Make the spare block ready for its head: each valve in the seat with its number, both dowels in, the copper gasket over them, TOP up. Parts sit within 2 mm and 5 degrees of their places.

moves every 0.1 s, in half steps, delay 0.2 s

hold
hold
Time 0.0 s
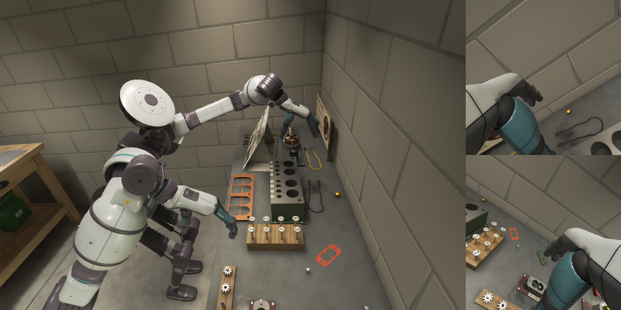C532 R465637374500600500599500489119t521486652i530630654m506630655e367664343 L557639498499600500400499510119t522514652i530370654m506370654e496629602

Ri501500500m501500500
Ri503500500m502500500
Rm503500500
Ri503501500
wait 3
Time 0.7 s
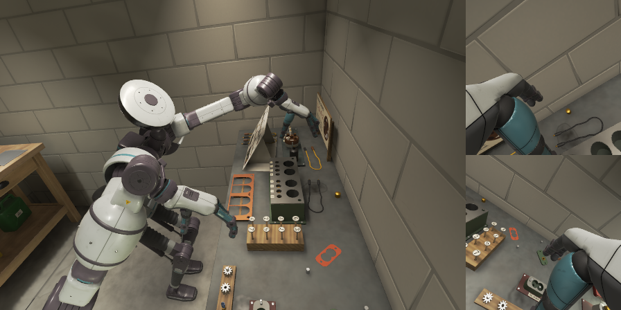C532 R465637374500600500599500489119t521486652i533630654m509630655e367664343 L556639498499600500400499510119t522514652i530370654m506370654e496629602

Ri500497501 L500500504
Rt500503501i500494501m500496500 L500498524
Rt500507501i500491501m500493500 L499498548
Rt500510501i500490500m500490500 L497496580
Rt500511501i500490500m500489500 L496496602e469512581
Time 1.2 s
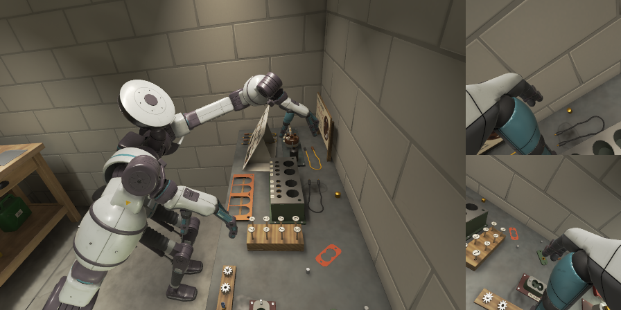C532 R465637373500600500599500489119t521488652i534625655m509628654e367664343 L556639501499600500400499510119t522514652i530370654m506370654e496629604

Rt500510500i500490500m500489500 L496496613e462512588
Rt500510500i500490500m500489500 L495494613e457510588
Rt500510500i500489500m500489500 L496494611e456512584
Rt500511500i500489500m500489500 L496494611e452512580
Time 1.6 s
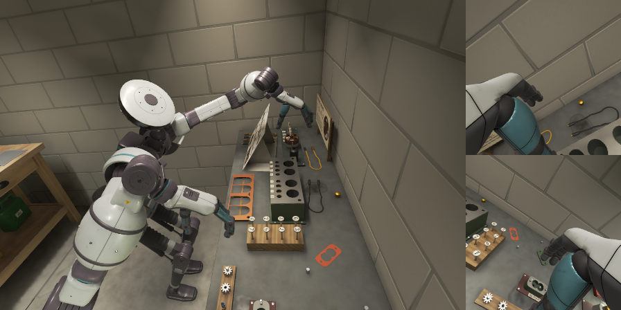C532 R465637374501600500599499489091t522501654i534612655m509614654e367664343 L556638522500600500400500510119t522514652i530370654m506370654e490631620

Rt500511500i500489500m500489500 L496496613e449514579
Rt500510500i500489500m500489500 L497494615e446512576
Rt500509500i500489500m500489500 L496494613e447510569
Rt500509500i500489500m500489500 L496494613e443512566
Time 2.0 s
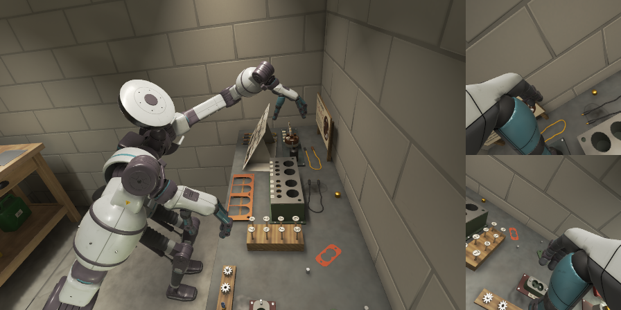C532 R465637373501600500599499489068t521513653i534600655m509602655e366664343 L555637543500600500401500510119t522514652i530370654m506370654e479634637

Rt500509500i500494500m500489500 L496494613e444512561
Rt500510500i500494500m500495500 L496494613e444514557
Rt500509500m500495500 L496496613500500500500e444512552
Rt501510498i499492498m500494498 L496496613e442510551
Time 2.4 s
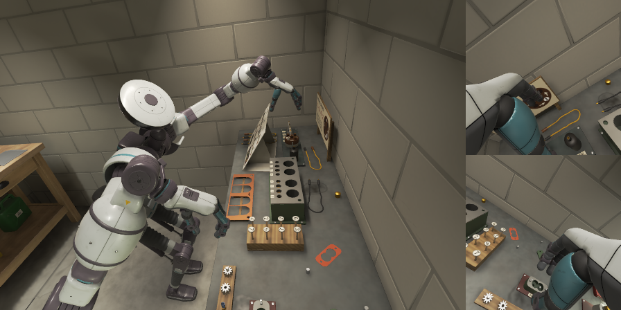C532 R465637374501600500599499489041t521525654i534587655m509587655e367664343 L554636571500600500401500510119t522514652i530370654m506370654e468637651

Rt500500499i500499500m500499500 L496494611e444506546
Rt499500500m501500500 L495494605
Rt499498501 L497494584
L499498559500500500500
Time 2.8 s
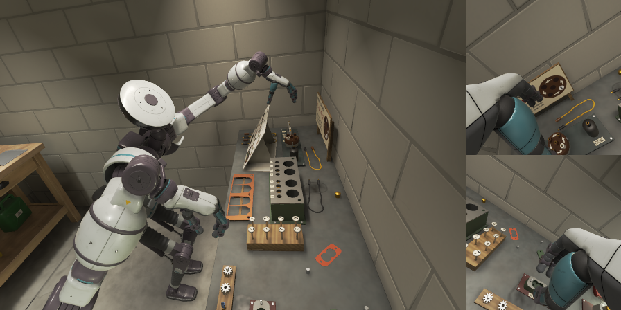C532 R465637374501600500599499489029t522533652i533581654m509583654e367664343 L553635594500600500401500510119t522514652i530370654m506370654e455639662

L499500529
L499500509
hold
hold
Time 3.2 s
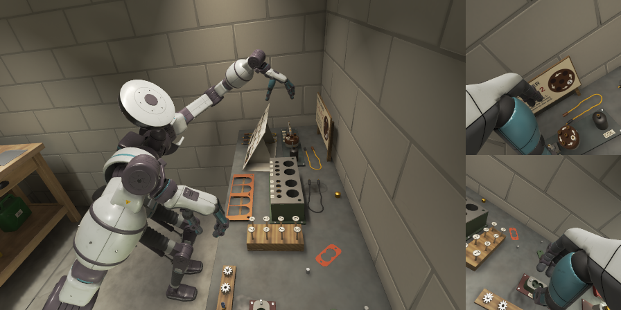C532 R465637374501600500599499489031t521532653i534583655m510583654e367664343 L553634605500600499401500511119t522514652i530370654m506370654e449640667

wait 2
R503502501
R504504500
R507504501502500499500
R508506503e507504501
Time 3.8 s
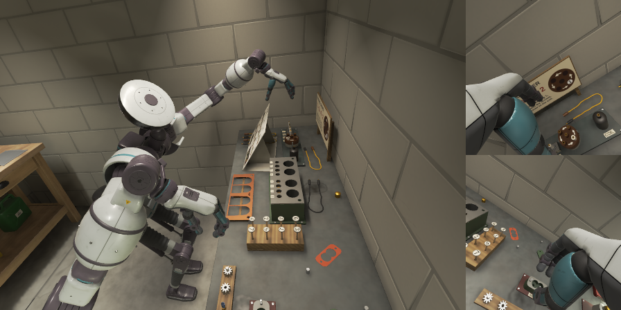C532 R465637374500600500599500489031t521532653i534583655m510583654e367664343 L553634605500600500401500510119t522514652i530370654m506370654e449640667

R511508504503502501500e506508499
R512510503e506506499
R515510504502500499500e509508501
R518512505504500498500e512510502
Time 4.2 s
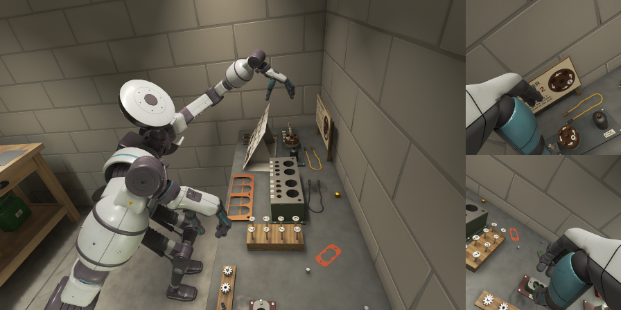C532 R467638374500600501599500489031t521532653i534583655m510583654e367664343 L553634605500600500401500510119t522514652i530370654m506370654e449640667

R518512507e516508502
R520516507504502500500e513510501
R524516509e513508501
R524518511504500500500e516508502
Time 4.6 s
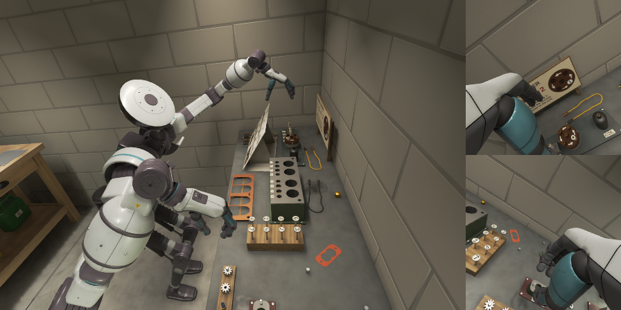C532 R471641375501600503599500488031t521532653i534583655m510583654e370666343 L553634605500600500401500510119t522514652i530370654m506370654e449640667

R528516514504500500500e515508500
R528518514e522510501
R531518515504502498500e520508502
R532520519e523512503
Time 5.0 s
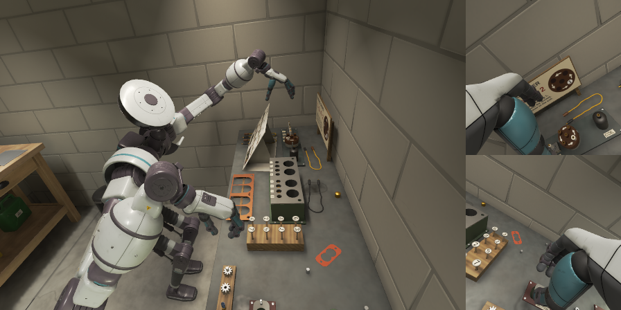C532 R476645378500600507599501488031t521532653i534583655m510583654e373667343 L553634605500600500401500510119t522514652i530370654m506370654e449640667

R533520521504500500500e525510502
R534520522504500500500e529510503
R536520524504500498500e528508503
R537520525504500498500e528508503
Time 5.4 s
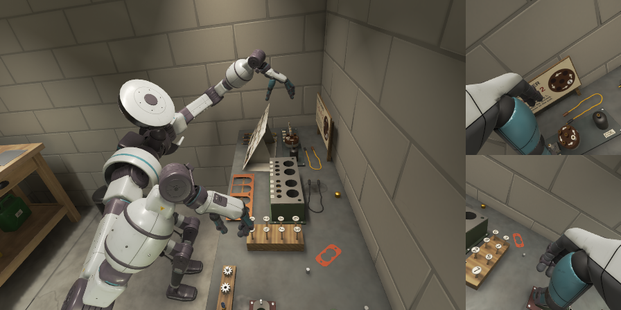C532 R483649382500600509599501487031t521532653i534583655m510583654e378668343 L553634605500600500401500510119t522514652i530370654m506370654e449640667

R538518527e529504503
R538518527502500499500e532504504
R537518530502500499500e530502504
R538518532502498499500e528498503
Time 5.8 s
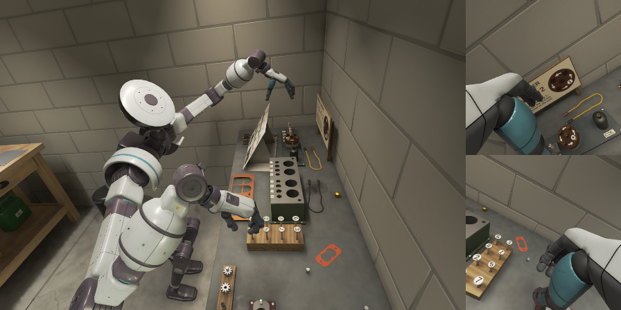C532 R490652386500599511599501487031t521532653i534583655m510583654e384669344 L553634605500600500401500510119t522514652i530370654m506370654e449640667

R538518532e529494503
R537518534e529494503
R535516535e530492504
R534514533e528490503
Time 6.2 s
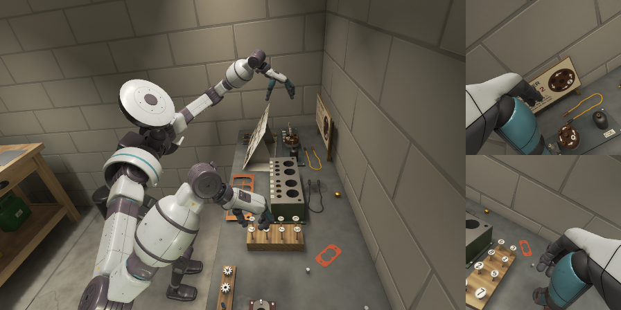C532 R498656393500599512599502488031t521532653i534583655m510583654e391669345 L553634605500600500401500510119t522514652i530370654m506370654e449640667

R533514531500498500500e525486502
R532516534e525482502
R530514533499500498500e523482503
R529514531497500499500e526484504
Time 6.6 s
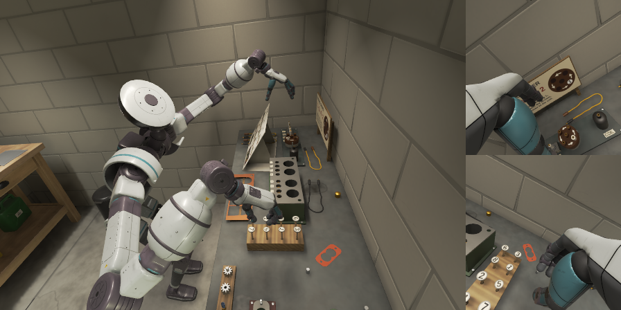C532 R505660400500599512599502488031t521532653i534583655m510583654e398667346 L553634605500600500401500510119t522514652i530370654m506370654e449640667

R528512529e523480503
R525512528497498499500e521480504
R523510527e519480503
R522510525497500497500e522480506
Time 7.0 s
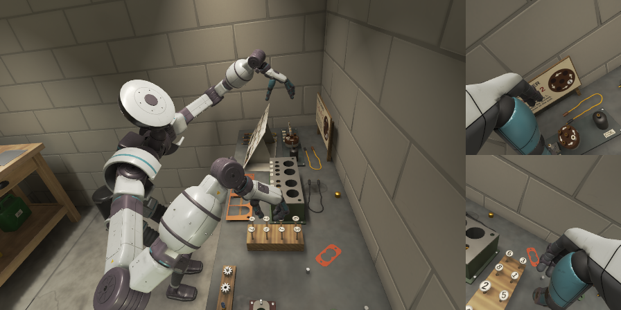C532 R513663408499599511599502488031t521532653i534583655m510583654e404663346 L553634605500600500401500510119t522514652i530370654m506370654e449640667

R521512524495500498500e522480506
R520510522496500500500e516478502
R519508518497500499500e514478503
R515508515497500499500e512478503
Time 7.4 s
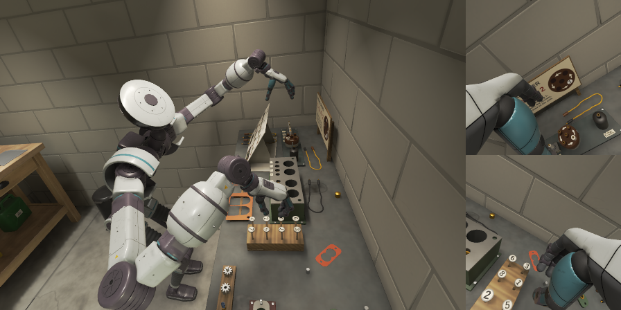C532 R517665412500600508599501489031t521532653i534583655m510583654e408659347 L553634605500600500401500510119t522514652i530370654m506370654e449640667

R514508513496500500500e515482504
R512508512e510482502
R512506512497500499500e510486502
R511504510497500497500e511484504
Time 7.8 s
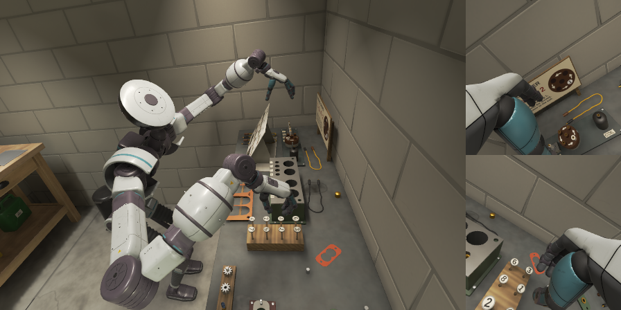C532 R521667416500600505599501489031t521532653i534583655m510583654e412654348 L553634605500600500401500510119t522514652i530370654m506370654e449640667

R510506509496500500500e507482501
R507504506e508484503
R506504504497502499500e505488502
R506504504e505492502
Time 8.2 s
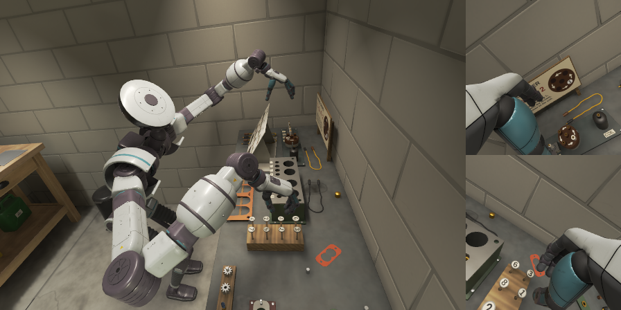C532 R523669418500600502599500489031t521532653i534583655m510583654e414651349 L553634605500600500401500510119t522514652i530370654m506370654e449640667

R504502505e503494501
Re500496500
R503500501
hold
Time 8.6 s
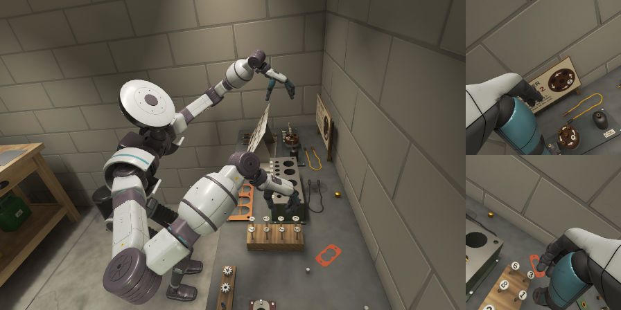C532 R525670419500600501599500488031t521532653i534583655m510583654e415649349 L553634605500600500401500510119t522514652i530370654m506370654e449640667

hold
hold
R496522495498500501500
R492548491498498501500
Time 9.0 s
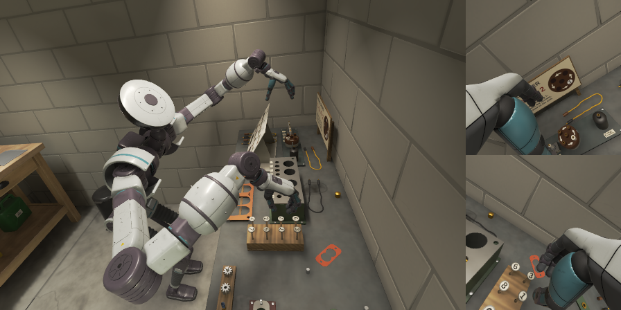C532 R525670420501600501599500488031t521532653i534583655m510583654e415648349 L553634605500600500401500510119t522514652i530370654m506370654e449640667

R488568488
R488574488
R491566489e475510493
R495552493
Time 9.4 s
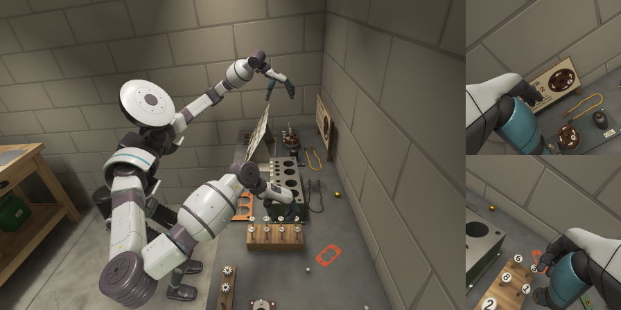C532 R523680418500600500599500489031t521532653i534583655m510583654e412651348 L553634605500600500401500510119t522514652i530370654m506370654e449640667

R499528498
hold
hold
hold
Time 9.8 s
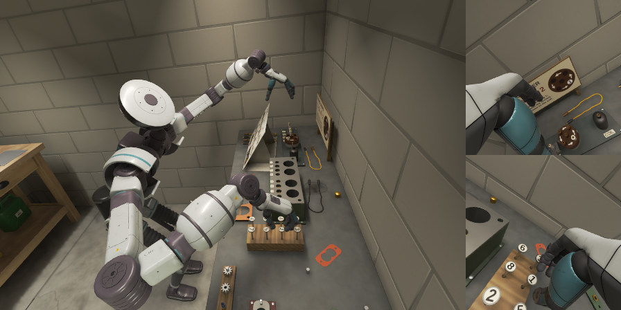C532 R523689416500600500599500489031t521532653i534583655m510583654e408653347 L553634605500600500401500510119t522514652i530370654m506370654e449640667

hold
R504516509
R509530516500502500500
R508538514
R503534507
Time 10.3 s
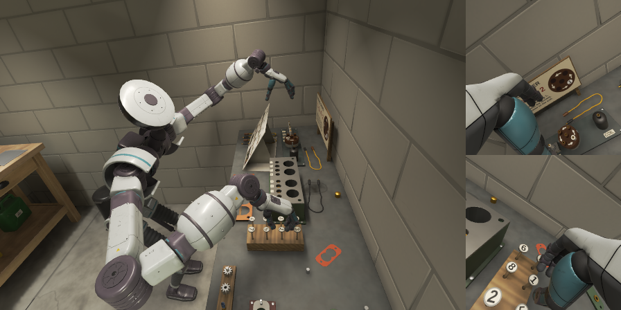C532 R523691418500600500599500489031t521532653i534583655m510583654e408654347 L553634605500600500401500510119t522514652i530370654m506370654e449640667

R499522503
hold
hold
Rt500503500i500497500m499499500
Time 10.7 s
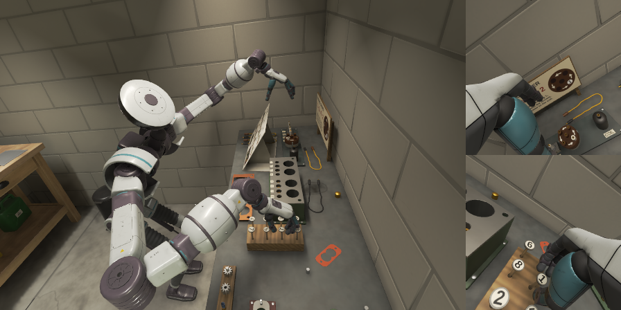C532 R524697419500600500599500488031t521532653i534583655m510583654e410656348 L553634605500600500401500510119t522514652i530370654m506370654e449640667

Rt500506500i500494500m499496500
Ri500494500
Rt500505500i500494500m500496500
Rt500505500i500494500m500496500
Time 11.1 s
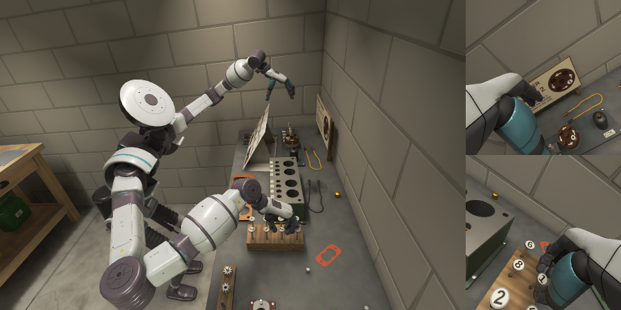C532 R524697419500600500599500488024t521536653i534579655m509581654e410656348 L553634605500600500401500510119t522514652i530370654m506370654e449640667

Rt500499500i500499500m500496501
Rm500496500
Rt500499499m500495500
Rm500494499
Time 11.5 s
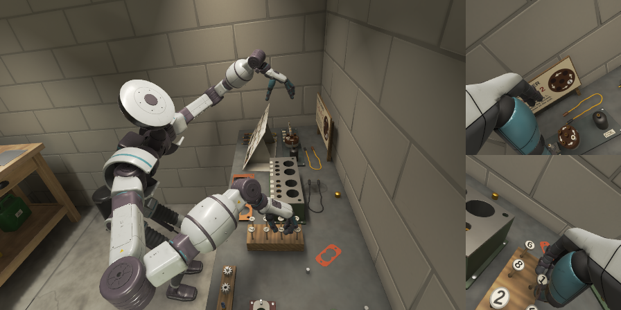C532 R524697419500600500599500488019t521537654i534577655m509576655e410656348 L553634605500600500401500510119t522514652i530370654m506370654e449640667

Rt501504499i499497499m500499499
Rt501506499i499496499
hold
hold
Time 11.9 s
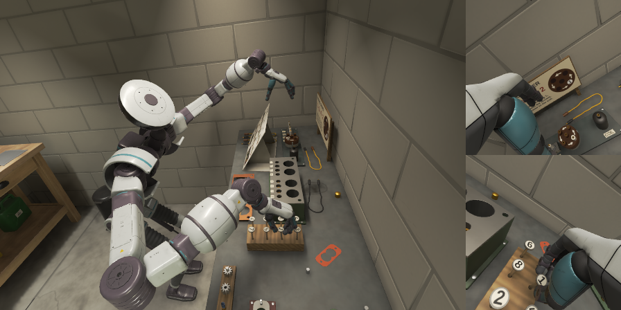C532 R524697419500600500599500488018t521536653i534577655m509573655e410656348 L553634605500600500401500510119t522514652i530370654m506370654e449640667

R500482500t500504500m500499500
R502462499
R503442501 L500500500
R501428502e509478501
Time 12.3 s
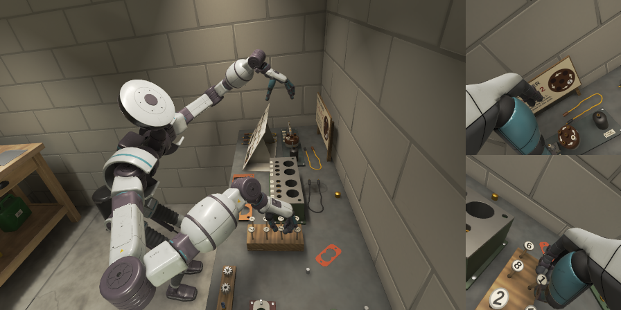C532 R524695419500600500599500488017t521538653i534576655m509574654e410656348 L553634605500600500401500510119t522514652i530370654m506370654e449640667

R500408500e515468504
R500394500e520468507
R501388508e528466510
R503394523e542466517
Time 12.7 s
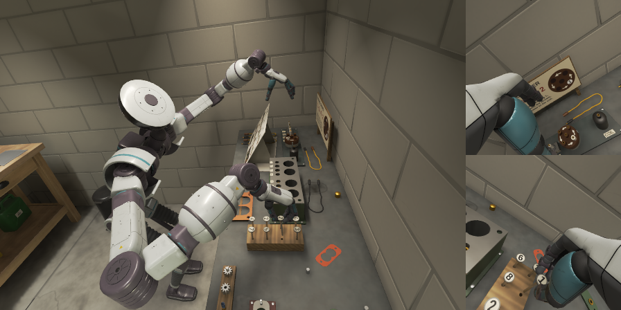C532 R524678419500600500599500488017t521538654i534576655m509574654e412651348 L553634605500600500401500510119t522514652i530370654m506370654e449640667

R508408549e559466525
R510430574498500501500
R512458597
R512482608
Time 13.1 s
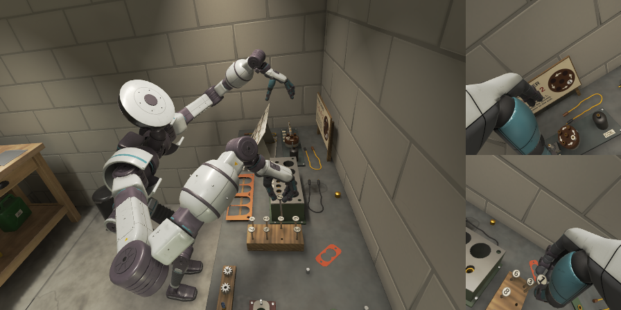C532 R525657426500600500599500488017t521538654i534576655m509574654e420644351 L553634605500600500401500510119t522514652i530370654m506370654e449640667

R512498613e580482548
R511500611
R511500611
R510502613
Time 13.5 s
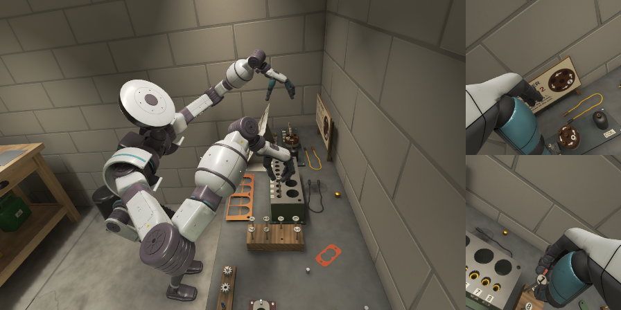C532 R527653449500600500599500488017t521538654i534576655m509574654e438640361 L553634605500600500401500510119t522514652i530370654m506370654e449640667

R512502613e575482568
R512500613
R511498611
R511500611
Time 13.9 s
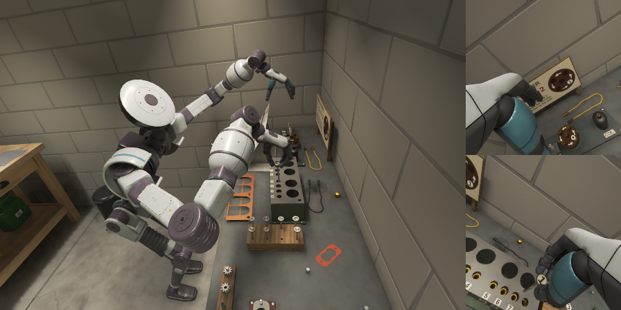C532 R530653473500600500599500488017t521538654i534576655m509574654e455637375 L553634605499600500401499510119t522514652i530370654m506370654e449640667

R511502611e562486584
R512502613e559480590
R512500613e554484590
R511500611e550484596
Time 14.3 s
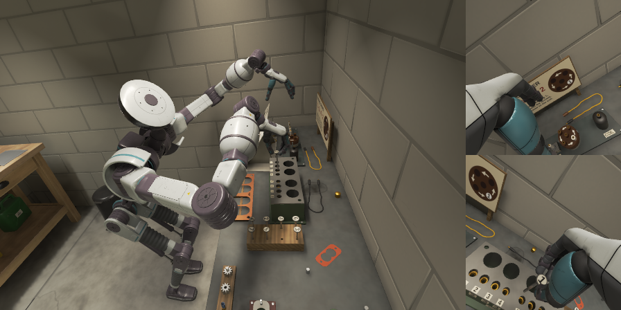C532 R532653497500600500599500488017t521538654i534576655m509574654e470634393 L553634605500600500401500510119t522514652i530370654m506370654e449640667

R511502606e543490590
R509502596e536488583
R505514572
R505518546501500497500
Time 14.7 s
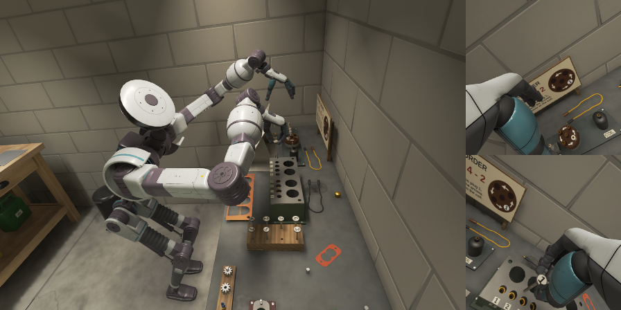C532 R535654521499600500599501488017t521538654i534576655m509574654e481630413 L553634605500600500401500510119t522514652i530370654m506370654e449640667

R502514519
hold
hold
R500498500
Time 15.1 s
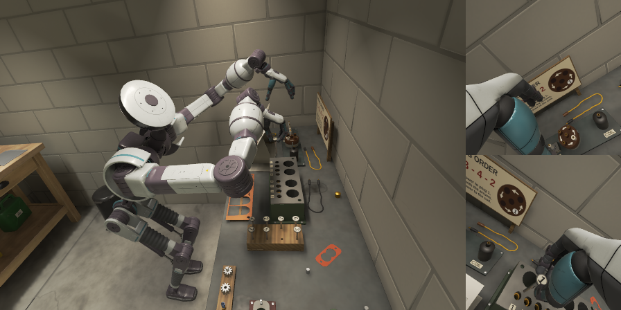C532 R536657529500600500599500488017t521538654i534576655m509574654e485631423 L553634605500600500401500510119t522514652i530370654m506370654e449640667

hold
hold
R500520500
R498540501
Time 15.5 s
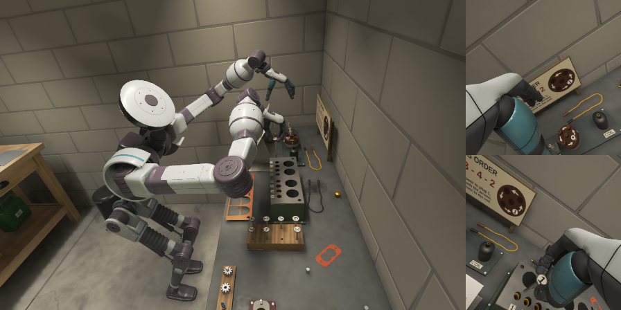C532 R536656529500600500599500488017t521538654i534576655m509574654e485631423 L553634605500600500401500510119t522514652i530370654m506370654e449640667

R498554501
R499556503
R501550502e500520496
R500538500
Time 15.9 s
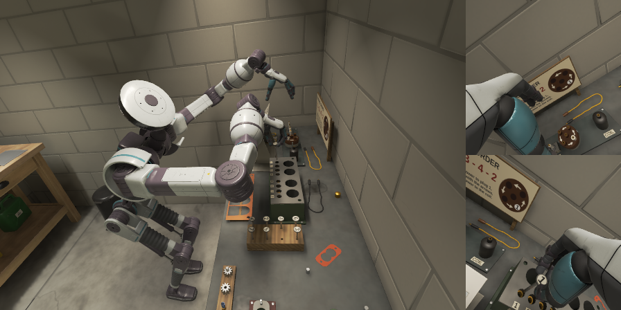C532 R535665529501600500599499488017t521538654i534576655m509574654e485635422 L553634605500600500401500510119t522514652i530370654m506370654e449640667

R497528499
R498524501
R500512500
R500504500
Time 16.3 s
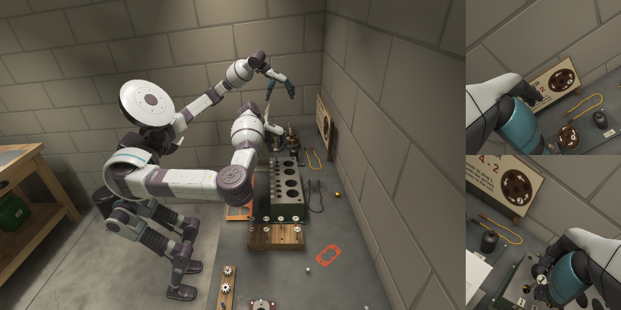C532 R535673529501600500599499488017t521538654i534576655m509574654e485640421 L553634605500600500401500510119t522514652i530370654m506370654e449640667

R500500500
hold
R500502500
R503520501
R504538500
R506552499
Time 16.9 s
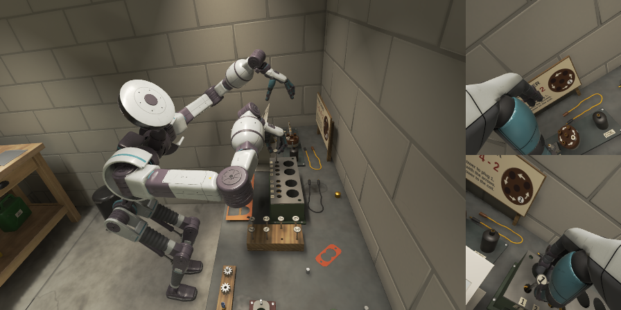C532 R535674529501600500599499488017t521538654i534576655m509574654e485641421 L553634605500600500401500510119t522514652i530370654m506370654e449640667

R506554498e499530492
R504548498e498522496
R502536499503500501500t501503499i500497499e498518494
R502520499t500501500i500499500m500499500
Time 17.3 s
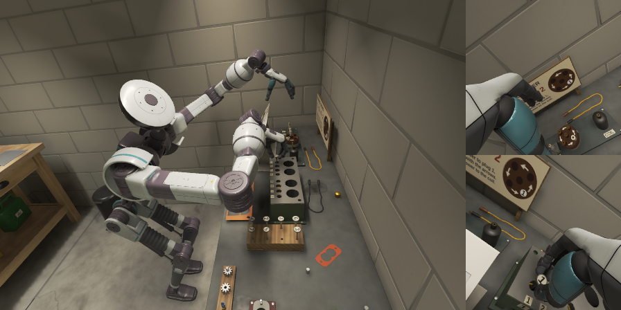C532 R537684529500600500599500488017t521538654i534576655m509574654e486646421 L553634605500600500401500510119t522514652i530370654m506370654e449640667

R502508499500500500500t500499500i500501500m500501500
hold
Rt500499500i500501500m500502500
Rt500498500i500503500m500503500
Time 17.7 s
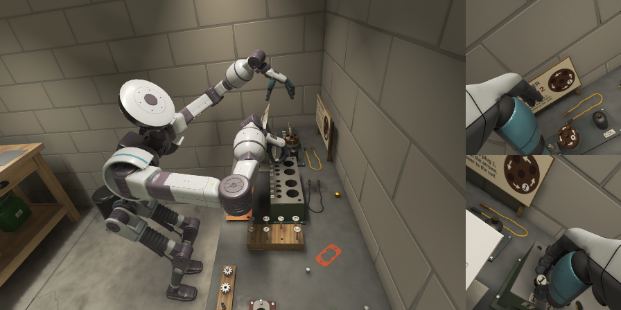C532 R537689529500600501599500488018t521537654i534576655m509574654e485649420 L553634605500600500401500510119t522514652i530370654m506370654e449640667

Rt501496500i500505500m500506500
Rt501495500i500506500m500507500
Rt501497499
Ri500502499
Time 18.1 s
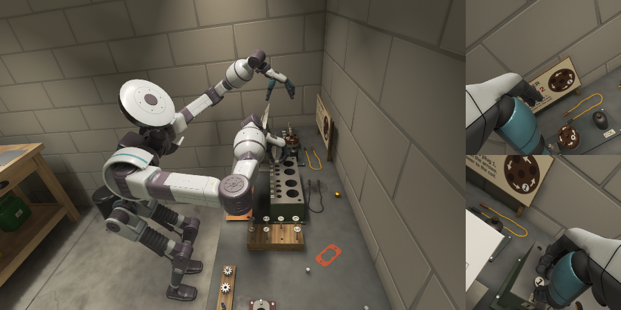C532 R537689529500600500599500488024t521535654i534580655m509578654e485649420 L553634605500600500401500510119t522514652i530370654m506370654e449640667

hold
hold
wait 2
R498480496
R496462486
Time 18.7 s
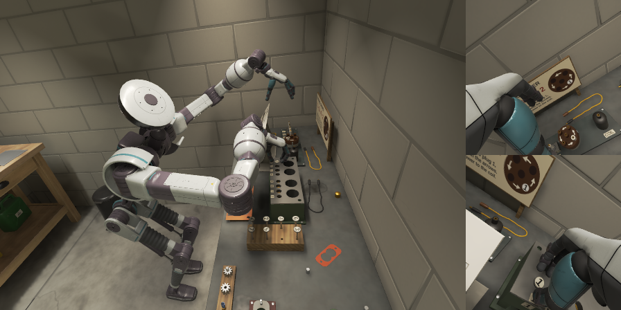C532 R537689529500600500599500488031t521532653i534584654m509583654e485649420 L553634605500600500401500510119t522514652i530370654m506370654e449640667

R488460457
R478472424e471484432
R474486404e459496409
R473496398e451502408
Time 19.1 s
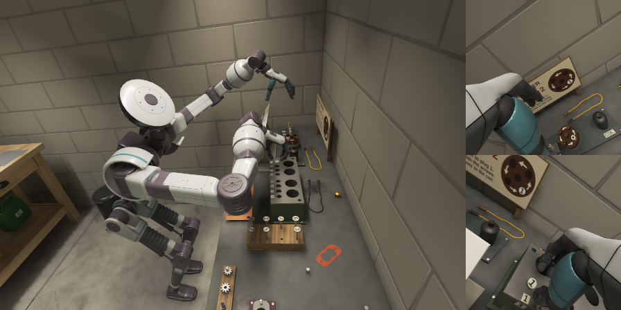C532 R536683526500600500599500488031t521532653i534584654m509583654e484647417 L553634606500600499401500510119t522514652i530370654m506370654e449640667

R472504399e446508406
R472502399e441506408
R472504399e435506410
R474500400e430502415
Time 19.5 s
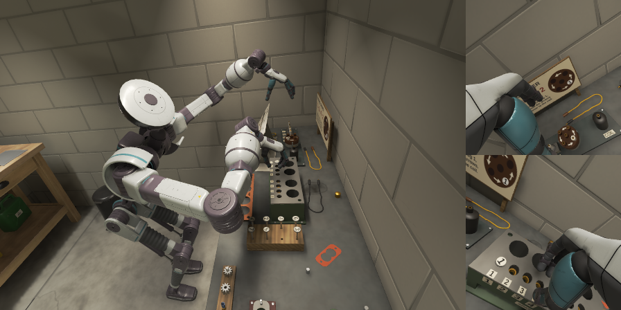C532 R530682504501600501599499488031t521532653i534584654m509583654e474646397 L553634605500600500401500510119t522514652i530370654m506370654e449640667

R472502399e428508418
R472502399e421508419
R473504398e417508423
R474500400e412502427
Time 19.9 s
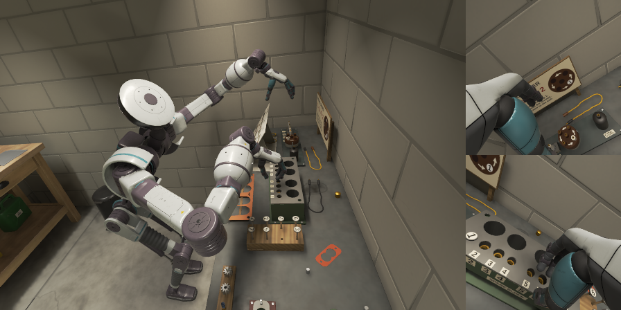C532 R524682483501600501599499488031t521532653i534584654m509583654e459648378 L553634605500600499401500510119t522514652i530370654m506370654e449640667

R472504401e406500429
R472500401
R472502399
R474504400
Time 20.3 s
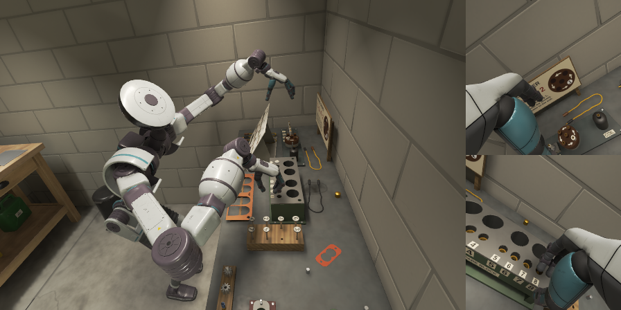C532 R518683461501600501599499488031t521532653i534584654m509583654e440649362 L553634605500600499401500510119t522514652i530370654m506370654e449640667

R476510408
R477516421
R485524445500500500500e434502474
R493528468e459498485
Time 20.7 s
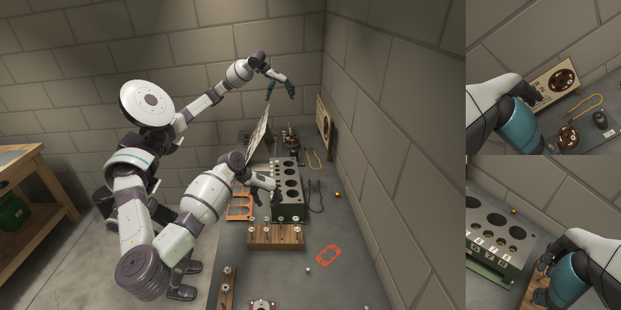C532 R512684440501600500599500488031t521532653i534584654m509583654e419650351 L553634605500600499401500510119t522514652i530370654m506370654e449640667

R496520486e482502495
hold
R500502500
hold
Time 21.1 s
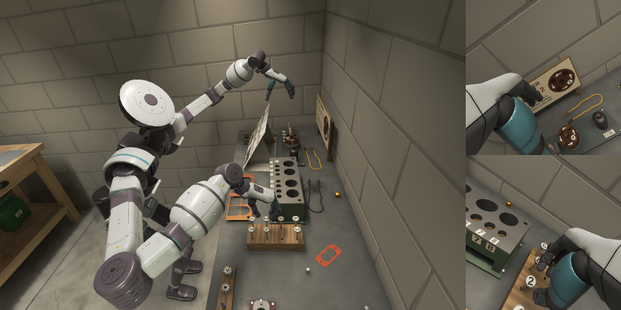C532 R510688432501600500599499488031t521532653i534584654m509583654e409651347 L553634605500600500401500510119t522514652i530370654m506370654e449640667

R501504502
R505518511
R508532518
R507538517
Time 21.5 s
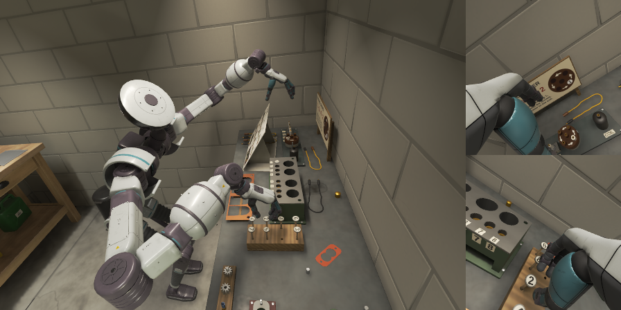C532 R510689432501600500599499488031t521532653i534584654m509583654e409651347 L553634605500600500401500510119t522514652i530370654m506370654e449640667

R504534509
R501520502
hold
hold
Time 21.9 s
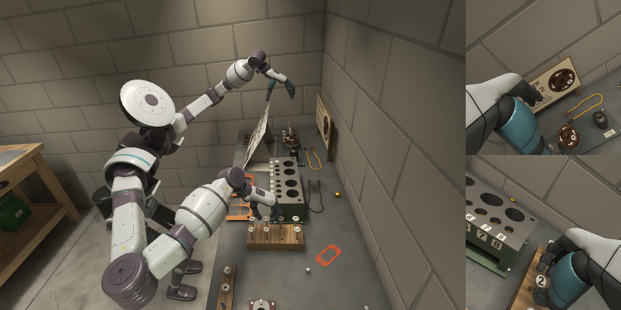C532 R511695435500600500599500488031t521532653i534584654m509583654e412654348 L553634605500600500401500510119t522514652i530370654m506370654e449640667

R500500500t500501500m500498500
Rt500504500i500496500m500495500
hold
Rt500504500m500495500
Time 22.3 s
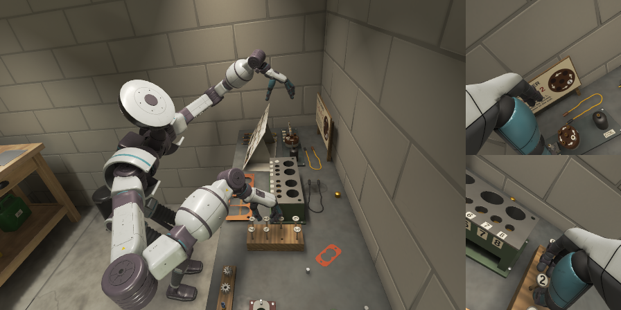C532 R511697435501600500599500488030t521532653i534583654m509582654e412654348 L553634605500600500401500510119t522514652i530370654m506370654e449640667

Rt500503500i500496500m500495500
Rt500503500m500495500
Rt500498500i500496500m500500499
Rt500502500i499500500m500499499
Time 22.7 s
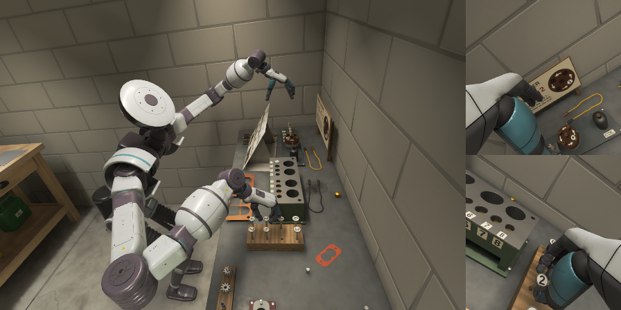C532 R511697435501600500599499488022t522536653i534579654m509577655e412654348 L553634605500600500401500510119t522514652i530370654m506370654e449640667

Rt500504499m500498499
hold
Rt500504499i500499500
hold
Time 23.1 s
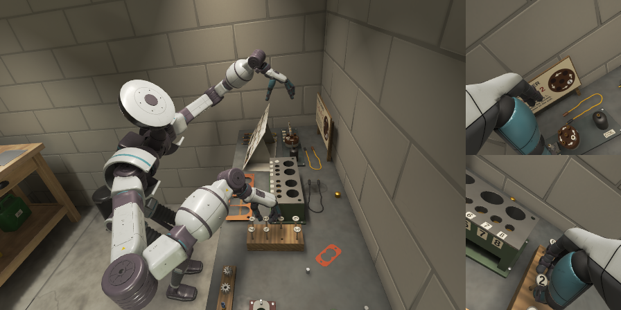C532 R511697435501600500599500488021t522536653i533579655m509576654e412654348 L553634605500600500401500510119t522514652i530370654m506370654e449640667

hold
R500484500
R500466500
R500448500
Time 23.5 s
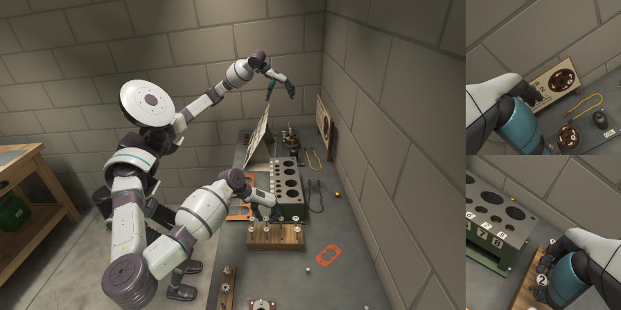C532 R511697435500600500599500488021t522536653i534579655m509576655e412654348 L553634605500600500401500510119t522514652i530370654m506370654e449640667

R500436500e508472503
R500418500
R503402501
R502396506
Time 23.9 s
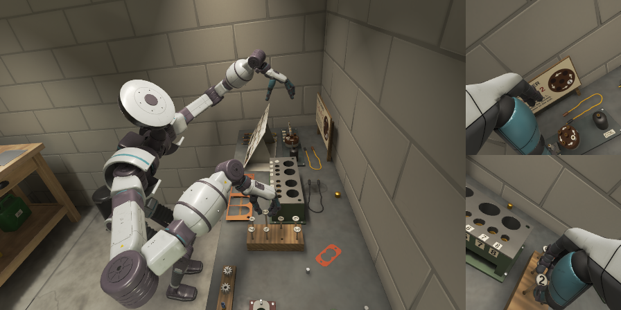C532 R511685435501600500599499488021t522536653i534579655m509576655e413651348 L553634605500600500401500510119t522514652i530370654m506370654e449640667

R506396513
R509406531e552460523
R515420555e569458533
R523444579e587464545
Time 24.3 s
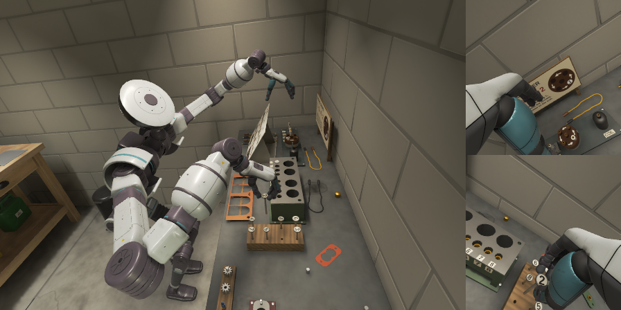C532 R512663437501600501599499488021t522536653i534579655m509576655e418644350 L553634605500600500401500510119t522514652i530370654m506370654e449640667

R528470595e595472555
R528492601e594480562
R528498601e592484563
R528502601e587486569
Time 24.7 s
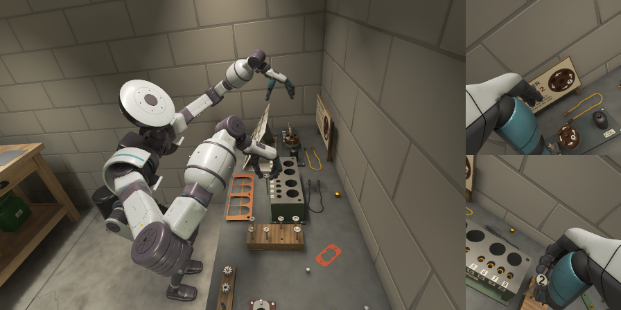C532 R516653454500600501599500488021t522536653i534579655m509576655e435637359 L553634605500600500401500510119t522514652i530370654m506370654e449640667

R527500604e582480574
R527500604e576478576
R527500604
R528500601
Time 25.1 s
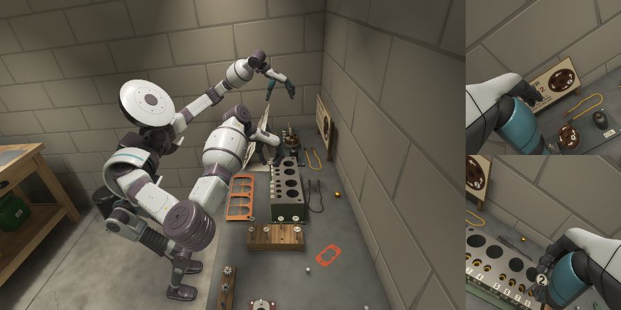C532 R523653476500600500599500488021t522536653i534579655m509576655e453633374 L553634605500600500401500510119t522514652i530370654m506370654e449640667

R528500601
R528500601e560486588
R528500601e554484590
R524500596e546482587
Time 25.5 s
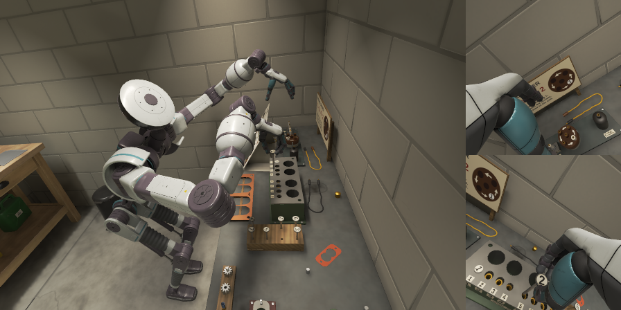C532 R529653498500600501599500488021t522536653i534579655m509576655e469630392 L553634605500600500401500510119t522514652i530370654m506370654e449640667

R522504586e538488577
R517510565 Le498496501
R510520539
R505510515
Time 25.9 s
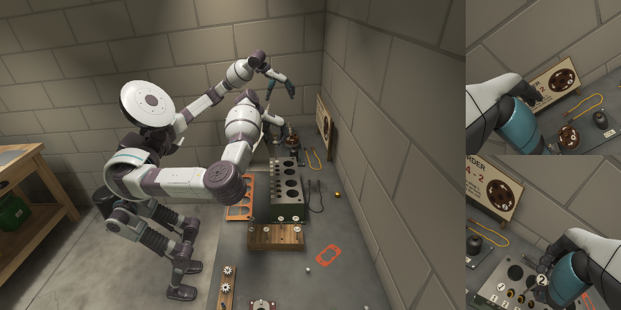C532 R534653516500600500599500488021t522536653i534579655m509576655e479627410 L553634605500600500401500510119t522514652i530370654m506370654e449640667

R501508502
R500500500
hold
hold
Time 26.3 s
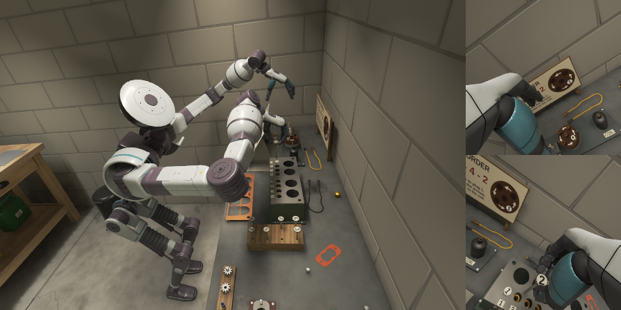C532 R535656521500600501599500488021t522536653i534579655m509576655e481627414 L553634605500600500401500510119t522514652i530370654m506370654e449640667

R500518500
R502538499
R502554499
R502558499
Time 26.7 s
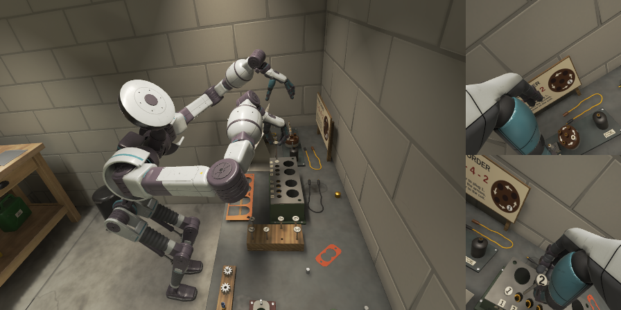C532 R535657521500600501599500488021t522536653i534579655m509576655e481628414 L553634605500600500401500510119t522514652i530370654m506370654e449640667

R500550500
R500538500
R500530500
R500526500
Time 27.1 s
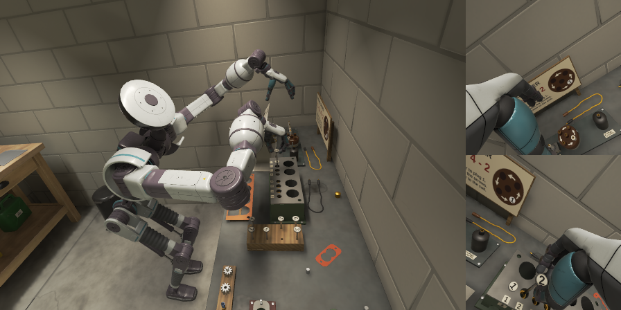C532 R536669521500600501599500488021t522536653i534579655m509576655e482635413 L553634605500600500401500510119t522514652i530370654m506370654e449640667

R500514500
hold
hold
hold
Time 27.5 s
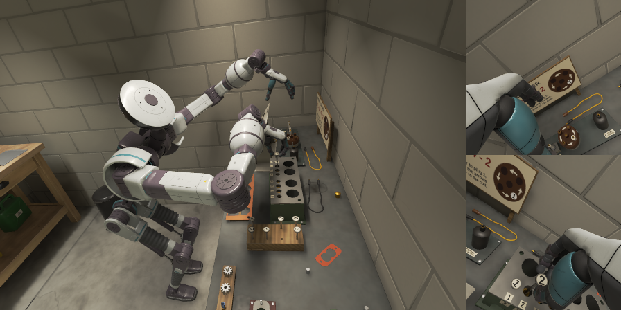C532 R536674521500600501599500488021t522536653i534579655m509576655e482638413 L553634605500600500401500510119t522514652i530370654m506370654e449640667

R500520500e499502498
R500540500
R501554497
R501556497
R499550498
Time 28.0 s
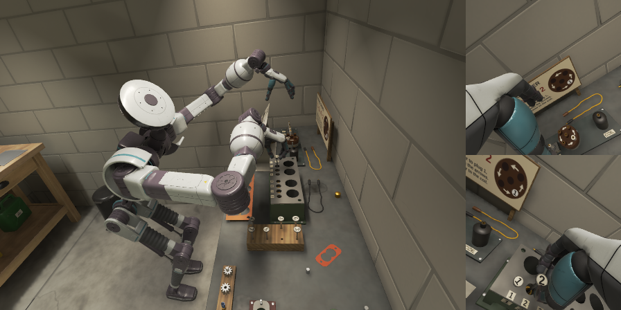C532 R536679521500600501599500488021t522536653i534579655m509576655e482639413 L553634605500600500401500510119t522514652i530370654m506370654e449640667

R500538500500502500500t499502500m500499500
R500522500t500501500i500499500
Rt500499500i500501500m500501500
hold
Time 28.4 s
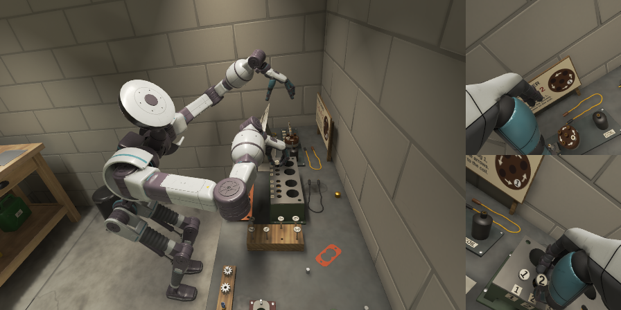C532 R536689521500600501599500487021t521536653i534578655m509577655e482646412 L553634605500600500401500510119t522514652i530370654m506370654e449640667

Rt500499500i500502500m500501500
Rt500497500i500504500m500505500
Rt500496500i500504500m500506500
Rt500498500
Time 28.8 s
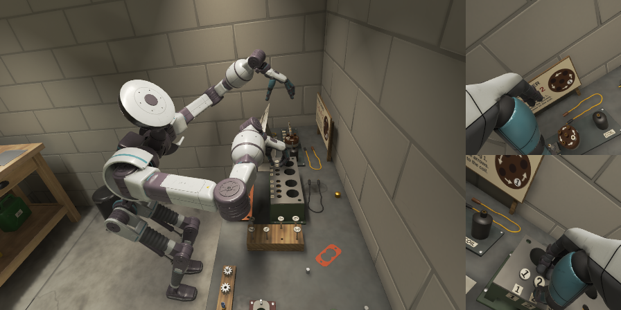C532 R536689521500600501599500487024t521535653i534580655m509577655e482646412 L553634605500600500401500510119t522514652i530370654m506370654e449640667

hold
hold
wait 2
R500480496e497486493
R500460485e493472488
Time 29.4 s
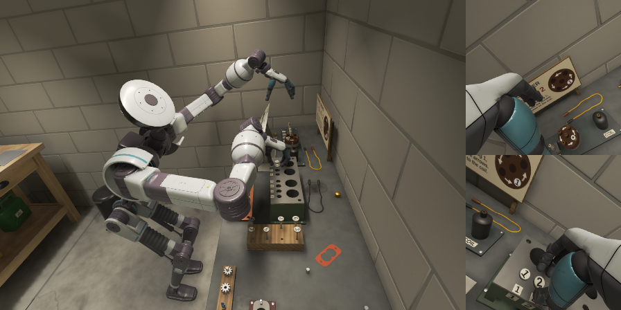C532 R536689521500600501599500487031t521532653i534583655m509583655e482646412 L553634605500600500401500510119t522514652i530370654m506370654e449640667

R501458452e478478455
R501474417e463490429
R502490394e451506412
R504494389e444504411
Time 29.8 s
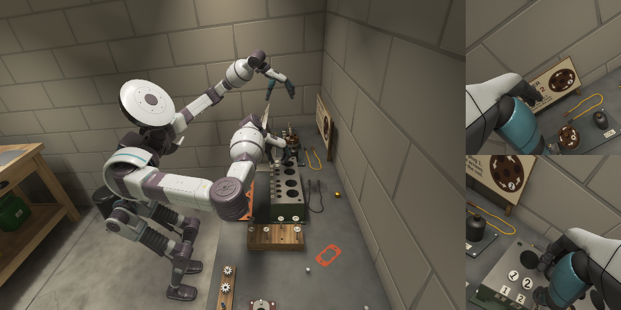C532 R536683514500600500599500487031t521532653i534583655m509583655e480642408 L553634606500600499401500510119t522514652i530370654m506370654e449640667

R503506390e440510412
R503502392e435504415
R502502393
R502502393
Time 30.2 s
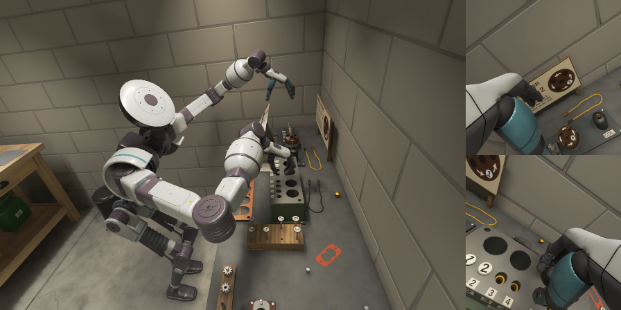C532 R537682490501600501599499487031t521532653i534583655m509583655e468643389 L553634605500600500401500510119t522514652i530370654m506370654e449640667

R503504390
R503502392e427506431
R503502392e428500440
R503502392e428504444
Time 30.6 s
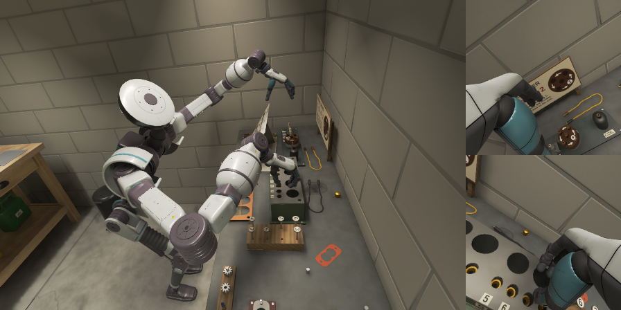C532 R537682467500600501599500487031t521532653i534583655m509583655e454646373 L553634605500600500401500510119t522514652i530370654m506370654e449639667

R503500392e428508448
R503502390e427506453
R503504390e430504458
R502504393500498500500e431506462
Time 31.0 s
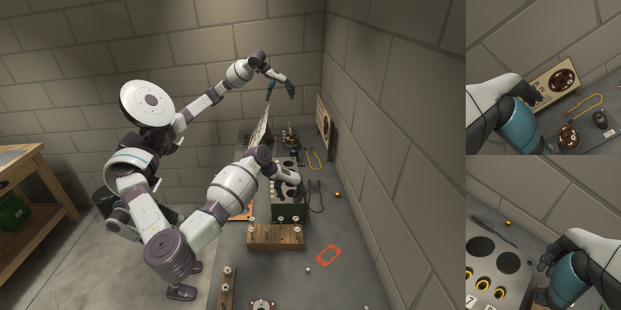C532 R537683444500600500599500487031t521532653i534583655m509583655e438647361 L553634605500600499401500510119t522514652i530370654m506370654e449640667

R503508401e436504467
R503514411
R502524438
R500532465
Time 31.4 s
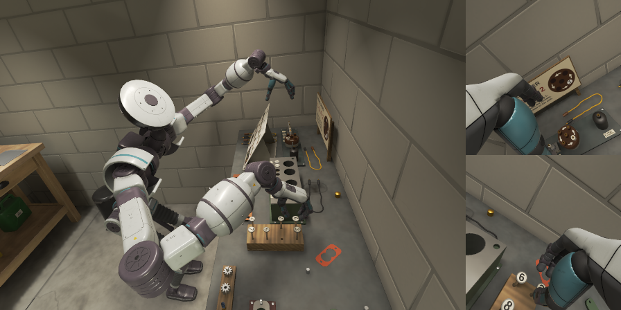C532 R538684422500600501599500488031t521532653i534583655m509583655e424648353 L553634605500600500401500510119t522514652i530370654m506370654e449640667

R501522487
hold
R500500500
hold
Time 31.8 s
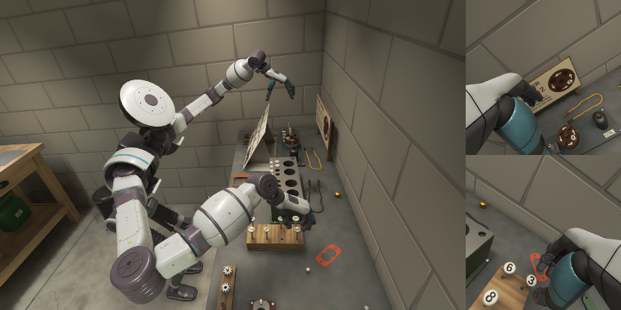C532 R538689414500600501599500488031t521532653i534583655m509583655e418650350 L553634605500600500401500510119t522514652i530370654m506370654e449640667

R501504502
R505518511
R506532519499502498500
R505538517
R503534507
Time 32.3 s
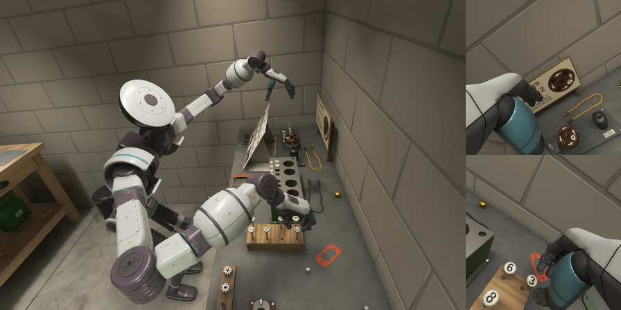C532 R538690415501600500599499488031t521532653i534583655m509583655e419650351 L553634605500600500401500510119t522514652i530370654m506370654e449640667

R501522502
hold
hold
Rt500503500i500497500m500497500
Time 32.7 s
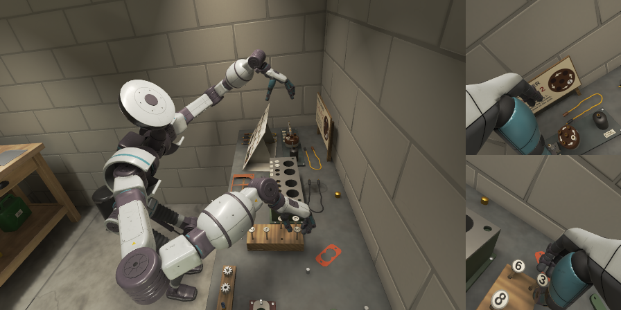C532 R539697417501600500599499487031t521532653i534583655m509583655e420653351 L553634605500600500401500510119t522514652i530370654m506370654e449640667

Rt500506500i500494500m500494500
Ri500494500
Rt500505500i500494500m500494500
Rt500501499i500498499m500498499
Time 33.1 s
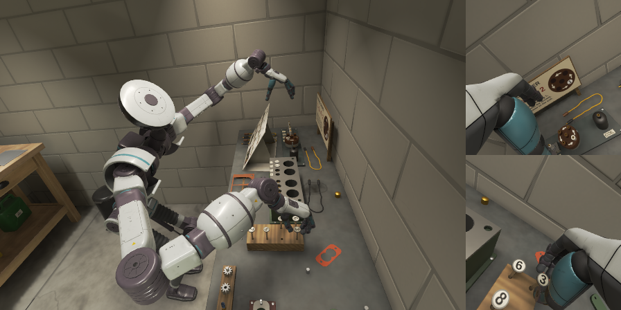C532 R539697418501600500599499487023t521536653i534580655m509579655e420653351 L553634605500600500401500510119t522514652i530370654m506370654e449640667

Rt500504499i500498499m500498499
hold
Rt501505499i500498500m500498499
hold
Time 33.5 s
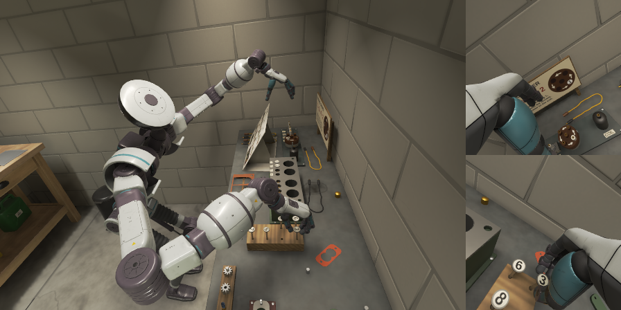C532 R539697418501600500599499487021t521536653i534578655m509577655e420653351 L553634605500600500401500510119t522514652i530370654m506370654e449640667

hold
R500482500
R500464500e503482501
R500444500e505476502
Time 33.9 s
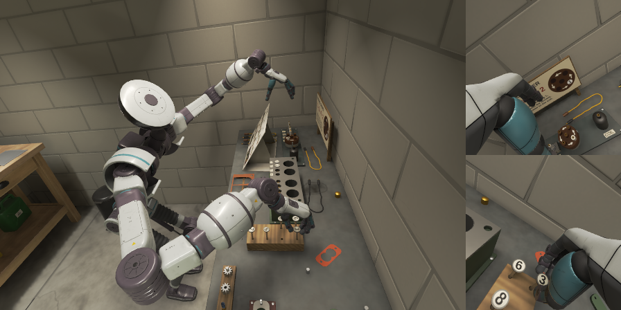C532 R539697418501600500599499487021t522537653i534578655m509577655e420653351 L553634605500600500401500510119t522514652i530370654m506370654e449640667

R500432500e508478503
R500412500e508472503
R500398500e514466507
R501390506e520460511
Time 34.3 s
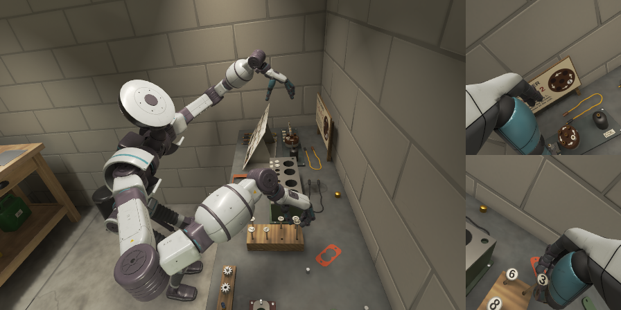C532 R539684417501600500599499487021t522537653i534578655m509577655e421649352 L553634605500600500401500510119t522514652i530370654m506370654e449640667

R501394517
R499406542
R496426567
R497454589e558470534
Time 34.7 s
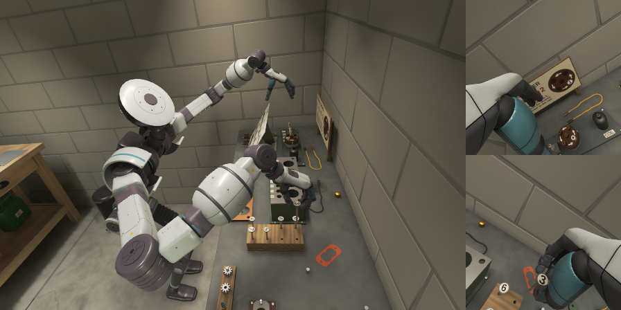C532 R539664419502600500599498487021t522537653i534578655m509577655e424641353 L553634605500600500401500510119t522514652i530370654m506370654e449639667

R496478602e558474538
R495494609e561482541
R493498610e564482547
R493498610501500502500e562482547
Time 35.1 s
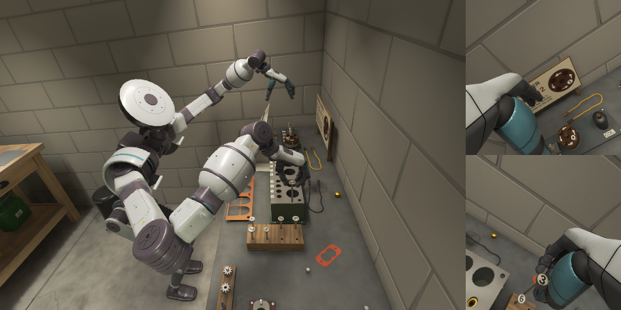C532 R538653437501600500599499487021t522537653i534578655m509577655e436635360 L553634605500600500401500510119t522514652i530370654m506370654e449639667

R493500610e565482555
R493502610e564484557
R495500609e564486562
R495502609t500504499i499497499e564486568
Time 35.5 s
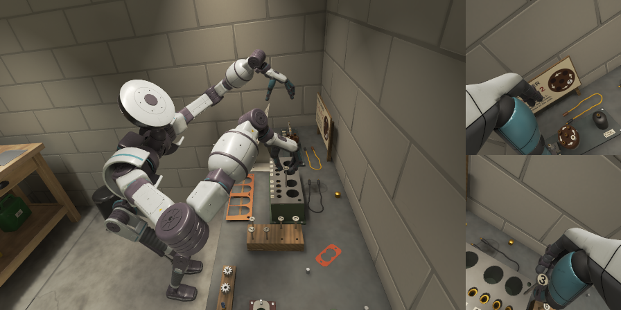C532 R537653463501600501599499487021t522537653i534578655m509577655e449632371 L553634605500600500401500510119t522514652i530370654m506370654e449640667

R495500609e562482573
R495498609e559482575
R492502608e555484577
R494500603e550484576
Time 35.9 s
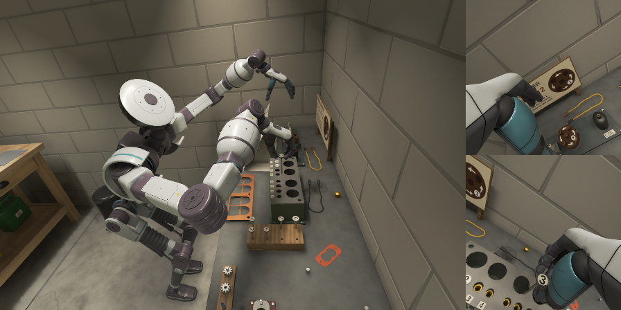C532 R536653487500600501599500487021t522536653i534577655m509577655e463628385 L553634605499600500401500510119t522514652i530370654m506370654e449639667

R495504594e544488572
R495512570e531498552
R497520543e519502533
R500512520e507502512
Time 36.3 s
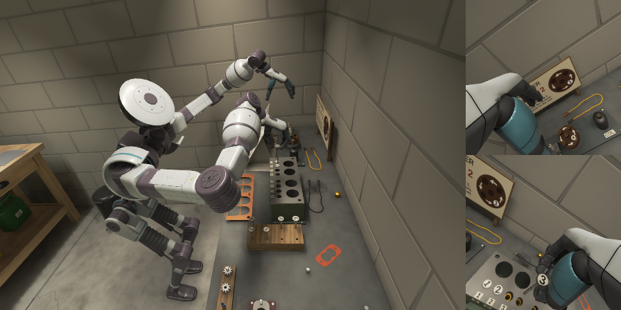C532 R534654508500600501599500487021t522536653i534577655m509577655e474625401 L553634605500600500401500510119t522514652i530370654m506370654e449639667

Re502500506
R499500498
hold
hold
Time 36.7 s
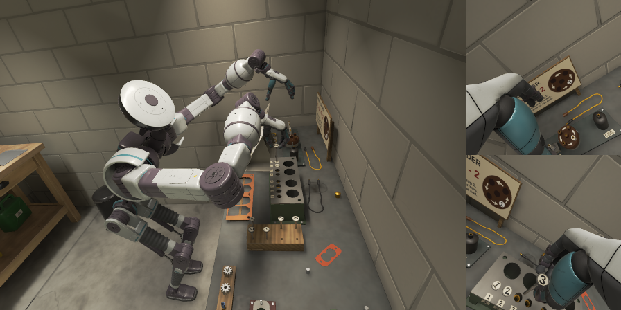C532 R534656512500600501599500487021t522536653i534577655m509577655e476625406 L553634605499600500401499510119t522514652i530370654m506370654e449640667

hold
R502520499
R503540501
R503556501
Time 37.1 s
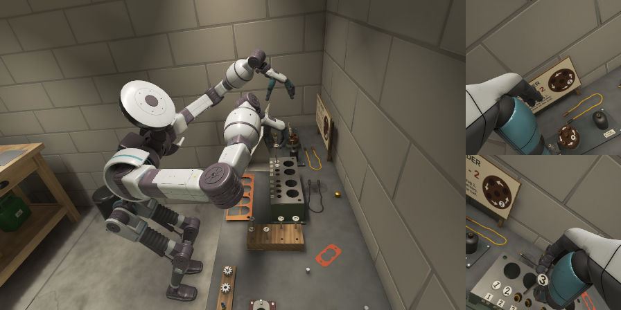C532 R534656512500600501599500487021t522536653i534577655m509577655e476625406 L553634605500600500401500510119t522514652i530370654m506370654e449640667

R503558501
R500550500e501520493
R500540500 Le503498501
R498530501
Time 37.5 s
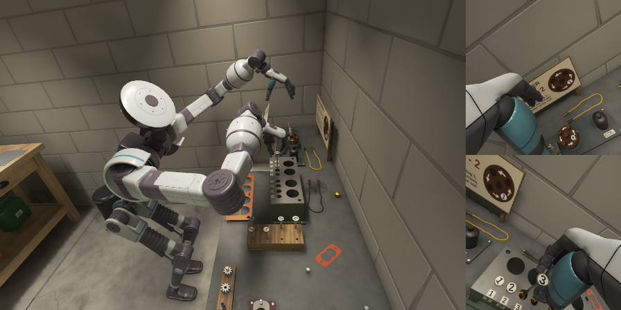C532 R535668512500600501599500487021t522536653i534577655m509577655e477631405 L553634605500600500401500510119t522514652i530370654m506370654e449640667

R498522501
R498518501
hold
hold
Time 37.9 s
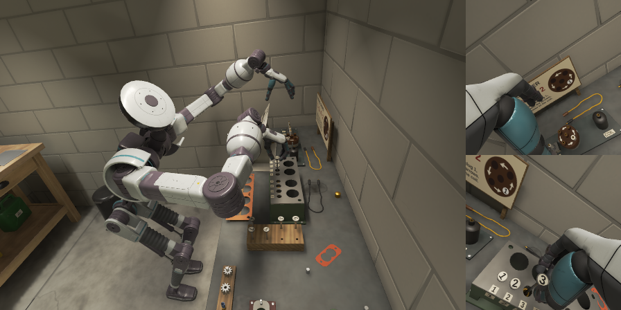C532 R535674512500600501599500487021t522536653i534577655m509577655e477634404 L553634605500600500401500510119t522514652i530370654m506370654e449640667

hold
R499518498
R499540498
R499554498500498500500
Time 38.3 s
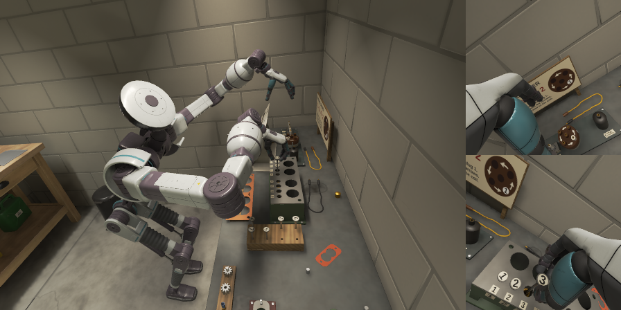C532 R535674512501600501599499487021t522536653i534577655m509577655e477634404 L553634605500600500401500510119t522514652i530370654m506370654e449640667

R502552499
R499548498
R499536498t500503499i500498499m500499500
R500520500t500501500i500499500
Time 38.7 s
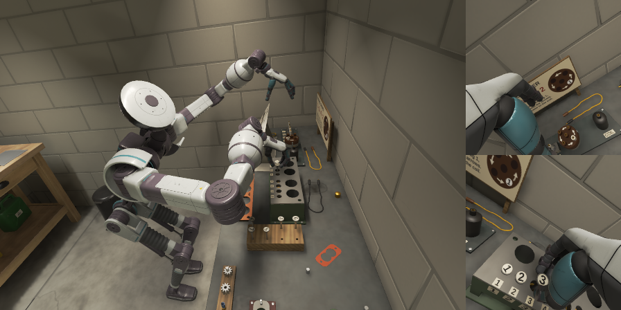C532 R535685512501600501599500488021t522536653i534577655m509577655e477640403 L553634605500600500401500510119t522514652i530370654m506370654e449640667

R500506500t500499500i500501500m500501500
R500500500
Rt500499500i500501500m500501500
Rt500499500i500501500m500501500
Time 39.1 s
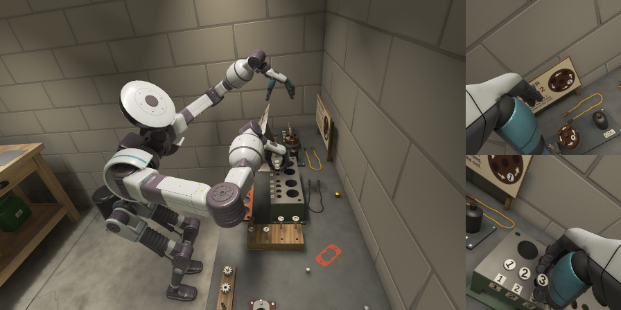C532 R535689512501600501599499488022t521535653i534578655m509578655e477643403 L553634605500600500401500510119t522514652i530370654m506370654e449640667

Rt500496500i500506500m500505500
Rt500497500i500505500
hold
hold
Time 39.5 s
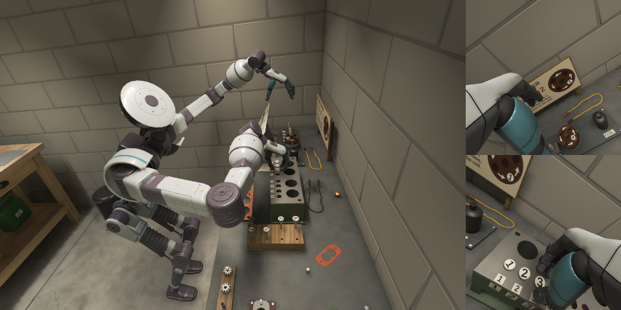C532 R535689512501600501599499488026t521534653i534580655m509580655e477643403 L553634605500600500401500510119t522514652i530370654m506370654e449640667

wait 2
R498482496
R495464489e493478490
R482460462e478472468
R464472433
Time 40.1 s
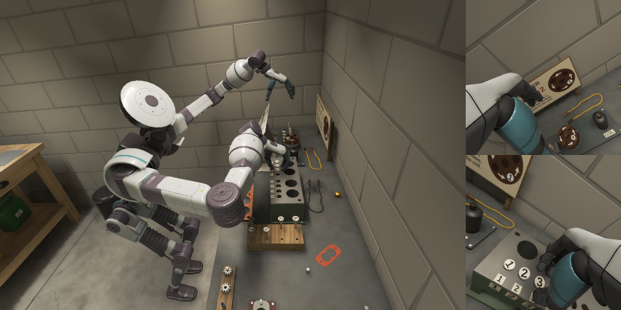C532 R535688511501600501599500488031t521532653i534584655m509583655e477643403 L553634605500600500401500510119t522514652i530370654m506370654e449640667

R456482414
R453500407
R456502408e432500418
R454504409
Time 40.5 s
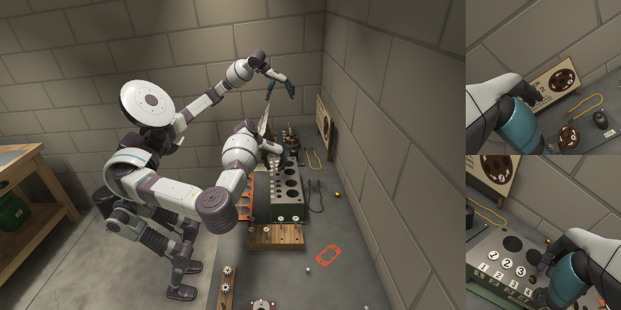C532 R530682502501600501599499488031t521532653i534584655m509583655e470640391 L553634605500600499401500510119t522514652i530370654m506370654e449640667

R452502410
R451502408
R454502409e413506429
R456502408e405502432
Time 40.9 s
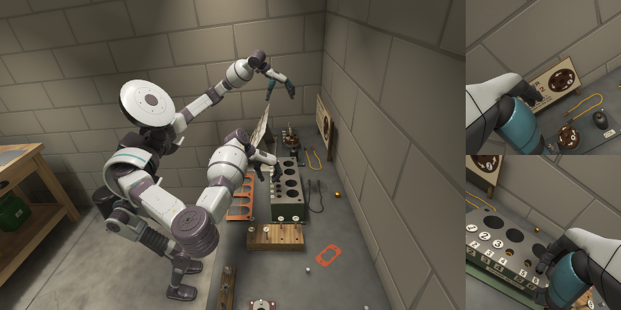C532 R518682480501600501599499488031t521532653i534584655m509583655e454641373 L553634605500600499401500510119t522514652i530370654m506370654e449640667

R454502409e401508436
R454500409e393506439
R452506410e393506448
R457502410498502501500
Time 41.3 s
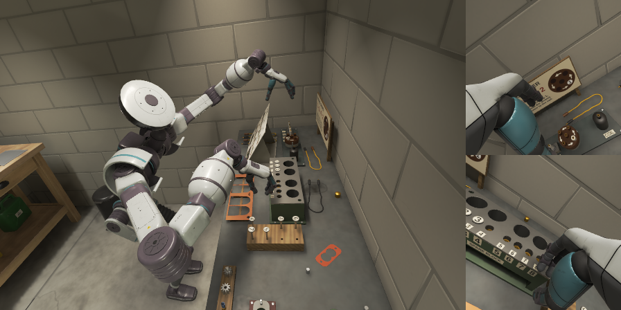C532 R509682460502600501599499488031t521532653i534584655m509583655e433643358 L553634605500600499401500510119t522514652i530370654m506370654e449640667

R458510418
R465514428
R474524450
R485528471
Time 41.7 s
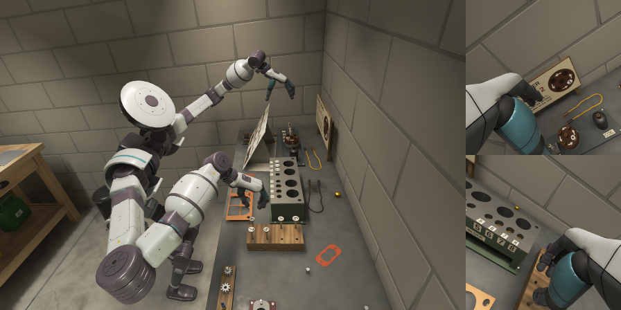C532 R499684441501600500599499488031t521532653i534584655m509583655e410645347 L553634605500600500401500510119t522514652i530370654m506370654e449640667

R495520489
hold
hold
hold
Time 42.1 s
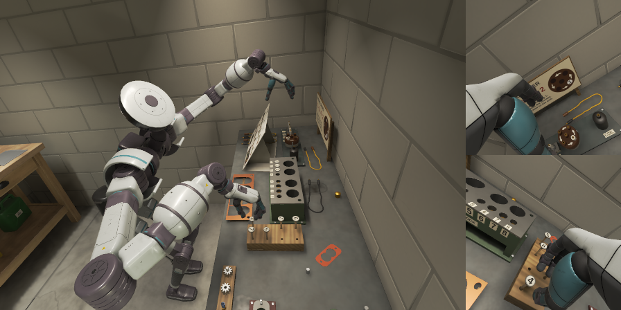C532 R495688433501600500599499488031t521532653i534584655m509583655e399647344 L553634605500600500401500510119t522514652i530370654m506370654e449640667

R504518509
R506534519
R505540517
R504536509
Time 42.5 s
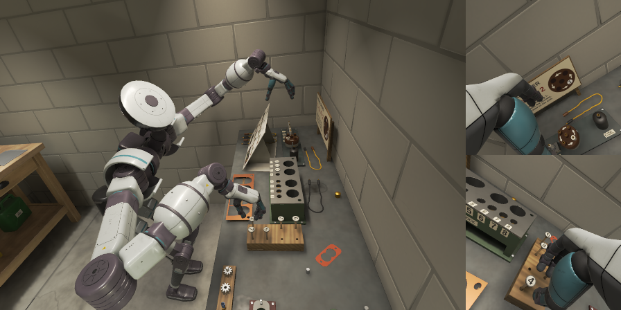C532 R495689433501600500599499487031t521532653i534584655m509583655e400648345 L553634605500600500401500510119t522514652i530370654m506370654e449640667

R501522502
hold
hold
Rt500503500i500497500m500498500
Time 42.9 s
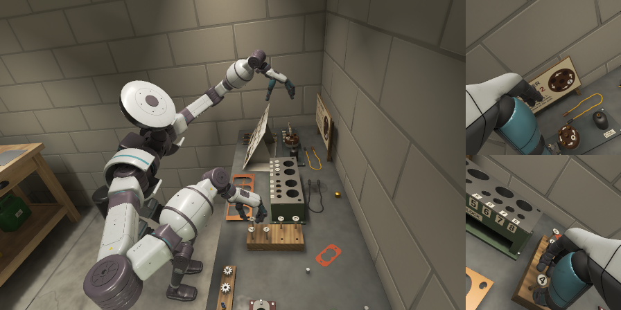C532 R496697436501600499599499487031t521532653i534584655m509583655e402650345 L553634605500600500401500510119t522514652i530370654m506370654e449640667

Rt500506500i500494500m500494500
Rt500506500i500494500
Rt500505500i500494500m500494500
Rt500504500i500494500m500494500
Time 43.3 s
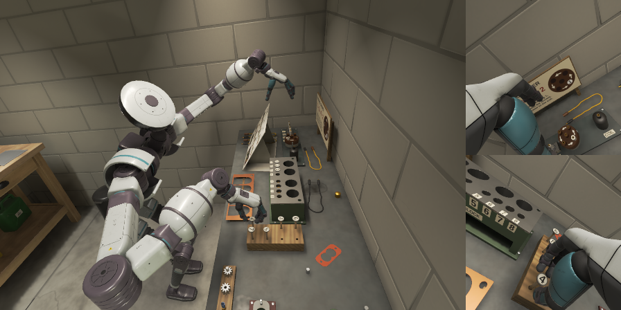C532 R496697436501600500599499487026t521534653i534581655m509581655e402650345 L553634605500600500401500510119t522514652i530370654m506370654e449640667

Rt500499500i500496500m500494500
Rt500503499i499498499m500499499
Rt501505499i499498499
hold
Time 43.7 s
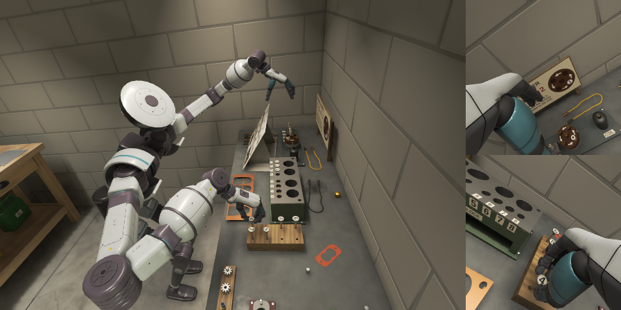C532 R496697436501600500599499487018t521537654i534576655m509575655e402650345 L553634605500600500401500510119t522514652i530370654m506370654e449640667

hold
R500484500
R500466500e499484498
R502448499e502480499
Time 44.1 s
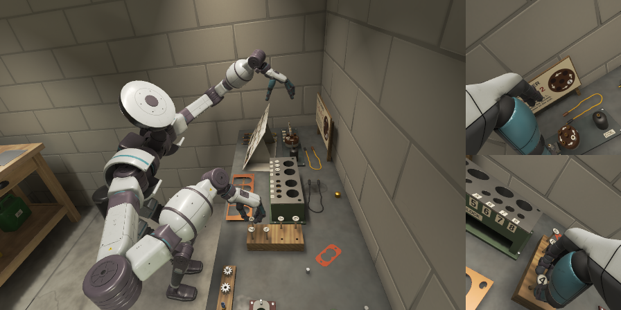C532 R496697436501600500599499487018t521538653i534576655m509576655e402650345 L553634605500600500401500510119t522514652i530370654m506370654e449640667

R500436500e504478500
R501420502e509472501
R503406501
R503398503
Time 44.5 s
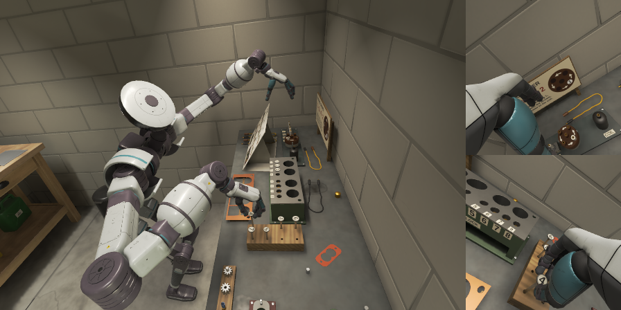C532 R496687436501600500599499487018t521538654i534576655m509576655e403647345 L553634605500600500401500510119t522514652i530370654m506370654e449640667

R506398508
R516406526
R527418547e574456529
R539444570
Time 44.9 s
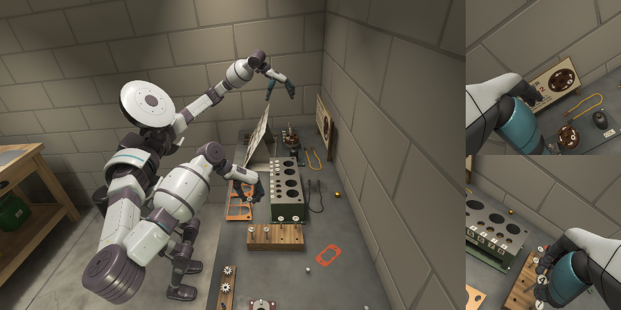C532 R496666437501600500599499488018t521538654i534576655m509576654e407640347 L553634605500600500401500510119t522514652i530370654m506370654e449640667

R547468584
R552488591
R550496592e598476560
R550500590e590478561
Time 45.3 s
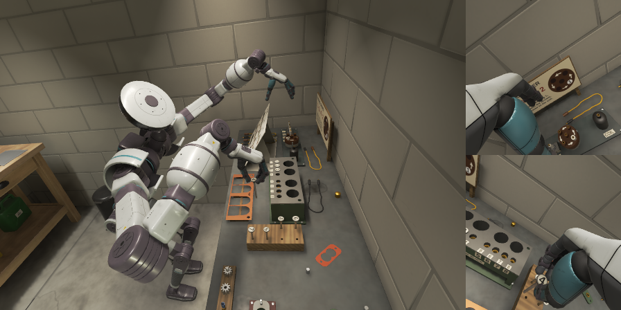C532 R504653451500600500599500488018t521538654i534576655m509576654e426632355 L553634605500600500401500510119t522514652i530370654m506370654e449640667

R550500590e586478568
R549502592e582484569
R550500592e577484573
R550502592e572484576
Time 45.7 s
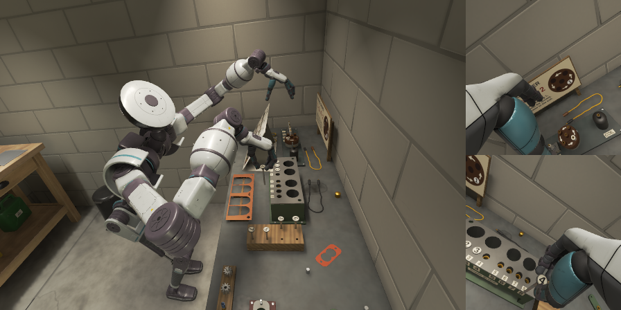C532 R515653470500600500599500487018t521538654i534576655m509576654e446627369 L553634605500600500401500510119t522514652i530370654m506370654e449640667

R550502590e566484578
R548500586e560492574
R542504578e550496566
R529514557502498499500e534498548
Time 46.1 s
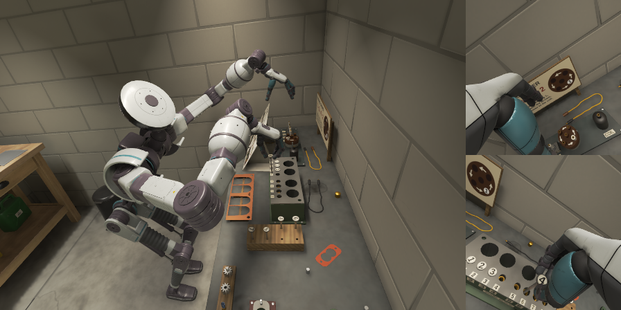C532 R526653490500600500599500487018t521538654i534576655m509576654e463623386 L553634605499600500401499510119t522514652i530370654m506370654e449640667

R519518533e520508526
R508512514e508508509
hold
hold
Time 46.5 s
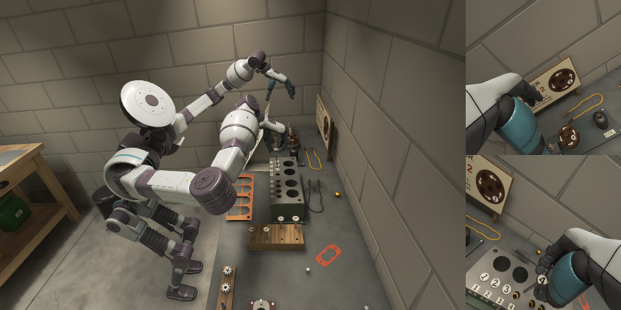C532 R533655503500600500599500488018t521538654i534576655m509576654e471623398 L553634605500600500401500510119t522514652i530370654m506370654e449640667

hold
hold
R500518500
R499538498
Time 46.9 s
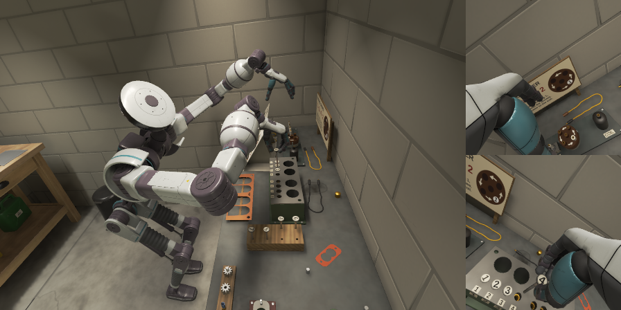C532 R533656503500600501599500488018t521538654i534576655m509576654e471624398 L553634605500600500401500510119t522514652i530370654m506370654e449640667

R499556498
R500558500
R500550500e501518497
R500538500
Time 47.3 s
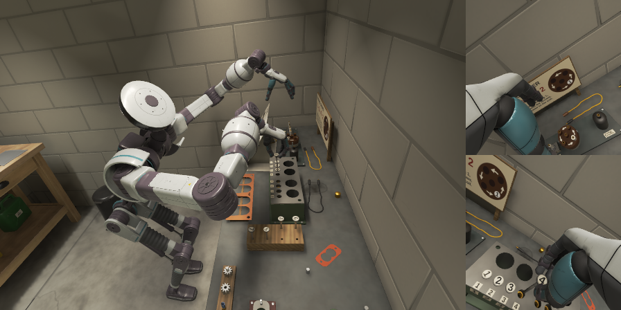C532 R533664503500600500599500488018t521538654i534576655m509576654e472628397 L553634605500600500401500510119t522514652i530370654m506370654e449640667

R497528499
R497522499
R500514500
hold
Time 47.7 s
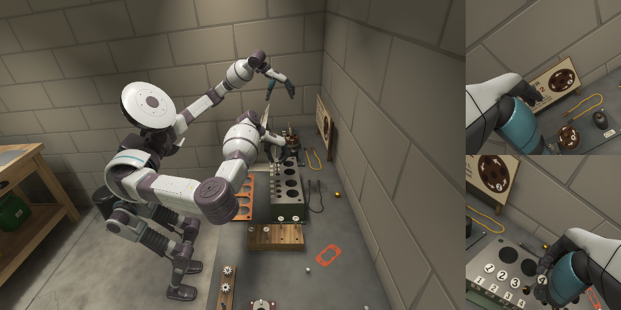C532 R533672503500600500599500488018t521538654i534576655m509576654e472631396 L553634605500600500401500510119t522514652i530370654m506370654e450641666

hold
R500500500
R499504498t500504499e497494499 Le493490505
R501520497e498504496
R502538499
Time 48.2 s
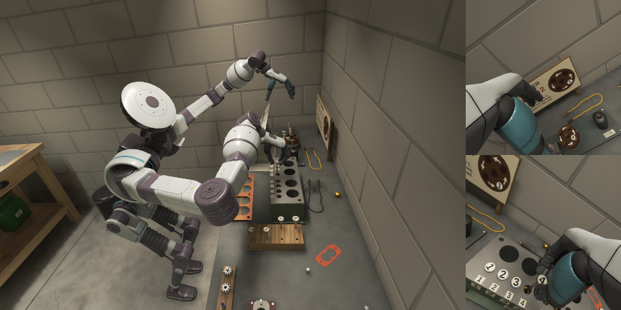C532 R533674503500600501599500488018t521538654i534576655m509576654e472633396 L553634605500600500401500510119t522514652i530370654m506370654e450641666

R503558501500502500500
R505552502e503522501
R503550501
R500536500t500503499i500498499
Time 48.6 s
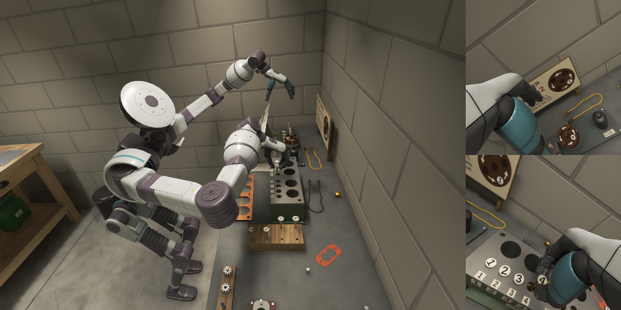C532 R533679503500600500599500488017t521538653i534576655m509576654e472636395 L553634605500600500401500510119t522514652i530370654m506370654e449640667

R499524498t500501500i500499500
R502506499t500499500i500501500m500501500
hold
Rt500499500i500501500m500502500
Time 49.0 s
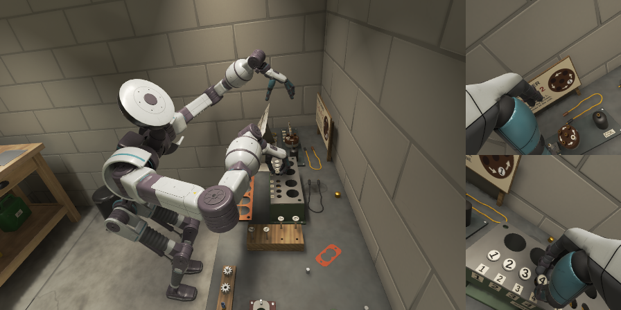C532 R534689503501600501599500487018t521538653i534576655m509576654e472640395 L553634605500600500401500510119t522514652i530370654m506370654e449639667

Rt500498500i500503500m500502500
Rt501495500i500506500m500505500
Ri500506500m500506500
hold
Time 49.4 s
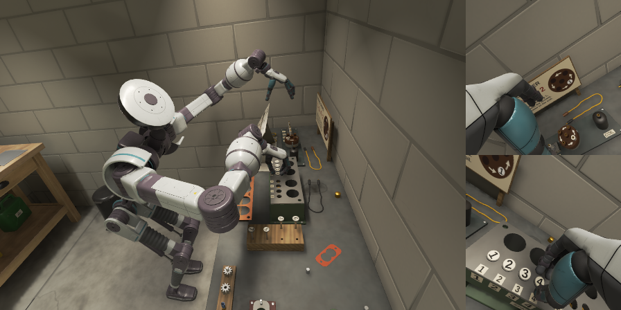C532 R534689503501600501599499487021t521537653i534578655m509578655e472640395 L553634605500600500401500510119t522514652i530370654m506370654e449639667

hold
hold
Ri499500499
hold
hold
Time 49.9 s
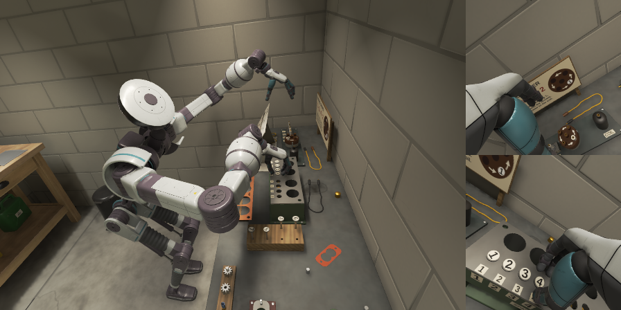C532 R534689503501600501599499487031t521532653i534583655m509584655e472640395 L553634605500600500401500510119t522514652i530370654m506370654e449639667

hold
R498480496
R496462486
R488460457
R477472427e453490437
R473486407e435494421 Le502500499
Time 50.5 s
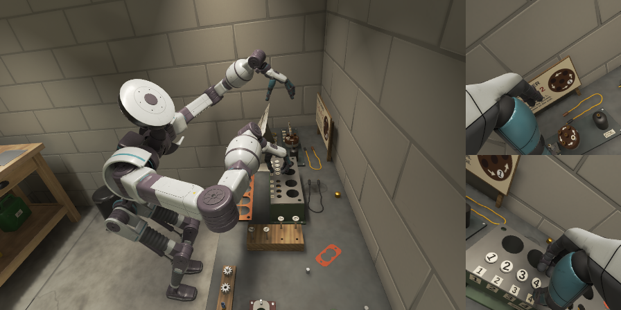C532 R534685502501600501599499487031t521532653i533583654m509584655e472638394 L553634605500600500401500510119t522514652i530370654m506370654e449639667

R471498402e427500416
R472500401
R468508401
R471500402
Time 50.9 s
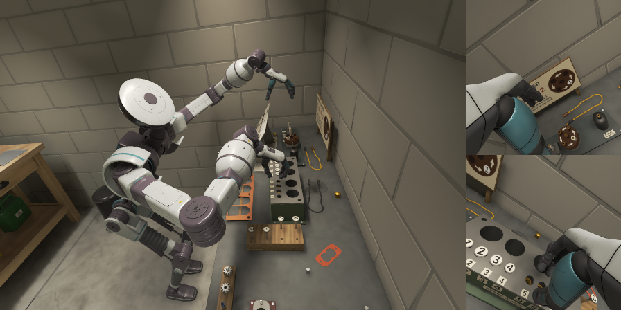C532 R528681484502600501599499487031t522532653i533583654m509584655e459637379 L553633605500600499401500510119t522514652i530370654m506370654e449639667

R472502401e412506431
R470504400
R471502402
R471500402
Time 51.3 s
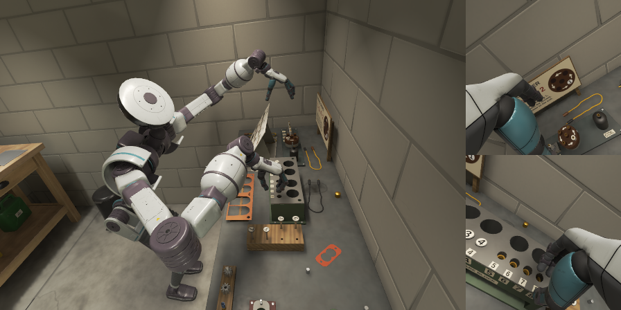C532 R522682465501600501599499488031t522532653i533583654m509584655e441640363 L553634605500600499401500510119t522514652i530370654m506370654e449639667

R471502402e401506451
R471502402e399504457 Le499496503
R471504403e402508464
R475510411e409512470
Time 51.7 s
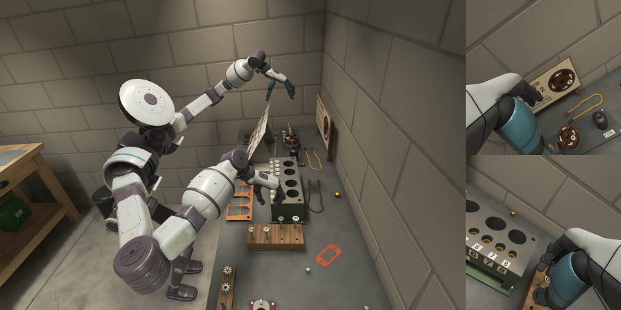C532 R515683441501600500599499488031t522532653i533583654m509584655e420642351 L553634605500600499401500510119t522514652i530370654m506370654e449640667

R477516423e421512478
R485524445
R491528469
R496522486
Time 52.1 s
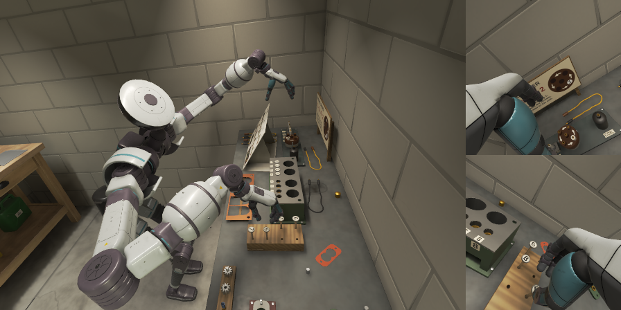C532 R510684424501600500599499487031t522532653i533583654m509584655e400644345 L553634605500600500401500510119t522514652i530370654m506370654e449639667

hold
hold
hold
R505518511500498500500
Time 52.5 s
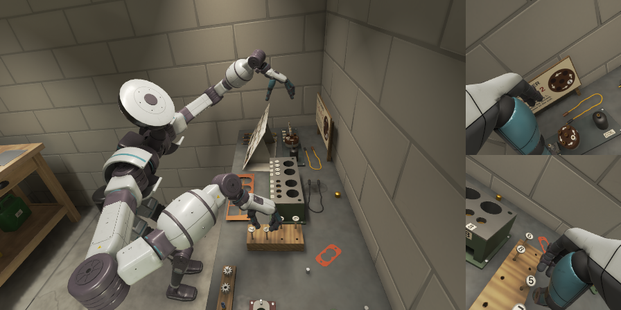C532 R508689418501600500599499487031t522532653i533583654m509584655e396646344 L553634605500600500401500510119t522514652i530370654m506370654e449639667

R506534519
R505542515
R503534507
R501520502
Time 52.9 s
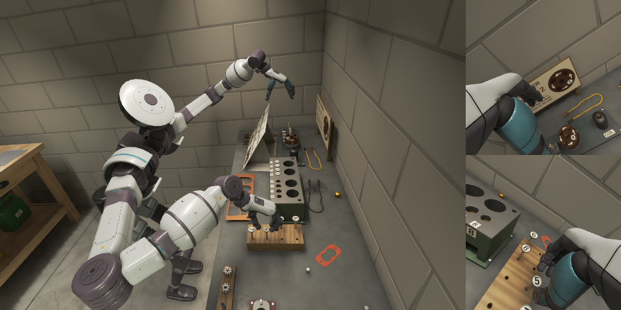C532 R509693420501600500599499488031t522532653i533583654m509584655e398647344 L553634605500600500401500510119t522514652i530370654m506370654e449639667

hold
R500500500
Rt500502500m500498500
Rt500506500i500496500m500495500
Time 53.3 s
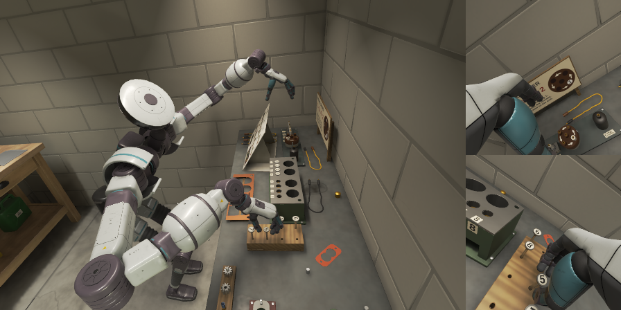C532 R509697421501600500599499488031t522532653i533583654m509584655e398648344 L553634605500600500401500510119t522514652i530370654m506370654e449639667

Rm500495500
Rt500505500m500495500
Rt500505500i500496500m500495500
Rt500505500m500495500
Rt499500500i500496501m500499500
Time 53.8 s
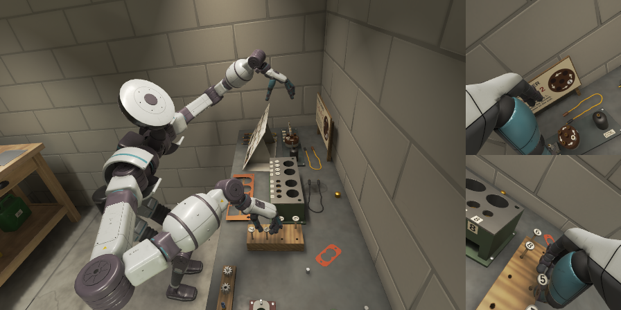C532 R509697421501600500599499488021t522538653i533580654m509579655e398648344 L553634605500600500401500510119t522514652i530370654m506370654e449639667

Rt500503499i500500499m500498499
Rt500505498i500500499
Rt500507498i500499499m500496499
Rt500506499
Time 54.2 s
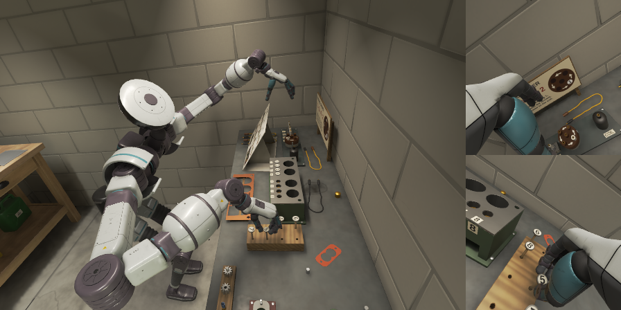C532 R509697421501600500599499488019t521538654i533577655m509576655e398648344 L553634605500600500401500510119t522514652i530370654m506370654e449639667

Ri500497500
hold
R500498500
R500484500
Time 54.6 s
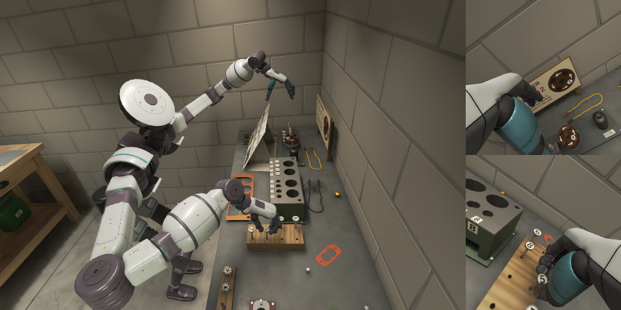C532 R509697421501600500599499488017t522539654i534578655m509576655e398648344 L553634605500600500401500510119t522514652i530370654m506370654e449639667

R500464500
R500444500
R500430500e508476503
R500412500
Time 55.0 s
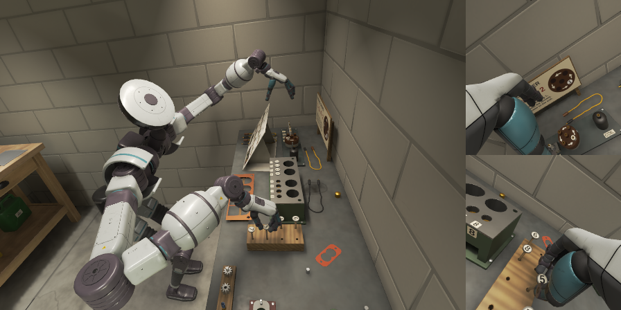C532 R509692421501600500599499488017t522539654i534578655m509576655e398647344 L553634605500600500401500510119t522514652i530370654m506370654e449639667

R503398501
R503392507
R507394517
R516406541e556458519
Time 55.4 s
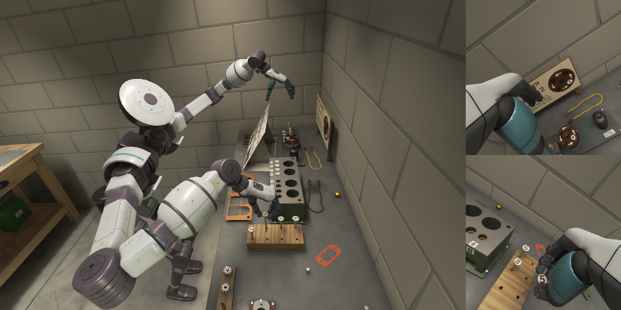C532 R509675421501600500599499488017t522539654i534578655m509576655e400642345 L553634605500600500401500510119t522514652i530370654m506370654e449639667

R522426567
R527454588
R533480601
R534494605e598472551
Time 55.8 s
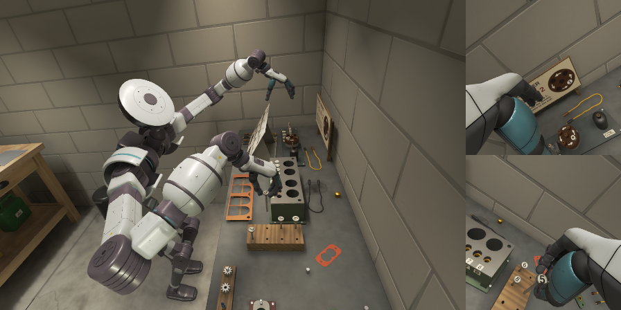C532 R512655429501600501599499488017t522539654i534578655m509576655e412634349 L553634605500600500401500510119t522514652i530370654m506370654e449639667

R534500605e594470555
R533500606e592472561
R533500606e589476564
R533500606e586482568
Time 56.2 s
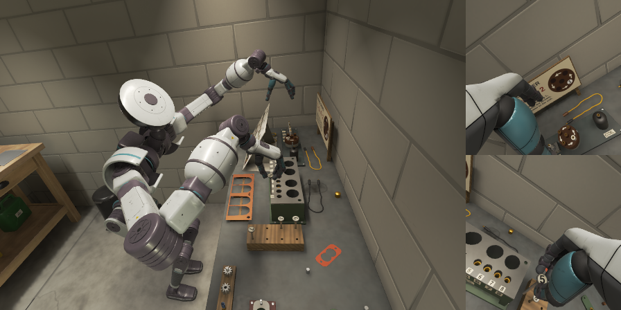C532 R519653451500600500599500488017t522539654i534578655m509576655e433629359 L553634605499600500401499510119t522514652i530370654m506370654e449639667

R534500603e581482572
R532502599e576482576
R528504590e564486568
R520512567
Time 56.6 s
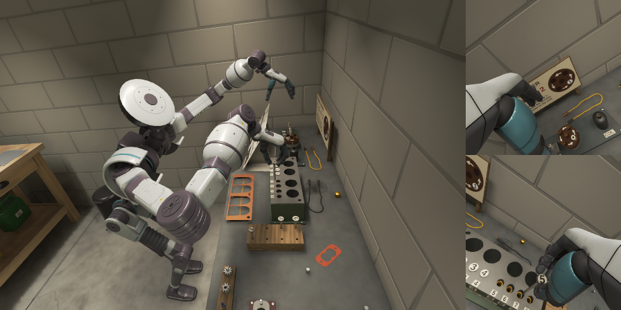C532 R526653474500600501599500488017t522539654i534578655m509576655e451624374 L553634605500600500401500510119t522514652i530370654m506370654e449639667

R512520543
R506514519
hold
hold
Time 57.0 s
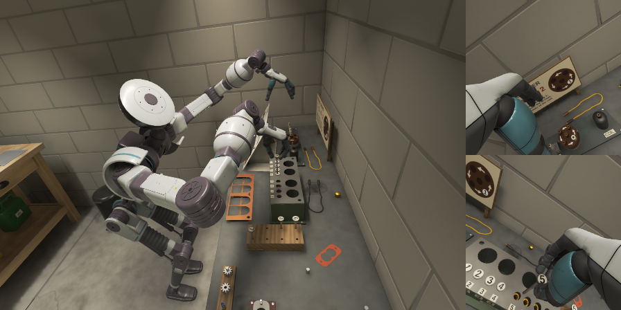C532 R531655489500600500599500488017t522539654i534578655m509576655e462623386 L553634605500600500401500510119t522514652i530370654m506370654e449639667

Rt501505498
hold
hold
R502520499
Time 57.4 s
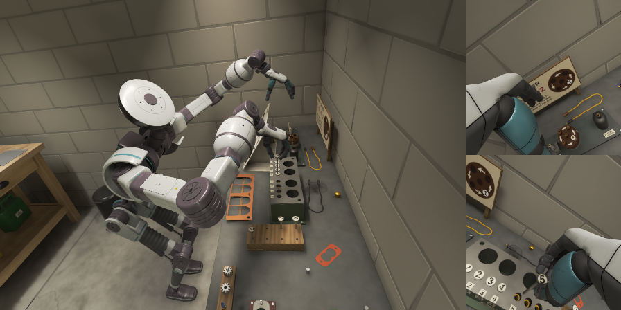C532 R531656489501600501599499488017t522539654i534578655m509576655e463623386 L553634605500600500401500510119t522514652i530370654m506370654e449639667

R502540499
R501554497e500520496
R501556497
R500550500
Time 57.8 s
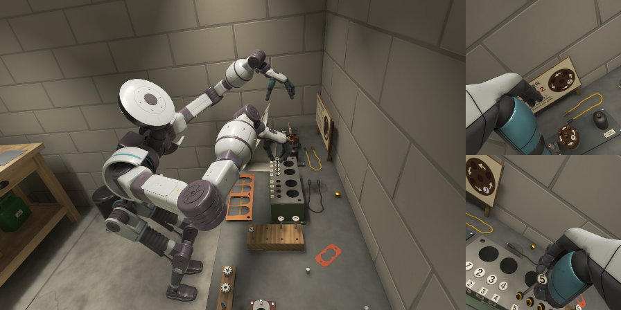C532 R532661489501600501599500488017t523539653i534578655m509576655e463625386 L553634605500600500401500510119t522514652i530370654m506370654e449639667

R500540500
R500532500
R500524500
R500514500
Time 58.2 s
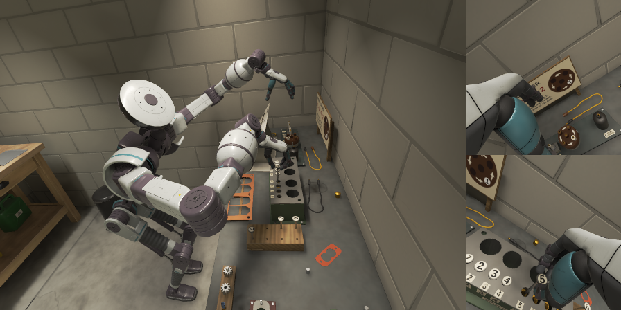C532 R532671489501600501599500488017t523539653i534578655m509576655e463630385 L553634605500600500401500510119t522514652i530370654m506370654e449639667

hold
hold
R500506500
R500508500
hold
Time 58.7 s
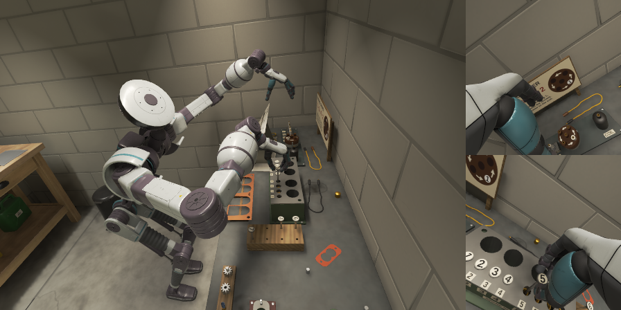C532 R532673489501600501599499488017t523539653i534578655m509575655e463632384 L553634605500600500401500510119t522514652i530370654m506370654e449639667

hold
hold
Rt500502500i499498499
hold
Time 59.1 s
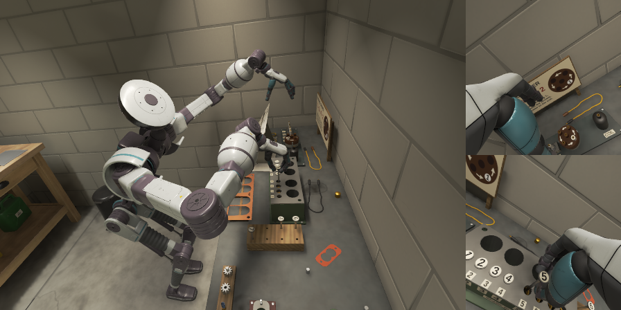C532 R532675489501600501599499488014t523541652i534577655m509573654e463632384 L553634605500600500401500510119t522514652i530370654m506370654e449639667

hold
R500476500
R500452500e498470505
R500436500e497460508
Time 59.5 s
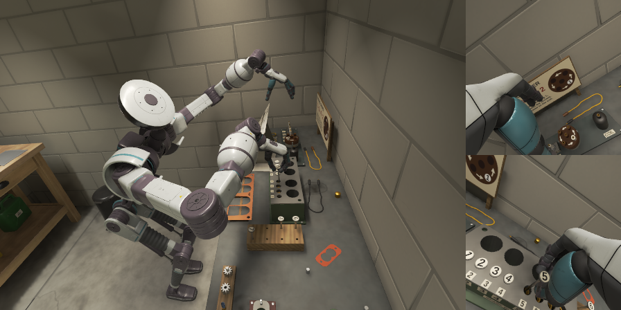C532 R532674489501600501599499488012t522542653i533576654m509573654e463632384 L553634605500600500401500510119t522514652i530370654m506370654e449639667

R500434500
R500438500
R503446501t499501500
hold
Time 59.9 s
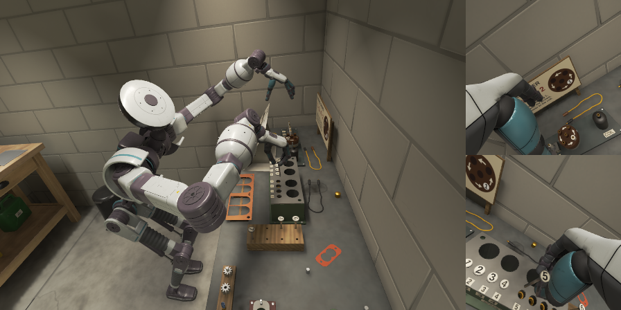C532 R532664489501600501599499488012t522543653i533576654m509573654e463626385 L553634605500600500401500510119t522514652i530370654m506370654e449640667

R500500500
R500508500
hold
hold
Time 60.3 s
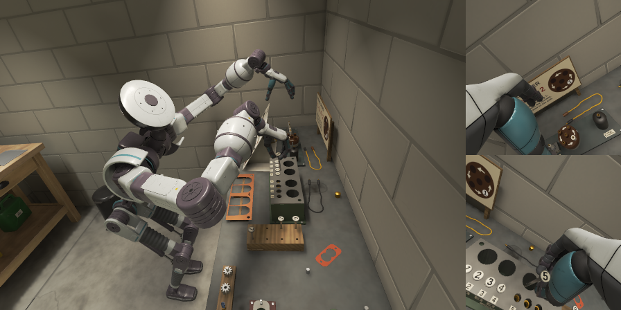C532 R532656489501600501599500488011t522543653i533576654m509573654e463623386 L553634605500600500401500510119t522514652i530370654m506370654e449640667

hold
R498498501494502511500
R499496503489502520500
R500502504490500517500
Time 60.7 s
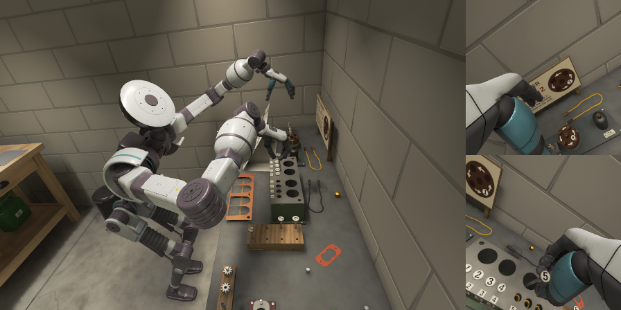C532 R532657489501600501599499488011t522543653i533576654m509573654e463624386 L553634605500600500401500510119t522514652i530370654m506370654e449640667

R499512503
R499512498
hold
hold
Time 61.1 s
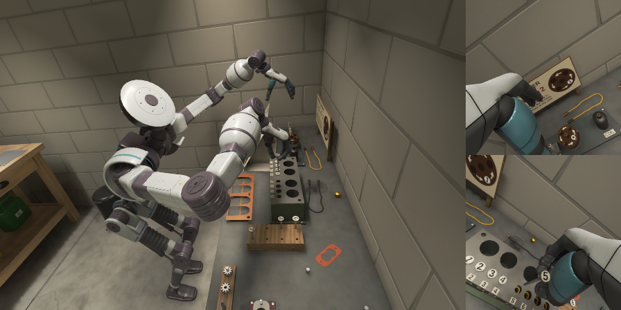C532 R531657490490599495599509488011t522543653i533576654m509573654e466622391 L553634605500600500401500510119t522514652i530370654m506370654e449640667

hold
hold
hold
R497518499
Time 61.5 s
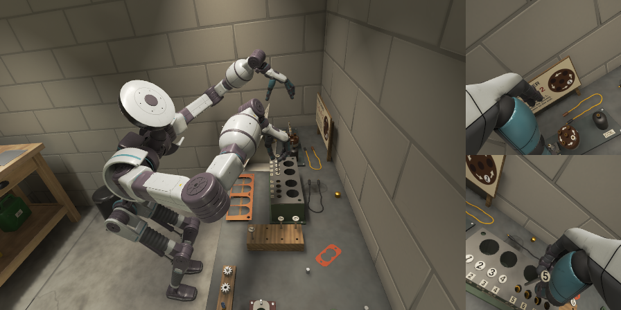C532 R531658489490599495599509488011t522543653i533576654m509573654e466622390 L553634605500600500401500510119t522514652i530370654m506370654e449640667

R495538498
R497554497e499520494
R497558499
R498552501
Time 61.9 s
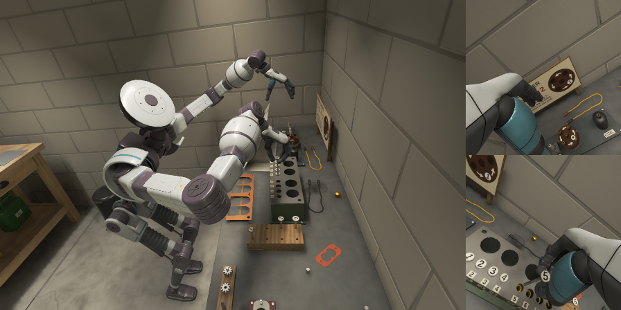C532 R531662489490599495599509487011t522543653i533576654m509573654e466624390 L553634605500600500401500510119t522514652i530370654m506370654e449640667

R500540500
R500530500
R498524501
R498514501
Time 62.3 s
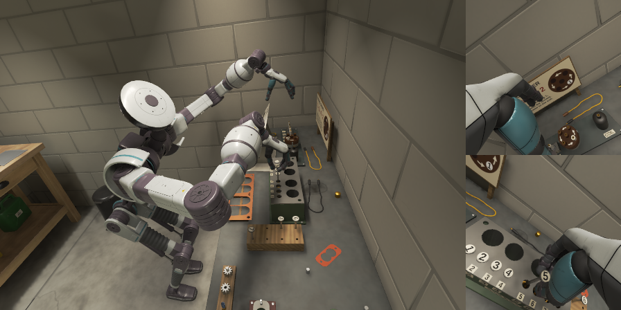C532 R531673489490599495599509487011t522543653i533576654m509573654e466629389 L553634605500600500401500510119t522514652i530370654m506370654e449640667

R500504500
hold
hold
R501526502
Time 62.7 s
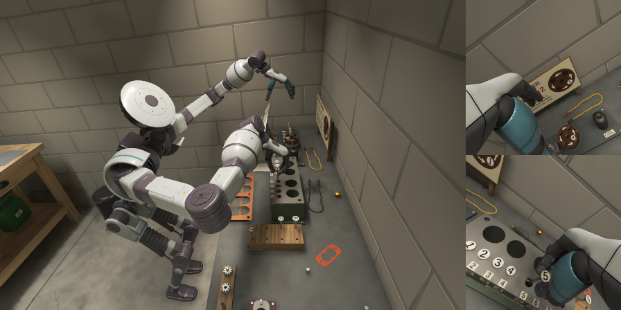C532 R530676489490599495599509487011t522543653i533576654m509573654e466631388 L553634605500600500401500510119t522514652i530370654m506370654e449640667

R503552501e502518499
R503562501
R503552501
R500536500
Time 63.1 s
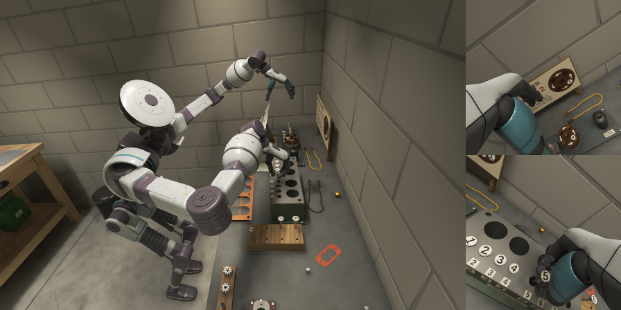C532 R531683489490599495599509487011t522543653i533576654m509573654e467634388 L553634605500600500401500510119t522514652i530370654m506370654e449640667

R500510500500500500500t500499500i500501500
Rm500501500
Rt500498500i500502500m500502500
hold
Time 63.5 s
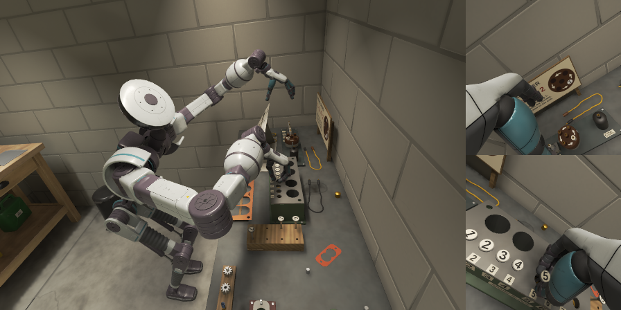C532 R531689489490599495599510487012t521542653i533576654m509573654e467637388 L553634605500600500401500510119t522514652i530370654m506370654e449639667

Rt500497500i500503500m500504500
Rt500493500i500508500m500509500
Rt500489500i500512500m500512500
Rt500488500i500512500m500512500
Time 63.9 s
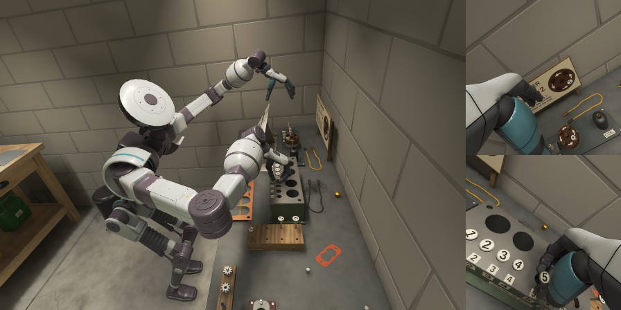C532 R531689489490599495599510487018t521540653i533579654m509576654e467637388 L553634605500600500401500510119t522514652i530370654m506370654e449639667

Rt500491500
Ri501505500
Ri501503501
hold
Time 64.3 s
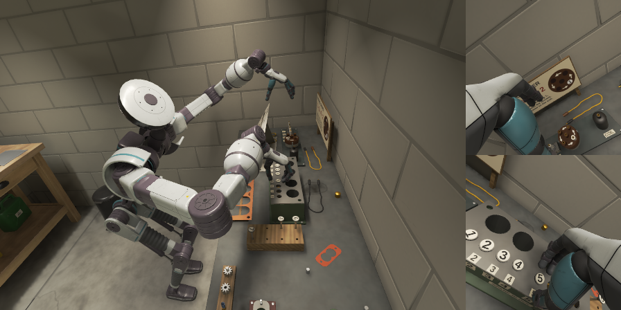C532 R531689489490599495599509487043t521527653i533592654m509589654e467637388 L553634605500600500401500510119t522514652i530370654m506370654e449639667

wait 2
R501482493t500501500i500499500m500499500
R505464481501500497500t500504500i500495500m500496500
R507462447503500497500
R510476413503500497500t500504500i500495500m500496500e444498437
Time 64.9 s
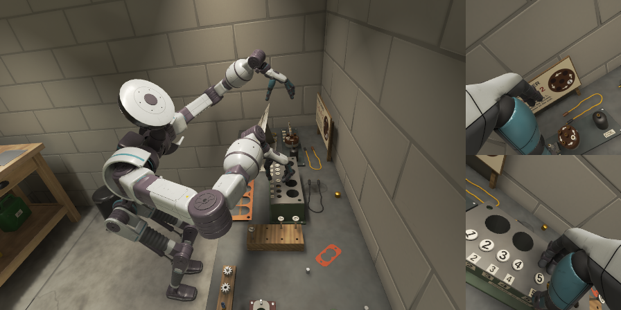C532 R531688489490599495599509487045t521526653i534593655m509590654e466637388 L553634605500600500401500510119t522514652i530370654m506370654e449639667

R514490392504500494500t500503500i500495500m500497500e428504424
R515500389504500494500t500499500i500499500m499500500e428514429 Le504500500
R515504389502500495500t500502500i500498500m500499500e424516430
R515508389502500495500t500501500i500498500e426518438
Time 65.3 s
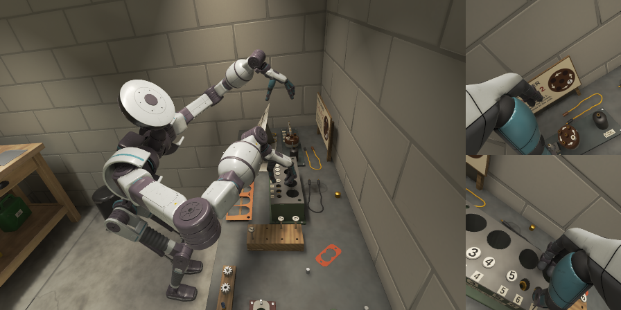C532 R533682473493600497599506488035t521531653i534587655m509585654e456636376 L553634605499600500401500510119t522514652i530370654m506370654e449639667

R518498390504500494500
R514504392504500494500t500502500i500498500m500499500
R513510399502500495500t500499500m500501500
R511518410500500496500t500503500i500498500m500499500e441514464
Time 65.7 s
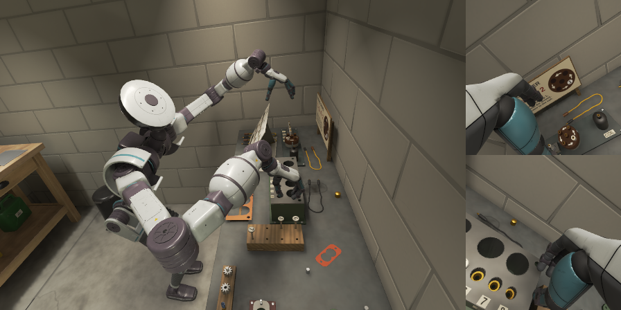C532 R537683449497600499599503488032t521532653i534584655m509584654e440640363 L553634605500600499401500510119t522514652i530370654m506370654e449640667

R510526437t500500501i499500500m500500501e459512476
R505530465i500501500e477508488
R503522486t500499500i500501500e491508495
Re497500499
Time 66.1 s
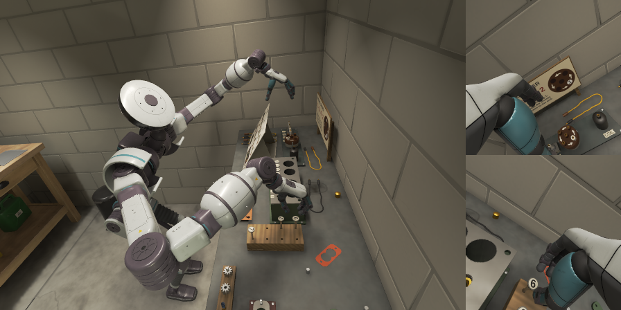C532 R539685431500600500599500488030t522533653i534583655m509584654e428643355 L553634605500600500401500510119t522514652i530370654m506370654e449640667

hold
hold
R502520510502502499500
R508534518
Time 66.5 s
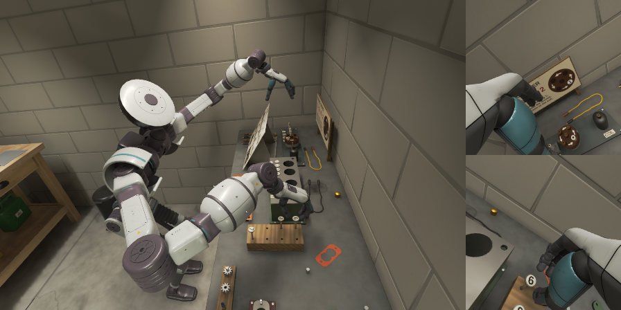C532 R540689428501600500599499488031t521532653i534584655m509584655e427644355 L553634605500600500401500510119t522514652i530370654m506370654e449639667

R507540517
R504534509
R501520502
hold
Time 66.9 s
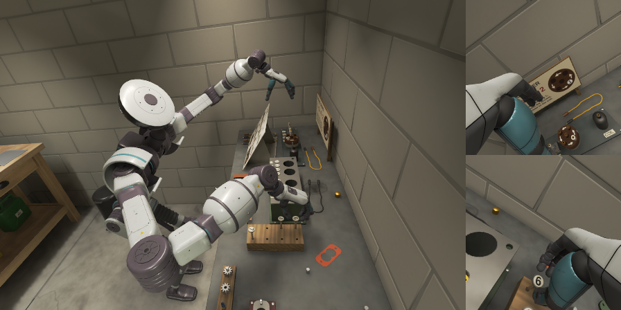C532 R541693431501600501599499487031t521532653i534584655m509584655e429646355 L553634605500600500401500510119t522514652i530370654m506370654e449639667

hold
Rt500502500i500498500m500497499
Rt500505500i500495500m500494499
Ri500495500
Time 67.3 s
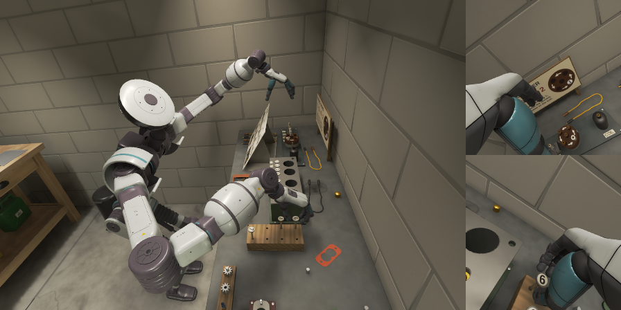C532 R541697431501600501599499487031t521532653i534584655m509584655e429647356 L553634605500600500401500510119t522514652i530370654m506370654e449639667

Rt500504500i500495500m500495500
Rt500499500i500494500m500496500
Rt500501500i500499500m499500500
Rt500504499i500499499m500500499
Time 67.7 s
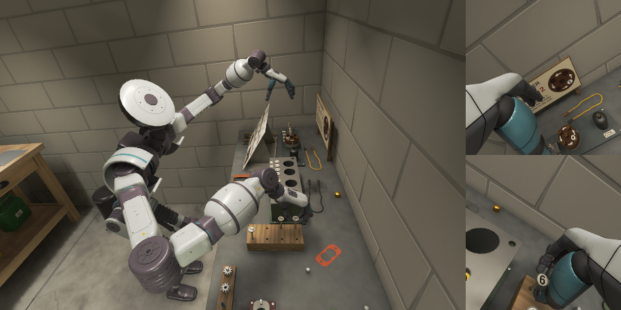C532 R541697431501600501599499487022t521536653i534579655m509578654e429647356 L553634605500600500401500510119t522514652i530370654m506370654e449639667

hold
Rt501506499i499498500m500498500
Ri499497500
hold
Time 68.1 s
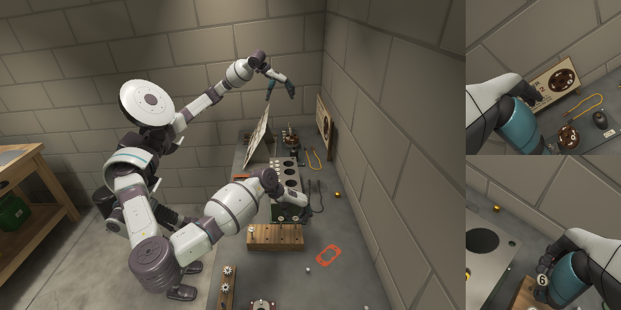C532 R541697431501600501599499487022t521536653i534578655m509578654e429647356 L553634605500600500401500510119t522514652i530370654m506370654e449639667

R500498500
R500484500i500497499
R500464500
R500442500
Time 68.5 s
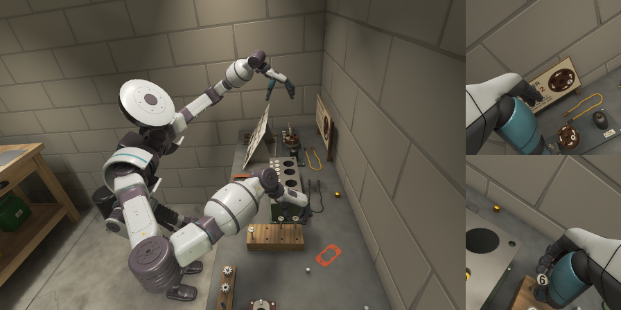C532 R541697431501600501599499487021t521537653i534578655m509577655e429647356 L553634605500600500401500510119t522514652i530370654m506370654e449639667

R500428500e503466503
R500408500
R501394502 L500500500
R499388509
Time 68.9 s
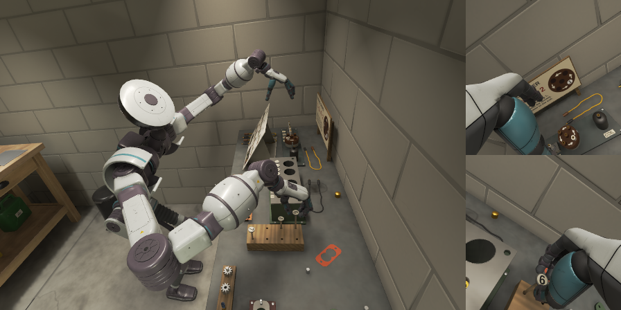C532 R541688431501600501599499487020t521537653i534578655m509577655e429643356 L553634605500600500401500510119t522514652i530370654m506370654e449639667

R496392521e521456517
R492408547e530452524
R486428574e539456531
R480458596e550464540
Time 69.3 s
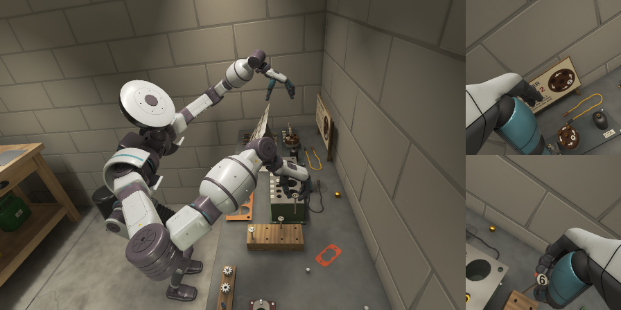C532 R540663433501600501599499487020t521537653i534578655m509577655e432635358 L553634605500600500401500510119t522514652i530370654m506370654e449640667

R478484605e553474542
R480496609e557482545
R478500610e559482551
R478502605e555478552
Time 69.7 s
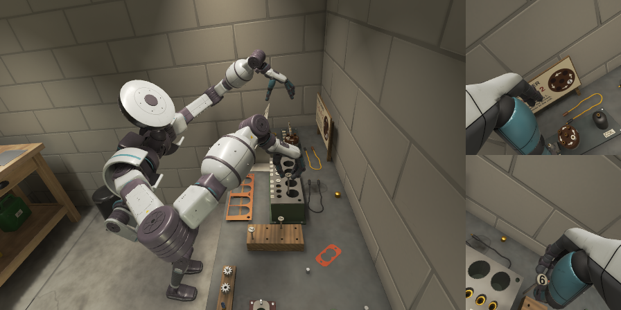C532 R536653452501600501599499487020t521537653i534578655m509577655e442627366 L553634605499600500401500510119t522514652i530370654m506370654e449640667

R478504596e550480550
R485510572e539490540
R491518545e526502524
R495516519e512502512
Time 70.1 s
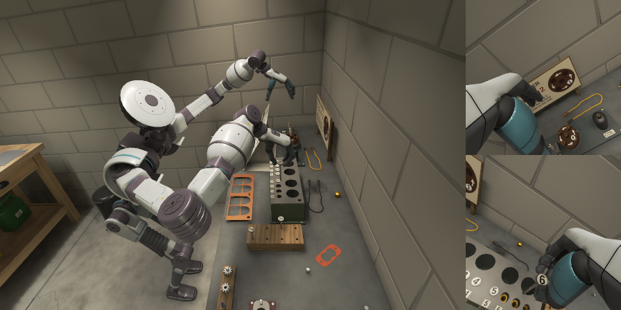C532 R532653474501600501599499487020t521537653i534578655m509577655e453623376 L553634605500600500401500510119t522514652i530370654m506370654e449640667

hold
hold
hold
hold
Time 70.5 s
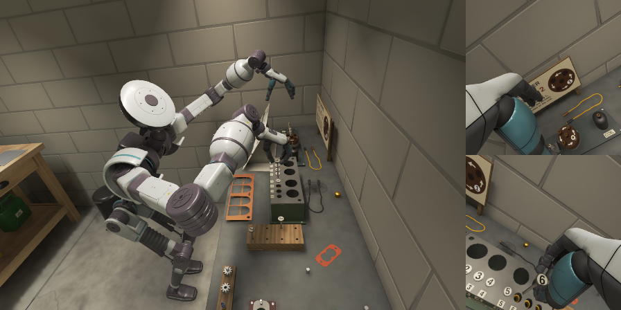C532 R531656480501600501599499487020t521537653i534578655m509577655e457623380 L553634605499600500401500510119t522514652i530370654m506370654e449640667

hold
R502518499
R503538497501498502500
R503556497
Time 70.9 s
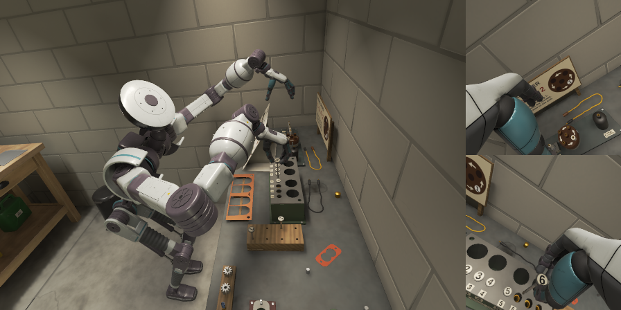C532 R531656481501600501599499487020t521537653i534578655m509577655e457623380 L553634605500600500401500510119t522514652i530370654m506370654e449640667

R503558497500500500500
R502550499e501518497
R500538500
R498530501
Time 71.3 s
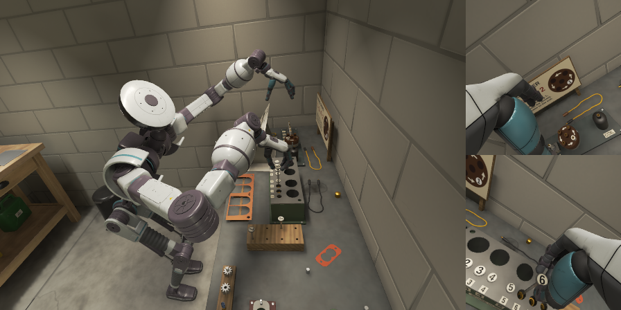C532 R531665480500600501599500488020t521537653i534578655m509577655e457629378 L553634605500600500401500510119t522514652i530370654m506370654e449640667

R498526501
R500514500
hold
hold
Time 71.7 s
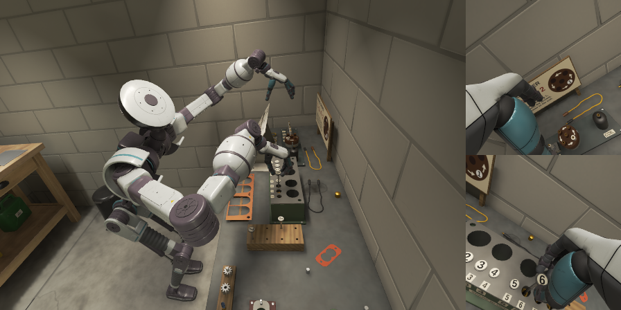C532 R531673480500600501599500488020t521537653i534578655m509577655e457632378 L553634605500600500401500510119t522514652i530370654m506370654e449639667

hold
R500520500
R500540500
R501554502e500520496
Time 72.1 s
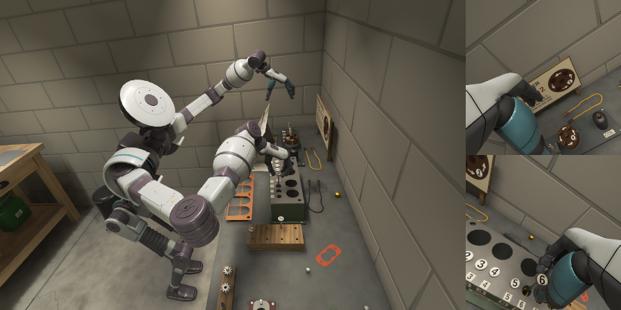C532 R531674480500600501599500488020t521537653i534578655m509577655e457632378 L553634605500600500401500510119t522514652i530370654m506370654e449639667

R499554503
R499548503
R498538501t501503499
R500520500t500501500i500499500m500499500
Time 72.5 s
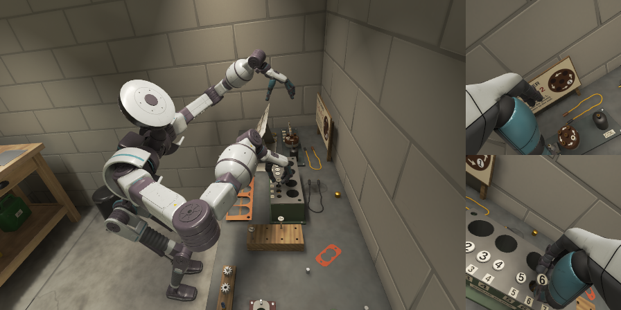C532 R531685480500600501599500488020t521537653i534578655m509577655e457636377 L553634605500600500401500510119t522514652i530370654m506370654e449639667

R500508500t500499500i500501500m500501500
hold
Rt500499500i500501500m500502500
Rt500499500i500502500m500502500
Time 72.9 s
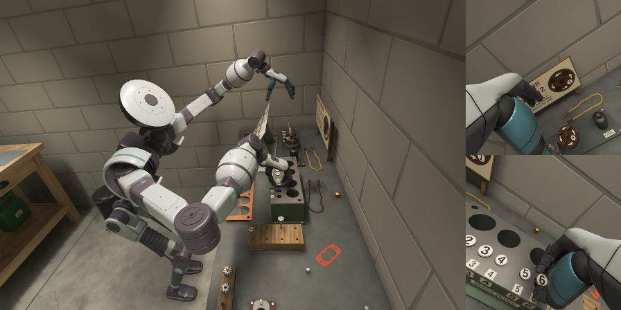C532 R531689480500600501599500488022t521536654i534579655m509578655e457639377 L553634605500600500401500510119t522514652i530370654m506370654e449639667

Rt500496500i500505500m500506500
Rt500497500
hold
Rm500501500
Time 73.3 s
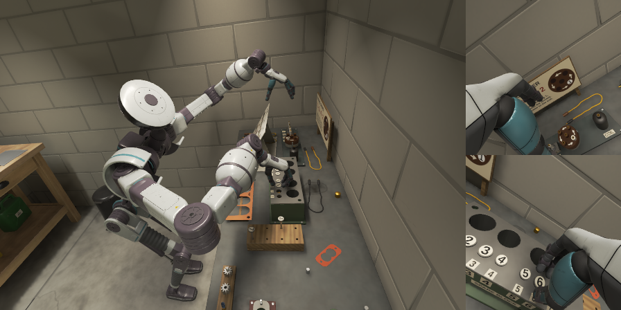C532 R531689480500600501599500488028t521533653i534582655m509582655e458639377 L553634605500600500401500510119t522514652i530370654m506370654e449639667

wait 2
R498478494
R492460486
R473460457e462482466
R454476428e434490443
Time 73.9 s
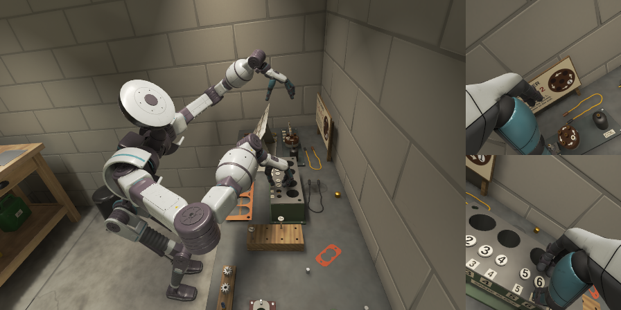C532 R531688480500600501599500488031t521532653i534584655m509584655e457639377 L553634605500600500401500510119t522514652i530370654m506370654e449639667

R444488411500500500500e413498429
R442496405
R442502405
R442506407
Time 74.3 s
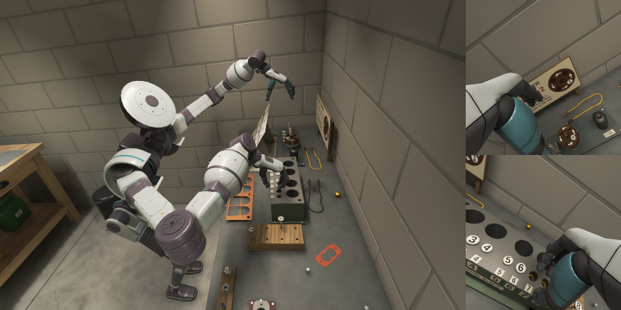C532 R523682467501600501599499488031t521532653i534584655m509584655e445637366 L553634605500600499401500510119t522514652i530370654m506370654e449640667

R443502409e390510443
R443504409e385510450
R443502407e380516454
R442504407e379516463
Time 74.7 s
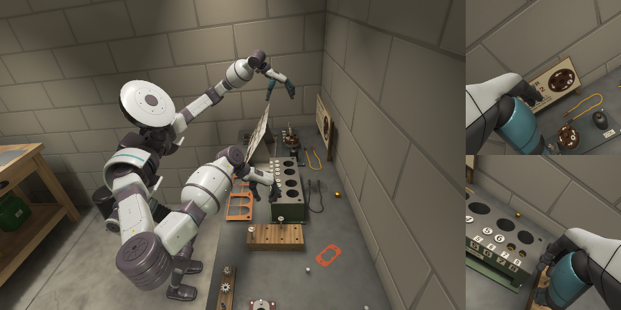C532 R511682447501600501599499488031t521532653i534584655m509584655e422640352 L553634605500600499401500510119t522514652i530370654m506370654e449640667

R446510415
R455516426
R469526448
R482530469
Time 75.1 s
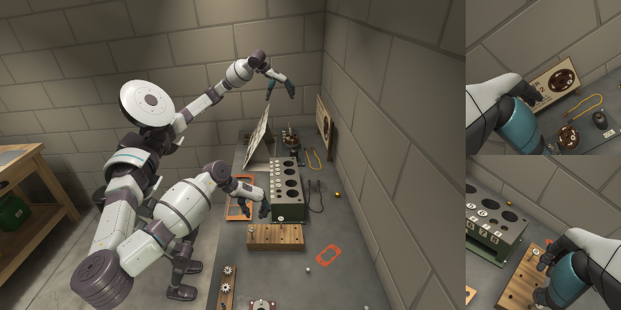C532 R498683428501600501599499488031t521532653i534584655m509584655e396643344 L553634605500600499401500510119t522514652i530370654m506370654e449639667

R493520488
R498508496
hold
hold
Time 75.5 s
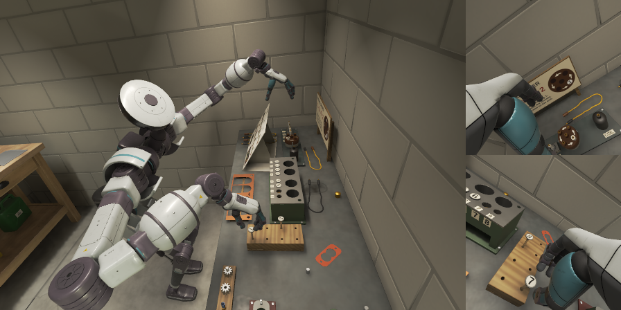C532 R493689420501600501599499488031t521532653i534584655m509584655e384646342 L553634605500600500401500510119t522514652i530370654m506370654e449639667

R502518510
R506534519
R507540517
R504534509
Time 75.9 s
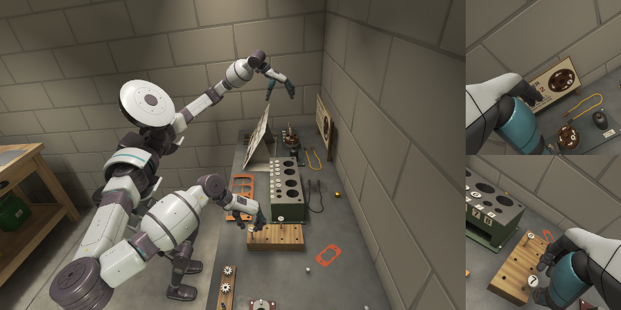C532 R494691421500600500599500488031t521532653i534584655m509584655e385646342 L553634605500600500401500510119t522514652i530370654m506370654e449639667

R501520502
hold
hold
R500500500t500503500i499496500m500498500
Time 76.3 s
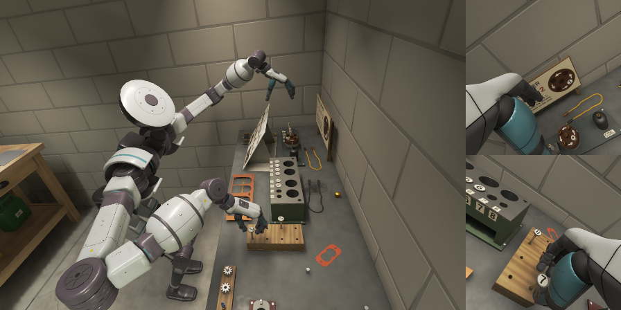C532 R495697423500600500599500488031t521532653i534584655m509584655e387648342 L553634605500600500401500510119t522514652i530370654m506370654e449639667

Rt500506500i499493500m500495500
Ri500493500m500495500
Rt500505500i500493500m500494500
Rt500500499i500498499m500494500
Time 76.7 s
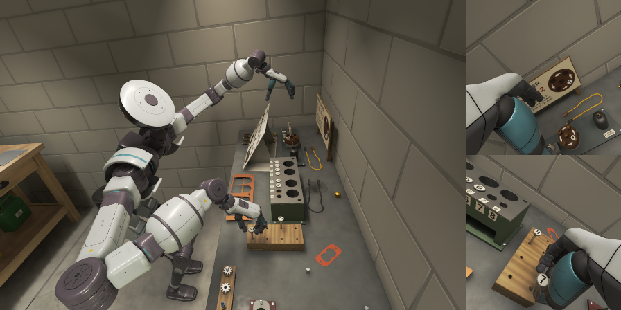C532 R495697423500600500599500488024t521536653i533579655m509581655e387648342 L553634605500600500401500510119t522514652i530370654m506370654e449639667

Rt500502499i500496499m500499499
Rt501506499i499496499m500499499
Rt501507499m500500499
Rt501506499
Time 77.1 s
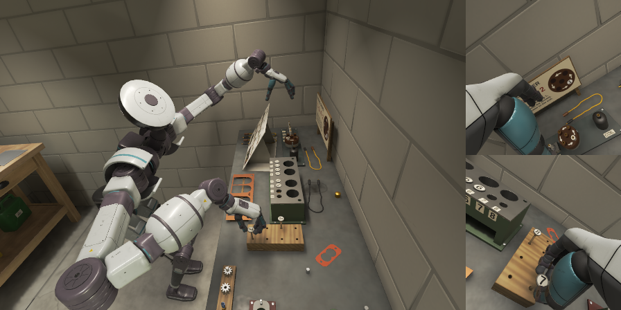C532 R494697423500600500599500488021t521535653i534577655m509577655e387648342 L553634605500600500401500510119t522514652i530370654m506370654e449639667

hold
hold
R500484500
R500464500
R500444500
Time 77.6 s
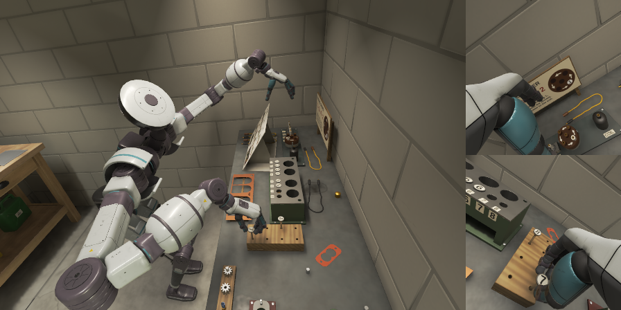C532 R494697423500600500599500488021t521537654i534577656m509578655e387648342 L553634605500600500401500510119t522514652i530370654m506370654e449639667

R500430500
R500412500
R503398501
R507390506e529464507 Le501500502
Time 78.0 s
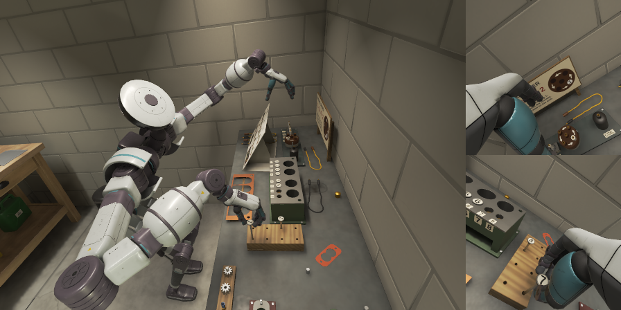C532 R494684422501600501599499488021t521537653i534577656m509578655e388646342 L553634605500600500401500510119t522514652i530370654m506370654e449639667

R511394515e542454512
R527406536e571458517
R542426556e594462525
R557456576e606460533
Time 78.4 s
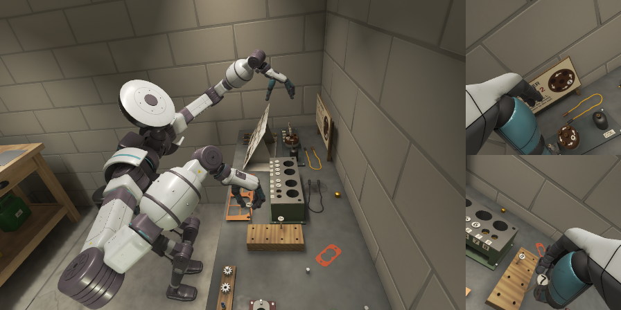C532 R496661425501600501599499488021t521537653i534577656m509578655e394639344 L553634605500600500401500510119t522514652i530370654m506370654e449640667

R563482586e610460542
R565496590
R563498590
R563502590499500498500
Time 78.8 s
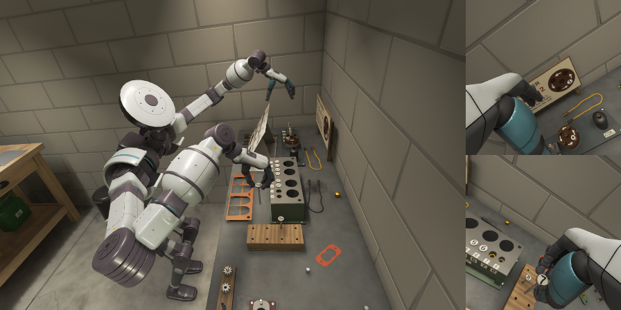C532 R508653441500600501599500488021t521537653i534577656m509578655e415631351 L553634605500600500401500510119t522514652i530370654m506370654e449640667

R562502589e594476562
R561502585e585480561
R555504577e574482560
R540512557
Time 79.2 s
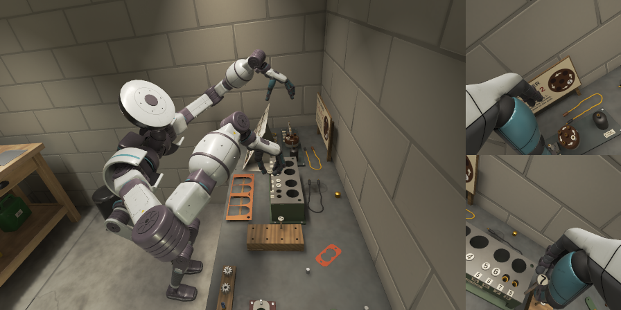C532 R522653460500600500599500488021t521537653i534577656m509578655e437625363 L553634605500600500401500510119t522514652i530370654m506370654e449640667

R524518535
R511514515
hold
hold
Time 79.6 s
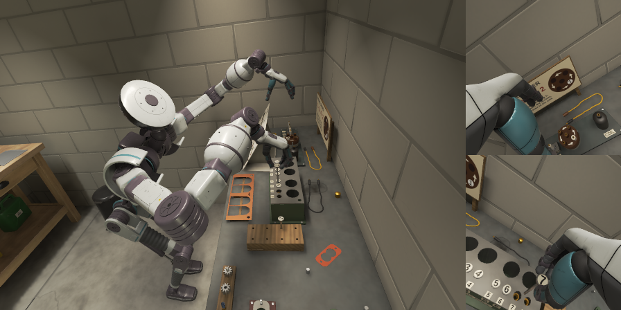C532 R529656471500600500599500488021t521537653i534577656m509578655e450624373 L553634605500600500401500510119t522514652i530370654m506370654e449640667

hold
hold
R501518502
R502538504
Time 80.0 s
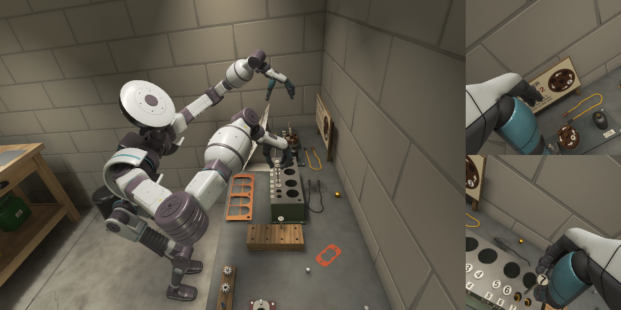C532 R529656471500600500599500488021t521537653i534577656m509578655e450624373 L553634605500600500401500510119t522514652i530370654m506370654e449640667

R503554503
R503558501e499522492
R500552500
R498540501
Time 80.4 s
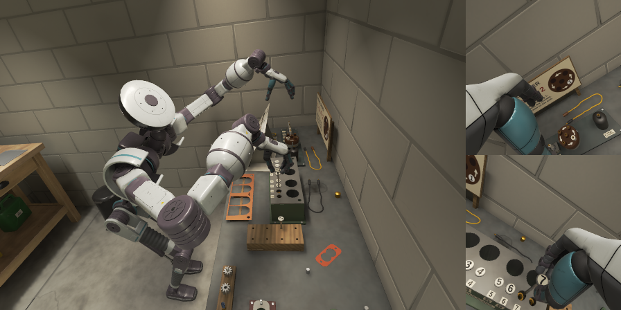C532 R530664472501600501599500488021t521537653i534577656m509578655e451627373 L553634605500600500401500510119t522514652i530370654m506370654e449640667

R498530501
R500522500
R500514500
hold
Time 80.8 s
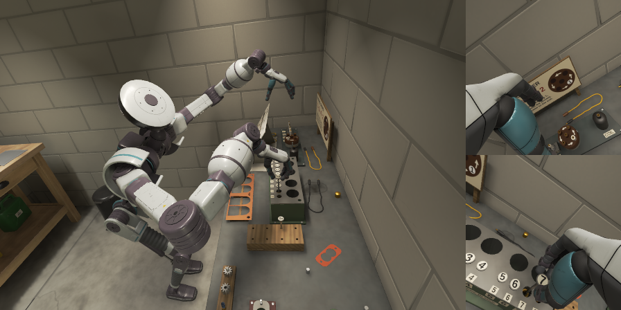C532 R530672472501600500599499488021t521537653i534577656m509578655e451631372 L553634605500600500401500510119t522514652i530370654m506370654e449640667

hold
hold
R500520500
R502540499
R501554497e497520493
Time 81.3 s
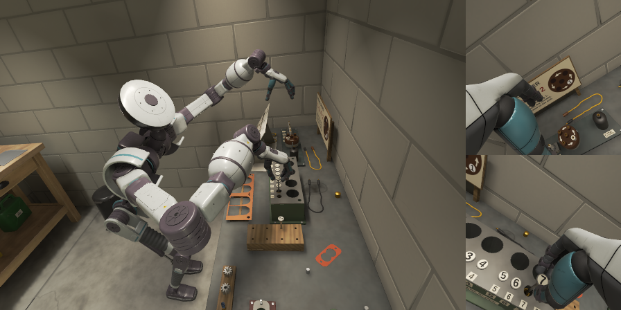C532 R530674472501600500599499488021t521537653i534577656m509578655e451632372 L553634605500600500401500510119t522514652i530370654m506370654e449640667

R501556497
R499548498
R500538500t500503499i500497499m500499500
R500520500t500501500i500499500
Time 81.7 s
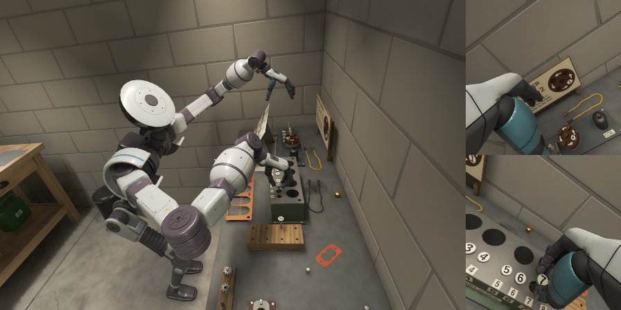C532 R530684472501600500599500488021t521537653i534577656m509578655e451636371 L553634605499600500401500510119t522514652i530370654m506370654e449640667

R500508500t500499500i500501500m500501500
hold
Rt500499500i500501500m500502500
Rt500499500i500502500m500502500
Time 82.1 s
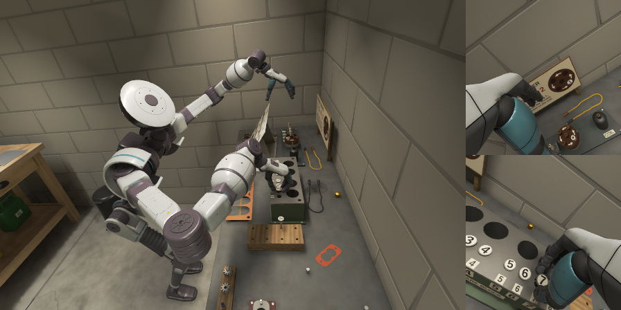C532 R530689472501600500599499488022t521536654i534577656m509578655e451639371 L553634605500600500401500510119t522514652i530370654m506370654e449640667

Rt500496500i500507500m500505500
Ri500506499
Rt501498500i500504499
hold
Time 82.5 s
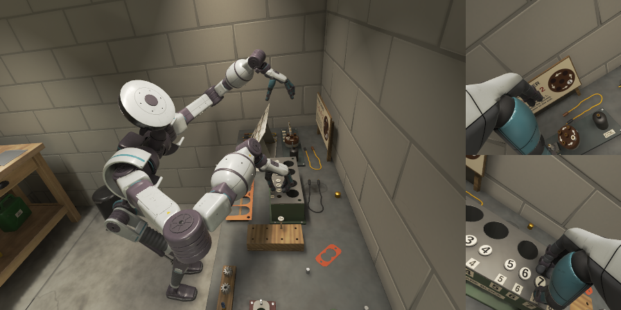C532 R530689472501600500599499488026t521534654i534580656m509581655e451639371 L553634605500600500401500510119t522514652i530370654m506370654e449640667

hold
Ri500499500
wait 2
R501480497
R500464489
R493462459e467484475
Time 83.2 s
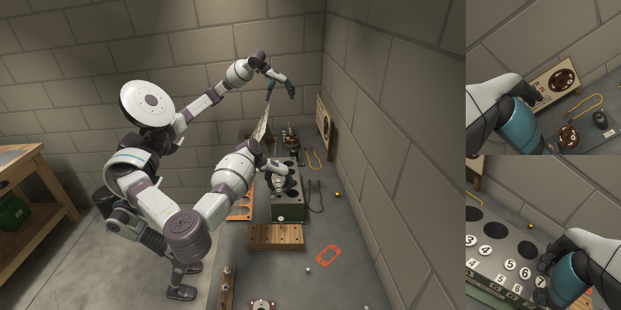C532 R530689472501600500599499488031t521532654i534583655m509584655e451639371 L553634605500600500401500510119t522514652i530370654m506370654e449640667

R489474429e441490454
R489488409e425500443
R488498401
R488506401
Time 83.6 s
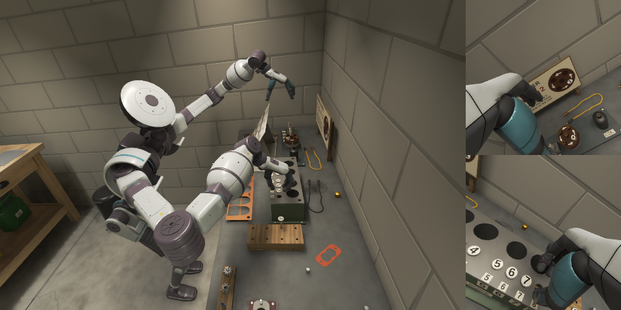C532 R530683466501600500599499488031t522532654i534583655m509584655e444637366 L553634605499600499401500510119t522514652i530370654m506370654e449640667

R489506404
R489512413e426514460
R489520424e436512469
R493526449e456510480
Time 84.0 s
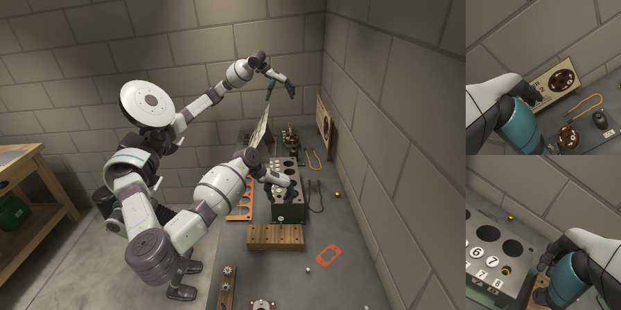C532 R527683445501600500599499488031t522532654i534583655m509584655e428640355 L553634605500600500401500510119t522514652i530370654m506370654e449640667

R496530471500500500500
R500520489
hold
hold
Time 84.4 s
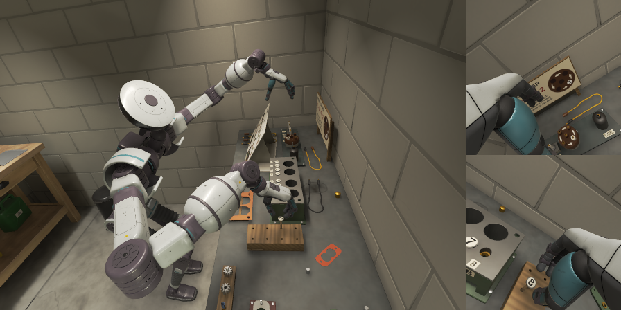C532 R525688431501600501599499488031t522532654i534583655m509584655e418642350 L553634605500600500401500510119t522514652i530370654m506370654e449640667

hold
R504516509
R506532519
R505540517
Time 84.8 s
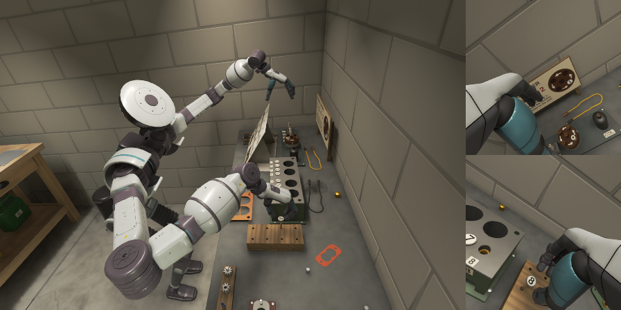C532 R525689430501600500599499488031t522532654i534583655m509584655e417643350 L553634605500600500401500510119t522514652i530370654m506370654e449640667

R503536507
R501522502
hold
hold
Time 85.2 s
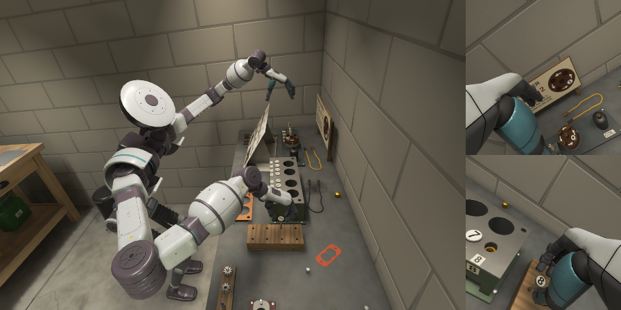C532 R526695433501600500599499488031t522532654i534583655m509584655e420645351 L553634605500600500401500510119t522514652i530370654m506370654e449640667

Rt500503500i500498500m500498500
R500500500t500506500i500495500m500495500
Ri500495500m500495500
Rt500506500i500495500m500494500
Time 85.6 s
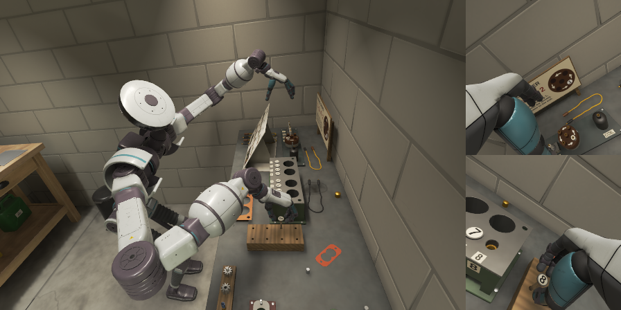C532 R526697433501600500599499488030t522533654i534583655m509584655e420646351 L553634605500600500401500510119t522514652i530370654m506370654e449640667

Rt500505500i500495500m500494500
Rt500505500i500495500m500494500
Rt500502499i500499499m500499499
Rt500505498i499499499m500499498
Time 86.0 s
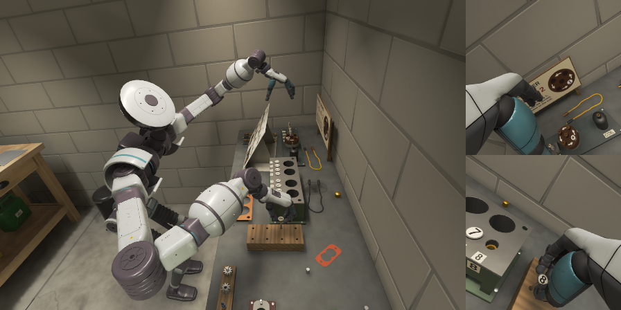C532 R526697433501600500599499488018t522538654i534577655m509577655e420646351 L553634605500600500401500510119t522514652i530370654m506370654e449640667

hold
Rm500498499
hold
hold
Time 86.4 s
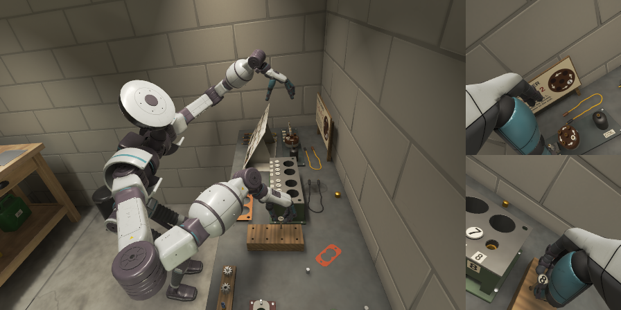C532 R526697433501600500599499488017t522539653i534577654m509577654e420646351 L553634605500600500401500510119t522514652i530370654m506370654e449640667

R500484500
R500466500
R500450500e500480500
R500440500e500476500
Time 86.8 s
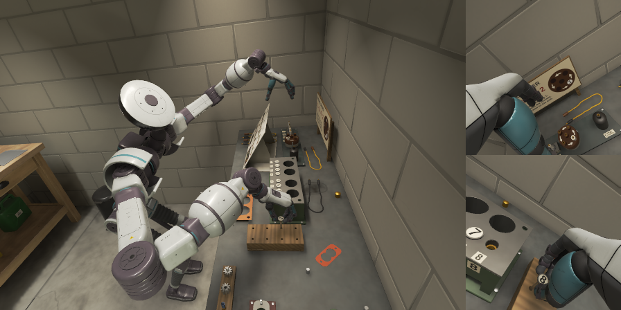C532 R526696433501600500599499488017t522539653i534577655m509577654e420646351 L553634605500600500401500510119t522514652i530370654m506370654e449640667

R502422499e503470503
R502406499e505464507
R501398502
R500398511
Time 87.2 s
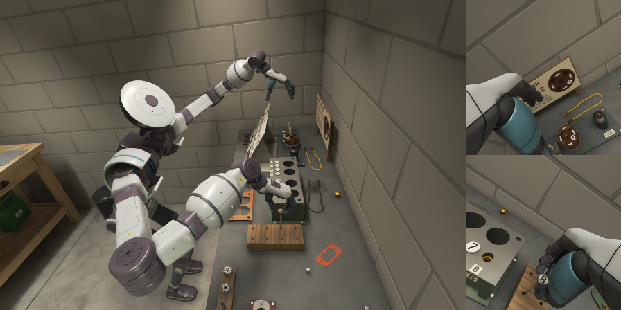C532 R526686433501600501599499488017t522539653i534577655m509577654e420641352 L553634605500600500401500510119t522514652i530370654m506370654e449640667

R503406527
R505418548e542456527
R508440573e558456538
R510462589e567464545
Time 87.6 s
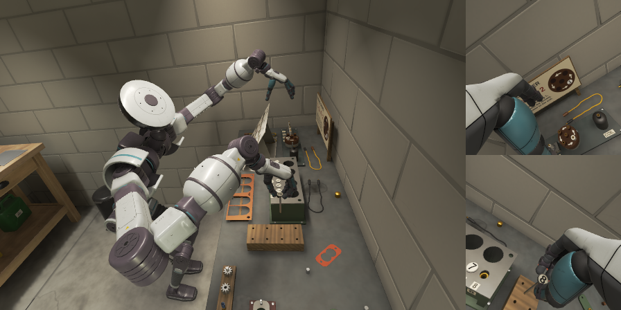C532 R526662436501600501599499488017t522539653i534577655m509577654e424634354 L553634605500600500401500510119t522514652i530370654m506370654e449640667

R509486592e566472546
R508502584
R505512561
R501518539
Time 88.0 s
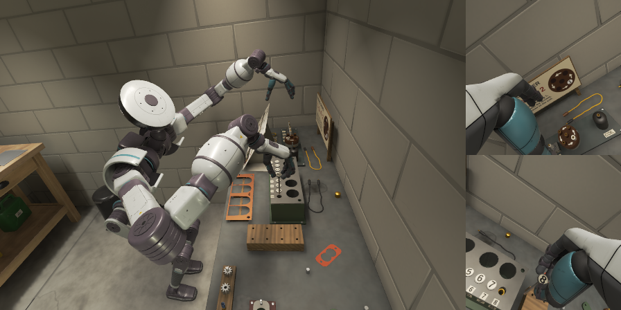C532 R528653453501600501599499488017t522539653i534577655m509577654e437626363 L553634605500600500401500510119t522514652i530370654m506370654e449640667

R501514517
hold
hold
hold
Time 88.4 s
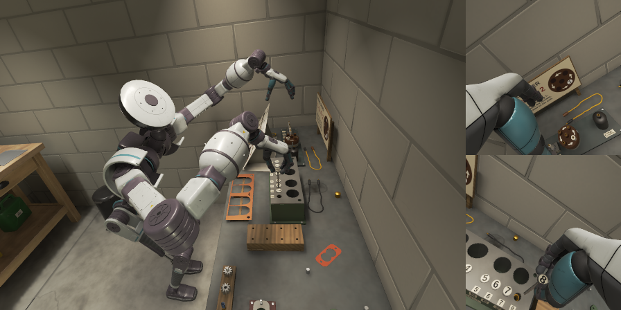C532 R528656462501600500599499488017t522539653i534577655m509577654e444625368 L553634605500600500401500510119t522514652i530370654m506370654e449640667

hold
R501518502
R502540504
R503556501e500520496
R503558501e497518493
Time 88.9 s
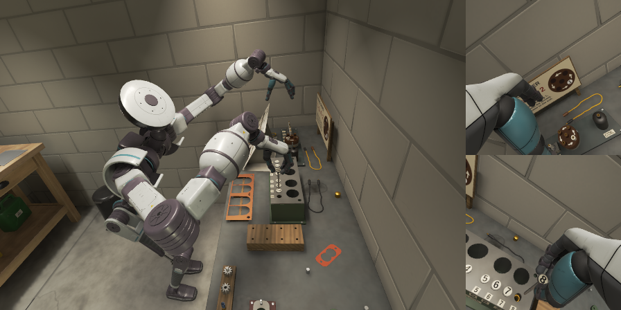C532 R529656463501600501599499488017t522539653i534577655m509577654e444626368 L553634605500600500401500510119t522514652i530370654m506370654e449640667

R500550500
R498540501
R500530500
R500524500
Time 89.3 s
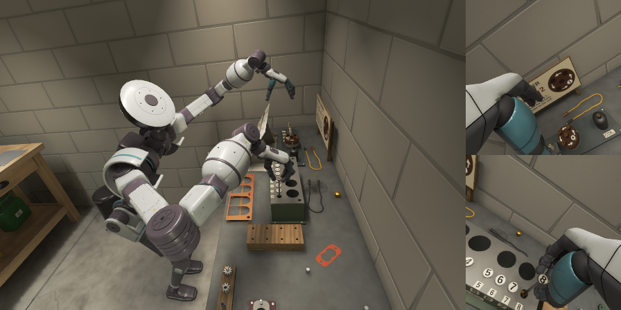C532 R529669463501600501599499488017t522539653i534577655m509577654e444630367 L553634605499600500401500510119t522514652i530370654m506370654e449640667

R500514500
hold
hold
hold
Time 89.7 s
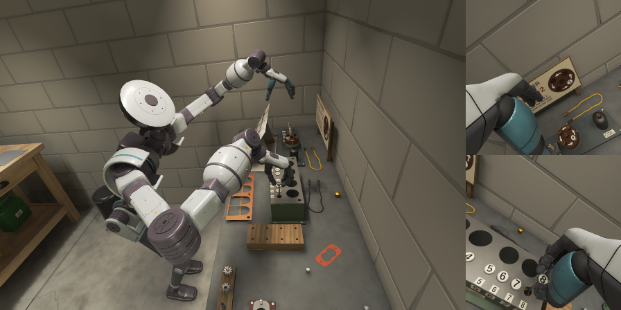C532 R529674463501600501599499488017t522539653i534577655m509577654e444633366 L553634605500600500401500510119t522514652i530370654m506370654e449640667

R498520501
R498540501
R499554498
R501554497e498522496
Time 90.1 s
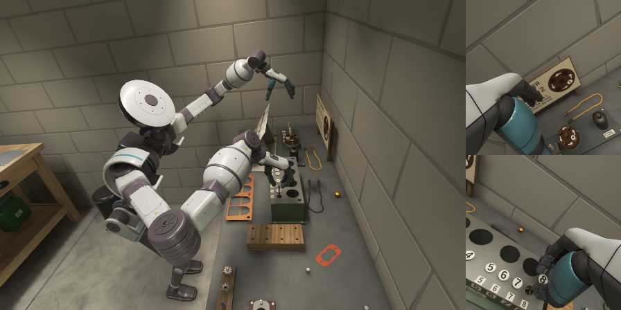C532 R529677463501600501599499488017t522539653i534577655m509577654e444634366 L553634605500600500401500510119t522514652i530370654m506370654e449640667

R499550498e499518498
R498538501t500503500e499512498
R498520501t500501500i500499500m500499500
R500506500t500499500i500501500m500501500
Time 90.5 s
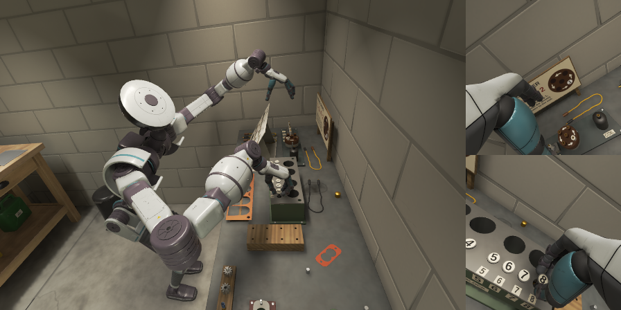C532 R529686463501600500599499488017t522539653i534577655m509577654e444638365 L553634605500600500401500510119t522514652i530370654m506370654e449640667

hold
R500500500i500501500m500501500
Rt500499500i500502500m500501500
Rt500496500i500505500m500504500
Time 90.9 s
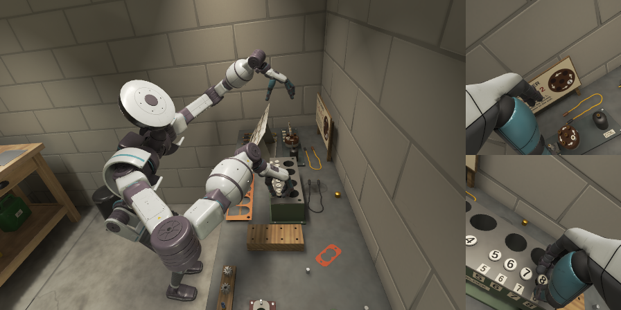C532 R529689463501600501599499488020t522538653i534578655m509578655e444639365 L553634605500600500401500510119t522514652i530370654m506370654e449640667

Rt500495500i500505500m500505500
Ri500504500
hold
Rt500499500
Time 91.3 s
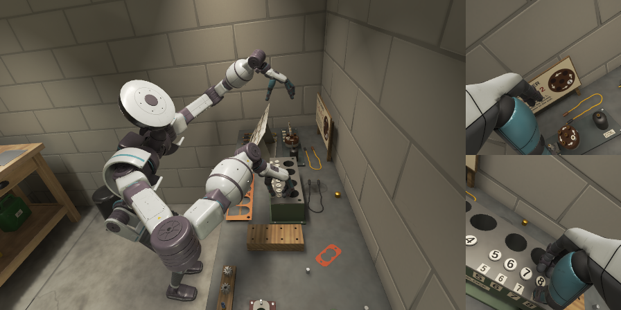C532 R529689463501600501599499488028t521534653i534582655m509582655e444639365 L553634605500600500401500510119t522514652i530370654m506370654e449640667

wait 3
R499478498t500504500i500496500m500496500
R502458490t500503500i500499500m500498500
R507456460501500497500t500505499i500498499m500498499
R512468427t500501500i500498500m500498500e451492467
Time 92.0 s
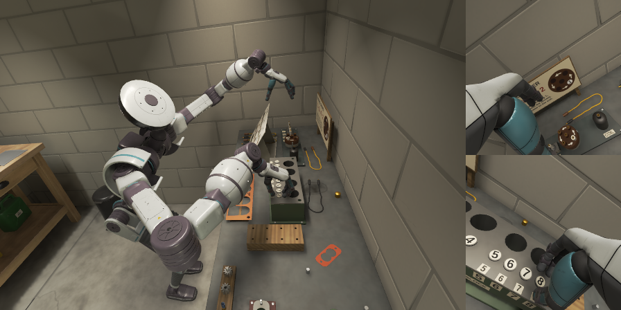C532 R529688463501600501599499488029t521533653i534583655m509583655e444639365 L553634605500600500401500510119t522514652i530370654m506370654e449640667

R514482402501500497500t500503500i500498500m500498500e434502459
R516494395t500502500m500498500e432512458
R516502395499500498500t500499500i500499500m500499500e433512461
R518502394498500496500t500499500m500501500e435510465
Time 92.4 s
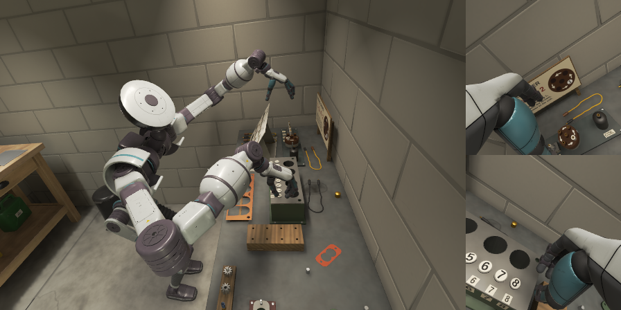C532 R531680449502600501599498488022t522537653i534580654m509579654e434637359 L553634605500600499401500510119t522514652i530370654m506370654e449640667

R518500396m500501500
R518500394500500496500
R518498394
R515502393498502496500e450506480
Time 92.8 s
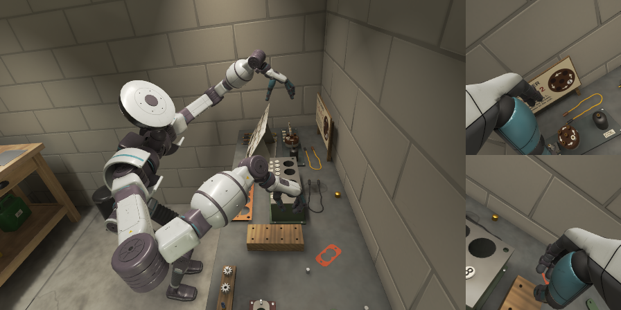C532 R535681427504600500599496488022t521537653i534579654m509579654e421640352 L553634605499600500401500510119t522514652i530370654m506370654e449640667

R516506395e453502483
R516512401498500496500
R514530417
R509548435
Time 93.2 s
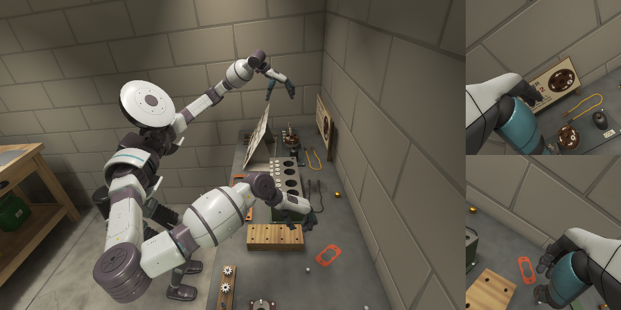C532 R538681407506600500599494488022t521537653i534579654m509580654e410642348 L553634605500600500401500510119t522514652i530370654m506370654e449640667

R506558458499500498500
R503562477
R502564488
R501566493
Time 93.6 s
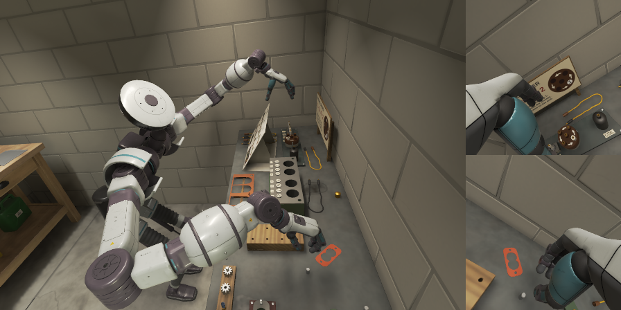C532 R540690389507600500599493488022t521537653i534579654m509580654e405646346 L553634605500600500401500510119t522514652i530370654m506370654e449640667

R499568498e497508499
R499566498
R498556501
R498546501
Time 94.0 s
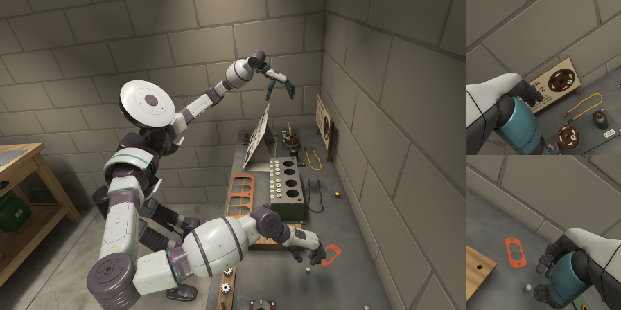C532 R541702388508600499599492488022t521537653i534579654m509580654e404649346 L553634605500600500401500510119t522514652i530370654m506370654e449640667

R499528503
R500510500
hold
hold
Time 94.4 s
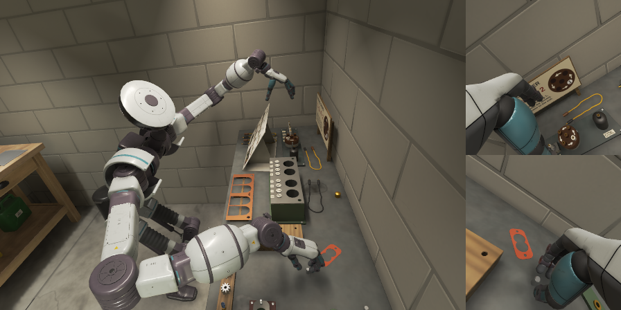C532 R540713388508600499599492488022t521537653i534579654m509580654e405651346 L553634605500600500401500510119t522514652i530370654m506370654e449640667

R506510504
R511522506
R511528504
R505524502501502497500
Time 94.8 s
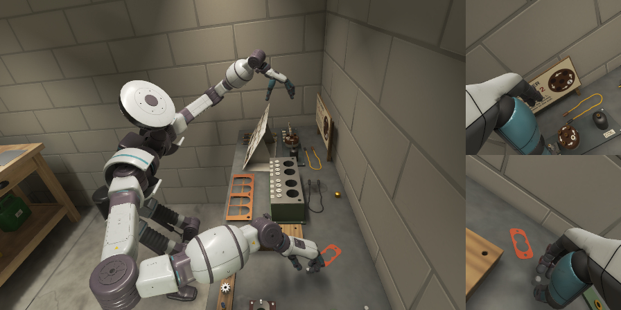C532 R541714388508600499599492488022t521537653i534579654m509580654e405652346 L553634605500600500401500510119t522514652i530370654m506370654e449640667

R501514502
R498504501500500500500
hold
Rt500502500i500499500m500498500
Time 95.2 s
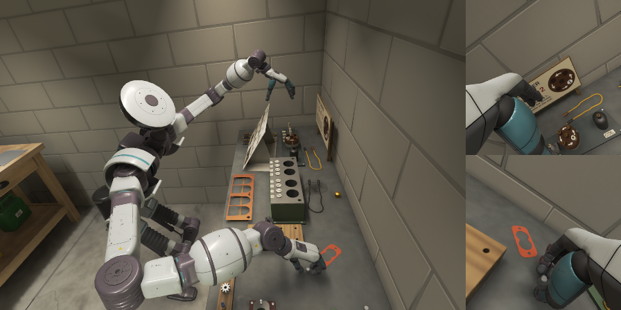C532 R542719389509600500599492487022t521537653i534579654m509580654e406653346 L553634605500600500401500510119t522514652i530370654m506370654e449640667

Rt500505500i500496500m500495500
Ri500495500
Rt500505500i500495500m500495500
Rt500504500i500495500m500495500
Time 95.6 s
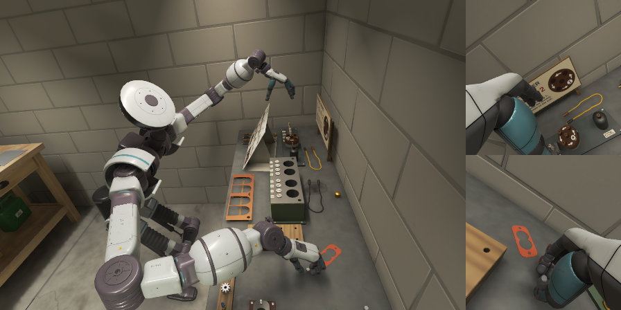C532 R542719389508600500599492488019t522539653i534578655m509578654e407653346 L553634605500600500401500510119t522514652i530370654m506370654e449640667

Rt500504500i500495500m500495500
Rt500504500i500495500m500495500
Rt499500500i500495500m500499500
Rt500503499i500499499m500499499
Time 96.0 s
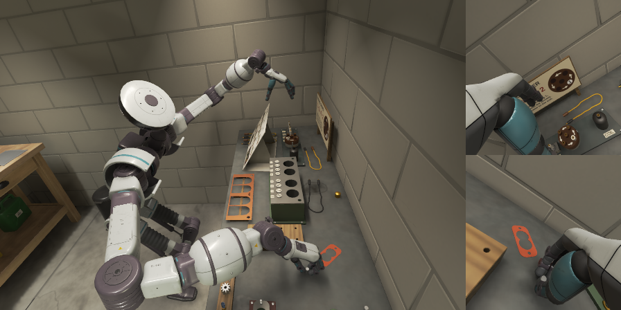C532 R542719389508600500599492488008t522544653i534572655m509572655e407653346 L553634605500600500401500510119t522514652i530370654m506370654e449640667

Rt500505498i499499499m500498499
Ri499501499m500499499
Rt500503499
Ri500498499
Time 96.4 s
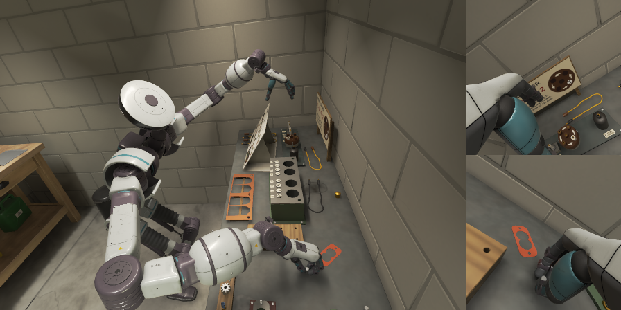C532 R542719389508600500599492488005t521545653i534570654m509570654e407653346 L553634605500600500401500510119t522514652i530370654m506370654e449640667

Rm500498499
hold
R500498500
R500486500
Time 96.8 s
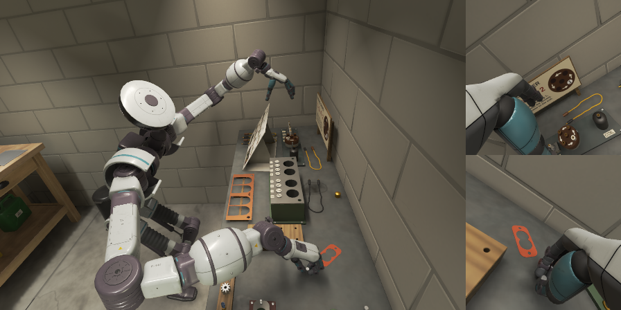C532 R542719389508600500599492488005t522546653i534570654m509571654e407653346 L553634605500600500401500510119t522514652i530370654m506370654e449640667

R500468500
R500448500
R500430500e497476499
R500412500t501503499
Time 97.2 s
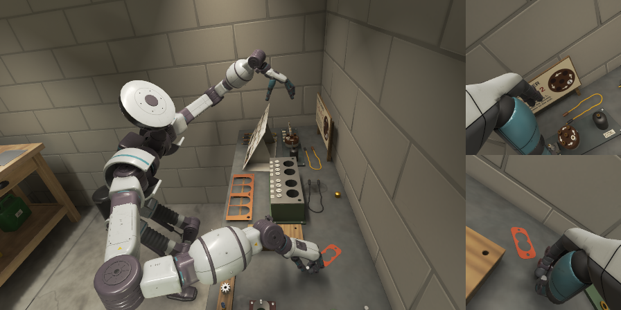C532 R542716389508600499599492488005t522546653i534570654m509571654e406652346 L553634605500600500401500510119t522514652i530370654m506370654e449640667

R501398502
R502396510
R504402524
R506424554e530472509
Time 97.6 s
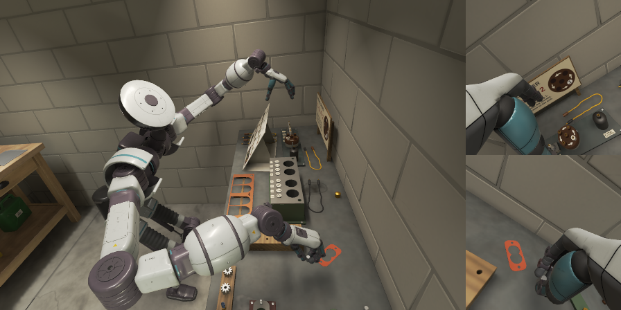C532 R542698389509600500599491488005t522546653i534570654m509571654e406648346 L553634605500600500401500510119t522514652i530370654m506370654e449640667

R509448581
R512474597
R513492606
R513502606e561490526
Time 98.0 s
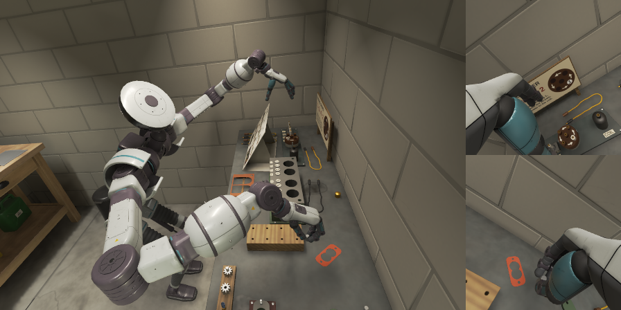C532 R543682399509600500599492488005t522546653i534570654m509571654e412643348 L553634605499600500401499510119t522514652i530370654m506370654e450641667

R511500606e563486530
R511500606e564488531
R511502606e568494536
R512500604e567492539
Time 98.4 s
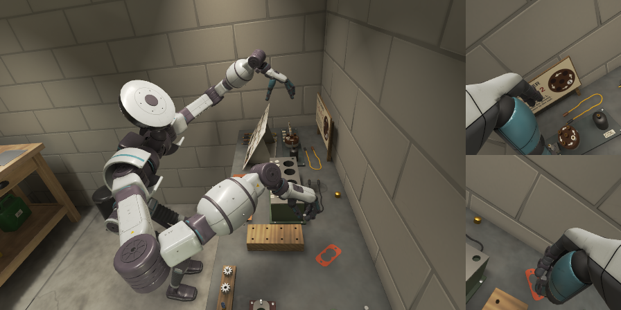C532 R546681419508600500599492488005t522546653i534570654m509571654e425640354 L553634605500600500401500510119t522514652i530370654m506370654e449639667

R511500600e567488543
R508504584
R505514561
R504522535
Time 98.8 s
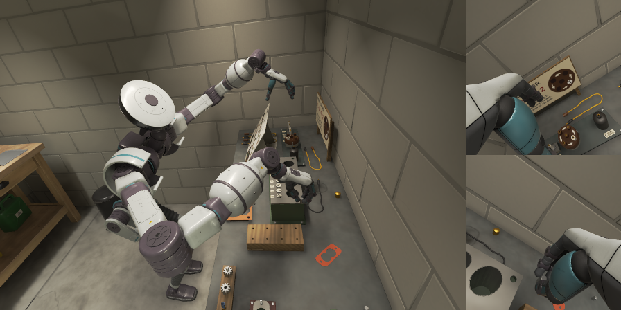C532 R549681444508600500599492488005t522546653i534570654m509571654e439638362 L553634605500600500401500510119t522514652i530370654m506370654e449640667

R502530519
R501522506
hold
hold
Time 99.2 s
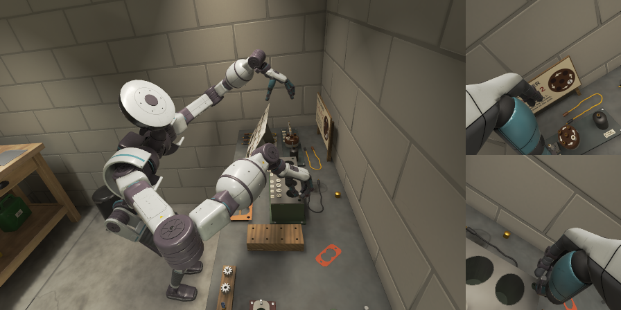C532 R549684453508600500599492488005t522546653i534570654m509571654e446640367 L553634605500600500401500510119t522514652i530370654m506370654e449640667

hold
R497504499
R497508497
R498510496
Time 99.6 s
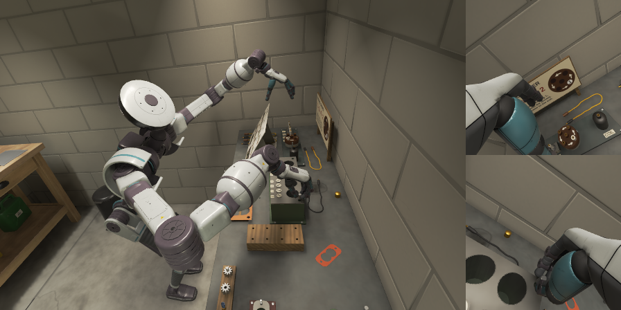C532 R549686454508600500599492488005t522546653i534570654m509571654e446641367 L553634605500600500401500510119t522514652i530370654m506370654e449640667

R499510498
R500508500
R500506500
R500504500
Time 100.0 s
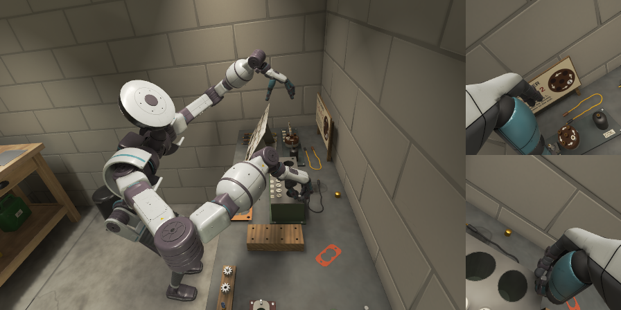C532 R549688453508600500599492488005t522546653i534570654m509571654e445642366 L553634605500600500401500510119t522514652i530370654m506370654e449640667

hold
hold
hold
Rt500502500i500499500
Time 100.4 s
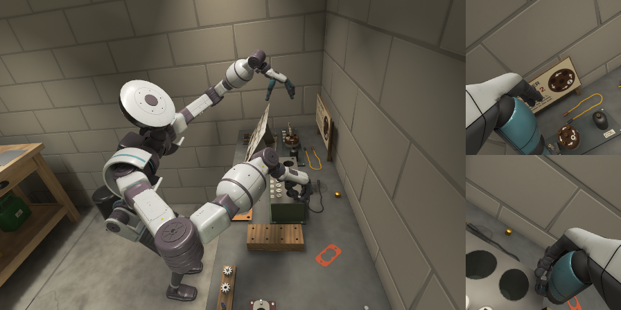C532 R549689453508600500599492488005t522546653i534570654m509571654e445642366 L553634605500600500401500510119t522514652i530370654m506370654e449640667

R500498500t499500500i500499500m500499500
Rt500499500i500501500m500501500
hold
Rt500499500i500502500m500502500
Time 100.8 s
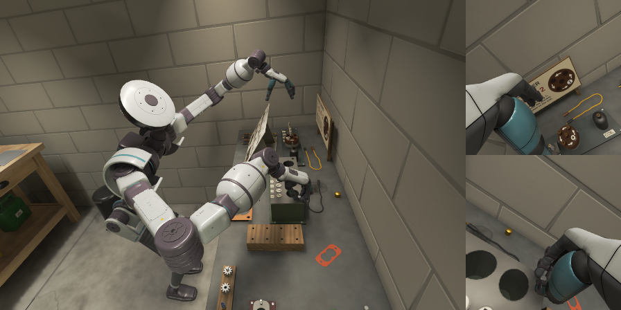C532 R549689453508600500599492488005t522545653i534570654m509571654e445642366 L553634605500600500401500510119t522514652i530370654m506370654e449640667

Rt500499500i500502500m500502500
Rt500495500i500506500m500506500
Rt500492500i500508500m500508500
hold
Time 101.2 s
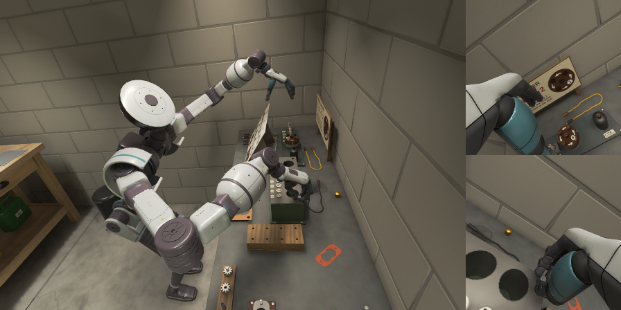C532 R549689453508600500599492488008t522544653i534572654m509572654e445642366 L553634605500600500401500510119t522514652i530370654m506370654e449640667

hold
hold
Ri499500500
hold
hold
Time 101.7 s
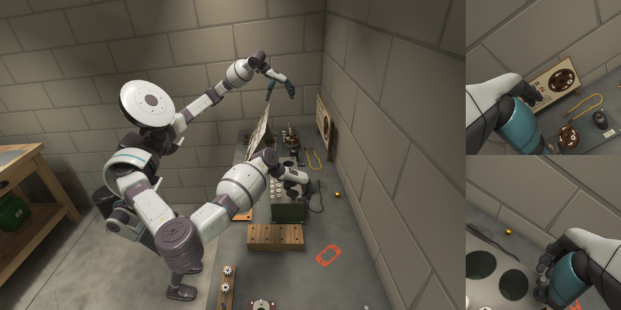C532 R549689453508600500599492488024t522536653i534580654m509580654e445642366 L553634605500600500401500510119t522514652i530370654m506370654e449640667

R500490500501500502500
R501474497501500506500e504482505
R499466492502500510500e502476504
R492470486500500511500e495480498
R491480484501500508500
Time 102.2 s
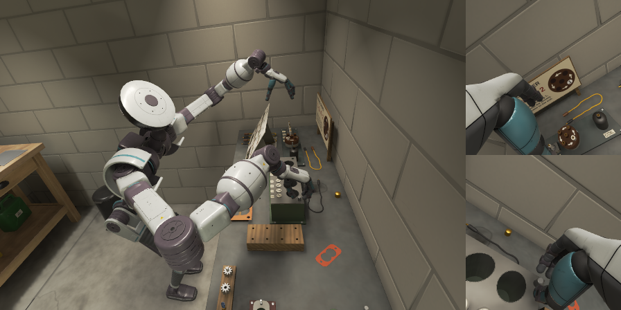C532 R549685453505600500599495488024t522536653i533580654m509580654e446640366 L553634605500600500401500510119t522514652i530370654m506370654e449640667

hold
hold
hold
hold
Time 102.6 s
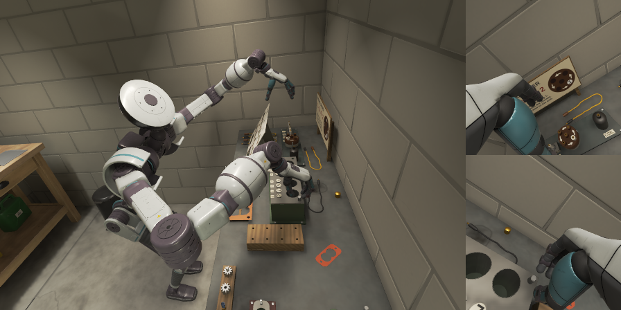C532 R547682451501600501599499488024t522536653i533580654m509580654e444638366 L553634605500600500401500510119t522514652i530370654m506370654e449640667

R492506501498500501500
R485514500
R488520498
R497522499
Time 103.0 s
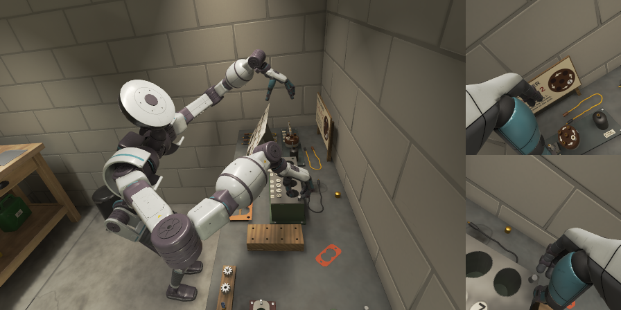C532 R546683451500600501599500488024t522536653i533580654m509580654e445638366 L553634605500600500401500510119t522514652i530370654m506370654e449640667

R500522500
R501524502
R498528501
R498534501
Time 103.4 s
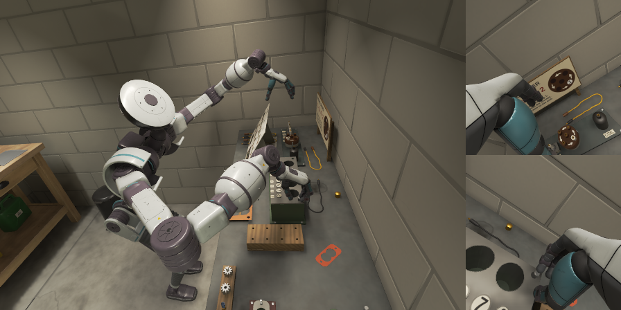C532 R546686451501600501599499488024t522536653i533581654m509580654e444640365 L553634605500600500401500510119t522514652i530370654m506370654e449640667

R497540499i501500501e499508498
R496548500
R496548500
R497544499
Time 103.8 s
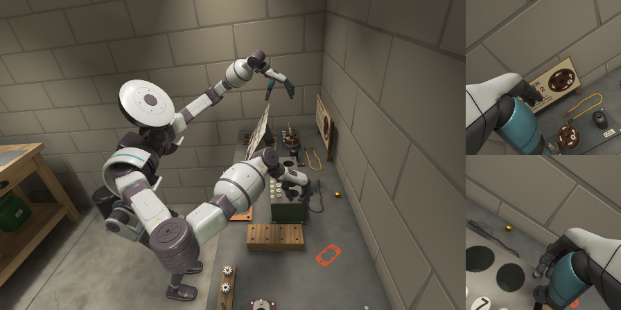C532 R546687451504600501599497487024t522536653i533580654m509580654e443641365 L552634605500600500401500510119t522514652i530370654m506370654e449640667

R498528501
R498510501
R502492499i500501502
R507474497
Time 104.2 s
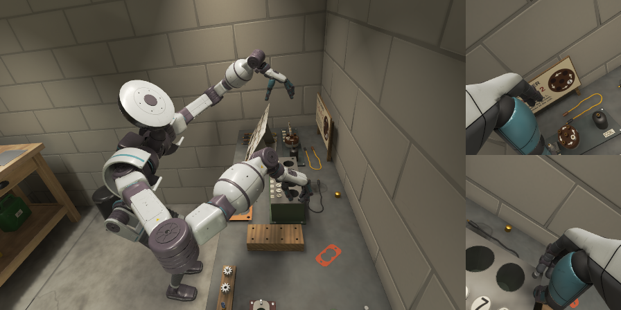C532 R546687451504600501599496487024t522536653i534580654m509580654e443641364 L552634605500600500401500510119t522514652i530370654m506370654e449640667

R514464496e508476508
R515466495i500499499
R511482495
hold
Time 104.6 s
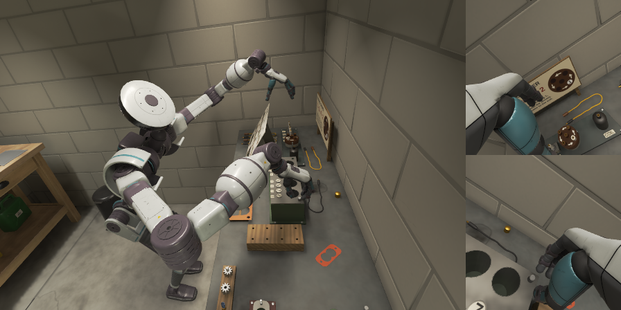C532 R548682450501600501599499488024t522536653i534581656m509580654e444638366 L553634605500600500401500510119t522514652i530370654m506370654e449640667

hold
hold
R502482490t500501500i500499500m500499500
R509468475499500498500t500502500i500498500
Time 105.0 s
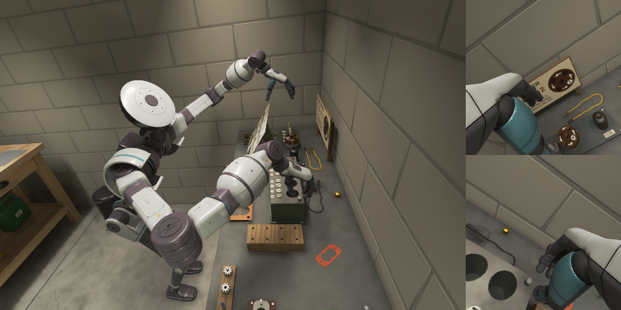C532 R548681449500600501599500488024t522536653i534580655m509580654e445637366 L553634605500600500401500510119t522514652i530370654m506370654e449640667

R517470445t500501500i500499500
R523486418499500498500
R527496401e462506473
R530500398501500497500e463502475
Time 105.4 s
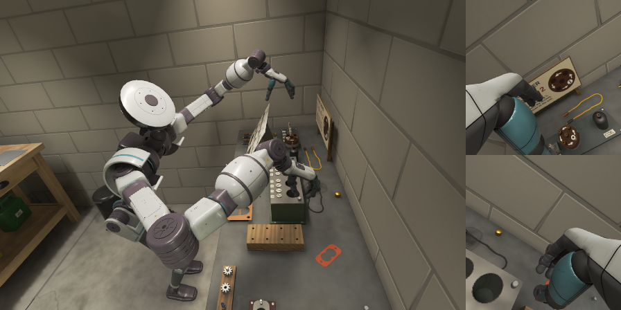C532 R550676444501600500599499488022t522537653i534579655m509580654e443636365 L553634605500600499401500510119t522514652i530370654m506370654e449640667

R531498400500500496500
R531500400
R530500398498500496500
R530500398e479506487
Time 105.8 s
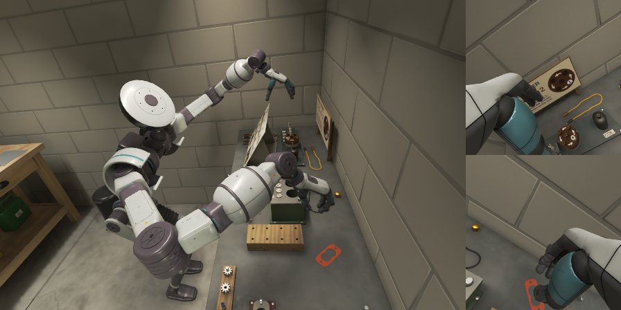C532 R557675420503600500599497488022t522537653i534579655m509580654e435637360 L553634605500600500401500510119t522514652i530370654m506370654e449640667

R530502398498500496500e483500490
R531500400
R531500400500500496500
R531500400
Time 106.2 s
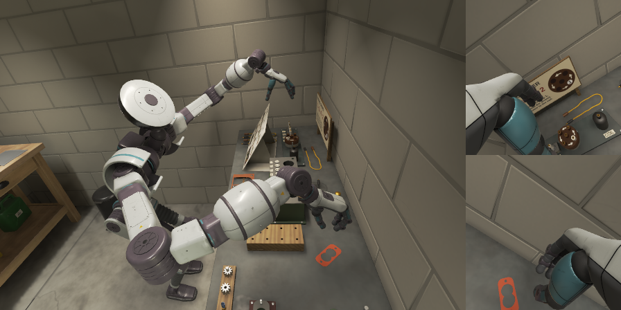C532 R564675397505600500599495488022t522537653i534579655m509580654e431639357 L553634605500600500401500510119t522514652i530370654m506370654e449640667

R530500398498500496500
R531500400e508500503
R531502400498500496500e509498505
R530506402e509504507
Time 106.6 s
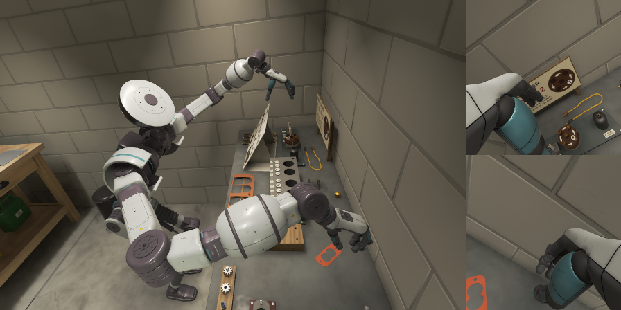C532 R570675376506600500599494489022t522537653i534579655m509580654e430641356 L553634605500600500401500510119t522514652i530370654m506370654e449640667

R524518415498500496500e514510507
R519538433e511518506
R514550457e503518503
R508562477
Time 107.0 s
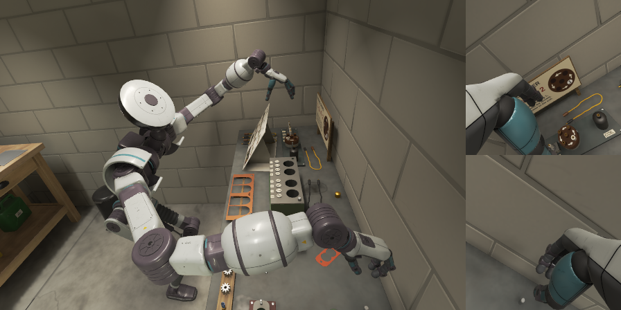C532 R575677358508600500599492489022t522537653i534579655m509579654e433642358 L553634605500600500401500510119t522514652i530370654m506370654e449640667

R504562494
R501564497
R500568500
R498568501e492520497
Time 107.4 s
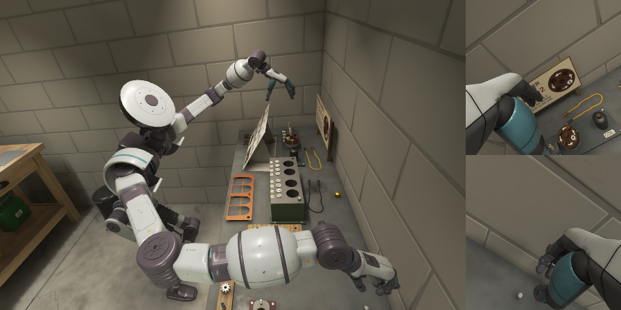C532 R577691352508600499599492489022t522537653i534579655m509579654e434647358 L553634605500600500401500510119t522514652i530370654m506370654e449640667

R500566500
R500564500
R500558500
R500548500
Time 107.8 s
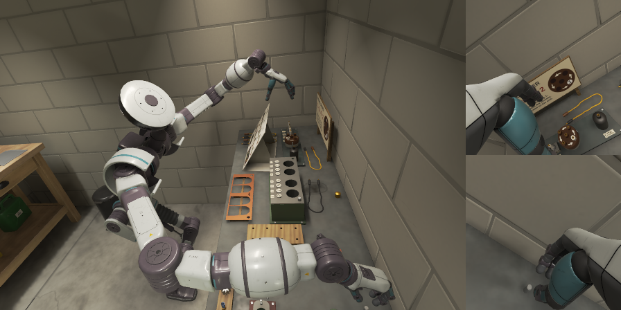C532 R577705352508600499599492489022t522537653i534579655m509580654e433651358 L553634605500600500401500510119t522514652i530370654m506370654e449640667

R500528500
hold
hold
hold
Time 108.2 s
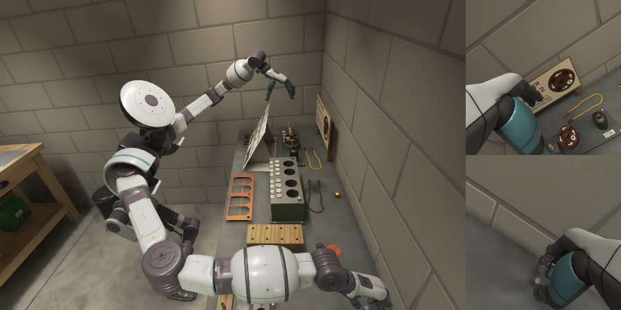C532 R578713352508600499599492489022t522537653i534579655m509579654e434656358 L553634605500600500401500510119t522514652i530370654m506370654e449640667

R503512503
R509524505
R509530505502502499500
R505524502e503502503
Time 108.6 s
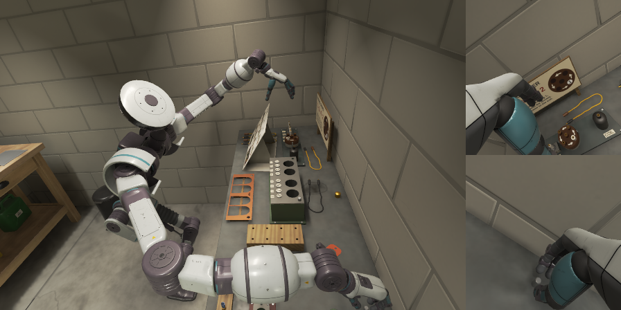C532 R578715352508600499599492489022t522537653i534579655m509579654e434656358 L553634605500600500401500510119t522514652i530370654m506370654e449640667

R500516500500500500500
hold
hold
Ri500497500m500498500
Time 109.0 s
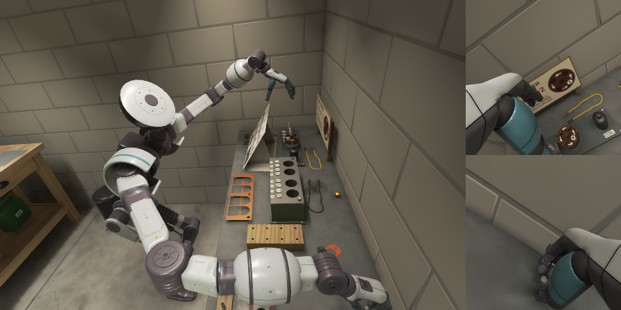C532 R579719353508600499599492488022t522537653i534579655m509579654e435657359 L553634605500600500401500510119t522514652i530370654m506370654e449640667

Rt500504500i500494500m500495500
hold
Ri500494500m500495500
Rt499504500i500494500m500495500
Ri500494500m500495500
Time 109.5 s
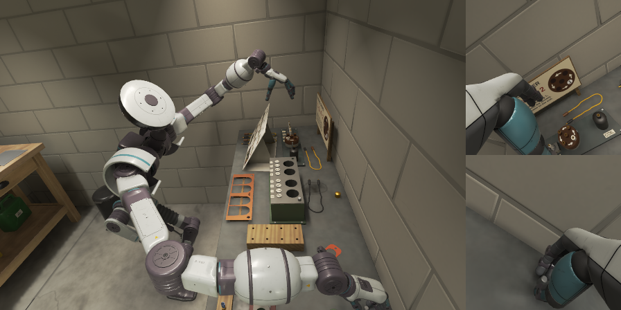C532 R579719353508600499599492488015t522540653i534574655m509576654e435657359 L553634605500600500401500510119t522514652i530370654m506370654e449640667

Rt500504500i500493499m500495500
Rt500504500m500498500
Rt500503499i499498499m500499499
Rt501504498m499498498
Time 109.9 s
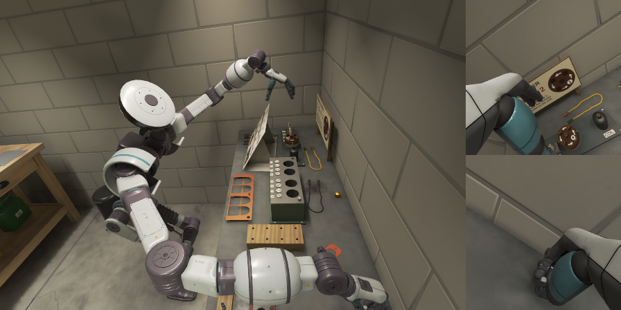C532 R579719353508600499599492488006t521543653i534567655m509570655e435657359 L553634605500600500401500510119t522514652i530370654m506370654e449640667

hold
Rt501504499i500498500m500497499
hold
hold
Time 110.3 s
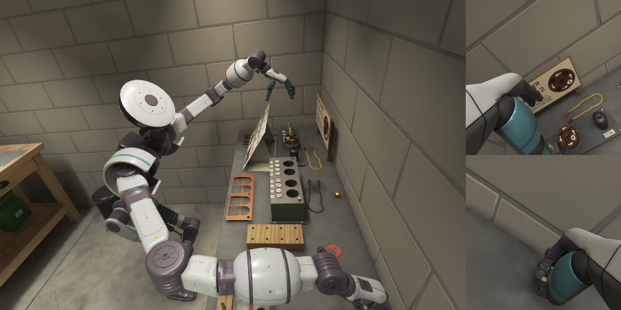C532 R579719353508600499599492488004t521544653i534567655m509570654e435657359 L553634605500600500401500510119t522514652i530370654m506370654e449640667

hold
R500484500
R500466500
R499442498
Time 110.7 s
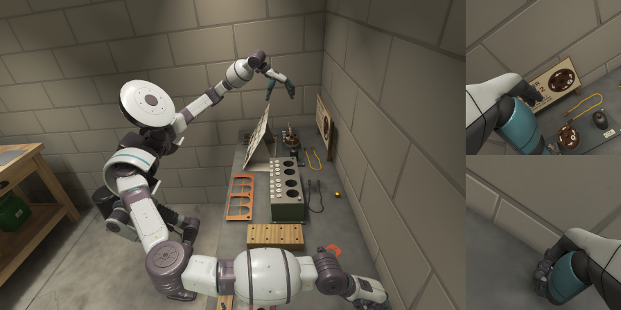C532 R579719353508600499599492488004t522544653i534566655m509570654e435657359 L553634605500600500401500510119t522514652i530370654m506370654e449640667

R500422500
R500402500e499462498
R501394502e503458501
R500388500e503458503
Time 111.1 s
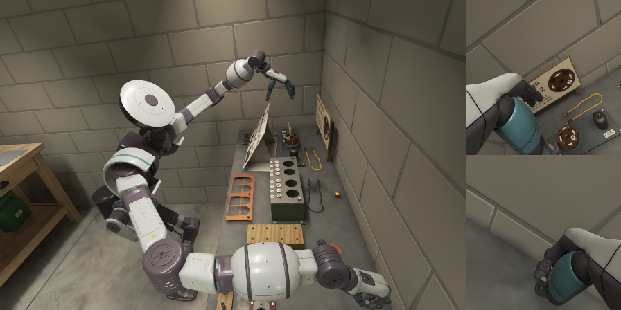C532 R579708352509600499599491488004t522544653i534566655m509570654e434654359 L553634605500600500401500510119t522514652i530370654m506370654e449640667

R501390506e507462506
R496406530e503464503
R494426561e498468501
R491462589e497482499
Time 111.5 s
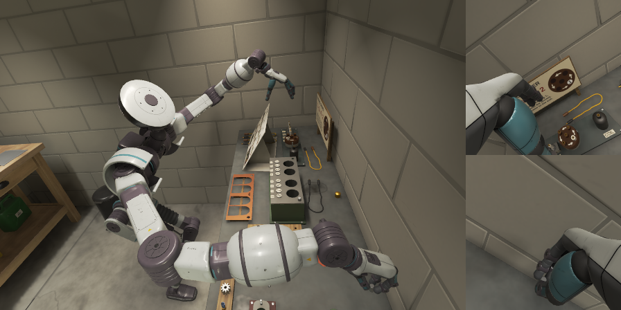C532 R579688352509600499599491488004t522544653i534566655m509570654e435645359 L553634605500600500401500510119t522514652i530370654m506370654e449640667

R491484604t500504499i499498499e497490499
R487504610t500505499i499497499m499497499e500494500
R487506610
R487504612
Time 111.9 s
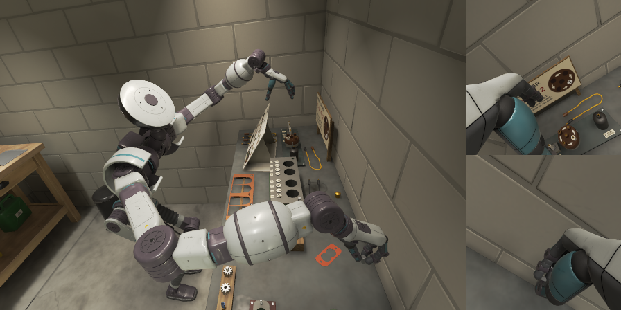C532 R577675370509600499599491488004t522544653i534566655m509570654e434640359 L553634605500600500401500510119t522514652i530370654m506370654e449640667

R487504612m500497499
R487504610e521494513
R488504610e522490515
R488504610e525490518
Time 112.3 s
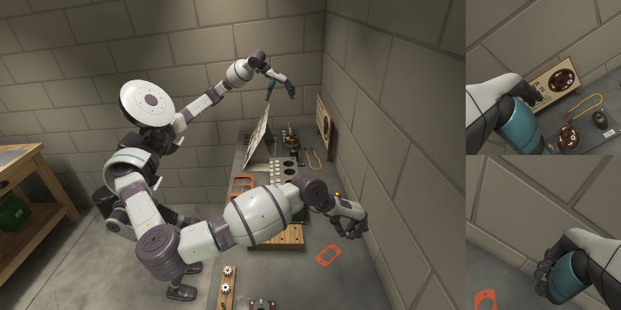C532 R574676394509600499599491488003t521544653i534566655m509569654e436640360 L553634605500600500401500510119t522514652i530370654m506370654e449640667

R487504610e534492524
R487502610e535490526
R487502612e539494529
R487508610501500502500e539496531
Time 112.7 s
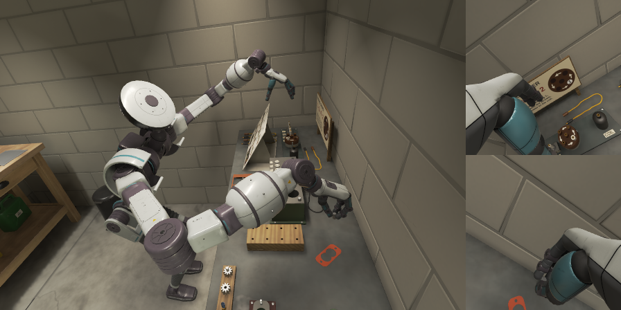C532 R572677417509600499599491488003t521544653i534566655m509569655e441639364 L553634605499600500401500510119t522514652i530370654m506370654e449640667

R488504610e544490537
R488502610e546488541
R487504610e547496543
R487504610t500504499i499498499e549492548
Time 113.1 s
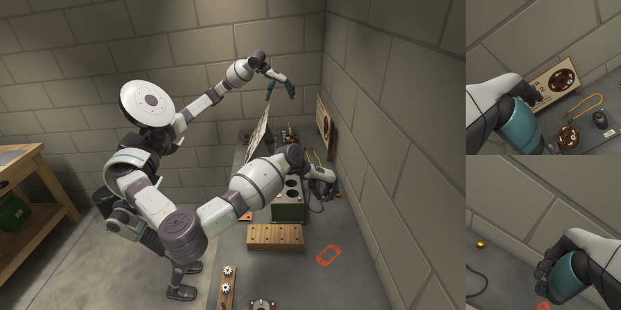C532 R569677441508600500599492488003t521544653i534566655m509569655e450637370 L553634605500600500401500510119t522514652i530370654m506370654e449640667

R487502612t500505499e548490551
R487502612e551492557
R487504610e550492559
R487506610t500504499e549492564
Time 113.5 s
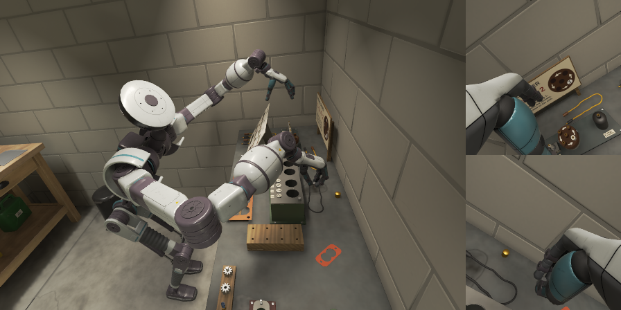C532 R566678465508600500599492488003t521544653i534566655m509569655e460635380 L553634605499600500401500510119t522514652i530370654m506370654e449640667

R489502611e549494568
R488502610e550496574
R487504610t500505499e545494574
R487504610e542490578
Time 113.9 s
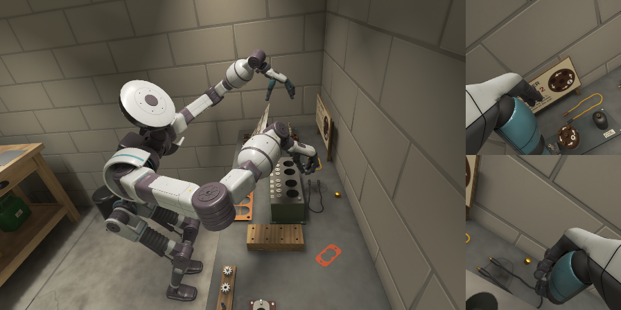C532 R564679486508600500599492488003t521544653i534566655m509569655e471633394 L553634605499600500401500510119t522514652i530370654m506370654e449640667

R488502610e542492582
R488504610e539498586 Le503500501
R489508605e535498587
R491504589
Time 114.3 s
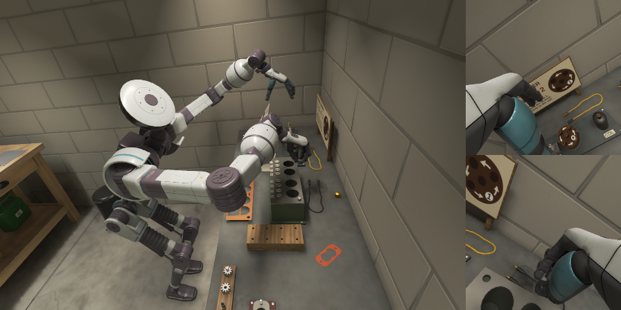C532 R562679510508600500599492488003t521544653i534566655m509570655e480632411 L553634605500600500401500510119t522514652i530370654m506370654e449640667

R489520566
R495524539
R498530520
R501522506
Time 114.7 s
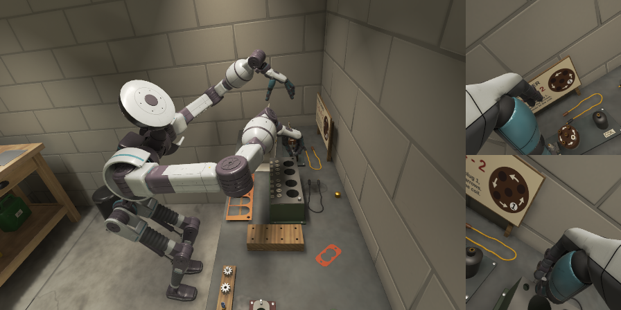C532 R559682532508600500599492488003t521544653i534566655m509570655e486632427 L553634605500600500401500510119t522514652i530370654m506370654e449640667

hold
hold
hold
hold
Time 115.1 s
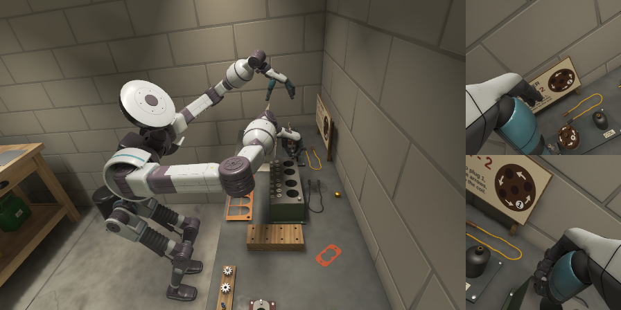C532 R559686534508600500599492488003t521544653i534566655m509570655e487635429 L553634605500600500401500510119t522514652i530370654m506370654e449640667

hold
R498506501
R498510501
R498510501e500500500
R500508500e499498498
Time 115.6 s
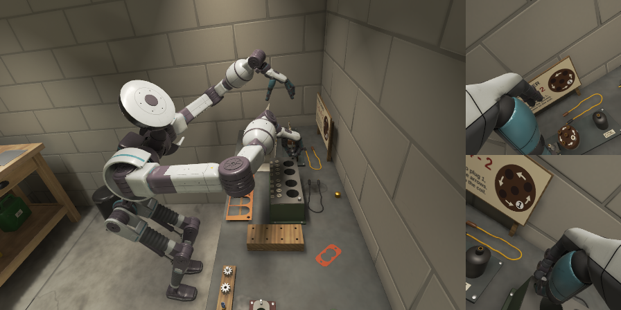C532 R559686535508600500599492488003t521544653i534566655m509570655e487635429 L553634605500600500401500510119t522514652i530370654m506370654e449640667

R500506500
R500508500
hold
hold
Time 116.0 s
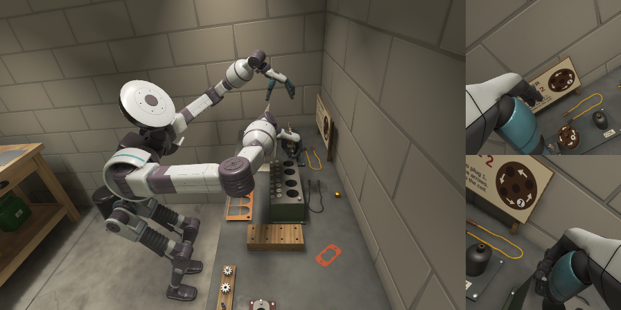C532 R559688535508600500599492488003t521544653i534566655m509569655e487635429 L553634605500600500401500510119t522514652i530370654m506370654e449640667

hold
Rt500502499i500499500m500499499
Rt500501500i500501500m500500501
R500504500t500499500m500501500
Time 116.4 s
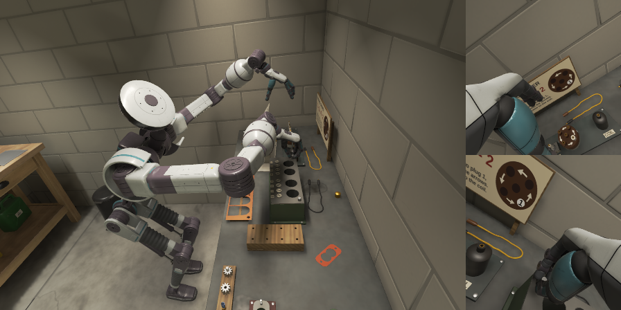C532 R558688535508600500599492488003t521544653i534565655m509569654e487636429 L553634605500600500401500510119t522514652i530370654m506370654e449640667

Ri500501500m500501500
Rt500499500i500501500m500501500
Rt500499500i500502500m500502500
Rt500495500i500506500m500506500
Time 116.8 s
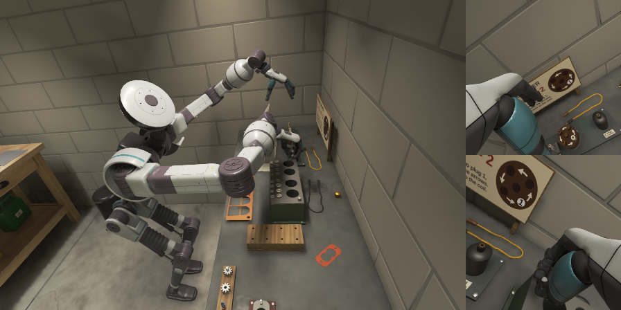C532 R558689535508600500599492488006t521542654i534567655m509570654e488636429 L553634605500600500401500510119t522514652i530370654m506370654e449640667

Rt501492500i500512500m500510500
Ri500512500
Ri500508500
Rt500499500m500501500
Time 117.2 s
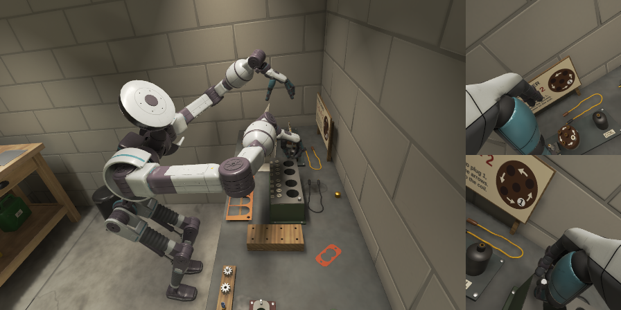C532 R558689535508600500599492488020t521536654i534575655m509578655e488636429 L553634605500600500401500510119t522514652i530370654m506370654e449640667

Rt500501500
hold
R500498500
R500488500501500502500
R499474498501500508500
R496468491502500510500
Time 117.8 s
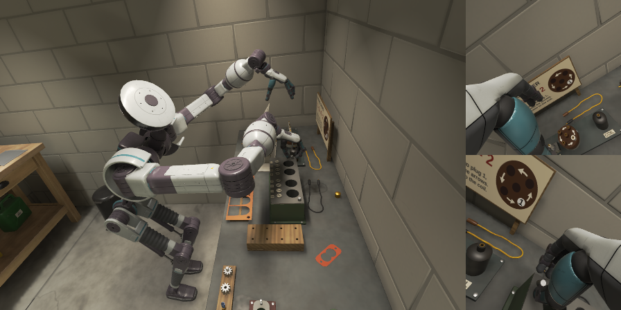C532 R558689535508600500599492488025t522535654i534580655m509581655e488636429 L553634605500600500401500510119t522514652i530370654m506370654e449640667

R490472482502500510500
R489484481501500508500
R493494490
hold
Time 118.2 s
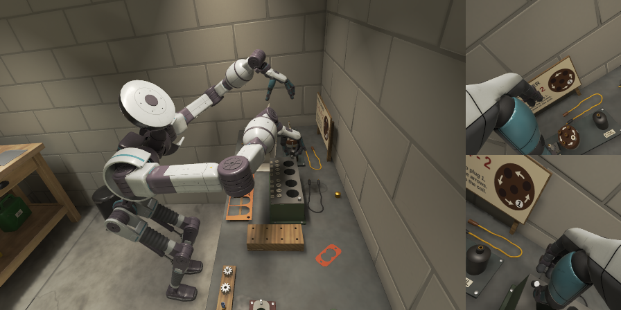C532 R558684533503600501599497488025t522535654i534580655m509581655e487634427 L553634605500600500401500510119t522514652i530370654m506370654e449640667

hold
hold
R499508509497500493500e501492508
R499518518496500486500
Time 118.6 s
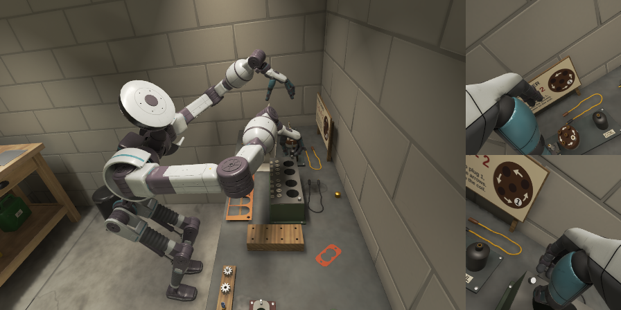C532 R556682532500600502599500488025t522535654i534580655m509581655e486634426 L553634605500600500401500510119t522514652i530370654m506370654e449640667

R499522518499500487500
R499522509
R501520502
R500518500
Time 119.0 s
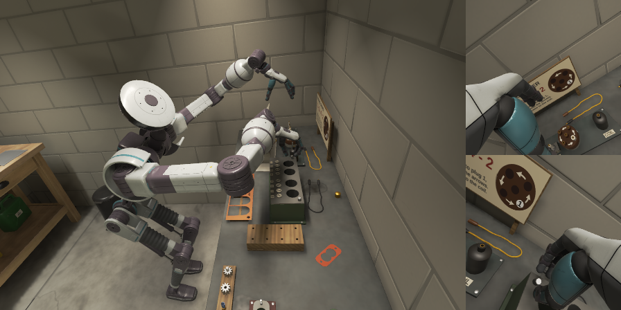C532 R556685534507600500599493488025t521535654i534580655m509581655e487634428 L553634605500600500401500510119t522514652i530370654m506370654e449640667

R500512500
hold
hold
Rt500503500i500498500m500498500
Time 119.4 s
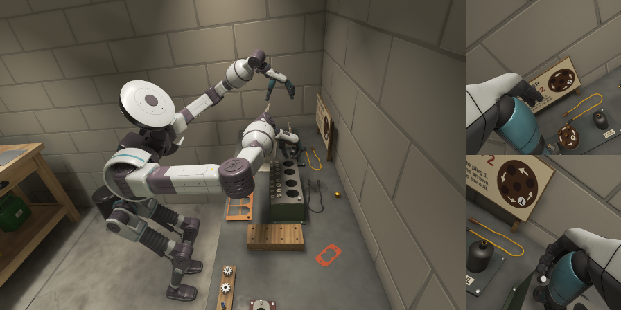C532 R556689535508600500599493488025t521535654i534580655m509581655e487636428 L553634605500600500401500510119t522514652i530370654m506370654e449640667

Rt500507500i500495500m500494500
Ri500495500
Rt500506500i500495500m500494500
Rt500506500i500495500m500494500
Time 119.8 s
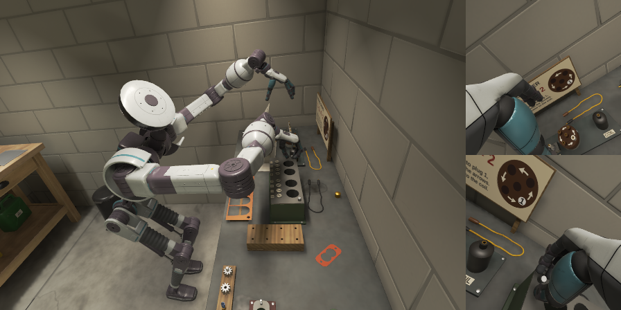C532 R557689535508600500599493488017t522539654i534577655m509577655e487636428 L553634605500600500401500510119t522514652i530370654m506370654e449640667

Rt500506500i500495500m500494500
Rt500506500i500494500m500494500
Rt500503499i500499500m500498499
Rt500506498i499498499m500497498
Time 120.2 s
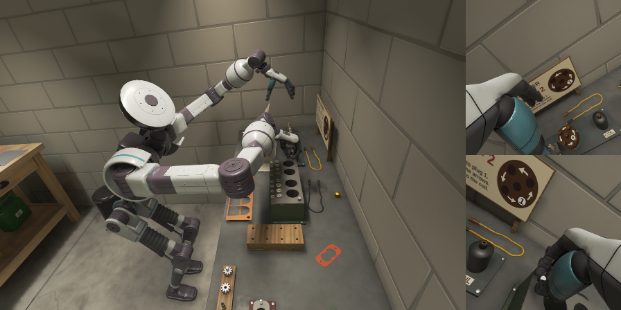C532 R557689535508600500599492488006t522545654i534572655m509571655e487636428 L553634605500600500401500510119t522514652i530370654m506370654e449640667

hold
hold
Rt500505498
hold
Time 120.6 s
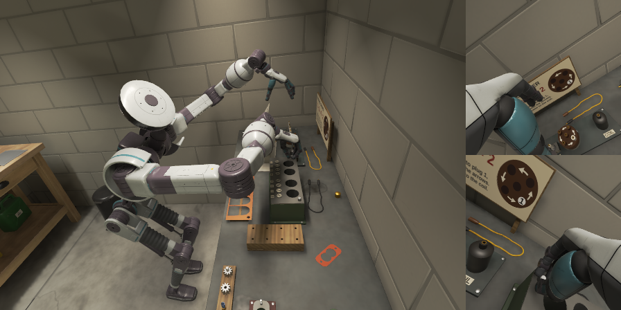C532 R557689534508600500599492488005t522546654i534572655m509571655e487636428 L553634605500600500401500510119t522514652i530370654m506370654e449640667

Rt500504499m500498499
Rt500503499
hold
R504502500
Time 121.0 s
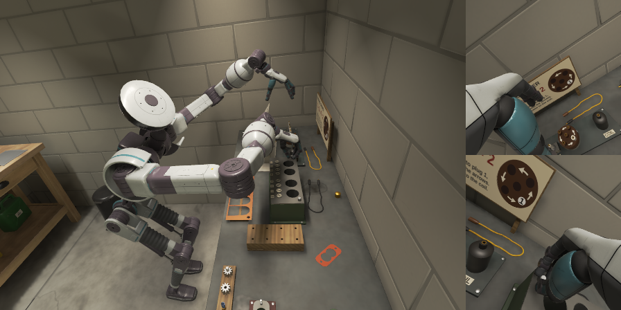C532 R557689534508600500599492488005t522546653i534572655m509571655e487636428 L553634605500600500401500510119t522514652i530370654m506370654e449640667

R506502499
R506502498
hold
hold
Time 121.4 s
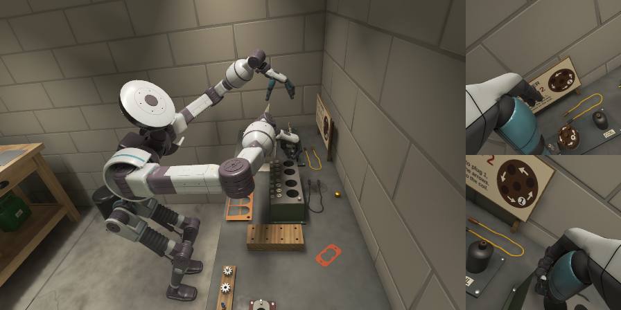C532 R557689535508600500599493488005t522546653i534572655m509570655e487636428 L553634605500600500401500510119t522514652i530370654m506370654e449640667

hold
Rt500502500i500499500m500499500
Rt500499500i500499500m499500500
R500500500i500501500m500501500
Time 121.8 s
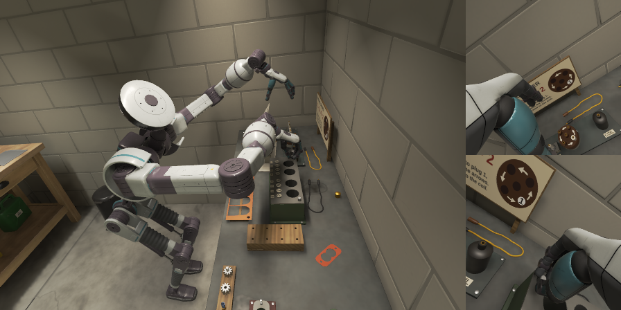C532 R557689534508600500599493488005t522546653i534571655m509570654e487636428 L553634605500600500401500510119t522514652i530370654m506370654e449640667

hold
Rt500499500i500502500m501502500
Ri500502500m500502500
Rt500495500i500505500m500506500
Rt500492500i500508500m500508500
Ri500506500m500507500
hold
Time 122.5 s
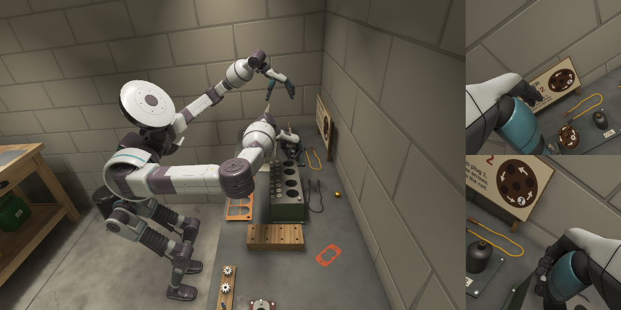C532 R557689534508600500599493488011t522543654i534575655m509573654e487636428 L553634605500600500401500510119t522514652i530370654m506370654e449640667

Rm500502500
hold
hold
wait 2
R502498499
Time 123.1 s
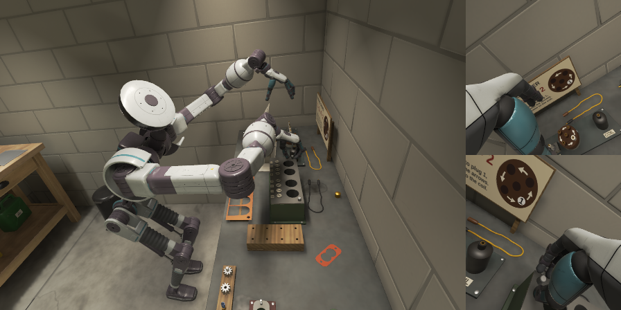C532 R557689534508600500599493488024t522536654i534581655m509580655e487636428 L553634605500600500401500510119t522514652i530370654m506370654e449640667

R502488499499500503500
R501474497501500506500e498482501
R498468494501500508500e497480497
R494470485502500510500e496486491
R493480483501500508500e495490489 Le501498502
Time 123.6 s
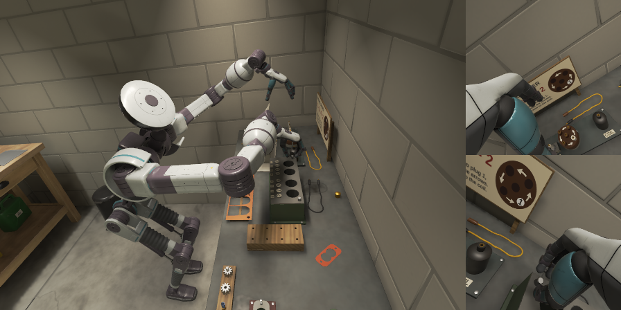C532 R558686534505600500599495488024t522536654i534581655m509581655e487635428 L553634605500600500401500510119t522514652i530370654m506370654e449640667

hold
hold
hold
hold
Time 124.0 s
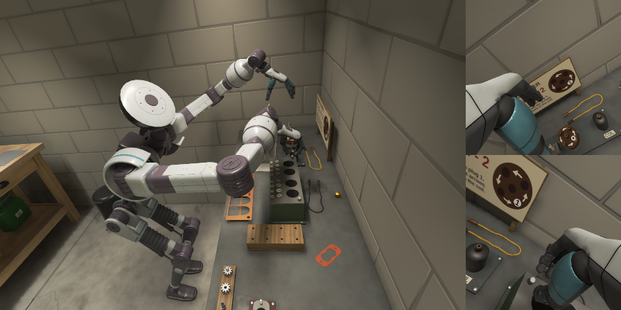C532 R556682531500600501599500488024t522536654i534581655m509581655e486632426 L553634605500600500401500510119t522514652i530370654m506370654e449639667

hold
R501508508499500494500
R503516518499500487500
R503522516497500488500
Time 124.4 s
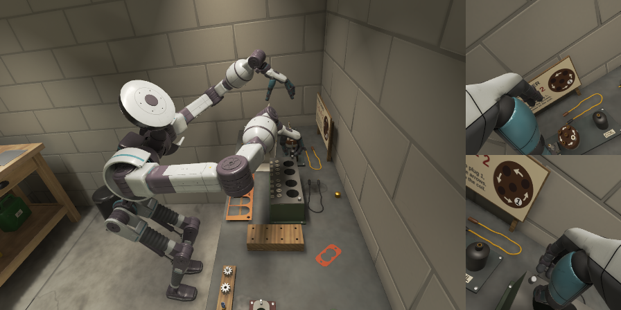C532 R556682532500600501599500488024t522536654i534581655m509581655e486633427 L553634605500600500401500510119t522514652i530370654m506370654e449640667

R502522510
R502522504501500497500
R500520500
hold
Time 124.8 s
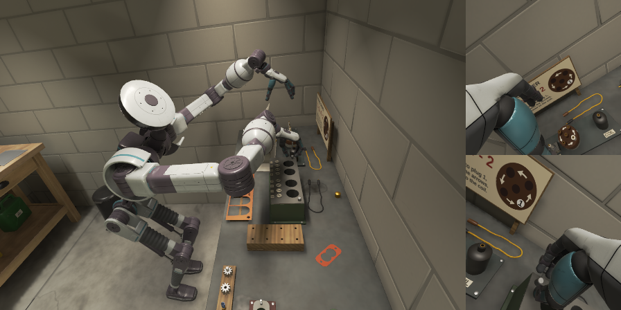C532 R557687535507600500599493488024t522536654i534581655m509581655e487634429 L553634605500600500401500510119t522514652i530370654m506370654e449640667

hold
hold
Rt500505500i500496500m500496500
Rt500506500i500494500m500495500
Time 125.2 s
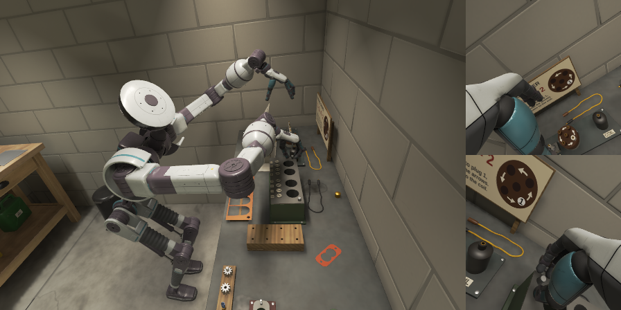C532 R557689534508600500599492488024t522536654i534581655m509581655e487636428 L553634605500600500401500510119t522514652i530370654m506370654e449640667

Rt500506500i500494500m500495500
Rt500506500i500494500m500495500
Rt500505500i500494500m500495500
Rt500505500i500494500m500495500
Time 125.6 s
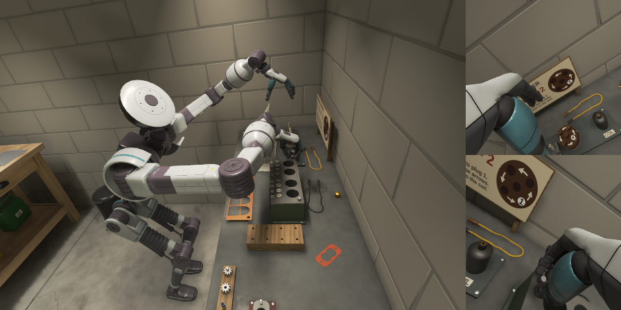C532 R557689534508600500599492488013t522542654i534575655m509575655e487636428 L553634605500600500401500510119t522514652i530370654m506370654e449640667

Rt500506500i500498500m500495500
R500502500t500502499i499497499m500499499
Rt500505497i499496498m500498498
Rt500504498i499497499m500499499
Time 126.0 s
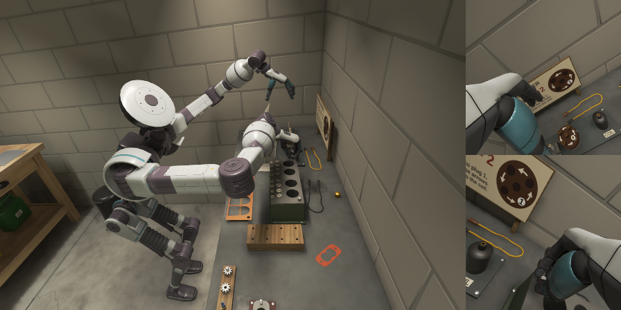C532 R557689535508600500599492488005t522546654i534571655m509571655e487636428 L553634605500600500401500510119t522514652i530370654m506370654e449640667

R500500500t500505499i500496499m500497499
hold
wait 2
R504502498
R508502499
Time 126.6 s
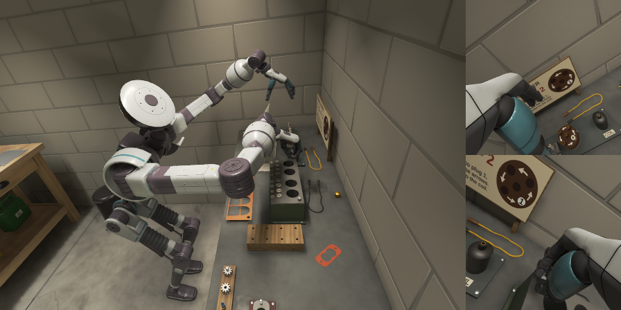C532 R557689535508600500599492488004t522546654i534569655m509571654e487636428 L553634605500600500401500510119t522514652i530370654m506370654e449640667

hold
R504502498
R502502499
Rt501506498
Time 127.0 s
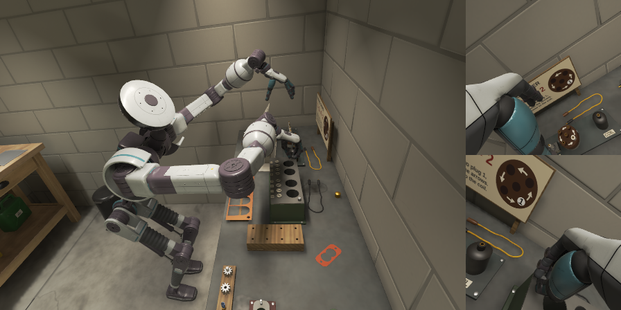C532 R558689534508600500599492488003t521546654i534568655m509571654e487637428 L553634605500600500401500510119t522514652i530370654m506370654e449640667

Rt501505499
Rt500502500i500499500m500499500
Rt500499500i500501500m500501500
hold
Rt500499500i500502500m500502500
Rt500499500
Rt500497500i500504500m500503500
Rt500493499i500507500m500506500
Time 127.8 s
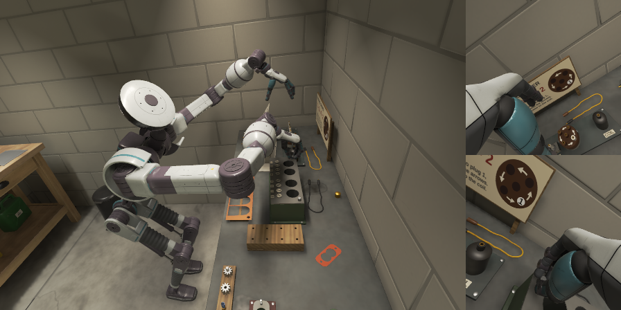C532 R558689534508600500599492488007t521544654i534570655m509572654e487637428 L553634605500600500401500510119t522514652i530370654m506370654e449640667

R500500500t500490499i499510500m500509500
Rt500493499m500507500
Rt500497500m500503500
Ri500501500
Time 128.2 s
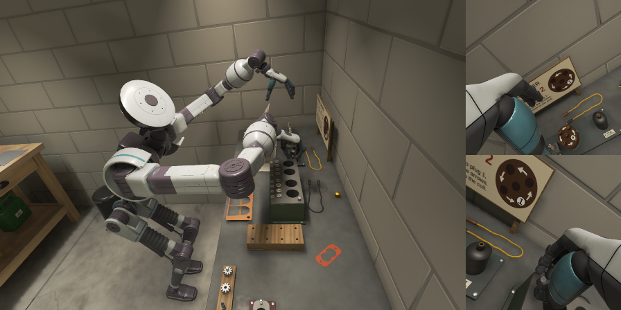C532 R558689534508600500599492488019t521538653i534576655m509578654e487637428 L553634605500600500401500510119t522514652i530370654m506370654e449640667

Rt500501500
R500498500
R500496500
R499482498500500504500e499484503
R498468496499500509500e497474503
R493466490500500511500 Le501500502
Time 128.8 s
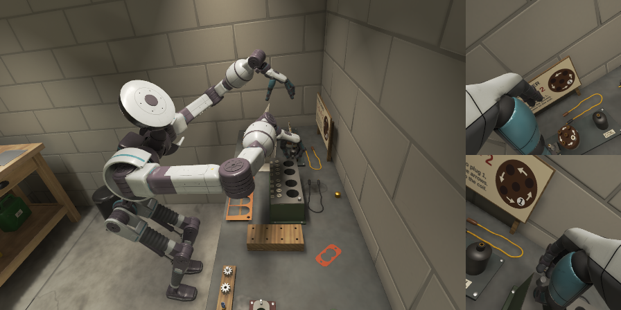C532 R558689534508600500599492488025t521535653i534580655m509581654e487636428 L553634605500600500401500510119t522514652i530370654m506370654e449640667

R490474482502500510500
R492492486
hold
hold
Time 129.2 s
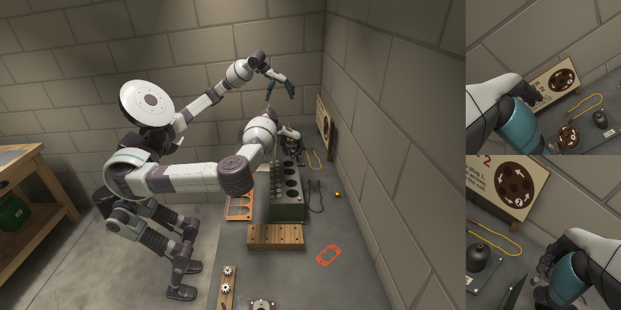C532 R557683533502600500599498488025t521535653i534580655m509581654e487634427 L553634605500600500401500510119t522514652i530370654m506370654e449640667

hold
R491506499
R485512496
R488518497
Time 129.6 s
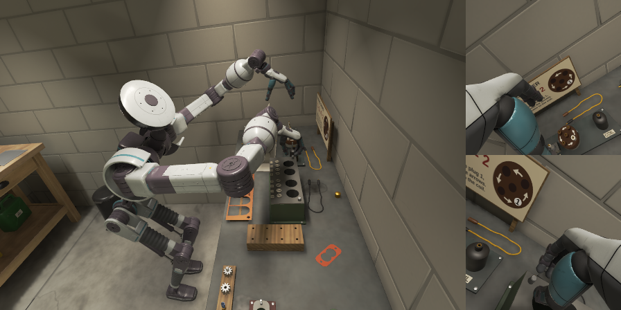C532 R556682532500600501599500488025t521535653i534580655m509581654e487633427 L553634605500600500401500510119t522514652i530370654m506370654e449640667

R496520500e501502502
R500524500
R500526500
R498534501499500503500
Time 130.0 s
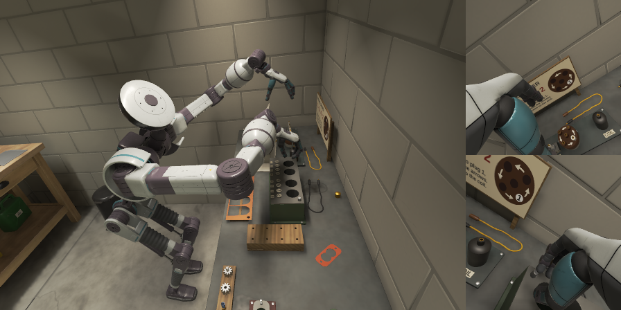C532 R554685531501600501599500488025t521535653i534580655m509581654e486634425 L553634605500600500401500510119t522514652i530370654m506370654e449640667

R498540501
R498548501
R498552501
R498554501
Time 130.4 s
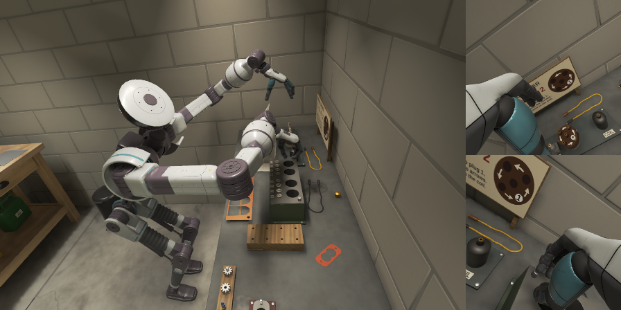C532 R554686531502600502599498487025t521535653i534581654m509581654e486635425 L552634605500600500401500510119t522514652i530370654m506370654e449639667

R498550501
R498534501
R498514501e502492510
R503496501i500501502
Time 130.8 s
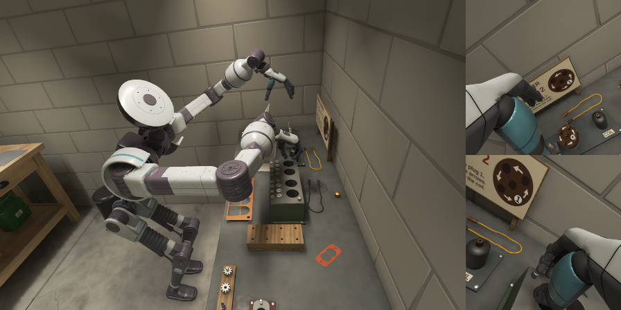C532 R555687531505600503599496487024t521535653i533579653m509581654e486636424 L552633605500600500401500510119t522514652i530370654m506370654e449639667

R508480499
R514468496i500502501
R515466495i500500499
R510480498
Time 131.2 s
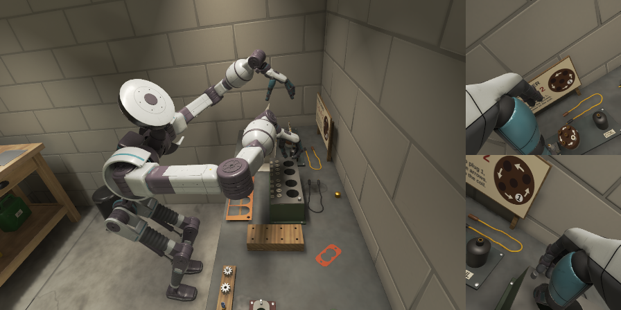C532 R555685531501600501599500488025t521535653i534581655m509581654e486634425 L553634605499600500401500510119t522514652i530370654m506370654e449639667

hold
hold
hold
R487506501
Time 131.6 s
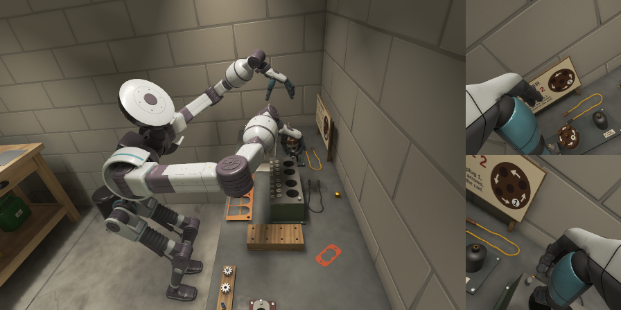C532 R557681530500600501599500488025t521535653i534580654m509581654e486632426 L553634605500600500401500510119t522514652i530370654m506370654e449639667

R476514504
R478518505
R486520504
R494524502
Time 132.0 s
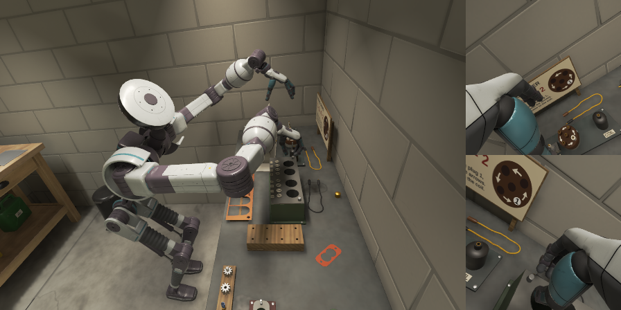C532 R555682531500600501599500488025t521535653i534581654m509581654e486633426 L553634605500600500401500510119t522514652i530370654m506370654e449639667

R498526501
R500526500
R498530501e501512497
R498538501e501514497 Le501498502
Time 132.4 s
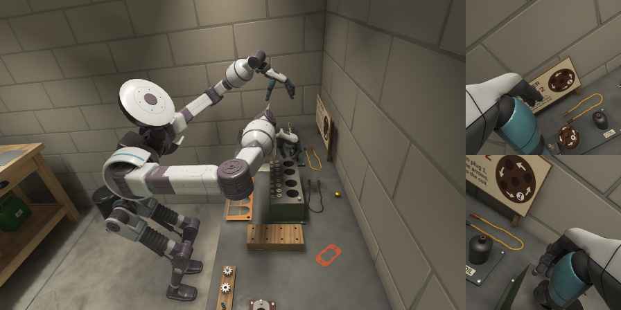C532 R553686531500600501599500488025t521535653i534580654m509581654e486636425 L553634605500600500401500510119t522514652i530370654m506370654e449639667

R498544501e502518499
R498546501i501503502e502514506
R498542501 Le503500501
R498526501i501504503
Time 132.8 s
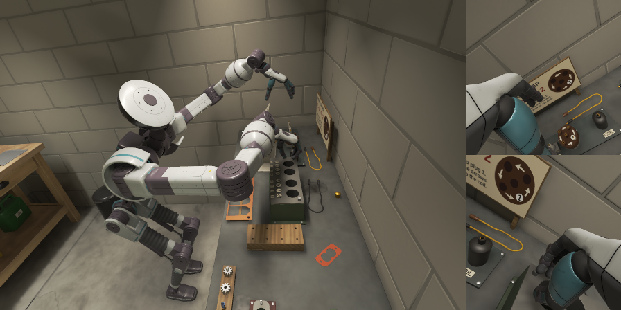C532 R553687531503600502599497487024t521535653i533578653m509581654e486636425 L552633605500600500401500510119t522514652i530370654m506370654e449639667

R501508502i501505503
R509492501
R514478498i501505502
R519470494e499482503
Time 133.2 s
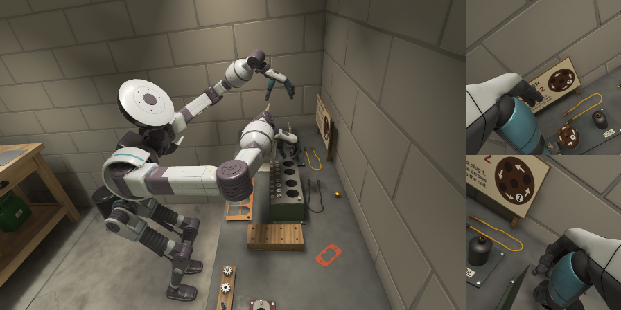C532 R553687531502600502599498487024t521535653i533578654m509581654e486636425 L552634605500600500401500510119t522514652i530370654m506370654e449639667

R519470494i500499499e498482501 Le501498502
R511484495500500500500i499497498e497486499
R506492499e499490503
Re500502500 Le502504499
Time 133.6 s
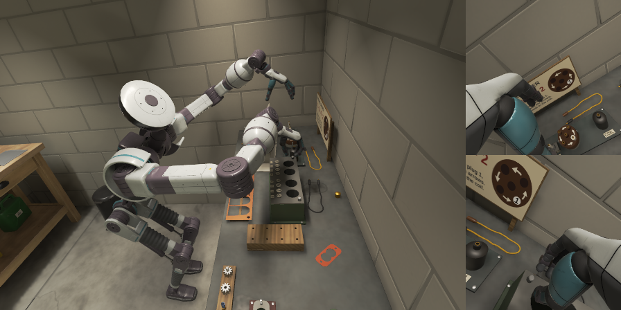C532 R556683531500600501599500488026t521535653i534583656m509581654e486633426 L553634605499600500401499510119t522514652i530370654m506370654e449640667

hold
hold
Ri500501500
Rt500495501i500508502m499495497
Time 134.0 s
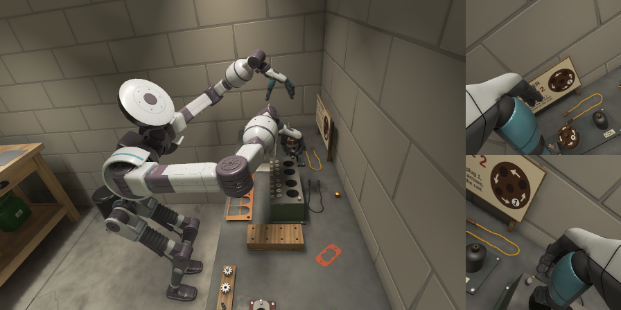C532 R557681530500600501599500488025t521535653i533580654m509581654e486633426 L553634605500600500401500510119t522514652i530370654m506370654e449639667

Rt500480503i497524504m498481483
Rt500463501i493538501m498473460
Rt500460498i493538497m500479452
Rt501470496i493525495m501494464
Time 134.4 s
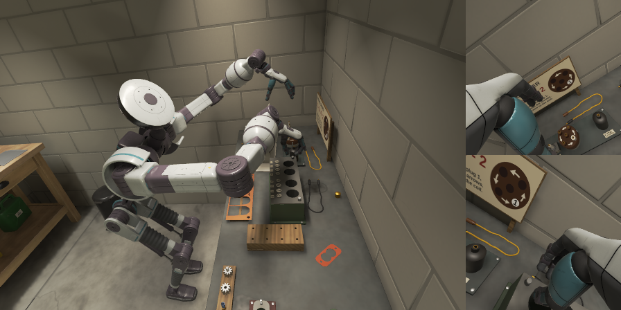C532 R557681530500600501599500488032t521529654i533590657m508573649e486632426 L553634605500600500401500510119t522514652i530370654m506370654e449639667

Rt500484497i494512496m501499481
hold
Rm500500494
hold
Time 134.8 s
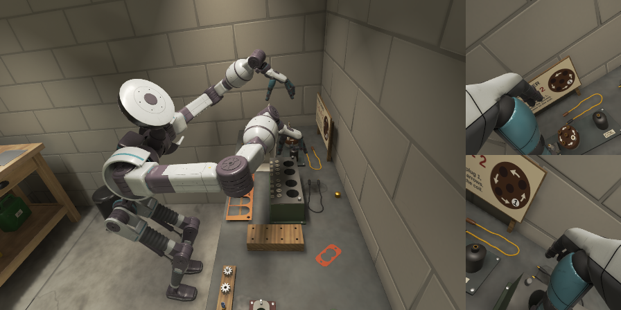C532 R557681530500600501599500488083t522488652i524628653m508554599e486632426 L553634605500600500401500510119t522514652i530370654m506370654e449639667

R497500497500498500500t501501501i500498501
R481500491500488500500t500505501i499495501
R463500485500476500500t500508501i499492501
R450500480500466500500t500511501i500490500
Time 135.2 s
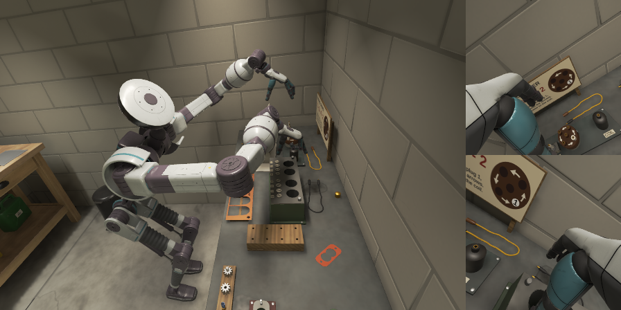C532 R557681530500600501599500488084t521486652i522627654m508554593e486632426 L553634605500600500401500510119t522514652i530370654m506370654e449639667

R446500475500464500500t500511501i500490500
R446500475500464500500t500509501i500490500e471504434
R445500478501462502500t500504499i500490500
R445500478501462502500t500502498i500489496
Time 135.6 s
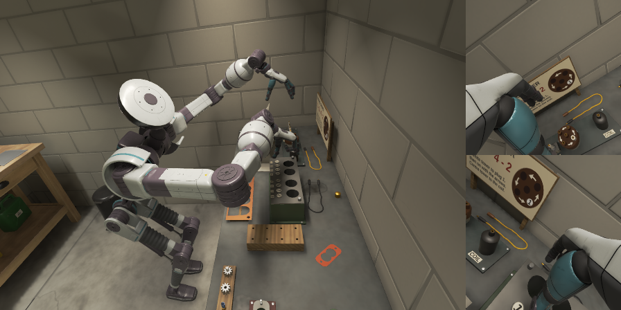C532 R548681526501600500599499510067t521498654i521615655m508554593e482634414 L553634605500600500401500510119t522514652i530370654m506370654e449639667

R444502476501462502500t500504499i501489490
R446500475501462502500t500508499i502490485
R446498475501462502500t500509499i503491485
R445500478501464502500t500510493i502492490e467506449
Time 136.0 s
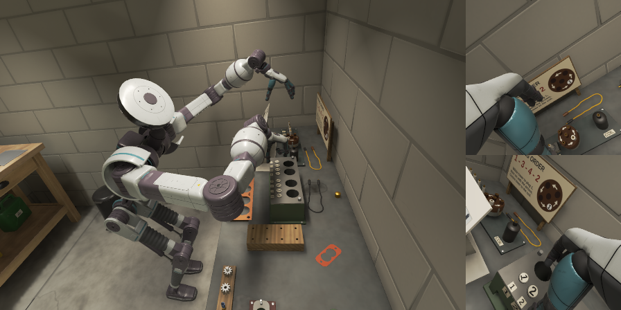C532 R536681522501600500593499537053t522504653i522600650m508554593e476636401 L553634605500600500401500510119t522514652i530370654m506370654e448639667

R445502478501464502500t502511485i501497496
R445500478501462502500t502511481i500497499
R445500478501462502500t501509487i500498500
R444500476501462502500t500504498i500499500
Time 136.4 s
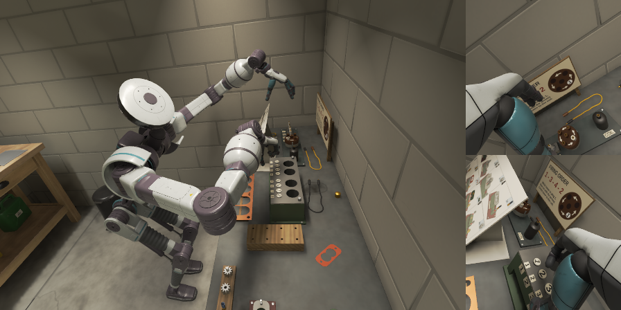C532 R526681517501600501581499558036t522515650i525590635m508554593e469638391 L553634605500600500401500510119t522514652i530370654m506370654e448639667

R446500475501462502500t500500503i501496499m500500497
R447500477499462503500t500498500i500499500m500500499
R445500478499462503500t500501496e474508470
R445502478501464502500t501503496m500500501e472506471
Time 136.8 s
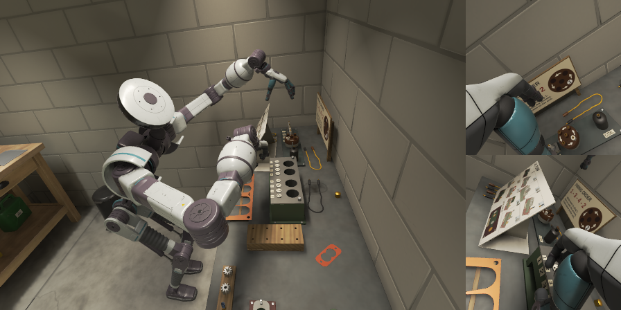C532 R512681512502600501559498580025t524525637i525588635m508554593e462642382 L553634605500600500401500510119t522514652i530370654m506370654e448639667

R447504477501464502500e476516475
R449512478499462503500t500501500e480522478
R452524479499464503500t500502500i500498500m500500499e481524480
R455534482501470502500i500501500m500500501
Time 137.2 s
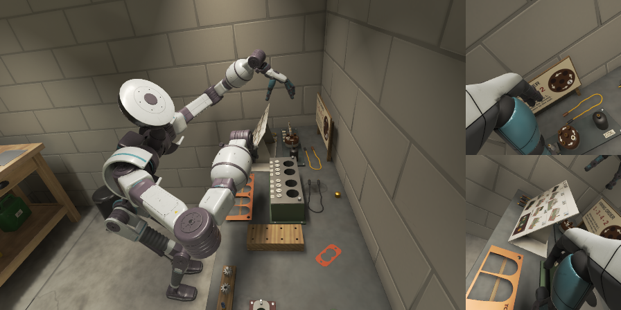C532 R502681508502600501539499592023t524527633i525587635m508554592e456644376 L553634605500600499401500510119t522514652i530370654m506370654e449639667

R461548484499478503500i500501500
R471556489499488503500
R480562493
R487568495
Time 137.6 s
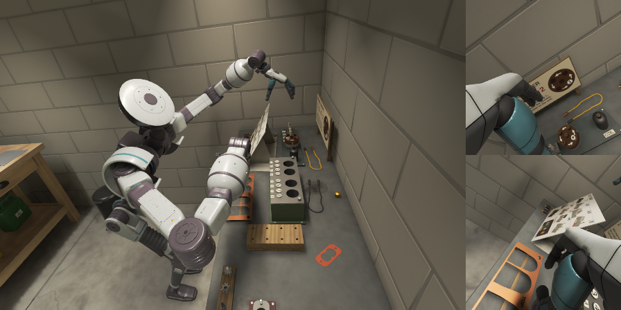C532 R491689503501600501514499599021t524529633i525587635m508554593e452650372 L553634605500600500401500510119t522514652i530370654m506370654e449639667

R494568496e491530495
R497568499e491530495
R498568501e495528498
R500560500
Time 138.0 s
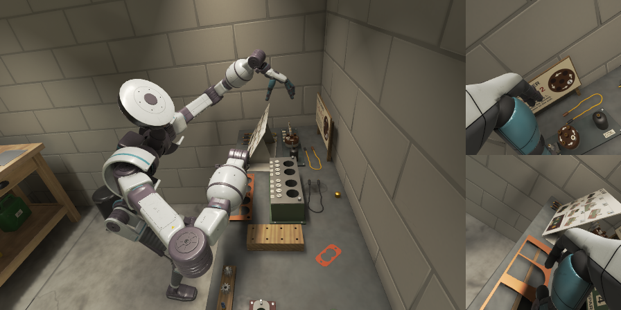C532 R488701502500600500512500599021t524529633i525588635m508554593e450657370 L553634605500600500401500510119t522514652i530370654m506370654e449639667

R500550500
R500526500
R498510501
hold
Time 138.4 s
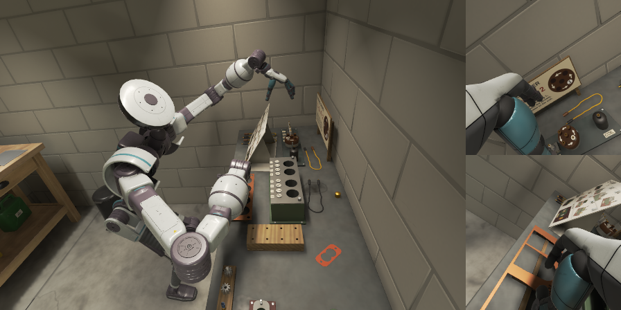C532 R488715502500600500513500599021t524529633i525588635m508554593e449663370 L553634605500600500401500510119t522514652i530370654m506370654e449639667

hold
R502516504502498499500
R502532506
R500536504500500500500
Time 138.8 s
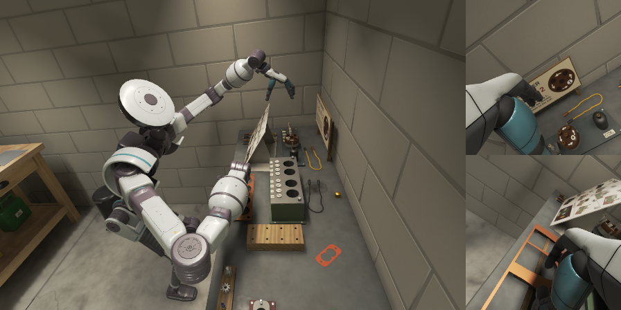C532 R487717502500600500513500599021t524529633i525588635m508554593e449664370 L553634605500600500401500510119t522514652i530370654m506370654e449639667

R499528503
R500516500
hold
hold
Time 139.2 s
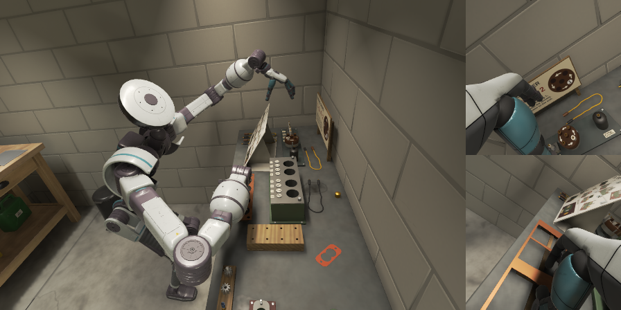C532 R488723503500600501512499599021t524529633i525588635m508554593e449668371 L553634605500600500401500510119t522514652i530370654m506370654e449639667

Rt500501500i500498500
Rt500505500i501495500
hold
Ri501495500
Ri500495500
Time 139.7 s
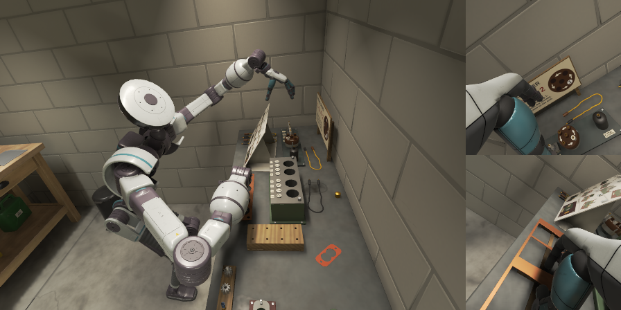C532 R488724503500600501512499599020t524529633i525587635m508554593e448668371 L553634605500600500401500510119t522514652i530370654m506370654e449639667

Rt500501500i500495500
Rt499502500i500495500
Rt500503500i501495500
Rt500504500i500498500
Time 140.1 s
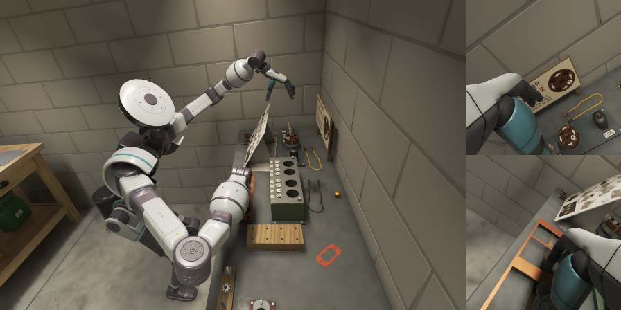C532 R488724503500600501512499599012t524534633i526579635m508554593e448668371 L553634605500600500401500510119t522514652i530370654m506370654e449639667

Rt500500499
Rt500502498i500497498m500500497
Rt500502499m500500496
Ri501496499
Rm500500497
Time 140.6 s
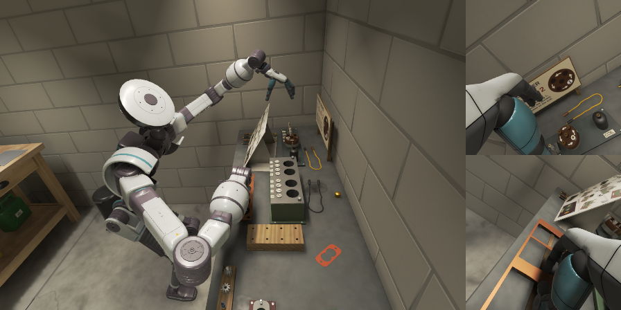C532 R488724503500600501512499599009t524536633i526577636m508554593e448668371 L553634605500600500401500510119t522514652i530370654m506370654e449639667

Rt500503499m500500497
Rt500503499
hold
R500502500
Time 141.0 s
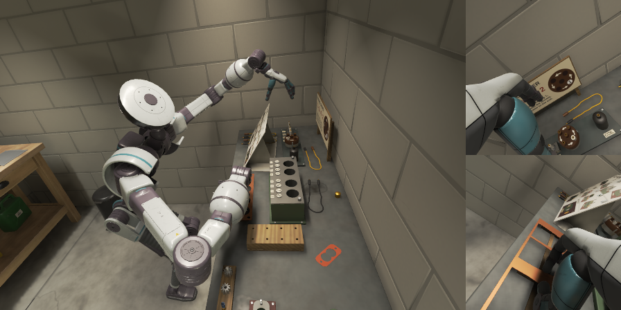C532 R488724503500600501512499599008t524536633i527576635m508554588e448668371 L553634605500600500401500510119t522514652i530370654m506370654e449639667

R500496500
R500488500e502488499
R500480500t500504499i500496498e502484499
R500476500e502484499
R500466500
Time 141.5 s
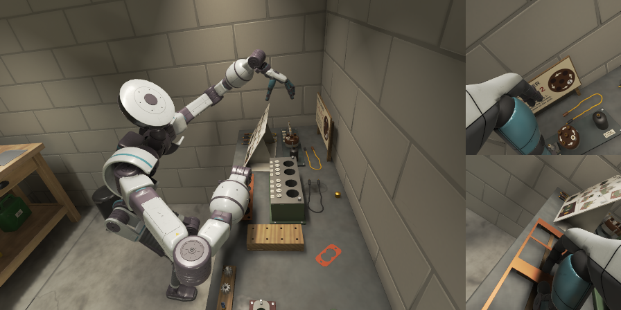C532 R488723503500600501512499599008t524536633i527575635m508554587e449667370 L553634605500600500401500510119t522514652i530370654m506370654e449639667

R500452500
R500434500
R500420500
R500414500e507456501
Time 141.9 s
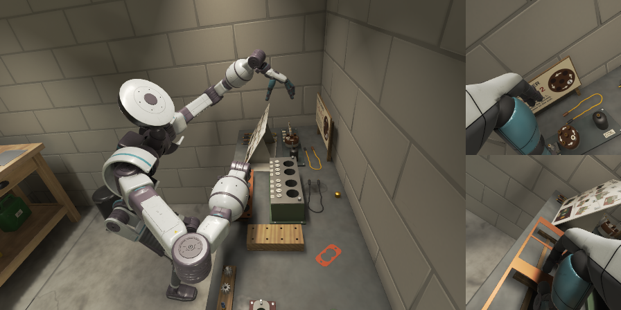C532 R488715503501600501512499599008t524537633i527575635m508554587e449663370 L553634605500600500401500510119t522514652i530370654m506370654e449639667

R504414500e511452504
R519418498e511458506
R535430496e512466508
R560452492
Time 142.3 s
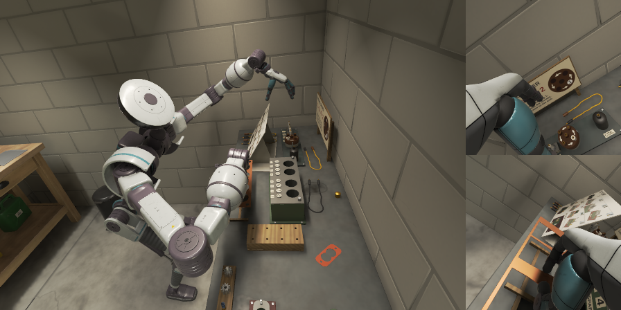C532 R488698503501600501512499599008t524537633i527575635m508554587e450655370 L553634605500600500401500510119t522514652i530370654m506370654e449639667

R578476488
R587490489
R588496488e522502521
R587500489e522500521
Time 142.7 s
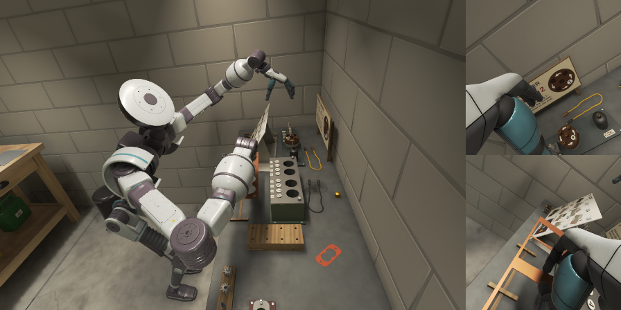C532 R497687502500600501512499599008t524537633i527575635m508554587e454650373 L553634605500600500401500510119t522514652i530370654m506370654e449639667

R586500487e523502523
R587500489e527504528
R588500488e529502531
R587500489e530502533
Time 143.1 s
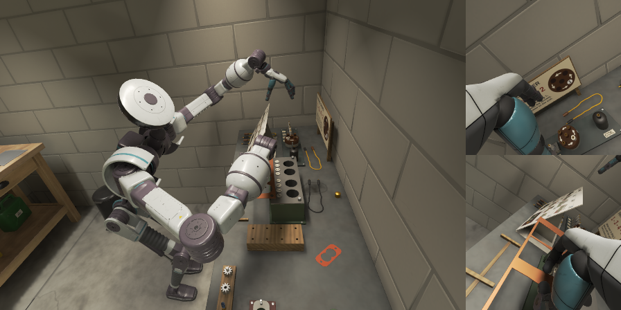C532 R518687498500600501512499599008t524537633i527575635m508554587e459651378 L553634605500600500401500510119t522514652i530370654m506370654e449639667

R582500488e527500532
R568504490e523502527
R555506491e519504524
R537512495e514504518
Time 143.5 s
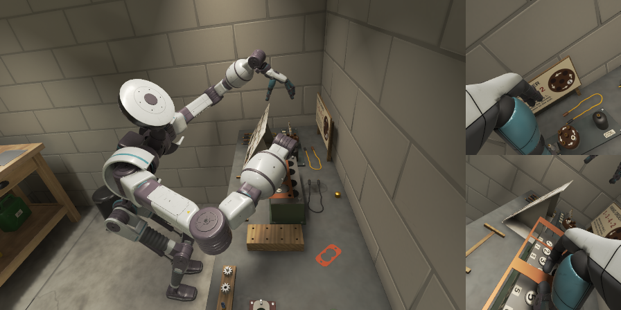C532 R534687496500600501512499599008t524537633i527575635m508554587e465652385 L553634605500600500401500510119t522514652i530370654m506370654e449639667

R525514498e506504508
R511510500t502504498i501497499
R504502498501500497500
hold
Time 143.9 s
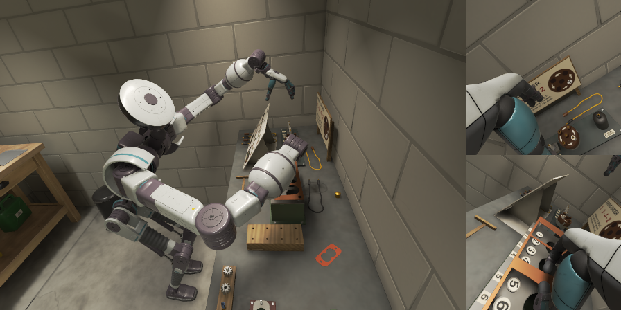C532 R545689495500600501512499599008t524537633i527575635m508554587e468653389 L553634605500600500401500510119t522514652i530370654m506370654e449639667

hold
hold
hold
R500504504497500497500
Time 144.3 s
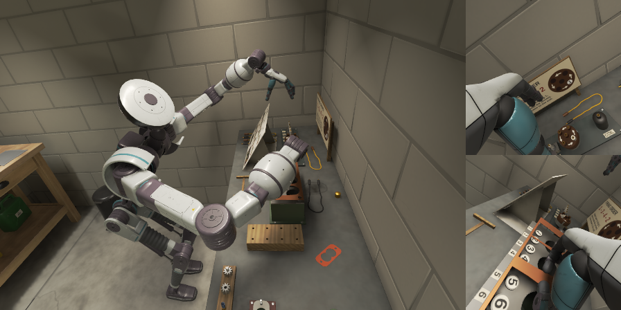C532 R546689494501600501512498599008t525537633i527575635m508554587e468653389 L553634605500600500401500510119t522514652i530370654m506370654e449639667

R499508507493498494500
R499506507
R499502503
R500504500
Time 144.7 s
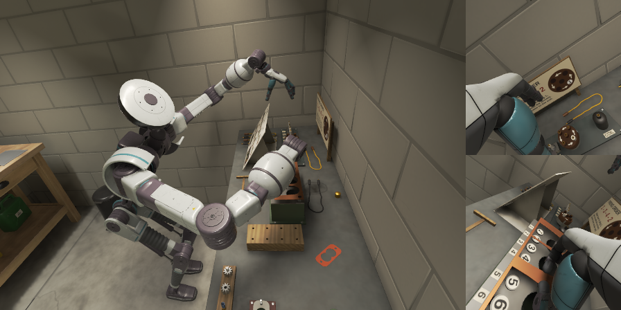C532 R546691495503600499511501599008t525537633i527575635m508554587e469653390 L553634605500600500401500510119t522514652i530370654m506370654e449639667

R499508498
R500512500
R500512500
R500514500
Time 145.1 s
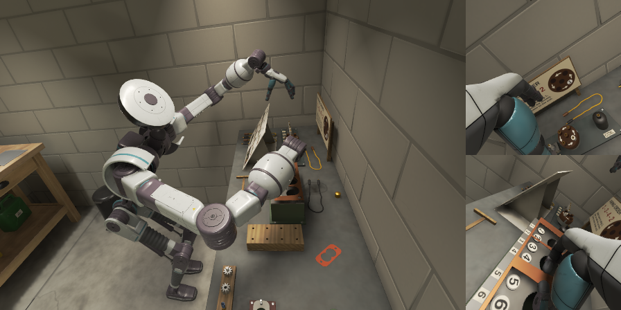C532 R546692495503600498511501599007t525537633i527575635m508554587e469654390 L553634605500600500401500510119t522514652i530370654m506370654e449639667

R500516500t500503499i500497499
R498512501t500501500i500499500
Rt500499500i500501500
hold
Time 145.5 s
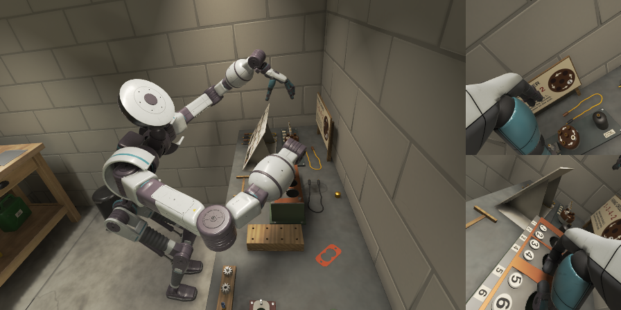C532 R546695495503600499511501599007t525537633i527575635m508554587e469655390 L553634605500600500401500510119t522514652i530370654m506370654e449639667

Rt500498500i500502500
Rt500498500
R500502500t500496500i499505500
Rt500492502i499511501m500500502
Rt500489501i498515501m500500504
Rt499495500i498514500m500500505
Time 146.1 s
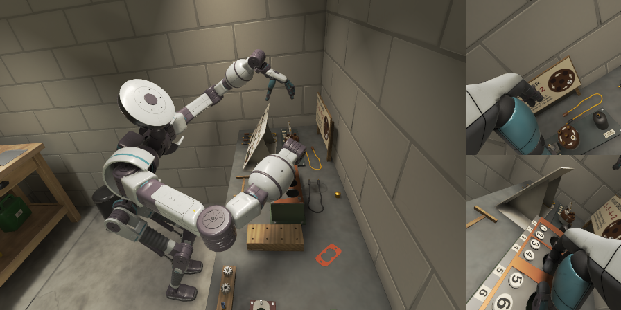C532 R546695495503600499511501599009t525535633i527576635m508554587e468656390 L553634605500600500401500510119t522514652i530370654m506370654e449639667

Rt499500499i498511500
Ri499502500
Rt500502500i500496501m500500501
Ri501494500
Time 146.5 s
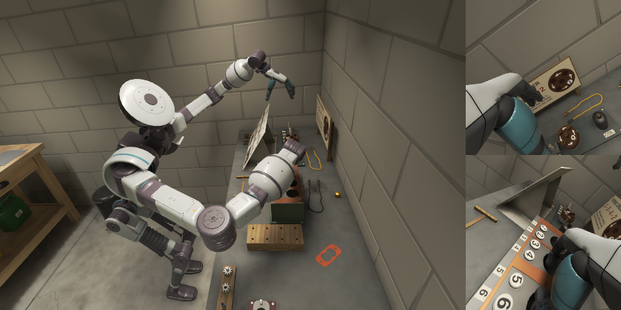C532 R545695495503600499511501599026t525526633i525591635m508554591e468656390 L553634605500600500401500510119t522514652i530370654m506370654e449639667

hold
Ri500498500
hold
hold
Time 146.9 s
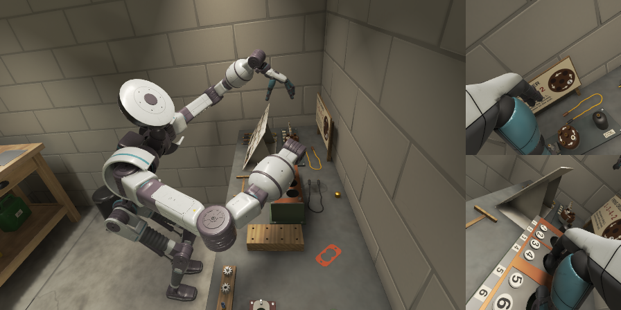C532 R546695495503600498511501599022t524529633i525588635m508554592e469656390 L553634605500600500401500510119t522514652i530370654m506370654e449639667

hold
R500478500
R500456496500502500500t500498500i500502500e498474496
R494446481500508500500t499494500i499506500e488468483
R489450464500514500500t499493502i499506502e475472467
R485456450501524502500e463476455
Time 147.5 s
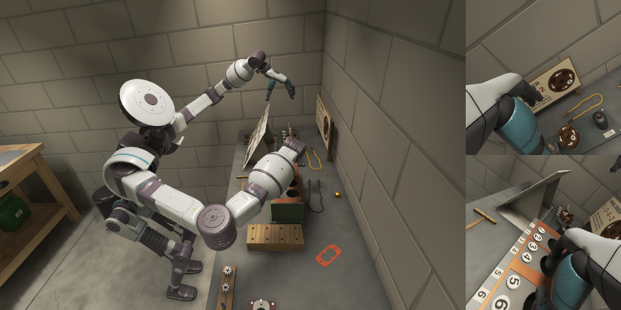C532 R546691495504600498511501599022t524529633i525588635m508554592e469653390 L553634605500600500401500510119t522514652i530370654m506370654e449639667

R485464439503532501500t500498502e452478444
R483468435503536501500e447478442
R481470436501538502500e446480445
R482466438501538502500e449480452
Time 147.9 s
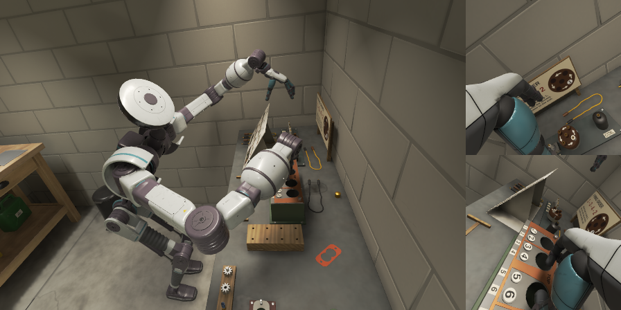C532 R543682487503600498525501597031t523522635i524594637m508554592e461647381 L553634605500600500401500510119t522514652i530370654m506370654e449639667

R482468438501536502500e448478455
R484468437501536502500e447474458
R483470435501536502500
R481468436501536502500
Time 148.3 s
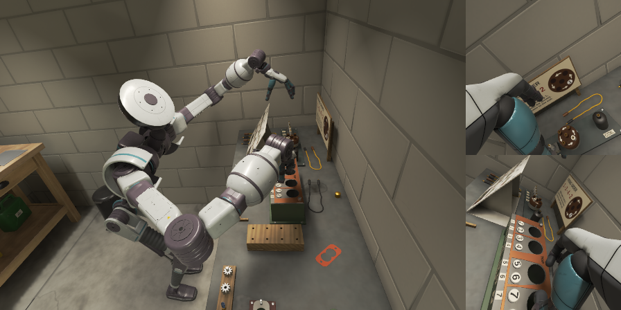C532 R539676473502600499550500586031t524522636i524594637m508554592e450643370 L553634605500600500401500510119t522514652i530370654m506370654e449639667

R482468438501536502500
R485472445500532500500
R488478457500526500500
R494488476500514500500
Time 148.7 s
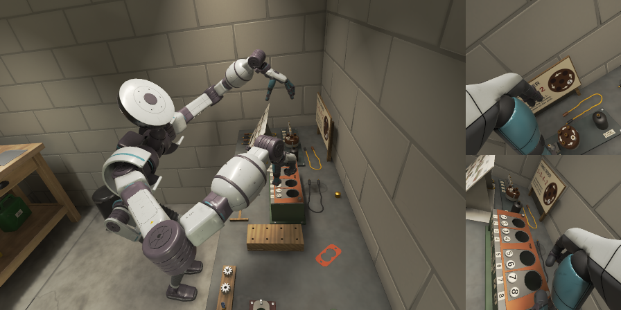C532 R535668458500600500574500567031t524522636i524594637m508554592e439639362 L553634605500600500401500510119t522514652i530370654m506370654e449639667

R499496492
hold
hold
hold
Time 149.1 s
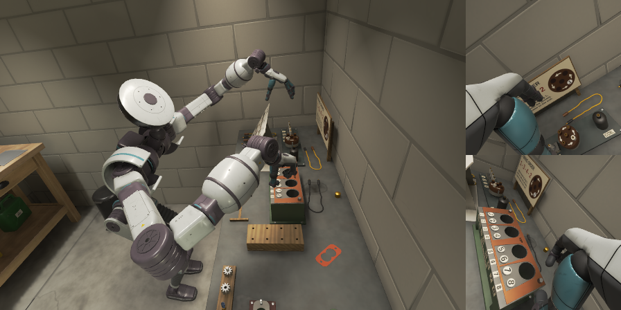C532 R533665452500600501582499558031t524522636i524594637m508554592e434638359 L553634605500600500401500510119t522514652i530370654m506370654e449639667

hold
hold
hold
hold
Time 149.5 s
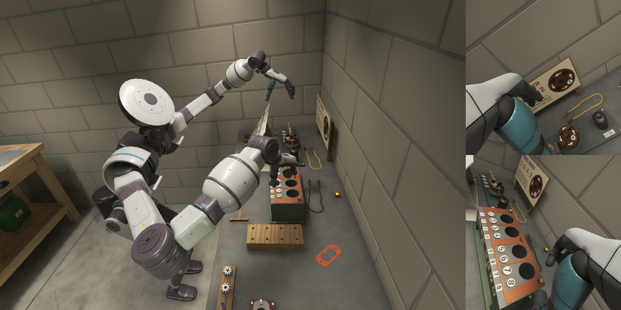C532 R533665452500600500582500558031t524522636i524594637m508554592e434638359 L553634605500600500401500510119t522514652i530370654m506370654e449639667

hold
hold
hold
hold
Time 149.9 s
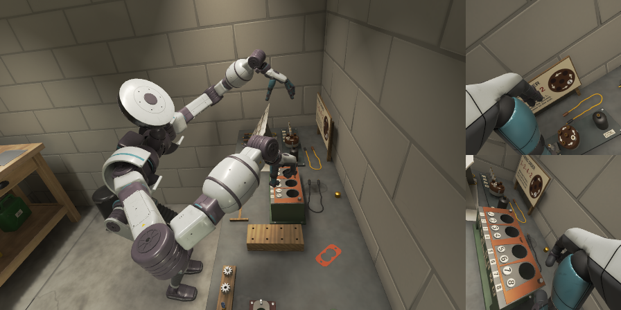C532 R533665452500600500581500558031t524522636i524594637m508554592e434638359 L553634605500600500401500510119t522514652i530370654m506370654e449639667

done
